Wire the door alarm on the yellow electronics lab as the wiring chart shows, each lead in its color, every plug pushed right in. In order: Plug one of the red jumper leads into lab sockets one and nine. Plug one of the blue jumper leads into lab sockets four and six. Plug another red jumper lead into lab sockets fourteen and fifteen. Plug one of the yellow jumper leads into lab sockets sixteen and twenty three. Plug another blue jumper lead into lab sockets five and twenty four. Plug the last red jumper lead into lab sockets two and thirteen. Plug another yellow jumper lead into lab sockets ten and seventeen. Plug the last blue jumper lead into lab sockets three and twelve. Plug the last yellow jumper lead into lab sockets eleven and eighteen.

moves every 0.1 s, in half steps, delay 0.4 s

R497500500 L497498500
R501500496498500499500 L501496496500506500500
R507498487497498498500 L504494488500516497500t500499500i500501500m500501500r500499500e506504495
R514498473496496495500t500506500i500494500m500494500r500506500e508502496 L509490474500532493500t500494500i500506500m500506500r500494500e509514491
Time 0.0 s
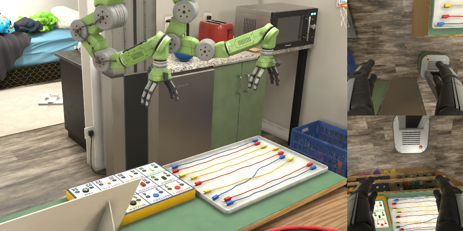C521 R492658709500600500584500555126t518426647i518574647m482574647r482426647e430623745 L618659775500600500416500445126t518574647i518426647m482426647r482574647e546620790

R523498457495494494500t500512500i500489500m500489500r500511500e506498495 L513486458500550490500t500488500i500512500m500512500r500488500e512512487
R526494447493492490500t500511500i500489500m500489500r500511500 L513480448500562490500t500489500i500511500m500511500r500489500
R525490444491492489500t500509499i500490499m500490499r500510499 L509480443500566490500t500491500i500511500m500511500r500489500
R521486446491492489500t500506500i500489500m500489500r500511500 L503480441499568487500t500494500i500511500m500511500r500489500
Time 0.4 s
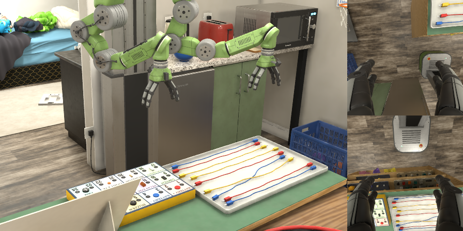C521 R494658706502600498583500556126t518428647i518572647m482572647r482428647e432624744 L619658772502600500410502456126t518572647i518428647m482428647r482572647e547621789

R517482448490492490500t500505500i500489500m500489500r500511500 L499478440499570487500t500495500i500511500m500511500r500489500
R512480452490494490500t500505500i500488500m500488500r500512500 L491478440499570487500t500495500i500511500m500511500r500489500
R508478454491494489500t500507500i500489500m500489500r500511500 L486480441499568487500t500493500i500511500m500511500r500489500
R504476456491494489500t500508500i500489500m500489500r500511500 L480480442499566487500t500492500i500511500m500511500r500489500
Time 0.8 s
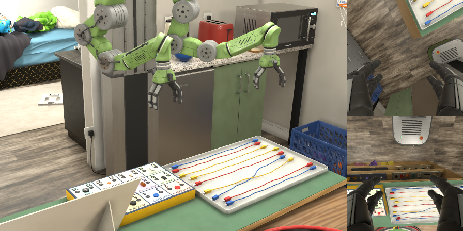C521 R500657694509599493579497561100t518441647i518557647m482557647r482443647e437624741 L622654760509600497400509502099t518558647i518443647m482443647r482557647e548620785

R502474460491494489500t500508500i500488500m500488500r500512500 L475480443499566487500t500492500i500512500m500512500r500488500e488506489
R498472462490494490500t500509500i500488500m500488500r500512500 L471480445502566487500t500492500i500512500m500512500r500488500
R495472462491496491500t500509500i500488500m500488500r500512500 L465482446502566487500t500491500i500512500m500512500r500488500
R494470464490496490500t500509500i500488500m500488500r500512500 L461480448500566486500t500491500i500512500m500512500r500488500
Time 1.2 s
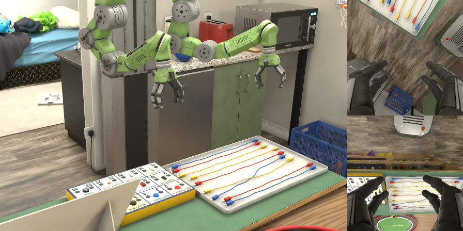C521 R502653685515598489577495564081t518448647i518545647m482545647r482455647e440625738 L620650749515599492412517545081t518552647i518455647m482455647r482545647e547620783

R493470465490494490500t500511500i500488500m500488500r500512500 L459482451499566487500t500489500i500513500m500513500r500487500
R490470469490494490500t500512500i500487500m500487500r500513500 L458480453500566486500t500488500i500513500m500513500r500487500
R489470467490496490500t500512500i500489500m500489500r500511500 L456482451500564486500t500487500i500511500m500511500r500489500
R487470466489496492500t500512500i500494500m500494500r500506500 L457482447502562484500t500487500i500506500m500506500r500494500
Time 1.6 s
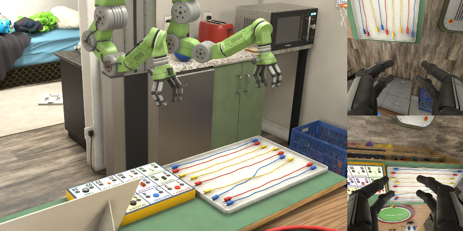C521 R503647677523596483574494567056t518459647i518531647m482531647r482469647e442626736 L614646736519597485446523581056t518541647i518469647m482469647r482531647e544620781

R487468466489496492500t500513500i500496500m500496500r500504500 L460480442502562484500t500487500i500504500m500504500r500496500
R488468465487496493500t500503499i500493498m500493498r500507498 L460482442500564483500t500495498i500508497m500508497r500492497
R487468463487496493500t500510495i500482492m500482492r500518492 L459480444500564483500t500490495i500518492m500518492r500482492
R487470466487496493500t500502500i500499500m500499500r500501500 L456480449501562481500t500497499i500502499m500502499r500498499
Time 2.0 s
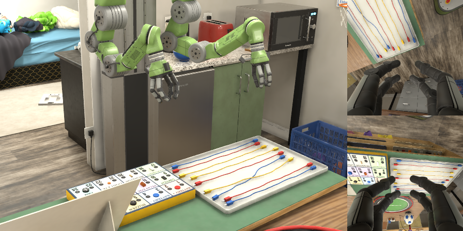C521 R501641669530593477571494571027t518474647i518517647m482517647r482483647e443626734 L605643725521595476492526596027t518526647i518483647m482483647r482517647e539621781

R488474469488496496500t500508499i500494498m500494498r500506498 L451478455501562478500t500493499i500505498m500505498r500495498
R491482479491498499500t500510497i500490495m500488494r500512494 L447478464499564477500t500491497i500508496m500511495r500490495
R494490491494498498500t500498501i500506502m500505502r500495502 L443478469499564477500t500502502i500492503m500493503r500507503
R498496499t500495503i500511504m500508503r500492503 L444478475499562477500r500508503
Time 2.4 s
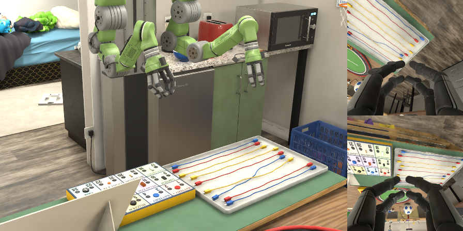C521 R499634660536588470568497574003t518486644i518505643m482507644r482493644e444626730 L596638711520592467545521587001t518513644i518496642m482493643r482507643e536620779

Rm500508503r500492503 L446478476499560477500m500492503
Rt500499501 L455482480498550482500
L469488485498536486500
L481492492499520492500
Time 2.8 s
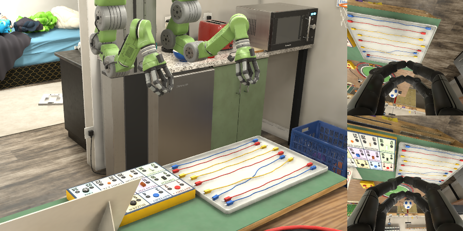C521 R498631657537587467566500575002t518488645i518506644m482508645r482492645e444626729 L586634704519590460578511561002t518511645i518493644m482491645r482509645e533620779

L493496500500508497500
hold
hold
hold
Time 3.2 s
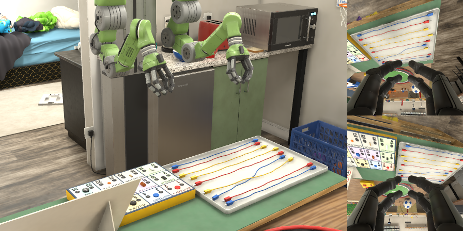C521 R498631657537586467566500575013t518485647i518514647m482514647r482486647e444626729 L577631700516587453594500533012t518514647i518486646m482486647r482514646e531621780

hold
hold
R498498503 L498498503
hold
R498498503
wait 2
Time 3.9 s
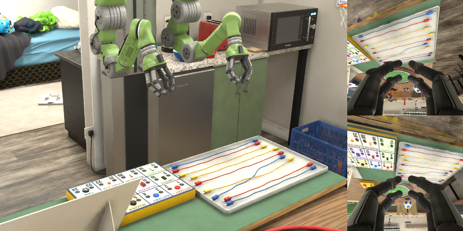C521 R498631657537586466566500575013t518485647i518514647m482514647r482486647e444626729 L577631700515587453595500531012t518514647i518486646m482486647r482514646e531621780

L499500502
R499508502e501508498 L499508502e502514497
R499520502e501522498 L499520502e502528497
R499536502e501536498 L499534502e501540498
R499546502e500546500 L499546502e500546500
R499558502e499554502 L499558502e498554503
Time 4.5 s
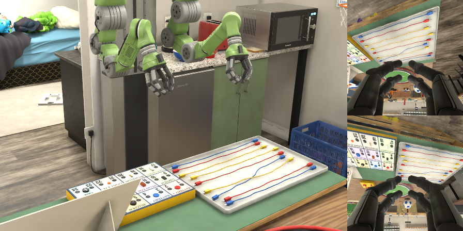C521 R498631657537586466566500575013t518485647i518514647m482514647r482486647e444626729 L577631700515587453595500531012t518514647i518486646m482486647r482514646e531622780

R499556502e499554502 L499558502e498554503
R499550502e500550500 L499550502e499550502
R498546503e500546500 L499546502e500548500
R499546502e501546498 L499544502e500546500
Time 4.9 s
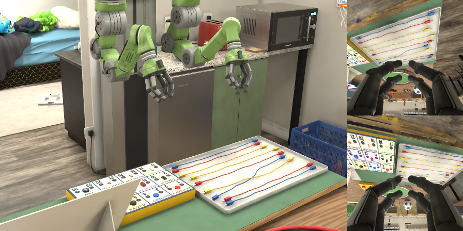C521 R498640657537586467566500575013t518485647i518514647m482514647r482486647e444636729 L577640700515587453595500531012t518514647i518486646m482486647r482514646e531632780

R499542502e501544498 L499542502e500546500
R499542502e501544498 L499542502e500544500
R499542502e501542498 L499542502e500544500
R499536502e502538497 L499534502e501540498
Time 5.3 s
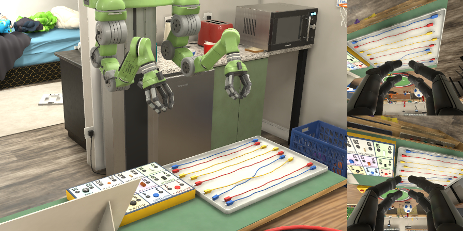C521 R498650657537586466566500575013t518485647i518514647m482514647r482486647e444644730 L577650700515587453595500531012t518514647i518486646m482486647r482514646e530640781

R499520502e503526495 L499520502e502528497
hold
hold
hold
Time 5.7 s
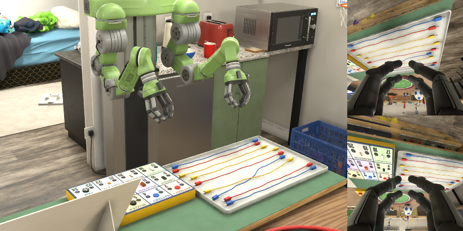C521 R498660657537586467566500575013t518485647i518514647m482514647r482486647e444655729 L577660700515587453595500531012t518514647i518486646m482486647r482514646e531651780

hold
hold
R500508500503494507500 L497502505
R504518498503486517500e514494480 L494504508e497510505
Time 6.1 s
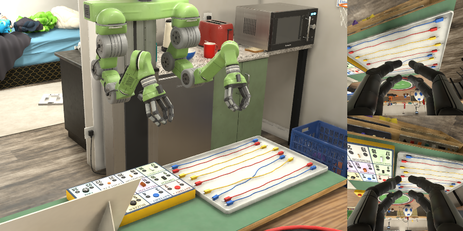C521 R498662657537586466566500575013t518485647i518514647m482514647r482486647e444657729 L577662700515587453595500531012t518514647i518486646m482486647r482514646e531653780

R509530494505476531500e526490467 L495506511498500499500e498516503
R513542492507468542500e538480461 L495506511e498516503
R515546489510462549500e543472460 Le498510503
R518548488507460552500
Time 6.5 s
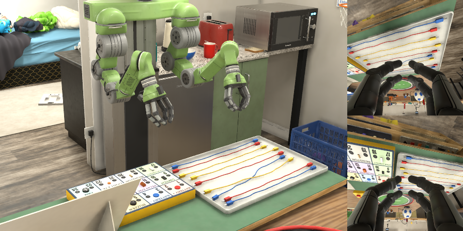C521 R498663657535588469564502577013t518485647i518514647m482514647r482486647e445656729 L577662700515587453595500531012t518514647i518486646m482486647r482514646e531653780

R521546488507458552500 L499500502
R521546491507458552500e556476466
R521542491507460552500
R524542490507458552500
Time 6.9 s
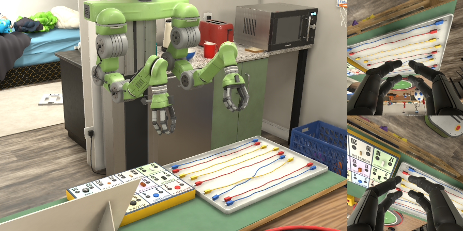C521 R500674654508598481537515592013t518485647i518514647m482514647r482486647e454650719 L576663702516586452595500531012t518514647i518486646m482486647r482514646e530656781

R524538490506458553500
R526538491507458552500
R527536490507458552500
R527534490506458551500e569496486
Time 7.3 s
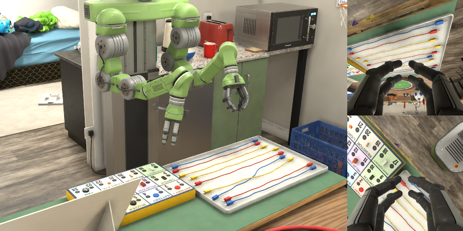C521 R504683652475596485501516599013t518485647i518514647m482514647r482486647e466644713 L576663702516586452595500531012t518514647i518486646m482486647r482514646e530656781

R527530493506458551500
R526526494506458551500
R526520494506460546500
R521518495507466539500
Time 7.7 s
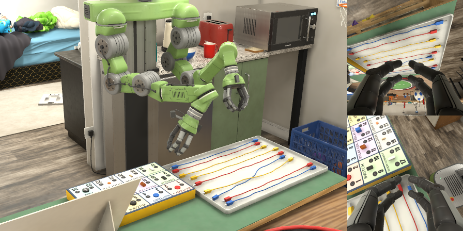C521 R509691649445581478468504595013t518485647i518514647m482514647r482486647e481639709 L576663702516586452595500531012t518514647i518486646m482486647r482514646e530656781

R514510498504476525500
R506506499501486513500
hold
hold
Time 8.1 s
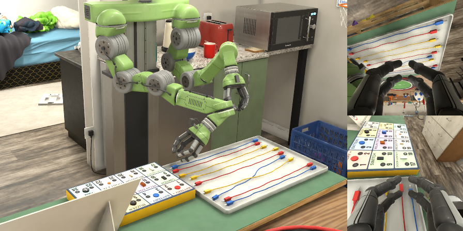C521 R514694648429562466447485583013t518485647i518514647m482514647r482486647e492638708 L576663702516586452595500531012t518514647i518486646m482486647r482514646e530656781

hold
hold
hold
R496506499e500514497
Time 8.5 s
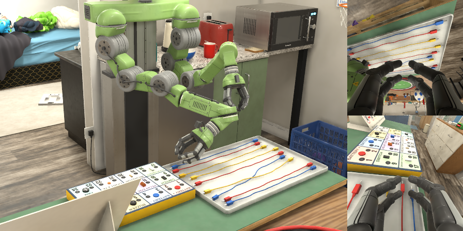C521 R516695647427556461442479578013t518485647i518514647m482514647r482486647e496639708 L576663702516586452595500531012t518514647i518486646m482486647r482514646e530656781

R495516497
R490528493
R490532490
R489534492500502500500
R492526494t500503500i500497500m500497500r500503500
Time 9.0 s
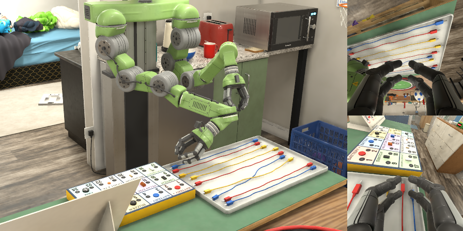C521 R515697647427556461442479578013t518485647i518514647m482514647r482486647e496641708 L576663702516586452595500531012t518514647i518486646m482486647r482514646e530657781

R495518497t500506500i500495500m500495500r500505500
R496510499i500495500m500495500r500505500
R494506501t500506500i500495500m500494500r500505500
Rt500506500i500495500m500494500r500505500
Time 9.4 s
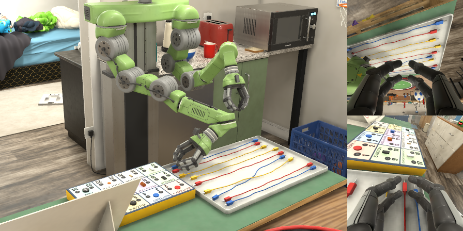C521 R514703645427556461442479579013t518485647i518514647m482514647r482486647e496644707 L576663702516586452595500531012t518514647i518486646m482486647r482514646e530657781

Rt500504500i500495500m500495500r500506500
Rt500503498i500496498m500495498r500505498
Rt500507496i500489495m500489495r500511495 L497500500503502500500
Rt500508497r500511495 L499504502507504497500
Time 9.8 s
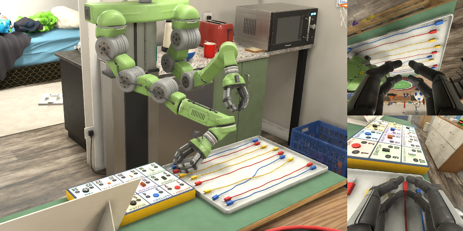C521 R514705644427556461442480579000t518493647i518509647m482509647r482490647e496646706 L576663702516586452595500531012t518514647i518486646m482486647r482514646e530657781

R495502504m500489495r500511496 L507516505519512494500e511492481
R497496505t500508497i500489495m500488494r500512495 L514526508531522490500e518488468
R500482507501502498500t500509496i500487494m500487494r500514494e493514507 L520536507542530486500e520478462
R506466509500504493500t500509495i500486493m500485493r500515493e494520505 L524544507549534483500e517476458
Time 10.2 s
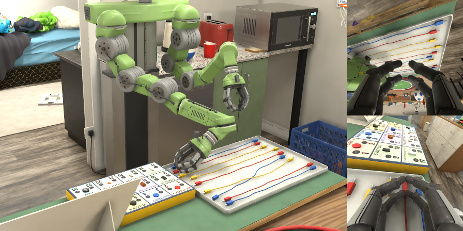C521 R514705644427556461442480579000t518495646i518507646m482507647r482491647e496646706 L576663702515587453595500530012t518514647i518486646m482486647r482514646e530656780

R510458514501512481500t500510495i500485493m500484493r500516493e495512504 L523548509554536482500e515480454
R510456517500522468500t500511495i500483492m500483492r500517492e494502498 L523546509554536482500e512484452
R507464517501530457500t500512494i500482491m500482490r500519491 L524546507554536482500
R506470516503536448500i500481491m500481490r500520490 L525544506553538481500
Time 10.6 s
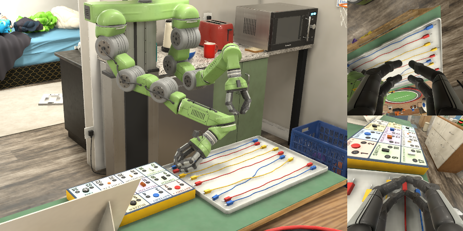C521 R514703645427557462443480580000t518496647i518507647m482506647r482491647e495648707 L580671704516595473598487512012t518514647i518486646m482486647r482514646e534652773

R504472518503538444500t500513493i500480490m500479489r500521489 L524542505553538481500
R506474519503540444500t500514492i500479489m500478488r500523488 L523542506554538480500
R505476521502540445500t500515492i500478488m500477487r500524487 L523540506554538480500
R505480521502540445500t500516491i500476487m500476486r500525486 L522538503553538481500
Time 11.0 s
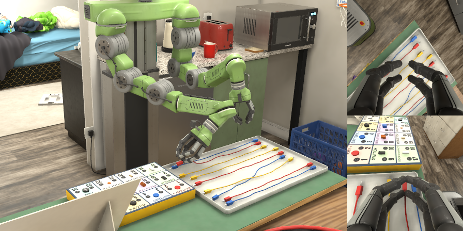C521 R517696648436571471451491587000t518496647i518507647m482506647r482491647e491648707 L585680706523597503596477483013t518514647i518486647m482486647r482514646e536649766

R505482521502540442500i500475486m500475485r500526486 L522534503553536481500
R506484519502538442500t500517490i500474485m500473484r500527484 L523530506551536480500
R507486517503538444500t500518490i500473485r500528484 L519524504544534483500
R506490519504538446500t500519489i500472483m500471482r500530482 L515518503534528487500
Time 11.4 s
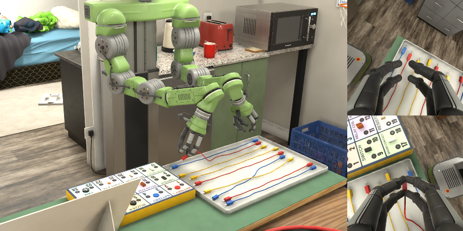C521 R519691653464592486475505597000t518496646i518507647m482506647r482491647e481648707 L591688708540586531583480448013t518514647i518486647m482486647r482514646e536647759

R506492519503536448500i500471483m500470482r500531482 L508510503521516491500
R506492516501532454500t500520488i500470481m500469480r500532481 L504504505511508495500
R505492511502522467500t500521487i500469480m500468479r500533479
R503494507501512481500t500522487i500468480m500467478r500534479
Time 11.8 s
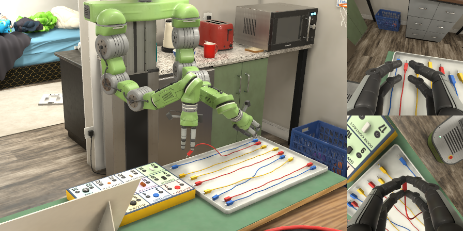C521 R522688657507599492510507599000t518497646i518507646m482506647r482491647e468663710 L597695709562563547563496423013t518514647i518486647m482486647r482514646e534650753

R502496504500506490500t500522486i500467478m500466477r500535477 L499500502
R500498503500502497500t500523485i500466477m500465475r500536476
Rt500524485i500465476m500464475r500537475
R499498502t500524484i500464475m500463473r500537474
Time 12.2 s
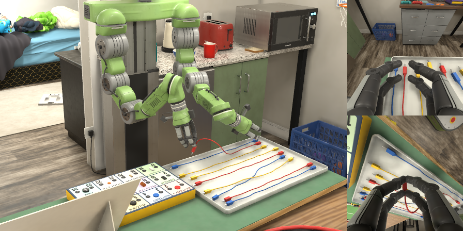C521 R524687660532594489530501595000t518497646i518506646m482506647r482492647e463674712 L598695710566557548559501419013t518514647i518486647m482486647r482514646e533650752

Rt500525484i500463474m500462472r500538473
Rt500526483i500462473m500461471r500539472
L502506504
L505514506
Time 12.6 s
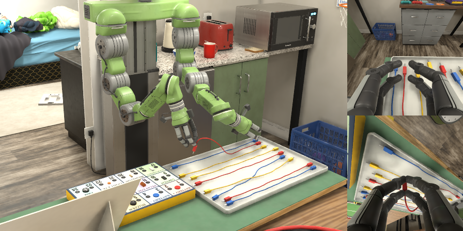C521 R524686660535593488532500595000t518497646i518506646m482506647r482492647e462675713 L598695709566557548559500419013t518514647i518486647m482486647r482514646e533650752

L510524510
L515532513498500499500
L514532515
L509528511t500498500i500502500m500503500r500498500
L505520506t500495500i500505500m500505500r500496500
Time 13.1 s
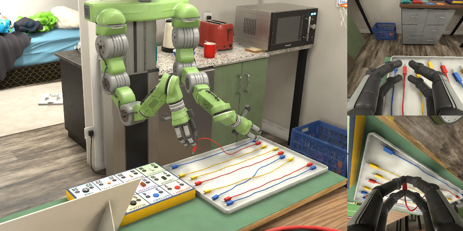C521 R524686660535593488532500595000t518497646i518506646m482506647r482492647e462675713 L599697710566558548559500419013t518514647i518486647m482486647r482514646e534651753

L502514504t500495500m500505500r500496500
L500506503t500495500i500505500m500506500r500496500
L502506504t500495500i500505500r500496500
Lt500495500i500505500m500506499r500496500
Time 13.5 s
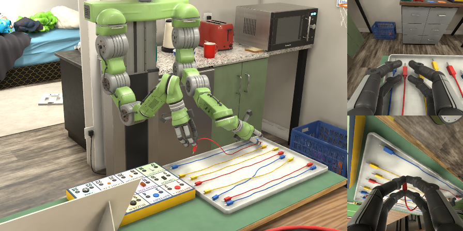C521 R525686660535593488532500595000t518497646i518506646m482506647r482492647e462675713 L601704712566557548559500419012t518514647i518486647m482486647r482514646e534655754

Li500504500m500507499r500495500
Lt500497498i500505497m500507497r500496498
Lt500497498m500508497r500496498
L503506502t500495498i500507497m500510497r500495498
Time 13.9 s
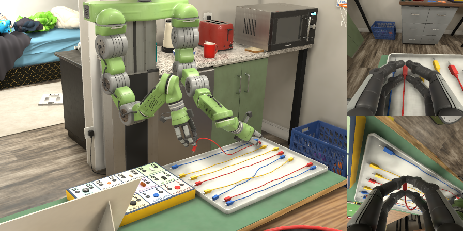C521 R524686660535593488532500595000t518497646i518506646m482506647r482492647e462675713 L601705713566558548559500419000t518507647i518492647m482489648r482509647e535655754

L500500503t500487494i500518491m500522490r500483492
L496488499t500478488i500531481m500535480r500471482
L491474496496498499500t500473483i500538473m500541472r500464474
L481462496485490504500
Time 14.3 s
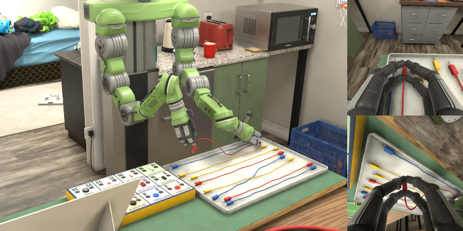C521 R524686660535593488532500595000t518497646i518506646m482506647r482492647e462675713 L602705712566558548559500419000t518506646i518493646m482489647r482507646e535655754

L470460501474482509500t500474483
R494494505498502499500 L463462503461474514500
R490488507500504497500 L459466505451468517500
R480478510498508496500 L455464507447464519500
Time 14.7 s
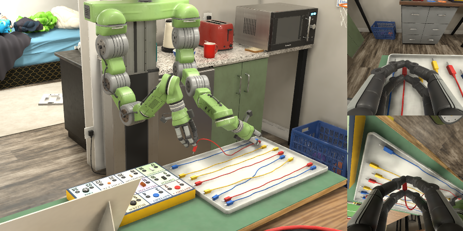C521 R525687660535593488532500595000t518497646i518506646m482506647r482492647e462675713 L601703712566558548559499419000t518504646i518494646m482492647r482506646e534654754

R471468513496512495500 L454460509447464519500
R463460518496516495500 L453454508444464519500
R460456518496518492500 L453450508444462519500r500463473e494510543
R459456520496518492500 L452446505444462519500
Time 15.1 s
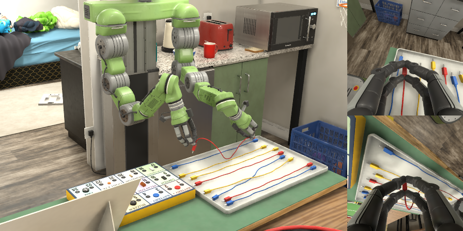C521 R523685661536592487534500594000t518497646i518506646m482506647r482492647e461676714 L592695712550578538575483436000t518504646i518494646m482492647r482507646e533651761

R460456518497518493500 L452446505447464519500
R460454518496518495500 L450442504446464520500
R460456518495518494500 L449438503446464520500
R460456518496518492500 L450436501444464519500
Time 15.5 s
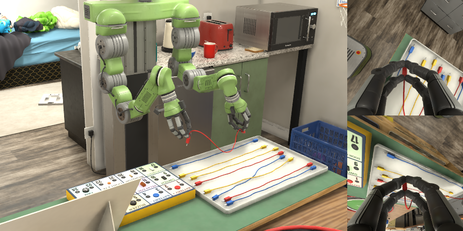C521 R516676664539590480545501589000t518497646i518506646m482506647r482492647e456675718 L582685712532594513591474467000t518504646i518494646m482492647r482507646e531653772

R460458518496518492500 L450434501447464519500e487534532
R466462517496516495500 L451436500450466518500e486528530
R470466515498514496500 L457442499456470517500e487526525
R479476509498510496500 L468460500467480511500
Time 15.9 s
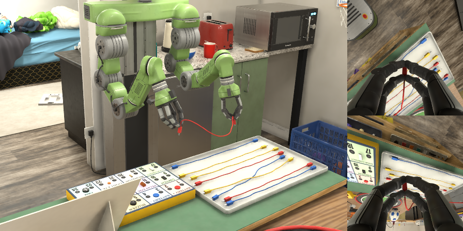C521 R508668667540587473555501583000t518497646i518506646m482506647r482492647e452672723 L572675712521597485598479497000t518504646i518494646m482492647r482506646e529656778

R489488505498506499500 L481478499483488507500e495510511
R496496502500502500500 L491490499492494504500
hold
hold
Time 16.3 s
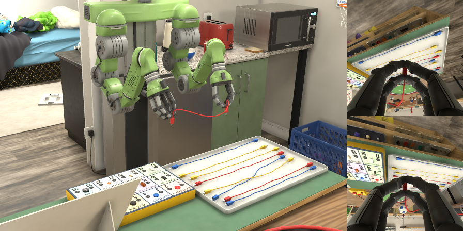C521 R500659670541584465566500576000t518497646i518506646m482506647r482492647e447668729 L561660711517586452596496528000t518504646i518494646m482492647r482506646e525664785

hold
hold
B501497500
B505489501
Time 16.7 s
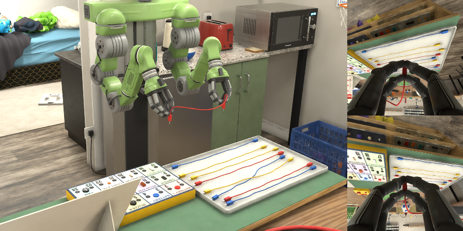C521 R499658670540584464567500574000t518497646i518506646m482506647r482492647e446667729 L560658710517584448595500532000t518504646i518494646m482492647r482506646e525664786

B509477503
B514466504
B518457505
B522449506
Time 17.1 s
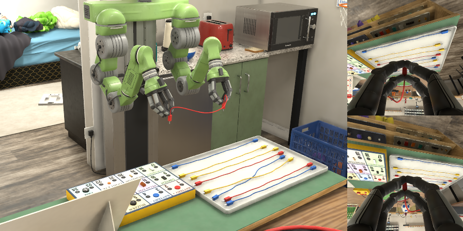C521 R499658670540584464567500575000t518497646i518506646m482506647r482492647e445667727 L560658710517584448595500531000t518504646i518494646m482492647r482506646e524664784

L500500497 B524443507
B525440508
B526439508
B525439507
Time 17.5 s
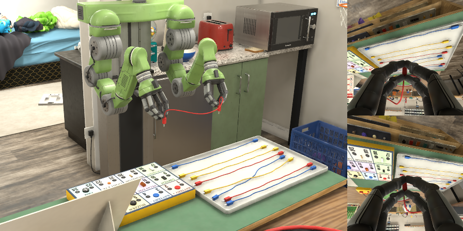C521 R491658657541584465566500575000t518497646i518506646m482506647r482492647e436667712 L551658697518584448595500533000t518504646i518494646m482492647r482506646e513664770

B524442506
B522448506
B519456506
B514465505
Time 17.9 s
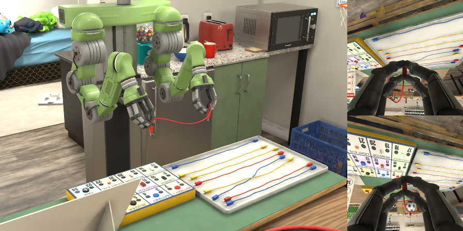C521 R479658634542584466564500577000t518497646i518506646m482506647r482492647e422667688 L538658676519584449594500535000t518504646i518494646m482492647r482506646e498664748

B510475503
B506486501
hold
hold
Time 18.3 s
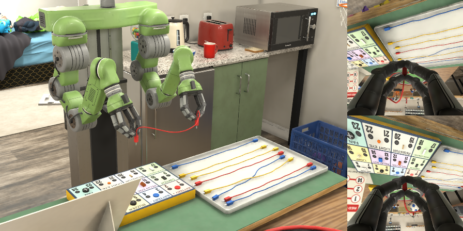C521 R468659615542584467563499578000t518497646i518506646m482506647r482492647e412667670 L526658657520584450593500536000t518504646i518494646m482492647r482506646e487664731

hold
hold
hold
hold
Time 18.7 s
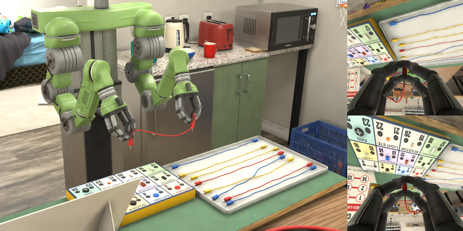C521 R466658611542584467562500578000t518497646i518506646m482506647r482492647e410667667 L524658654520584450593500537000t518504646i518494646m482492647r482506646e485664728

hold
hold
hold
hold
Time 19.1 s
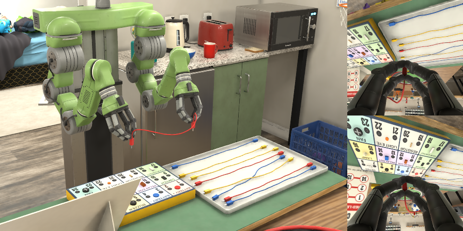C521 R466658611542584467562500578000t518497646i518506646m482506647r482492647e410667666 L524658654520584449593500537000t518504646i518494646m482492647r482506646e485664728

hold
R503506487 L494504485
R510514472e511504483 L491512467e503504487
R520524447502500501500e516500474 L485522439e506506474
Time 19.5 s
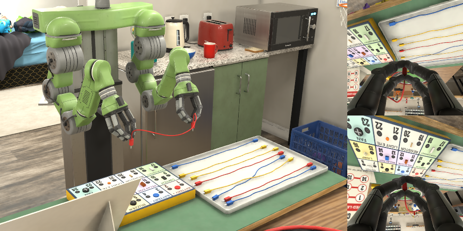C521 R466658611542584467562500578000t518497646i518506646m482506647r482492647e410667666 L524658654520584449593500537000t518504646i518494646m482492647r482506646e485664728

R526534429502500504500e519496467 L478530416498500499500e507512459
R532542415e512496479 L473536399e509520443
R535542412502500501500e503492490 L473538393496500499500e506518438
R531538417 L473536393
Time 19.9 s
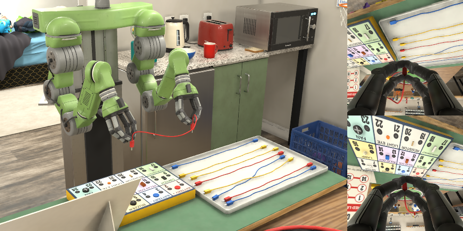C521 R468660607542584467562500578000t518497646i518506646m482506647r482492647e412668663 L523660649520584450593500537000t518504646i518494646m482492647r482506646e486665724

R526532429500500500500 L472538398
R517522450499502502500 L476546414
R510512475 L483556435
R503502493 L488564464
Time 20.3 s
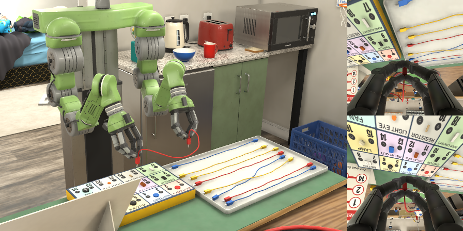C521 R475670589540586469562499578000t518497646i518506646m482506647r482492647e416664656 L518668628520584449593500537000t518504646i518494646m482492647r482507646e487668712

R500498500 L493566487496502499500
L497552500
L500534503497500500500
L500516503
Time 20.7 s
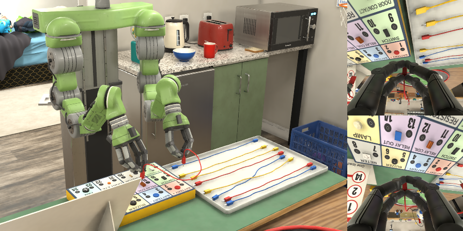C521 R478674580539587469562500578000t518497646i518506646m482506647r482492647e418664651 L515677612521584449593500537000t518504646i518494646m482492647r482507647e487669705

hold
hold
hold
hold
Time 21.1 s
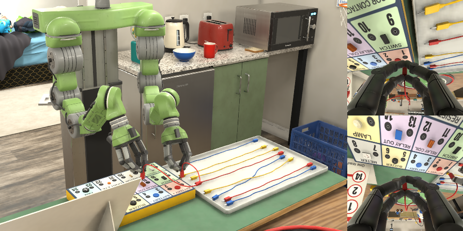C521 R478674580539587469563500578000t518497646i518506646m482506647r482492647e418664651 L514688610521583448593500537000t518504646i518494646m482492647r482507647e486674708

hold
L502500501
L502504501
L502508501
L499510502
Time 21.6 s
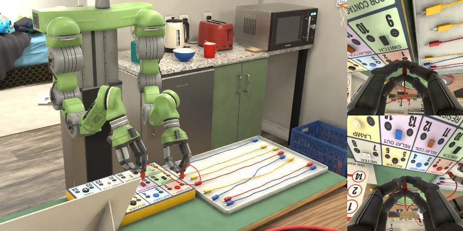C521 R478674579539587469563500578000t518497646i518506646m482506647r482492647e418664651 L514689610521583448593500537000t518504646i518494646m482492647r482507647e486674708

L499512502
L499512502
L500508503
L500506503
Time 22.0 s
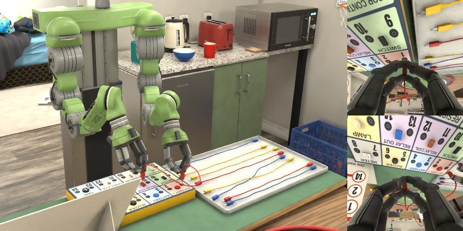C521 R478674579539587469563500578000t518497646i518506646m482506647r482492647e418664651 L514691609521583448593500537000t518504646i518494646m482492647r482507647e486675709

hold
hold
hold
L500504503
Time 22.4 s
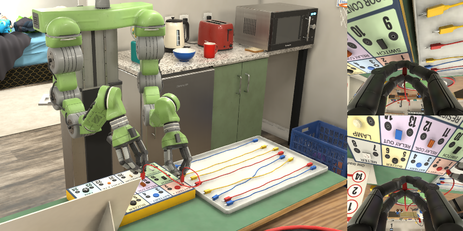C521 R478674579539587469563500578000t518497646i518506646m482506647r482492647e418664651 L514693609520583448593500537000t518504646i518494646m482492647r482507647e486676709

L499506504
L499512504
L499518504
L499522504
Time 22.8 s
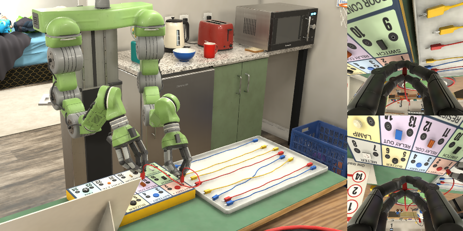C521 R478674579539587469563500578000t518497646i518506646m482506647r482492647e418664651 L514693610520583448593500537000t518504646i518494646m482492647r482507647e486676710

L499522504
L500524503
L500524503
hold
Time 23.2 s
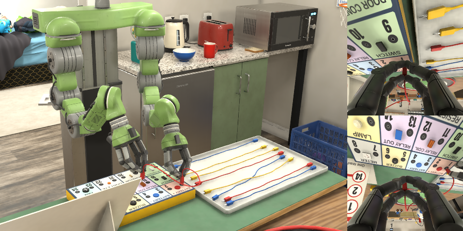C521 R478674579539587469563500578000t518497646i518506646m482506647r482492647e418664651 L514694610521582447593500537000t518504646i518494646m482492647r482507647e485677711

hold
L500512503
L500510503t500475483i500537474m500539473r500464474
L500506503t500482489i500528483m500530481r500472482
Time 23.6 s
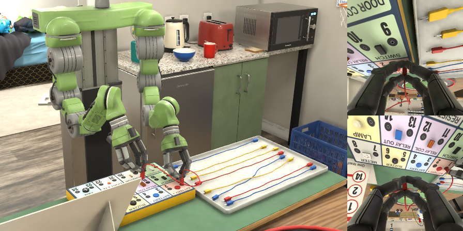C521 R478674580539587469563500578000t518497646i518506646m482506647r482492647e418664651 L514696610521582446593500537000t518504646i518494646m482492647r482507646e485677712

L500502503t500498497i500508495m500510494r500492495
Lt500510500i500493500m500495499r500506499
L500500503t500510501i500491501m500493500r500509501
L497494507m500493500r500510501
L496484512i500495501m500494501r500506501
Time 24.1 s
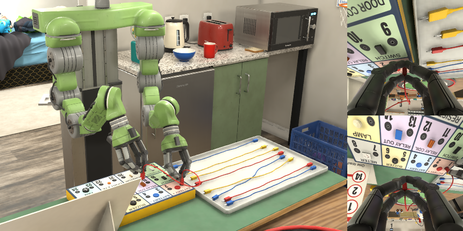C521 R478674579539587469563500578000t518497646i518506646m482506647r482492647e418664651 L514696610521582447593500537000t518504646i518494646m482492647r482507646e485677711

R502498507 L493466518t500501500m500498500r500501500
R506498515 L492446522m500501500
R516500538498498499500 L494426523
R527500563 L502416527m500501500
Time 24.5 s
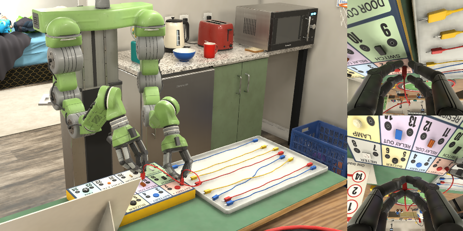C521 R478674579539587469563500578000t518497646i518506646m482506647r482492647e418664651 L513695611521583448593500537012t518514647i518487647m482485646r482515647e485677712

R538500587497500497500 L520428542503500500500
R545498603498500496500 L541450561504500501500
R550500610498500496500 L558472578506500502500
R550500610498500496500 L569488589506500502500
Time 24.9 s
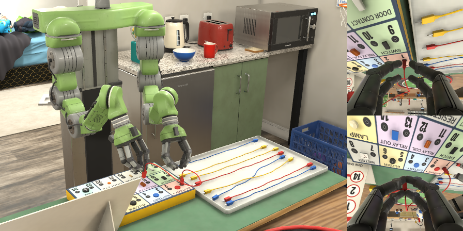C521 R480674583539586469562500578000t518497646i518506646m482506647r482492647e418665653 L512685614521583448593500537013t518515647i518486647m482485646r482515646e485675711

R547504604 L571498593506500502500
R542510595500498497500 L571500590506500502500
R534530573500498497500 L563500579506500502500
R521548548 L548498562
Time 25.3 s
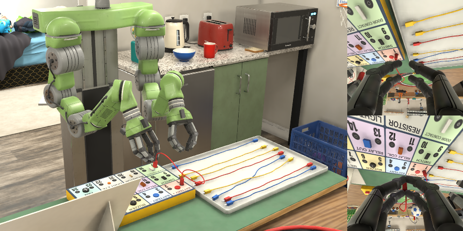C521 R490674606542584466563500578000t518497646i518506646m482506647r482492647e417669666 L522674629520584450593500536013t518515647i518485647m482485646r482515646e488671716

R510558523 L528500538
R501554508 L512500517503498500500
R497538500
R497520500
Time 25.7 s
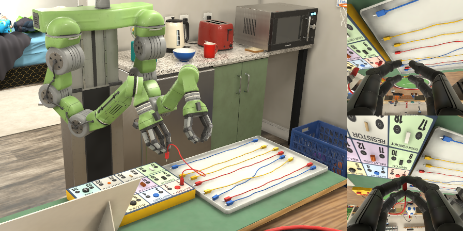C521 R498677622543583465562500578000t518497646i518506646m482506647r482492647e416671670 L534674644518586452593501536013t518515647i518485647m482485646r482515646e489671722

L499498502
hold
hold
hold
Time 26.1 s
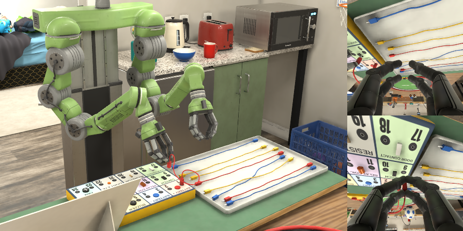C521 R499688625543583466562500578000t518497646i518506646m482506647r482492647e412676673 L538674649518586453593501537013t518515647i518485647m482485646r482515646e490670724

hold
hold
hold
hold
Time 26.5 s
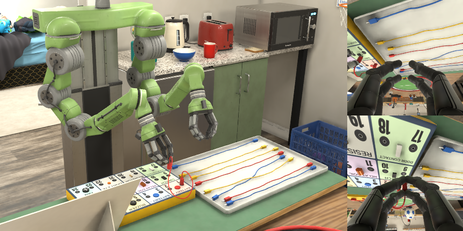C521 R499689625543583466562500578000t518497646i518506646m482506647r482492647e412676673 L538674650518587453593500537013t518515647i518485647m482485646r482515646e490670724

hold
hold
R497502500
R498506499
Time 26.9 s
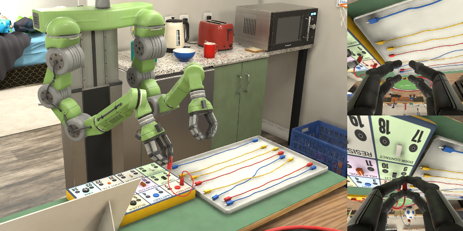C521 R499689625543583466562500578000t518497646i518506646m482506647r482492647e412676673 L538674650518587453593500537013t518515647i518485647m482485646r482515646e490670724

R498510499
R498510499
R497512500
R497512500
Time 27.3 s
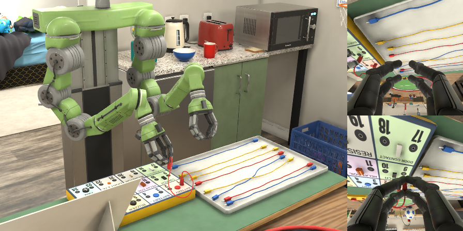C521 R499689625543583466562500578000t518497646i518506646m482506647r482492647e411677673 L538674650518587453593500537013t518515647i518485647m482485646r482515646e490670724

R497510500
R499508502
hold
R499504502
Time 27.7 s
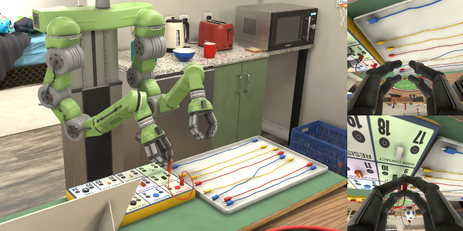C521 R499692625543583466562500579000t518497646i518506646m482506647r482492647e411677673 L538674650518587453593500537013t518515647i518485647m482485646r482515646e490670724

hold
R499502502500500500500
hold
hold
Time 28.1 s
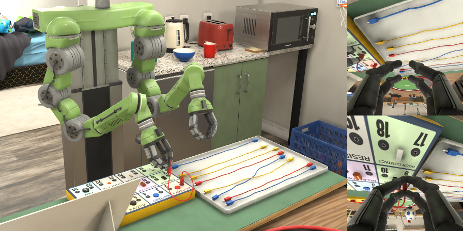C521 R499693625544583466562500578000t518497646i518506646m482506647r482492647e410678673 L538674650518586453593500537013t518515647i518485647m482485646r482515646e490670724

R496504502
R496506502
R496512502
R494518501
R494520501
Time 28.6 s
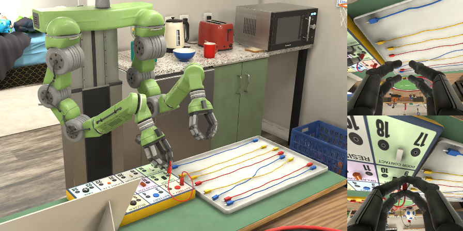C521 R499693625544583465562500578000t518497646i518506646m482506647r482492647e410678673 L538674650518587453593500537013t518515647i518485647m482485646r482515646e490670724

R496524502
R496526502
R496524502
R500518500
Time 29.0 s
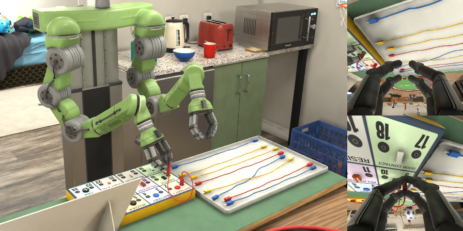C521 R499694625544583465562500579000t518497646i518506646m482506647r482492647e409678674 L538674650518586453593500537013t518515647i518485647m482485646r482515646e490670724

hold
hold
R498512499
R498510499t500525484i500463474m500462472
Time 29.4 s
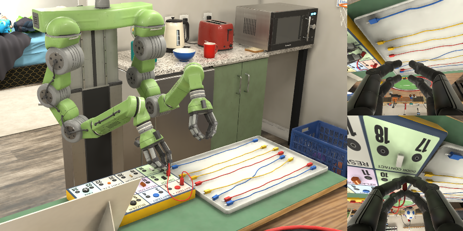C521 R498696625545582465562500578000t518497646i518506646m482506647r482492647e408679674 L538674650518586453593500537013t518515647i518485647m482485646r482515646e490670724

R498506499t500517489i500472482m500471481r500530481
R498502499t500501497i500491495m500491494r500510494
R497500500t500490501i500506500m500506499r500495499
Rt500490501i500509501m500509500r500493500
R495494503m500509500r500492500 L497494503
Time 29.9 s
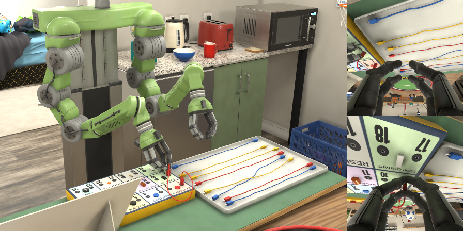C521 R498696625545582465562500579000t518497646i518506646m482506647r482492647e408679674 L538674650518586453593500537013t518515647i518485647m482485646r482515646e490670724

R491484508 L497486503
R484468513i500502500m500501500r500499500 L495468503
R482450513 L492452504
R481428511 L492450504
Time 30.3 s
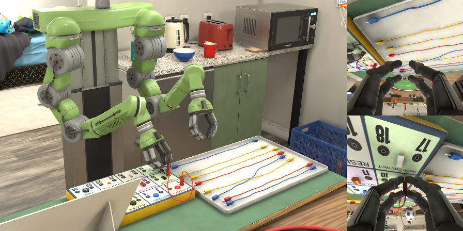C521 R498696625544583466562500579008t518487647i518512646m482512646r482488646e408679674 L538674649518587453593500537013t518515647i518485647m482485646r482515646e490670724

R479414504 L493460502
R468416482 L496478502
R451430458502500504500 L499492502
R436448436e497464485 Le500502500
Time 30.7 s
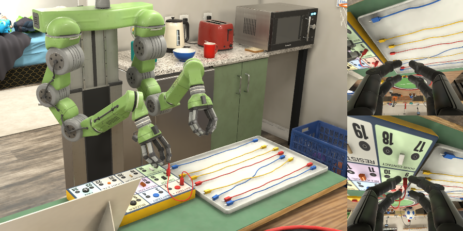C521 R495688627544583466562500578013t518485647i518515647m482515646r482485646e408676674 L537667650518586453593500537013t518515647i518485647m482485646r482515646e491665722

R426462423503502505500
R421468416
R421470419502502504500
R431470426502500504500
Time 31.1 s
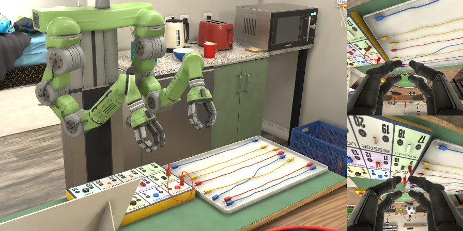C521 R487672622543584466562500579013t518485647i518515647m482515646r482485646e410669671 L537663650518587453593500537013t518515647i518485647m482485646r482515646e492663721

R442476438502500504500
R462484462
R479492481
R492496494499502502500
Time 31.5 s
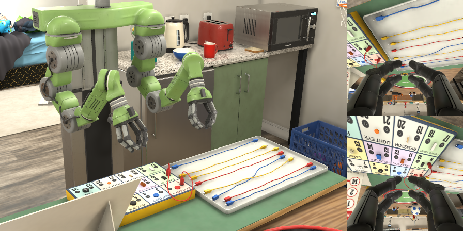C521 R471665605541586468562499578013t518485647i518515647m482515646r482485646e409664666 L537663650518586453593500537013t518515647i518485647m482485646r482515646e492664722

hold
hold
hold
hold
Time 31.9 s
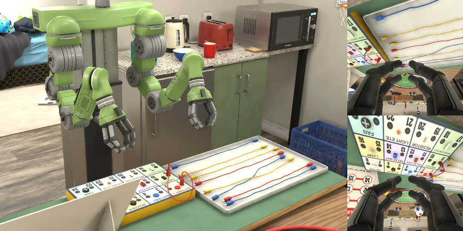C521 R464663597540586469562499578013t518485647i518515647m482515646r482485646e409661663 L537663650518587453593500537013t518515647i518485647m482485646r482515646e492664722

B501505500
L499498502 B504515500
B507526500
B509536500
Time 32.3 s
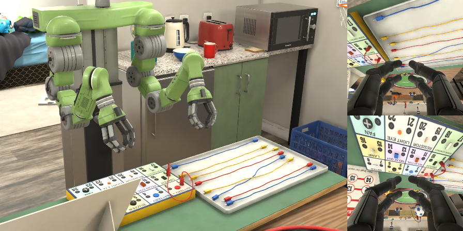C521 R464663597539587469563500578013t518485647i518515647m482515646r482485646e409661663 L537663650518587453593500537013t518515647i518485647m482485646r482515646e492664722

B512545500
L505500504500502500500 B514553500
B515558500
B516562500
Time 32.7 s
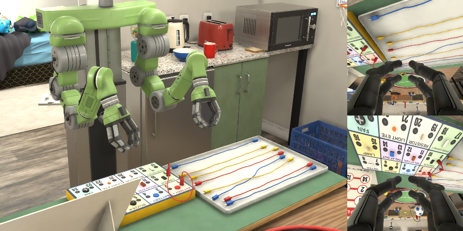C521 R473663600539586469563500578013t518485647i518515647m482515646r482485646e419661667 L545663654519587453593500537013t518515647i518485647m482485646r482515646e501664725

B517564500
B517565500
B516564500
B515561500
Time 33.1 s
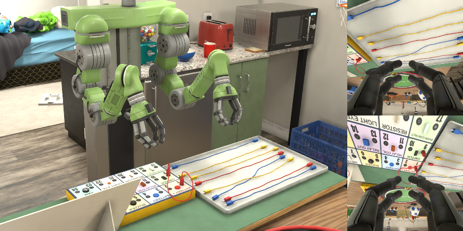C521 R497663610539586469563500578013t518485647i518515647m482515646r482485646e442661676 L569663663518587453593500536013t518515647i518485647m482485646r482515646e524663734

B514556500
B513549501
B511541501
B508532500
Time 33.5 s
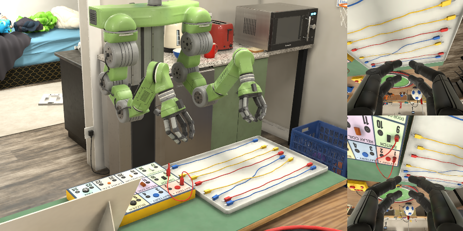C521 R523663620539587469563500578013t518485647i518515647m482515646r482485646e467661687 L595663674518587453593500536013t518515647i518485647m482485646r482515646e550663745

B506521499
B503510500
hold
hold
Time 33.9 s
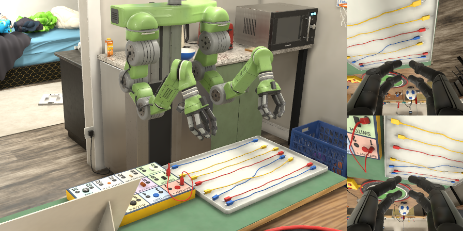C521 R541663628539587469563500578013t518485647i518515647m482515646r482485646e485661694 L613663681518587453593500536013t518515647i518485647m482485646r482515646e567663752

hold
hold
hold
R503502497499494507500 L502500504
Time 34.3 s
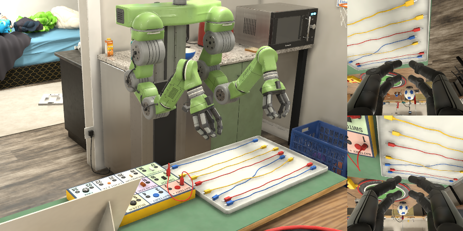C521 R543663628539587469563500578013t518485647i518515647m482515646r482485646e487661695 L615663681518587453593500536013t518515647i518485647m482485646r482515646e570663753

R504508488499486517500 L502500504
R509516476499476530500
R512524469499468543500 L500500503
R517528463497464552500e548458459
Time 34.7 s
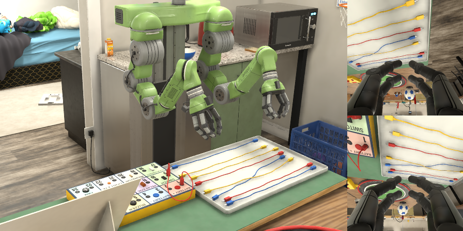C521 R543663628539587469562500578013t518485647i518515647m482515646r482485646e487661695 L615663681518587453593500536013t518515647i518485647m482485646r482515646e569663753

R521530461495460555500e555466457 Le500502500
R523532459495460555500
R523534459496460553500
R524534458496460553500
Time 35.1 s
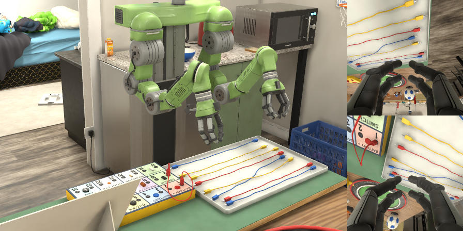C521 R545668621517595475540516590013t518485647i518515647m482515646r482485646e495652687 L615663682518587453593500536013t518515647i518485647m482485646r482515646e570663753

R527534457493458553500
R529538457493458553500
R529540457495458555500
R529542457496460553500
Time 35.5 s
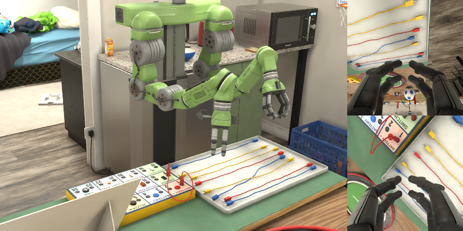C521 R548674613490596474508527596013t518485647i518515647m482515646r482485646e504646681 L615663682518587453593500536013t518515647i518485647m482485646r482515646e570664753

R532544457494458552500
R534546458494458552500
R533546459494458552500e559516484 Le501498498
R529540464493462543500
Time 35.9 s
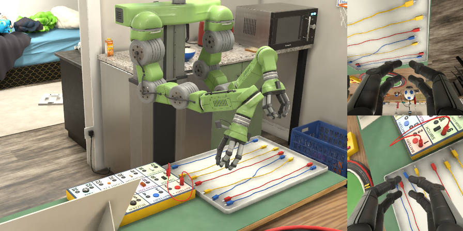C521 R554684602459584463465522591013t518485647i518515647m482515646r482485646e521640674 L615663682518587453593500536013t518515647i518485647m482485646r482515646e569664753

R523534472495470535500
R512520482497480520500
R505510491498490509500
hold
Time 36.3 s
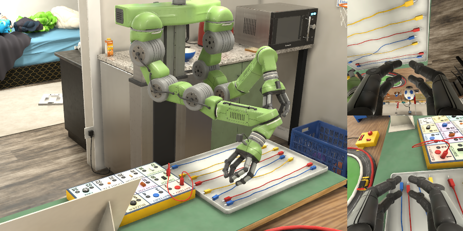C521 R561693593444564448435505576013t518485647i518515647m482515646r482485646e533642670 L616663682518587453593500536013t518515647i518485647m482485646r482515646e569664753

R500500500498498499500
hold
hold
hold
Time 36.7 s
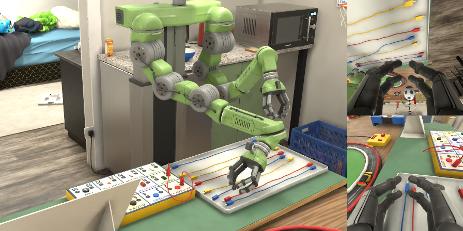C521 R563695590442558442429499570013t518485647i518515647m482515646r482485646e537641669 L615663682518587453593500536013t518515647i518485647m482485646r482515646e569663753

hold
R496498502 L497498500
R494498501
hold
L497498500
hold
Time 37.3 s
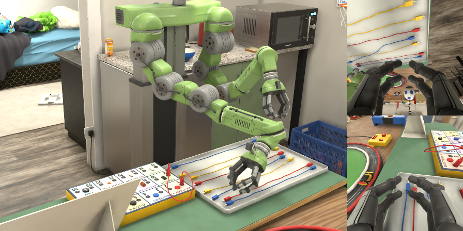C521 R563695590443558441428500570013t518485647i518515647m482515646r482485646e536642669 L616663682518587453593500536013t518515647i518485647m482485646r482515646e569663753

hold
R503506503500502500500
R507516503500504500500
R511526506499506502500
R512532507498506499500
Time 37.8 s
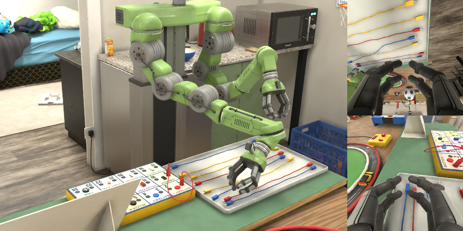C521 R563695590443558441428500570013t518485647i518515647m482515646r482485646e536642670 L615663682518587453593500536013t518515647i518485647m482485646r482515646e569663753

R508528506498506499500
R496524505
R486516499e490520500 L496498502
R478512495e475542506
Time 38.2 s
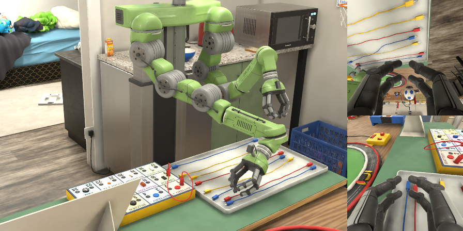C521 R565700591440557443431499572013t518485647i518515647m482515646r482485646e542639667 L615663682518587453593500536013t518515647i518485647m482485646r482515646e569663753

R475504490e473542504
R472504487t500502500i500498500m500499500r500500501e476536501
R478504490t500505500i500495500m500495500r500503501e483522499
R484504495t500505500r500504501e491510498 L499500502500498500500
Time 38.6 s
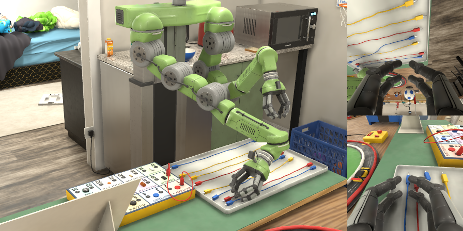C521 R565704591440556444432500573013t518485647i518515647m482515646r482487646e543639666 L615663682518587453593500536013t518515647i518485647m482485646r482515646e569663753

Rt500505500i500495500m500496500r500505500e497502497 L499498502
R493502502t500505500i500495500m500495500r500505500 L499498502500500500500
Rt500505500i500495500m500495500r500506500 L503502497507506498500
Ri500495500m500495500 L506506492514512496500
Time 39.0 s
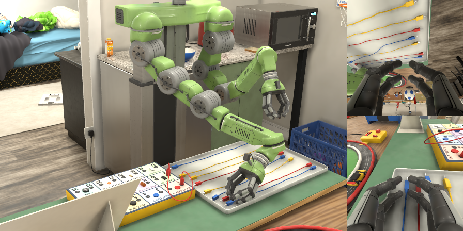C521 R561705589440557444432500573009t518488647i518513647m482513646r482488646e538647667 L615663682518587453593500536013t518515647i518485647m482485646r482515646e569663753

R493504502t500506497i500491496m500491496r500511495 L515514484526520490500
Rt500516492i500477488m500478488r500524487 L523522478538530487500
Rt500525485i500466477m500466477r500536476 L528526471547536484500
R496502502t500528482i500462472m500462473r500540472 L531530468549538480500
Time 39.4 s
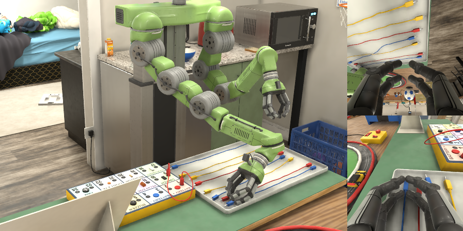C521 R560705588440557444432501573000t518494647i518508647m482509647r482491648e537648667 L616664682518588456594498534013t518515647i518485647m482485646r482515646e570661752

R496494505 L533532465550540479500
R499484507 L533532465552540480500
R503468513502504494500t500526483 L533532462552540480500
R502456522504510485500 L533534462550540479500
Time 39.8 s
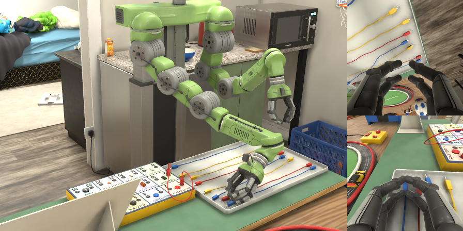C521 R560705588440557444432501573000t518496646i518506647m482507647r482492647e537648667 L621668678518595475598485514013t518515647i518485647m482485646r482515646e573653745

R497456536507520472500 L531536461550542479500
R491462544510530459500 L533538459550542479500
R485466547512536450500 L532540457550540479500
R484472549513538446500 L531544455549540480500
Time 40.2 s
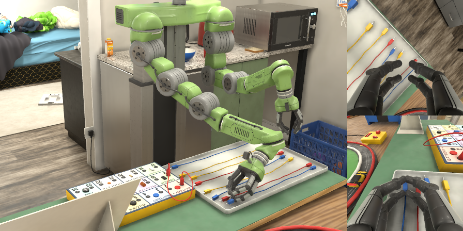C521 R561702589440558445433501574000t518497646i518506646m482507647r482493647e536649668 L628676671528596505594474477013t518515647i518485647m482485646r482515646e577643732

R485474550514538444500 L531546455549542480500e500512430
R485476550514538444500 L531546455548542479500
R487478548514538444500e446506510 L526542462541538481500e498520445
R488480547514538444500e442504512 L519532469533530485500
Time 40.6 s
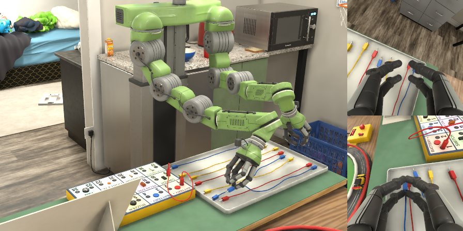C521 R560694599453579461453514587000t518497646i518506646m482507647r482493647e527655671 L637685662548582532576480439013t518515647i518485647m482485646r482515646e579638712

R488484547515538446500e441514516 L511520483519520489500
R489486545515538446500 L506508492507510495500
R492486542514538444500e439532525 Le500512500
R493490541513536446500
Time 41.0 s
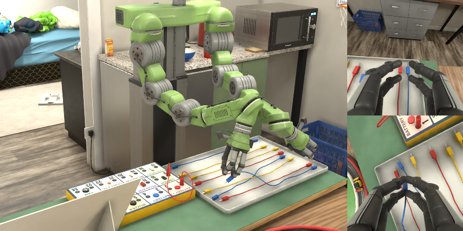C521 R558690608478594476480520596000t518497646i518506646m482507647r482493647e518658673 L643693654565564541557495418013t518515647i518485647m482485646r482515646e579640702

R495492535512530456500
R496494525509522466500 L500500503500502500500
R500498513505512481500
R501500506503506493500
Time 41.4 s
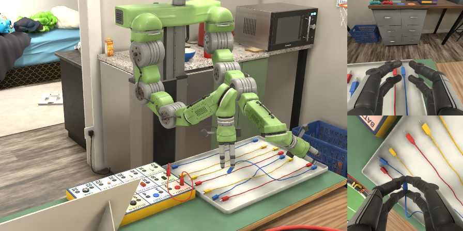C521 R557687619517598487517510598000t518497646i518506646m482507647r482493647e502666680 L645695652571557541550500413013t518515647i518485647m482485646r482515646e579642698

R500498503501502498500
hold
L497498503
hold
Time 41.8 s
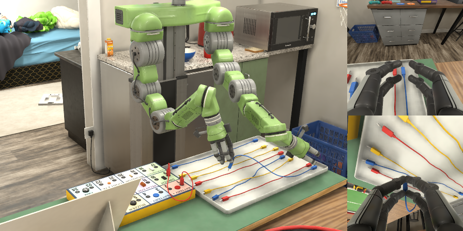C521 R557686623535593488531501595000t518497646i518506646m482507647r482493647e497671682 L646695652571557540549500413013t518515647i518485647m482485646r482515646e579642699

hold
hold
hold
R502500504 L501498506
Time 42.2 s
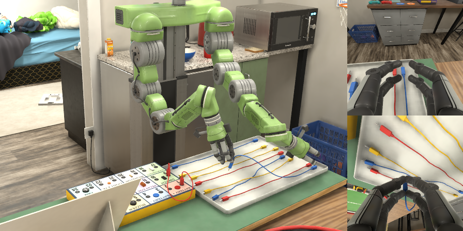C521 R557686623536593488532500595000t518497646i518506646m482507647r482493647e497671682 L645696652571557540549500413013t518515647i518485647m482485646r482515646e578642699

hold
R500498503
L500496503
hold
L499500502
L496508499
L493520497
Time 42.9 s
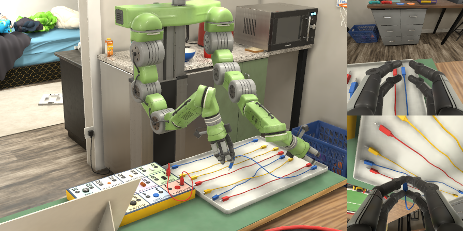C521 R557686623535593488532500595000t518497646i518506646m482507647r482493647e498672682 L646695652571557540549500413013t518515647i518485647m482485646r482515646e578643699

L491532495
L494534495
L499528502
L504518508
L510510516
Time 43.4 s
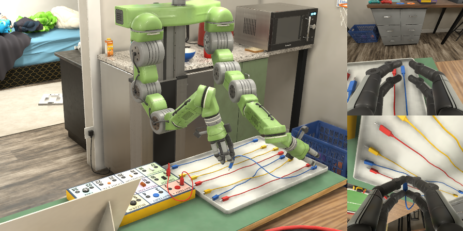C521 R557686623535593488532500595000t518497646i518506646m482507647r482493647e498672682 L645699651571557541549500413013t518515647i518485647m482485646r482515646e578642696

L516504521
L518502522
L516500518t500495500i500505500m500504500r500496500
L510502513m500505500
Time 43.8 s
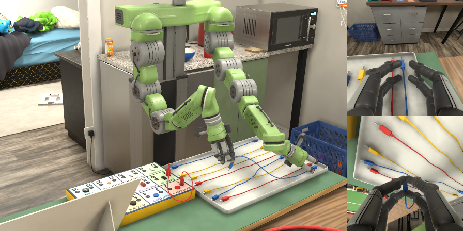C521 R557686623535593488532500595000t518497646i518506646m482507647r482493647e498672682 L645704650571557541549500413013t518515647i518485647m482485646r482514646e579642695

L505502509t500495500i500505500r500495500
L502504507t500495500i500506500m500505500r500495500
Lt500495500i500505500m500505500r500495500
Lt500495500i500506500m500505500r500495500
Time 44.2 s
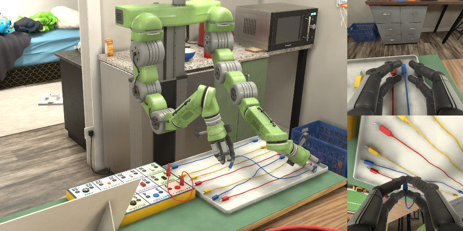C521 R557686623535593488532500595000t518497646i518506646m482507647r482493647e498672682 L649705654571558540549500413009t518512647i518487647m482487646r482513646e580646699

L501504506t500495500i500506500m500506500r500494500
Lt500497499i500505498m500505498r500496498
Lt500492496i500512494m500511495r500489495
R502498501 L501504506t500482490i500526485m500526486r500475486
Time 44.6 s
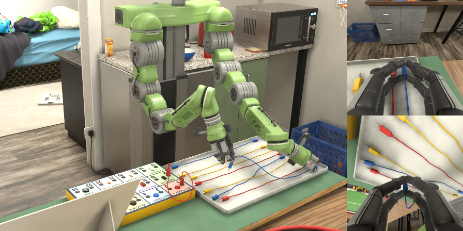C521 R557686623536593488532500595000t518497646i518506646m482507647r482493647e498672682 L649705654571557540549500413000t518507647i518493647m482489647r482509647e580646699

L499498504t500473484i500537475m500537477r500465477
L494486501t500471481i500540470m500541472r500462472
L489470501494498501500
L479452506486492504500r500461472
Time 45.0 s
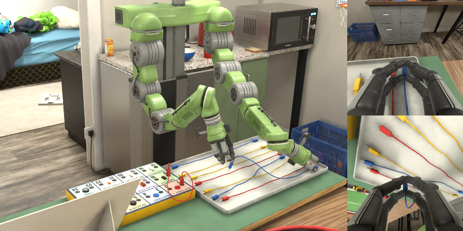C521 R557686623536593488532500595000t518497646i518506646m482507647r482493647e498672682 L649705654571557540549500413000t518505647i518494647m482490647r482507647e581646699

L469444519477482510500t500473482i500540471
R498494506 L462442531463472514500
R494488511498504499500 L457446540455464518500
R489478517498508496500 L455446546451460520500
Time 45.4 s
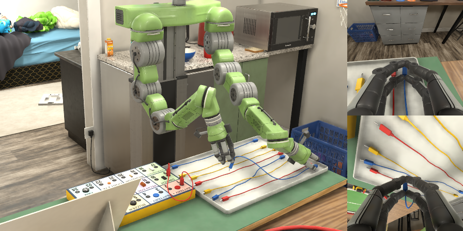C521 R557686623535593488532500595000t518497646i518506646m482507647r482493647e498671682 L648702654571558540549499413000t518504646i518494647m482492647r482507647e580646701

R484468523497512495500 L452446546448460520500
R480460528495514493500 L450448547448460520500
R479456532496514492500e484490526 L450450547450458521500e498502532
R479456532496514492500e482486529 L450452547450458521500
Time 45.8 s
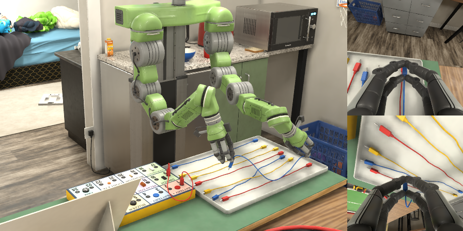C521 R556685624536592487534500594000t518497646i518506646m482507647r482493647e497672683 L639690660556576533567482428000t518504646i518494647m482492647r482507647e577649714

R479456532497516495500 L449454544448460520500
R479456532497516495500 L448454543450460521500
R479456532496516492500e494496511 L446454541450460521500e477496576
R479456532496516492500 L445454540450460521500
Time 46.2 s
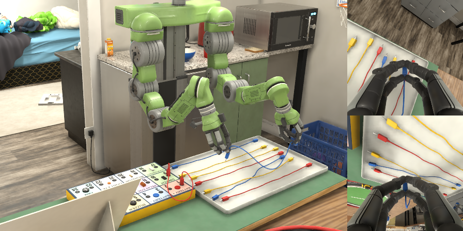C521 R553677629539590481542501591000t518497646i518506646m482507647r482493647e494671687 L629681668539591516585471455000t518504646i518494647m482492647r482507647e576651724

R479456529496514492500 L446456539448460523500e473526568
R480460528497514495500 L446456539448460523500e474538564
R483466525498512496500 L447460534452464521500e471538559
R489476517498508496500 L456466526462470516500
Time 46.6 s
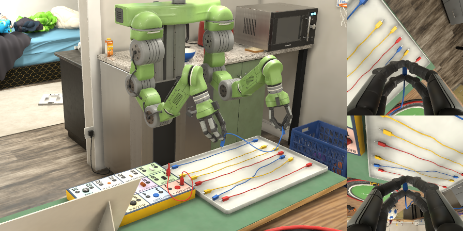C521 R548667636541587473553501585000t518497646i518506646m482507647r482493647e490670694 L616670677524596485597475497000t518504646i518494647m482492647r482507647e570654744

R494488511500504497500 L471476517473478511500e481524533
R497496503 L485488509485488506500e488510521
L492498504495496503500e493502512
hold
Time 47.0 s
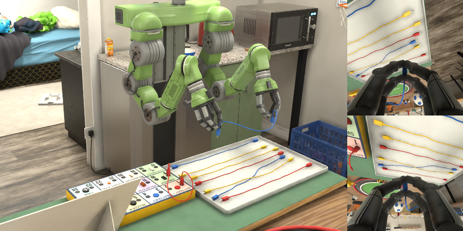C521 R544659641542584467561500579000t518497646i518506646m482507647r482493647e488667697 L605660684519588457596493529000t518504646i518494647m482492647r482507647e565663756

L499500502
hold
hold
B500499500
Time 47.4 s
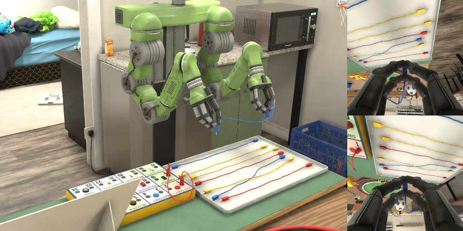C521 R544658642542584466562500578000t518497646i518506646m482507647r482493647e488667697 L602658685520584450593500536000t518504646i518494647m482492647r482507647e563664759

B500495500
B500488500
B500480500
B500472500
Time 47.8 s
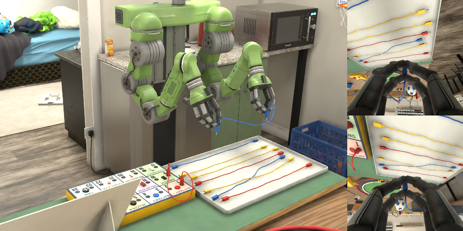C521 R544658642542584467562500578000t518497646i518506646m482507647r482493647e488667697 L602658685520584450593500536000t518504646i518494647m482492647r482507647e563664759

B500465500
B499458500
B499451500
B500445500
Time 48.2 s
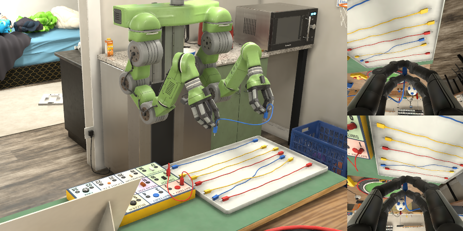C521 R540658639542584466562500578000t518497646i518506646m482507647r482493647e482667693 L598658682519584449593500536000t518504646i518494647m482492647r482507647e557664755

B500441500
B500438500
B500434500
B500431500
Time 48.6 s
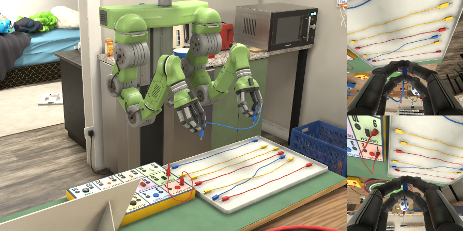C521 R527658629542584466562500578000t518497646i518506646m482507647r482493647e470667685 L585658673519584450593500536000t518504646i518494647m482492647r482507647e545664746

L497498500 B499431500
B499431500
B499431500
B500433500
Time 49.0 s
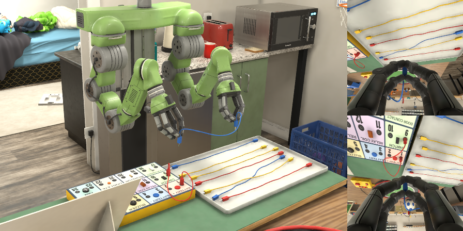C521 R506658614542584466562500578000t518497646i518506646m482507647r482493647e449667669 L564658657520584450593500536000t518504646i518494647m482492647r482507647e524664731

B500436499
B500440499
B500444500
B500449500
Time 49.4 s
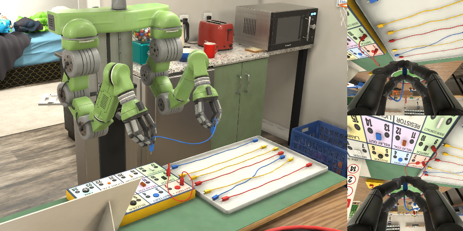C521 R478658594543584467562500579000t518497646i518506646m482507647r482493647e420667648 L536658638520584450593500536000t518504646i518494647m482492647r482507647e495664709

B499455500
B499462500
B500470500
B500477500
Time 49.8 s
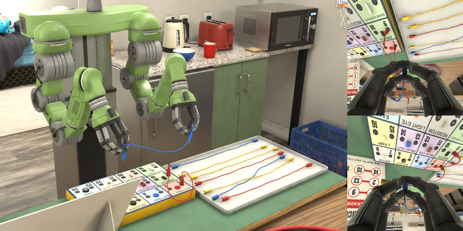C521 R460658581543584467562500578000t518497646i518506646m482507647r482493647e404667637 L518658624520584450593500536000t518504646i518494647m482492647r482507647e479664698

B500485500
B500493500
hold
hold
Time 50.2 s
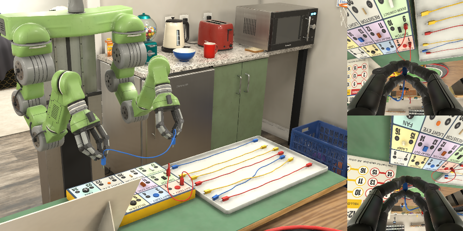C521 R446658571543584467562500578000t518497646i518506646m482507647r482493647e391667627 L504658614520584450593500536000t518504646i518494647m482492647r482507647e466664689

hold
hold
hold
hold
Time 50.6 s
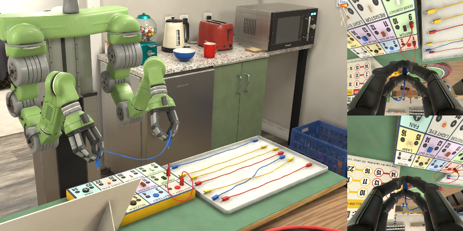C521 R443658569543584467562500578000t518497646i518506646m482507647r482493647e388667625 L502658612520584450593500536000t518504646i518494647m482492647r482507647e463664686

hold
hold
hold
hold
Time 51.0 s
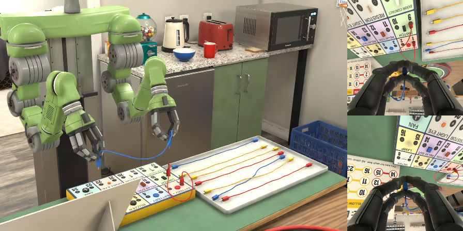C521 R444658569542584466562500578000t518497646i518506646m482507647r482493647e388667625 L502658612520584450593500536000t518504646i518494647m482492647r482507647e463664686

hold
hold
hold
hold
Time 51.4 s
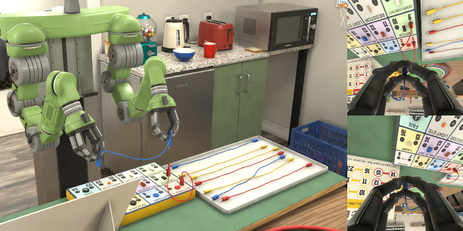C521 R444658569542584466562500578000t518497646i518506646m482507647r482493647e388667625 L502658612520584450593500536000t518504646i518494647m482492647r482507647e463664686

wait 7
R502510494 L490506490
R507526482502500501500e503512493 L479516475e496506499
R515548466502500504500e503512493 L465532451e492512494
R519562457503500505500e501506498 L451544433498500499500e495526481
R518560458 L443552424
R513546467502502501500 L443554424497500500500
R507526482 L452562436
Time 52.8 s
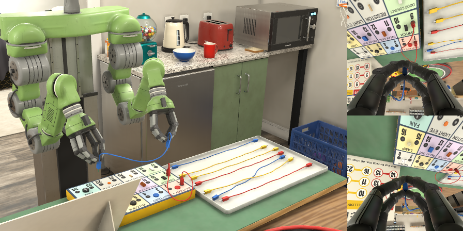C521 R445662566542585467562500578000t518497646i518506646m482508647r482493647e388669623 L499661608520584450593500536000t518504646i518494647m482492647r482507647e462665685

R502510494500500500500 L464568456497500500500
L479570478
L492564494
L497548500
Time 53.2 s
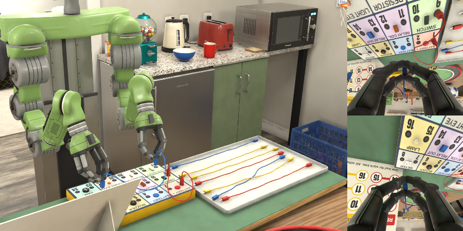C521 R448673559539587469562500578000t518497646i518506646m482508647r482493647e389671622 L489671594520584450593499537000t518504646i518494647m482492647r482507647e461670680

L499526502
L500510503
hold
hold
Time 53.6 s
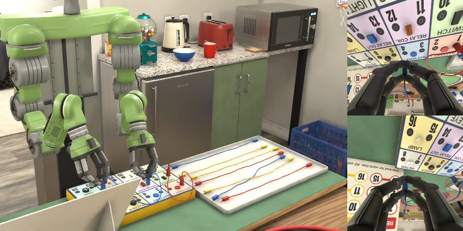C521 R449674558539587469562500578000t518497646i518506646m482508647r482493647e389672622 L484687588520584449593500537000t518504646i518494647m482492647r482507647e460677683

hold
hold
hold
hold
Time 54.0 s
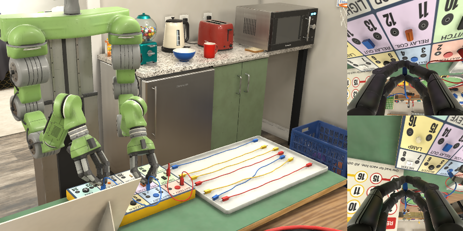C521 R449674558539587469562500578000t518497646i518506646m482508647r482493647e389672622 L484689588520584449593500537000t518504646i518494647m482492647r482507647e460678683

hold
hold
hold
hold
L500502500
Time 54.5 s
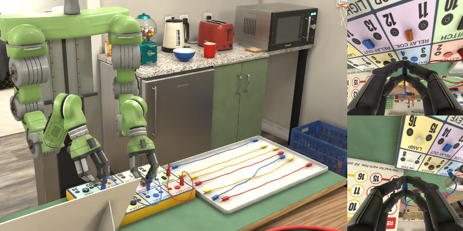C521 R449674558539587469562500578000t518497646i518506646m482508647r482493647e389672622 L484689588520584449593500537000t518504646i518494647m482492647r482507647e460678683

L500506500
L500510500
L499510502
L499510502
L499512502
L499512502
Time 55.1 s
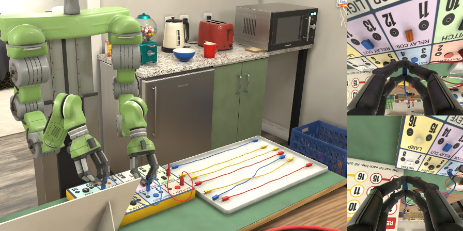C521 R449674558539587469562500578000t518497646i518506646m482508647r482493647e389672622 L485690587520584449593500537000t518504646i518494647m482492647r482507647e460678684

L499508502
hold
hold
hold
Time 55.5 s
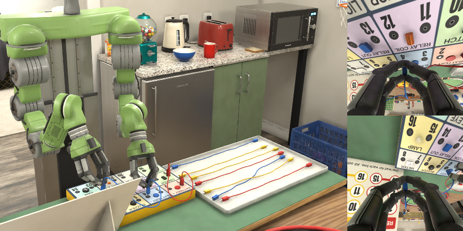C521 R449674558539587469562500578000t518497646i518506646m482508647r482493647e389672622 L484693587520584449593500537000t518504646i518494647m482492647r482507647e459679685

L499504502
L499508504
L498512506
L498518506
L499520504
L499524504
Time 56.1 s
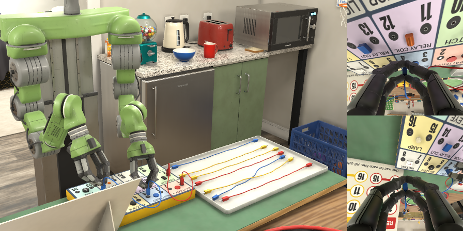C521 R449674558539587469562500578000t518497646i518506646m482508647r482493647e389672622 L484693587520583448593500537000t518504646i518494647m482492647r482507647e459679685

L497526503
hold
L499518502
hold
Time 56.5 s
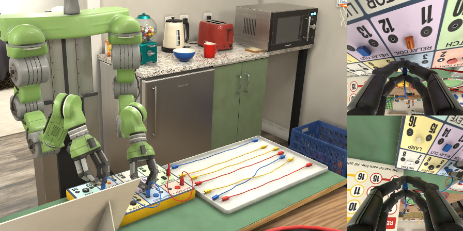C521 R449674558539587469562500578000t518497646i518506646m482508647r482493647e389672622 L484695588521582447593500537000t518504646i518494647m482492647r482507647e459680687

hold
hold
L502514501
L502510501m500539472r500461472
L499506502t500481488i500530480m500530481r500471481
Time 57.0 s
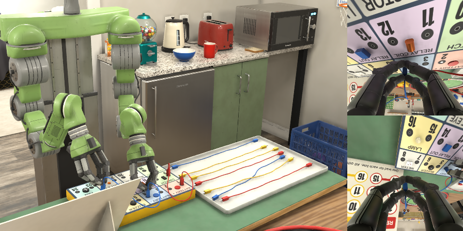C521 R449674558539587469562500578000t518497646i518506646m482508647r482493647e389672622 L484696588521582447593500537000t518504646i518494647m482492647r482507647e459681688

L499502502t500498497i500509494m500510494r500491494
Lt500510500i500493499m500495499r500506499
L500500503t500510500i500491500m500493500r500508500
L498494506m500492501r500509501
R499498504 L496484512r500506501
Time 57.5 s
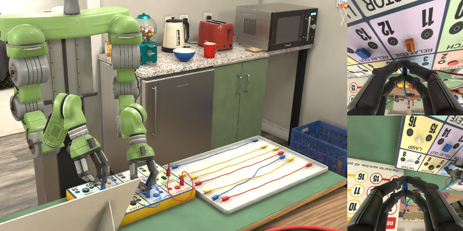C521 R449674558539587469562500578000t518497646i518506646m482508647r482493647e389672622 L484696588520583448593500537000t518505646i518495647m482492647r482507647e459680687

R502498507 L493468518m500498500r500501500
R508498512498500499500 L492450522i500499500
R524500527497500497500 L497430520m500501500
R543502545495500493500 L505418519
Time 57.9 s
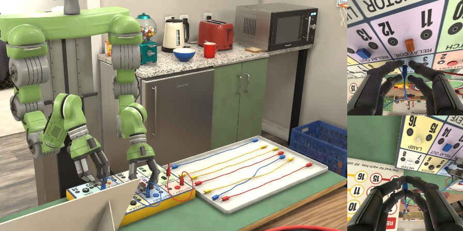C521 R449674558539587469562500578000t518497646i518506646m482508647r482493647e389672622 L484695589520584449593500537012t518514646i518487647m482486647r482515646e459680687

R557510556493500492500 L532426518502500501500
R559522560493500492500 L557446518506500502500
R543542545495500493500 L579472517507500503500
R524556527 L581488517507500503500
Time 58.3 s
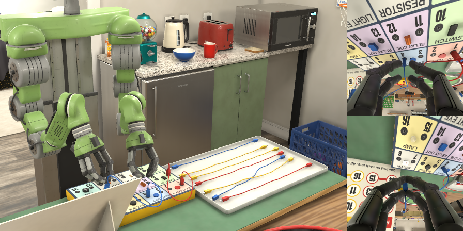C521 R454674563541585467562500578000t518497646i518506646m482508647r482493647e389673624 L483681593520583449593500537013t518515646i518486647m482485647r482515646e459676685

R508556512 L560496512
R502544504 L532498508503500500500
R497526500 L512498504
R497512500 L502498501501498498500
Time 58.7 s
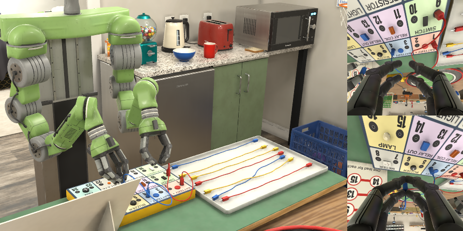C521 R464682572544582464563501578000t518497646i518506646m482508647r482493647e387679629 L498674597518586452593501536013t518515646i518485647m482485647r482515646e464671680

hold
hold
hold
hold
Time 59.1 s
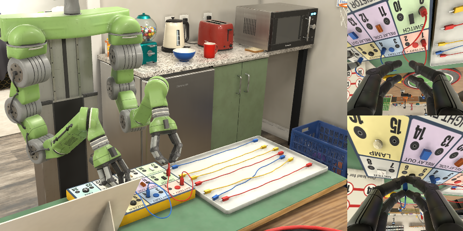C521 R464689572545582464562500578000t518497646i518506646m482508647r482493647e385681631 L503674598518587453593500536013t518515646i518485647m482485647r482515646e465670679

hold
hold
L497500500
hold
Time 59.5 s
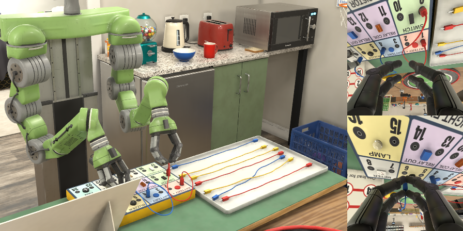C521 R464689572545582464562500578000t518497646i518506646m482508647r482493647e385682631 L503674597518587454593500537013t518515646i518485647m482485647r482515646e465670679

hold
hold
hold
hold
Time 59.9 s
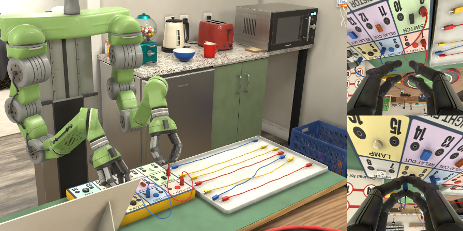C521 R464689572545582464562500578000t518497646i518506646m482508647r482493647e385682631 L502674597518587454593500537013t518515646i518485647m482485647r482515646e465670679

R499502502
R499504502
R497508500
R497510500
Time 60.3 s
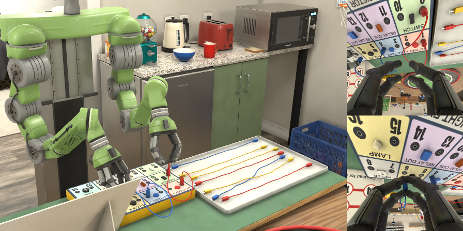C521 R464689572545582464562500578000t518497646i518506646m482508647r482493647e385682631 L502674597518587454593500537013t518515646i518485647m482485647r482515646e465670679

R499512502
R499512502
R499510502
R499508502
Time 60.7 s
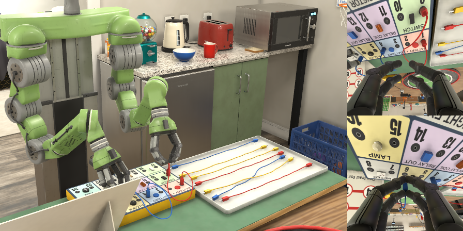C521 R464691572544582464562500578000t518497646i518506646m482508647r482493647e384682632 L502674597518587454593500537013t518515646i518485647m482485647r482515646e465670679

hold
hold
hold
R497502503
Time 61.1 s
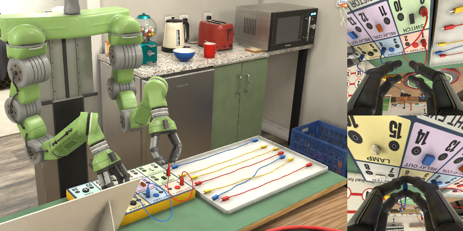C521 R464693572545582464562500578000t518497646i518506646m482508647r482493647e383683632 L502674597518587454593500537013t518515646i518485647m482485647r482515646e465670679

R495504503
R493508505
R493514505
R493520505
R495522503
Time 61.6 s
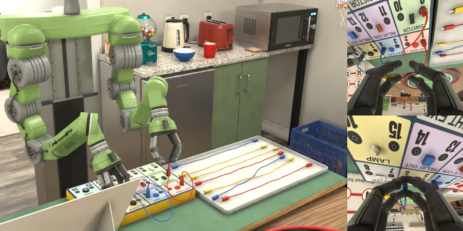C521 R464693572545582464562500578000t518497646i518506646m482508647r482493647e382683633 L502674597518587454593500537013t518515646i518485647m482485647r482515646e465670679

R496522502502500501500
R499524502
R499522502
hold
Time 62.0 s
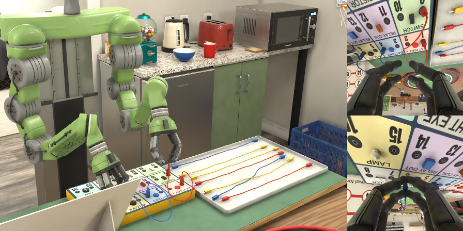C521 R463695573545581463562500578000t518497646i518506646m482508647r482493647e381683634 L502674597518587454593500537013t518515646i518485647m482485647r482515646e465670679

hold
hold
R497512503
R497508503i500463473r500539472
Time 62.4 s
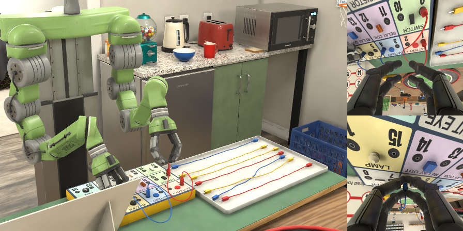C521 R463696573546581463562500578000t518497646i518506646m482508647r482493647e380684634 L502674597518587454593500537013t518515646i518485647m482485647r482515646e465670679

R499504502t500518489i500472482m500471482r500530481
R499502502t500502497i500492495m500490494r500510494
Rt500490500i500507500m500505499r500494499
R497500503t500490501i500509501m500508500r500492500 L500498503
R493494505i500508501m500508501r500491500 L502496504
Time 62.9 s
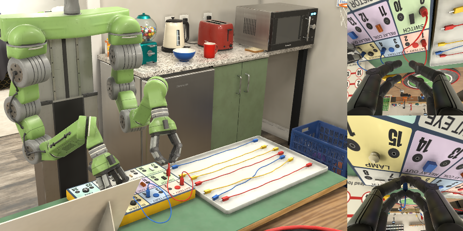C521 R463696573546581464562500578000t518496646i518506646m482508647r482493647e380684634 L502674597518587454593500537013t518515646i518485647m482485647r482515646e465670679

R488484508r500494501 L507490511
R484466513t500499500i500502500m500501500r500499500 L522476523
R483446515 L538462538
R481424511 L548454546
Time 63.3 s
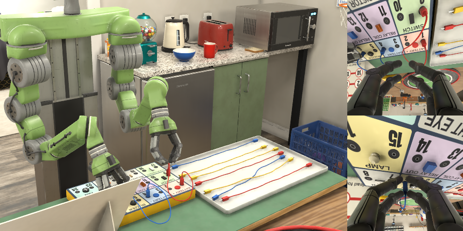C521 R462696573545582464562500578010t518486647i518513647m482514646r482486646e380683634 L503674597518587454593500537013t518515646i518485647m482485647r482515646e465670679

R479410501 L548456546
R469412478502500504500 L535470533
R459422455505500507500 L517484517
R447436432507500508500 L506492505
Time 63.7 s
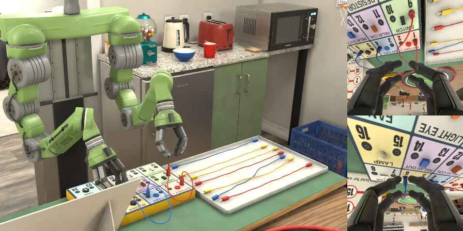C521 R459688575545582464562500578013t518485647i518514647m482515647r482485647e380682634 L508668603518587453593500537013t518515646i518485647m482485647r482515646e467668679

R442448422505502507500
R449460433505502507500
R461470453e502458476
R479482475500500503500 L497500503
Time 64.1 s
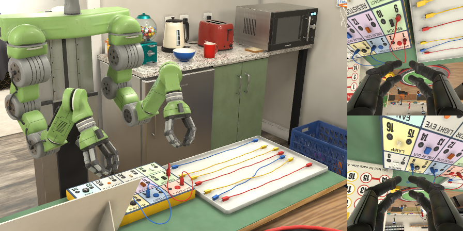C521 R452670569543584466562500578013t518485647i518515647m482515646r482485646e386675628 L515663609518587453593500537013t518515646i518485647m482485647r482515646e469663680

Re496482502 Le499502502
R497500500 L499500502500502500500
hold
L499500502500500500500
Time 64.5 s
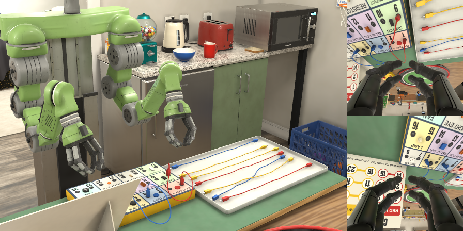C521 R443663556540586469562499578013t518485647i518515647m482515646r482485646e389665620 L515662608518587454593500537013t518515646i518485647m482485647r482515646e469663680

hold
hold
B500504500
B500511500
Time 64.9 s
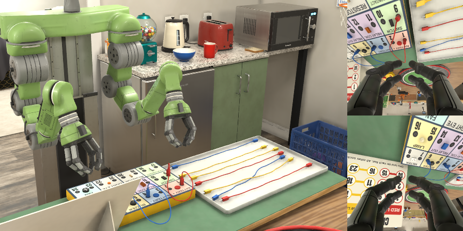C521 R442663556539586469562500578013t518485647i518515647m482515646r482485646e388663621 L515663609518587453593500536013t518515646i518485647m482485647r482515646e469663680

B500519500
B500527500
B500534500
B500541501
B500547501
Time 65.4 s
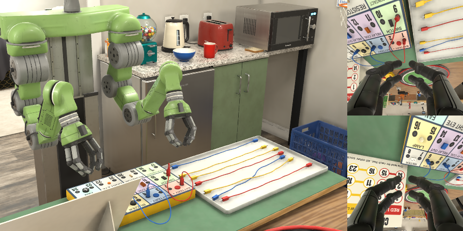C521 R444663557540586469563500578013t518485647i518515647m482515646r482485646e391663623 L516663610518587454593500536013t518515646i518485647m482485647r482515646e472663682

B501553500
B501558500
R503498503 B500562501
B500565501
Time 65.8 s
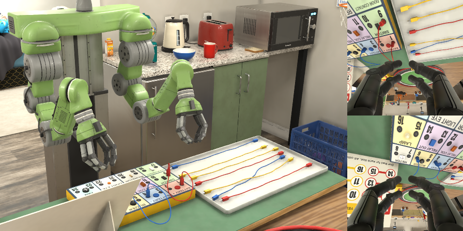C521 R457663566539586469562500578013t518485647i518515647m482515646r482485646e405663633 L529663619518587454593500536013t518515646i518485647m482485647r482515646e486663692

B501567500
B501569500
B500569501
B500569501
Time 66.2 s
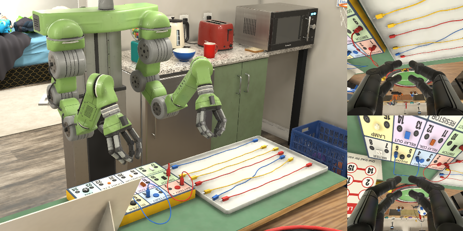C521 R477663581539586469562500578013t518485647i518515647m482515646r482485646e426663648 L550663634518587454593500536013t518515646i518485647m482485647r482515646e507663708

B500568501
B500566500
B500562500
B501558500
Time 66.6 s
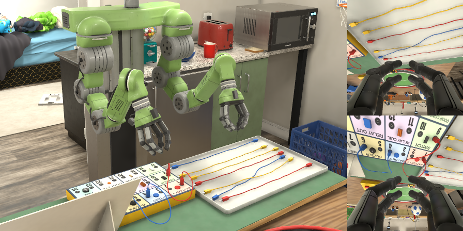C521 R501663598539586469562500578013t518485647i518515647m482515646r482485646e449663665 L573663651518587454593500537013t518515646i518485647m482485647r482515646e530663725

B501554501
B500548501
B500542500
B500535500
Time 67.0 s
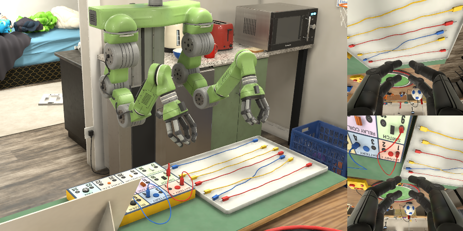C521 R524662615539586468562500578013t518485647i518515647m482515646r482485646e471663681 L596663668518587453593500537013t518515646i518485647m482485647r482515646e552663741

B500528500
B500520500
B500512500
hold
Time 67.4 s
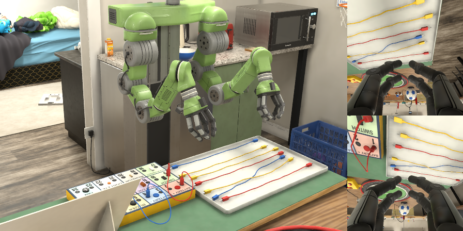C521 R539663625539586469562500578013t518485647i518515647m482515646r482485646e483663690 L610663679518587454593500537013t518515646i518485647m482485647r482515646e564663750

hold
R496500499
R498504496501494508500 L500498500
R505508491500488518500
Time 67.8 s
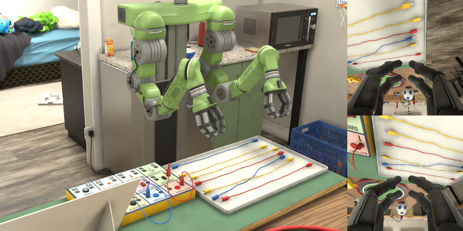C521 R546663631539586469562500578013t518485647i518515647m482515646r482485646e490663695 L618663684518587453593500537013t518515646i518485647m482485647r482515646e571663755

R508516481502478533500 L504498501
R511524470502470545500 L503498500
R512530463501466552500
R513532462501464555500
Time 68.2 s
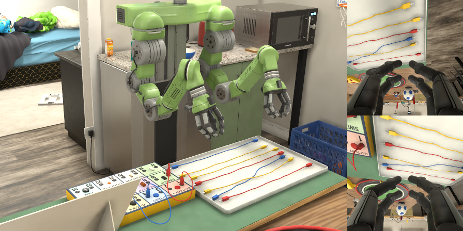C521 R545663630537588470560502580013t518485647i518515647m482515646r482485646e492661694 L617663684518587454593500537013t518515646i518485647m482485647r482515646e571663755

R516534461501464555500e558458460
R517534460500462557500
R520536460500462557500
R520538460499462556500
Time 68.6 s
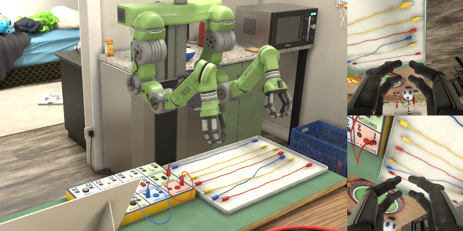C521 R547669624515596477541515590013t518485647i518515647m482515646r482485646e497651689 L618663684518587454593500537013t518515646i518485647m482485647r482515646e572663755

R521542458500462554500e566474469 Le501502498
R523544456499462556500e571486470
R524546458499462556500e572496471
R526548459500462554500
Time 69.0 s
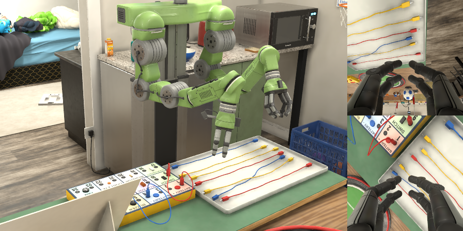C521 R550677614476595478503523597013t518485647i518515647m482515646r482485646e514640679 L618663684518587454593500537013t518515646i518485647m482485647r482515646e571663755

R526546459498464553500
R522544464499466548500
R517536473499472536500
R511522483498480522500
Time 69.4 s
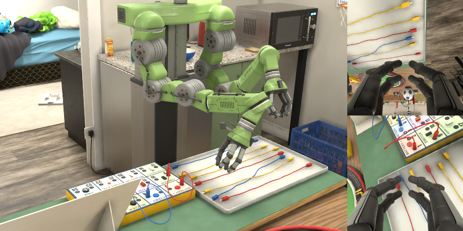C521 R553686606450581470472517594013t518485647i518515647m482515646r482485646e525638674 L618663684518587454593500537013t518515646i518485647m482485647r482515646e572663755

R505510494498490509500
R501504498499496502500
hold
hold
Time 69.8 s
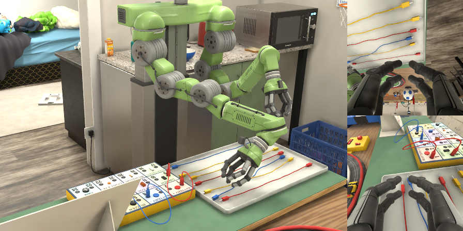C521 R558694598432560457446501584013t518485647i518515647m482515646r482485646e540636668 L618663684518587454593500537013t518515646i518485647m482485647r482515646e572663755

R496506499
R493516499e497516497
R491528498
R491536495
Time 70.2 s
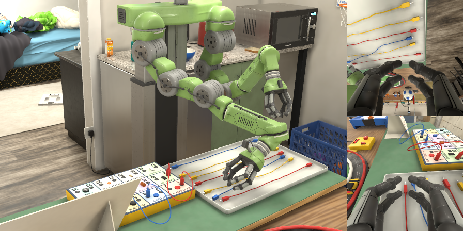C521 R559695597432558454444500583013t518485647i518515647m482515646r482485646e540636668 L618663684518587454593500537013t518515646i518485647m482485647r482515646e572663755

R491532495
R491526498t500503500i500497500m500498500r500502500
R493518499t500505500i500495500m500495500r500505500
R496510499t500505500i500495500
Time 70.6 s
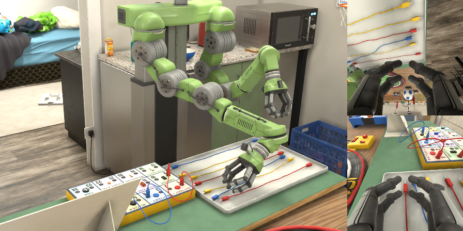C521 R558699597432558454444500583013t518485647i518515647m482515646r482485646e540639668 L618663684518587454593500537013t518515646i518485647m482485647r482515646e572663754

R497504500t500505500i500495500m500495500r500505500
R496504502500500500500t500505500i500495500m500494500r500505500
Rt500505500i500495500r500505500e500516500
Ri500496500m500493499r500505500e496514502
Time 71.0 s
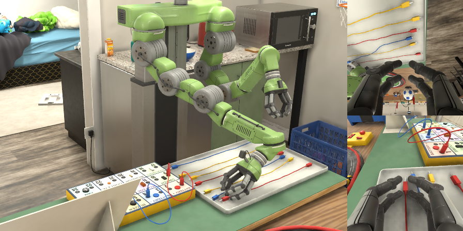C521 R557705595432558454444500583006t518489647i518512647m482513647r482488647e541641667 L618663684518587454593500537013t518515646i518485647m482485647r482515646e572663754

Rm500492499 L500500497501502498500
Rt500504498i500493497m500491497r500505498 L501502496507504498500
R494502501m500491496r500505497 L508508491518512494500
R497496500t500506498i500492497m500490496r500506497 L513516484530522491500
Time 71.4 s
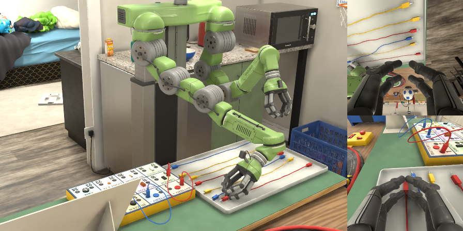C521 R557705596432557454444500583000t518494647i518508647m482512648r482492647e541642667 L618662684518587453593500537013t518515646i518485647m482485647r482515646e572663754

R502482504500502497500t500513494i500482491m500481491r500516492e497506503 L520526478543530488500
R506466512501506493500t500508497i500489495m500488495r500509496 L526530475551534485500
R502458523502512481500r500510496 L524530473552536483500
R498456532504518467500t500508496i500487494m500488495r500511495 L524532473552538483500
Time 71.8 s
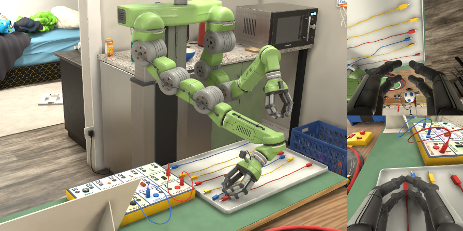C521 R557705596432558454444500583000t518494647i518507647m482511648r482494647e540643667 L619664683518590460595494530013t518515646i518485647m482485647r482515646e573658751

R493460538507526454500t500509495i500486493m500486494r500513494 L525532469552538483500
R489466542507532447500t500510495i500485492m500485493r500514493 L526536465554538482500
R489472542510534444500t500511495i500483492m500484493r500515493 L526538462554538482500
R490474541511534442500t500512494i500482491m500482491r500517491 L526540462552538483500
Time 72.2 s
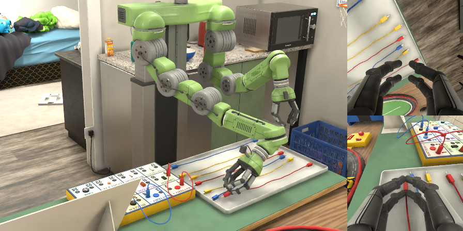C521 R558700598434562458448503585000t518495647i518506647m482509647r482494647e538644669 L624670678520597487598481505013t518515646i518485647m482485647r482515646e576648743

R491476539510536441500t500513494i500481491m500481491r500518491 L526542462552538483500
R491480539510536441500t500514493i500480490m500480490r500519490e439518515 L526544462552540483500e502502422
R491482539511534442500i500479488m500479489r500520489e435514522 L524546461552540483500e502516422
R493484538511534442500t500515492i500477487m500478488r500522488 L524548461551538482500
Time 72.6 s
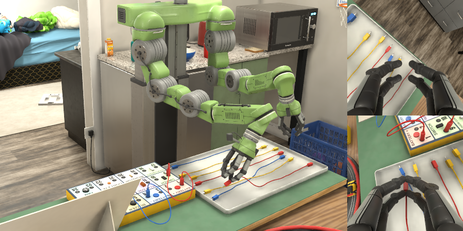C521 R557693608459588474472515595000t518495647i518506647m482509647r482494647e523650674 L631679671533592522591476465013t518515646i518485647m482485647r482515646e579638724

R494486536511534442500t500516492i500476487m500476488r500523488 L522544464544536484500
R495488535510534444500t500517491i500475486m500475487r500524487 L520538470536530488500
R496490530508528452500t500518490i500474485m500474485r500525485 L512526482522520492500
R498492524506522464500i500473484m500473484r500526484 L506512492509512495500
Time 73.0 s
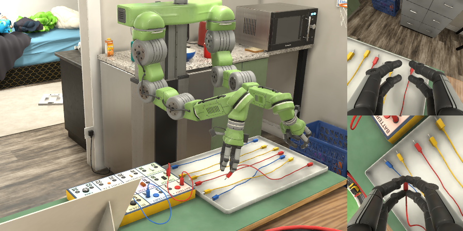C521 R557689615491598485499515599000t518496647i518506647m482509647r482494647e512653677 L637687665549577542577486437014t518515646i518485647m482485647r482515646e580638711

R500496516505512478500t500519489i500472483m500472483r500527483 L501504498
R501498508503504490500t500520488i500471482m500471482r500529482
Rt500521488i500470481m500470481r500530481
Rt500521487i500468480m500469480r500531480 L500500503
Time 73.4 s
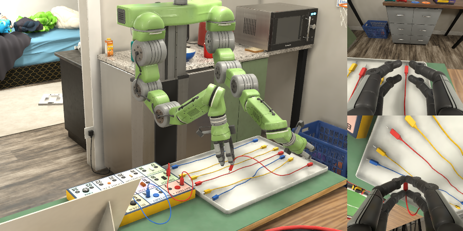C521 R557686622529595488528503596000t518496647i518506647m482508647r482494647e499667684 L641695658564558550561501421014t518515646i518485647m482485647r482515646e580637699

Rt500522487i500467479m500468479r500532479
Rt500523486i500466478m500467478r500533478
Ri500465477m500466477r500534477
Rt500524485i500464476m500465476r500535476
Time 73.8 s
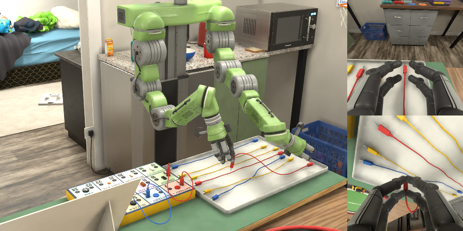C521 R557686624536593489531500595000t518496646i518506647m482509647r482494647e498669685 L642695658566558549560500420014t518515646i518485647m482485647r482515646e580638699

R500500503t500525484i500464475m500464475r500536475 L501498506
Ri500463474m500463474r500537474 L502498507
Rt500526483i500462473m500462473r500538473
R500498503t500527482i500461472m500461472r500538472
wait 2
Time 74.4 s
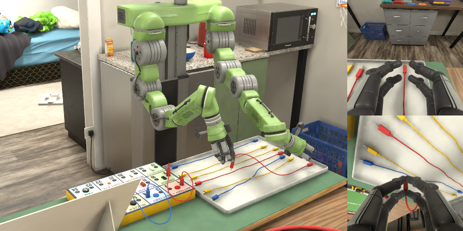C521 R557686624536593489531499595000t518497646i518506647m482508647r482494647e498669685 L642695658566558549560500420014t518515646i518485647m482485647r482515646e580638699

L502504507
L505514509e502518504
L511526514501502498500
L516532515501504498500
L516532515
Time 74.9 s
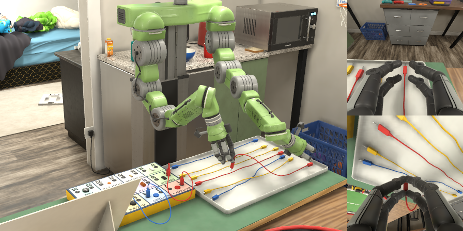C521 R557686624536593489531499595000t518497646i518506647m482508647r482494647e498669685 L642695658566558549560500420014t518515646i518485647m482485647r482515646e580638699

L510528513t500498500i500503500m500503500r500498500
L505522509t500496500i500505500m500505500r500495500
L503512505t500496500i500505500m500505500
L502506504t500496500i500506500m500505500r500495500
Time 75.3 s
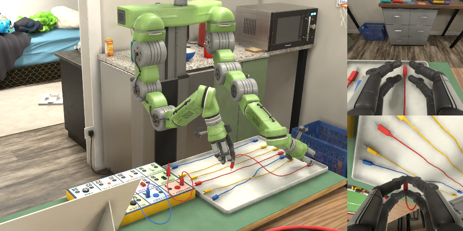C521 R558686624536593489531499595000t518497646i518506647m482508647r482494647e498669685 L645702661567557548559500419014t518515646i518485647m482485647r482515646e581644701

Lt500496500i500506499m500506499r500495500
Lt500496500i500505500m500507499r500495500
Lt500496500m500507499r500495500
Lt500499500i500501499m500504498r500498499
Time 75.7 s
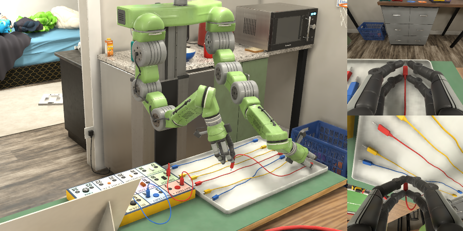C521 R557686624536593489531499595000t518497646i518506647m482508647r482494647e498669685 L646705662567557548558500419004t518510646i518491647m482488647r482510647e581645701

Lt500494496i500511494m500514493r500489494
L501502506t500491495i500515492m500518491r500485492
L499498504t500489495i500517492m500521491r500484492
L494486501t500482490i500527484m500530483r500473484
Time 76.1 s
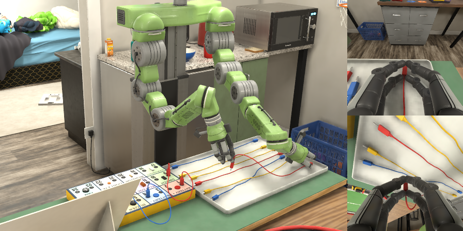C521 R557686624536593489531499595000t518497646i518506647m482508647r482494647e498669685 L646705661567557548558500419000t518507647i518494647m482489648r482507647e581645701

L489470501496498502500t500475484i500536474m500539473r500464474
L479460506486490504500t500475484i500535474e494504521
R499496504498502499500 L472460516474482507500
R498494506 L466464529461474512500
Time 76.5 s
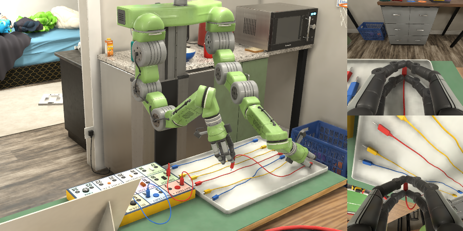C521 R558686624536593489531499595000t518497646i518506647m482508647r482494647e498669685 L646704661567557548558500419000t518506646i518496646m482491647r482506646e581645702

R497490510498504499500 L461468538452466515500
R490476518498508496500 L457464543448462517500
R487466526497510495500 L455462543448462517500
R482460532497514495500 L455456543448462517500
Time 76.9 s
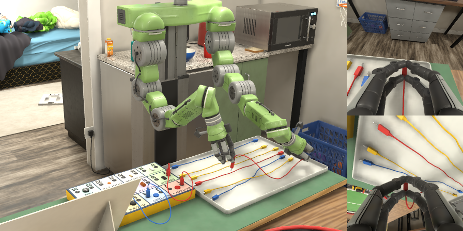C521 R557686624536592488532500595000t518497646i518506647m482508647r482494647e498669685 L640697664558569543567490427000t518506645i518496645m482491647r482506646e579647710

R481456533495514493500 L456454541446460518500
R481456533496516492500 L454450540446460518500e488508572
R482456532496516492500e491498514 L453448539446462518500e481500577
R481456533498516493500e484488526 L451444538446462518500e489498545
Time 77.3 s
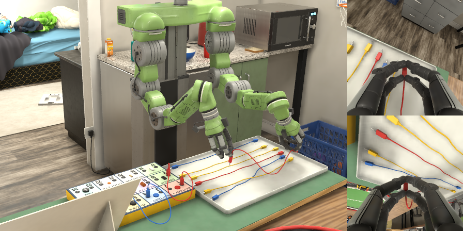C521 R555680628538591483539500592000t518497646i518506647m482508647r482494647e496669689 L630689672540588525585474454000t518506645i518496645m482491647r482506646e577652726

R482458535498514493500e479482532 L451442538446462518500e480520569
R482456535495514493500e480482530 L450438536445462517500
R481456533495514493500e483484527 L448438535446462518500e474528564
R483460530497514495500e483482527 L451436532449464518500e475524557
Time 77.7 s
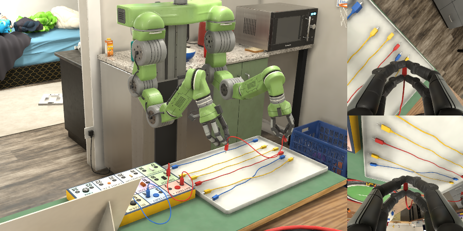C521 R551670635541588476550500587000t518497646i518506647m482508647r482494647e492669694 L620678679525597496596475490000t518506645i518496645m482491647r482506646e573654742

R487466526498512493500e484482523 L454440527453468516500e473520553
R490478515498508496500e489490517 L466456519466476511500e477514541
R495488509e494492508 L478472511478484508500e484508526
R497496503500502500500 L489486504489492504500e491502514
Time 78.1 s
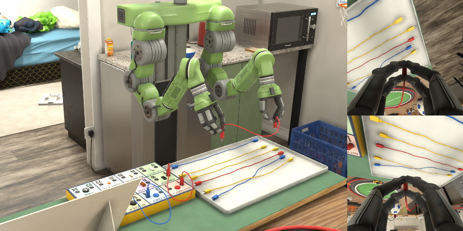C521 R548662641543585470557500582000t518497646i518506647m482508647r482494647e489666700 L610666684520592467597486520000t518506645i518496645m482491647r482506646e569659753

Le498500506
hold
R499498502
hold
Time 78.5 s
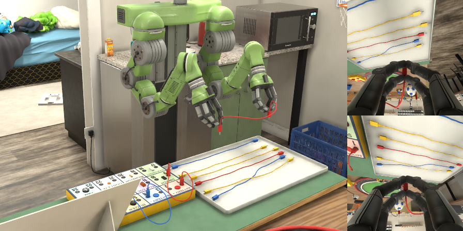C521 R546658644543584466562500579000t518497646i518506647m482508647r482494647e486663703 L604658687521584450593499537000t518506645i518496645m482491647r482506646e564662762

hold
hold
hold
hold
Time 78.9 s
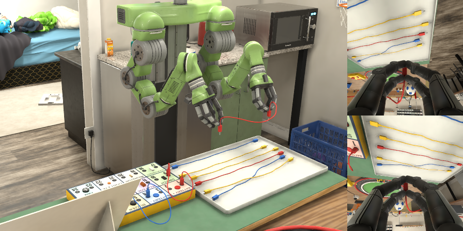C521 R546658644543584466562500578000t518497646i518506647m482508647r482494647e486663703 L604658687520584450593499537000t518506645i518496645m482491647r482506646e564662763

hold
B500496500
B500489500
L496498499 B500481500
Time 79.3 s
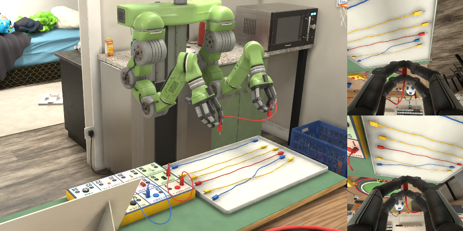C521 R546658644543584466562500578000t518497646i518506647m482508647r482494647e486663703 L604658687520584450593499537000t518506645i518496645m482491647r482506646e564662763

B500474500
B500468500
R496500499 B499461500
B499455500
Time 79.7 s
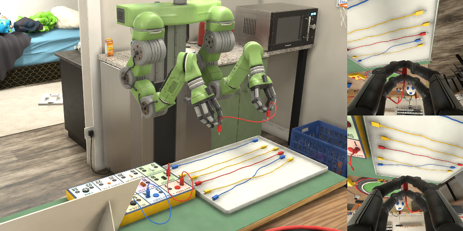C521 R544658642542584466562500578000t518497646i518506647m482508647r482494647e483663701 L602658685520584450593500537000t518506645i518496645m482491647r482506646e561662760

B500450500
B500446499
B499441499
B499437500
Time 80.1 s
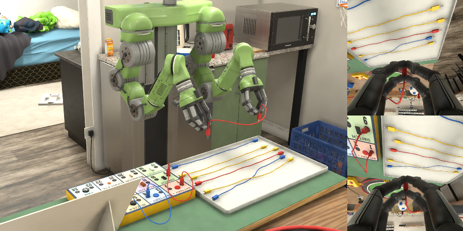C521 R530658632543584466562500578000t518497646i518506647m482508647r482494647e470663692 L588658676520584450593500537000t518506645i518496645m482491647r482506646e548662751

B500434500
B500432500
B500430499
B499429500
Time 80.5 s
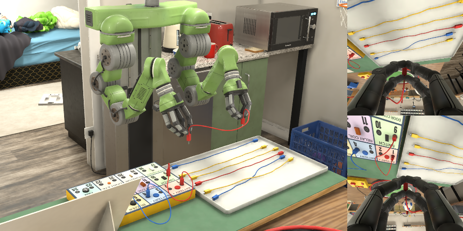C521 R510658618543584466562500578000t518497646i518506647m482508647r482494647e450663677 L568658661520584450593500537000t518506645i518496645m482491647r482506646e528662736

B499430500
B499431500
B500432499
B500434499
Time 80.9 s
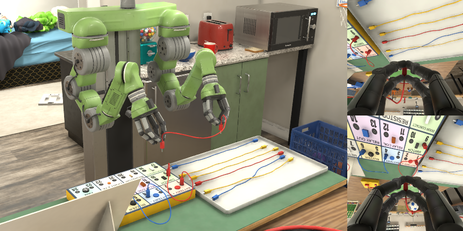C521 R486658600543584466562500578000t518497646i518506647m482508647r482494647e427663660 L544658643520584450593499537000t518506645i518496645m482491647r482506646e504662719

B500437500
B499441500
B499445500
B499450500
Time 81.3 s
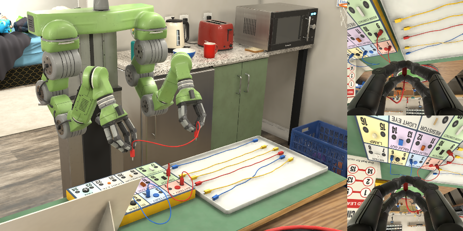C521 R463658583543584466562500578000t518497646i518506647m482508647r482494647e403663643 L521658626520584450593499536000t518506645i518496645m482491647r482506646e481662702

B500456500
L503500503 B500462499
B500468499
B500474500
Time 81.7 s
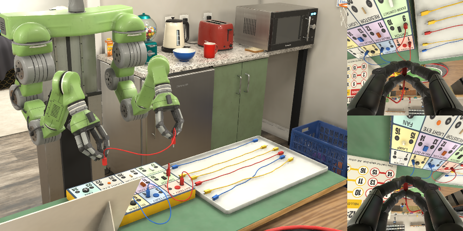C521 R445658570543584466562500578000t518497646i518506647m482508647r482494647e388663632 L503658613520584450593499537000t518506645i518496645m482491647r482506646e466662691

B500481500
B500489500
hold
hold
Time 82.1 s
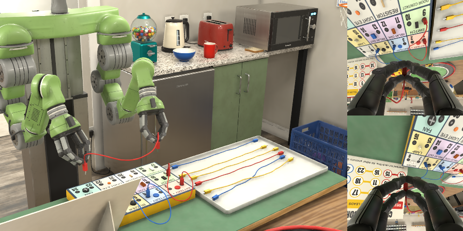C521 R433658561543584466562500578000t518497646i518506647m482508647r482494647e375663622 L491658604520584450593499536000t518506645i518496645m482491647r482506646e452662681

hold
hold
hold
R496502499 L493500499
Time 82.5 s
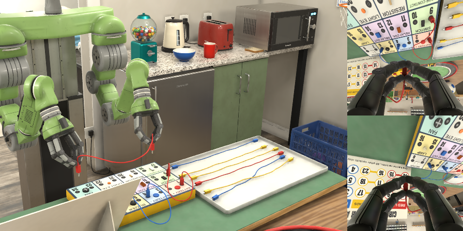C521 R429658559543584466562500578000t518497646i518506647m482508647r482494647e370663619 L488658602520584450593499536000t518506645i518496645m482491647r482506646e448662677

R496510492 L483506496
R498524480502500501500 L468514492
R496544463502500504500 L443526482502500501500
R493560451503500505500 L419536473
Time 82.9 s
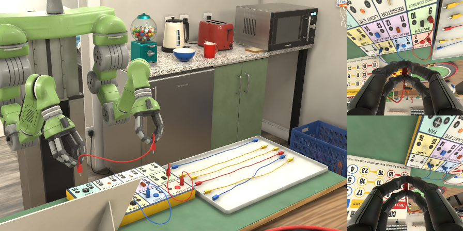C521 R430658559543584466562500578000t518497646i518506647m482508647r482494647e370663619 L488658602520584450593499536000t518506645i518496645m482491647r482506646e448662678

R492560450 L404542469503500503500
R494548459503500503500 L400544468503500503500
R495526478 L406550470
R498510493 L419556476502500501500
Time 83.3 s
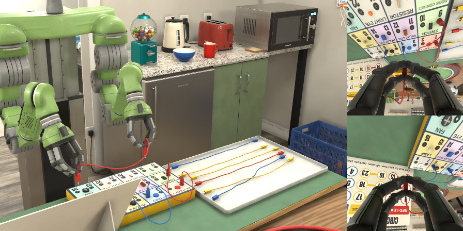C521 R429665553541585467562500578000t518497646i518506647m482508647r482494647e371666617 L479662599520584450593499536000t518506645i518496645m482491647r482506646e447664679

R499500502 L446564485
L471570492500502503500
L487564497
L496548502
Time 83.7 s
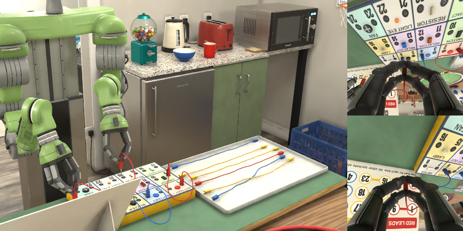C521 R428674546540587469562499578000t518497646i518506647m482508647r482494647e372669614 L457674592520586453593499537000t518506645i518496645m482491647r482506646e444671680

L499528502
L500512503
hold
hold
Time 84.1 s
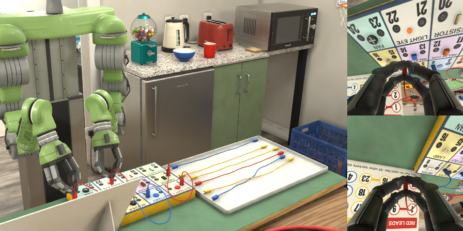C521 R428674546540587469562500578000t518497646i518506647m482508647r482494647e372670614 L453686590519586453593500537000t518506645i518496645m482491647r482506646e444676682

hold
hold
hold
R499498502
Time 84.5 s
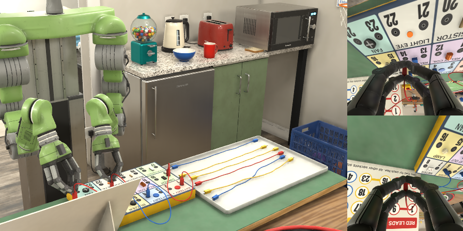C521 R428674546540586469562500578000t518497646i518506647m482508647r482494647e372670614 L453689590519586453593500536000t518506645i518496645m482491647r482506646e444677684

hold
hold
hold
L499502502
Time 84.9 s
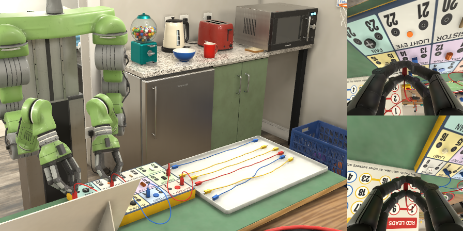C521 R428674546540586469562500578000t518497646i518506647m482508647r482494647e372670614 L453689590519586453593500536000t518506645i518496645m482491647r482506646e444677684

R499500502 L499506502
L499508504
R499498502 L499510504
L500512503
L499512502
L499510502
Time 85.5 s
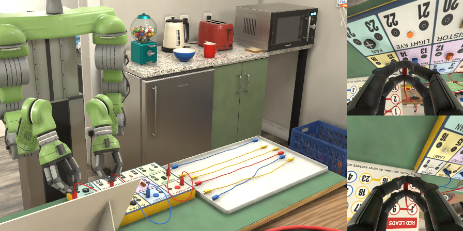C521 R428674546540586469562500578000t518497646i518506647m482508647r482494647e372670614 L453690590519586453593500536000t518506645i518496645m482491647r482506646e444678685

L499508502
hold
L499504502
hold
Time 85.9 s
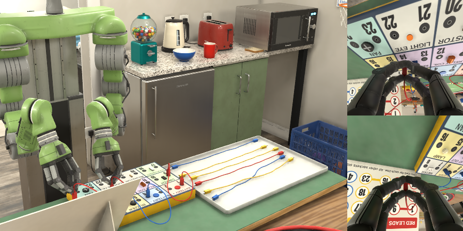C521 R428674546540586469562500578000t518497646i518506647m482508647r482494647e372669614 L453692590519586453593500536000t518506645i518496645m482491647r482506646e444679686

hold
L499504504
L498506506
L498512506
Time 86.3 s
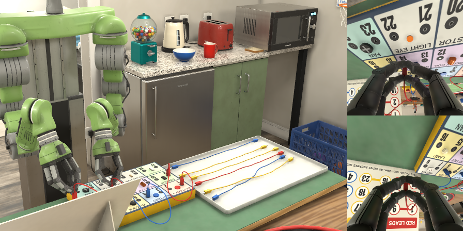C521 R428674546540586469562500578000t518497646i518506647m482508647r482494647e372670614 L453693590519586452593500536000t518506645i518496645m482491647r482506646e444679686

L499518504
L499522504
L499522504
L499524504m500538474
L500522503r500463474
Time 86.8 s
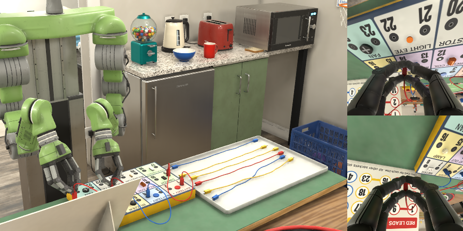C521 R428674546540586469562500578000t518497646i518506647m482508647r482494647e372669614 L453694591519586452593500537000t518506645i518496645m482491647r482506646e444679688

hold
hold
L500514503
L500510503t500476485i500534475r500464474
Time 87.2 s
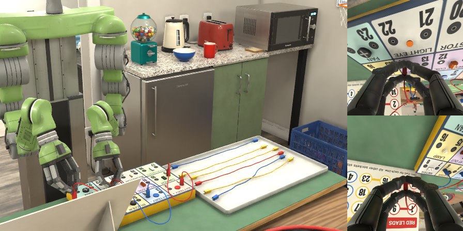C521 R428674546540586469562500578000t518497646i518506647m482508647r482494647e372670614 L453696591519585451593500536000t518506645i518496645m482491646r482506646e444680689

L499506502t500483490i500525483m500529482r500473482
L499502502t500497497i500506495m500510494r500492494
Lt500508501i500491501m500496500r500506500
L500500503t500508502i500489502m500493501r500508501
L499494507i500491502m500492501r500509502
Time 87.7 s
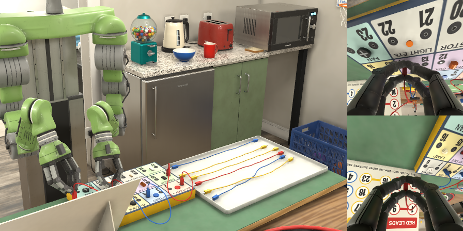C521 R428674546540586469562500578000t518497646i518506647m482508647r482494647e372670614 L453696591519585451593500536000t518506645i518496645m482491646r482506646e444680689

L496486512t500503501r500506501
R501498506 L492468517i500498500m500499500r500502500
R503498513 L491450521r500499500
R512498536502500501500 L495430522r500499500
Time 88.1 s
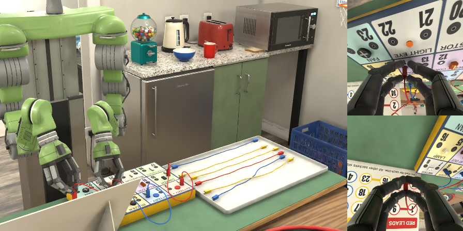C521 R428674546540586469562500578000t518497646i518506647m482508647r482494647e372670614 L453696592519586453593500536010t518514647i518487646m482486647r482514646e444680688

R524498560502500504500 L505416519
R532498585502500504500e497500516 L530426517e498462486
R538498603503500503500 L560446515
R543500609503500503500 L589472517
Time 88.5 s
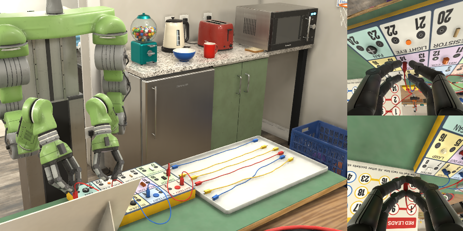C521 R429674549539587470562499578000t518497646i518506647m482508647r482494647e371670616 L452686595519586452593500536013t518515647i518485647m482485647r482515647e444677688

R541506605505500504500 L607490517
R533520586505500504500 L610498517501498498500
R524538563 L601498515
R512556536e473514514 L574498511
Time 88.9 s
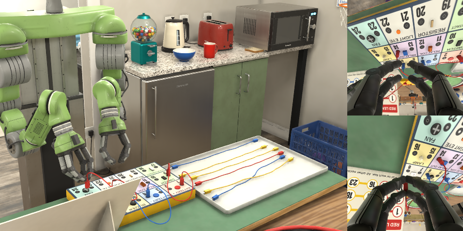C521 R437674569537588470563500578000t518497646i518506647m482508647r482494647e370671622 L463674599518586452593500536013t518515647i518485647m482485647r482515647e444671686

R504560514503498500500 L545500508501500498500
R499548504 L519500505
R497528500
hold
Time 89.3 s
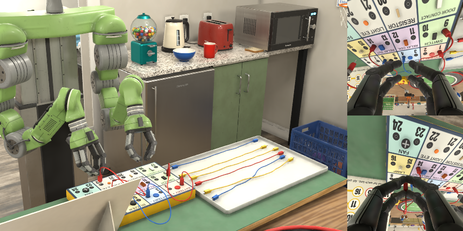C521 R442679582535589471563500578000t518497646i518506647m482508647r482494647e368672624 L483674601518586453593500536013t518515647i518485647m482485646r482515647e445671683

R499502502
hold
hold
hold
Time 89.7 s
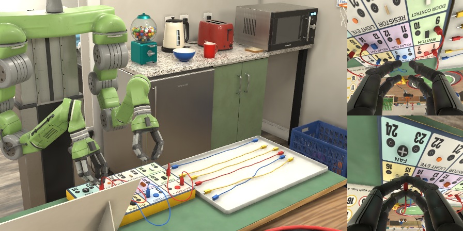C521 R443688583535590473562500578000t518497646i518506647m482508647r482494647e363675626 L487674602518587453593500536013t518515647i518485647m482485646r482515647e446670681

hold
L498498499
hold
hold
hold
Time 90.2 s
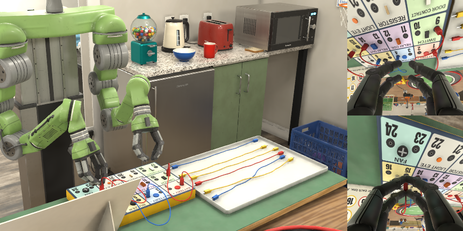C521 R443688583535590473562499578000t518497646i518506647m482508647r482494647e363675627 L487674602519586453593499536013t518515647i518485647m482485646r482515647e446670681

R500502500
R502506501
R502510501
R500510503
R500510503
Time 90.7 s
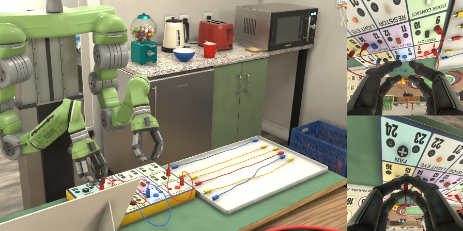C521 R443688583535590473562499578000t518497646i518506647m482508647r482494647e363675627 L487674602519587453593499536013t518515647i518485647m482485646r482515647e446670681

R500512503
R499512502
R500508500
hold
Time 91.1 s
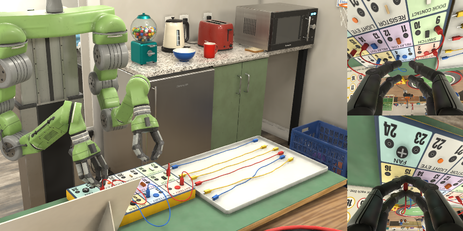C521 R443690583535590473562499578000t518497646i518506647m482508647r482494647e362676627 L487674602519587453593499536013t518515647i518485647m482485646r482515647e446670681

R497504500
hold
hold
hold
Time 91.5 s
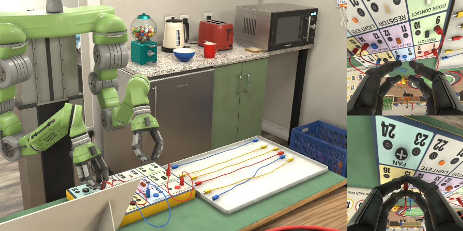C521 R443692583535589473562499578000t518497646i518506647m482508647r482494647e362677627 L487674602519586453593499536013t518515647i518485647m482485646r482515647e446670681

R499504502
R497506503
R497512503
R496518505
R497520503
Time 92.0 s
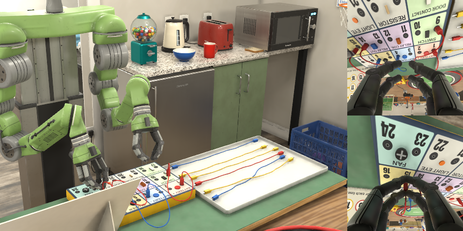C521 R443692583536589473562499578000t518497646i518506647m482508647r482494647e362677627 L487674602519586453593500536013t518515647i518485647m482485646r482515647e446670681

R497524503
R497524500
R497524500
R500516500502500504500
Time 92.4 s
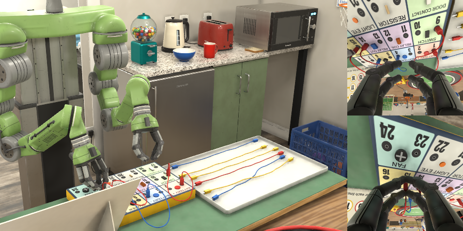C521 R443694583536589472562499578000t518497646i518506647m482508647r482494647e360678628 L487674602519586453593499536013t518515647i518485647m482485646r482515647e446670681

hold
hold
R500514500
R500510500t500526483i500462472m500462473
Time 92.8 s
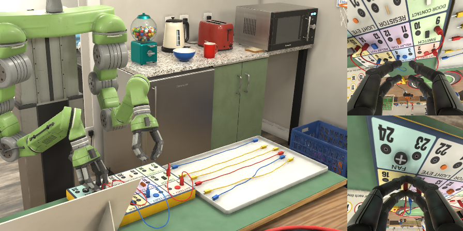C521 R443695584537589472562499578000t518497646i518506647m482508647r482494647e359678628 L486674602519586453593499536013t518515647i518485647m482485646r482515647e446670681

R500506500t500518488i500471481m500471481r500529481
R500502500t500502497i500491494m500490494r500509494
Rt500490500i500507499m500504499r500494499
R499500502t500490501i500509500m500507500r500491500
R495494503m500508501r500490501 L502496501
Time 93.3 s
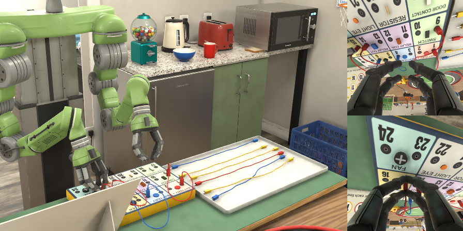C521 R443695584536589472562500578000t518497646i518506647m482508647r482494647e360678628 L487674602519586453593499536013t518515647i518485647m482485646r482515647e446670681

R489486507m500505501r500494501 L508492499
R486468512t500499500m500501500r500499500 L526476493
R483450515 L546460488
R482428509 L558452485
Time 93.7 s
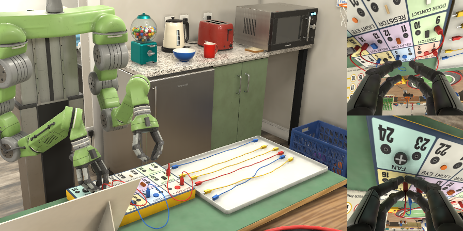C521 R443695584535590473562500578005t518489646i518510645m482511646r482490646e360678628 L487674602519587453593499536013t518515647i518485647m482485646r482515647e446670681

R484414497 L555456486
R484418472498500499500 L538468492
R481432444 L517484498
R475450416497500497500
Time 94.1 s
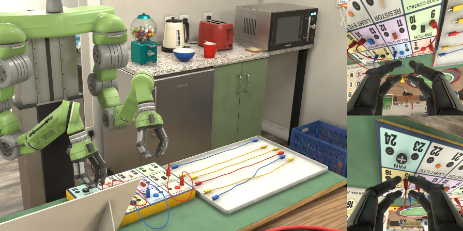C521 R440689586535590472562500578013t518485647i518514646m482515647r482485647e360676628 L492669600518587453593500536013t518515647i518485647m482485646r482515647e449667677

R472464398497500495500
R471470389
R473470391495502496500
R475474403
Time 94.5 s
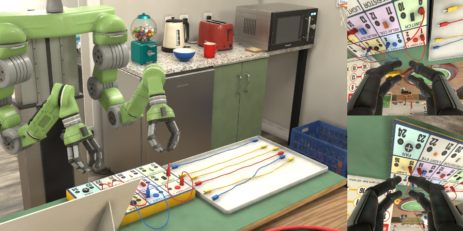C521 R436672578536589472562500578013t518485647i518514646m482515647r482485646e367667624 L501663598518587453593500536013t518515647i518485647m482485646r482515647e455662670

R479478421495502496500 L499498502
R486484450
R492492475
R496496492497500500500
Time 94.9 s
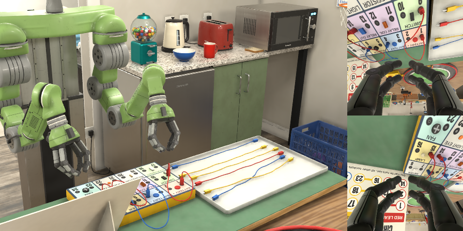C521 R431665555538588471562499578013t518485647i518514646m482515647r482485646e373664615 L501663598519586453593499536013t518515647i518485647m482485646r482515647e455662671

hold
hold
hold
B500502500
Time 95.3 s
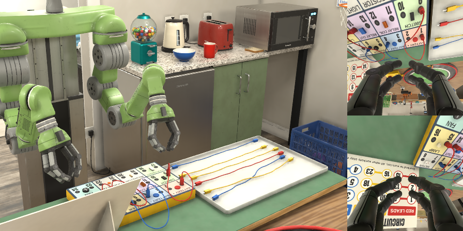C521 R428663545539587470562499578013t518485647i518514646m482515647r482485646e374663610 L501663598519586453593499536013t518515647i518485647m482485646r482515647e455662671

B500507500
B500514500
B500521500
L505500507499500502500 B500529500
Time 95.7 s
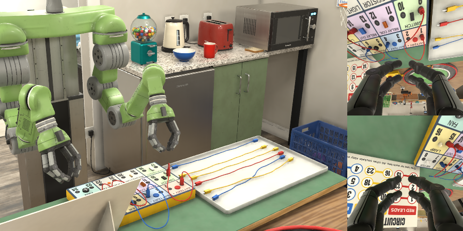C521 R428663545539587469562500578013t518485647i518514646m482515647r482485646e375663610 L501663598519587453593499536013t518515647i518485647m482485646r482515647e455662671

B500536500
B500542500
B500548500
B501553500
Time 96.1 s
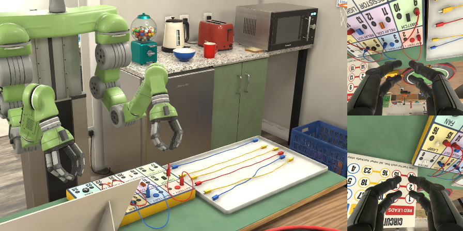C521 R433663548540586469562500578013t518485647i518514646m482515647r482485646e381663615 L506662602519587454593499536013t518515647i518485647m482485646r482515647e462662676

B501558500
B500561500
L502500501 B500565500
B500568500
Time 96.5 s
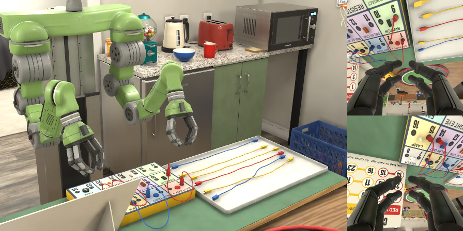C521 R446663558539586469562500578013t518485647i518514646m482515647r482485646e392663624 L519663611518586453593500536013t518515647i518485647m482485646r482515647e473662684

B500569500
B500570500
B501570500
B501570500
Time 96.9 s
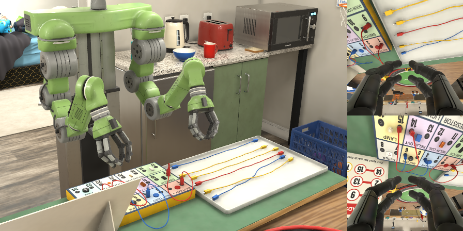C521 R467663573539587469562500578013t518485647i518514646m482515647r482485646e413663639 L539663626518587453593500536013t518515647i518485647m482485646r482515647e494662699

B501568500
B500565500
B500563500
B500559500
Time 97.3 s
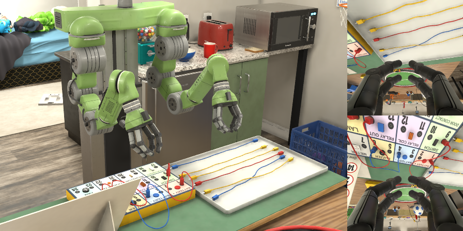C521 R494663593539586469562500578013t518485647i518514646m482515647r482485646e443663660 L566663646518586453593500536013t518515647i518485647m482485646r482515647e524662721

B500554500
B500548500
B500543500
B500536500
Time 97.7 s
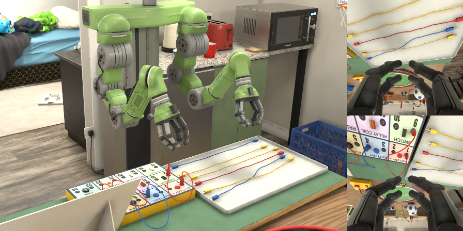C521 R514663607539587469562500578013t518485647i518514646m482515647r482485646e460663673 L586663660518586453593500536013t518515647i518485647m482485646r482515647e540662733

B500530500
B501523500
B500516500
B500508500
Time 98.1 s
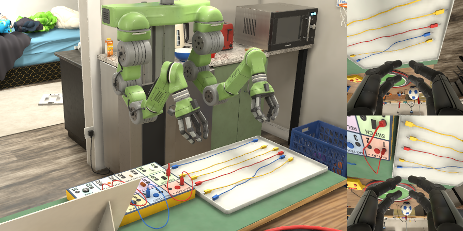C521 R531663620539587469562500578013t518485647i518514646m482515647r482485646e477663685 L604663673518586453593500536013t518515647i518485647m482485646r482515647e557662745

R496500499
hold
hold
hold
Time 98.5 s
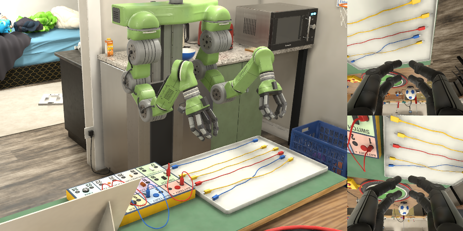C521 R540663626539587469562500578013t518485647i518514646m482515647r482485646e486663692 L612663679518586453593500536013t518515647i518485647m482485646r482515647e566662752

hold
hold
hold
hold
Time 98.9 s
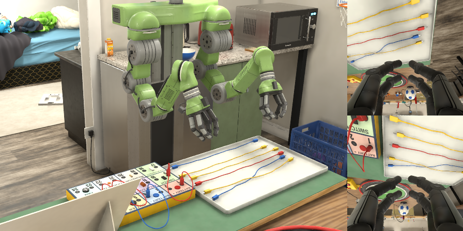C521 R539663626539586469562500578013t518485647i518514646m482515647r482485646e485663692 L612663679518586453593500536013t518515647i518485647m482485646r482515647e566662752

R498504499501494508500 L499498502
R499508494501488518500 L500498503
R500516490502478532500 L502500504
R501524486502472545500 L502500504
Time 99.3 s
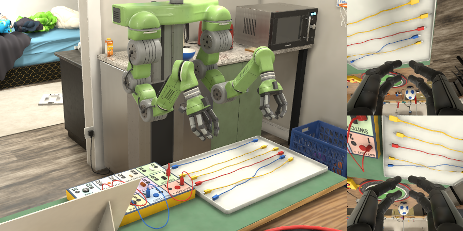C521 R540663626539587469562500578013t518485647i518514646m482515647r482485646e486663691 L612663679518586453593500536013t518515647i518485647m482485646r482515647e566662752

R504530483501466552500
R505532481502464555500e540452476 Le500502500
R505536481502464555500
R508536481502464555500
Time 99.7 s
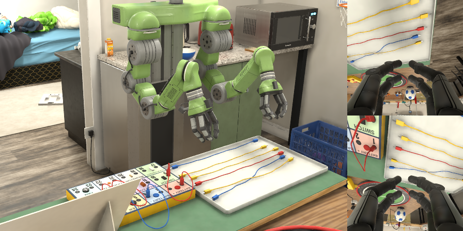C521 R539666624527593474552509585013t518485647i518514646m482515647r482485646e489654689 L612663679518586453593500536013t518515647i518485647m482485646r482515647e566662752

R508538481500462557500
R511538480500462557500
R511542480500464557500
R512544482502464555500e557502484
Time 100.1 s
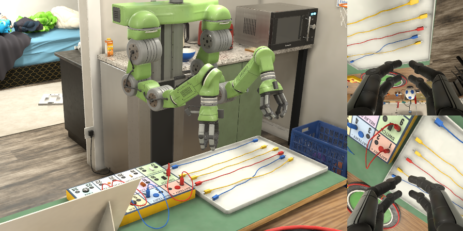C521 R540673620494598479522522595013t518485647i518514646m482515647r482485646e498644684 L612663679518586453593500536013t518515647i518485647m482485646r482515647e566662752

R512546482502462555500e555510485
R512548482502462555500e554510490
R514548483500464554500e552518493
R513548484500466548500
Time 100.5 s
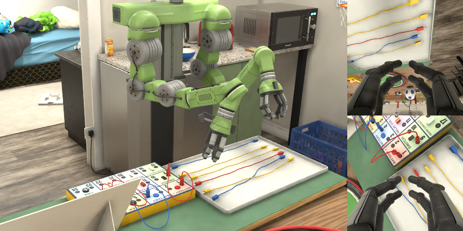C521 R541682615460588474486522597013t518485647i518514646m482515647r482485646e509641680 L612663680518586453593500536013t518515647i518485647m482485646r482515647e566662752

R509536489500474536500
R505522494498482522500
R500512497
R497504500499496502500
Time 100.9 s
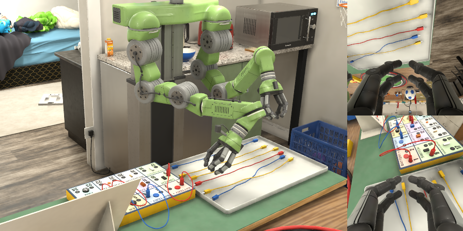C521 R543691611436567462455507589013t518485647i518514646m482515647r482485646e520644678 L612663680518586453593500536013t518515647i518485647m482485646r482515647e567663751

hold
R499500502500500500500
hold
hold
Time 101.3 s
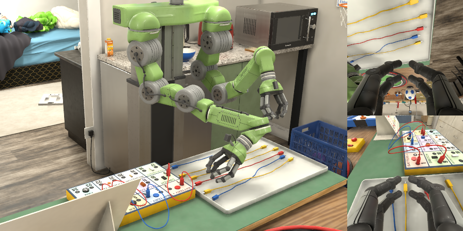C521 R544695609432558455445500583013t518485647i518514646m482515647r482485646e522645678 L612663680518586453593500536013t518515647i518485647m482485646r482515647e567663751

hold
hold
R497500500
R496500499
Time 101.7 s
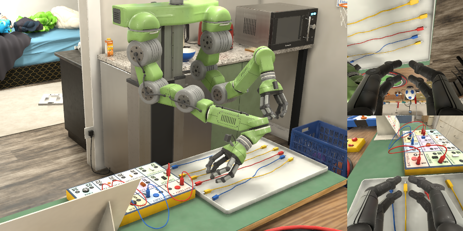C521 R544695609432558455445500583013t518485647i518514646m482515647r482485646e523645678 L613663680518586453593500536013t518515647i518485647m482485646r482515647e567663751

hold
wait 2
R497506500
R494514498
R490526497500502500500
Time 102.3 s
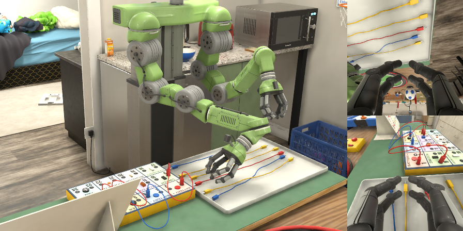C521 R544695609432558455445500583013t518485647i518514646m482515647r482485646e522645678 L612663680518586453593500536013t518515647i518485647m482485646r482515647e567663751

R488534496
R491534495500502500500
R491528495t500503500i500498500m500497500r500502500
R491518498t500505500i500496500m500495500r500505500
R494510501498500499500t500505500i500496500m500495500
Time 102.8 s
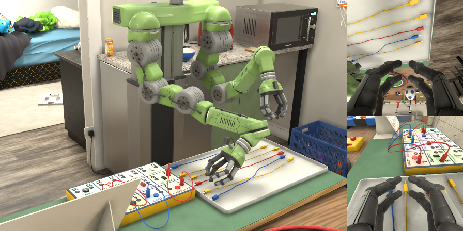C521 R543698609431557455445500584013t518485647i518514646m482515647r482485646e522647677 L612663680518586453593500536013t518515647i518485647m482485646r482515647e567663751

R497504500t500505500i500496500m500495500r500505500
Rt500505500i500495500m500495500r500505500
Rt500505500m500494500r500505500
Ri500495500m500493499r500505500
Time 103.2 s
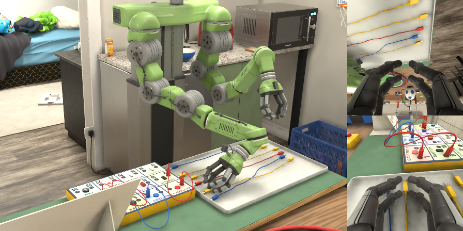C521 R542705608431557456446499584009t518488647i518513646m482513647r482487646e522650676 L613663680518586453593500536013t518515647i518485647m482485646r482515647e567663751

Rt500503498i500496498m500494497r500504498 L498502499503502500500
Rt500511494i500484492m500481491r500516492 L501506498508504499500
R497500500t500505497i500492496m500489495r500508496e497516503 L505516497518512497500
R499494502t500514493i500480489m500476488r500520489e497516503 L509526495531520494500
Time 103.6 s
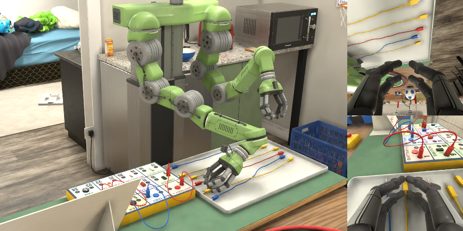C521 R542705608431557456446500584000t518494647i518508647m482511648r482492647e522650677 L612663680518586453593500536013t518515647i518485647m482485646r482515647e567663751

R505480504500500497500t500523486i500468479m500465478r500532479 L512538492544528490500
R509464508501504493500t500526483i500464474m500461473r500537473 L515544491551532487500
R510458513502512481500 L516548490555534485500
R510456516505518468500 L516546487557536487500
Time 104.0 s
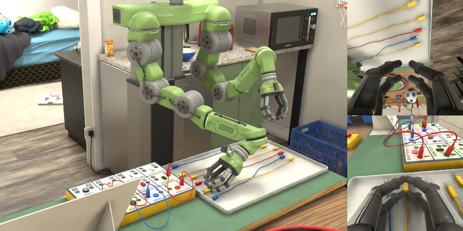C521 R542705608431557456446500584000t518495646i518507646m482509647r482494646e522653677 L613666679517590461595495530013t518515647i518485647m482485646r482515647e568658749

R510462516506526454500t500525484i500464475e490490497 L514546486557536487500e512468438
R509468518508532445500 L515546484555534485500
R506472518508532442500 L515544481555534485500
R506474518508532439500 L515542481555536485500
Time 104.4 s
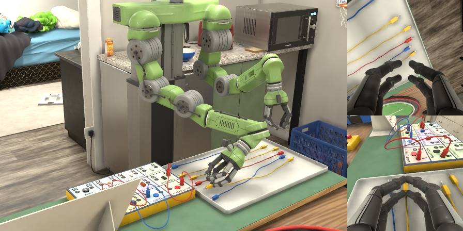C521 R544698610435564460451504587000t518497645i518506646m482509647r482494646e520649677 L617676678519598493598481502013t518515647i518485647m482485646r482515647e570647740

R506476518508534439500 L515540481555536485500
R508478519509534441500 L515538481555536485500
R508482519509534441500e451516507 L515534478554536487500e497512431
R508484519509534441500e469502506 L513530480551536487500e493528438
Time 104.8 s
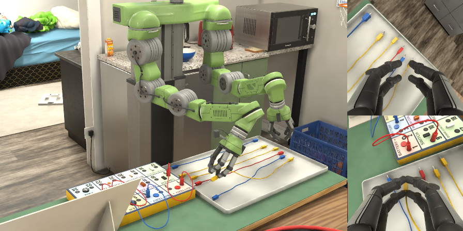C521 R546693613454585474471514595000t518497645i518506646m482509647r482494646e515649677 L621684676528593524594478473013t518515647i518485647m482485646r482515647e571643730

R508486519509534441500 L510522485543530488500
R506486518506532441500 L506512489530522491500
R506490515506526451500 L502504494515512494500
R506494512505518465500 L501502498505506497500
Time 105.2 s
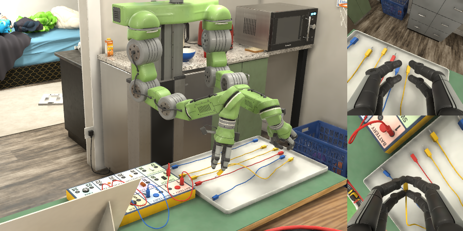C521 R549689617490598485501515599000t518497645i518506646m482509647r482494646e504653678 L625692672545574549581489443013t518515647i518485647m482485646r482515647e572641715

R504498508504510480500
R502498504500504490500
R500498503500502497500 L500500503
hold
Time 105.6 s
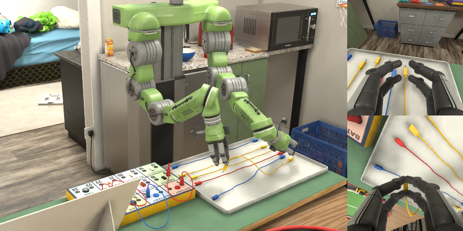C521 R552686620527596488527504596000t518497645i518506646m482509647r482494646e494663682 L626695670558558557570500429013t518515647i518485647m482485646r482515647e570643707

hold
hold
hold
hold
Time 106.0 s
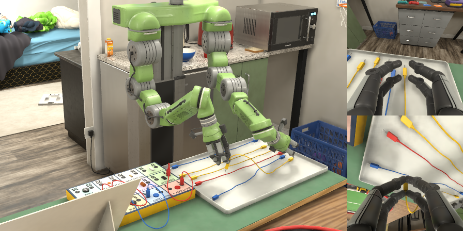C521 R553686621536593488532500595000t518497645i518506646m482509647r482494646e492666684 L627695669559557557570500428013t518515647i518485647m482485646r482515647e570643707

L500498503
R502498501
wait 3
L497496503492496504500
L495492503482490509500
L490486502469482513500
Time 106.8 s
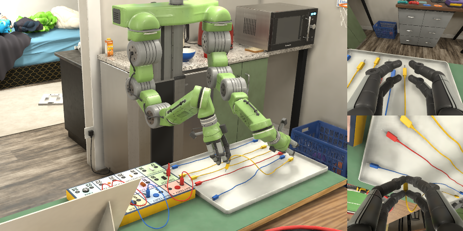C521 R553686621535593488532500595000t518497645i518506646m482509647r482494646e492666683 L627695670559557557570500428013t518515647i518485647m482485646r482515647e570644707

L486482502457476519500
L486478502448472523500
L483480502446470523500
L483482502443468523500
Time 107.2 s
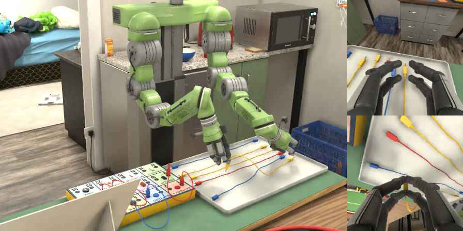C521 R553686621536593488532500595000t518497645i518506646m482509647r482494646e492666683 L625694669552567553575495434013t518515647i518485647m482485646r482515647e571643710

L482482501444468524500e510520552
L480484499446468523500
L480486499446468523500
L480488499444470525500
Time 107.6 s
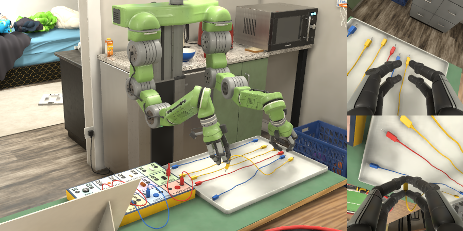C521 R553686621536593488532500595000t518497645i518506646m482509647r482494646e492666683 L621691669530591529588486455013t518515647i518485647m482485646r482515647e574647721

L478488498444470525500
L478490498450472521500
L480492497457476519500
L487494497472484513500
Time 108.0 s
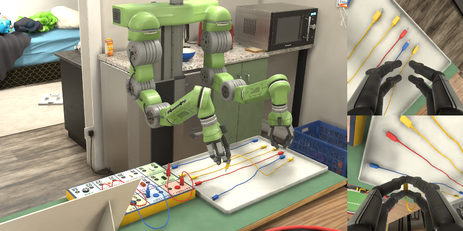C521 R553686621536593488532500595000t518497645i518506646m482509647r482494646e492666683 L617688667511599494598488482013t518515647i518485647m482485646r482515647e574655732

L493496499484492507500
R499500502
hold
hold
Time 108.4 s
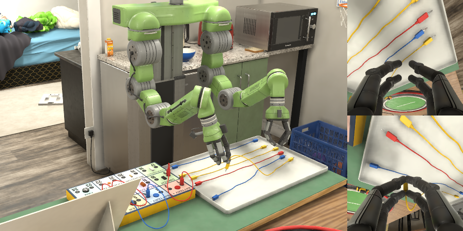C521 R553686621536593488532500595000t518497645i518506646m482509647r482494646e492666683 L613686665502594467600498500013t518515647i518485647m482485646r482515647e573665740

hold
L503500503508504496500
L506500502518508494500
L510502503533516488500
L515506504545524482500
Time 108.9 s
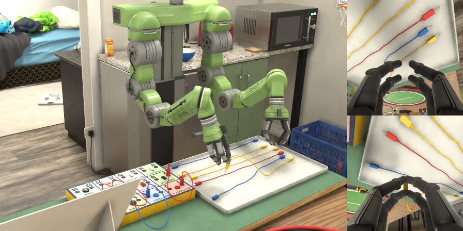C521 R553686621535593488532500595000t518497645i518506646m482509647r482494646e492666683 L612686665501593463600500502013t518515647i518485647m482485646r482515647e573668742

L519508505552530477500
L519508505554530477500
L519508505557530477500
L519510505557530477500
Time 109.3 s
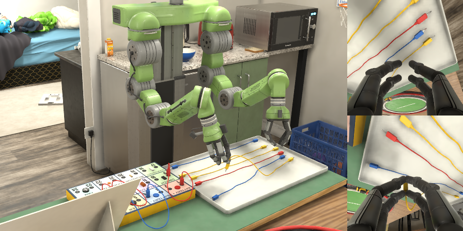C521 R553686621535593488532500595000t518497645i518506646m482509647r482494646e492666683 L614687666503597475600496496013t518515647i518485647m482485646r482515647e574663738

L517514504556530476500
L517516504556530476500
L517518504556530476500
L517518504554530477500
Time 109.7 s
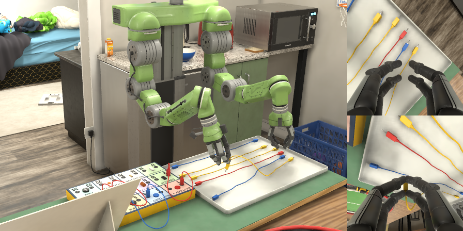C521 R553686621535593488532500595000t518497645i518506646m482509647r482494646e492666684 L619689668519597517594487467013t518515647i518485647m482485646r482515647e575647723

Re501498498 L516520503550528479500e490512456
L513518503542524483500
L507512503528516487500
L505504504513510493500
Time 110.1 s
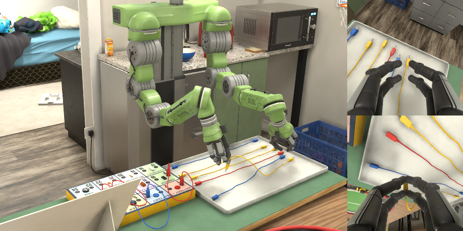C521 R553686621535593488532500595000t518497645i518506646m482509647r482494646e492666684 L623692669538581544583490446013t518515647i518485647m482485646r482515647e573642714

hold
hold
hold
hold
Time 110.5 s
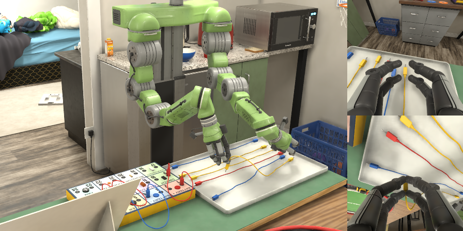C521 R553686621535593488532500595000t518497645i518506646m482509647r482494646e492666684 L627695670557558558572500430013t518515647i518485647m482485646r482515647e571644706

Re501498498 L497496503493496502500e502510504
L495492503482490506500
L490486502467482512500
L486482502455476518500
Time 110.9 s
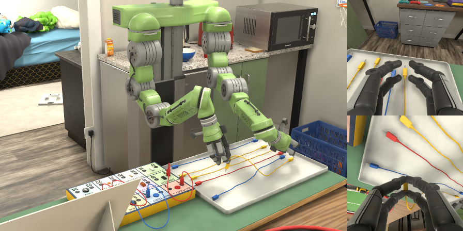C521 R553686621536593488532500595000t518497645i518506646m482509647r482494646e492666684 L627695670558558558571500429013t518515647i518485647m482485646r482515647e571644707

L485480503448472523500
L483480502446470523500e514498547
Re501502498 L482480501443468523500e513496551
L482482501443468523500e508506557
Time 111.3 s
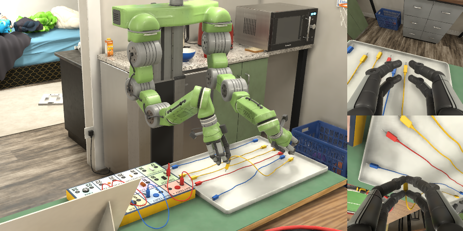C521 R553686621536593488532500595000t518497645i518506646m482509647r482494646e492665684 L625693669546574550579492439013t518515647i518485647m482485646r482515647e572645712

L480486499444470525500
L478486498444470524500
L478488498444470525500
L478488498446470523500
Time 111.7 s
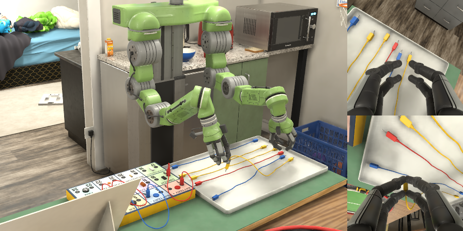C521 R553686621536593488532500595000t518497645i518506646m482509647r482494646e492666684 L620690668524595522592485463013t518515647i518485647m482485646r482515647e574646724

L478490498450472521500
L481492498458476517500
L486494499470484512500
L493496499484492507500
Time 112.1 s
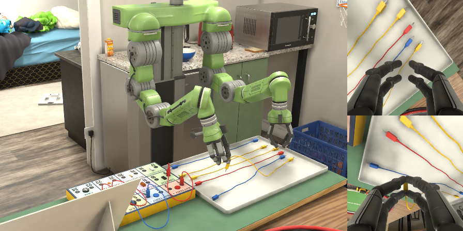C521 R553686621536593488532500595000t518497645i518506646m482509647r482494646e492666684 L615687666507599485599491489013t518515647i518485647m482485646r482515647e574658735

hold
hold
L499498502498500499500
L499498502
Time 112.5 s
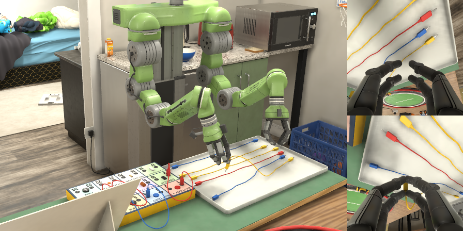C521 R553686621536593488532500595000t518497645i518506646m482509647r482494646e492666683 L612686665501593463600500502013t518515647i518485647m482485646r482515647e572666742

hold
L499500502503500500500
L503500503510504498500
L506500502518510494500
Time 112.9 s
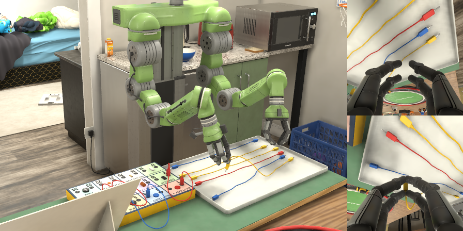C521 R553686621535593488532500595000t518497645i518506646m482509647r482494646e492666683 L612686665501593462600500503013t518515647i518485647m482485646r482515647e572667742

L512504504531518487500
L516506505545524482500
L519506505552528480500
L517508504554530477500
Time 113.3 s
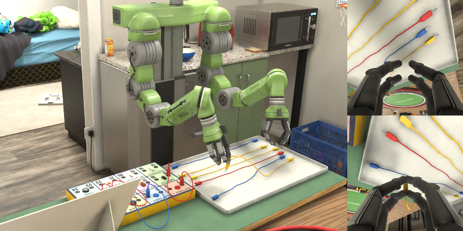C521 R553686621535593488532500595000t518497645i518506646m482509647r482494646e492666684 L613686665502595469600498499013t518515647i518485647m482485646r482515647e573664740

L517510504556530475500
L519512505557530477500
L519512505557530477500
L517516504556530476500
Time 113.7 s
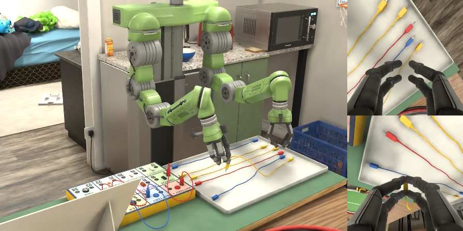C521 R553686621535593488532500595000t518497645i518506646m482509647r482494646e492666684 L617688667512599502597488477013t518515647i518485647m482485646r482515647e575652730

L517518504556530476500
L517520504556530476500
L516518503550528479500
L513518503542524483500
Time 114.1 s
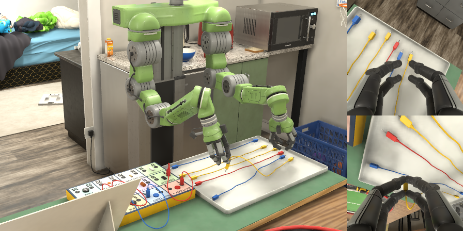C521 R553686621535593488532500595000t518497645i518506646m482509647r482494646e492666684 L622691669533587537587488452013t518515647i518485647m482485646r482515647e574642717

L507512503526516487500
L503508505513510493500
L502502504
hold
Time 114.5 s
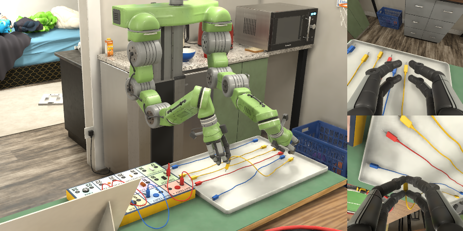C521 R553686621535593488532500595000t518497645i518506646m482509647r482494646e492666684 L626694669551565556575497434013t518515647i518485647m482485646r482515647e572640709

hold
hold
L500508503500498500500
Re501498498 L503516505500496500500e504516495
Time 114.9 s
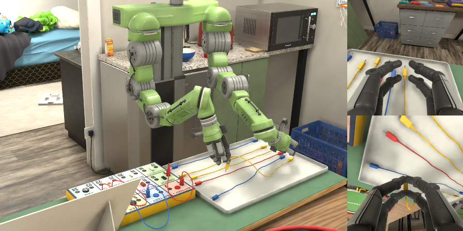C521 R553686621536593488532500595000t518497645i518506646m482509647r482494646e492666684 L627695670558557558571500430013t518515647i518485647m482485646r482515647e571641706

L505528509498494499500
L508534512498494499500
L510534510500496500500
L508530509500498500500t500496500i500503500m500503500r500497500
L505520507t500494500i500505500m500505500r500495500
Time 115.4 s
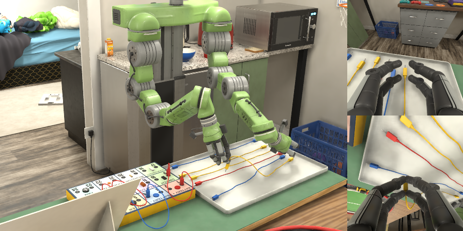C521 R553686621536593488532500595000t518497645i518506646m482509647r482494646e492666684 L627697670557557559572500431013t518515647i518485647m482485646r482515647e572642705

L501512506t500494500r500495500
Lt500494500i500505500m500505500r500495500
Lt500495500i500505500m500506500r500494500
Li500505500m500507499r500493499
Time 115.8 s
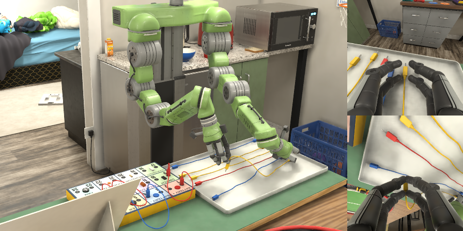C521 R553686621536593488532500595000t518497645i518506646m482509647r482494646e492666684 L629704672555557561574500433012t518514647i518486647m482486647r482515647e573646705

Li500505500m500508499r500492499
Lt500496498i500505498m500508497r500492497
Lt500494498i500506497m500509497r500494497
L502504504i500507497r500494497
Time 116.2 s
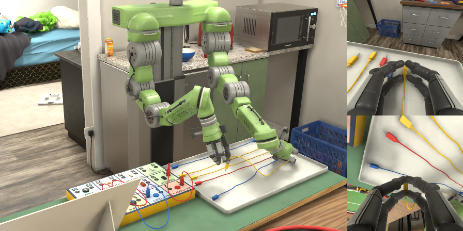C521 R553686621536593488532500595000t518497645i518506646m482509647r482494646e492666684 L629705672555557561574499433000t518506647i518491647m482488648r482512648e573647705

L500500503t500485492i500520489m500522489r500482490
Re501498498 L497486500497498500500t500476486i500533479m500535479r500469480e498512506
L493472497494496501500t500472481i500538472m500541472r500463473
L483464502482490503500t500473482m500539473
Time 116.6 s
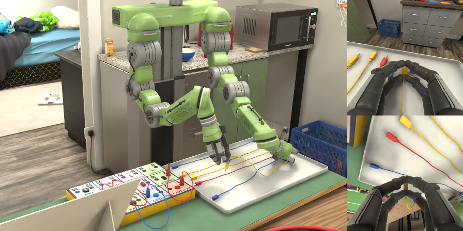C521 R553686621536593488532500595000t518497645i518506646m482509647r482494646e492666684 L629705672555557561574500433000t518505647i518493647m482489648r482506647e573647705

R497494503 L475466508469482506500i500538473
R497492507498502499500 L472472519457476509500
R494486511498504499500 L470478525448470510500
R489476520498508496500 L467476528443466510500e493508576
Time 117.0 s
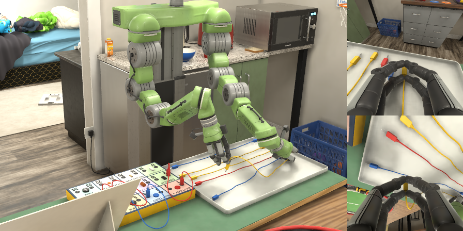C521 R553687621535593488532500595000t518497645i518506646m482509647r482494646e492666684 L629702671554559560575499434000t518503646i518493647m482491647r482506646e573648706

R484466526498512493500e488504518 L466470526442466512500e490498579
R481458531496514492500 L466462526442466512500e488502582
R479458532495516493500 L464456525443466513500e484514580
R482454532495516493500 L463446524443466513500
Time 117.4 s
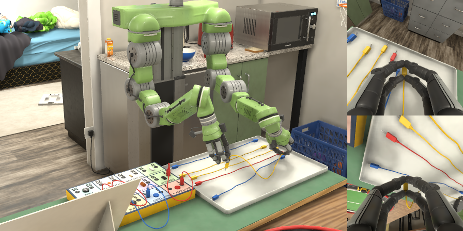C521 R552684622536592487534500594000t518497645i518506646m482509647r482494646e491665686 L622697674540580545586484452000t518503646i518493646m482491647r482506646e571650722

R482456532498516493500 L463442524443466513500
R481456531498516493500 L462434521442466512500
R479456532497516495500 L461426520442466512500
R479456532495516493500 L461418520443466513500
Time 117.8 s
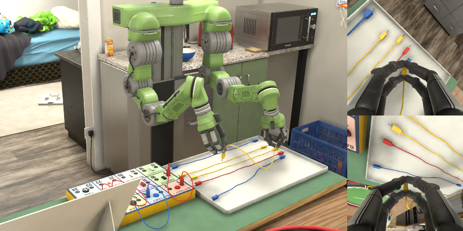C521 R549677627539590481543501591000t518497645i518506646m482509647r482494646e488666690 L615690678527595518595477479000t518503646i518493646m482491647r482506646e568651735

R481456531496514492500 L463414517444468512500e481522546
R483462527498512493500 L467424512453472511500e480512541
R487468523498512496500e485484522 L474438510462478508500
R492478514 L485462506478488505500
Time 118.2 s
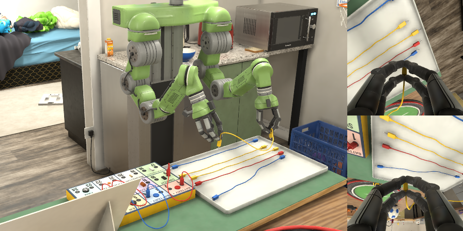C521 R545667634541587473553501585000t518497645i518506646m482509647r482494646e485665695 L607676681519596481598483511000t518503646i518493646m482491647r482506646e564658750

R495490509498504499500 L493484502
L498496499499498502500
hold
hold
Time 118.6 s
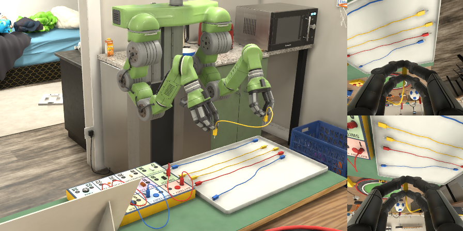C521 R541658640542584466562500578000t518497645i518506646m482509647r482494646e482663700 L600659683520585451594499535000t518503646i518493646m482491647r482506646e560663758

hold
hold
R499498502 B500497500
B499492500
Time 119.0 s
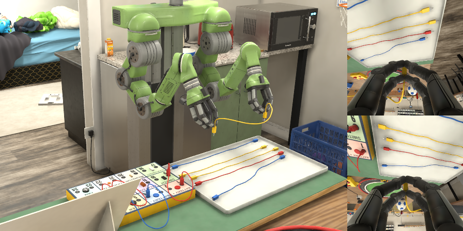C521 R541658640542584466563500578000t518497645i518506646m482509647r482494646e481663700 L599658683520584450593500537000t518503646i518493646m482491647r482506646e560663758

B498485500
B497478500
B496470500
B495464500
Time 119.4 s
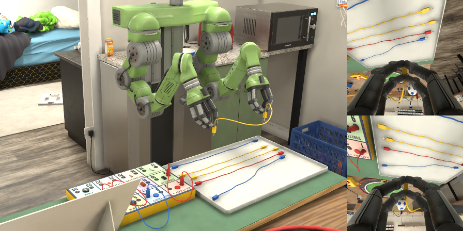C521 R541658640542584465563501578000t518497645i518506646m482509647r482494646e480663700 L599658683519584450593501537000t518503646i518493646m482491647r482506646e559663757

B494458500
B494453500
B493448500
B492443499
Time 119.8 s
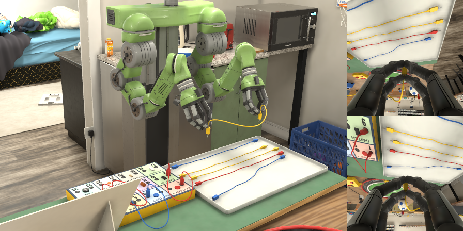C521 R533658636542584465563501578000t518497645i518506646m482509647r482494646e473663696 L592658679519584450593501537000t518503646i518493646m482491647r482506646e552663753

B492439499
B492436500
B491433500
B490431500
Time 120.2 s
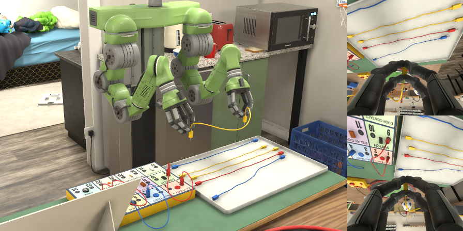C521 R516658626542584465563501578000t518497645i518506646m482509647r482494646e456663686 L574658669519584450593500537000t518503646i518493646m482491647r482506646e535663744

B491430499
L497498503 B491429499
B491429500
B490430500
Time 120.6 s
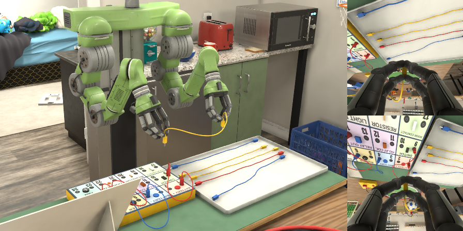C521 R489658611542584465563501578000t518497645i518506646m482509647r482494646e426663670 L547658654519584450593500536000t518503646i518493646m482491647r482506646e504663727

R499498502 B491432500
B491434500
B492437500
B492441499
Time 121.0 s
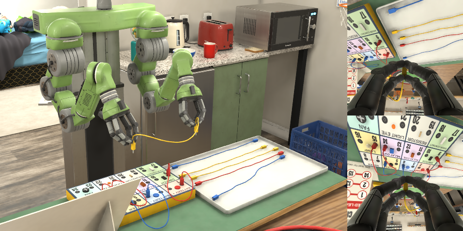C521 R465658598542584465563500578000t518497645i518506646m482509647r482494646e406663659 L524658641519584450593500536000t518503646i518493646m482491647r482506646e484663716

B493446499
B493451500
B494456500
R502498504500500500500 B495461500
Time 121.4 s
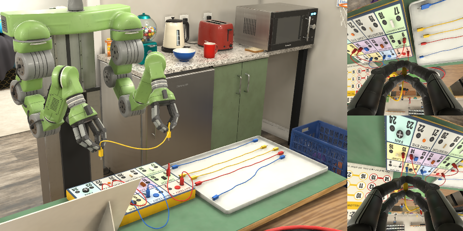C521 R440658585542584466563500578000t518497645i518506646m482509647r482494646e381663645 L498658628520584450593500536000t518503646i518493646m482491647r482506646e460663703

B496468500
B496474500
B497481500
B499488500
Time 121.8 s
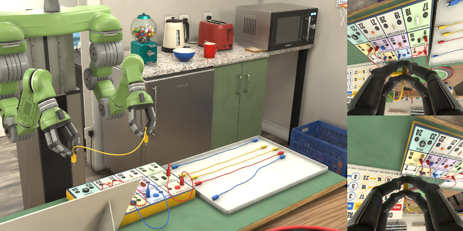C521 R419658573542584466563500578000t518497645i518506646m482509647r482494646e358663633 L478658616519584450593500536000t518503646i518493646m482491647r482506646e437663690

hold
hold
hold
hold
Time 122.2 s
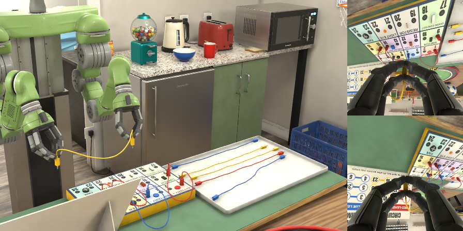C521 R410658569542584466563500578000t518497645i518506646m482509647r482494646e352663630 L469658612520584450593500536000t518503646i518493646m482491647r482506646e430663687

hold
hold
hold
hold
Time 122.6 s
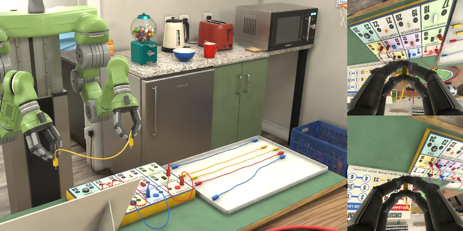C521 R410658568542584466563500578000t518497645i518506646m482509647r482494646e351663629 L469658611519584450593500536000t518503646i518493646m482491647r482506646e430663686

hold
R513508506 L502512494
R528520510 L504526483502500501500
R550538517 L506548467504500501500
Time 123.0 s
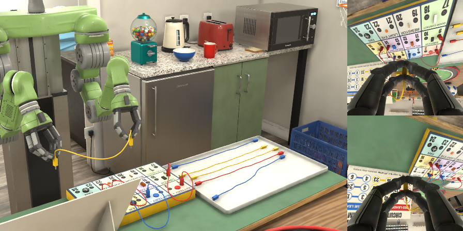C521 R410658568542584466563500578000t518497645i518506646m482509647r482494646e351663629 L468658611519584450593500536000t518503646i518493646m482491647r482506646e430663686

R571552523502498501500 L509564456506500502500
R580564525 L510560459504500501500
R574570523 L507546469503500500500
R552574518 L502524484
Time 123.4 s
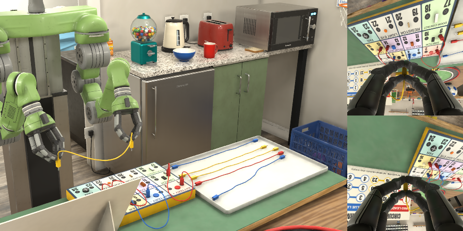C521 R414661569542584466563500577000t518497645i518506646m482509647r482494646e352666628 L469662609519585450593500536000t518503646i518493646m482491647r482506646e431665684

R528576512501498498500 L501506496
R509566507 L499500502
R500552503
R497532500 L499498502
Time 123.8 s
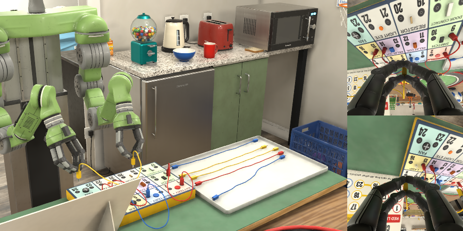C521 R430675574541585467563500578000t518497645i518506646m482509647r482494646e356673628 L471674600518587454593500536000t518503646i518493646m482491647r482506646e432670681

R497514500
hold
R499500502
hold
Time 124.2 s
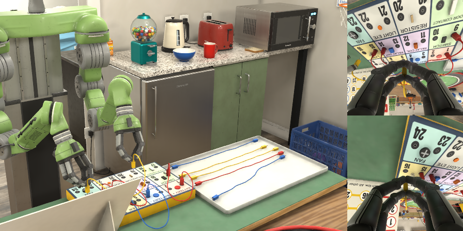C521 R432687575542585467562500578000t518497645i518506646m482509647r482494646e353677630 L471674600519587453593500536000t518503646i518493646m482491647r482506646e432670681

hold
R499502502
R499504502
R500508503
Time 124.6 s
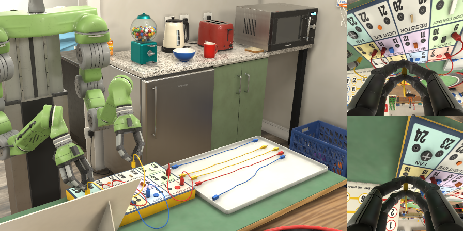C521 R432689575542585467562499578000t518497645i518506646m482509647r482494646e352678631 L471674600519587453593500536000t518503646i518493646m482491647r482506646e432670681

R500510503
R500512503
R499512502
R499510502
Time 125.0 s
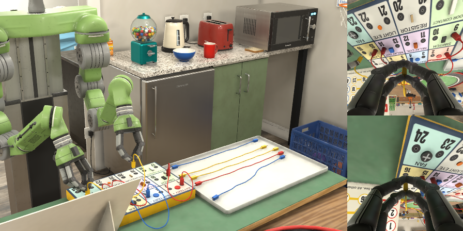C521 R432690575542585467562499578000t518497645i518506646m482509647r482494646e352678631 L471674600519587453593500536000t518503646i518493646m482491647r482506646e432670681

R499508502
R499504502
hold
hold
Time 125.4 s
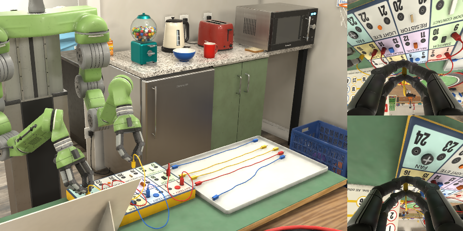C521 R433693575542585467562500578000t518497645i518506646m482509647r482494646e351679632 L471674600519587453593500536000t518503646i518493646m482491647r482506646e432670681

R499504502
R498506503
R496512505
R496518505
R498520503
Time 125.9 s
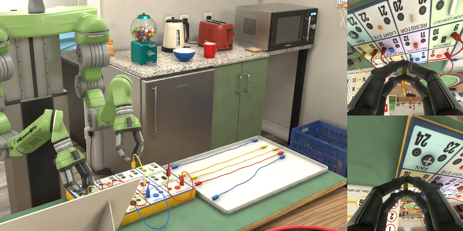C521 R433693575542585467562500578000t518497645i518506646m482509647r482494646e351679632 L471674600519587453593500536000t518503646i518493646m482491647r482506646e432670681

R498522503
R499524502
R499522502
R499516502
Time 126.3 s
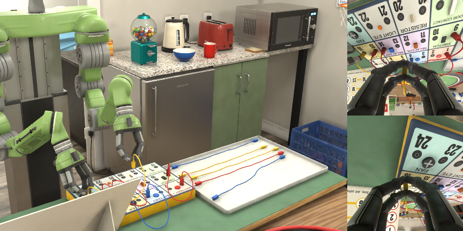C521 R432695575543584467562500578000t518497645i518506646m482509647r482494646e350680633 L471674600519586453593500536000t518503646i518493646m482491647r482506646e432670681

hold
hold
R499512502
R499508502t500524484m500462474r500537474
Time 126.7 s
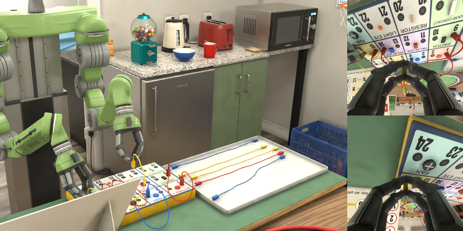C521 R432696576543584466562500578000t518497645i518506646m482509647r482493646e349680633 L471674600519586453593500536000t518503646i518493646m482491647r482506646e432670681

R499506502t500517490i500473483m500471482r500528482
R499502502t500501497i500492495m500490494r500508494
Rt500490501i500507501m500504500r500494500
R499500502t500490501i500509501m500507500r500491500
R495494503m500508501r500491502
R489484507r500494501
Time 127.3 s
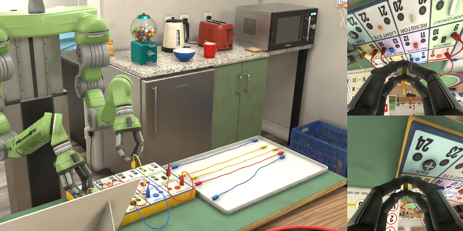C521 R432696576543584467562499578000t518497645i518506646m482509647r482493646e349680633 L471674600519586453593500536000t518503646i518493646m482491647r482506646e432670681

R484466513m500501500r500499500 L493498502
R482448516 L485498503
R481426511r500501500 L459500503
R480414499 L432500505498500499500
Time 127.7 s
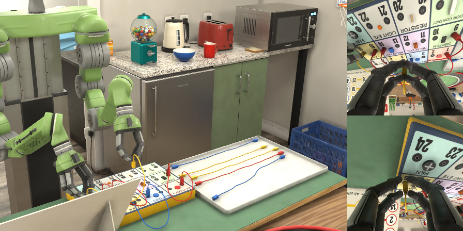C521 R432696576542585467562499578011t518486646i518513646m482514646r482486646e349680633 L471674600519587453593500536000t518503646i518493646m482491647r482506646e432670681

R467428477500500503500e517462482 L407500505497500500500e485508516
R453448453 L391500505497500500500
R439474429503500502500 L385504506496500499500
R434490416503500502500 L391512505
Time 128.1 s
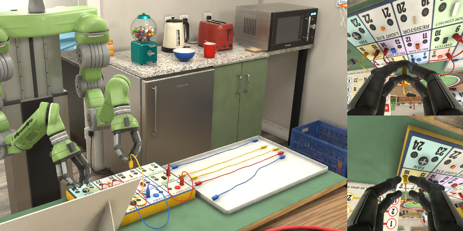C521 R428685578542585467562499578013t518485646i518515646m482515646r482485646e350677633 L468674600519586453593500536000t518503646i518493646m482491647r482506646e430670682

R440496424502502504500e502496484 L418530504497500500500e493508535
R455498441e503492477 L448550502
R475500467e500492487 L475560503
R490498487e498494496 L492556504e502520527
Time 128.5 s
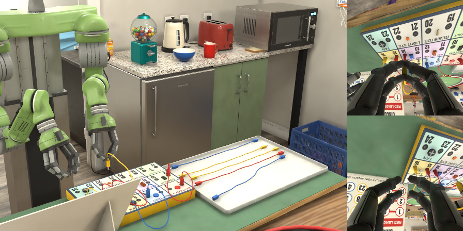C521 R417674567541586469562499579013t518485646i518515646m482515646r482485647e352671627 L443674602520585451593499537000t518503646i518493646m482491647r482506646e425674689

R497498498e500496500 L499538504
R499498502e501502498 L500520503e501502511
R498500503500500500500 Le499500507
hold
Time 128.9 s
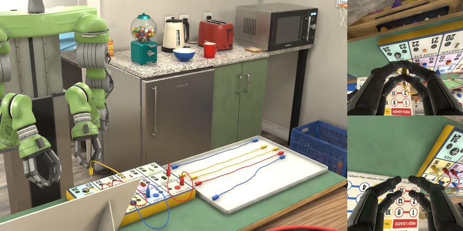C521 R409674556540587469562499578013t518485646i518515646m482515646r482485647e352669624 L434685601520585451593499537000t518503646i518493646m482491647r482506646e425678695

L499500502
hold
hold
L499502502
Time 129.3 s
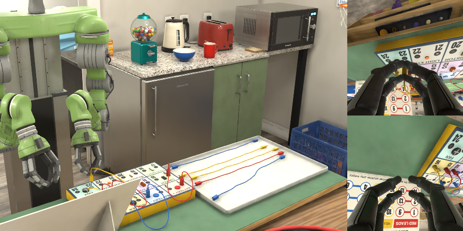C521 R409674556539587469562500578013t518485646i518515646m482515646r482485647e353669624 L434689602520585450593500537000t518503646i518493646m482491647r482506646e425678697

L499506502
L500508503
L500510503
L500512503
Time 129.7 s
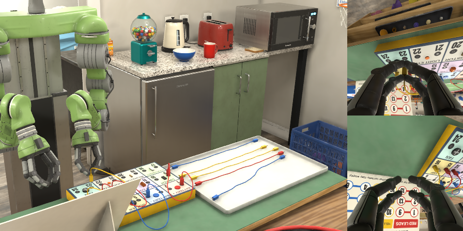C521 R409674556539587469562500578013t518485646i518515646m482515646r482485647e352669624 L434689602520585450593500537000t518503646i518493646m482491647r482506646e425678697

L499512502
L500510500
L499508502
hold
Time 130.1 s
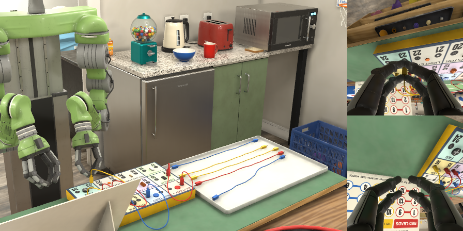C521 R409674556539587469562500578013t518485646i518515646m482515646r482485647e352669624 L434691602520585450593500537000t518503646i518493646m482491647r482506646e425679699

hold
hold
L500504503
L498508503
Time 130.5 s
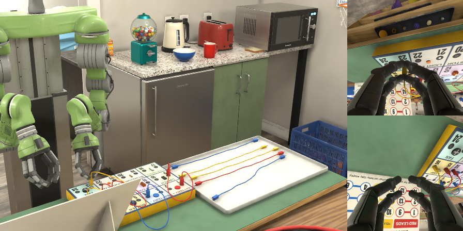C521 R409674556539587469562500578013t518485646i518515646m482515646r482485647e352669624 L434693602520584450593500537000t518503646i518493646m482491647r482506646e425679699

L496512505
L496518505
L498520503
L499522504
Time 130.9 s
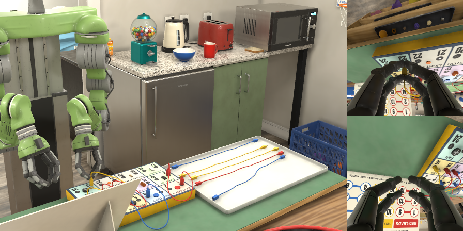C521 R409674556539587469562500578013t518485646i518515646m482515646r482485647e352669624 L434693602520584450593500537000t518503646i518493646m482491647r482506646e425679699

L499524504
L499522502
L499518502
hold
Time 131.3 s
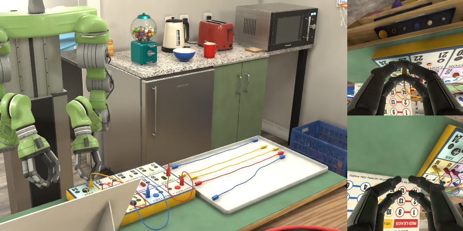C521 R409674556539587469562500578013t518485646i518515646m482515646r482485647e352669624 L433695602520584449593500537000t518503646i518493646m482491647r482506646e425680701

hold
L499514502
L499510502t500474483r500464474
L499506502t500482488i500528482m500530482r500472482
L499502502t500499496i500509494m500511494r500492494
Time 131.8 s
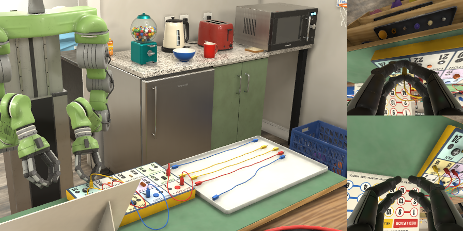C521 R409674556539586469562500578013t518485646i518515646m482515646r482485647e352669624 L433696602520583449593500537000t518503646i518493646m482491647r482506646e425680702

L499500502t500510500i500494499m500496499r500507499
Lt500510501i500491501m500493500r500509500
R500494503 L498494506m500492501r500509502
R502488501 L497486510t500504501m500495501r500505501
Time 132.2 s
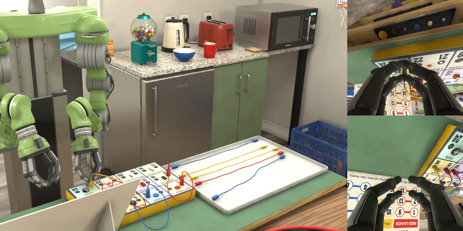C521 R409674556539587469562500578013t518485646i518515646m482515646r482485647e352669624 L433696602520584449593500537000t518503646i518494646m482491647r482506646e425680701

R502470501 L495470516m500499500r500501500
R501452498 L493452522r500499500
R503450500 L495430522
R502458501 L503414518
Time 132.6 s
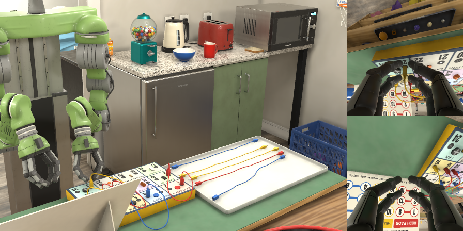C521 R409673556539587469562500578013t518485646i518515646m482515646r482485647e353669624 L433695603520584450593500537012t518514647i518486647m482485646r482516647e425680701

R500476500 L527418511
R500490500 L556432506503500500500
L586450505
L606466502503500500500
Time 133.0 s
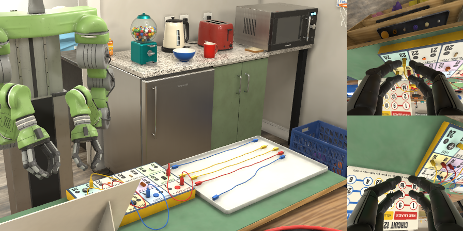C521 R410664555539587469562500578013t518485646i518515646m482515646r482485647e355663621 L433681607520584450593500537014t518515647i518485647m482485646r482515647e425675699

L613474503503500500500
L616474503503500500500
L614472504
L610474503503498500500
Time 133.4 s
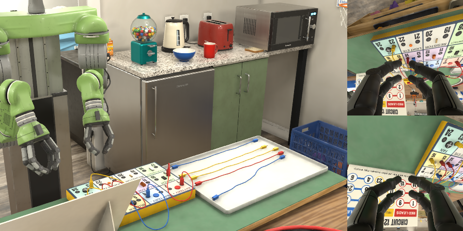C521 R410663555539587469562500578013t518485646i518515646m482515646r482485647e355662620 L449670608519585451593500536014t518515647i518485647m482485646r482515647e425670693

L590478503
L564484503
L534490502
L512494502
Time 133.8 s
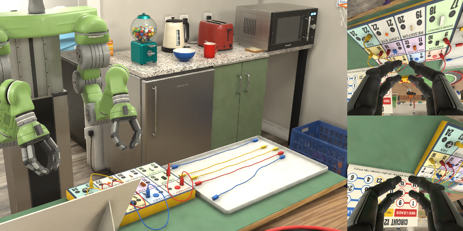C521 R410663555539587469562500578013t518485646i518515646m482515646r482485647e355662620 L473665608518587453593500536014t518515647i518485647m482485646r482515647e431664684

L502498501
hold
hold
hold
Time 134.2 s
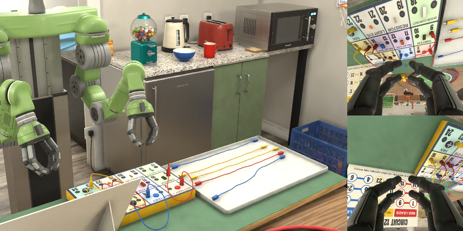C521 R410663555539587469562500578013t518485646i518515646m482515646r482485647e355662620 L482663609518587454593500536014t518515647i518485647m482485646r482515647e436662680

B500502500
L499498502 B501506500
B502513500
R502498504 B503521500
B504528500
B505535500
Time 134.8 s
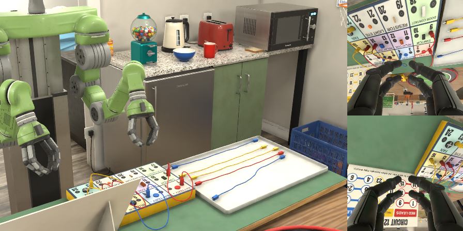C521 R410663555539587469562500578013t518485646i518515646m482515646r482485647e356662621 L482663609519587454593499537014t518515647i518485647m482485646r482515647e437662681

B506541500
B506546500
B507551500
B508556500
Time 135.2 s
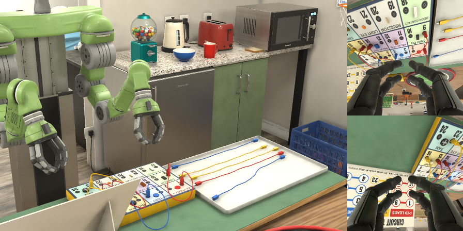C521 R417663559540587469562499578013t518485646i518515646m482515646r482485647e363662624 L489662612519587454593499537014t518515647i518485647m482485646r482515647e443662684

B508561500
B508564500
B509567500
B510569500
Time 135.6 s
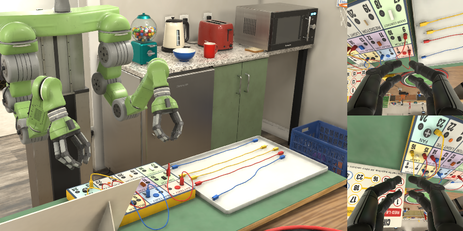C521 R434663568539587469562499578013t518485646i518515646m482515646r482485647e379662633 L506663621519587454593499537014t518515647i518485647m482485646r482515647e460662693

B510570500
B510570500
B510570500
B509569500
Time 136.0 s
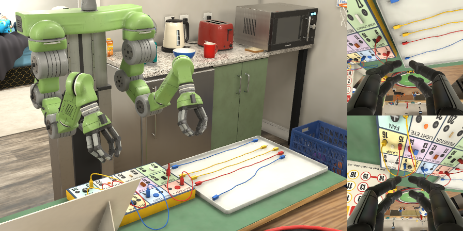C521 R458663581539587469562500578013t518485646i518515646m482515646r482485647e403662646 L530663634519587454593500537014t518515647i518485647m482485646r482515647e484662706

B509568500
B509565500
B509562500
B508559500
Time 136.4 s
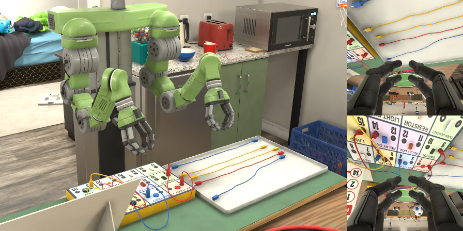C521 R488663597539587469562500578013t518485646i518515646m482515646r482485647e436662664 L560663650519587454593500537014t518515647i518485647m482485646r482515647e517662724

B507554500
B507549500
B506543500
B505537500
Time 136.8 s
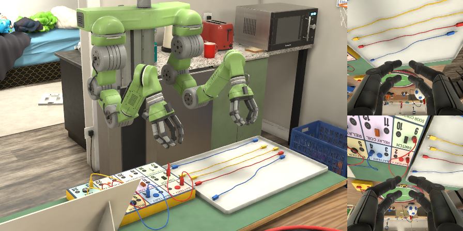C521 R509662609539587469562500578013t518485646i518515646m482515646r482485647e454662674 L582663662519587453593500537014t518515647i518485647m482485646r482515647e535662734

B504531500
B504524500
B502517500
B501509500
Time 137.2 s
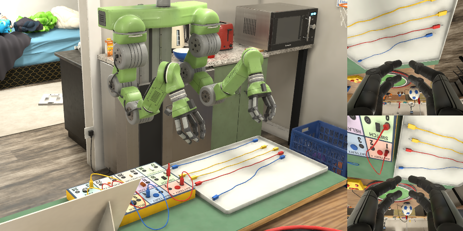C521 R528662619539587469562500578013t518485646i518515646m482515646r482485647e473662684 L601663672518587453593500537014t518515647i518485647m482485646r482515647e554662744

hold
hold
hold
hold
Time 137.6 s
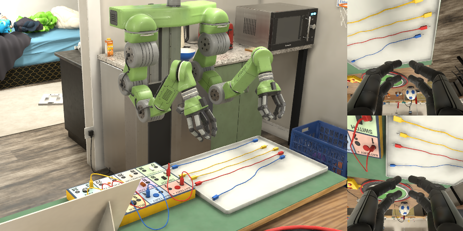C521 R539663624539587469562500578013t518485646i518515646m482515646r482485647e483662689 L611663678518587454593500537014t518515647i518485647m482485646r482515647e564662750

hold
R501502498499494507500 L500500500
R502508494499486517500
R504516485498476532500 L497500498
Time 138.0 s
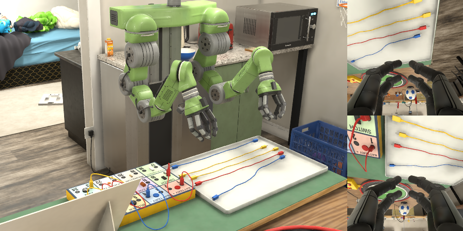C521 R538663624539587469562500578013t518485646i518515646m482515646r482485647e483662689 L610662677519587454593499537014t518515647i518485647m482485646r482515647e564662749

R505524481496468543500 L497500498
R507528475496462550500e536460475
R510528475494460552500
R513530474494460552500 L499498502499502502500
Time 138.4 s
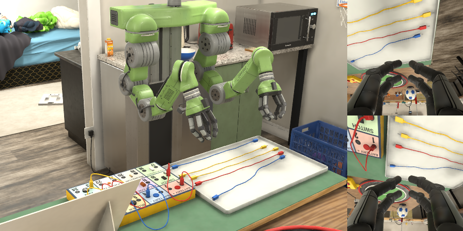C521 R538664623534590471557505582013t518485646i518515646m482515646r482485647e485658688 L610663677519587454593500537014t518515647i518485647m482485646r482515647e564662749

R514532476493460553500e546478478 L499500502
R514534476493460553500 L499498502500500500500
R516536474493458553500
R516538474493458553500
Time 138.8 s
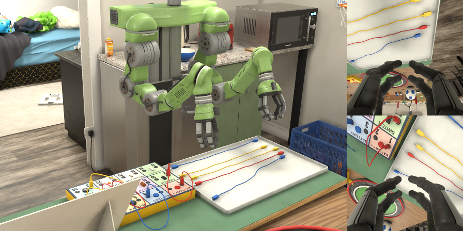C521 R539670618510596475531521593013t518485646i518515646m482515646r482485647e491651684 L610663677519587454593499537014t518515647i518485647m482485646r482515647e564662749

R518538474493460553500
R520540475494460552500
R520542475494458552500
R522546476494458552500
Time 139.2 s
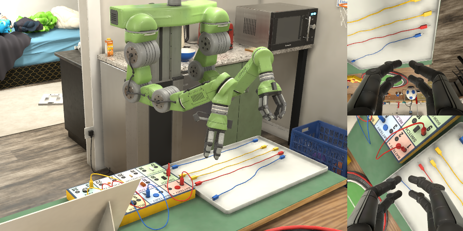C521 R542678612477592469487529595013t518485646i518515646m482515646r482485647e503646679 L610663677518587453593500536014t518515647i518485647m482485646r482515647e564662749

R522546476493458551500
R519542479494462546500
R514536483494468536500
R509524489495480522500
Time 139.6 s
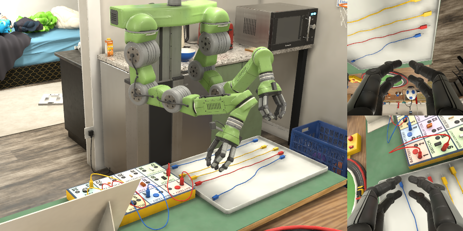C521 R545685606456580458454520587013t518485646i518515646m482515646r482485647e511646678 L610663677518587453593500536014t518515647i518485647m482485646r482515647e564662749

R504514495497490510500
hold
hold
R497500500498498499500
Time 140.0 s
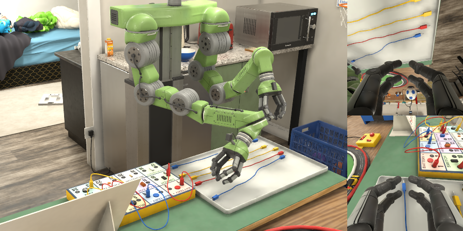C521 R549694601445560441428501569013t518485646i518515646m482515646r482485647e518650678 L610663677518587453593500536014t518515647i518485647m482485646r482515647e564662749

hold
R499498502500500500500
R499498502
hold
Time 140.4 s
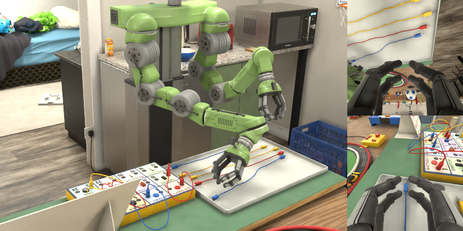C521 R550695600445557439426500567013t518485646i518515646m482515646r482485647e518650678 L610663677518587453593500536014t518515647i518485647m482485646r482515647e564662749

hold
hold
R497498500
L497500500
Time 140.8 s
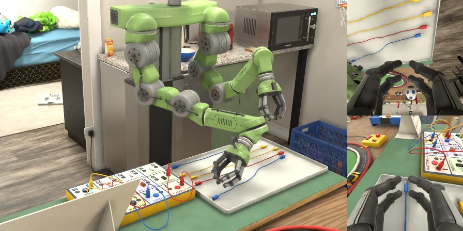C521 R550695600445557439426500567013t518485646i518515646m482515646r482485647e518650678 L610663677518587453593500536014t518515647i518485647m482485646r482515647e564662749

R497498500
L497498500
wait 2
R496506499
R494516498
R492528494500502500500
R489534491
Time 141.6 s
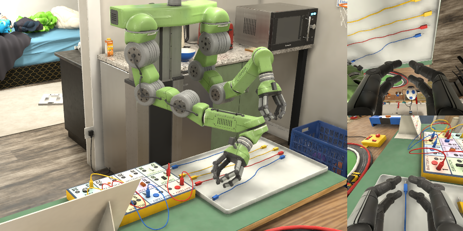C521 R550695600445557439426500567013t518485646i518515646m482515646r482485647e518650678 L610663677518587453593500536014t518515647i518485647m482485646r482515647e564662749

R489534491500502500500
R492528494t500503500i500497500m500498500r500503500
R494520498t500505500i500495500m500495500r500505500
R494512498r500505500
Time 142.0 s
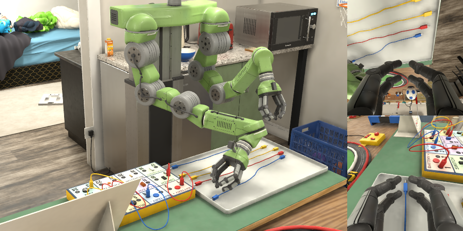C521 R549699599444557440426500568013t518485646i518515646m482515646r482485647e518652677 L610663677518587453593500536014t518515647i518485647m482485646r482515647e564662749

R496504499t500505500i500495500m500495500r500505500
Rt500505500i500495500m500495500r500505500
Rt500505500i500495500m500495500r500506500
Ri500496500m500495500r500506499
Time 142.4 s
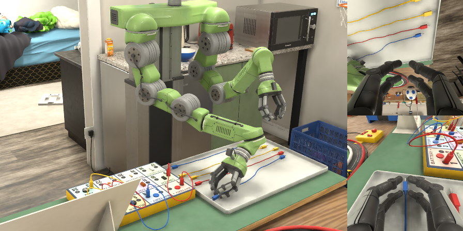C521 R548705598444557440427500568005t518490646i518511647m482512647r482489647e519654676 L610663677518587453593500536014t518515647i518485647m482485646r482515647e564662749

Rt500505497i500491496m500491496r500511495 L497500500503502500500
Rt500516491i500476486m500476486r500525486 L497504500506504499500
R496502502t500525485i500465476m500464476r500537476 L502516501517510495500
R499496504t500526484i500464475m500463475r500538474 L507530501529520492500
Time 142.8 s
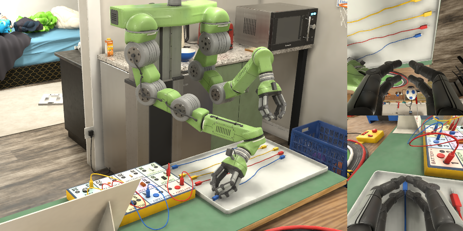C521 R548705598444557440427500568000t518494647i518508647m482509647r482491648e519654676 L610663677518587453593500536014t518515647i518485647m482485646r482515647e564662749

R501482508501502498500t500526484i500464474m500463474r500539473 L508544499543528491500
R506466512502504494500i500463474m500462473e502494501 L510550500551532487500e510464465
R508456516504512483500t500525484 L510552500555534485500
R505458519507520472500e500492497 L510550497555536485500e509476453
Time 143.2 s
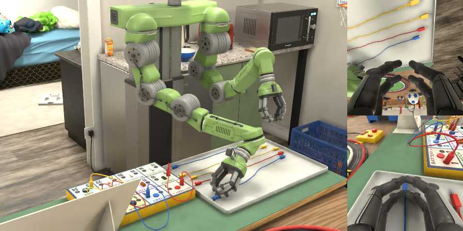C521 R547705598444557440427500568000t518496646i518506646m482507647r482492647e518654676 L611667677517591463596494528014t518515647i518485647m482485646r482515647e564659748

R501462524511530460500e498498493 L508548496555536485500e509480451
R500468526514536450500 L509546495554536487500
R500472526515540446500 L509542495554536487500
R499476527515540446500 L508540493555536485500
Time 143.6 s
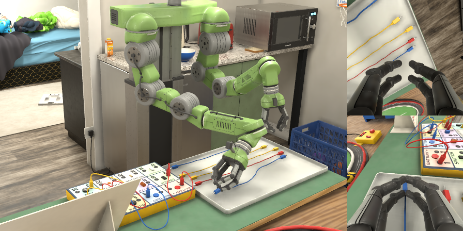C521 R549698601446563444431505572000t518496646i518506646m482507647r482492647e518653677 L614677678519598492598481503014t518515647i518485647m482485646r482515647e566653742

R499476527515540446500 L506538492555536485500
R497478526515540446500 L506534492555536485500
R499480527515540446500 L506530492554536484500
R500482526515540446500e478512498 L503526492552536486500e489512456
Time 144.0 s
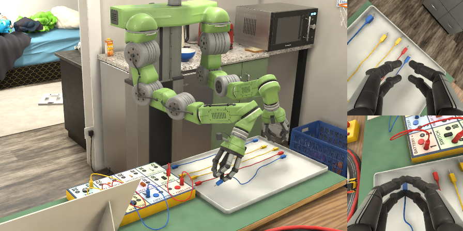C521 R550692607464587466460518590000t518496646i518506646m482507647r482492647e512652675 L616687677532590528591479464014t518515647i518485647m482485646r482515647e567646729

R500484526515540446500e450514511 L502520494546532488500e489520466
R500488526514538444500e468504508 L502514497534524489500e490524477
R501488524514536447500e471506510 L500506500521514493500e494516488
R501490524512534453500
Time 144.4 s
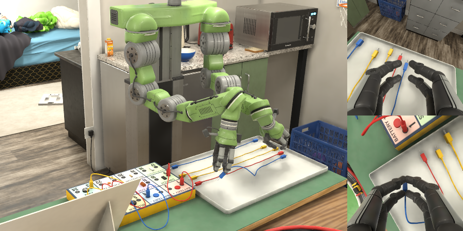C521 R551689613494598482494518598000t518496646i518506646m482507647r482492647e504655675 L618694676551569551576491435014t518515647i518485647m482485646r482515647e565646718

R501494518507526465500 L500498500500502500500
R501498511505514478500 L502500501
R502498504502506488500
hold
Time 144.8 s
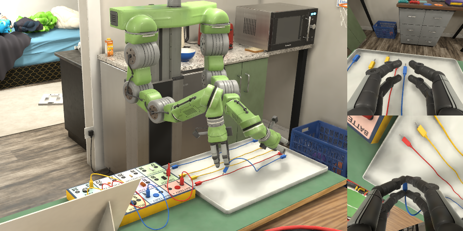C521 R552686617523597488522507597000t518496646i518506646m482507647r482492647e495658678 L619695675560557555568500426014t518515647i518485647m482485646r482515647e564649715

hold
hold
hold
hold
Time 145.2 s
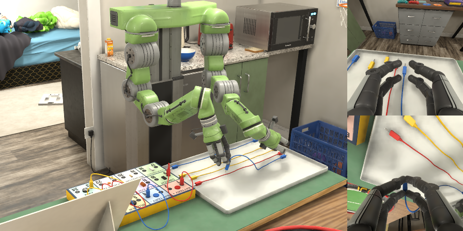C521 R553686619536593488532500595000t518496646i518506646m482507647r482492647e490664682 L619695675561558555567500426014t518515647i518485647m482485646r482515647e564649715

R500500503
Re511522486 L500498503
R500498503
L500500503
hold
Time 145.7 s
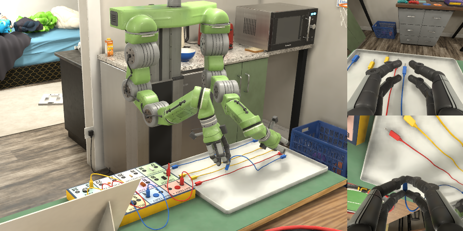C521 R553686619536593488532500595000t518496646i518506646m482507647r482492647e490664682 L619695675561558555567500426014t518515647i518485647m482485646r482515647e564649715

hold
L501504506500504500500
L505514509500506500500
L509526515501508498500
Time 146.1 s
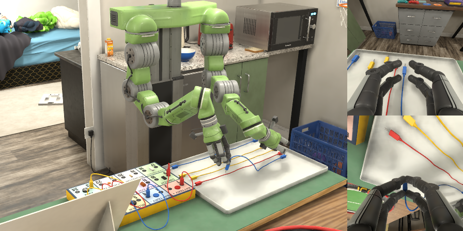C521 R553686619536593488532500595000t518496646i518506646m482507647r482492647e490665681 L619695675561558555567500426014t518515647i518485647m482485646r482515647e564649715

L512532517501510498500
L510534516500508500500
L508528512500506500500t500497500i500503500m500502500r500497500
L505520509t500494500i500505500m500504500r500495500
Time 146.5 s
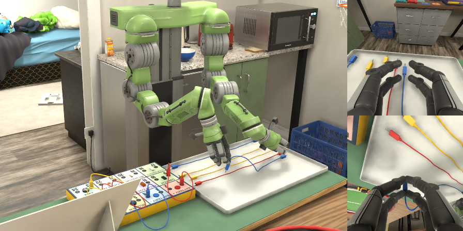C521 R553686619536593488532500595000t518496646i518506646m482507647r482492647e490665681 L620697676562557553565500424014t518515647i518485647m482485646r482515647e564651717

L503514505i500506500m500504500r500495500
Lt500494500i500506500m500504500r500495500
Lt500495500i500506500m500504500r500495500
Lt500496500i500505500m500505500r500495500
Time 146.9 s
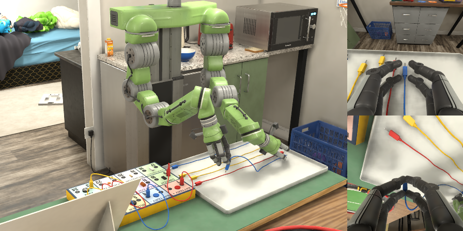C521 R553686619536593488532500595000t518496646i518506646m482507647r482492647e491665681 L623705679565557550561501421009t518512647i518487647m482486646r482513647e563657721

Lm500505500r500494499
Lt500498499i500504498m500502499r500497499
Lt500495498i500507497m500505498r500493497
L498502506t500485493i500520490m500518491r500480490
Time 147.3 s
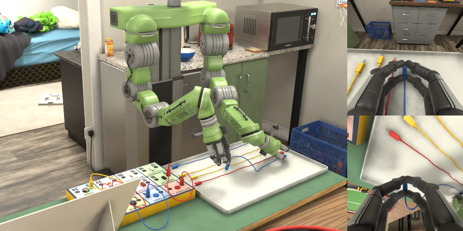C521 R553686619536593488532500595000t518496646i518506646m482507647r482492647e491665681 L623705678565557550561500421000t518506647i518493648m482490647r482509647e563657721

L496498505t500476486i500532479m500531481r500467480
L494484501499498502500t500472482i500539472m500536475r500461473
L490470497496496502500t500473482m500536474
L484464498485490503500i500539472
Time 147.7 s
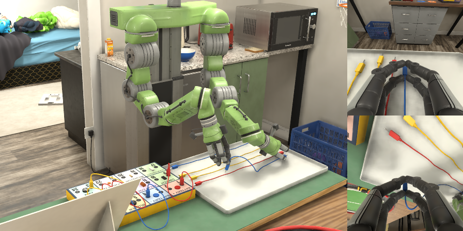C521 R553686619536593488532500595000t518496646i518506646m482507647r482492647e491665681 L623705678565557550561500421000t518506647i518494647m482492647r482509647e563657721

R498498503 L480468502473482509500r500462473
R497494508500502500500 L479474507459474513500
R494488511500504497500 L478480511450466514500
R489476517498508496500 L477478513446464516500
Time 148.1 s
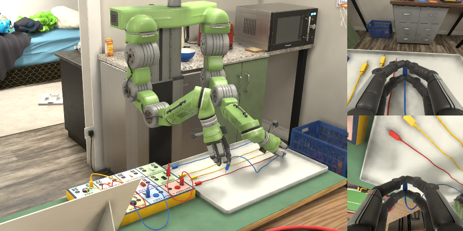C521 R553686619536593488532500595000t518496646i518506646m482507647r482492647e491665681 L621701678564559550562499422000t518504646i518494647m482493646r482508647e563656721

R481464523497512495500 L476472511446464516500
R478458528497514495500 L473466512446464516500
R476456530496516492500 L473460512445462518500
R475456531496516492500 L473454512445462518500
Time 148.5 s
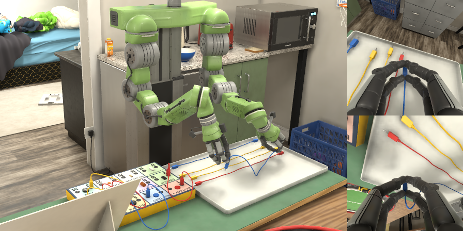C521 R552685620536592487534500594000t518496646i518506646m482507647r482492647e490665682 L616697679549578539577483439000t518503646i518494647m482493646r482508647e563654727

R477456533496516492500 L473448509446464516500
R478456531497516495500 L471442508446464516500e492512545
R476456530497516495500 L471434508446464516500
R476456530498514493500 L469428506445464518500e489512540
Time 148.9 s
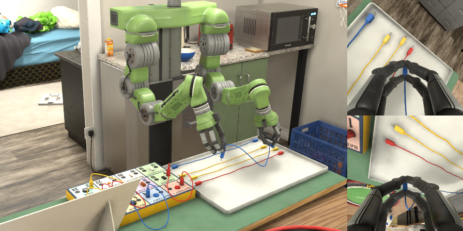C521 R548676626539590480544501590000t518496646i518506646m482507647r482492647e486665687 L610690680531594514592474471000t518503646i518494647m482493646r482508647e563656737

R476458530496514492500 L471422505445464518500
R479462527497514495500 L472422503449466516500e487510533
R483466522498512496500 L473426502456470513500e487506526
R489478514498508496500 L479446501467478509500
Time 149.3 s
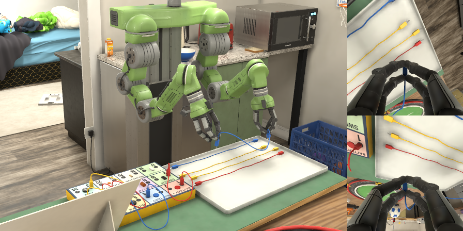C521 R542665633542586472555501583000t518496646i518506646m482507647r482492647e482664694 L603675681520595477598482510000t518503646i518494647m482493646r482508647e560661749

R495490509 L487470500481488505500e495506509
R498494503500502500500e501498498 L496486499493494502500
R499498502e502500497 L499496502499498502500
Re501500498
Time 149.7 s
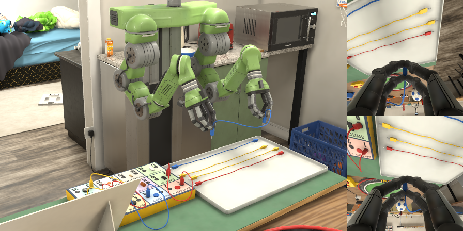C521 R539658637542584467562500579000t518496646i518506646m482507647r482492647e480663697 L598661680519586453595497532000t518503646i518494647m482493646r482508647e558662754

L499498502
hold
hold
hold
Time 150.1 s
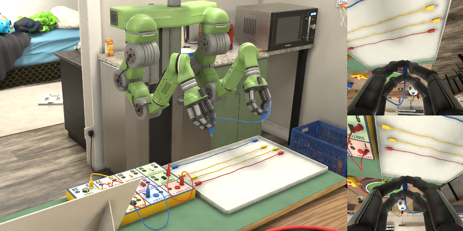C521 R539658637542584466563500578000t518496646i518506646m482507647r482492647e479663697 L597658680519584450593500536000t518503646i518494647m482493646r482508647e558663755

B500499500
B499495500
B498487500
B497479500
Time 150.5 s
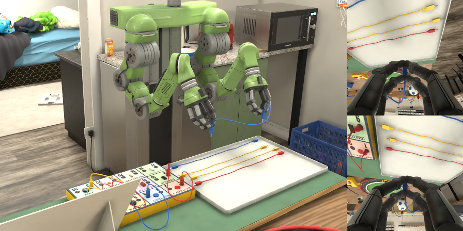C521 R539658637542584466563500578000t518496646i518506646m482507647r482492647e479663698 L597658680519584450593500536000t518503646i518494647m482493646r482508647e558663755

B496472500
B494465500
B493458500
B493453500
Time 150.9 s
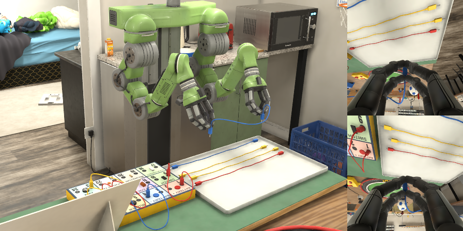C521 R535658636542584466563500578000t518496646i518506646m482507647r482492647e475663695 L593658678519584449593501536000t518503646i518494647m482493646r482508647e554663753

B492448500
B491443501
B491438501
B490435500
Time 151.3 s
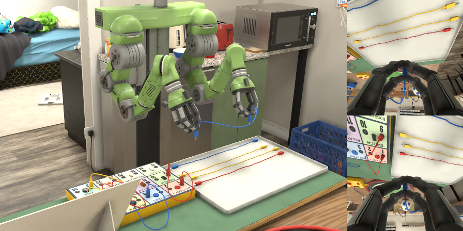C521 R519658628542584466563500578000t518496646i518506646m482507647r482492647e460663688 L577658670519584449593500536000t518503646i518494647m482493646r482508647e538663745

L496498499 B489432500
B489430500
B490430500
B489431500
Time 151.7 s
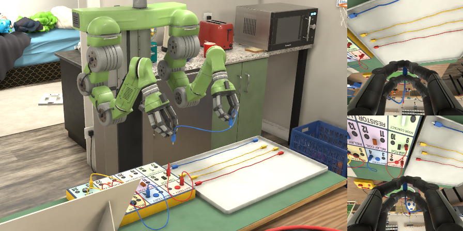C521 R496658616542584466563500578000t518496646i518506646m482507647r482492647e437663676 L555658658519584450593500536000t518503646i518494647m482493646r482508647e515663733

B489431501
B490433501
B490435500
B490439500
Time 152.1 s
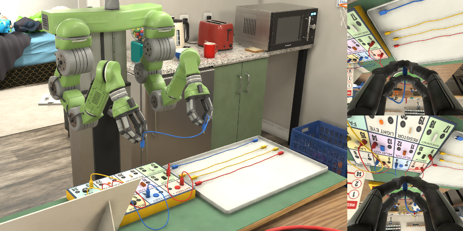C521 R473658603542584466563500578000t518496646i518506646m482507647r482492647e417663665 L531658646520584450593500536000t518503646i518494647m482493646r482508647e495663723

B491443500
B493448500
B493454500
B494460501
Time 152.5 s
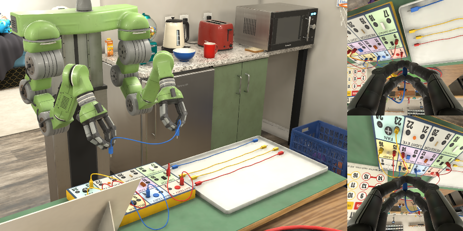C521 R448658590542584466563500578000t518496646i518506646m482507647r482492647e391663652 L506658633520584450593500537000t518503646i518494647m482493646r482508647e470663710

B495466500
B496473500
B497480500
B498488500
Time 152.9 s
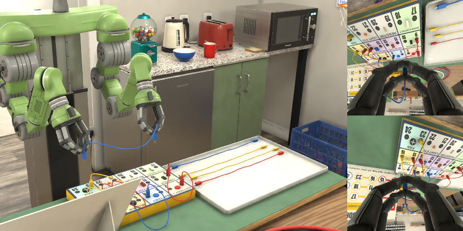C521 R428658580542584466563500578000t518496646i518506646m482507647r482492647e371663641 L487658623520584450593500537000t518503646i518494647m482493646r482508647e450663699

hold
hold
hold
hold
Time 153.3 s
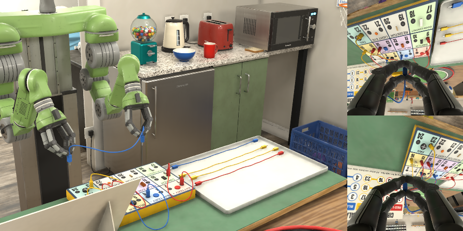C521 R418658575543584466562500578000t518496646i518506646m482507647r482492647e360663635 L477658618520584450593500537000t518503646i518494647m482493646r482508647e438663693

hold
hold
hold
hold
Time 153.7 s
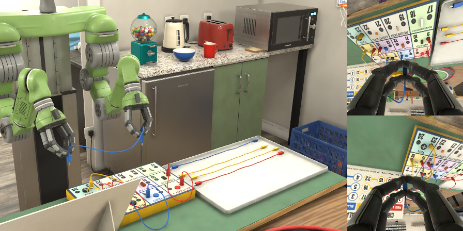C521 R419658575542584466562500578000t518496646i518506646m482507647r482492647e360663635 L478658618520584450593500537000t518503646i518494647m482493646r482508647e438663693

hold
R509506492 L500506487
R521514481 L498514468
R539528462502500501500 L499528438
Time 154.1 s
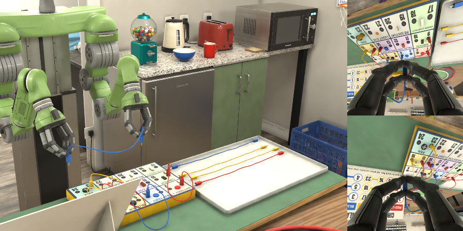C521 R419658575542584466563500578000t518496646i518506646m482507647r482492647e360663635 L477658618520584450593500537000t518503646i518494647m482493646r482508647e438663693

R554538446502500504500 L501538416
R563544435502500504500 L501546400
R565544435 L500548398
R560540441502500501500 L498552406r500462473
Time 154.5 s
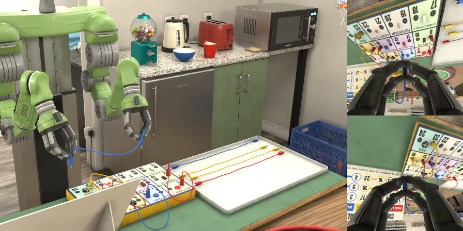C521 R423661571542584467562500578000t518496646i518506646m482507647r482492647e363664631 L477661611520584450593500537000t518503646i518494647m482493646r482508647e440665688

R552532452502500501500 L499556422
R533520468 L497566449
R515510484 L497570475
R505502497 L497560495
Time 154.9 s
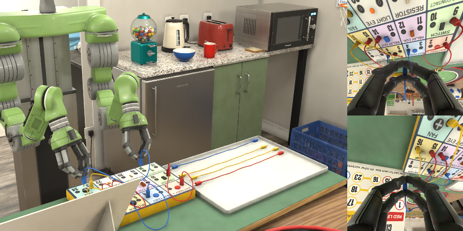C521 R435670559539586468562500578000t518496646i518506646m482507647r482492647e370666623 L478670592520585451593500537000t518503646i518494647m482493646r482507647e443667678

L499544502
L500526503
hold
L499502502
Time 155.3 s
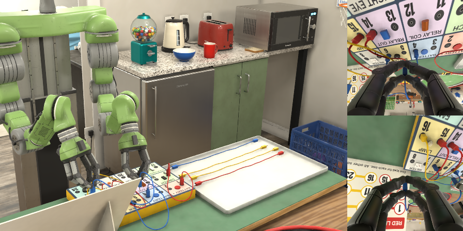C521 R442674552539587469562500578000t518496646i518506646m482507647r482492647e376666617 L477686582520585450593500537000t518503646i518494647m482492646r482507647e442673675

hold
hold
hold
hold
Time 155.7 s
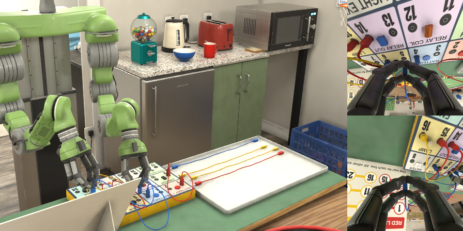C521 R442674552539587469562500578000t518496646i518506646m482507647r482492647e376666618 L478689582520584450593500537000t518503646i518494647m482492646r482507647e442675676

L499498502
R497498500 L497498500
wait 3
L499500502
L499504502
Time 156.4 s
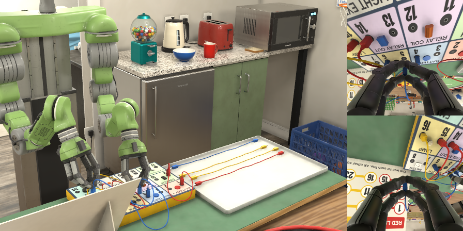C521 R442674552539587469562500578000t518496646i518506646m482507647r482492647e376666617 L477689582520584450593500537000t518503646i518494647m482492646r482507647e442675676

L497508500
L497510500
L497512500
L499512502
L500510503
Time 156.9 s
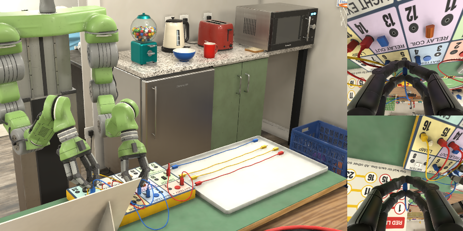C521 R442674552539587469562500578000t518496646i518506646m482507647r482492647e376666617 L477690582520584450593500537000t518503646i518494647m482492646r482507647e442675677

L500506503
hold
hold
L500502500
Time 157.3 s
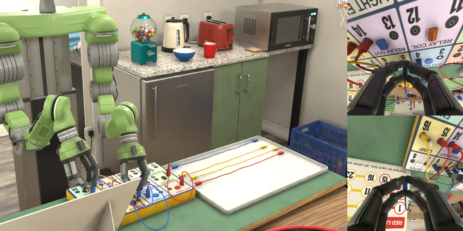C521 R442674552539587469562500578000t518496646i518506646m482507647r482492647e376666617 L477693582520584450593500537000t518503646i518494647m482492646r482507647e441676677

hold
hold
L500502503
hold
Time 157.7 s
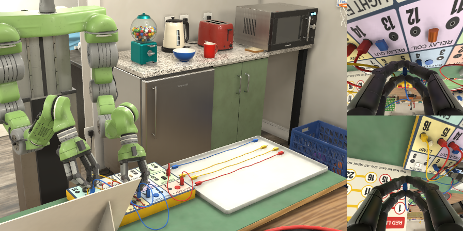C521 R442674552539587469562500578000t518496646i518506646m482507647r482492647e376666617 L477693582520584449593500537000t518503646i518494647m482492646r482507647e441676678

L499504502
L497506503
L496510505
L496516505
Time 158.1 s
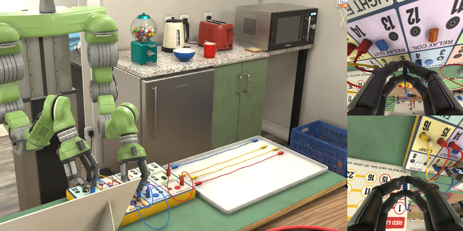C521 R442674552539587469562500578000t518496646i518506646m482507647r482492647e376666617 L477693582520584449593500537000t518503646i518494647m482492646r482507647e441676678

L497520503
L497522503
L499524504
L499526504
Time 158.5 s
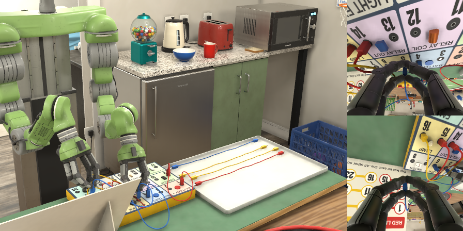C521 R442674552539587469562500578000t518496646i518506646m482507647r482492647e376666617 L477694582520584449593500537000t518503646i518494647m482492646r482507647e441677678

hold
L499518502
R500500500
hold
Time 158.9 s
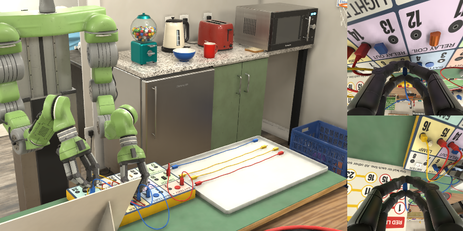C521 R441674553539586469562500578000t518496646i518506646m482507647r482492647e376666617 L477696582520583448593500537000t518503646i518494647m482492646r482508647e441678680

hold
hold
L497514500
L497510500t500474483i500538472m500536475
L497506500t500482489i500529481m500527483r500471482
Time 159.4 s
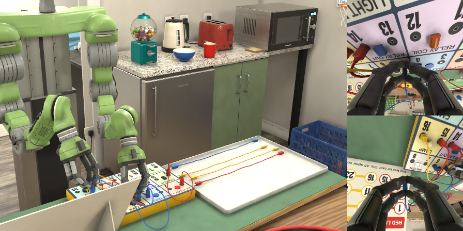C521 R441674552539586469562500578000t518496646i518506646m482507647r482492647e376666617 L477696583520583448593500537000t518503646i518494647m482493646r482507647e440678680

L497502500t500498497i500509494m500509495r500491494
Lt500510500i500493499m500495500r500505499
L497502500t500510500i500491500m500492500r500508500
L498498506m500491501r500508501
L496488512m500493501r500507501
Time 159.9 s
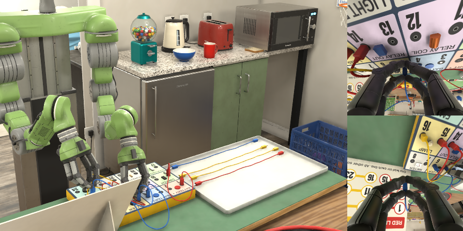C521 R442674552539587469562500578000t518496646i518506646m482507647r482492647e376666617 L477696583520583449593500537000t518504646i518494647m482493646r482507647e441678680

R497498507 L493468518m500498500r500505501
R493498515 L490448522m500501500
R481498536 L490426525r500499500
R468500559498500499500 L487416528
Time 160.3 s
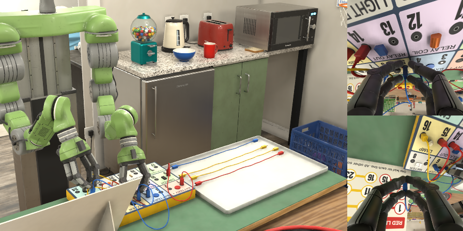C521 R442674552539587469562500578000t518496646i518506646m482507647r482492647e376666617 L476695583520584450593500537012t518514646i518487646m482485646r482514646e440677680

R456500583 L481426546502500501500r500497500
R450500601498498499500 L472448567504500501500
R446500608e463510542 L466470583506500502500r500499500e480484553
R446504605498500499500e427510575 L465488588507500503500e487490536
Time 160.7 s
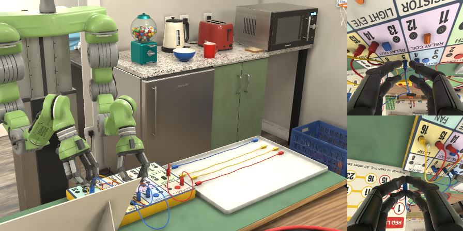C521 R439674557539586468563500578000t518496646i518506646m482507647r482492647e372668623 L475683587520584449593500537013t518515646i518486646m482485646r482517647e441674679

R452514595e446498551 L473498568e481496552
R459526580e423510561 L482502542e486492540
R474546551501500498500e433514549 L492504519503500500500e492492522
R486562527501500498500
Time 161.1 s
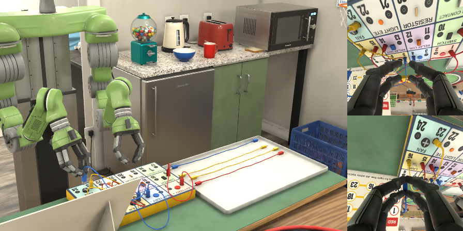C521 R429673578541585467562501578000t518496646i518506646m482507647r482492647e359673638 L469674602519585451593500537013t518515646i518486646m482485646r482515647e437672688

R496560512
R499544504
R500524500 L499500502
R499508502
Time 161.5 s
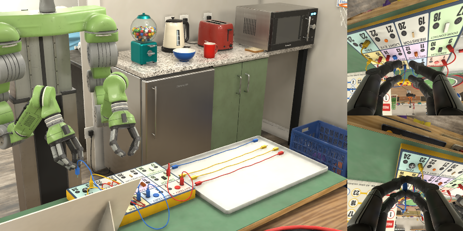C521 R421681592541585466562500578000t518496646i518506646m482507647r482492647e345676648 L466674610518586453593500537013t518515646i518486646m482485646r482515647e435671694

R499502502
R499500502
hold
hold
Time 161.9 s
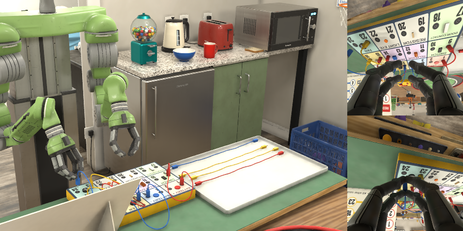C521 R421689592542585467562500578000t518496646i518506646m482507647r482492647e342678650 L466674610518586453593500537013t518515646i518486646m482485646r482515647e435671694

hold
hold
hold
hold
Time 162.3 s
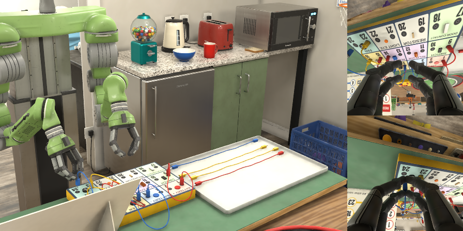C521 R421689592542585467562500578000t518496646i518506646m482507647r482492647e342678650 L466674610518586453593500537013t518515646i518486646m482485646r482515647e435671694

R498502499
R498506499
R497508500
R497510500
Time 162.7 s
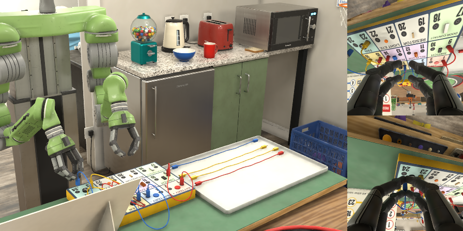C521 R421689592542585467562500578000t518496646i518506646m482507647r482492647e342678650 L466674610518586453593500537013t518515646i518486646m482485646r482515647e435671694

R497512500
R498512499
R500510500
R499510502
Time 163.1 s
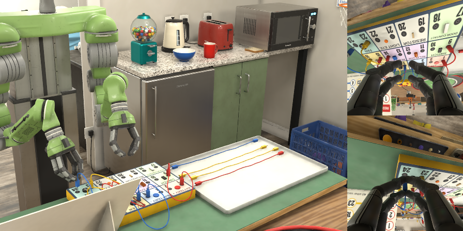C521 R421691592542585467562500578000t518496646i518506646m482507647r482492647e342678651 L466674610518586453593500537013t518515646i518486646m482485646r482515647e435671694

hold
hold
hold
R499504502
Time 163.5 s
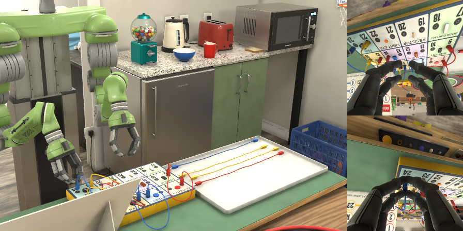C521 R421693592542585467562500578000t518496646i518506646m482507647r482492647e341679651 L466674610518586453593500537013t518515646i518486646m482485646r482515647e435671694

R497508503
R495512503
R495518503
R497522503
R499524502
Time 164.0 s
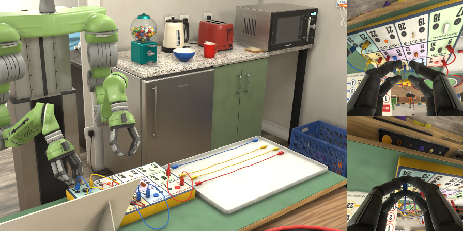C521 R420693592542584467562500578000t518496646i518506646m482507647r482492647e340679652 L466674610518586453593500537013t518515646i518486646m482485646r482515647e435671694

R497524500
R498522499
hold
hold
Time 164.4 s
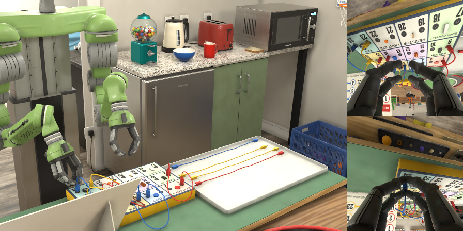C521 R420695592543584466562500578000t518496646i518506646m482507647r482492647e339679653 L465674610518586453593500537013t518515646i518486646m482485646r482515647e435671694

R500514500
R500510500
R500506500t500517490i500472483m500471482r500529482
R500502500t500502497i500492495m500491494r500510494
R500500500t500490500i500507500m500506499r500495499
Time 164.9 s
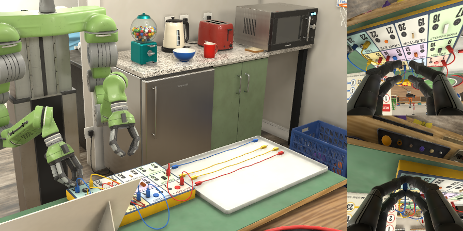C521 R420696592543583466562500578000t518496646i518506646m482507647r482492647e338680653 L465674610518586453593500537013t518515646i518486646m482485646r482515647e435671694

Rt500490501i500509501m500508500r500492500
R495494503m500508501r500492501 L502498501
R491486508i500505501m500505501r500495501 L509494502
R486470512m500501500r500499500 L531484507
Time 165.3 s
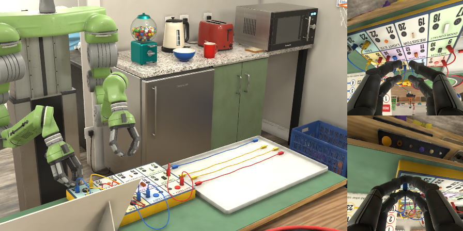C521 R420696592542584466562500578000t518495646i518506646m482507647r482492647e339680653 L465674610518586453593500537013t518515646i518486646m482485646r482515647e435671694

R484452513 L555474511
R484430510 L580464515500502500500
R489412501 L594458517
R494414475 L586462515
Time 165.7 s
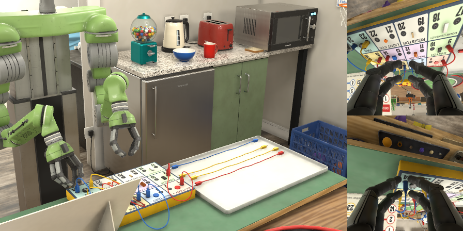C521 R419694593542585467562500578013t518485647i518514647m482515646r482485647e338679653 L467673610518587453593500537013t518515646i518486646m482485646r482515647e436670693

R501428447500500503500 L564470510
R505444417502500504500 L536482506
R506454400 L515492504
R506460394502502501500
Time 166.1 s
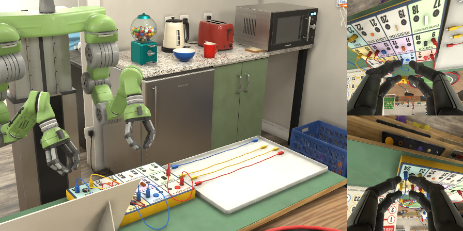C521 R416678594542584467562500578013t518485647i518515647m482515646r482485646e344674650 L484666613517587453593501536013t518515646i518486646m482485646r482515647e443664687

R505464401500502503500
R505474424
R502482453
R502490478
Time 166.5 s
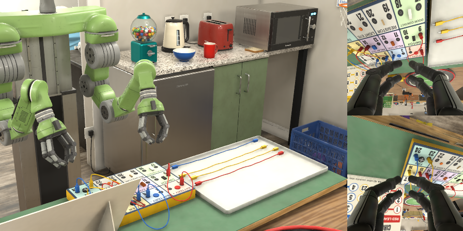C521 R417668579540586468562500578013t518485647i518515647m482515646r482485646e355668640 L491663614517587453593501536013t518515646i518486646m482485646r482515647e445662686

R499496494
hold
hold
hold
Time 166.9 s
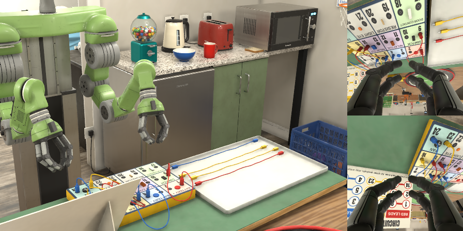C521 R418663562539587469563500578013t518485647i518515647m482515646r482485646e363662627 L491663614518587453593500536013t518515646i518486646m482485646r482515647e445662686

hold
hold
R499500502
hold
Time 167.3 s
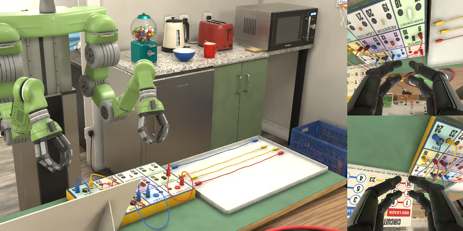C521 R418663561539586468563501578013t518485647i518515647m482515646r482485646e363662627 L491663614518587453593500536013t518515646i518486646m482485646r482515647e445662686

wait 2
B500501500
B501506500
B501513500
B502521500
B503529501
B504536501
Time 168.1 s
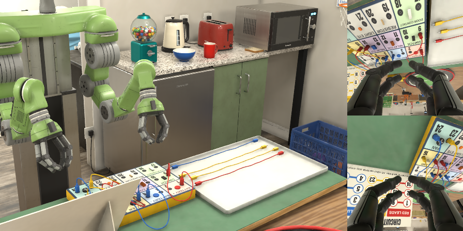C521 R418663561539586468563501578013t518485647i518515647m482515646r482485646e363662627 L491663614518587453593500536013t518515646i518486646m482485646r482515647e445662686

B504542500
B505547500
B506552501
B506557501
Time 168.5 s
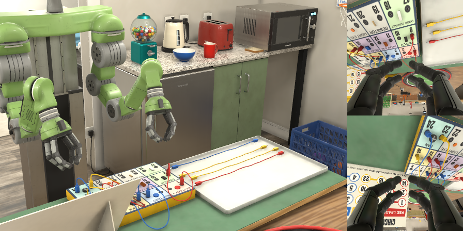C521 R427663566539586468563500578013t518485647i518515647m482515646r482485646e371662631 L499663619518587453593500536013t518515646i518486646m482485646r482515647e452662690

B506562501
B507565501
B507567501
B507569501
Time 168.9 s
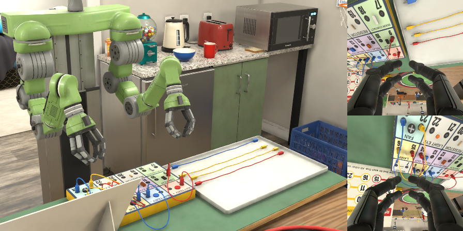C521 R448663578539586468563500578013t518485647i518515647m482515646r482485646e393662644 L520663631518587453593500536013t518515646i518486646m482485646r482515647e474662703

B507570501
B507570501
B507570501
B507569501
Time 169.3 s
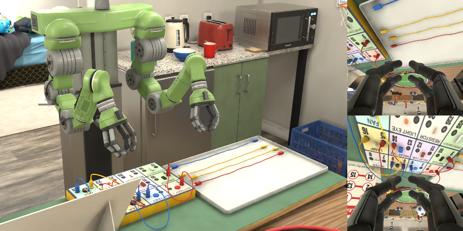C521 R473663593539586468562501578013t518485647i518515647m482515646r482485646e418662659 L545663646518587453593500536013t518515646i518486646m482485646r482515647e499662718

B507567501
B507563500
B507559500
B506555501
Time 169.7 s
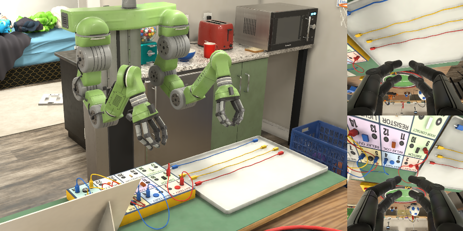C521 R499663609539586468562501578013t518485647i518515647m482515646r482485646e443662674 L571663662518587453593500537013t518515646i518486646m482485646r482515647e524662734

B505550501
B504545501
B504539500
B504533500
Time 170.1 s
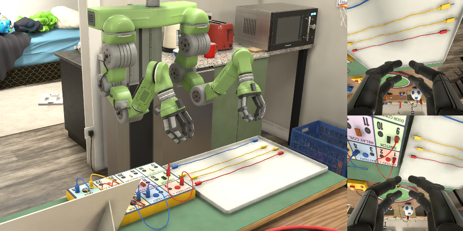C521 R521663622539586468562501578013t518485647i518515647m482515646r482485646e465662687 L594663675518587453593500537013t518515646i518486646m482485646r482515647e546662747

B503525500
B502518501
B501511501
hold
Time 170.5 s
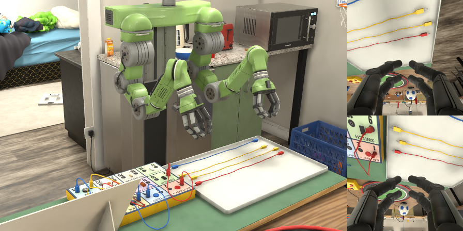C521 R536663631539586468562501579013t518485647i518515647m482515646r482485646e480662696 L608663685518586453593500537013t518515646i518486646m482485646r482515647e561662756

hold
hold
hold
hold
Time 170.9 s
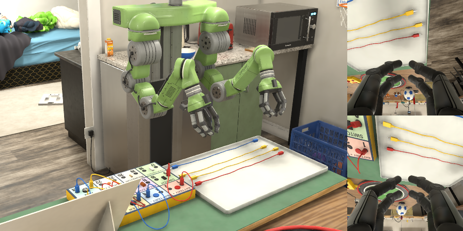C521 R541663634539586468562501579013t518485647i518515647m482515646r482485646e485662699 L613663687518587453593500537013t518515646i518486646m482485646r482515647e566662759

hold
hold
hold
R497506500501494508500 L496498502
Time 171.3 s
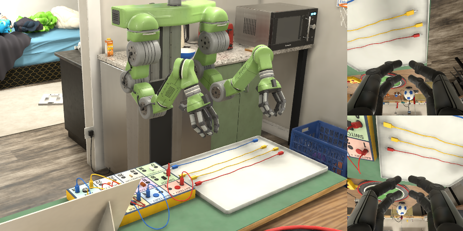C521 R540663633539586469562501579013t518485647i518515647m482515646r482485646e485662699 L612663687519587454593500537013t518515646i518486646m482485646r482515647e566662759

R497514497500488518500 L493498502
R495528493500478531500 L493498502
R494538492501470543500e519466487 L495498503e500502500
R493544489501466552500e528468482 Le497502503
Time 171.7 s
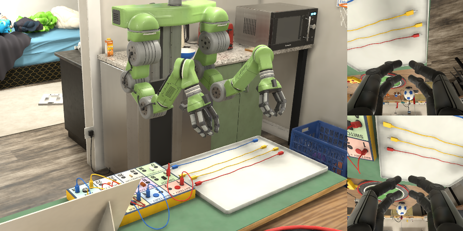C521 R540663633539587469561501579013t518485647i518515647m482515646r482485646e485662699 L613663687518587453593500537013t518515646i518486646m482485646r482515647e566662759

R495546491501464555500
R495548491500462557500e537478484
R496544489500462557500
R498544490500462557500
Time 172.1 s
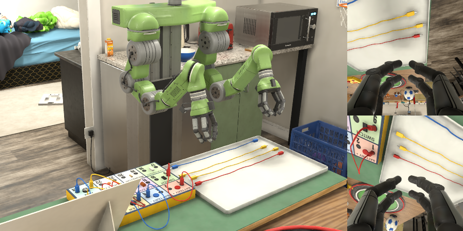C521 R539670632520595475545514588013t518485647i518515647m482515646r482485646e487656697 L612662688519587453593500537013t518515646i518486646m482485646r482515647e565662759

R499544492501462555500
R499542492499462554500
R499540492498462556500
R501538493498462556500
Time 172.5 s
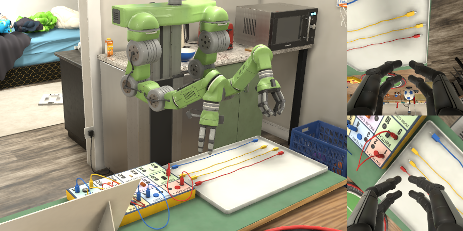C521 R537680629486596477510525596013t518485647i518515647m482515646r482485646e495651694 L612663687519587454593500537013t518515646i518486646m482485646r482515647e565662759

R502536491501464555500
R501530493499464554500
R501524493500466550500
R500516497499472538500
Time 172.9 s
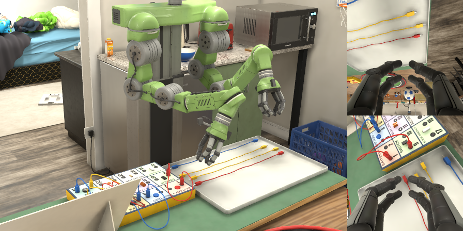C521 R536689627455584469473521594013t518485647i518515647m482515646r482485646e502648692 L612663688519587454593500537013t518515646i518486646m482485646r482515647e565662759

R498510499498480524500
R497504500498490512500
hold
R500498500500500500500
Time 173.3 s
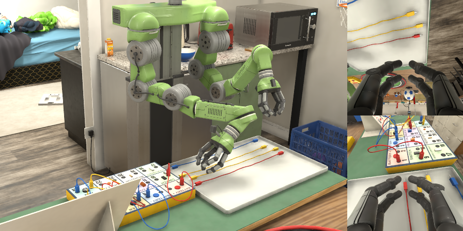C521 R536695624435561454444503583013t518485647i518515647m482515646r482485646e511649692 L612663688519587454593500537013t518515646i518486646m482485646r482515647e565662759

hold
hold
R496506499
R493516499
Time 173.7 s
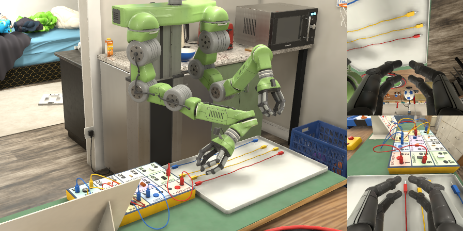C521 R536695624434557451440500580013t518485647i518515647m482515646r482485646e511650693 L612663688518587453593500537013t518515646i518486646m482485646r482515647e565662759

R490528497500502500500
R489536494
R489534494498502499500
R491528495t500503500i500497500m500498500r500502500
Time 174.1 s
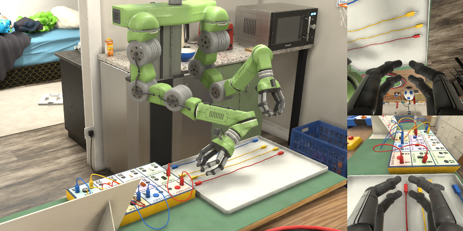C521 R536696624434557451440500580013t518485647i518515647m482515646r482485646e511650693 L612663688518587453593500537013t518515646i518486646m482485646r482515647e565662759

R493518496t500505500i500495500m500496500r500505500
R496512499t500505500i500495500m500496500
Rt500505500i500495500m500496500r500505500
Rt500505500i500495500m500495500r500505500
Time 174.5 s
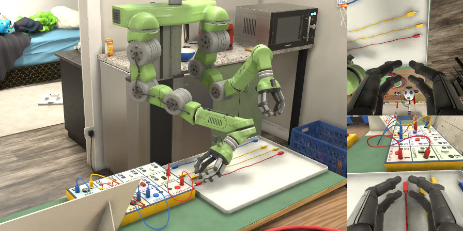C521 R534703623433557452442500581013t518485647i518515647m482515646r482485646e511653692 L612663687518587453593500537013t518515646i518486646m482485646r482515647e565662759

Rt500505500i500494500r500506500
Rm500494500r500506500
Rm500493499r500505499 L497502500503500500500
Rt500503499i500496498m500496498 L500504500507504498500
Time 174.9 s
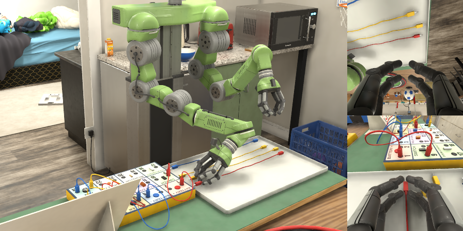C521 R534705622434557452442501581000t518492647i518508647m482512647r482489647e511655692 L612663688518587453593500537013t518515646i518486646m482485646r482515647e565662759

R497502500t500505497i500492496m500493496r500506496 L503514500517512496500
R499496502r500506497 L506526499529520493500
R503482505500500497500t500506498m500492497r500506497 L507538501541530488500
R508466509501504493500t500511496i500484493m500485494r500514494e497496503 L507544501550536484500e506466471
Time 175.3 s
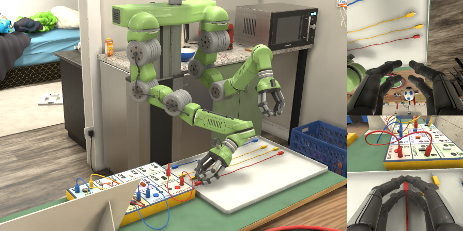C521 R534705622434557452442500581000t518494647i518507648m482511648r482493648e511655692 L612663688518587455593500537013t518515646i518486646m482485646r482515647e565662759

R513456513504512483500t500512495i500483492m500483493r500516493e500502500 L507546501552538484500e509476461
R511456515506518471500t500512494i500482491m500483492r500517492e502504494 L508544496552536484500e507478457
R511462515507526457500t500513493i500481490m500482491r500518491 L507544495552536484500
R510468516509532445500t500514493i500479489m500481491r500519490e492494494 L507544495552538484500e499484457
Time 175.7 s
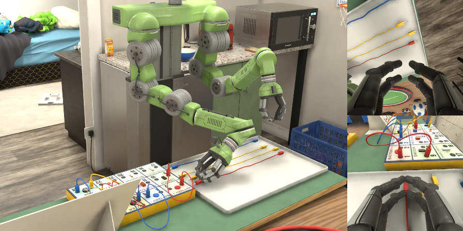C521 R535702623435559453442501582000t518495647i518506647m482510647r482494646e510654692 L614671688518596478598484514013t518515646i518486646m482485646r482515647e566655755

R509472518509536442500t500514492i500478488m500479489r500520489e489500491 L505544494554538485500e499490455
R509474518509536442500t500515492i500477487m500478489r500521488 L505542494555538483500
R509476518510534441500t500516491i500476486m500477488r500522487 L505540494554538482500
R508480519510534441500t500517491i500475485m500476487r500524486 L504538493552538484500
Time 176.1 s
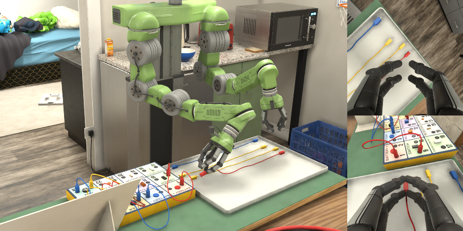C521 R538695626445575464456510589000t518495647i518506647m482509647r482494647e509654692 L616680688526596506596475484013t518515646i518486646m482485646r482515647e567651748

R508480519510534441500t500517490i500473484m500475486 L502534491551538485500
R507484516512534442500t500518490i500472484m500473486r500526485 L504532493551538485500
R507486516512534442500t500519489i500471483m500472484r500527484 L502526494547536484500
R509488518510534444500t500520489i500470482m500471484r500528483 L502518494540530486500
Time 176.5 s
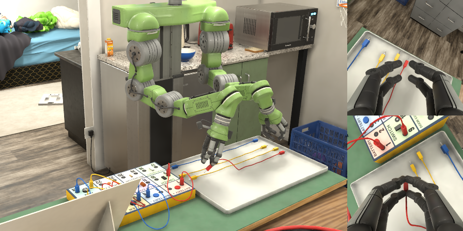C521 R541690630475595480486517597000t518496647i518506647m482509647r482494647e502656691 L618689687542584534583479449013t518515646i518486646m482485646r482515647e566649739

R507490516508530452500t500521488i500469481m500470483r500529482 L500510497525520492500
R507492514505522463500t500521487i500468479m500469481r500530480 L500504500511510496500
R505494509503514477500t500522487i500467479m500468481r500531480 L499502502504504498500
R503498505502506488500t500523486i500466477m500467479r500532478
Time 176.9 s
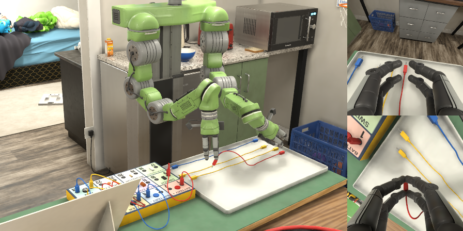C521 R544687634518598488520508598000t518496646i518506647m482509647r482494647e492668692 L619694686562561548563497422013t518515646i518486646m482485646r482515647e563649730

R502498501501502496500i500465476m500466478r500533477 L500500503
Rt500524485i500464475m500465477r500534476
R499498502t500525484i500463474m500464476r500535475
Rt500526483i500462473m500463475r500536474
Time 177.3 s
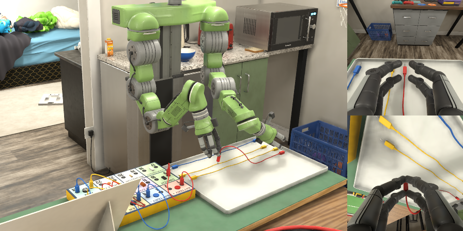C521 R546686636535593488532500595000t518496646i518506647m482509647r482494647e490676692 L619695685566557549559500419013t518515646i518486646m482485646r482515647e562650730

Ri500462472m500462474r500537473
Ri500461472
R500498503t500526483
R502498504 L500500503
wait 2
L500498503
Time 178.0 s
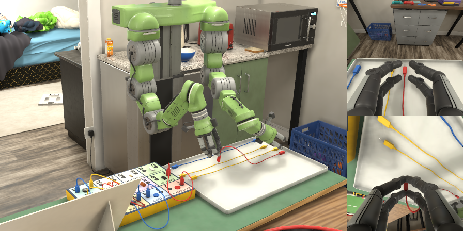C521 R546686636536593488532500595000t518496646i518505647m482509647r482494647e490676692 L619695685566557549559500420013t518515646i518486646m482485646r482515647e562650730

hold
L502502504
L503510505
L508520509
L513530513498502499500
L514534514
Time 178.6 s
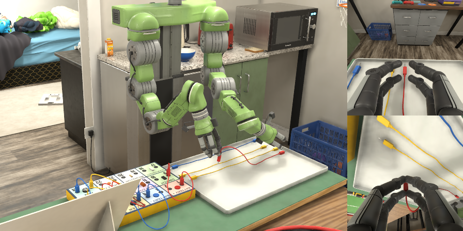C521 R546686636536593488532500595000t518496646i518505647m482509647r482494647e490676692 L620695686566557549559500420013t518515646i518486646m482485646r482515647e562650730

L511530512
L508524509t500496500i500505500m500504500r500495500
L505516507
L503508503t500496500m500505500r500495500
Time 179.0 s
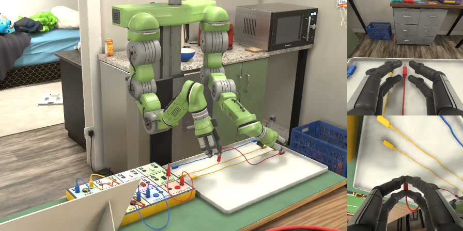C521 R546686636536593488532500595000t518496646i518505647m482509647r482494647e490676692 L622700687566557548559500419013t518515646i518486646m482485646r482515647e563653731

Lt500496500i500505500m500505500r500495500
Lt500496500i500505500r500495500
Lt500496500i500505500m500506500r500495500
L500504503t500496501m500507500r500496500
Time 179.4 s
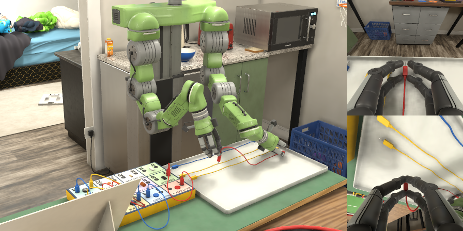C521 R546686636536593488532500595000t518496646i518505647m482509647r482494647e490676692 L623705688566557548559499419005t518511646i518490646m482488647r482511647e563656732

Lt500497499i500505498m500508497r500494497
Lt500496497i500508496m500510495r500491495
L500502503t500491496i500514494m500516493r500486494
L497492500t500482491i500527485m500530484r500473485
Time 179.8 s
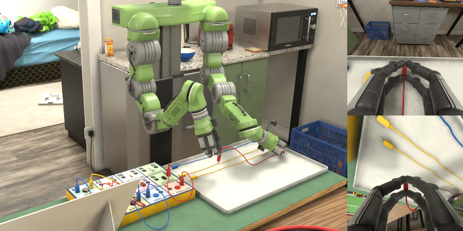C521 R546686636536593488532500595000t518496646i518505647m482509647r482494647e490676692 L623705688566557548559499419000t518507647i518493647m482489648r482507648e563656732

L491476498t500473484i500537474m500541473r500462474
L487464497490494502500t500473483i500538472m500540472r500461472
L483460502479484506500m500540472
R497494503 L481462505465476510500r500461471
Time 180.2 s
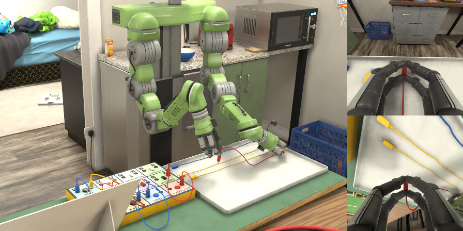C521 R546686636536593488532500595000t518496646i518505647m482509647r482494647e490676692 L623705689566557548559500419000t518506646i518495646m482490647r482506647e563656732

R498490506498502499500 L480466509454468514500
R495482509497506497500 L479466513448464516500
R494470513497510495500e493488512 L477464515446462518500e504500524
R492462516498514493500e495492509 L476458514445462517500e503498544
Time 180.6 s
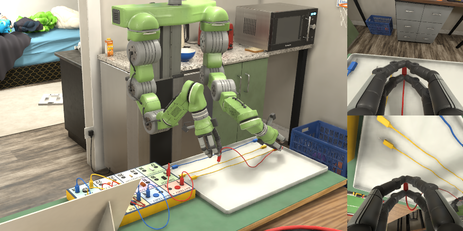C521 R546686636536593488532500595000t518496646i518505647m482509647r482494647e490676692 L619697688559567545566491426000t518505646i518496646m482491647r482506647e563652735

R491458521496514492500 L474454512445462517500
R491456521495514493500 L474452512448464516500
R489454520495516493500 L475446511448464516500
R490456518496516492500 L474444510445462517500
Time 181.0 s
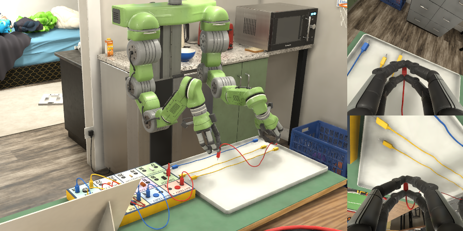C521 R545680638538591484538500592000t518496646i518505647m482509647r482494647e488675694 L614690690540587527585476453000t518505646i518496646m482491647r482506647e564652744

R492456519496514492500 L472442508445462517500
R491456521498514493500 L471440507446462518500
R491456521497516495500 L471438507446462518500
R490458518495514493500 L471438507448464516500e491530529
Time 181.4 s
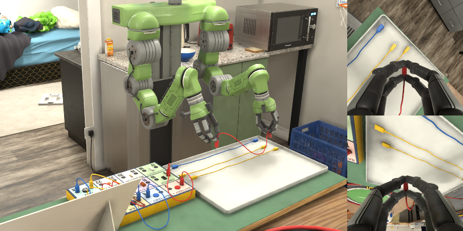C521 R543672642540589477547501588000t518496646i518505647m482509647r482494647e487673697 L609681691528596503595473483000t518505646i518496646m482491647r482506647e563653751

R492464516495512493500 L472438505452466515500e489524529
R493472512498510496500 L477448502461472512500e489518522
R496482507500506497500 L484466500472482508500e494514513
L490482500485492506500e496508507
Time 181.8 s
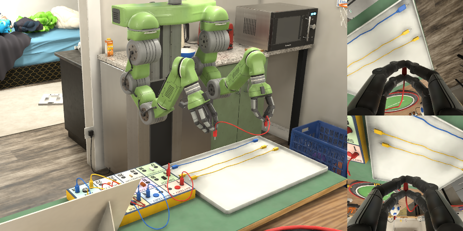C521 R542663645542586471557501582000t518496646i518505647m482509647r482494647e485669701 L603668691520593470597485518000t518505646i518496646m482491647r482506647e561660759

hold
hold
hold
hold
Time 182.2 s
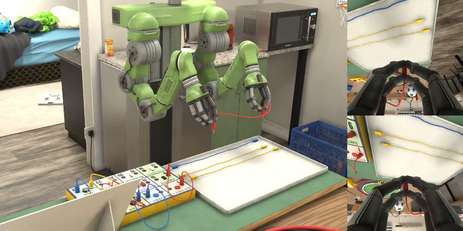C521 R541658647543584467562500579000t518496646i518505647m482509647r482494647e484667702 L598658691520584450593500537000t518505646i518496646m482491647r482506647e559664764

B500499500
B500494500
L499498502 B500486500
B500477500
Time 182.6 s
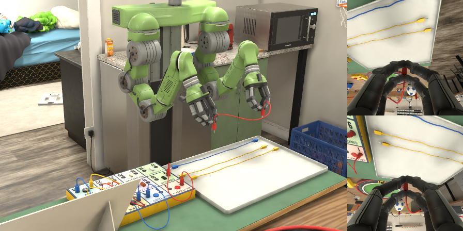C521 R541658647543584467562500579000t518496646i518505647m482509647r482494647e484667702 L598658691520584450593500537000t518505646i518496646m482491647r482506647e559664764

B500468500
B500459499
B500452499
B499447500
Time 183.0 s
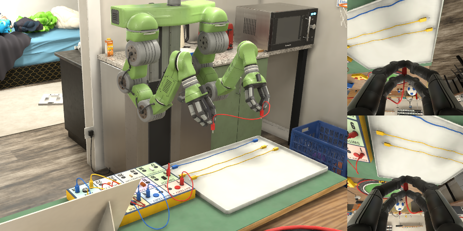C521 R537658645542584467561500579000t518496646i518505647m482509647r482494647e480667699 L595658688519584450593501537000t518505646i518496646m482491647r482506647e555664761

B499442500
B500437499
B500434499
B500433500
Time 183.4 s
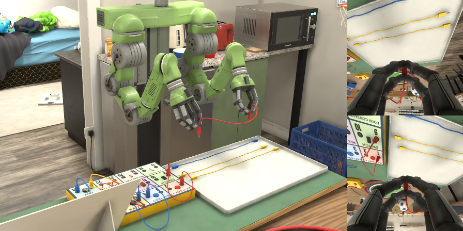C521 R523658634543584467562500579000t518496646i518505647m482509647r482494647e469667691 L581658678520584450593500537000t518505646i518496646m482491647r482506647e544664753

B500432500
B500433499
B499435499
B499439499
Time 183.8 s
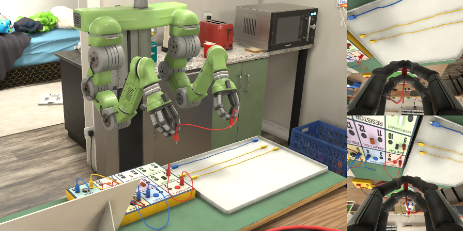C521 R502658618542584467562500579000t518496646i518505647m482509647r482494647e448667676 L560658662519584450593500537000t518505646i518496646m482491647r482506647e523664737

B500443500
B500449500
B500455500
B500463499
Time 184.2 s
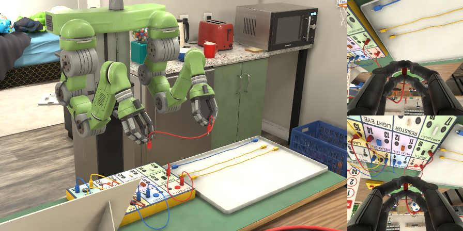C521 R479658601543584467562500579000t518496646i518505647m482509647r482494647e425667659 L537658644520584450593500537000t518505646i518496646m482491647r482506647e501664720

B500471500
B499479500
B500488500
hold
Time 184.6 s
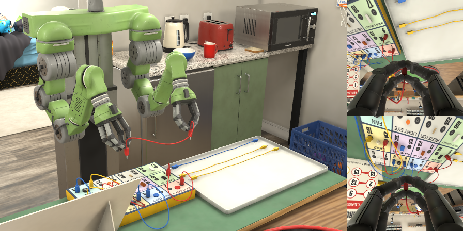C521 R460658587543584467562500579000t518496646i518505647m482509647r482494647e405667643 L518658631520584450593500536000t518505646i518496646m482491647r482506647e480664705

hold
hold
hold
hold
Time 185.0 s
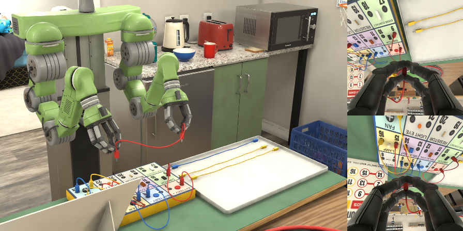C521 R455658584543584467562500579000t518496646i518505647m482509647r482494647e400667640 L513658627520584450593500536000t518505646i518496646m482491647r482506647e475664701

hold
hold
hold
R500498503
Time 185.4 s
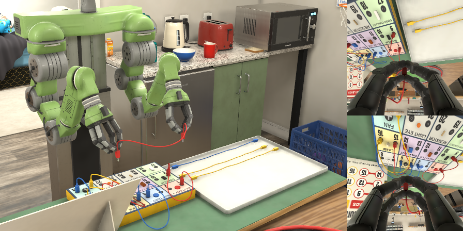C521 R456658584542584467562500578000t518496646i518505647m482509647r482494647e400667640 L514658628519584450593500536000t518505646i518496646m482491647r482506647e475664701

hold
hold
hold
R506510492 L493506489
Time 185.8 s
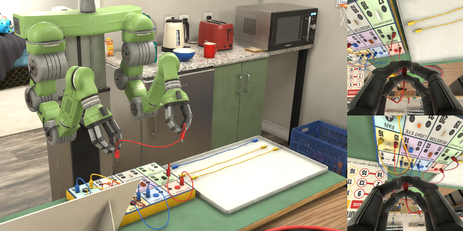C521 R456658584542584467562500578000t518496646i518505647m482509647r482494647e400667640 L514658628519584450593500536000t518505646i518496646m482491647r482506647e475664701

R515522481502500501500e509510489 L487518471e499508492
R528542466502500504500e512510489 L477534445e497512485
R538556456502500504500e505504494 L467546427e500524472
R542558454503500503500 L463554416
R536550459502502501500 L463558416
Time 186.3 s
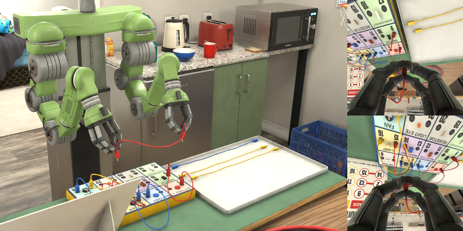C521 R457659583542584467562500579000t518496646i518505647m482509647r482494647e401668638 L513659626520584450593500536000t518505646i518496646m482491647r482506647e475665700

R521532474 L469566433
R510516490500500500500 L479572457
R503502500 L488570480
L494560495
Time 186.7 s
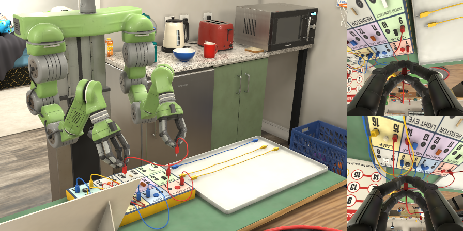C521 R464669575540586469562500579000t518496646i518505647m482509647r482494647e403669636 L508668612520585450593500537000t518505646i518496646m482491647r482506647e475668695

R499498502 L497542503
L500522503
L500510503
L499502502
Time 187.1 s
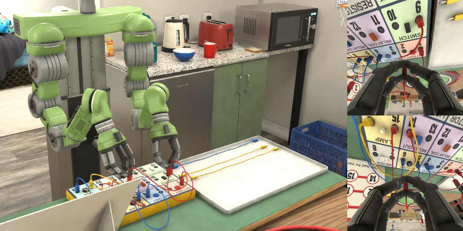C521 R467674571539587469562500578000t518496646i518505647m482509647r482494647e405670634 L503684601519585450593500537000t518505646i518496646m482491647r482506647e474676694

hold
hold
hold
L499502502
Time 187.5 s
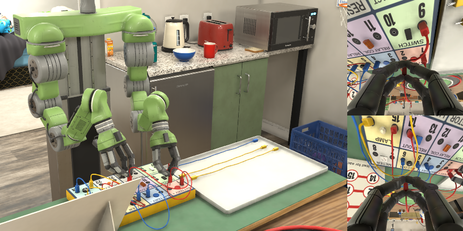C521 R467674571539587469562500578000t518496646i518505647m482509647r482494647e405670634 L503689602519584450593500536000t518505646i518496646m482491647r482506647e473678695

L500506500
L502508501
L500510503
L499512502
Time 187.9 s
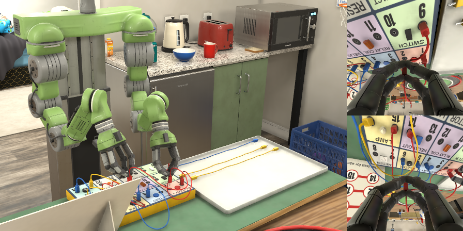C521 R467674571539587469562500578000t518496646i518505647m482509647r482494647e405670634 L503689602519584450593500536000t518505646i518496646m482491647r482506647e473678696

L499512502
L499510502
L499508502
hold
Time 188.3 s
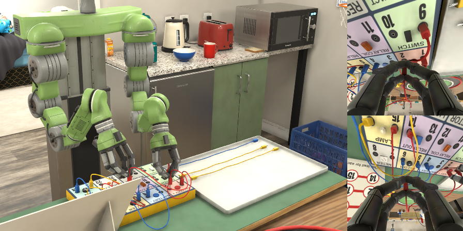C521 R467674571539587469562500578000t518496646i518505647m482509647r482494647e405670634 L503691602519584450593500536000t518505646i518496646m482491647r482506647e473678696

hold
L500502503
hold
hold
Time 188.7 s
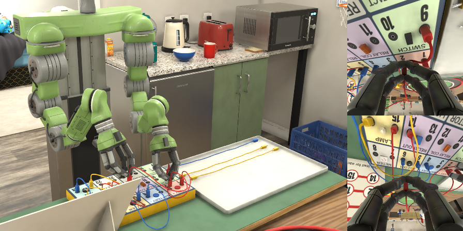C521 R467674571539587469562500578000t518496646i518505647m482509647r482494647e405670634 L503693601519584450593500536000t518505646i518496646m482491647r482506647e473679697

hold
L500504503
L499506504
L497512503
L497516503
L497520503
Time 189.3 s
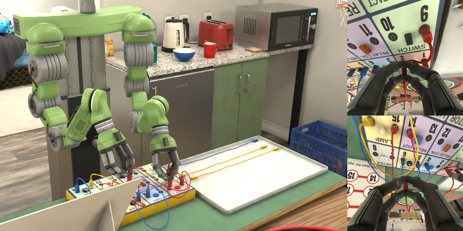C521 R467674571539587469562500578000t518496646i518505647m482509647r482494647e405670634 L503693602519584449593500536000t518505646i518496646m482491647r482506647e473679697

L499522504
L499524504
L500524503
L499520502
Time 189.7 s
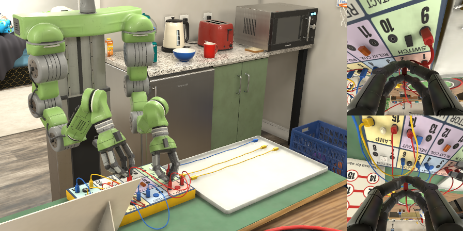C521 R467674571539587469562500578000t518496646i518505647m482509647r482494647e405670634 L503694602520584449593500536000t518505646i518496646m482491647r482506647e473680698

hold
hold
L497514503
L497510503i500537473r500461472
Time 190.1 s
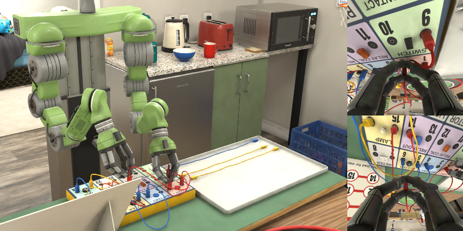C521 R467674572539587469562500578000t518496646i518505647m482509647r482494647e405670634 L503695602520583448593500536000t518505646i518496646m482491647r482506647e472681699

L499506502504500501500t500482489i500528482m500530481r500471481
L499502502t500497497i500507495m500511494r500491494
Lt500508500i500492500m500496499r500507499
L497500503t500510501i500490501m500493500r500509500
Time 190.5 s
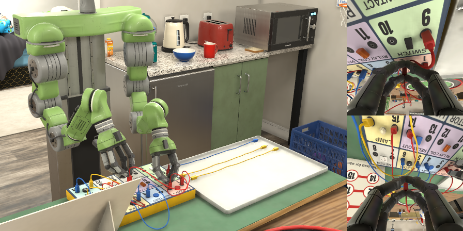C521 R467674572539587469562500578000t518496646i518505647m482509647r482494647e405671634 L503695602520583448593500537000t518505646i518496646m482491647r482506647e472681699

L496494507t500510501i500491501m500492500r500509500
L497486510t500507501m500494501
R498498506 L495472516t500505501m500498500r500501500
R497498513 L492454522m500501500
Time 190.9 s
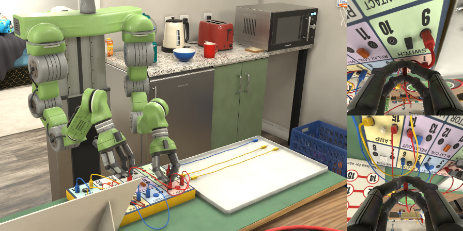C521 R467674571539587469562500578000t518496646i518505647m482509647r482494647e405671634 L503696602520584449593500537000t518509645i518493646m482491646r482509646e472680699

R494498536500500503500e497508513 L493430525t500501500m500501500
R488498562503500505500e490506525 L494416526t500497500e502482491
R482500586506500508500e490504518 L500426541504500501500e504468493
R479504599506500508500 L506444556507500504500t500497500
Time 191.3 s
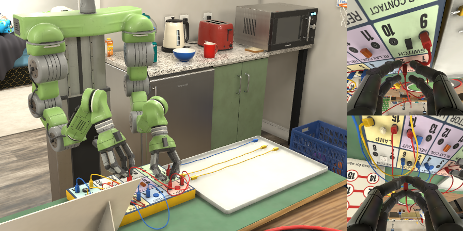C521 R467674572539587469562500578000t518496646i518505647m482509647r482494647e404671635 L502691604520584449593500537016t518518647i518486647m482484646r482516646e472679699

R483522587505500507500 L509468556507500504500
R488542562505500507500 L509488546
R493558533 L504498527504500501500
R497562513
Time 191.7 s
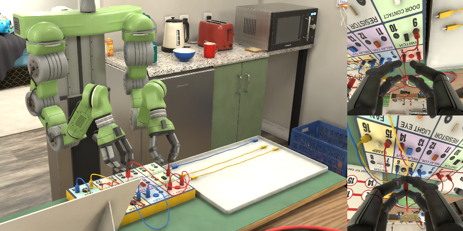C521 R464674586536589471562500578000t518496646i518505647m482509647r482494647e401673642 L501676612519585451593500536014t518516647i518485647m482485646r482515646e473673699

R499546502
R498524499
R499508502
hold
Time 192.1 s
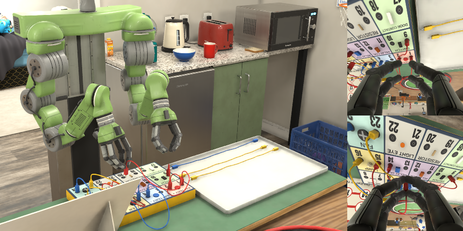C521 R462681597533590473562501578000t518496646i518505647m482509647r482494647e396677647 L503674620518586453593501536013t518515647i518485647m482485646r482515646e472672702

hold
R499500502
hold
hold
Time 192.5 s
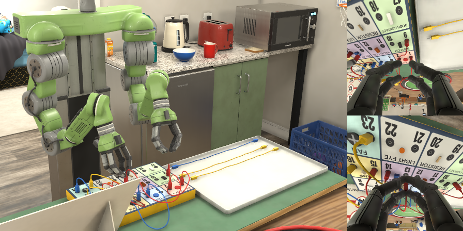C521 R462688597533591473562500578000t518496646i518505647m482509647r482494647e394681648 L503674619518587454593500536013t518515647i518485647m482485646r482515646e472671702

hold
hold
R499502502
R499506502
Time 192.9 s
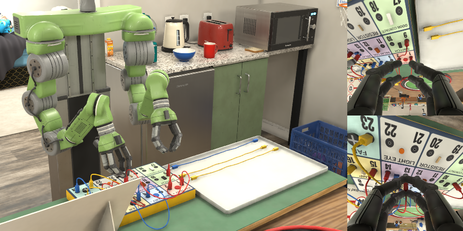C521 R462688597533591474562500578000t518496646i518505647m482509647r482494647e394681648 L503674619518587454593500536013t518515647i518485647m482485646r482515646e472671702

R499508502
R499510502
R499512502
R499512502
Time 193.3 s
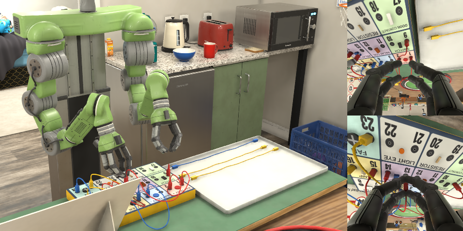C521 R462689597533591474562500578000t518496646i518505647m482509647r482494647e394681648 L503674619518587453593500536013t518515647i518485647m482485646r482515646e472671702

R499512502
R500508500
R499504502
hold
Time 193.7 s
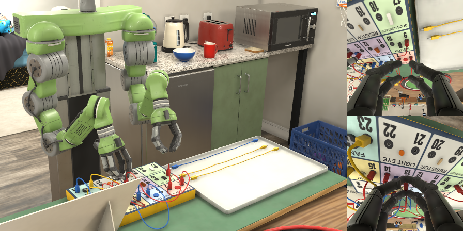C521 R462691597533591474562500578000t518496646i518505647m482509647r482494647e393682649 L503674619518587454593500536013t518515647i518485647m482485646r482515646e472671702

R499502502
hold
hold
R499504502
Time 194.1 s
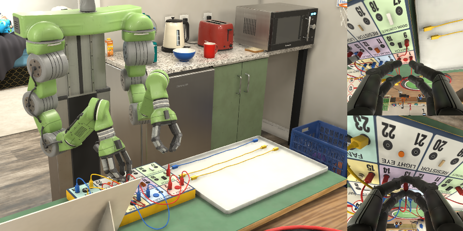C521 R462692597533591473562500578000t518496646i518505647m482509647r482494647e393683649 L503674620518587453593500536013t518515647i518485647m482485646r482515646e472671702

R497506503
R496512502
R496518502
R497520503502500501500
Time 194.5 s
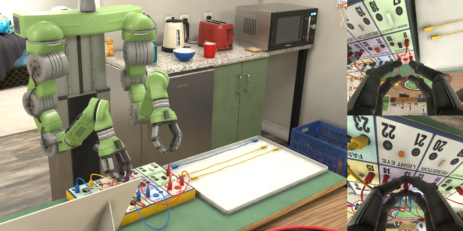C521 R462692597533591473562500578000t518496646i518505647m482509647r482494647e393683649 L503674620518587453593500536013t518515647i518485647m482485646r482515646e472671702

R497524503
R499524502 L500500500
R500520500
hold
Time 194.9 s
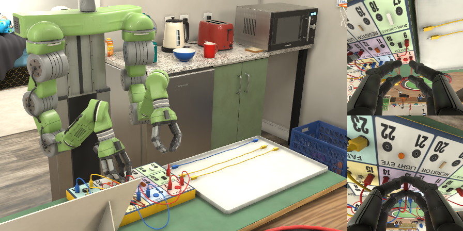C521 R462694597534590473562500578000t518496646i518505647m482509647r482494647e391684650 L503674620518587453593500536013t518515647i518485647m482485646r482515646e472671702

hold
R500514500
R500510500i500462472
R500506500t500518488i500471481m500471482r500528481
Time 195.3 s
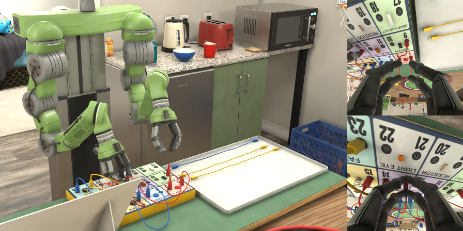C521 R461695597534590473562500578000t518496646i518505647m482509647r482494647e390684651 L503674620518587453593500536013t518515647i518485647m482485646r482515646e472671702

R500502500t500502496i500492494m500490494r500508494
R500500500t500491500i500507499m500504499r500493499
R499500502t500491501i500510500m500506500r500491500
R495494503m500507501r500490501 L502498501
R491486508i500505501r500495501 L510494503
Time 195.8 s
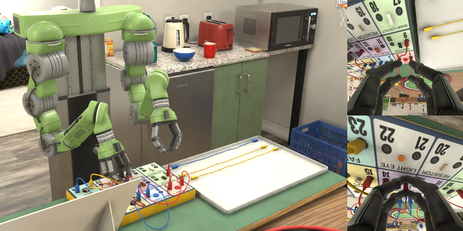C521 R461695597533590473562500578000t518495646i518505646m482509646r482494646e391684651 L503674620518587453593500536013t518515647i518485647m482485646r482515646e472672702

R486468511m500501500 L531482507
R483450515t500499500r500501500 L555472511
R484428510m500499500 L578462515
R486414501498500499500 L588458515
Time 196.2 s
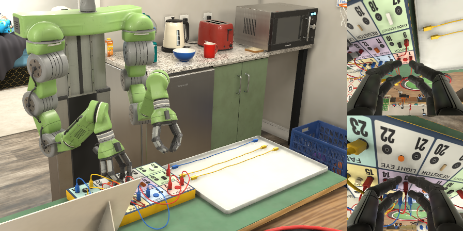C521 R461695598533591474562500578011t518486647i518514646m482515646r482485646e391684651 L503674619518587454593500536013t518515647i518485647m482485646r482515646e472671702

R487416474 L578462512
R489428447498500496500 L556472510500498497500
R489442419497500495500 L529484506
R490454402494500492500
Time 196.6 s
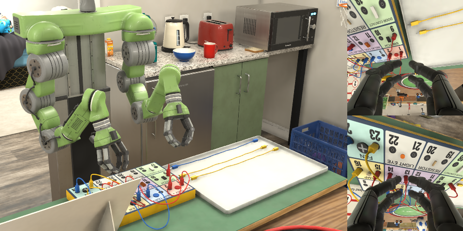C521 R457680599533590473562500578013t518485647i518514646m482515646r482485646e393677649 L519666622517587453593501536013t518515647i518485647m482485646r482515646e478666697

R490464402492500494500
R490468414494500495500
R493476442495500496500
R496486471
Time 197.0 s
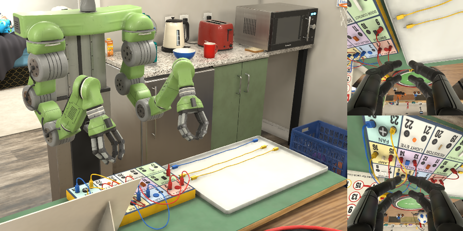C521 R456668586536589472562499578013t518485647i518514646m482515646r482485646e397670644 L527663623518587453593500537013t518515647i518485647m482485646r482515646e482663695

R498494490
Re480470530
Re481472533
Re481472533
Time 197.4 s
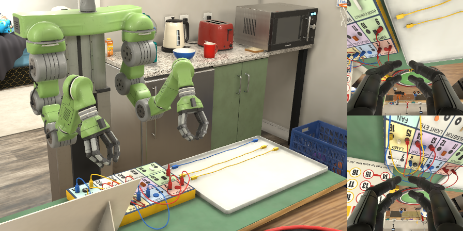C521 R454663571539587470562499579013t518485647i518514646m482515646r482485646e402666632 L527663623519587454593500537013t518515647i518485647m482485646r482515646e481663695

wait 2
R510510503 L489506494498504499500
R525522505e505514507 L477514484497510500500t500501500i500499500m500499500r500501500
R543538507 L458528469496518499500
R555548509e514526509 L443540456494526498500e493518499
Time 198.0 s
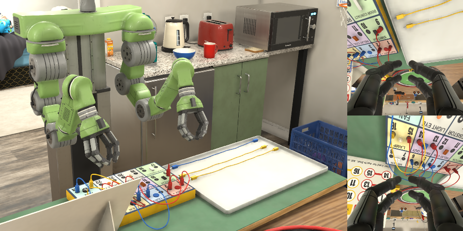C521 R454662570539587469562500578013t518485647i518514646m482515646r482485646e403666631 L527663623519587454593500537013t518515647i518485647m482485646r482515646e481663695

R548540508 L432546450491530498500i500499500
R532528505 L431550449490530500500
R515512504 L439550455492526501500
L451554465494520501500
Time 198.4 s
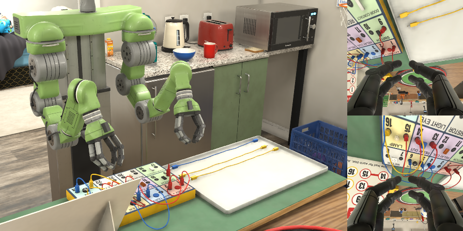C521 R459667570539587469562500578013t518485647i518514646m482515646r482485646e404669632 L522666619516586451595500530015t518515647i518485647m482485646r482515646e480666695

R499500502498500499500 L470558480496512499500
L486560491497506500500
L496552499
L500538503
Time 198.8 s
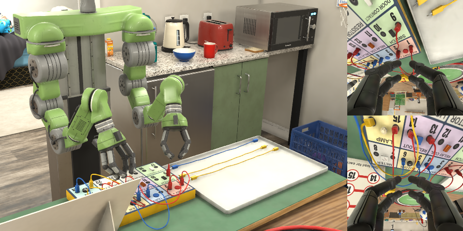C521 R467674571539587469562500578013t518485647i518514646m482515646r482485646e406672633 L508676608506583445599500510016t518516647i518484647m482484647r482516646e477673696

L500522503
hold
L499500502498500499500
hold
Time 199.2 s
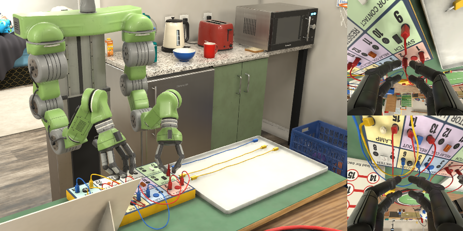C521 R467674571539587469562500578013t518485647i518514646m482515646r482485646e406673633 L504689605502582443600500504016t518516647i518484647m482484647r482516646e474678700

hold
L499504502
L499508502t500496500i500503500m500503500r500497500
L499512502t500494500i500505500m500505500r500495500
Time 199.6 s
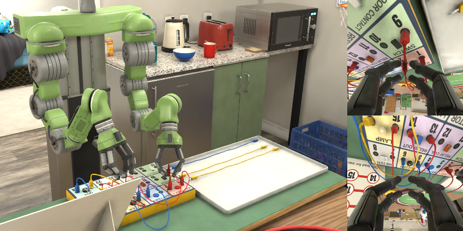C521 R467674571539587469562500578013t518485647i518514646m482515646r482485646e406673633 L504691605503582443600500504016t518516647i518484647m482484647r482516646e474679701

L499512502t500494500i500505500
L499510502t500494500i500505500m500505500r500495500
Lt500494500i500505500m500505500r500495500
Lt500494500i500505500m500505500r500495500
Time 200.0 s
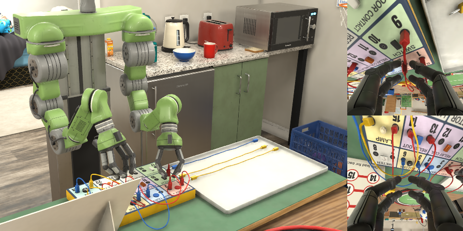C521 R467674571539587469562500578013t518485647i518514646m482515646r482485646e406673633 L504692605503582443600500504015t518515647i518484647m482485647r482515646e473679702

Lt500494500i500506500m500505500r500495500
Lt500494499i500507499m500505500r500495500
Lt500497499i500504499m500506500r500494500
Lt500497498m500507499r500493499
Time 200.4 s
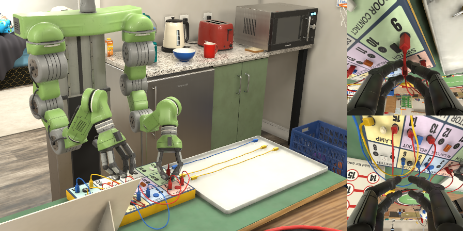C521 R467674571539587469562500578013t518485647i518514646m482515646r482485646e406673633 L504695605503582443600500504000t518507647i518490647m482491647r482509647e473680702

L499500502500498500500t500485492i500520490m500517491r500483491
L493500502500490500500t500474486i500533480m500530480r500470480
L486500504500480500500t500468479i500542470m500539469r500461469
L478500505500470500500t501471481m500538471r500462471
L472498506500462500500i500540472
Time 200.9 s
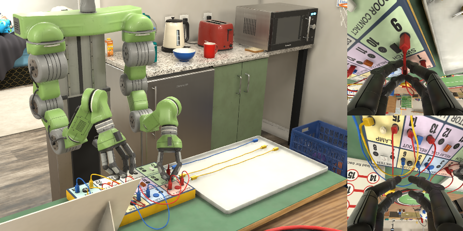C521 R467674571539587469562500578013t518485647i518514646m482515646r482485646e406673633 L504694605503582443600500504000t518506649i518490648m482494649r482506649e473680702

L469498506500458500500t500472481
L471498510500462500500
L477498509500470500500
L486498504500480500500
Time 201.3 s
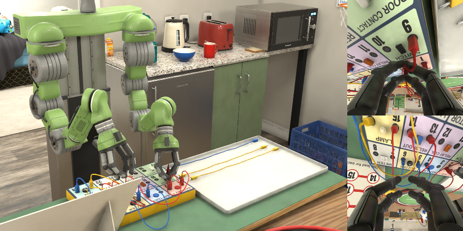C521 R467674571539587469562500578013t518485647i518514646m482515646r482485646e406673633 L502695605512582444598500521000t518502647i518493647m482495647r482505647e471680705

L492500501500488500500
hold
R499498502
hold
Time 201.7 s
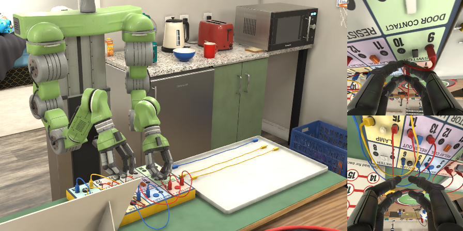C521 R467674571539587469562500578013t518485647i518514646m482515646r482485646e406673633 L497695607526582448589500545000t518502647i518493647m482495647r482505647e470681706

hold
hold
hold
hold
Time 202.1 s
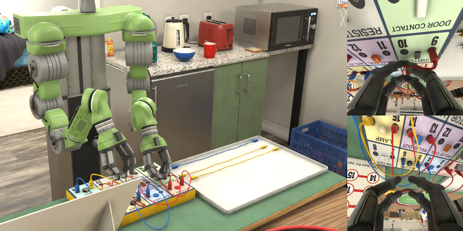C521 R467674571539587469562500578013t518485647i518514646m482515646r482485646e406672633 L497695607528582449588500548000t518502647i518493647m482495647r482505647e470681706

Lt500472481i500540472m500537472r500463472
Lt500481487i500531481m500528481r500472481
Lt500498496i500510494m500508494r500492494
Lt500511499i500495499m500492499r500508499
Lt500512500i500491500m500491500r500509500
Lt500511501i500490501r500508501
Lt500507501i500494501
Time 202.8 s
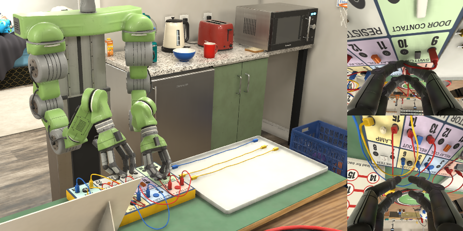C521 R467674571539587469562500578013t518485647i518514646m482515646r482485646e406672633 L496695607527582449588500548000t518503647i518493647m482495647r482505647e470681706

Li500499500
hold
L499498502
L499494502t501499500
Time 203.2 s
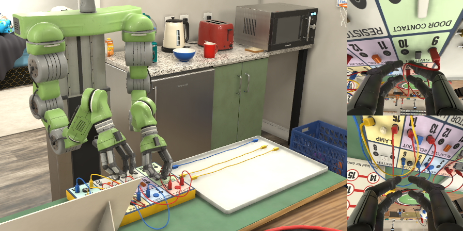C521 R467674571539587469562500578013t518485647i518514646m482515646r482485646e406672633 L496695607528582449588500548012t518515646i518486646m482488646r482512646e470681705

L502488501500502500500
L504482501502504501500t500498499
L511480496503508503500t500498500
L519482492503512503500
L522490492504514501500t500499500
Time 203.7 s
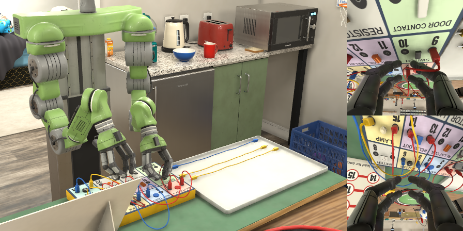C521 R467674571539587469562500578013t518485647i518514646m482515646r482485646e406672633 L496694607528582449588500548016t519517647i518485647m482486646r482514647e470680705

L518496494504514501500
L510496498
hold
L500498503500500500500
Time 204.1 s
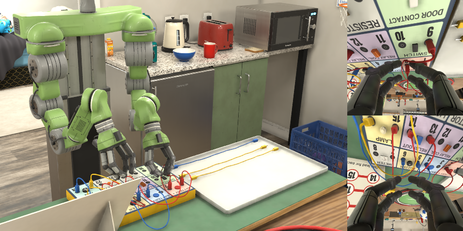C521 R467674571539587469562500578013t518485647i518514646m482515646r482485646e406673633 L499691606523583450591500542014t519515647i518485647m482486646r482514647e471679701

hold
hold
L501502498
L501506496
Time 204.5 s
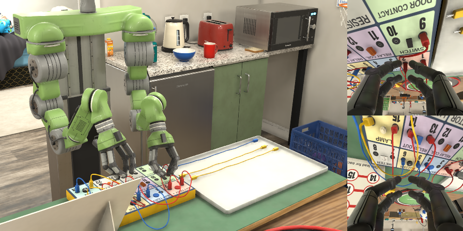C521 R467674571539587469562500578013t518485647i518514646m482515646r482485646e406672633 L501690605520584450593500537014t519515646i518485647m482486646r482514647e472678700

L501510493
L503512490
L504514488
L503516490500502500500t500498500i500503500m500502500r500497500
L504512493t500495500i500505500m500505500r500495500
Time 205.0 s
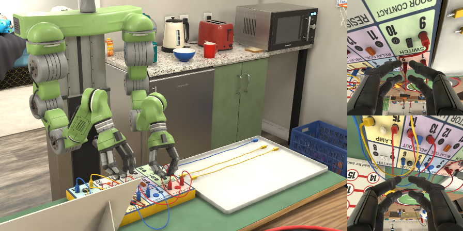C521 R467674571539587469562500578013t518485647i518514646m482515646r482485646e406672633 L501691604520584450593500537014t519515646i518485647m482486646r482514647e472679699

L503506497r500495500
L501504498t500495500i500505500m500505500r500495500
Lt500495500i500505500m500505500r500498500
L499500502t500495500i500505500m500501500r500501500
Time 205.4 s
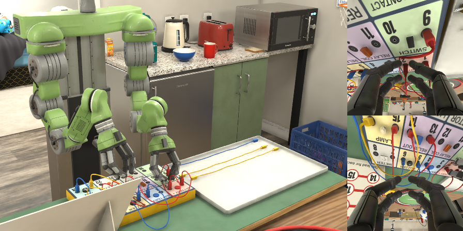C521 R467674571539587469562500578013t518485647i518514646m482515646r482485646e406672633 L502694602520584450593500537013t519515646i518486646m482486646r482514647e472679698

Lt500495500i500505500m500500499r500500499
Lt500495500i500506500
L499502502t500494500i500507500
L499504502t500496498i500507497m500505499r500495499
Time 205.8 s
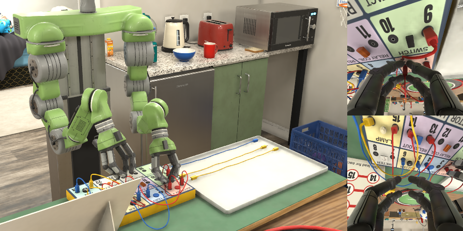C521 R467674571539587469562500578013t518485647i518514646m482515646r482485646e406672633 L503695601520584450593500536001t519508646i518491647m482491647r482510647e473679698

L499508502t500486493i500520489m500518493r500482493
L499512502t500477486i500533478m500531483r500470483
L499516502t500471481i500541470m500538474r500462474
hold
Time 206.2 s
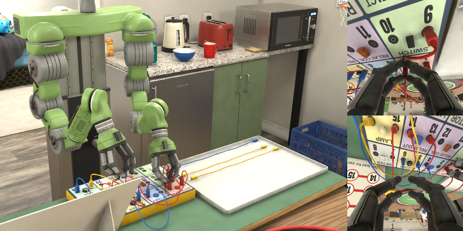C521 R467674571539587469562500578013t518485647i518514646m482515646r482485646e406672633 L503696601520584450593500536000t519505648i518493649m482490646r482510646e473680698

Lm500537474
hold
hold
L499512502
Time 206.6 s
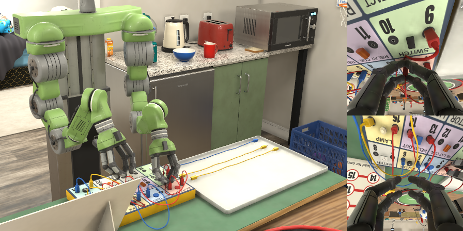C521 R467674572539587469562500578013t518485647i518514646m482515646r482485646e406672633 L503696601520583449593500536000t519503647i518494648m482493646r482509646e472680699

Rt500498500i500503500m500502500r500498500 L499508502i500540471m500537475r500463475
L499504502t499481488i500530480m500528483r500471483
Ri500502500m500502500 L500502503t499498496i500509493m500509495r500490495
Lt500510500i500493499m500494500r500504500
L499500502t500510500i500491499m500492500r500507500
L496494507i500492501m500492501r500507501
R500500503 L496484512i500495501r500506501
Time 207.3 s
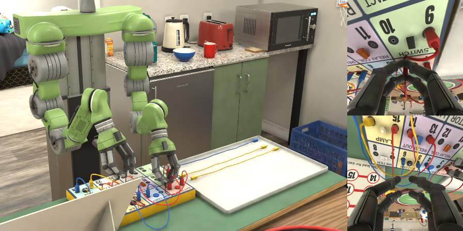C521 R467674571539587469562500578016t518484647i518516646m482516646r482484646e406673633 L503696601520584449593500536000t519503647i518494648m482493646r482509646e472680698

R503500513498492496500 L493464518m500498501r500502501
R507504523497480495500 L494444521m500501500r500499500
R510514532495470491500 L498424519m500501500
R512524536493466489500 L507414513502500501500r500499500
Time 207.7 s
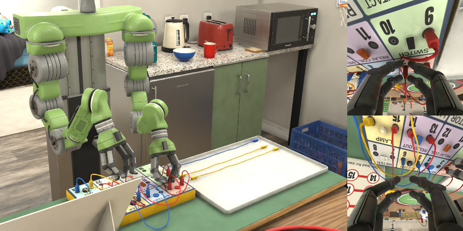C521 R467674571539587469562500578017t518483647i518517646m482517646r482483646e406673633 L502695602520584450593500536011t518514646i518487646m482485646r482515646e472679699

R510538529496474492500 L531428507504500501500
R507550516498486496500 L553450502506500502500
R503552505500494497500 L557474497506498502500
R500542503 L544490497504498501500
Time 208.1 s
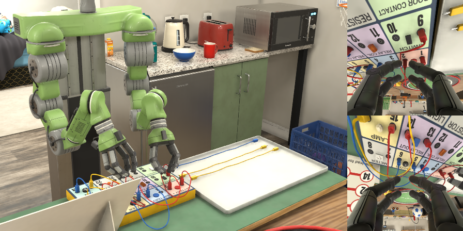C521 R469675575546584472552500586017t518483647i518517646m482517646r482483646e404675635 L501685605520584449593500536013t518515646i518486647m482485647r482515647e473677698

R497524503 L523498501503500500500
R497510503
L499498502
hold
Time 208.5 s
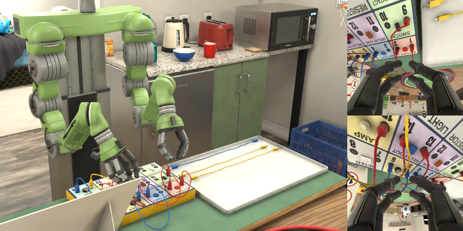C521 R471685579552582477540500592017t518483647i518517646m482517646r482483646e399681640 L510674606518586452593500536013t518515646i518486647m482485647r482515647e477670690

hold
hold
hold
hold
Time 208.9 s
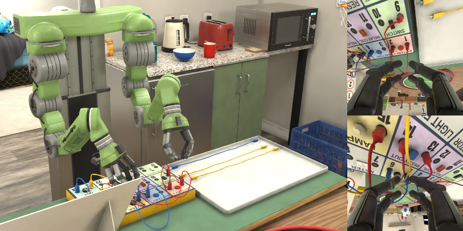C521 R471688579553582477540500592017t518483647i518517646m482517646r482483646e398682642 L513674605518587453593500536013t518515646i518486647m482485647r482515647e479669689

R499502502
R499508502i500500501
R499516502
R499520502t500503500i500498500m500498500r500502500
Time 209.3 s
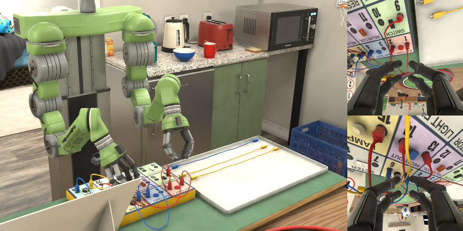C521 R471688579553582477540500592017t518483647i518517646m482517646r482483646e398682642 L513674605518587453593500536013t518515646i518486647m482485647r482515647e479669689

R499518502t500505500i500494499m500496500r500504500
R499512502t500505500i500494499m500496500
R499506502t500505500i500495500m500495500r500504500
Rt500505500i500496500m500495500r500504500
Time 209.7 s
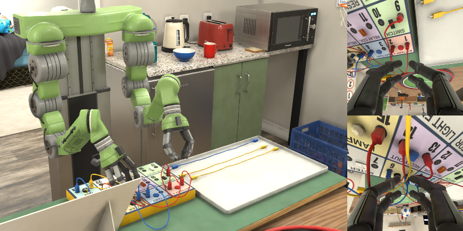C521 R471691579553582477540500592017t518483647i518517647m482517646r482483646e397683643 L513674605518587453593500536013t518515646i518486647m482485647r482515647e479669689

Rt500505500i500496500m500495500r500504500
Rt500505500i500495500m500495500r500504500
Rt500505500i500495500m500495500r500504500
Rt500506499i500494499m500495500r500504500
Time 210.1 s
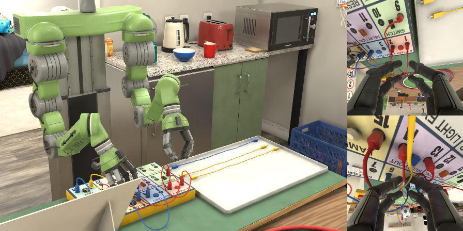C521 R471693579553582477540500592005t518490647i518511646m482512646r482488646e396683644 L513674605518587453593500536013t518515646i518486647m482485647r482515647e479669689

R499500502500498500500t500507499i500495499m500495500r500505500
R497500500500496500500t500503499i500497499m500494500r500505500
R493500496500490500500r500506499
R487500494500482500500t500506498i500495498m500496498r500504498
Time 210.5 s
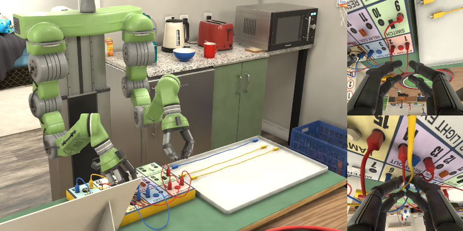C521 R471693579553582477540500592001t518493648i518509648m482507647r482492646e396683644 L513674605518587453593500536013t518515646i518486647m482485647r482515647e479669689

R482502490498476499500t500516493i500480491m500482490r500518491
R479502491498474499500t500526486i500467480m500468479r500531480
R479498491500476500500t500532479i500458470m500460470r500540471
R485498493500482500500m500461470
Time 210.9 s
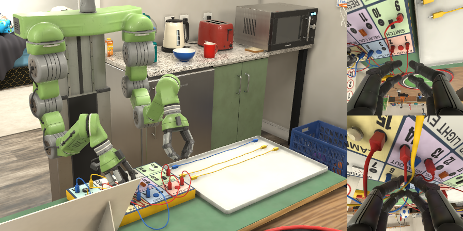C521 R470693579553582479537499593001t518493648i518510648m482505649r482493648e396683643 L513674605518587453593500536013t518515646i518486647m482485647r482515647e479669689

R491500495499490502500t500528481i500460472
hold
R497500500500498500500
hold
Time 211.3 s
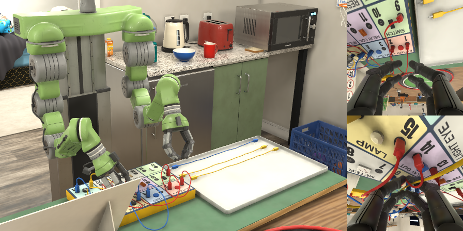C521 R466694577557582489520500598000t519498647i518508647m482504647r482494647e397682641 L513674605518587453593500536013t518515646i518486647m482485647r482515647e479669689

hold
hold
hold
Ri500461472m500462471r500538472
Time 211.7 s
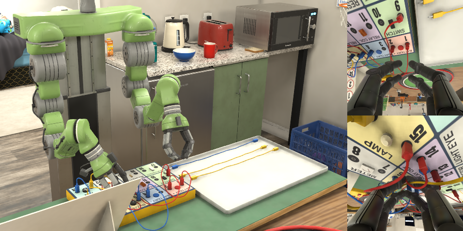C521 R465694576557582491515500599000t518497647i518508647m482503647r482494647e397682639 L513674605518587453593500536013t518515646i518486647m482485647r482515647e479669689

Rt500519487i500470481m500472480r500528481
Rt500501496i500490494m500494494r500508494
Rt500489499i500506499m500510499r500492499
Rt500488500i500510500m500511500r500490500
Rt501489500i500512501r500489501
Rt500495501i500507501r500490502
Rt500499500i500501500
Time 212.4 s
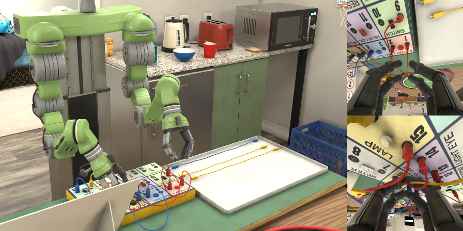C521 R465694576557582492515500599000t518494646i518506646m482505646r482494646e397682639 L513674605518587453593500536013t518515646i518486647m482485647r482515647e479669689

Rt500501500i500499500r500494501
Rr500496501
R499496502t500501500
R499490502r500498501
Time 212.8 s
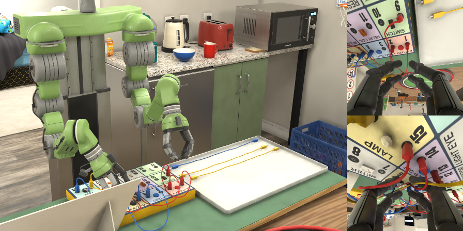C521 R465694576557582492515500599018t519483646i518517646m482515646r482485646e397682639 L513674605518587453593500536013t518515646i518486647m482485647r482515647e479669689

R499482502r500499501
R502474501500502500500
R502470504500506500500t500501500i500498500m500499500r500503500
R505476509500514503500t500502499i500497499m500496499r500506498
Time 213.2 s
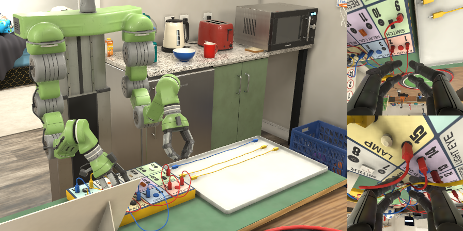C521 R465694577557582492515500599016t519484646i518516646m482515646r482482647e397682639 L513674605518587453593500536013t518515646i518486647m482485647r482515647e479669689

R510484513500524503500t500506498i500491497m500490497r500512496
R513494519500534503500t500510496i500486494m500485494r500516493
R516500521500540503500t500499501i500502501m500503501r500499501
R518502522500542503500
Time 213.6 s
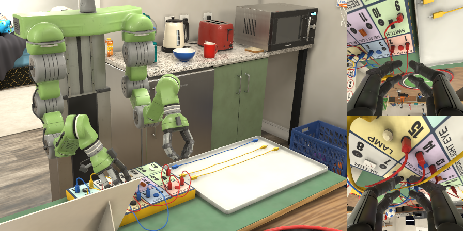C521 R465689577556582490518500598014t518485646i518515646m482515646r482482647e398680638 L513674605518587453593500536013t518515646i518486647m482485647r482515647e479669689

R518502520502540501500
R515502517502534501500
R511500512502526501500
R506500508502514501500
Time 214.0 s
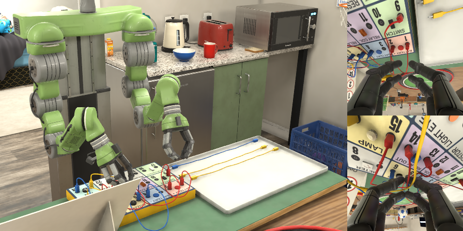C521 R468688579551583478539500592000t518491644i518507643m482506644r482492644e398681642 L513674605518587453593500536013t518515646i518486647m482485647r482515647e478669689

R502500504
hold
hold
R500502500
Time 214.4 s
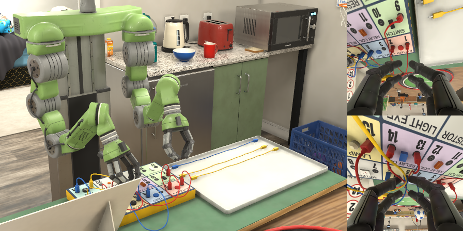C521 R471688582542584467562500579012t519486646i518514646m482514646r482486647e399682644 L513674605518587453593500536013t518515646i518486647m482485647r482515647e479669689

R503504500502500501500
R505508497503500505500
R508512496505500507500
R509516495505500507500
R509516495505500507500t500502500i500498500m500498500r500503500
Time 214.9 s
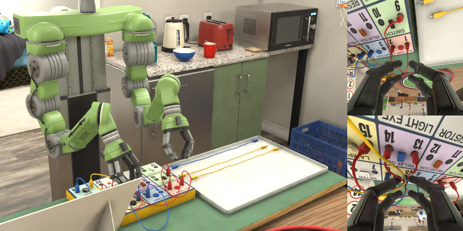C521 R471689583542584467562500578012t519486646i518514646m482514646r482486647e399682644 L513674605518587453593500536013t518515646i518486647m482485647r482515647e479669689

R507516495505500507500t500505500i500496500m500496500r500505500
R505514497505500507500m500495500r500505500
R503510497t500505500i500496500m500495500r500505500
R501504498502500501500t500505500i500496500m500495500r500505500
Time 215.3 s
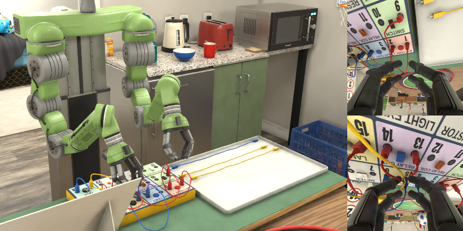C521 R473692581538587470562500578012t519486646i518514646m482514646r482486647e402681641 L513674605518587453593500536013t518515646i518486647m482485647r482515647e479669689

Rt500505500i500496500m500500499r500505500
Rt500505500i500496500m500500499r500501499
Rt500505500i500495500r500501499
R500502503t500505500
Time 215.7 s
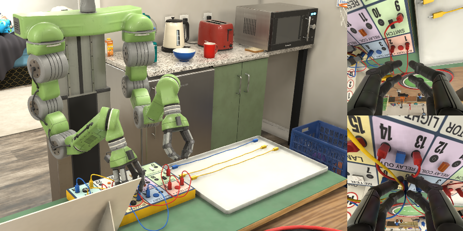C521 R474694580535590472562500578002t519492646i518510646m482510647r482491647e404680640 L513674605518587453593500536013t518515646i518486647m482485647r482515647e479669689

R500502503i500493499m500499500
R500504503i500492499m500500501
R500510503t500508496i500489495m500493497r500507497
R500514503t500519490i500475486m500478489r500522489
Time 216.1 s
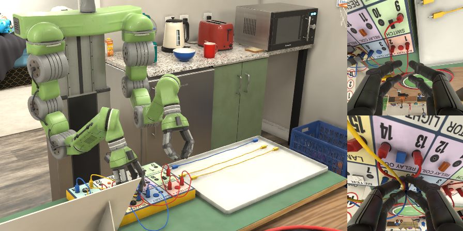C521 R474695580535590472562500578000t519495648i518508648m482511646r482492647e404680640 L513674605518587453593500536013t518515646i518486647m482485647r482515647e479669689

R499516502t500529482i500463474m500465479r500534478
R499516502t500531479i500459470m500462475r500538474
Rm500463475
Rt500529480
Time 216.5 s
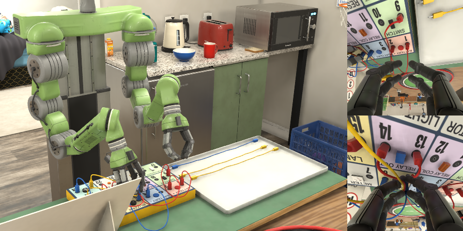C521 R474695580535589472562500578000t519496648i518507649m482511647r482492646e404681640 L513674605518587453593500536013t518515646i518486647m482485647r482515647e479669689

hold
hold
R500510503
R500508503i500460471m500464476
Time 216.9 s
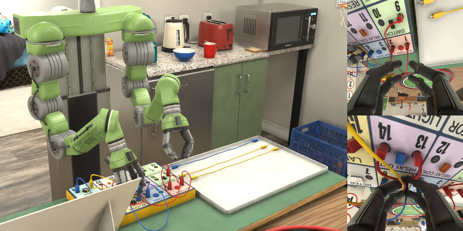C521 R474695580536589472562500578000t519498647i518507648m482510646r482492646e403681640 L513674606518587453593500536013t518515646i518486647m482485647r482515647e479669689

R500504503t500520487i500469480m500472484r500529483
R500502503t500502496i500490493m500490495r500510495
R500500503t500489499i500506498m500503500r500495500
R497500503t500488500i500508500m500506501r500493501
R495494506i500508501m500506501r500492501
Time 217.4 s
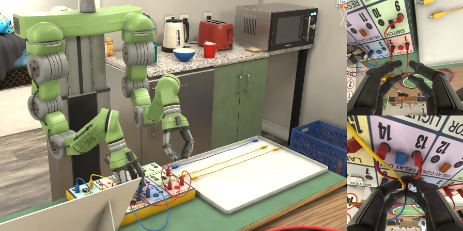C521 R474695580535589472562500578000t519498647i518507648m482510646r482492646e403681640 L513674605518587453593500536013t518515646i518486647m482485647r482515647e479669689

R491486508r500493502
R484478507t500499500m500501500r500496501
R477474507t500498500i500503500m500502500r500497500
R473476498t500497500i500504500m500503500
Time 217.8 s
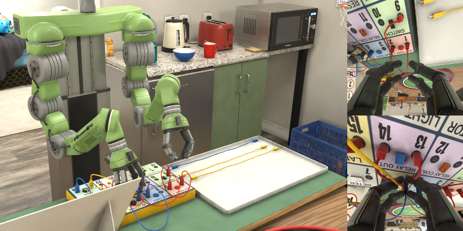C521 R474695580535590472562500578005t519489646i518510646m482511646r482490646e403681640 L513674605518587453593500536013t518515646i518486647m482485647r482515647e479669689

R472478490i500503500
R471476484
R475470483498500499500
R479458485497500497500
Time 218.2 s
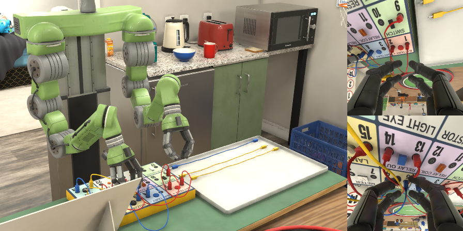C521 R471691582535590473562500578016t519484647i518516647m482516647r482483647e402680641 L513674605518587453593500536013t518515646i518486647m482485647r482515647e479669689

R479448488495500496500
R482446490494500495500
R486452491497500495500
R491468495498500496500
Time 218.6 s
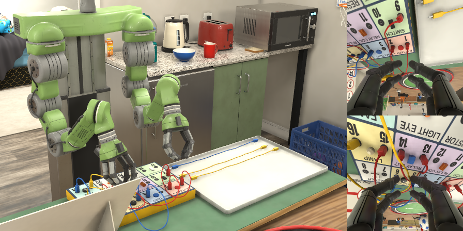C521 R465685578536589472562500578020t519482647i518518647m482518647r482482647e402677639 L513674605518587453593500536013t518515646i518486647m482485647r482515647e479669689

R494484498
hold
hold
hold
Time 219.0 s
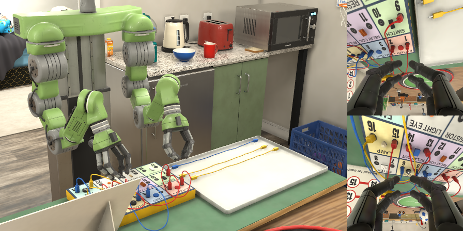C521 R462676576539587470562500578020t519482647i518518647m482518647r482482647e402675637 L513674605518587453593500536013t518515646i518486647m482485647r482515647e479669689

R491486495 L507490513
R483470486t500504500i500497500m500497500r500503500 L518482528
R472454477t500504499i500495499m500495499r500505499e496462489 L536468550e505498507
R466448475t500509496i500486495m500487495r500513495 L548458568
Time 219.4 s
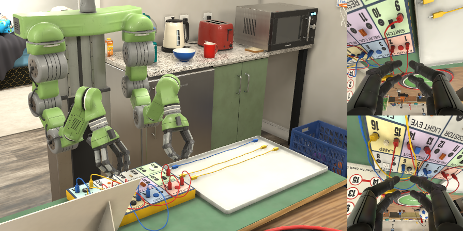C521 R462674576539587469562500578020t519482647i518518647m482518647r482482647e402674637 L513674605518587453593500536013t518515646i518486647m482485647r482515647e479669689

R472458480t500502499i500497499m500498499r500502499 L550456569
R483476489t500505499i500493498m500494498r500506498 L543464558
Rt500497503i500506503m500505503r500495503 L528476536
Rt500497502i500505502 L512488517
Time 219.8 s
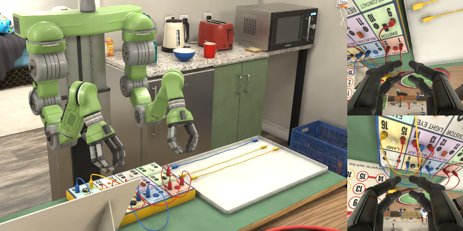C521 R456666571539587469562500578009t518487645i518512645m482512645r482487645e402667634 L520668615518586453593500536013t518515646i518486647m482485647r482515647e481668691

L503496505
R499498502
hold
hold
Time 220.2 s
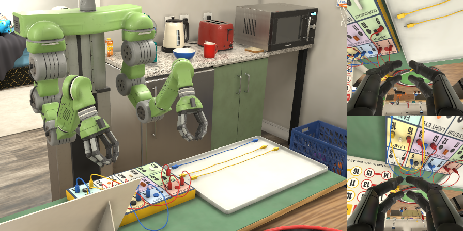C521 R454663570539587469562500578006t519488646i518511646m482511645r482489645e402664633 L526663623518586453593500536013t518515646i518486647m482485647r482515647e482665694

hold
B499505500
B497513500
L501500506 B496522500
B494531500
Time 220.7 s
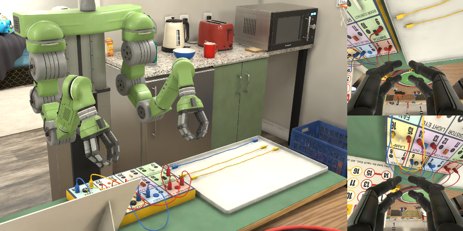C521 R454663570539587469562500578012t519486647i518514647m482514647r482486647e402664633 L527663623518587453593500536013t518515646i518486647m482485647r482515647e482664694

B492540500
B490548500
B490554500
B489559500
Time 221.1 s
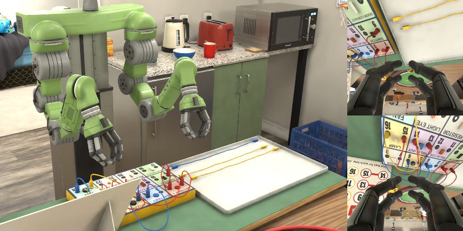C521 R460663575539587469562499578012t519486647i518514647m482514647r482486647e407664639 L532663629519587454593499537013t518515646i518486647m482485647r482515647e488664700

B488563500
B487566500
B487567499
B486568499
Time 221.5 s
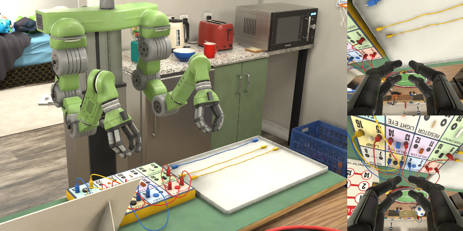C521 R473663590539587469562500578012t519486647i518514647m482514647r482486647e418664651 L545663644519587453593500536013t518515646i518486647m482485647r482515647e499664712

B487567500
B487564500
B488560500
B489555500
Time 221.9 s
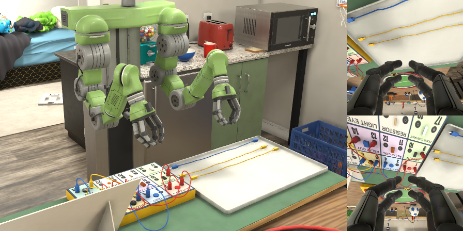C521 R492663611539587469562500578012t519486647i518514647m482514647r482486647e437664672 L564663665518587453593500536013t518515646i518486647m482485647r482515647e518664733

B491549500
B492542500
B493533500
B495525500
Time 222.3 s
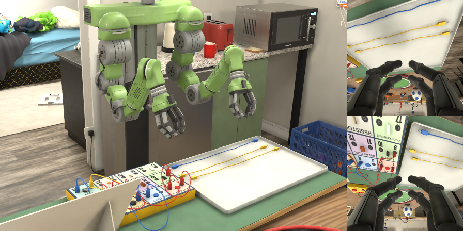C521 R512662634539587469562500578012t519486647i518514647m482514647r482486647e460664697 L585663687518587453593500536013t518515646i518486647m482485647r482515647e540664758

B497516500
hold
hold
hold
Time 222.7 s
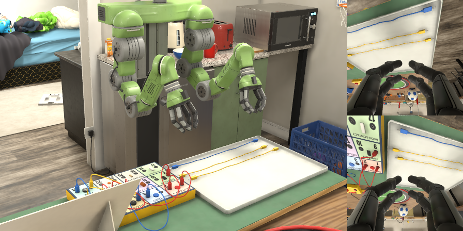C521 R523662645539587469562500578012t519486647i518514647m482514647r482486647e470665708 L595663699518586453593500536013t518515646i518486647m482485647r482515647e550664769

Re496494512 Le495492506
hold
hold
Re498498506
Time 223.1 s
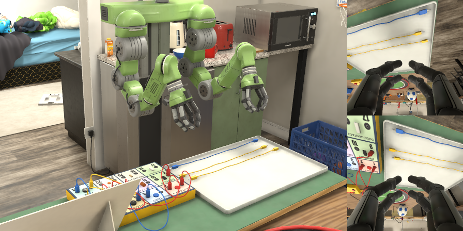C521 R523663646539587469562500578012t519486647i518514647m482514647r482486647e471665709 L596663699518587453593500536013t518515646i518486647m482485647r482515647e551664770

hold
hold
hold
hold
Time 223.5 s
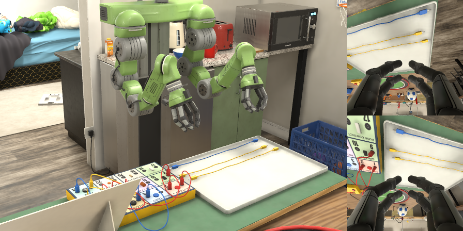C521 R523662646539587469562500578012t519486647i518514647m482514647r482486647e470664710 L596663700518587453593500536013t518515646i518486647m482485647r482515647e551663771

R499506502501494508500 L501498506
R498514499500488518500
R497528495500478531500 L501500506
R495540493500470544500 L501500506500498500500
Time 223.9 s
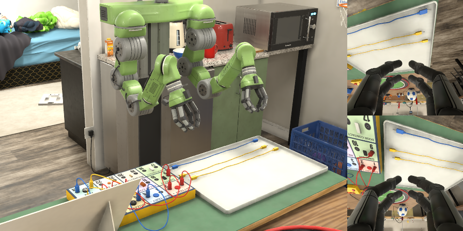C521 R523663646539587469562500578012t519486647i518514647m482514647r482486647e470664710 L596663699518587453593500536013t518515646i518486647m482485647r482515647e551663771

R495546493501464552500
R496546492501462555500
R498546490499462556500e534474487
R499546492499464556500e537486486 Le500502500
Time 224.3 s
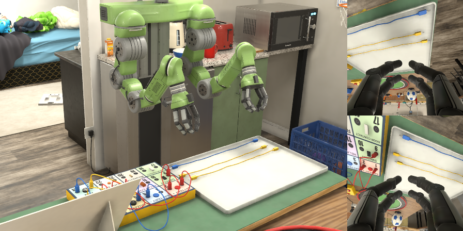C521 R522669645523594475549511587012t519486647i518514647m482514647r482486647e472657710 L596663700519587454593500537013t518515646i518486647m482485647r482515647e551663772

R501546493499464556500
R501544493500462557500
R502542494501462555500
R502540494500462554500
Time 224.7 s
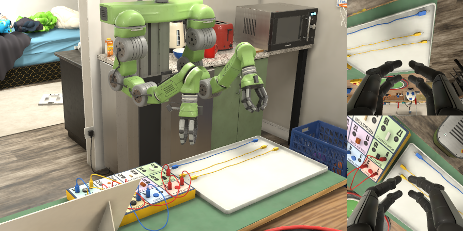C521 R521679643490597477516524596012t519486647i518514647m482514647r482486647e479651707 L596663700519587454593500537013t518515646i518486647m482485647r482515647e551664772

R502538494500462554500
R502536494500462554500
R504530495500462554500
R504526495498464550500
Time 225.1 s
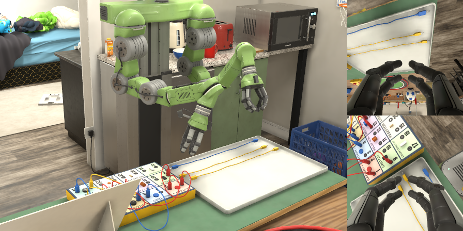C521 R521688641459586471479522595012t519486647i518514647m482514647r482486647e487648706 L596663700519587454593500537013t518515646i518486647m482485647r482515647e551664772

R504516498498472537500
R500510500500482526500
R499504502500490513500
hold
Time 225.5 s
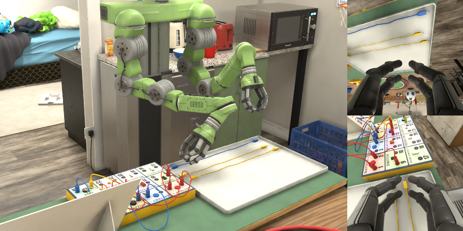C521 R521694639438565457448506585012t519486647i518514647m482514647r482486647e494649706 L596663700519587454593500537013t518515646i518486647m482485647r482515647e551664772

hold
hold
hold
hold
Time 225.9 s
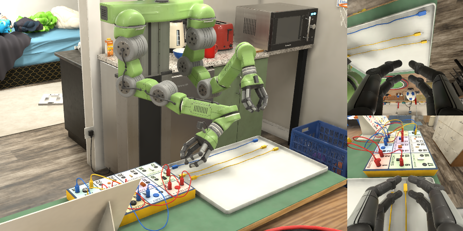C521 R522695639434557451440499580012t519486647i518514647m482514647r482486647e496649707 L596663700519587454593500537013t518515646i518486647m482485647r482515647e551664772

R496500499 L497498500
hold
L497498500
R499498502
hold
R499500502
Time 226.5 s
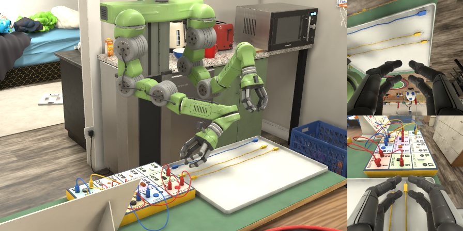C521 R521695638434558451440500580012t519486647i518514647m482514647r482486647e496650707 L596663700519587454593500537013t518515646i518486647m482485647r482515647e551663772

R502506504
R506516508499502502500
R511526512
R511534512498502499500
R505532507
R497524500
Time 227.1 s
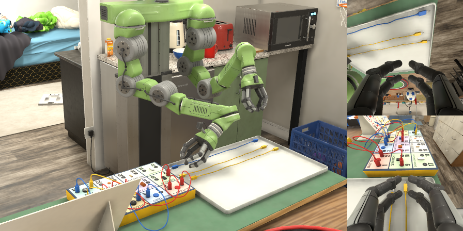C521 R522696639434558451440500580012t519486647i518514647m482514647r482486647e497650707 L596663700519587454593500537013t518515646i518486647m482485647r482515647e551663771

R489514494500500500500
R483508489
R477504487
R479502485t500504500i500497500m500497500r500503500
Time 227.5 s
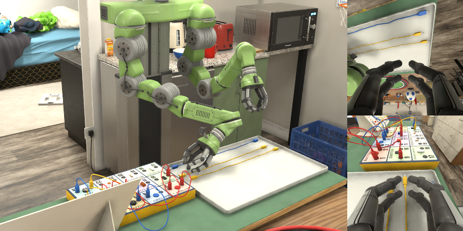C521 R524703640433557452442500581012t519486647i518514647m482514647r482486647e498653707 L596663700519587454593500537013t518515646i518486647m482485647r482515647e551663772

R483502489t500506500i500495500m500495500r500505500
R489504494t500506500i500495500m500494500r500505500
Rt500506500i500495500m500494500r500505500
Rt500505500i500495500m500494500r500505500
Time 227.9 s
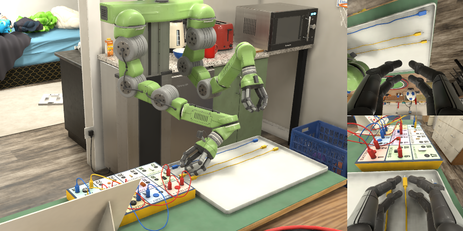C521 R520705638433557452442500581012t519486647i518514647m482514647r482486647e496654706 L596663700519587454593500537013t518515646i518486647m482485647r482515647e551663772

R496504499i500495500m500494500r500506500
Rt500506497i500491496m500489495r500510495
Rt500511495i500485493m500482492r500516492
Rt500519489i500474485m500471484r500527484 L498500499503502500500
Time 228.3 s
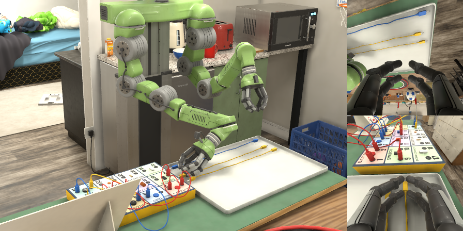C521 R519705637434557452441500581000t519493647i518509647m482510647r482491647e496655706 L596663701519587454593500537013t518515646i518486647m482485647r482515647e551663771

Rt500521488i500472483m500468482r500529483 L500508500508508499500
R497502500t500521488i500471482m500468481r500530482 L502516501519514495500
R500492503t500521488i500470481m500467480r500531481 L504528501533522491500
R503478505500502497500t500522487i500469480m500466479r500532480 L507538501544530487500
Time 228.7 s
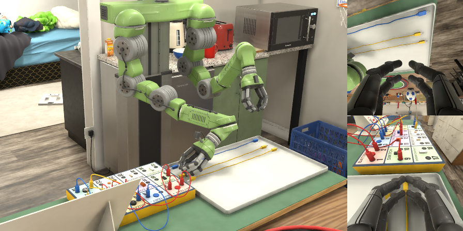C521 R519705637433557452441500581000t519495647i518507647m482509647r482493647e496655706 L596663701519587454593500537013t518515646i518486647m482485647r482515647e551663771

R508464509500506490500t500522486i500468479m500466478r500533478 L507546503551536485500
R513456513504512480500t500523486i500467478m500465477r500534477e500490500 L506546502554536484500e502466468
R513458516507520467500t500524485i500466477m500464476r500535476e500500497 L507546501554536484500e504476460
R510464516508528452500i500465476m500463474r500536475 L507546498554538484500
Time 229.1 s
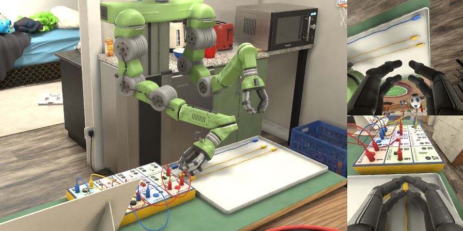C521 R519704637433557452442500581000t519497646i518506646m482508647r482493647e496654706 L597668701517593468597490524013t518515646i518486647m482485647r482515647e551656769

R509468518509534445500t500525484i500464475m500462474r500537474 L505544497554538485500
R509470518510534444500t500526483i500463474m500461472r500538473 L505542497552538483500
R509474518510534441500i500462473m500460472r500539472 L505542497552538483500
R507478516510534441500 L504542495554538485500
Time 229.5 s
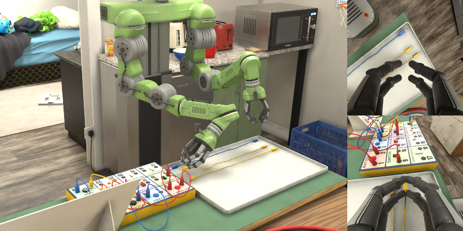C521 R522697639439567459449506586000t519497646i518506646m482508647r482493647e494653706 L599677702522597497597478495013t518515646i518486647m482485647r482515647e552651763

R506480518511534442500 L504538495554538485500
R508482519511534442500 L504534495552538483500
R508484519511534442500m500460471 L504528495549536484500
R509486518510534444500 L501524496545532485500
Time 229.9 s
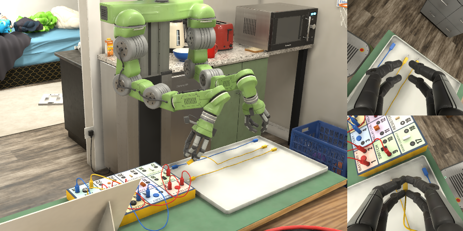C521 R525692643464590475476516596000t519497646i518506646m482508647r482493647e488652705 L601686702536590526588477459013t518515646i518486647m482485647r482515647e551647755

R509490518509532445500e482534500 L501516498534524489500e490516481
R509490515506528451500e478518508 L500510500521516494500e492522491
R506494512503522464500e462506531 L499504502510508498500
R502496510502514476500e475502524
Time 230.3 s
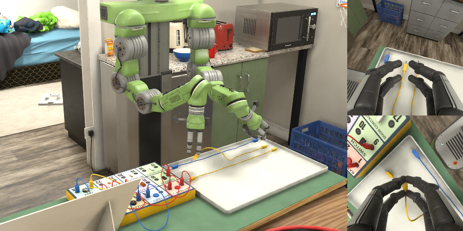C521 R528688647501599487507513599000t519497646i518506646m482508647r482493647e480660706 L603693701555570546571490431013t518515646i518486647m482485647r482515647e549647747

R502498507
hold
L502498501498500499500
hold
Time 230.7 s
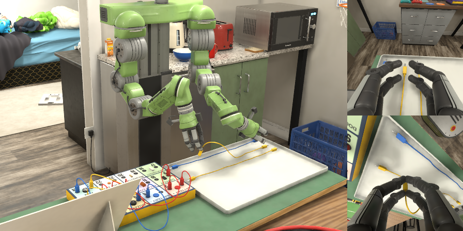C521 R530686650533594488531501595000t519497646i518506646m482508647r482493647e470666712 L603695700564557550561501421013t518515646i518486647m482485647r482515647e547649744

hold
hold
hold
R500498503
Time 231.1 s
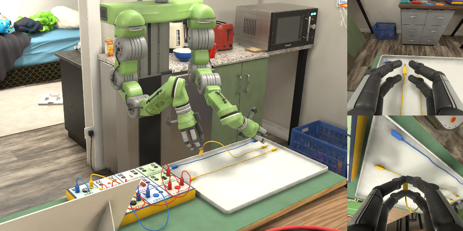C521 R531686650536593488532500595000t519497646i518506646m482508647r482493647e470667712 L604695700565557550561500421013t518515646i518486647m482485647r482515647e547649744

L500500503
hold
L500498503
hold
hold
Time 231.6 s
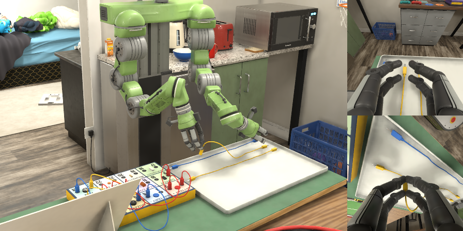C521 R531686651535593488532500595000t519497646i518506646m482508647r482493647e470667712 L604695701565557550561500421013t518515646i518486647m482485647r482515647e547649744

L502506504500502500500
L504514508
L510526513500504500500
L511534514500504500500
L511534514
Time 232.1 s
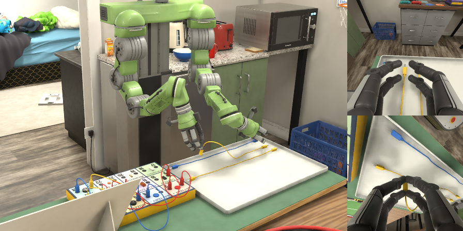C521 R531686651535593488532500595000t519497646i518506646m482508647r482493647e470667712 L604695701565558550561500421013t518515646i518486647m482485647r482515647e547650745

L508530512500502500500t500498500i500503500m500503500r500497500
L505520507t500496500i500505500m500505500r500495500
L502512504t500496500i500505500m500505500r500495500
L502504501t500496500i500505500m500505500r500494500
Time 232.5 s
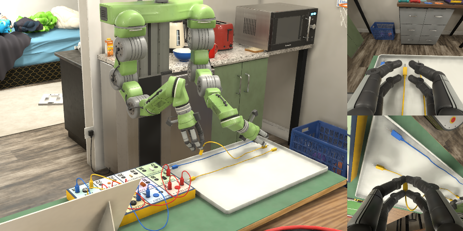C521 R531686651535593488532500595000t519497646i518506646m482508647r482493647e470667712 L605700702566557549559500420013t518515646i518486647m482485647r482515647e547653747

Lt500496501i500505500m500506500r500494500
Lt500496500i500505500m500507499r500493499
L502506504t500495500m500508499
Lt500494497i500510496m500513495r500489495
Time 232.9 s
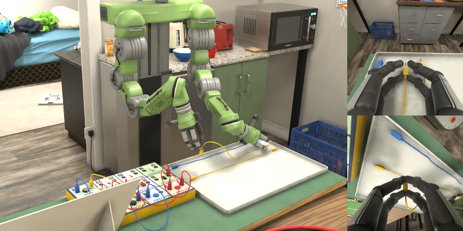C521 R531686651535593488532500595000t519497646i518506646m482508647r482493647e470667712 L607705704566557548559500419005t518511646i518490647m482488647r482512647e548656747

Lt500485492i500522487m500526486r500477487
L502504504t500483490i500526485m500529484r500474485
L500498503t500475484i500536474m500540473r500464474
L496484499t500474484i500537473m500541472r500462473
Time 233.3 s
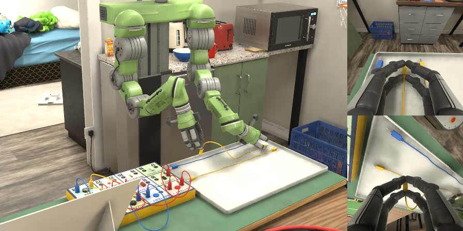C521 R530686651536593488532500595000t519497646i518506646m482508647r482493647e470667712 L607705704566557548559500419000t518507647i518493647m482489648r482507647e548656747

L491470495494498501500t500474484
L484462497483490505500r500462472
R497496503 L480460502472480509500
R499492504498502499500 L481464508461472512500t500475484
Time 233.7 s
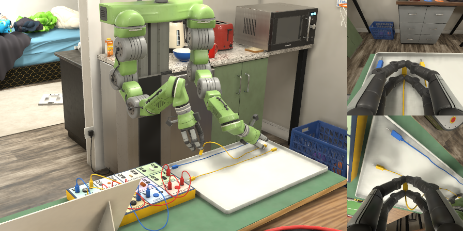C521 R531686651535593488532500595000t519497646i518506646m482508647r482493647e470667712 L607705704566557548559501419000t518505646i518495646m482491647r482506647e548655748

R498486506500504497500 L480468509452466515500
R494476511498508496500 L480466509446462515500
R491466514497512495500 L478460511445462517500
R490460518495514493500 L476454511445462517500
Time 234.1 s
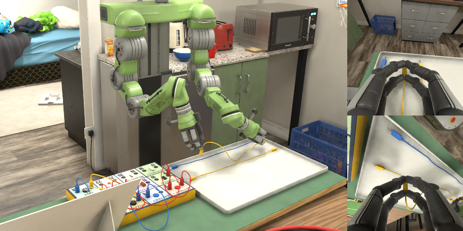C521 R531686651536593488532500595000t519497646i518506646m482508647r482493647e470667713 L603697703559567545566492426000t518504646i518495646m482491647r482506647e548652751

R489456520496514492500 L474452510445462517500
R490456518496516492500 L475448508448462517500
R490456518497516495500 L475446508448464517500
R490456518497516495500 L475444505445464517500
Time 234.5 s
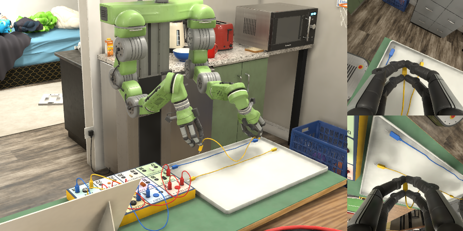C521 R530681652537591485537501593000t519497646i518506646m482508647r482493647e469667714 L599691704543585530582477448000t518505646i518495646m482492647r482506647e548651757

R489456517496514492500 L473442504445462517500
R489456517496514492500 L471438504446462518500
R490456515496516492500 L471436504448464517500e490526531
R493460515497514495500 L472438503449466515500
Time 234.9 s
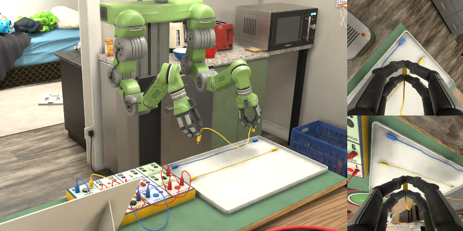C521 R528671656540589476549501587000t519497646i518506646m482508647r482493647e467665718 L592679705526597498596474487000t518505646i518495646m482492647r482506647e547655769

R494468513497510495500 L474442500455468515500e489520527
R495478509498508496500 L483456499467478512500
R496488505 L487474500479486506500
L494488501
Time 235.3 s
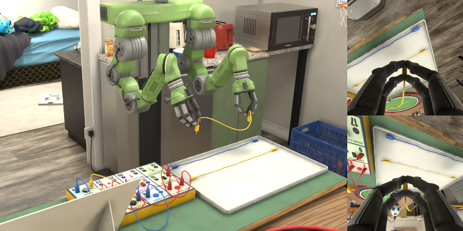C521 R526662659542585469558500581000t519497646i518506646m482508647r482493647e466664719 L586666705520592466597487521000t518505646i518495646m482492647r482506647e545662775

hold
R499500502
L499500502
hold
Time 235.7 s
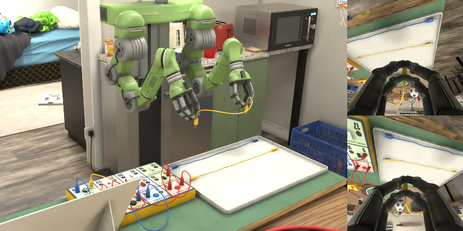C521 R525658660543584466562500578000t519497646i518506646m482508647r482493647e466663720 L583658704520584450593499536000t518505646i518495646m482492647r482506647e544664778

B500496500
B500488500
B500478500
B500467500
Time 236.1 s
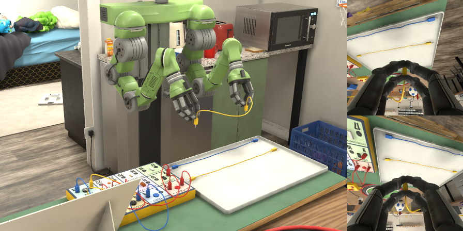C521 R525658660543584466562500579000t519497646i518506646m482508647r482493647e466663720 L583658704520584450593500537000t518505646i518495646m482492647r482506647e544664778

B500457500
B500449500
B500442499
B500438499
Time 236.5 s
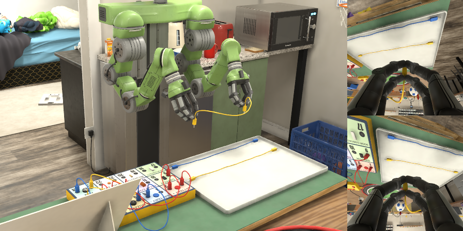C521 R521658657542584466562500579000t519497646i518506646m482508647r482493647e459663715 L579658701520584449593500537000t518505646i518495646m482492647r482506647e537664773

B500436500
B500435500
B499437500
B499440499
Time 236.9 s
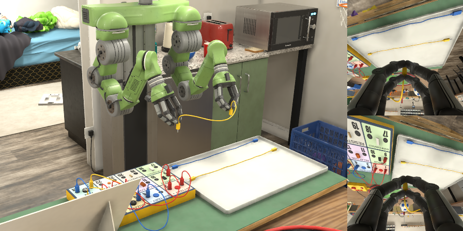C521 R502658643542584466562500578000t519497646i518506646m482508647r482493647e440663701 L560658687520584450593500537000t518505646i518495646m482492647r482506647e518664758

B500445499
B500452500
B500460500
L505500504499500502500 B500470500
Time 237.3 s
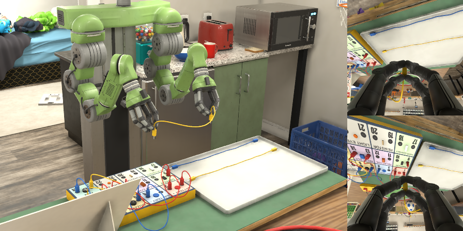C521 R480658627543584467562500578000t519497646i518506646m482508647r482493647e419663685 L538658670520584450593500537000t518505646i518495646m482492647r482506647e497664743

L503500505 B500480500
hold
hold
hold
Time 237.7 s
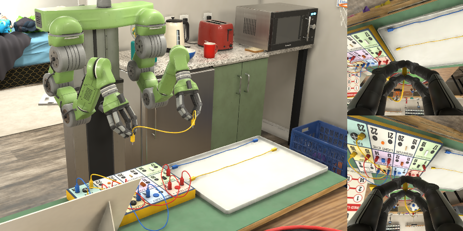C521 R464658615543584467562500578000t519497646i518506646m482508647r482493647e404663675 L522658658520584450593500536000t518505646i518495646m482492647r482506647e483664732

hold
hold
hold
hold
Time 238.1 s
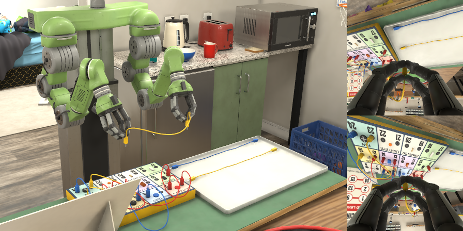C521 R461658613543584466562500578000t519497646i518506646m482508647r482493647e403663673 L519658657520584450593500537000t518505646i518495646m482492647r482506647e481664731

hold
hold
R515508504 L505510494
R532518505e507506498 L509522479502500501500e505506491
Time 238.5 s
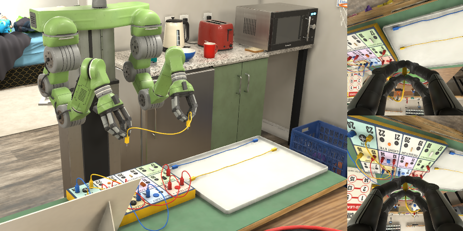C521 R461658614543584466562500578000t519497646i518506646m482508647r482493647e403663673 L520658657520584450593500536000t518505646i518495646m482492647r482506647e481664731

R556534507e514510499 L518540458504500501500e509506482
R576548508502500501500e508506499 L527556445504500501500e517516470
R588558509 L530558444504500501500
R589560510 L526550452
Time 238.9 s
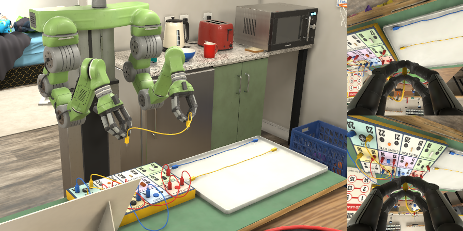C521 R464659614542584466562500578000t519497646i518506646m482508647r482493647e404664673 L520660656519584450593500536000t518505646i518495646m482492647r482506647e482665730

R569568510 L515532469502500501500
R543574507 L506514487
R519570505 L500502497
R505558504
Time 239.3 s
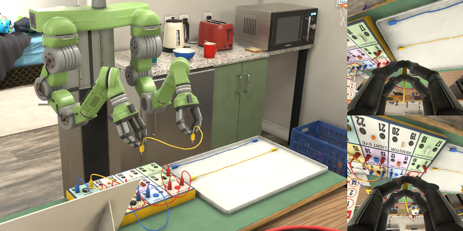C521 R480670615541585467562500578000t519497646i518506646m482508647r482493647e409667672 L526671645518586453593500536000t518505646i518495646m482492647r482506647e485668723

R497538503
R497520500
R497508500
R499502502
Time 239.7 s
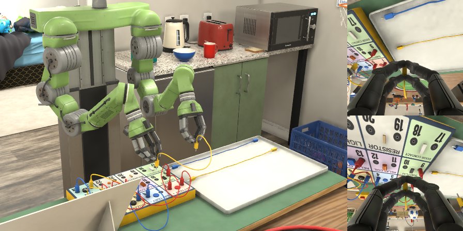C521 R488685616541585467562500578000t519497646i518506646m482508647r482493647e408673673 L527674642518587454593500536000t518505646i518495646m482492647r482506647e486669722

hold
hold
hold
R499502502
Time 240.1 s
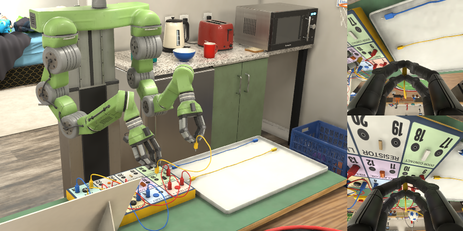C521 R488689616542585467562500578000t519497646i518506646m482508647r482493647e407674674 L527674641518587453593500536000t518505646i518495646m482492647r482506647e486669722

R499506502
R499508502
R500510500
R500512500
R497512500
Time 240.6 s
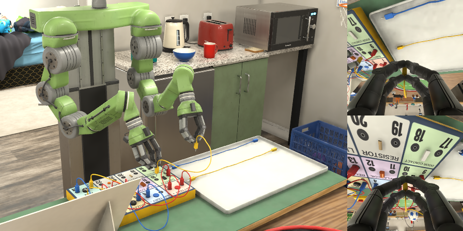C521 R488689616542585467562500578000t519497646i518506646m482508647r482493647e406675674 L527674642518587453593500536000t518505646i518495646m482492647r482506647e486669722

R497510500
R499506502
hold
R499502502
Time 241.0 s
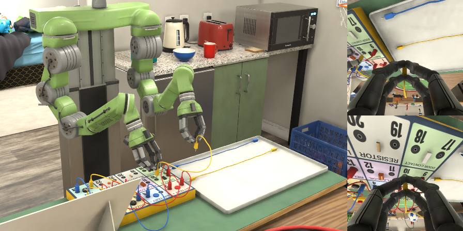C521 R488692616542585467562500578000t519497646i518506646m482508647r482493647e406675675 L527674641518587453593500536000t518505646i518495646m482492647r482506647e486669722

hold
R499502502
hold
hold
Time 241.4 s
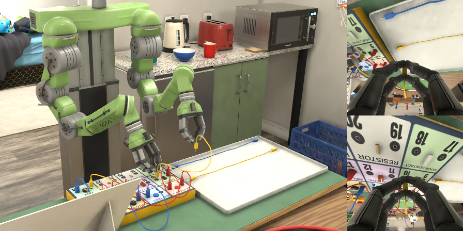C521 R488693616542584467562500578000t519497646i518506646m482508647r482493647e405676675 L527674642518587453593500536000t518505646i518495646m482492647r482506647e486669722

R497504503
R496506505
R496510505
R496516505
R496520505
R497522503
R497522503
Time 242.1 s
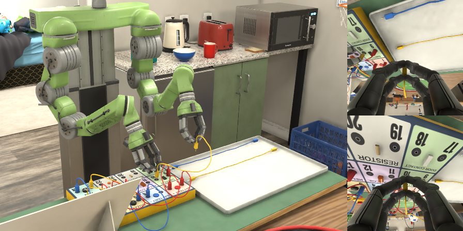C521 R488693616542584467562500578000t519497646i518506646m482508647r482493647e405676675 L527674642518587453593500536000t518505646i518495646m482492647r482506647e486669722

R497524503
hold
hold
R499512502
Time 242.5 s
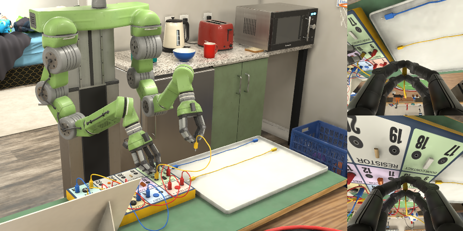C521 R488695617543584466562500578000t519497646i518506646m482508647r482493647e403677676 L527674642518587453593500536000t518505646i518495646m482492647r482506647e486669722

R499508502i500463474m500461472r500539472
R500506503t500518489i500472482m500470481r500530481
R500502503t500502496i500492494m500490493r500510493
Rt500490500i500507500m500505499r500494499
R499500502t500490501i500509501m500508500r500492500
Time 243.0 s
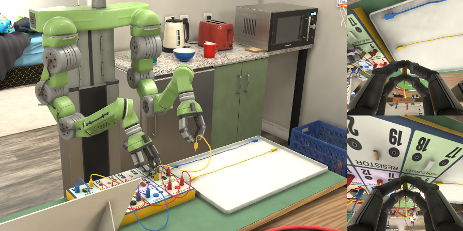C521 R488696617543584466562500578000t519497646i518506646m482508647r482493647e403677676 L527674642518587453593500536000t518505646i518495646m482492647r482506647e486669722

R493492505m500509501r500492501
R491482508m500505501 L497498503
R486466511r500499500 L493498502
R481448513m500499500 L485500503498500499500
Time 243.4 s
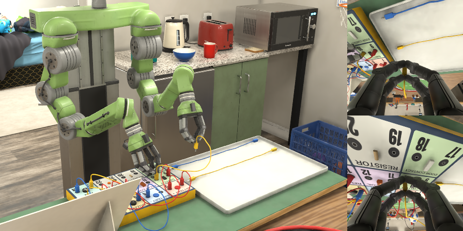C521 R488696617542584467562500578001t519491645i518508645m482509646r482491646e404677676 L527674641518587454593500536000t518505646i518495646m482492647r482506647e486669722

R478428511 L459500503498500496500
R477416502 L432500504498500496500
R463428483500500503500 L405498506497500495500
R445450460502500504500 L390500506497500495500
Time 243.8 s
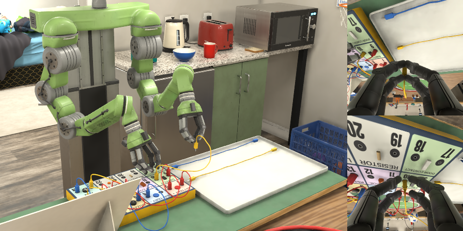C521 R486692618542584467562500578013t519486647i518514647m482515647r482484647e403676677 L527674642518587453593500536000t518505646i518495646m482492647r482506647e486669722

R428474439 L385504505497500495500
R423488430503500503500 L393512506497500495500
R431498439 L417530505497502497500
R448498456500502503500 L446548503498502499500
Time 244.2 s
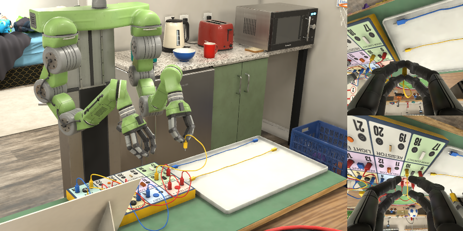C521 R481677618542585467562500578013t519486647i518515647m482515647r482485647e405671675 L514674642521585452593498537000t518505646i518495646m482492647r482506647e481671727

R473500476 L475558503
R491498492 L490556502
L497540503499500502500
R499498502 L500520503
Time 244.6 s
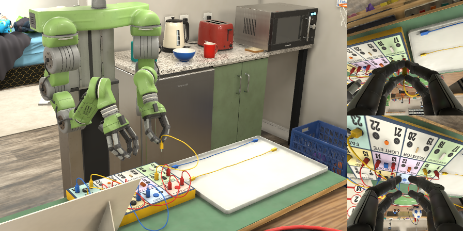C521 R464674604541586469562499579013t519486647i518515647m482514647r482485647e403668671 L491678643524583450593495537000t518505646i518495646m482492647r482506647e476676735

hold
L499502502
hold
hold
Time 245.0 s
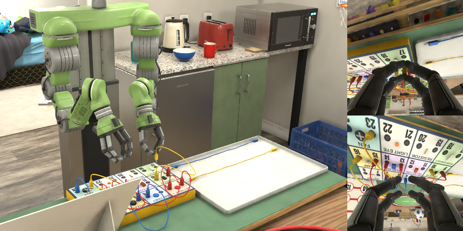C521 R462674602540586468562500578013t519486647i518515647m482514647r482485647e403668671 L489688643524583450593495537000t518505646i518495646m482492647r482506647e476679739

hold
hold
L499502502
L500504500
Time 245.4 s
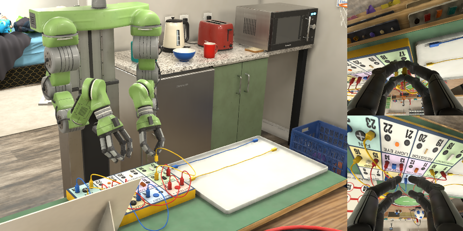C521 R462674601539586468563500578013t519486647i518515647m482514647r482485647e403668671 L489689643524583449593495537000t518505646i518495646m482492647r482506647e476679739

L500508500
L499510502
L499512502
L499512502
L499510502
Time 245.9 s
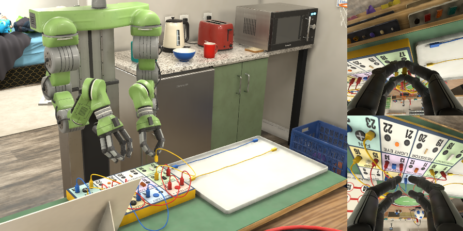C521 R462674601539586468563500578013t519486647i518515647m482514647r482485647e403668671 L489690643524583449593495536000t518505646i518495646m482492647r482506647e476679740

L499508502
hold
L500506503
hold
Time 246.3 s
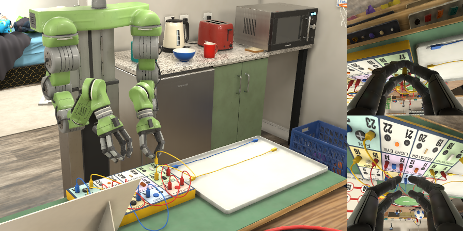C521 R462674601539586468563500578013t519486647i518515647m482514647r482485647e403668671 L489692643524583449593495537000t518505646i518495646m482492647r482506647e476680740

hold
hold
L500504503
L500508503
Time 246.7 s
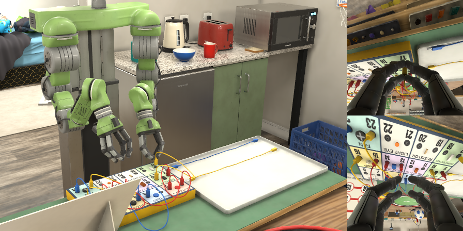C521 R462674602539586468563500578013t519486647i518515647m482514647r482485647e403668671 L489693643524583449593496536000t518505646i518495646m482492647r482506647e476680741

L499512504
L498518506
L497520503
L499524504
L500524503r500461472
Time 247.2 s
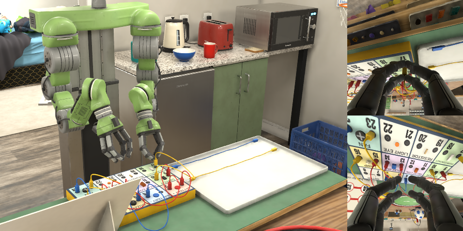C521 R462674602539586468563500578013t519486647i518515647m482514647r482485647e403668671 L489693643524582449593496536000t518505646i518495646m482492647r482506647e476680741

L500526503m500540472
R501500498502500501500
hold
hold
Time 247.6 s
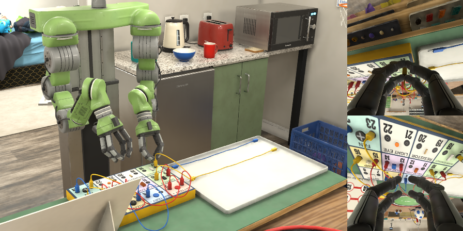C521 R462674602539586468563500578013t519486647i518515647m482514647r482485647e403668671 L488695643525581447593496537000t518505646i518495646m482492647r482506647e476681743

R500500500
hold
L499514502
L499510502r500461472
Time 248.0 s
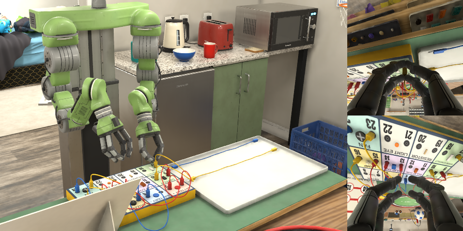C521 R462674602539587469563500578013t519486647i518515647m482514647r482485647e403668671 L489696643525581447593496537000t518505646i518495646m482492647r482507647e476681744

L499506502t500483489i500527482m500530481r500471481
L500502503t500498497i500507494m500510493r500491493
Lt500509501i500492500m500495499r500506499
L499500502t500509501i500490501m500493500r500508500
R500494503 L497494507m500492501r500509501
R499486502 L496484512r500505501
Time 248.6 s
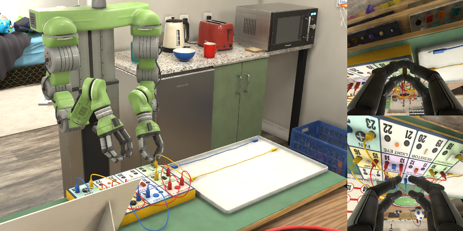C521 R462674602539587469563500578013t519486647i518515647m482514647r482485647e403668671 L489696643524582449593496537000t518506645i518495646m482492647r482507647e476681743

R500468500 L493468518m500498500r500501500
R501452498 L491452521499500502500m500501500
R501450498 L496430520499500504500m500501500
R500460500 L506414518498500506500
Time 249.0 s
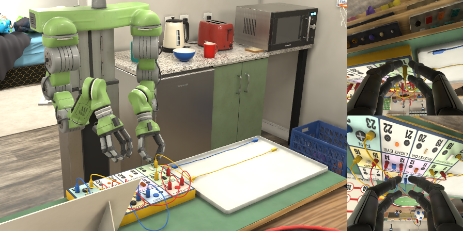C521 R462673602539587469562500578013t519486647i518515647m482514647r482485647e404667671 L488695644524583449593495537012t518514646i518487646m482485646r482515646e476681743

R500478500 L531418515501500506500
R499492502 L558432514502500504500
Re500502500 L587452514503500503500e505468478
L605464513503500503500
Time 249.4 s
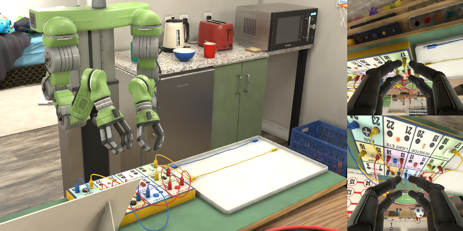C521 R462664601539587469563500578013t519486647i518515647m482514647r482485647e406662667 L488681648522583448593498536013t518515646i518486646m482485646r482515646e476677741

L615470513504498501500
L614472515504498501500
L610472514504498501500
L601474512504500501500
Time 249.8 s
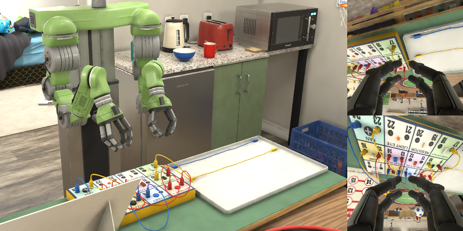C521 R462663601539587469563500578013t519486647i518515647m482514647r482485647e406661667 L501671651519584449593500536013t518515646i518486647m482485646r482515646e476672737

L576480510
L549486509501498498500
R499498502 L523492506
L506496502
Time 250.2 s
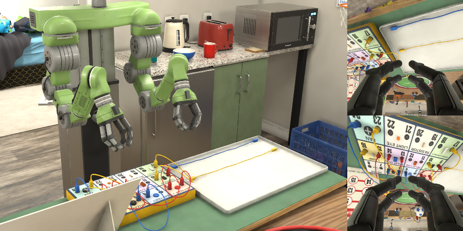C521 R462663601539587469563500578013t519486647i518515647m482514647r482485647e406661667 L528664653517586452593501536013t518515646i518486647m482485646r482515646e484664728

hold
hold
hold
hold
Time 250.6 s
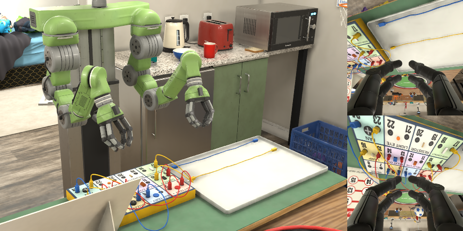C521 R462663601539587469563500578013t519486647i518515647m482514647r482485647e406661667 L535663655518587453593501537013t518515646i518486647m482485646r482515646e488662726

hold
L498500499
hold
L499500502
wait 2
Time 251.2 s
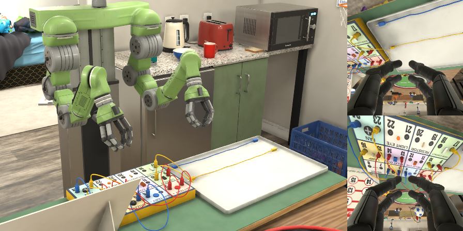C521 R462663601539587469563500578013t519486647i518515647m482514647r482485647e406661667 L534663654518586453593500537013t518515646i518486647m482485646r482515646e488662726

B500502500
B498509500
B496520500
B494531500
B493541500
B491549500
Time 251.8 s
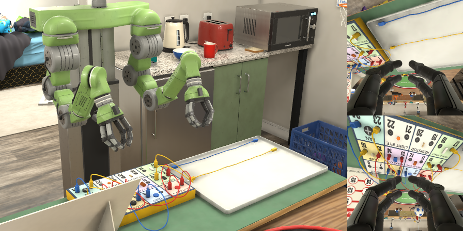C521 R462663601539587469563500578013t519486647i518515647m482514647r482485647e406661667 L534663654518586453593500537013t518515646i518486647m482485646r482515646e488663726

B490555499
B489560499
B489563500
B488565500
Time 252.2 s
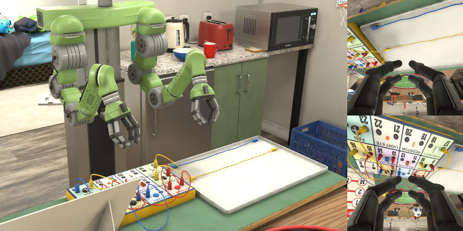C521 R470663609539587469562500578013t519486647i518515647m482514647r482485647e415661676 L542663663519586453593500537013t518515646i518486647m482485646r482515646e496663735

B488565500
B489563499
B489559500
B490553500
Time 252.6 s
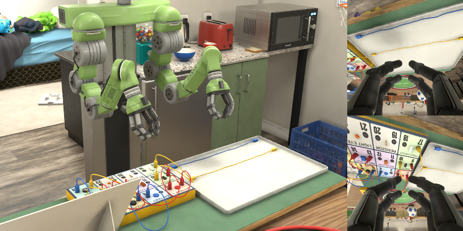C521 R487663628539587469563500578013t519486647i518515647m482514647r482485647e432661694 L560663681518586453593500537013t518515646i518486647m482485646r482515646e513663753

B492545500
B494537499
B495527500
B497517500
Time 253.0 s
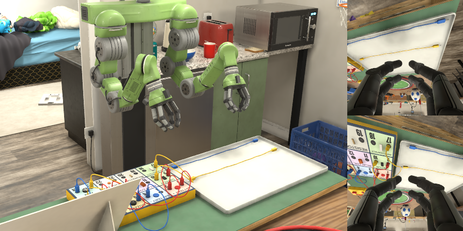C521 R509663650539587469563500578013t519486647i518515647m482514647r482485647e454661718 L581663704518586453593501537013t518515646i518486647m482485646r482515646e536663777

hold
hold
hold
hold
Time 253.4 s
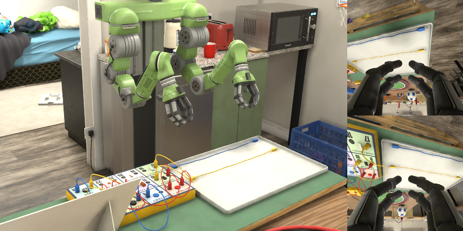C521 R518663660539587468563500578013t519486647i518515647m482514647r482485647e462661726 L590663713518586453593501536013t518515646i518486647m482485646r482515646e543662784

hold
R502500504 L502500504
R498510499502502501500 L505510504502498501500
R493524492503506503500t500498500i500502500m500502500r500498500 L509524505503494503500t500503500i500496500m500497500r500503500
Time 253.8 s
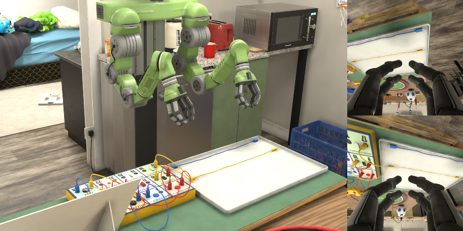C521 R518663660539587469563500578013t519486647i518515647m482514647r482485647e463661727 L591663714518586453593500536013t518515646i518486647m482485646r482515646e544663786

R488546486505510504500t500492500i500508500m500508500r500493500 L518546507506490502500t500509500i500491500m500491500r500509500
R487564482505514507500t500489500i500511500m500511500r500489500 L524564509507486503500t500511500i500489500m500489500r500511500
R485574477507516508500 L528576513509484505500m500492500
R485578477508516509500 L533578514511484506500
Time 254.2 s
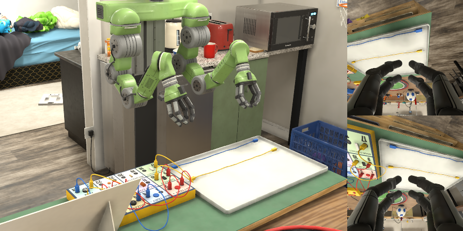C521 R519664661538587469563500578013t519486647i518515647m482514647r482485647e463661727 L591664714518587454593501537013t518515646i518486647m482485646r482515646e544663786

R485580477508516509500 L533580514511484506500
R485578477507516508500 L531578512510482503500
R485568480505516507500 L527568511509484502500
R487554484505512507500 L521554509507488503500
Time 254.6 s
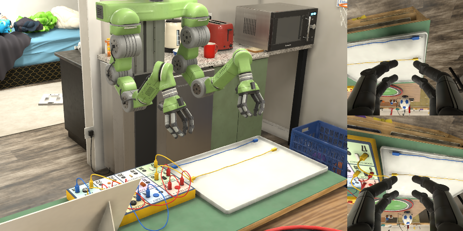C521 R516676657532590470570499571032t519475647i518524647m482524647r482476647e462666727 L596676716519590460589501545034t518525646i518476647m482475647r482525646e544668787

R492532491503508503500 L512532507
R495516496502504501500 L505514504502496501500
L500504503
hold
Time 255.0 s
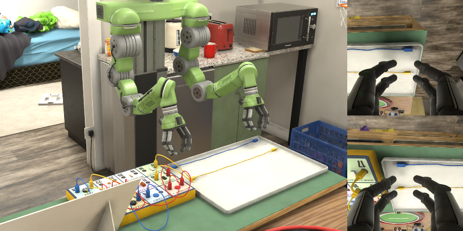C521 R513693652523593472578500563035t519474647i518526647m482526647r482474647e462671727 L603693718520593469583500556036t518526646i518474647m482474647r482526646e545672787

hold
hold
R500504500 L497504500
R499512502 L498512499500500497500
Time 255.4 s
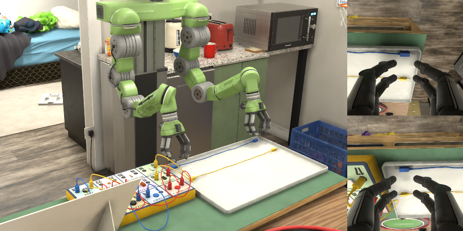C521 R512698650520594473580500560035t519474647i518526647m482526647r482474647e462672726 L605698719519594472581501559036t518526646i518474647m482474647r482526646e545674787

R497524500 L498522499
R497530500498502499500t500504500i500497500m500497500r500503500 L496528499t500498500i500503500m500503500r500498500
R497526500t500509500i500491500m500491500r500508500 L497524500t500492500i500508500m500508500r500492500
R499520502t500506500i500494500m500495500r500506500 L499518502t500489500i500511500m500511500r500488500
R499510502t500508497i500488496m500488496r500512496 L499510502t500497499i500506498m500506498r500494498
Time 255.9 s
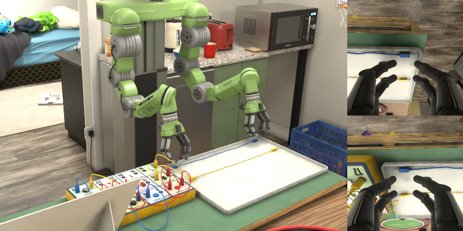C521 R512700650520594473580500560035t519474647i518526647m482526647r482474647e462673727 L605700719521594472581500559036t518526646i518474647m482474647r482526646e544675787

R499506502t500515494i500478492m500479492r500521492 Lt500488496i500520493m500519493r500481493
Rt500509497i500486496m500487496r500512496 Lt500492497i500515495m500513495r500488495
Ri500493498m500495499r500505499 Lt500496499i500507499m500504499r500496499
Rt500505498i500491497m500499500 Lt500498500i500505499m500499501r500502501
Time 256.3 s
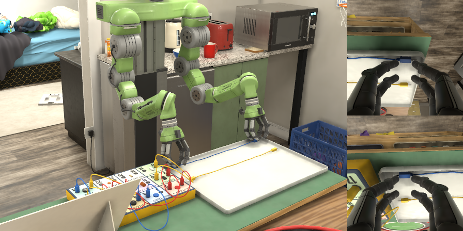C521 R512704650521594472581500559023t519481647i518520647m482520647r482479647e461675728 L605704719521594472581500559024t518519646i518480647m482481647r482520647e544676788

Rt500506498i500490496m500497499r500503499 Lt500497499i500507498m500500501r500500501
Rt500507497i500489495m500496498r500504498 Lt500496498i500508497m500503499r500498499
Rt500508497i500487495m500495498r500505498 Lt500495498i500509496m500504498r500496498
Rt500509496i500486494m500494497r500506497 Lt500494498i500511496m500504498r500495498
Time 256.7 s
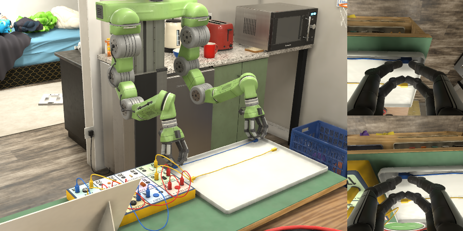C521 R511705650521594472581500559011t518486645i518513645m482506642r482493642e461675728 L604704719521594472581500559011t518514645i518487645m482493643r482508643e543676788

Rt500510496i500485494m500493497r500507497 L502504501t500493498i500512496m500505498r500495498
R501504496t500511495i500484493m500492496r500508496 L504504498t500492497i500513495m500506497r500494498
R505502491i500483492m500491495r500509496 L508504491t500491497i500515494m500507497r500493497
R512502482i500483493m500492496 L515502481t500491496i500516493m500508496r500492496
R518502474r500508497 L520502475t500490496i500517493m500509496r500491496
R521502471i500484493 L523504472
R520502472t500510496m500493497r500507497 L520504472i500516493m500508496r500492496
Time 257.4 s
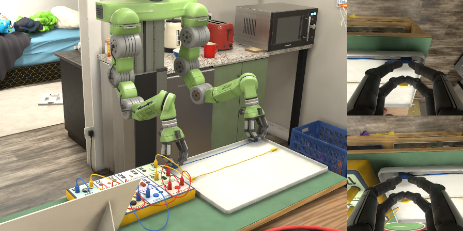C521 R512705650521594472581500559011t518486645i518513645m482505642r482494642e462675727 L605704718521594472581500559011t518514645i518487645m482494642r482506642e544676787

R513502480t500505498i500490496m500499499r500501499 L515504481t500495498i500510496m500502499r500498499
R510502488t500496501i500502500m500510503r500490503 L509508489t500504500i500497500m500490503r500510503
Rt500489502i500511502m500518505r500482505 L504506495t500510501i500489502m500482504r500518504
Rt500488502i500513502m500517504r500483504 Lt500512502i500485503m500482504r500517504
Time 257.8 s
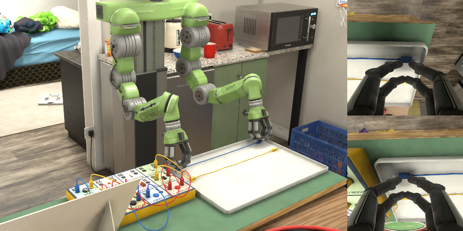C521 R515704645520594472581500559011t518487645i518513645m482505642r482494642e464674723 L609704713520594472581500559011t518514645i518488644m482495642r482506642e547675784

Rt500487502
Rt500492501i500505500m500505500
Rt500499500i500501500m500502500 L499496502
R499496502t500502500 L499494502
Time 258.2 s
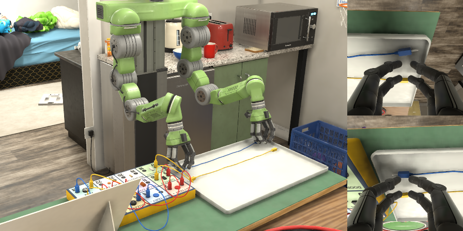C521 R517705642520594472581500559020t518482645i518518646m482517646r482482646e466673720 L611705711520594472581500559022t518520646i518483645m482483645r482518645e549675781

R500484500t500503500 L499484502
R499468502 L499472502503502500500
R500448510498496499500 L499460502508508499500
R499430520497492497500t500503500i500498500m500498500r500503500 L496460502517516498500t500498500i500502500m500503500r500497500
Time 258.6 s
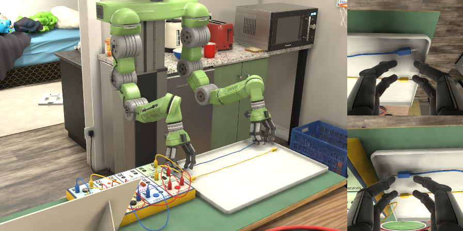C521 R517705642520594472581500559037t518473647i518525646m482525646r482475647e466674721 L610705711521594472581500559034t518525646i518475646m482475647r482525647e549675782

R501414534494486495500t500508500i500492500m500492500r500508500 L495470503529528495500t500492500i500508500m500509500r500492500
R502406545492482491500t500501500i500498500m500498500r500502500 L493484505541538494500t500498499i500503499m500504499r500496499
R503402554492478491500t500508497i500489496m500488496r500512496 L492492504548542495500t500489496i500516494m500517494r500484494
R503402554492478491500t500503500i500499500m500498500r500502500 L492494504549544493500t500497500i500503500m500504500r500497500
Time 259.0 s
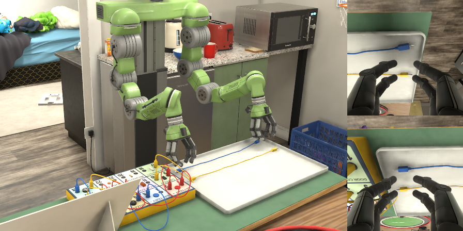C521 R517695644522593471579500561033t518476647i518525646m482524646r482475647e466671720 L610698711520595477584496554033t518525646i518475646m482475647r482524647e551671779

R503410551492480491500t500504501i500497501m500497501r500503501e491466518 L490496502550546492500i500501502r500499502e502474476
R502424542493482492500t500502501m500499502r500501502 L492496501550546492500t500500502i500498503m500497503r500502503
R502448530497486495500i500497501 L490498500550546492500t500497500i500505499m500505499r500495499
R500474516497492497500t500508497i500491497m500490496r500510496 L488498498549546493500t500487495i500520492m500520491r500480491
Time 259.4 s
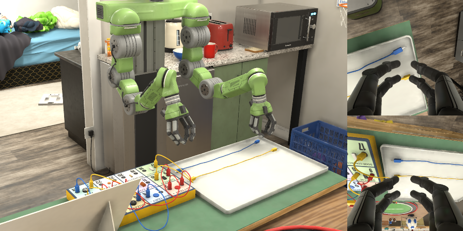C521 R518674654532589469569500572017t518483645i518516644m482515645r482485645e464666724 L609696713521598502595479523012t518515644i518487643m482488644r482512644e554661770

R499490507t500515493i500479491m500479490r500521490 L487498497549546493500t500499499i500503499m500503499r500497499
Rt500499501i500500501m500501501r500499501 L486498499547546492500t500503502i500495503m500493503r500506503
L486500499549546490500i500491504
Rr500492503 L483502499549546490500m500495502r500505502
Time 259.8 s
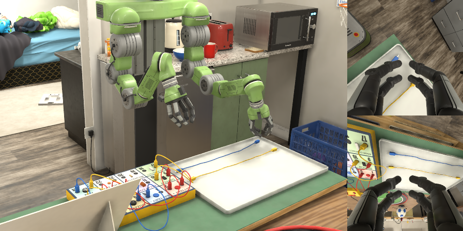C521 R519663661539587469562500578012t518487646i518514646m482513646r482487646e463662726 L607695713531591528594473481005t518512645i518491644m482492644r482508644e552654763

Ri500504501m500504501 L481502498547544492500
L483504499546542494500
L486504499538536494500
L490502500527526496500
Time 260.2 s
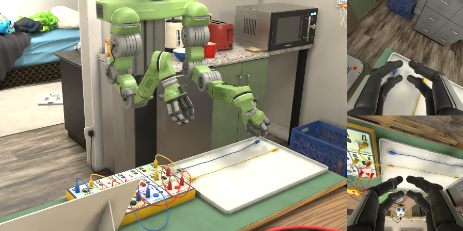C521 R519663661539587469562501579009t518487646i518512646m482512646r482488646e463661727 L605695713547577543582481446012t518515647i518487646m482486647r482513647e549651759

L494500501514514496500
hold
hold
L500500503500500500500
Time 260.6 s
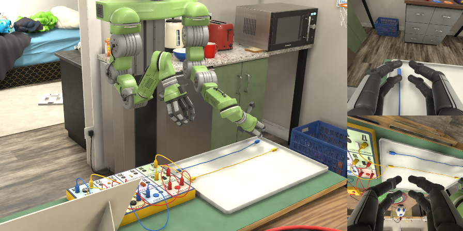C521 R519663661539587469562500579012t518486647i518515647m482514647r482486646e463661727 L602695713564559549561499421013t518515647i518486646m482486647r482514647e543651757

hold
hold
L499506504503496503500
L498514506506490505500
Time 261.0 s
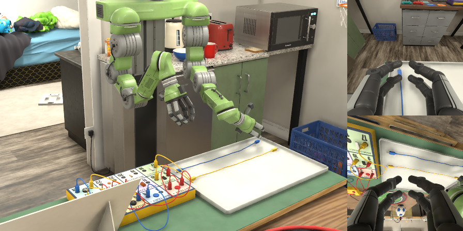C521 R519663661539587469562500579012t518486647i518515647m482514647r482485646e463661727 L602695713566557549560500420013t518515647i518486646m482486647r482514647e543651757

L498524509510482510500
L501530511511478512500e525492456
Re503500497 L503532512510480510500e523506465
L501528511507488508500t500496500i500502500m500503500r500497500
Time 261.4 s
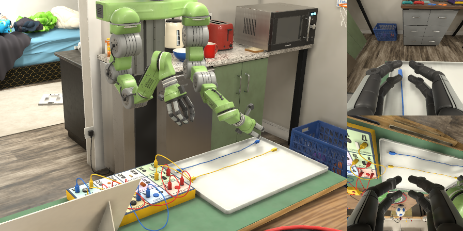C521 R519663661539587469562500579012t518486647i518515647m482514647r482485646e463661727 L602697713563557552562503422013t518515647i518486646m482486647r482514647e544650755

L501518508502494504500t500494500i500505500m500505500r500494500
L502512507t500494500m500505500
L502506504t500494500i500505500m500506500r500494500
Lt500495500i500505500m500506500r500494500
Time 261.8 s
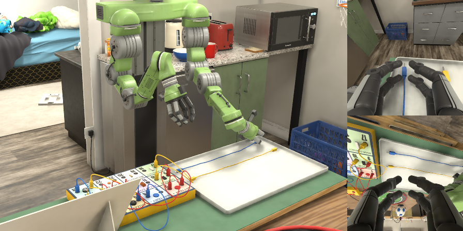C521 R519663661539587469562500579012t518486647i518515647m482514647r482485646e463662726 L602704715551557564571513431012t518514647i518486646m482486647r482514647e548650747

Li500505500
Lt500496498i500506498m500507497r500493497
Lt500490495i500512494m500514493r500486493
R502502501500498503500 Lt500492497i500510496m500512495r500488495
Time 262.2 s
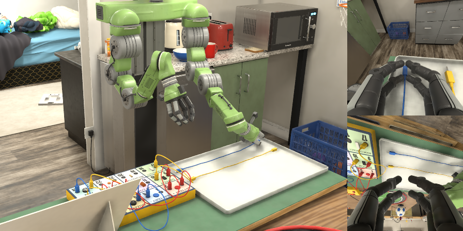C521 R519663661539587469562500579012t518486647i518515647m482514647r482485646e463662726 L602705716551557564572513432000t518506647i518492647m482491648r482509647e549651747

R498510499502490514500 Lt500493497i500509496
R498520496500482526500 L497498503t500492497i500510496m500512495r500487495
R499534492500472538500 L494486501t500493497i500510496m500511495r500488495
R500544490498466550500e525464484 L491472495497498500500m500511495
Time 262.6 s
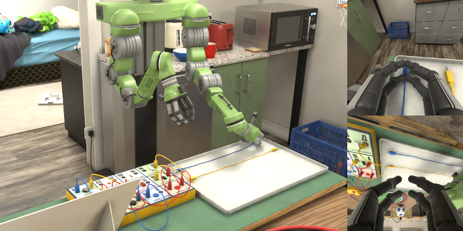C521 R519663661539587469561501579012t518486647i518515647m482514647r482485646e463661726 L602705716551557564572513432000t518505647i518493647m482493647r482508647e548651747

R500544490499462556500 L486460492486492504500t500492496i500511495m500513494r500487494
R500544490499462556500e540478479 L483456492472484509500t500491496i500513494m500514494r500486494e503484515
R500546490499462556500 L481460498460476511500t500490495i500514493m500515492r500484492
R503544490497462554500 L481466498449470515500i500515493m500517492r500483492
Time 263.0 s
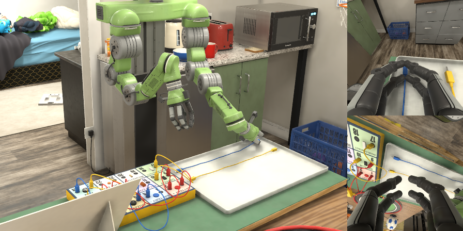C521 R518670659519595475543514589013t518486647i518515647m482514647r482485646e467655724 L601702715550558564572513432000t518504647i518493647m482493647r482508647e548648747

R505540491497462554500 L480470499445468517500t500489494i500516492m500518491r500482491
R505542491499462556500 L479472501445466517500t500488494i500518491m500519490r500480490
R506540489499462556500 L479474501444466519500t500487493i500519490m500520489r500479489
R506540489497460554500 L480478499442466518500t500486493i500520490m500522489r500478489
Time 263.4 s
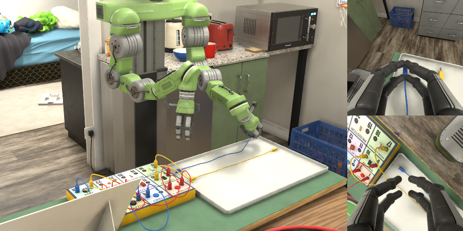C521 R517680656486596476508525596013t518486647i518515647m482514647r482485646e475649721 L597695713536578552581502442000t518504647i518493647m482493647r482508647e549646754

R508536491497460554500 L478482498442466518500i500521489m500523488r500477488
R506534492497462554500 L477484500444466519500t500485492i500522488m500524487r500476487
R506528492498464550500 L479486501444468519500t500484491i500524487m500525486r500474486e490544561
R505522494499466546500 L480490499445468517500t500483491i500525486m500526485r500473485e479532571
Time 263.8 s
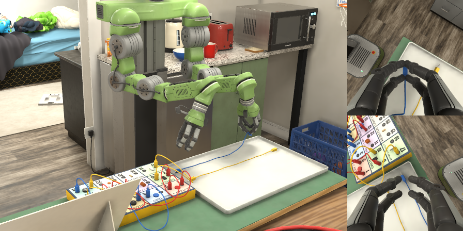C521 R518689653457584468471521593013t518486647i518515647m482514647r482485646e484647719 L592690712516596521593493464000t518504646i518493647m482493647r482508647e549650765

R503512497499474533500 L483490496450470514500t500482490i500526485m500527484r500472484
R501508498498484519500 L483492496460476511500i500527484m500529483r500471483
R501502498498494509500 L487494497474486507500t500481489i500528483m500530482r500470482
L493498499486494504500t500480488i500529482m500531481r500469481
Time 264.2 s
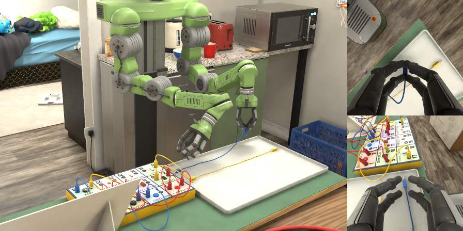C521 R519694651439564453443505582013t518486647i518515647m482514647r482485646e491648719 L588687710503598482599495490000t518504646i518493647m482493647r482508647e547659779

Li500530482m500532480r500468480
Lt500479487i500531480m500533478r500467478
Lt500478486i500532479m500534477r500466477
Lt500477486i500533478m500535476r500465476
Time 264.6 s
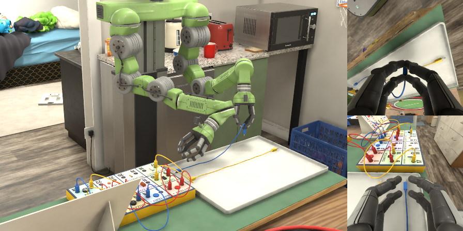C521 R519695650436557449437499578013t518486647i518515647m482514647r482485646e492649720 L585686709501593463600500502000t518503646i518494646m482493647r482508647e544666785

Lt500477485i500534477m500536475r500464475
Lt500476485i500535476m500537474r500463474
R497500500 Lt500475484i500536475m500538473r500462473
R496500499 Lt500475483i500537474m500539472r500461472
Lt500474483i500537473m500539471r500460471
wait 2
R496506499498498499500
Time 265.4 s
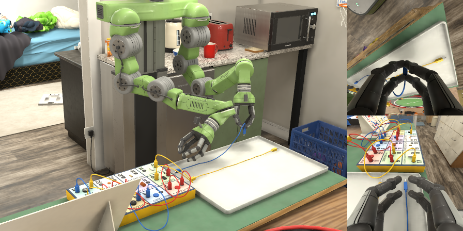C521 R519695650436557449437499578013t518486647i518515647m482514647r482485646e492649720 L586686709501593462600500502000t518503646i518494646m482493647r482508647e544667785

R493514497
R485526493500498500500
R482534491500496500500
R483536492
R488528493t500503500i500497500m500497500r500502500
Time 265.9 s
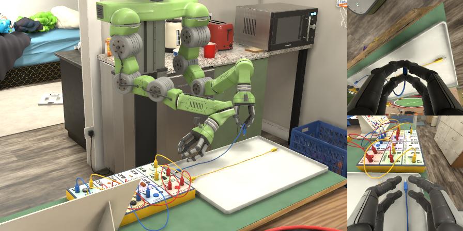C521 R519696650437557448436500577013t518486647i518515647m482514647r482485646e491650720 L586686709501593462600500502000t518503646i518494646m482493647r482508647e544667785

R493520497t500505500i500495500m500495500r500504500
R494512498t500506500i500495500r500504500
Rt500505500i500495500m500495500r500505500
R497504500t500505500i500495500m500495500r500505500
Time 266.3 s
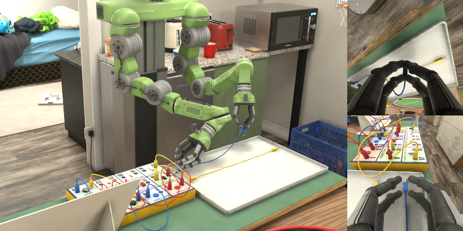C521 R516703648437557447435500576013t518486647i518515647m482514647r482485646e489654720 L585686709501593462600500502000t518503646i518494646m482493647r482508647e544667785

Rt500504500i500495500m500495500r500505500
Ri500496500m500494500r500505500
Rt500504498i500494497m500493497r500505498
hold
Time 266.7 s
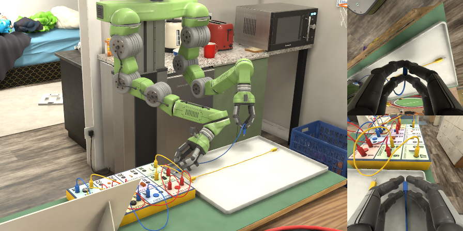C521 R515705647438557447435500576000t518493647i518509647m482511647r482490647e489655720 L585686709501593462600500502000t518503646i518494646m482493647r482508647e544667785

R496502499t500510495i500487493m500485493r500512494
R499498502t500519490i500473485m500471485r500525486
R502484504500500497500t500528483i500462474m500460474r500536475
R505470509499502494500t500526483
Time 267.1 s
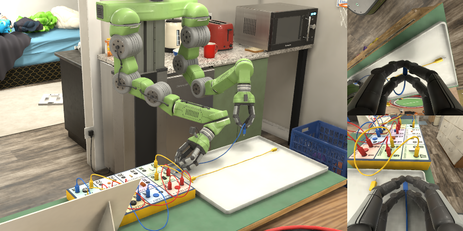C521 R516705648438557447435500576000t518494647i518507647m482511648r482493647e489655720 L586686709501593462600500502000t518503646i518494646m482493647r482508647e544667785

R505462517500510484500t500527483i500462473m500461473r500537473
R502460520501520473500r500538473
R498464522501528460500 L496494505500498500500
R494468526502534450500 L493488505497496500500
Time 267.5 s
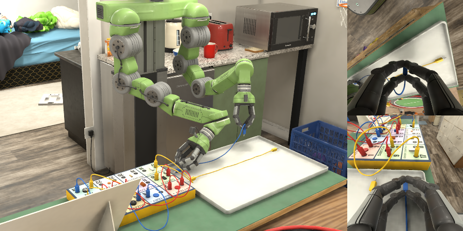C521 R516703648438558447435501576000t518497646i518506646m482508647r482493647e489654720 L586686709501593462600500502000t518503646i518494646m482493647r482508647e544667785

R493466528501538444500 L491476508496492499500
R493460528502538443500 L488468511494488498500
R495456529502538443500 L487460513493486499500
R493454531502538443500 L486456514491484498500
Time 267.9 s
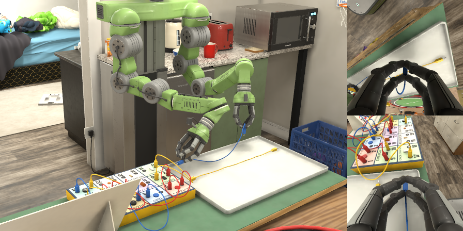C521 R517696652446572456449514585000t518497646i518506646m482508647r482493647e484651721 L585685709501592462600500503000t518503646i518494646m482493647r482508647e544667786

R496450530504538444500 L487454516491484498500
R496446530503538446500 L486456514493484499500
R498444532503540446500 L486456514493484499500
R499442533504540444500 L486456514491484498500
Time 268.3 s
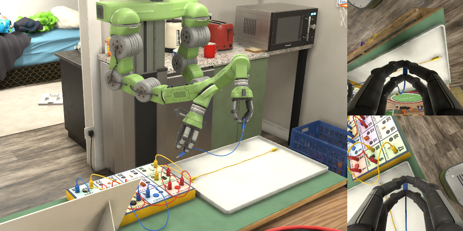C521 R516688659471590468483528595000t518497646i518506646m482508647r482493647e474652725 L583678711505590458599500512000t518503646i518494646m482493647r482508647e541666788

R501440531502538443500 L487456516491484498500
R501438531501538444500 L486456514491486498500
R502438532503536446500e475528518 L487460513494486498500
R505440529502534450500 L490466510496488499500
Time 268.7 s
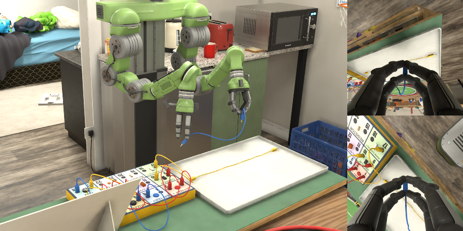C521 R517677665501596474521526594000t518497646i518506646m482508647r482493647e466655728 L581669714512588453597500524000t518503646i518494646m482493647r482508647e539665790

R505454522502526463500e482514516 L494478508496492499500
R503470515502516476500e485502516 L496488505
R501486508502508488500
R500494503501502496500
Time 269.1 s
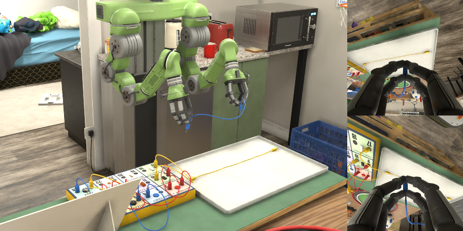C521 R518665671529591470549512586000t518497646i518506646m482508647r482493647e462660731 L579661717518585450594500533000t518503646i518494646m482493647r482508647e538664792

R500498500
hold
hold
L499498502 B501497500
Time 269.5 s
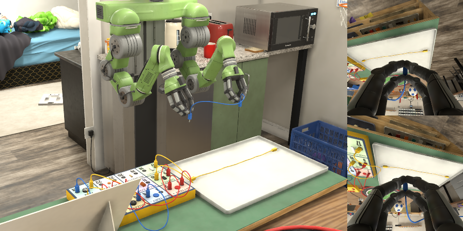C521 R519658674542584466562500578000t518497646i518506646m482508647r482493647e459662734 L578658718520584449593500537000t518503646i518494646m482493647r482508647e538663792

B502490500
B503481500
B505472500
B507464500
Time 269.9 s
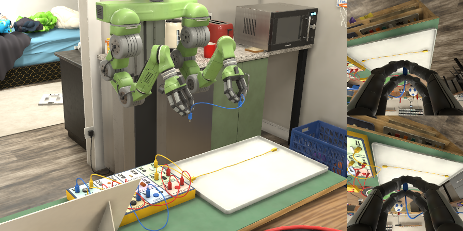C521 R520658674543584466562500578000t518497646i518506646m482508647r482493647e459662734 L578658717520584449593500536000t518503646i518494646m482493647r482508647e538663792

B508456500
B509449500
B510443500
B511439499
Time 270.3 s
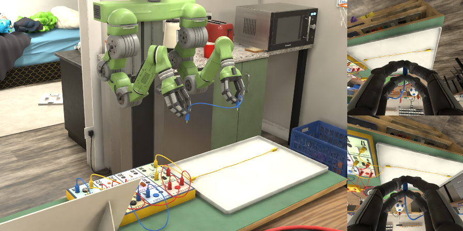C521 R515658669542584466562500578000t518497646i518506646m482508647r482493647e454662729 L573658713519584449593501536000t518503646i518494646m482493647r482508647e533663787

B512435499
B513433500
B513432500
B512433500
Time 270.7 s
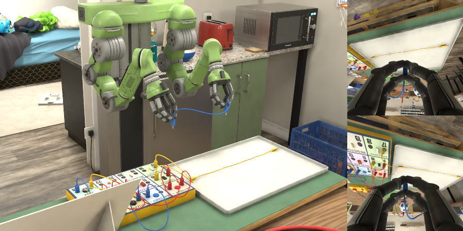C521 R498658651542584466562500578000t518497646i518506646m482508647r482493647e435662709 L556658695520584449593500536000t518503646i518494646m482493647r482508647e514663766

B512434500
B511437500
B511441500
B510446500
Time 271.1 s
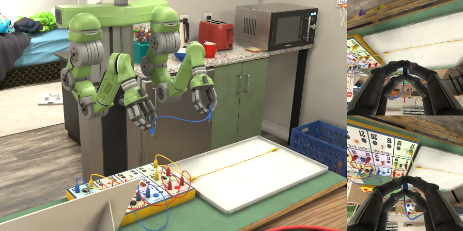C521 R480658632543584466562500578000t518497646i518506646m482508647r482493647e420662693 L539658676520584449593500536000t518503646i518494646m482493647r482508647e499663750

B509452499
B507459499
B506467500
B504476500
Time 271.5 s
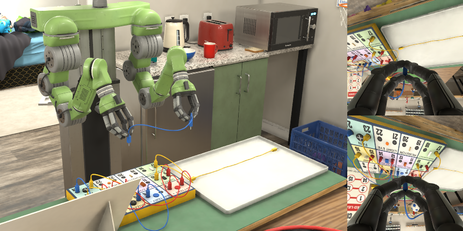C521 R461658613543584467562500578000t518497646i518506646m482508647r482493647e401662673 L520658656520584449593500536000t518503646i518494646m482493647r482508647e480663731

B503485500
B501493500
hold
hold
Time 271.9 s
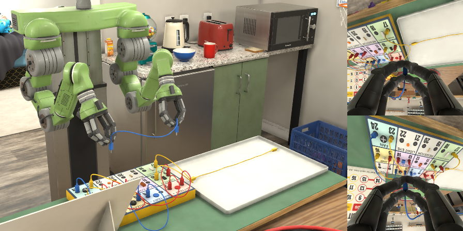C521 R447658598543584467562500578000t518497646i518506646m482508647r482493647e387662658 L506658641520584449593500536000t518503646i518494646m482493647r482508647e466663716

hold
hold
hold
R503506487 L494504485
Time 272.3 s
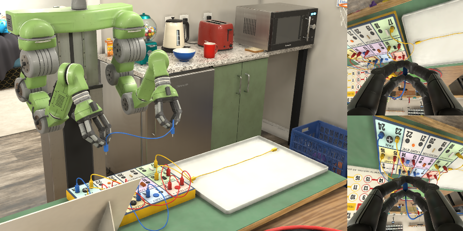C521 R446658597543584466562500578000t518497646i518506646m482508647r482493647e386662657 L504658640520584449593500536000t518503646i518494646m482493647r482508647e465663714

R511514473 L491512467
R522526451502500501500 L487522439
R531536430503500502500 L481530415502500501500
R536542416502500504500 L476536399
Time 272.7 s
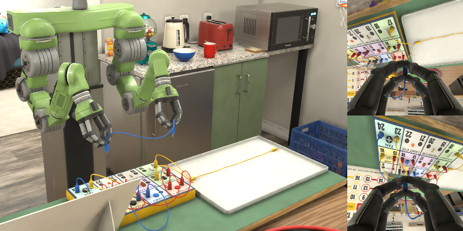C521 R446658596543584466562500578000t518497646i518506646m482508647r482493647e386663656 L504658639520584449593500536000t518503646i518494646m482493647r482508647e465663714

R536542413 L475536393
R534540419502500501500 L474536395500500500500
R528534430 L473538399
R520522452 L478546416
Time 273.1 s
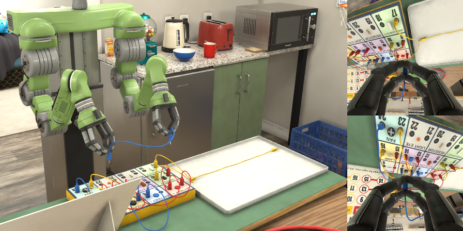C521 R451664584541585468562499578000t518497646i518506646m482508647r482493647e393664647 L501663625519585450593500536000t518503646i518494646m482493647r482508647e467666703

R511512473 L484556436
R505504491 L489564466
L494566488
R500498503499500502500 L500550500
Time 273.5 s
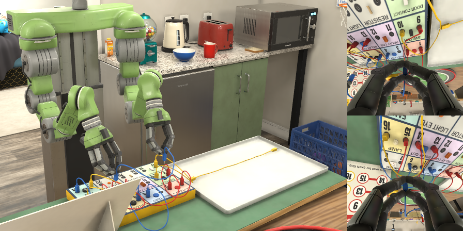C521 R458673568539587470562499578000t518497646i518506646m482508647r482493647e398665637 L496672603519586452593500536000t518503646i518494646m482493647r482508647e468667690

L500532503
L500514503500500500500
hold
hold
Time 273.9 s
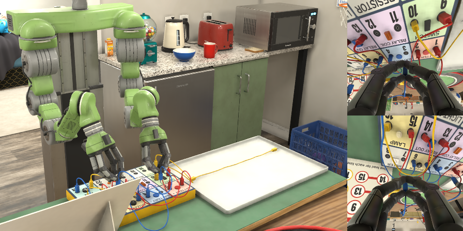C521 R459674565540586469562499578000t518497646i518506646m482508647r482493647e399665636 L494684595519585451593500536000t518503646i518494646m482493647r482508647e467671690

hold
hold
hold
R499498504 L500498503
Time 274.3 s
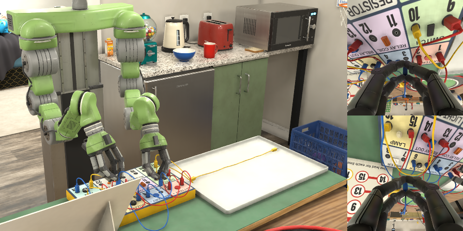C521 R459674565539587469562500578000t518497646i518506646m482508647r482493647e399665636 L495689596519585451593500536000t518503646i518494646m482493647r482508647e467673692

hold
R500498503 L500498503
hold
hold
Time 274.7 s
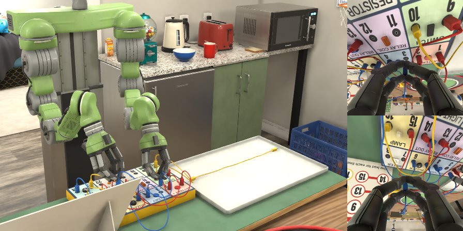C521 R459674565539587469562500578000t518497646i518506646m482508647r482493647e399665636 L495688596519585451593500536000t518503646i518494646m482493647r482508647e467673692

L500502503
L500504503
L500508503
L500510503
L500512503
L500512503
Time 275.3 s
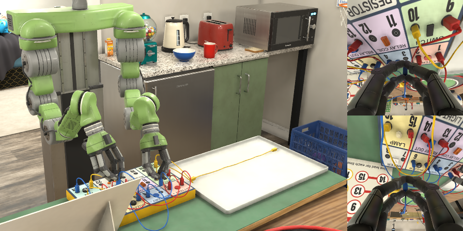C521 R459674566539587469562500578000t518497646i518506646m482508647r482493647e399665636 L495689596519585451593500536000t518503646i518494646m482493647r482508647e467673692

L500510500
L500508500
hold
hold
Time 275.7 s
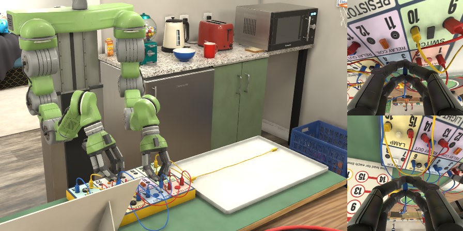C521 R459674566539587469562500578000t518497646i518506646m482508647r482493647e399665636 L495691596519585451593500536000t518503646i518494646m482493647r482508647e466674693

L500502503
hold
hold
L499504504
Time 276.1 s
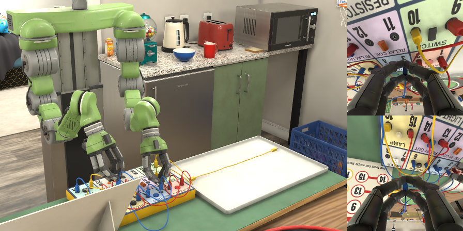C521 R459674566539587469562500578000t518497646i518506646m482508647r482493647e399665636 L495693596519585451593500536000t518503646i518494646m482493647r482508647e466674693

L499506504
L499512504
L499518504
L499522504
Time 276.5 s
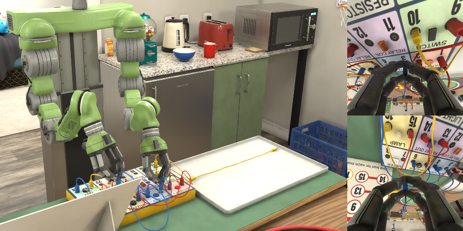C521 R459674566539587469562500578000t518497646i518506646m482508647r482493647e399665636 L495693596519585451593500536000t518503646i518494646m482493647r482508647e466675693

L499522504
L499524504
L499524504
hold
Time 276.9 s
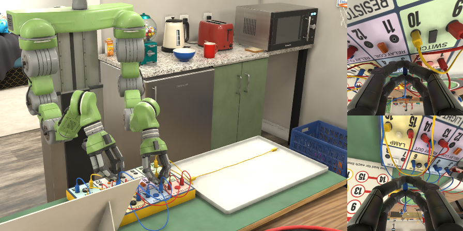C521 R459674566539587469562500578000t518497646i518506646m482508647r482493647e399665636 L495694596519585450593500536000t518503646i518494646m482493647r482508647e466675694

hold
L500512503
L500508503t500475483i500537474m500539472r500461472
L499504502t500483489i500528483m500530481r500470481
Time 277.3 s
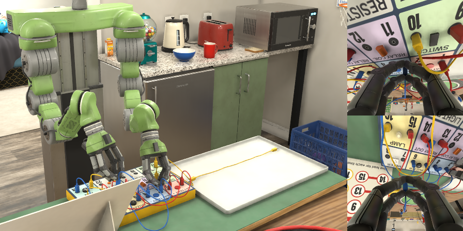C521 R459674566539587469562500578000t518497646i518506646m482508647r482493647e399665636 L495695596520584450593500536000t518503646i518494646m482493647r482508647e466676695

L499502502t500499497i500508494m500509493r500490493
L500500503t500510501i500494500m500494499r500505499
L499498504t500510501i500491501m500492500r500507500
L497492507m500491500r500508500
R499498504 L496484512i500495501m500495501r500505501
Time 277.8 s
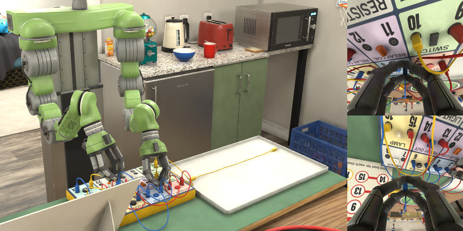C521 R459674566539587469562500578000t518497646i518506646m482508647r482493647e399665636 L495695596519585451593500536000t518504646i518494646m482493647r482508647e466676695

R501498508 L493468518r500502500
R503498515 L493450522
R510498539 L494428523m500501500
R517498565498500499500 L500416528
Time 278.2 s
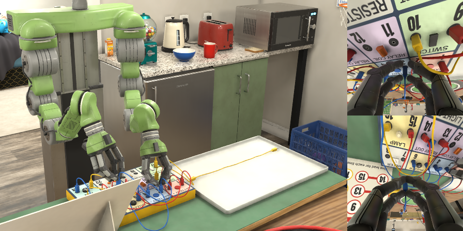C521 R459674566539587469562500578000t518497646i518506646m482508647r482493647e399665636 L494695597519585451593500536012t518514647i518486647m482486646r482514646e466675695

R524498591 L516424544
R529500608500500497500 L534448563503500500500
R531502612500500497500 L549474583504500501500
R529508605 L557490592e507496552
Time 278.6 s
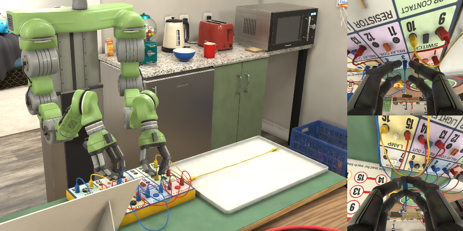C521 R460674569539587469562500578000t518497646i518506646m482508647r482493647e399665639 L493685601519585451593500536013t518514647i518485647m482484647r482515646e466673695

R522528582 L553498584504498501500e504498549
R515546555 L542500567e500496538
R506560528 L524502540
R501558508 L509500517
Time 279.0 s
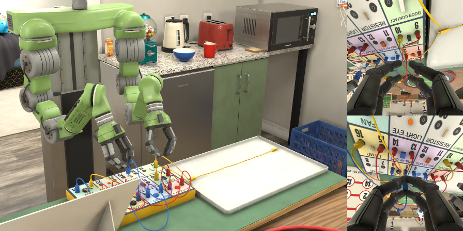C521 R467674593541585467562500578000t518497646i518506646m482508647r482493647e395670652 L501674616519586452593500536013t518514647i518485647m482485647r482515646e468670702

R499542502 L502500507
R499522502498500499500 L500500503
hold
hold
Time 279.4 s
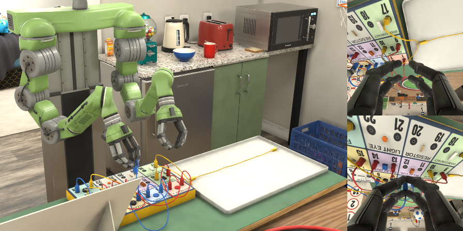C521 R470684603540586468563500578000t518497646i518506646m482508647r482493647e391675657 L508674627519586453593500537013t518514647i518485647m482485647r482515646e468670708

hold
hold
hold
hold
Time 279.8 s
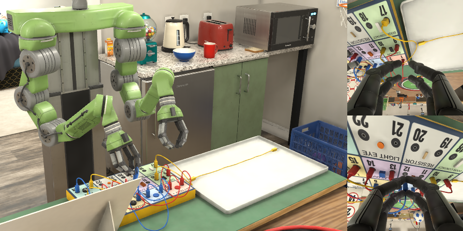C521 R470689603541585467562500578000t518497646i518506646m482508647r482493647e389676658 L509674628519586453593500537013t518514647i518485647m482485647r482515646e468670708

L497500500
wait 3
R499502502
R497506500
R497510500
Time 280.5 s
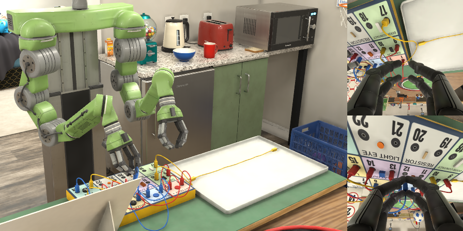C521 R470689603541585467562500578000t518497646i518506646m482508647r482493647e389676658 L509674628519587454593500537013t518514647i518485647m482485647r482515646e468670708

R497512500
R500512500
R500512500
R499510502
R499508502
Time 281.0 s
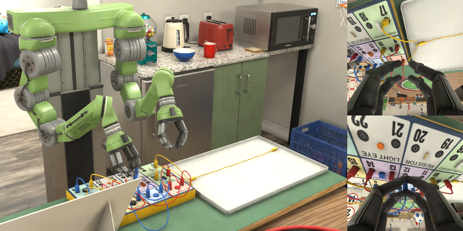C521 R470690603541585467562500578000t518497646i518506646m482508647r482493647e389677658 L509674628519587454593500537013t518514647i518485647m482485647r482515646e468670708

hold
hold
hold
R496504502
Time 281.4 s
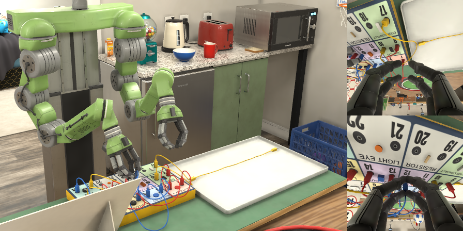C521 R470693602541585467562500578000t518497646i518506646m482508647r482493647e388677659 L509674628519587454593500537013t518514647i518485647m482485647r482515646e468670708

R496508502
R495512503
R495518503
R498520503
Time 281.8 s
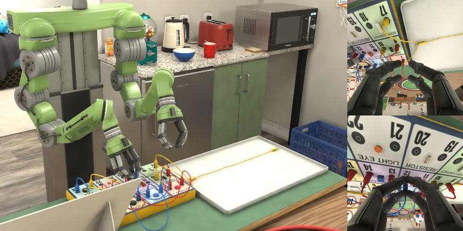C521 R470693602541585467562500578000t518497646i518506646m482508647r482493647e388678659 L509674628519587454593500537013t518514647i518485647m482485647r482515646e468670708

R498524503
R497524500r500538473
R497522500
hold
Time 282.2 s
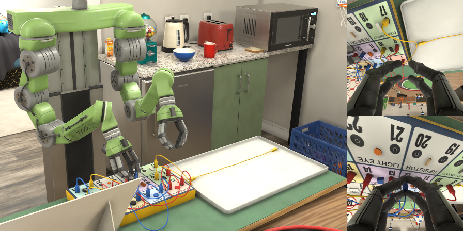C521 R469694603542584466562500578000t518497646i518506646m482508647r482493647e386678660 L508674628519586453593500537013t518514647i518485647m482485647r482515646e468670708

hold
R498514499
R498510499t500526483m500462473r500537473
R500506500t500518489i500472482m500471482r500528482
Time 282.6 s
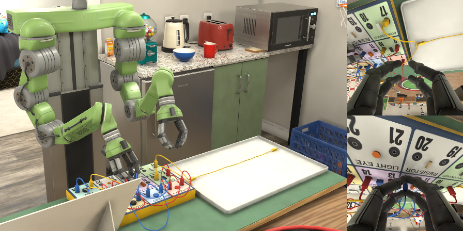C521 R469696603542584466562500578000t518497646i518506646m482508647r482493647e385679660 L508674628519586453593500537013t518514647i518485647m482485647r482515646e468670708

R500502500t500502497i500492495m500490494r500509494
Rt500490500i500507500m500505499r500494499
R497500500t500490500i500509500m500507500r500492500
R495494503t500492501i500508501m500508501r500491501 L500496503
R491484508m500506501r500494501 L504490508
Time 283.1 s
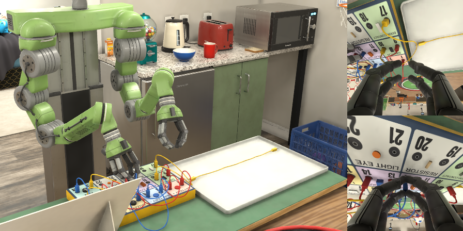C521 R469696603541585467562500578000t518496646i518506646m482508647r482493646e386679660 L508674628519586454593500537013t518514647i518485647m482485647r482515646e468670708

R486466512m500502500r500496501 L517474521
R482450513r500499500 L529458534500502500500
R481428511m500499500r500501500 L536452539
R479412504 L533456536
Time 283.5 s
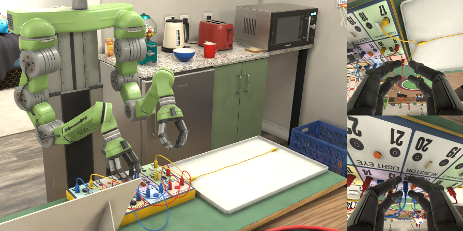C521 R468695603541585467562500578012t518486646i518514646m482515646r482485646e386678660 L509673628519587454593500537013t518514647i518485647m482485647r482515646e468669708

R468414482502500501500 L521470522
R456424459 L510486510
R440440437
R432452425502502504500
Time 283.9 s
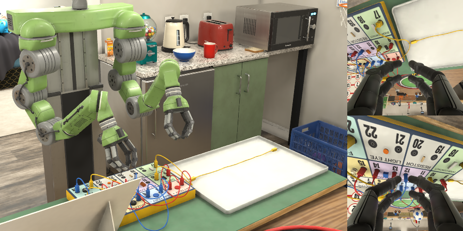C521 R465683605541585467562500578013t518485647i518514646m482515646r482484646e386676660 L515665634518586453593500536013t518514647i518485647m482485647r482515646e470665708

R435460428
R445468438
R463478460
R479488481e495482496 Le500502500
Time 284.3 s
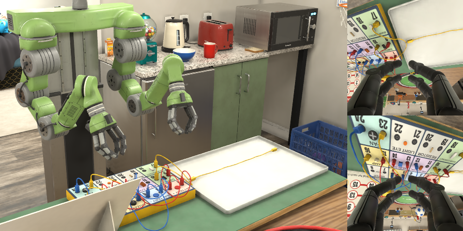C521 R453668593540586468562500578013t518485647i518514646m482515646r482485646e390667654 L517663636518587453593500536013t518514647i518485647m482485647r482515646e471663708

R492496494
R497498500500500500500
hold
hold
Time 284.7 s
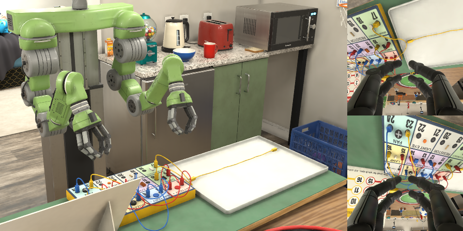C521 R445663584540586469563500578013t518485647i518514646m482515646r482485646e390663649 L517663636518587453593500536013t518514647i518485647m482485647r482515646e471663708

hold
hold
B500502500
B501508500
B501517500
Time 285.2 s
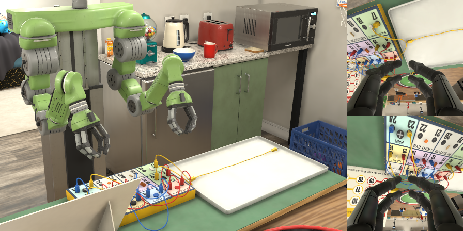C521 R445663584539586469563500578013t518485647i518514646m482515646r482485646e389661650 L517663636518587453593500536013t518514647i518485647m482485647r482515646e471663708

B502526500
B502535501
B503543501
B504550501
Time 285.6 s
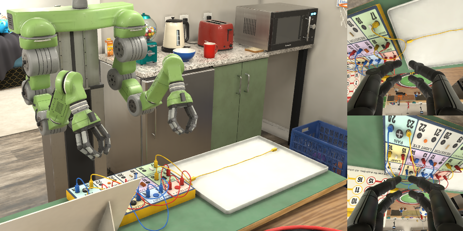C521 R446663585540586469563499578013t518485647i518514646m482515646r482485646e392661652 L519662637519587454593499536013t518514647i518485647m482485647r482515646e474663709

B504556500
B504561500
B504564501
B505566501
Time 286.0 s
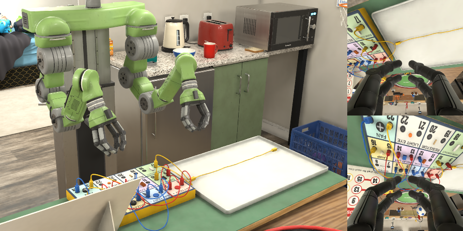C521 R460663593540586469563500578013t518485647i518514646m482515646r482485646e402661658 L532663646519587454593499536013t518514647i518485647m482485647r482515646e484663716

B505567501
B505568501
B505566501
B505563500
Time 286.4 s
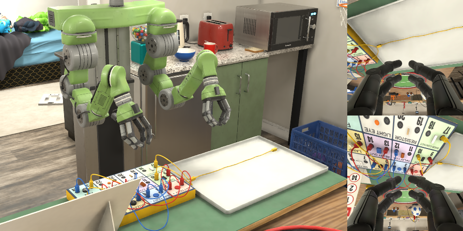C521 R485663609540586469562500578013t518485647i518514646m482515646r482485646e429661675 L557663662519587454593500536013t518514647i518485647m482485647r482515646e511663733

B504560500
B503555501
B503549501
B503541501
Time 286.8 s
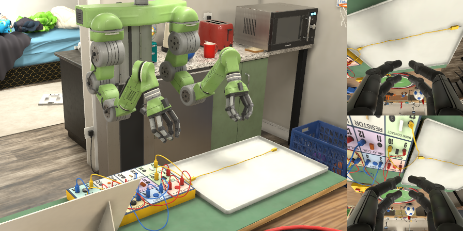C521 R507663623539586469562500578013t518485647i518514646m482515646r482485646e448661686 L579663676519587453593500537013t518514647i518485647m482485647r482515646e529663745

B503534500
L494498498 B502525500
B501516500
B500507500
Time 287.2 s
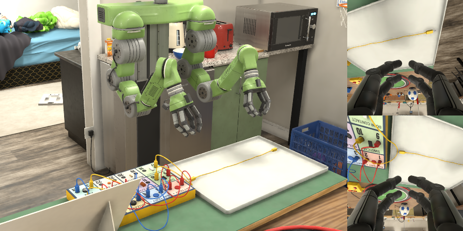C521 R528662636539586469562500578013t518485647i518514646m482515646r482485646e471661701 L600663689518587453593500537013t518514647i518485647m482485647r482515646e553663760

hold
hold
hold
hold
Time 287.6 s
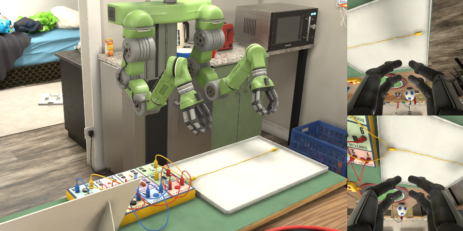C521 R534663640539587469562500578013t518485647i518514646m482515646r482485646e478661706 L606663693518587453593500537013t518514647i518485647m482485647r482515646e559663764

hold
hold
hold
hold
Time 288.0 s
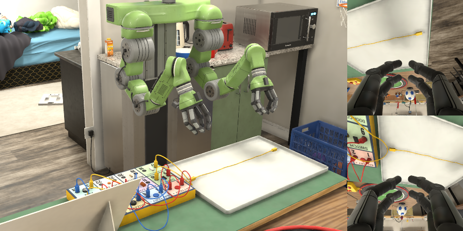C521 R533663640540586469562500578013t518485647i518514646m482515646r482485646e478661706 L605663693519587454593499537013t518514647i518485647m482485647r482515646e559663764

R497506500499494507500 L496498499
R497514497499486517500 L493500497
R495526496500476531500 L494500495
R495538493499470543500 L495498496
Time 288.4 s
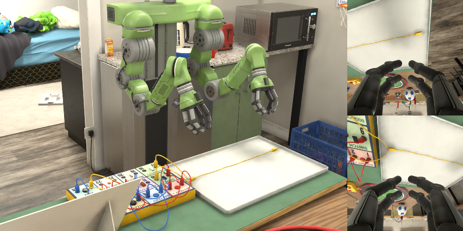C521 R534663640540586469562500578013t518485647i518514646m482515646r482485646e478661706 L606663693519587454593500537013t518514647i518485647m482485647r482515646e559663764

R495544493497464552500e526470487
R495544493497462554500
R498544493497460554500e534486484
R498544493497460554500
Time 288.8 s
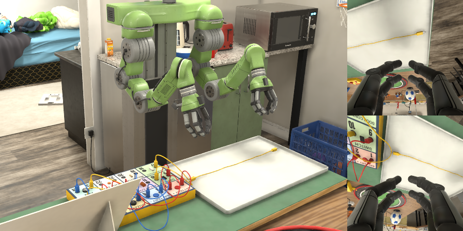C521 R533669639525593474548511587013t518485647i518514646m482515646r482485646e480656704 L605663692519587454593500537013t518514647i518485647m482485647r482515646e559663764

R498544493497460554500
R498542493497460554500
R501540496496460553500
R501540496496460553500
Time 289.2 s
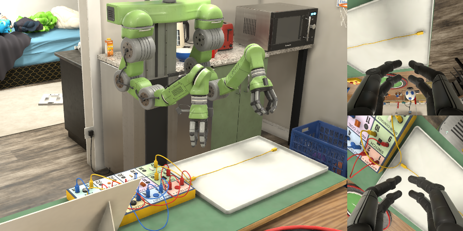C521 R531678637494597475513525596013t518485647i518514646m482515646r482485646e486652701 L605663692519587454593500537013t518514647i518485647m482485647r482515646e559663764

R501538496496460553500
R503536497497462554500
R503532497497462554500
R503526497497462552500
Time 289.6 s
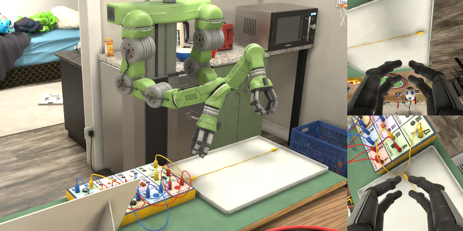C521 R531686635468589469479526594013t518485647i518514646m482515646r482485646e491650701 L605663692519587454593500537013t518514647i518485647m482485647r482515646e559663764

R501520498496466543500
R500512500496474533500e508504509
R499506502498484519500e503500505 Le500500500
R499502502
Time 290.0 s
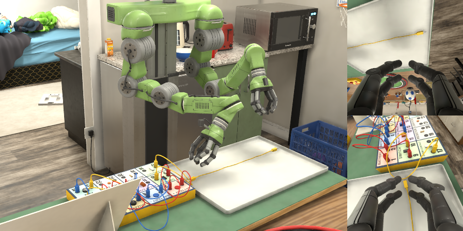C521 R531694633444568453442509581013t518485647i518514646m482515646r482485646e499650702 L605663692519587454593500537013t518514647i518485647m482485647r482515646e559663764

R497502500499498502500
hold
hold
hold
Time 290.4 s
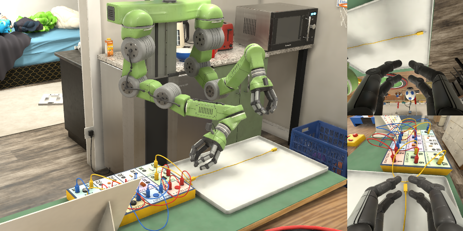C521 R531695633440558444432500573013t518485647i518514646m482515646r482485646e500651703 L605663692519587454593500537013t518514647i518485647m482485647r482515646e559663764

hold
hold
hold
R497500500
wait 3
R497506500
R496516499
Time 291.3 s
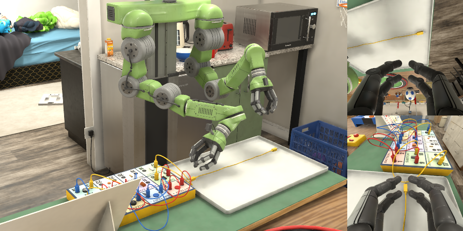C521 R531695633440557444431500573013t518485647i518514646m482515646r482485646e500651703 L605663692519587454593500537013t518514647i518485647m482485647r482515646e559663764

R494526495500502500500
R491534492
R491534492
R491528495t500503500i500498500m500498500r500502500
R494518498t500505500i500496500m500495500r500504500
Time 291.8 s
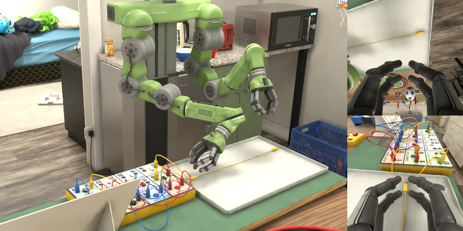C521 R530699632440557444432500573013t518485647i518514646m482515646r482485646e500653703 L605663692519587454593500537013t518514647i518485647m482485647r482515646e559663764

R496510499t500505500i500496500r500504500
R498504499t500505500i500496500m500495500r500505500
Rt500505500i500496500m500494500r500505500 L497500500
Rt500505500i500495500r500505500
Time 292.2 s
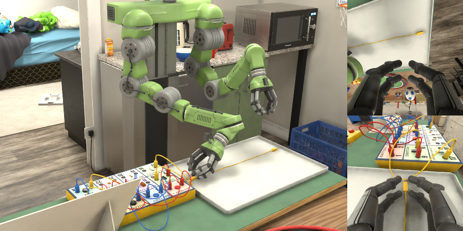C521 R529705631440557445432500573011t518487647i518514646m482514647r482486646e500655703 L605663692519587454593500537013t518514647i518485647m482485647r482515646e559663764

Ri500495500m500493499r500505500
Rm500492499r500504500
Rt500503499i500497499m500494498r500502499
R497504500t500505497i500495497m500491496r500504497 L500504500506504499500
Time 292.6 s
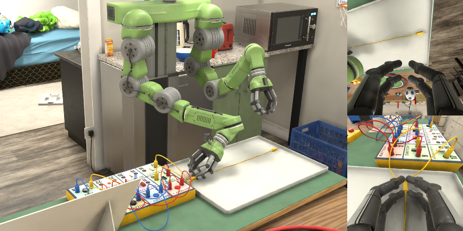C521 R529705631440557444432500573000t518494647i518508647m482512648r482492647e500656702 L605663692519587453593500537013t518514647i518485647m482485647r482515646e559663764

R500502503t500505498 L502510501513510497500
R507494508t500505498i500494497m500490496r500505498 L504522501525518495500
R514484514500502497500t500509496i500487495m500485494r500511496 L507534503537526489500
R516468515501504493500t500519490i500473485m500472485r500525486 L509542505547534487500
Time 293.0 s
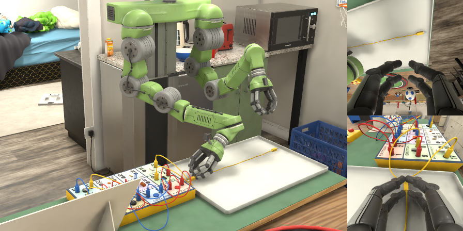C521 R529705631440557445432500573000t518495647i518507647m482512648r482494646e500656702 L605663692518587455593499536013t518514647i518485647m482485647r482515646e559662764

R513460516503508487500t500527483i500462474m500462474r500537474 L511544506551536485500
R510458513506518474500t500527482i500462473m500461473r500537473e501488498 L509546505554536484500e505472463
R508462512510526462500e499500494 L509546502555538483500e506482458
R507468511511532452500 L507546498555538483500
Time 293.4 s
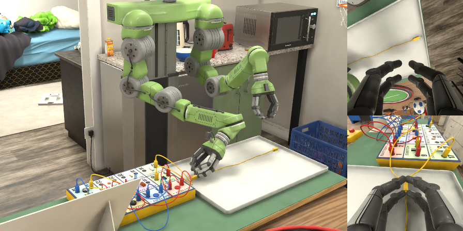C521 R531702633440559445433501574000t518496647i518507647m482509647r482494646e501654703 L607670693518595475598486516013t518514647i518485647m482485647r482515646e560655761

R507472511512536448500 L507542498552538483500
R506474512513538446500 L507542498552538483500
R504476514513538443500 L508542499552538483500
R504480514513538443500 L507538498552538483500
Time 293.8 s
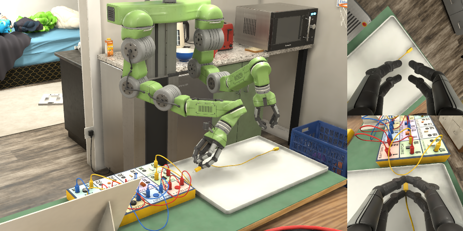C521 R534695636450576458448512584000t518497646i518506646m482509647r482494646e499653702 L609680694526596508595476481013t518514647i518485647m482485647r482515646e560649753

R507482513514536445500 L506536499552538483500
R507482513513536446500 L505532497552538483500
R504486514511538445500 L504528498551536485500
R506488515513538443500 L503520500541530487500
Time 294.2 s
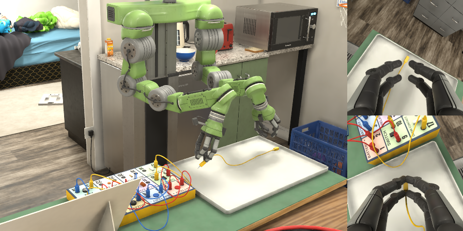C521 R536691639476594476480519596000t518497646i518506646m482509647r482494646e493654700 L612689694542584534582480447013t518514647i518485647m482485647r482515646e559647745

R506490515513534446500 L503512500529522490500
R507490513511530455500 L500506500515514494500
R505492509508524465500 L500502503505506497500
R503496505504514480500 L500500503
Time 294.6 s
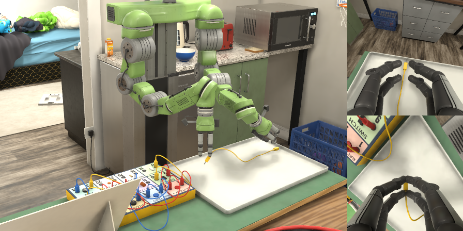C521 R539688642512598487513512598000t518497646i518506646m482509647r482494646e486663701 L613694694561563548565496424013t518514647i518485647m482485647r482515646e557648739

R502498504502506491500
Re486470520
hold
R499500502
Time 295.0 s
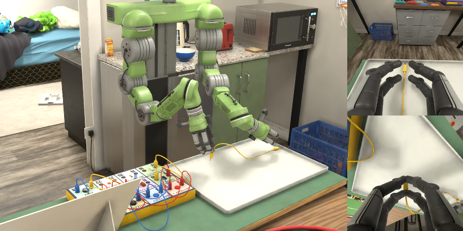C521 R540686644535593488531500595000t518497646i518506646m482509647r482494646e481672702 L614695694566557549560500420013t518514647i518485647m482485647r482515646e556649738

hold
L500500503
L503506505
L508512509500502500500
L513522516
L518532519500504500500
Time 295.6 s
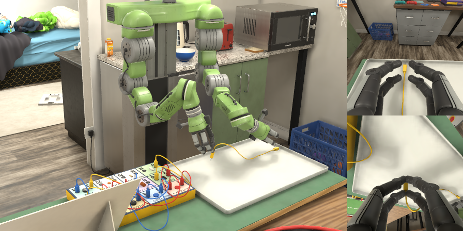C521 R541686644536593488532500595000t518497646i518506646m482509647r482494646e481672703 L614695694566558549560500420013t518514647i518485647m482485647r482515646e556649738

L518534519
L514530514500504500500t500497500i500503500m500503500r500498500
L508522509t500495500i500505500m500506500r500496500
L505514507t500495500i500505500r500496500
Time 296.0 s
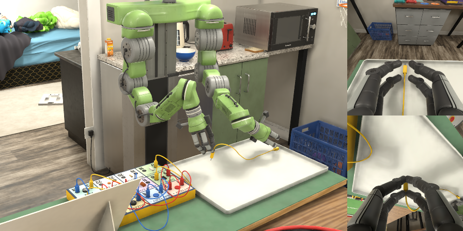C521 R541686644536593488532500595000t518497646i518506646m482509647r482494646e481672703 L617700696566558548558500419013t518514647i518485647m482485647r482515646e557652741

L502508504t500495500i500506500m500506500r500495500
Lt500495500i500506500m500506500r500495500
Lt500495500i500506500r500495500
Lm500506499r500495500
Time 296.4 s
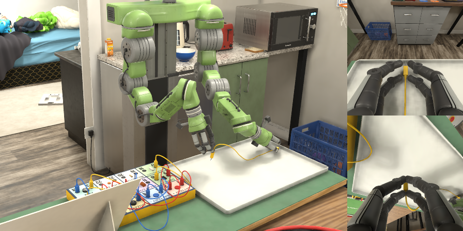C521 R541686644536593488532500595000t518497646i518506646m482509647r482494646e481672703 L619705698567557547557500418005t518510647i518489647m482489647r482512646e557655742

Lt500496498i500507497m500508497r500494498
Li500506496r500495497
Lt500490495i500514493m500516493r500488494
L502502501t500481489i500527484m500530483r500474485
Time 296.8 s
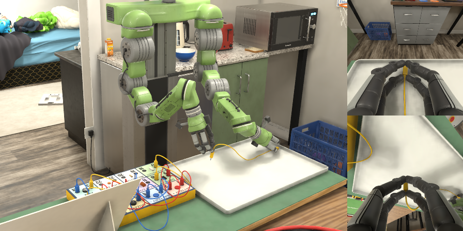C521 R540686644536593488532500595000t518497646i518506646m482509647r482494646e481672702 L619705698567558547557500418000t518506647i518493648m482490648r482508647e557655742

L497492500t500472483i500538473m500541472r500464475
L493478497497498500500t500473482i500539472m500541471r500463473
L485464496490492502500t500473483
L481458498479484506500
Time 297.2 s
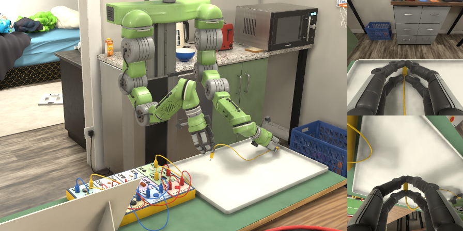C521 R540686644536593488532500595000t518497646i518506646m482509647r482494646e481672702 L619705698567558547557500418000t518505647i518494647m482490648r482507646e557655742

R497494503498500499500 L477462502466476511500
R496490505498502499500 L478466505453468513500
R494482508497506497500 L477466507448464517500
R491472511497510495500 L474462507446462518500
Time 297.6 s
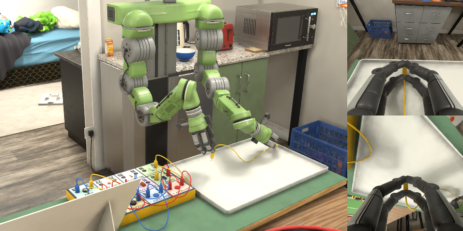C521 R541686644536593488532500595000t518497646i518506646m482509647r482494646e481672703 L616699697563563546561496421000t518504646i518495646m482492647r482507646e557652743

R489462514498514493500 L472458506446462518500
R487456516498516493500 L472454506446462516500e501510537
R487456516495516493500e491486514 L471450504446462516500e498514537
R489456514495514493500e488482518 L469448503446462518500e497514536
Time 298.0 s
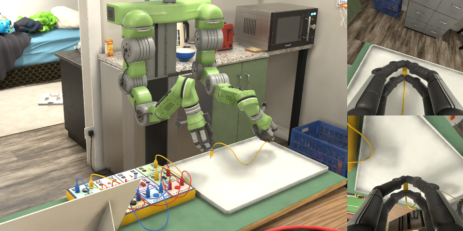C521 R540683645537592485536501593000t518497646i518506646m482509647r482494646e480672704 L610692698545583532580479443000t518504646i518495646m482492647r482507646e557650750

R487454513496514492500e488478518 L469444503446462518500
R486456514496516492500e489482517 L469444503446462518500
R486456514496516492500e490484515 L468440502446462518500e499514517
R489456514495516493500 L467436499446464518500
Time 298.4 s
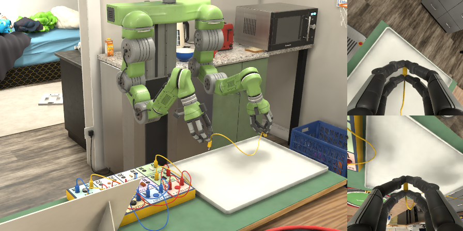C521 R537673648540589478546501589000t518497646i518506646m482509647r482494646e478669707 L604682697529595506594473477000t518504646i518495646m482492647r482507646e556653759

R489458514495514493500e491482514 L467436499446464516500e486524533
R490464512497512495500e490480515 L468438498450466514500e484518533
R491474508498510496500 L474450497461472513500
R493484505500506497500 L481464498472480509500e491512514
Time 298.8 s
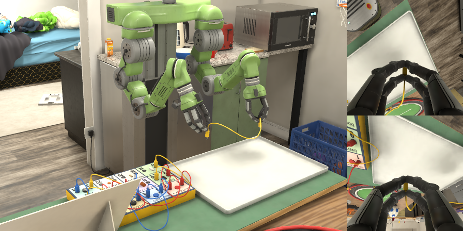C521 R534664650542586471556501583000t518497646i518506646m482509647r482494646e476666710 L597669697520595474598483513000t518504646i518495646m482492647r482507646e555658765

R499492502 L491482498485490506500
hold
hold
hold
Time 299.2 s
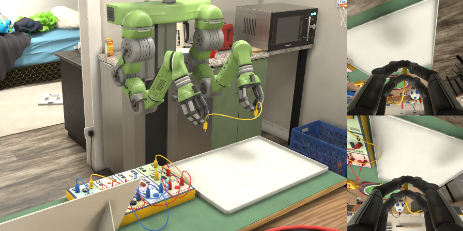C521 R533658652542584466562500578000t518497646i518506646m482509647r482494646e474663712 L592658695520585451593498536000t518504646i518495646m482492647r482507646e552662770

hold
B500497500
B499489500
B499479500
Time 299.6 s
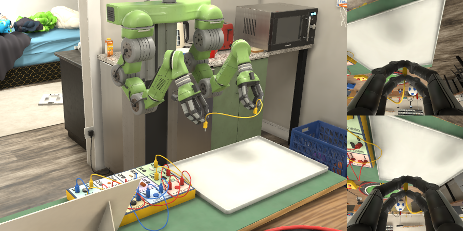C521 R533658652542584467562500578000t518497646i518506646m482509647r482494646e474663712 L591658695520584450593500537000t518504646i518495646m482492647r482507646e552662771

R491500498 B498470500
B498461500
B497452501
B497446501
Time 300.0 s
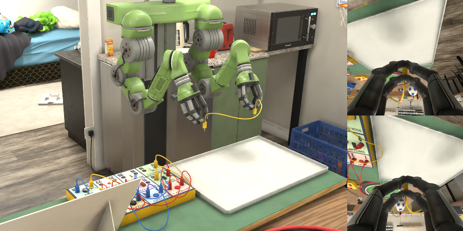C521 R532658651542584466562500578000t518497646i518506646m482509647r482494646e473663711 L590658694519584449593501537000t518504646i518495646m482492647r482507646e551662770

L497498500 B496441500
B496437500
B496434500
B496434501
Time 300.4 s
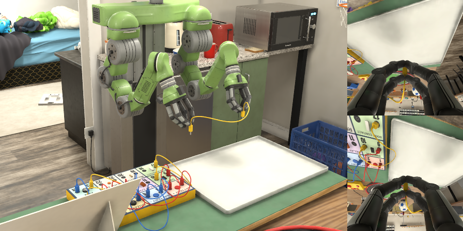C521 R516658641542584467562500578000t518497646i518506646m482509647r482494646e459663703 L574658684520584450593500537000t518504646i518495646m482492647r482507646e537662761

B496434501
B496436500
B496440500
B496446500
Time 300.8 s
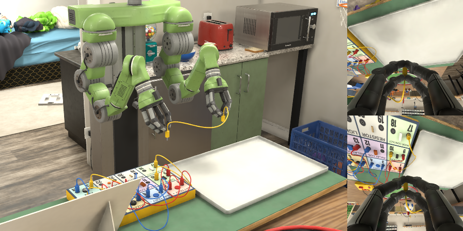C521 R494658626542584467562500578000t518497646i518506646m482509647r482494646e438663688 L552658669520584450593500537000t518504646i518495646m482492647r482507646e515662747

B497452501
B497460500
B498468500
B499477500
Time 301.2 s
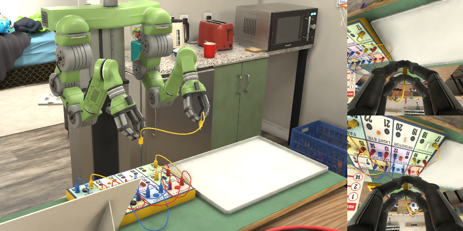C521 R469658610543584467562499579000t518497646i518506646m482509647r482494646e410663670 L527658653520584450593500537000t518504646i518495646m482492647r482507646e488662729

B499487500
hold
hold
hold
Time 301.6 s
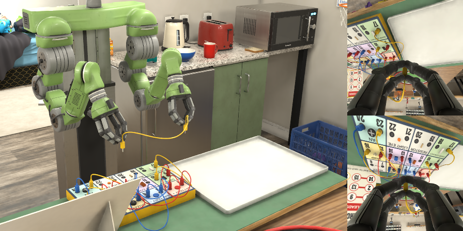C521 R458658603543584467562499579000t518497646i518506646m482509647r482494646e400663664 L516658646520584450593500537000t518504646i518495646m482492647r482507646e478662723

hold
hold
R509508505 L499510492
R527520512502500501500 L505526484503500500500
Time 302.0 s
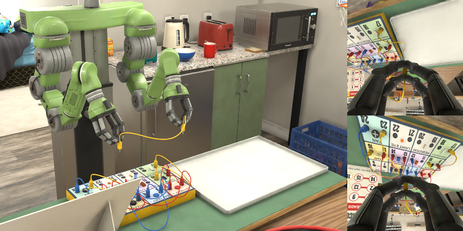C521 R457658602543584467562500579000t518497646i518506646m482509647r482494646e397663662 L515658646520584450593500537000t518504646i518495646m482492647r482507646e475662721

R555536522 L516550471504500501500
R574550527502500504500 L520564462506500502500
R582558529502500504500 L518560463
R578564528503500503500 L513546472502500501500
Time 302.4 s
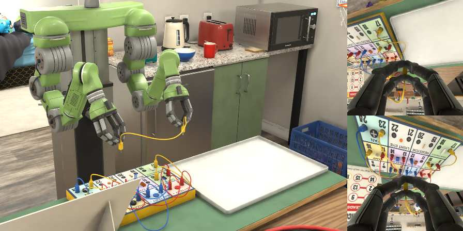C521 R459660603542584467562500579000t518497646i518506646m482509647r482494646e398664662 L515661644520585451593500537000t518504646i518495646m482492647r482507646e476663720

R556572523 L506524487
R531576515503500500500 L500506497
R511568509 L497498500
R502554504
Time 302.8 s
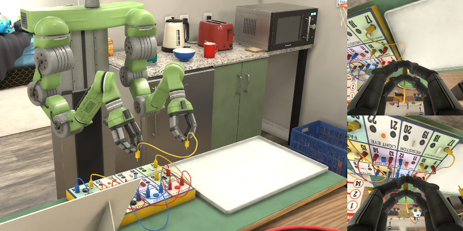C521 R473670608540586468562500578000t518497646i518506646m482509647r482494646e402668661 L519672637519586453593500537000t518504646i518495646m482492647r482507646e477667717

R499534502498500499500
R499516502
hold
hold
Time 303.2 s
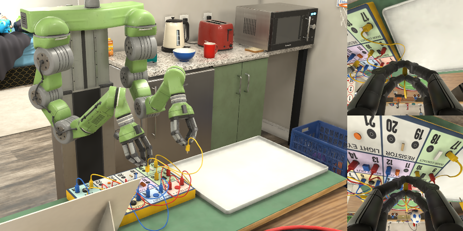C521 R480687610539587470562500578000t518497646i518506646m482509647r482494646e402676663 L519674635518587453593500537000t518504646i518495646m482492647r482507646e478669716

hold
R499502502
R500506500
R500508500
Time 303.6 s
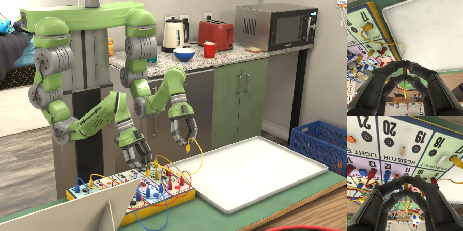C521 R480689610539587469562500578000t518497646i518506646m482509647r482494646e401677664 L519674635518586453593500537000t518504646i518495646m482492647r482507646e478669716

R500508503
R500510503
R499512502
R497510500
R499508502
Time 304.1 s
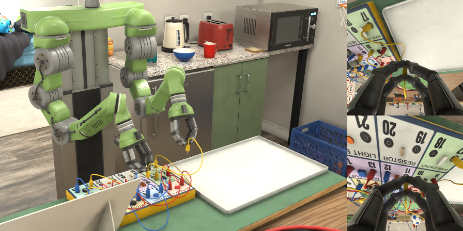C521 R480690610539587469562500578000t518497646i518506646m482509647r482494646e400677664 L519674635518586453593500537000t518504646i518495646m482492647r482507646e478669716

hold
hold
hold
R497504500
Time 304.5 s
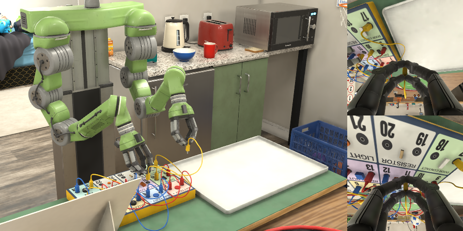C521 R480692610539587469562500578000t518497646i518506646m482509647r482494646e399678665 L519674635518586453593500537000t518504646i518495646m482492647r482507646e478669716

R496506502
R496512505
R496518505
R496522502
R496522502
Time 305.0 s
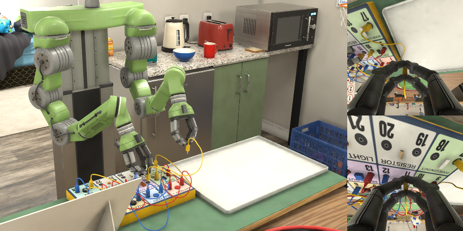C521 R480693610540586469562500578000t518497646i518506646m482509647r482494646e399678665 L519674635518586453593500537000t518504646i518495646m482492647r482507646e478669716

R497524503
R499524502
hold
L500500500
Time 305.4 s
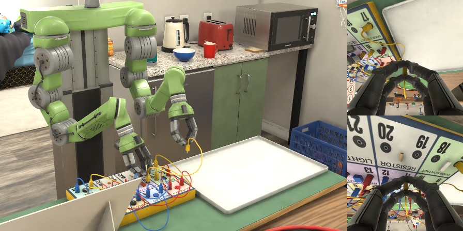C521 R480694611540586468562500578000t518497646i518506646m482509647r482494646e398679666 L519674635518586453593500537000t518504646i518495646m482492647r482507646e478669716

hold
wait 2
R497512500
R497510500t500525483i500463474m500462474r500537474
R497506500t500517489i500472482m500471482r500528482
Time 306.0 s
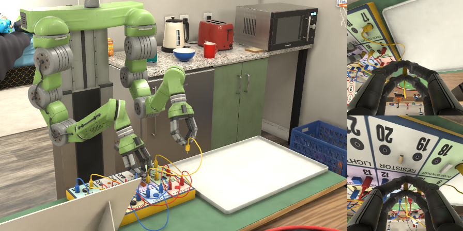C521 R480696611541586468562500578000t518497646i518506646m482509647r482494646e397680666 L519674636519586453593500537000t518504646i518495646m482492647r482507646e478669716

R499502502t500501497i500492495m500490494r500508495
Rt500490501i500506500m500504500r500493500
R497500500t500490501i500509501m500506500r500491500
R493494505m500507501r500490501
R490484510m500506501r500495501
R486466511m500502500 L493498502
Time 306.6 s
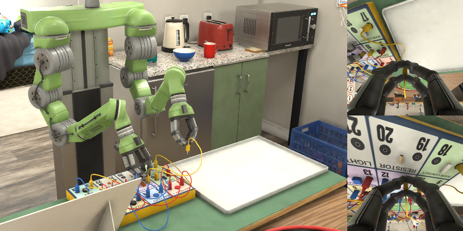C521 R480696611540586469562500578000t518494646i518506646m482509646r482493646e398679666 L519674635518586453593500537000t518504646i518495646m482492647r482507646e478669716

R481446513r500501500 L483498502
R480426509m500499500 L459500500
R477416499 L430500500498500499500
R466428475 L403500498
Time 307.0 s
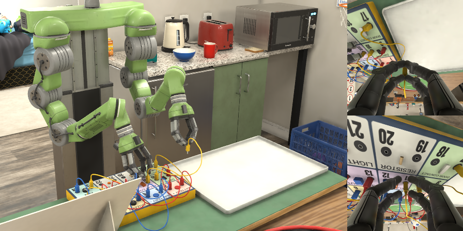C521 R478694612539587469562500578012t518486647i518514647m482516647r482484647e397678666 L519674635518586453593500537000t518504646i518495646m482492647r482507646e478669716

R452452451 L388500499498500499500
R439476429e495482483 L383502498497502500500
R431492417e494488482 L388506499497502500500
R432498419e494492479 L406520498497500500500
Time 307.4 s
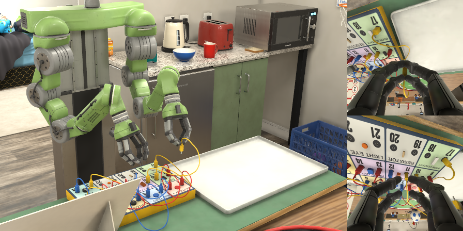C521 R474678613540586469562500578013t518485647i518515647m482515647r482485647e400673664 L509674635519586453593500537000t518504646i518495646m482492647r482507646e474670720

R443498430e495492481 L430538500
R461498456e499494486 L462554500e498512509
R479498478 L486560501
R494498492 L497548503
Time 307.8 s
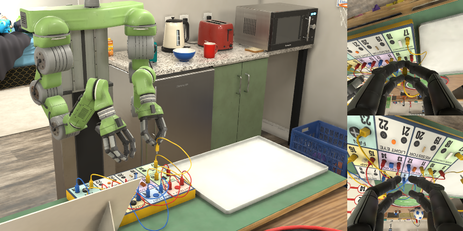C521 R461674597540587470562499578013t518485647i518515647m482515647r482485647e399670660 L485675635520585451593499537000t518504646i518495646m482492647r482507646e470672724

L500528503
L499512502
hold
hold
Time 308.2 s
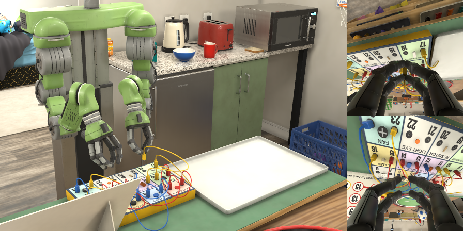C521 R454674588539587469562499578013t518485647i518515647m482515647r482485647e399670657 L478686634520585451593499537000t518504646i518495646m482492647r482507646e470676729

hold
hold
hold
R500498503 L500500503
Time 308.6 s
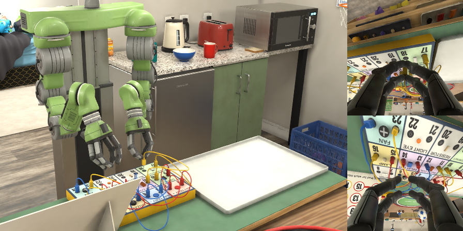C521 R454674588539587469562500578013t518485647i518515647m482515647r482485647e399670658 L478689634520585451593500537000t518504646i518495646m482492647r482507646e470677730

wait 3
L500502503
L500504503
L500508503
L500510503
L500512503
L500512503
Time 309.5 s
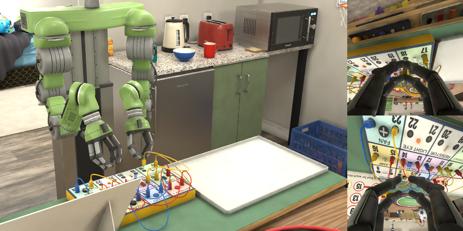C521 R454674588539587469562500578013t518485647i518515647m482515647r482485647e399670658 L478689634519585451593500537000t518504646i518495646m482492647r482507646e470677730

L499510502
L499508502
hold
R500500503
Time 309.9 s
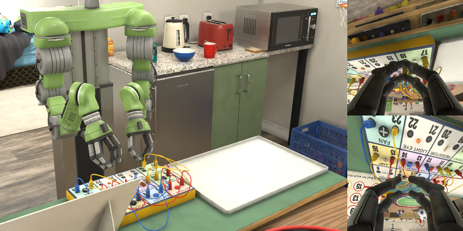C521 R454674588539587469562500578013t518485647i518515647m482515647r482485647e399670658 L478692635520585451593500537000t518504646i518495646m482492647r482507646e470678732

hold
hold
R499498502
hold
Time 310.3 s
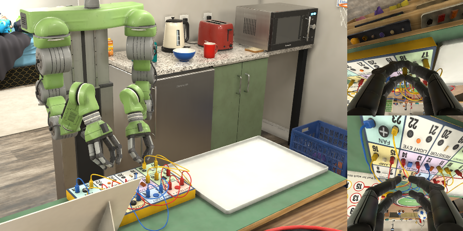C521 R454674588539587469562500578013t518485647i518515647m482515647r482485647e399670658 L478693634520585451593500537000t518504646i518495646m482492647r482507646e470678732

hold
L499504504
L499506504
L498512506
L498518506
L497520503
L497522503
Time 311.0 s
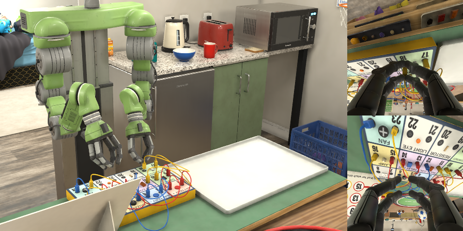C521 R454674588539587469562500578013t518485647i518515647m482515647r482485647e399670658 L478693635520585450593500537000t518504646i518495646m482492647r482507646e471678732

L499524504m500540472
L500524503
Lr500462473
hold
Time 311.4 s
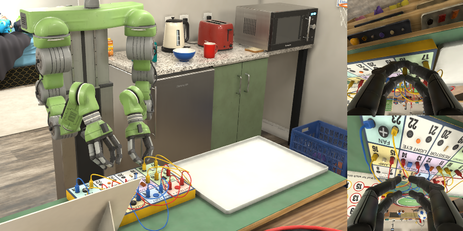C521 R454674589539587469562500578013t518485647i518515647m482515647r482485647e399670658 L478695635520584450593500537000t518504646i518495646m482492647r482507646e471679734

hold
hold
hold
hold
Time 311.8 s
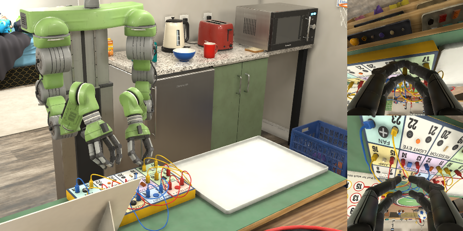C521 R454674589539587469562500578013t518485647i518515647m482515647r482485647e399670658 L478696635520584449593500537000t518504646i518495646m482492647r482507646e471679735

hold
L500512503
L500510503t500474483i500538473r500463474
L499506502t500482489i500528482m500530481r500472482
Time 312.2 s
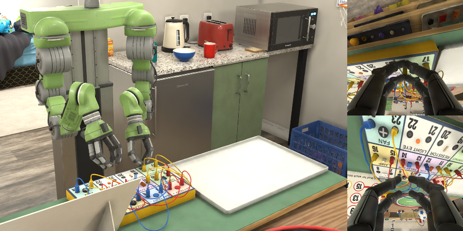C521 R454674589539587469562500578013t518485647i518515647m482515647r482485647e399670658 L478696635520584449593500537000t518504646i518495646m482492647r482507646e471679735

L499502502t500498496i500508494m500510493r500491494
Lt500509500i500493499m500495499r500506499
L500500503t500510501i500491501m500492500r500508500
R499494502 L499494507500500500500m500491501r500508501
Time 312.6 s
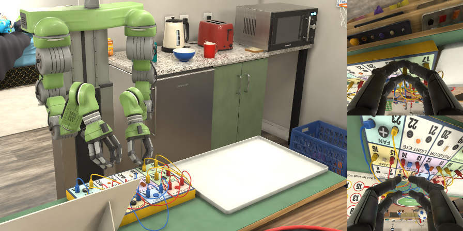C521 R454674589539587469562500578013t518485647i518515647m482515647r482485647e399670658 L478696635520584450593500537000t518504646i518495646m482492647r482507646e471679734

R500486503t500498500i500502500m500502500r500498500 L496484512m500495501
R505462504t500492500i500508500m500508500r500492500 L493468518t500501500i500498500m500499500r500501500
R507438504t500487500i500513500m500513500r500487500 L492450522r500499501
R507430504 L496426520
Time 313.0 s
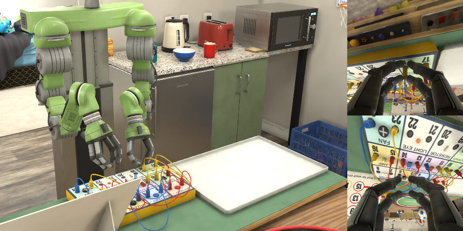C521 R454674588539587469562500578013t518485647i518515647m482515647r482485647e399670658 L478696635520585451593500537008t518513646i518489646m482488646r482513646e471679734

R507438504 L505412517t500503500i500496500m500497500r500503500
R505460504 L531416513t500509500i500491500m500492500r500509500
R502482501 L561430508503500500500t500513500i500487500m500488500r500513500
R499494502 L587446504m500490500
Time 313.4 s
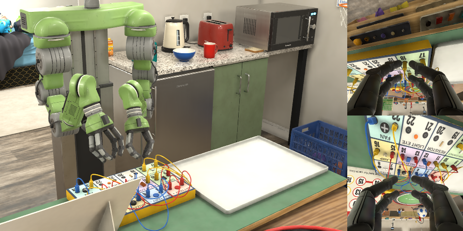C521 R455663589539587469562500578035t518474647i518525647m482526647r482475647e401663654 L477685639520584450593500537013t518515646i518486646m482485646r482515647e471676734

L604458505503500500500t500505500
R500500503 L611464506
L613464504503498500500
L613464504503498500500
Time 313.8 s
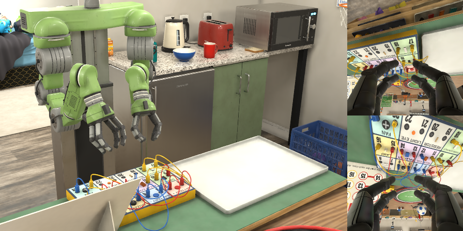C521 R456658589539587469562500578039t518472647i518528647m482528647r482472647e403659652 L485671641519585451593500536033t518525647i518476647m482476646r482524647e470671729

L609464506
L591468505501500498500
R499498502 L571476504
L543486504
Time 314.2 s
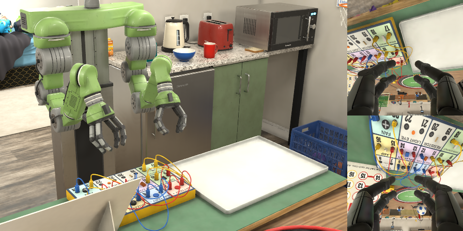C521 R456658589539587469562500578040t518472647i518528647m482528647r482472647e402659653 L512663642518586453593500536040t518528647i518472647m482472646r482528647e475663719

L517492501
hold
hold
L499500502
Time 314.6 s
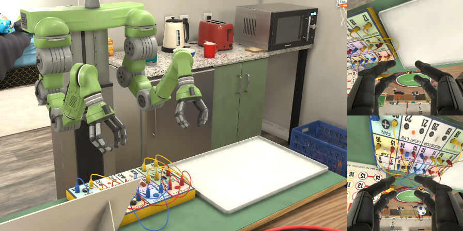C521 R456658589539587469562500578040t518472647i518528647m482528647r482472647e402659653 L528658643518587453593500536040t518528647i518472647m482472646r482528647e482658714

hold
hold
hold
hold
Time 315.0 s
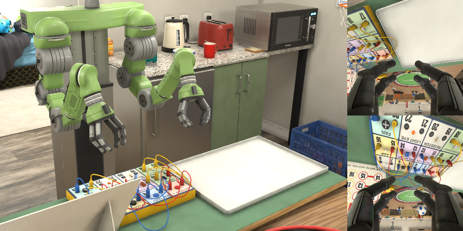C521 R456658589539587469562500578040t518472647i518528647m482528647r482472647e402659653 L528658642519587453593500536040t518528647i518472647m482472646r482528647e483658714

hold
hold
hold
hold
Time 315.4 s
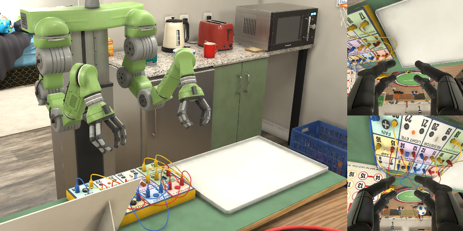C521 R456658589539587469562500578040t518472647i518528647m482528647r482472647e402659653 L528658642519587453593500536040t518528647i518472647m482472646r482528647e483658714

hold
hold
hold
hold
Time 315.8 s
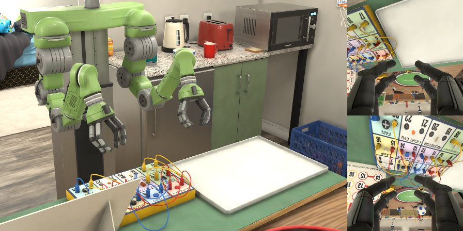C521 R456658589539587469562500578040t518472647i518528647m482528647r482472647e402659653 L528658642519587453593500536040t518528647i518472647m482472646r482528647e483658714

done
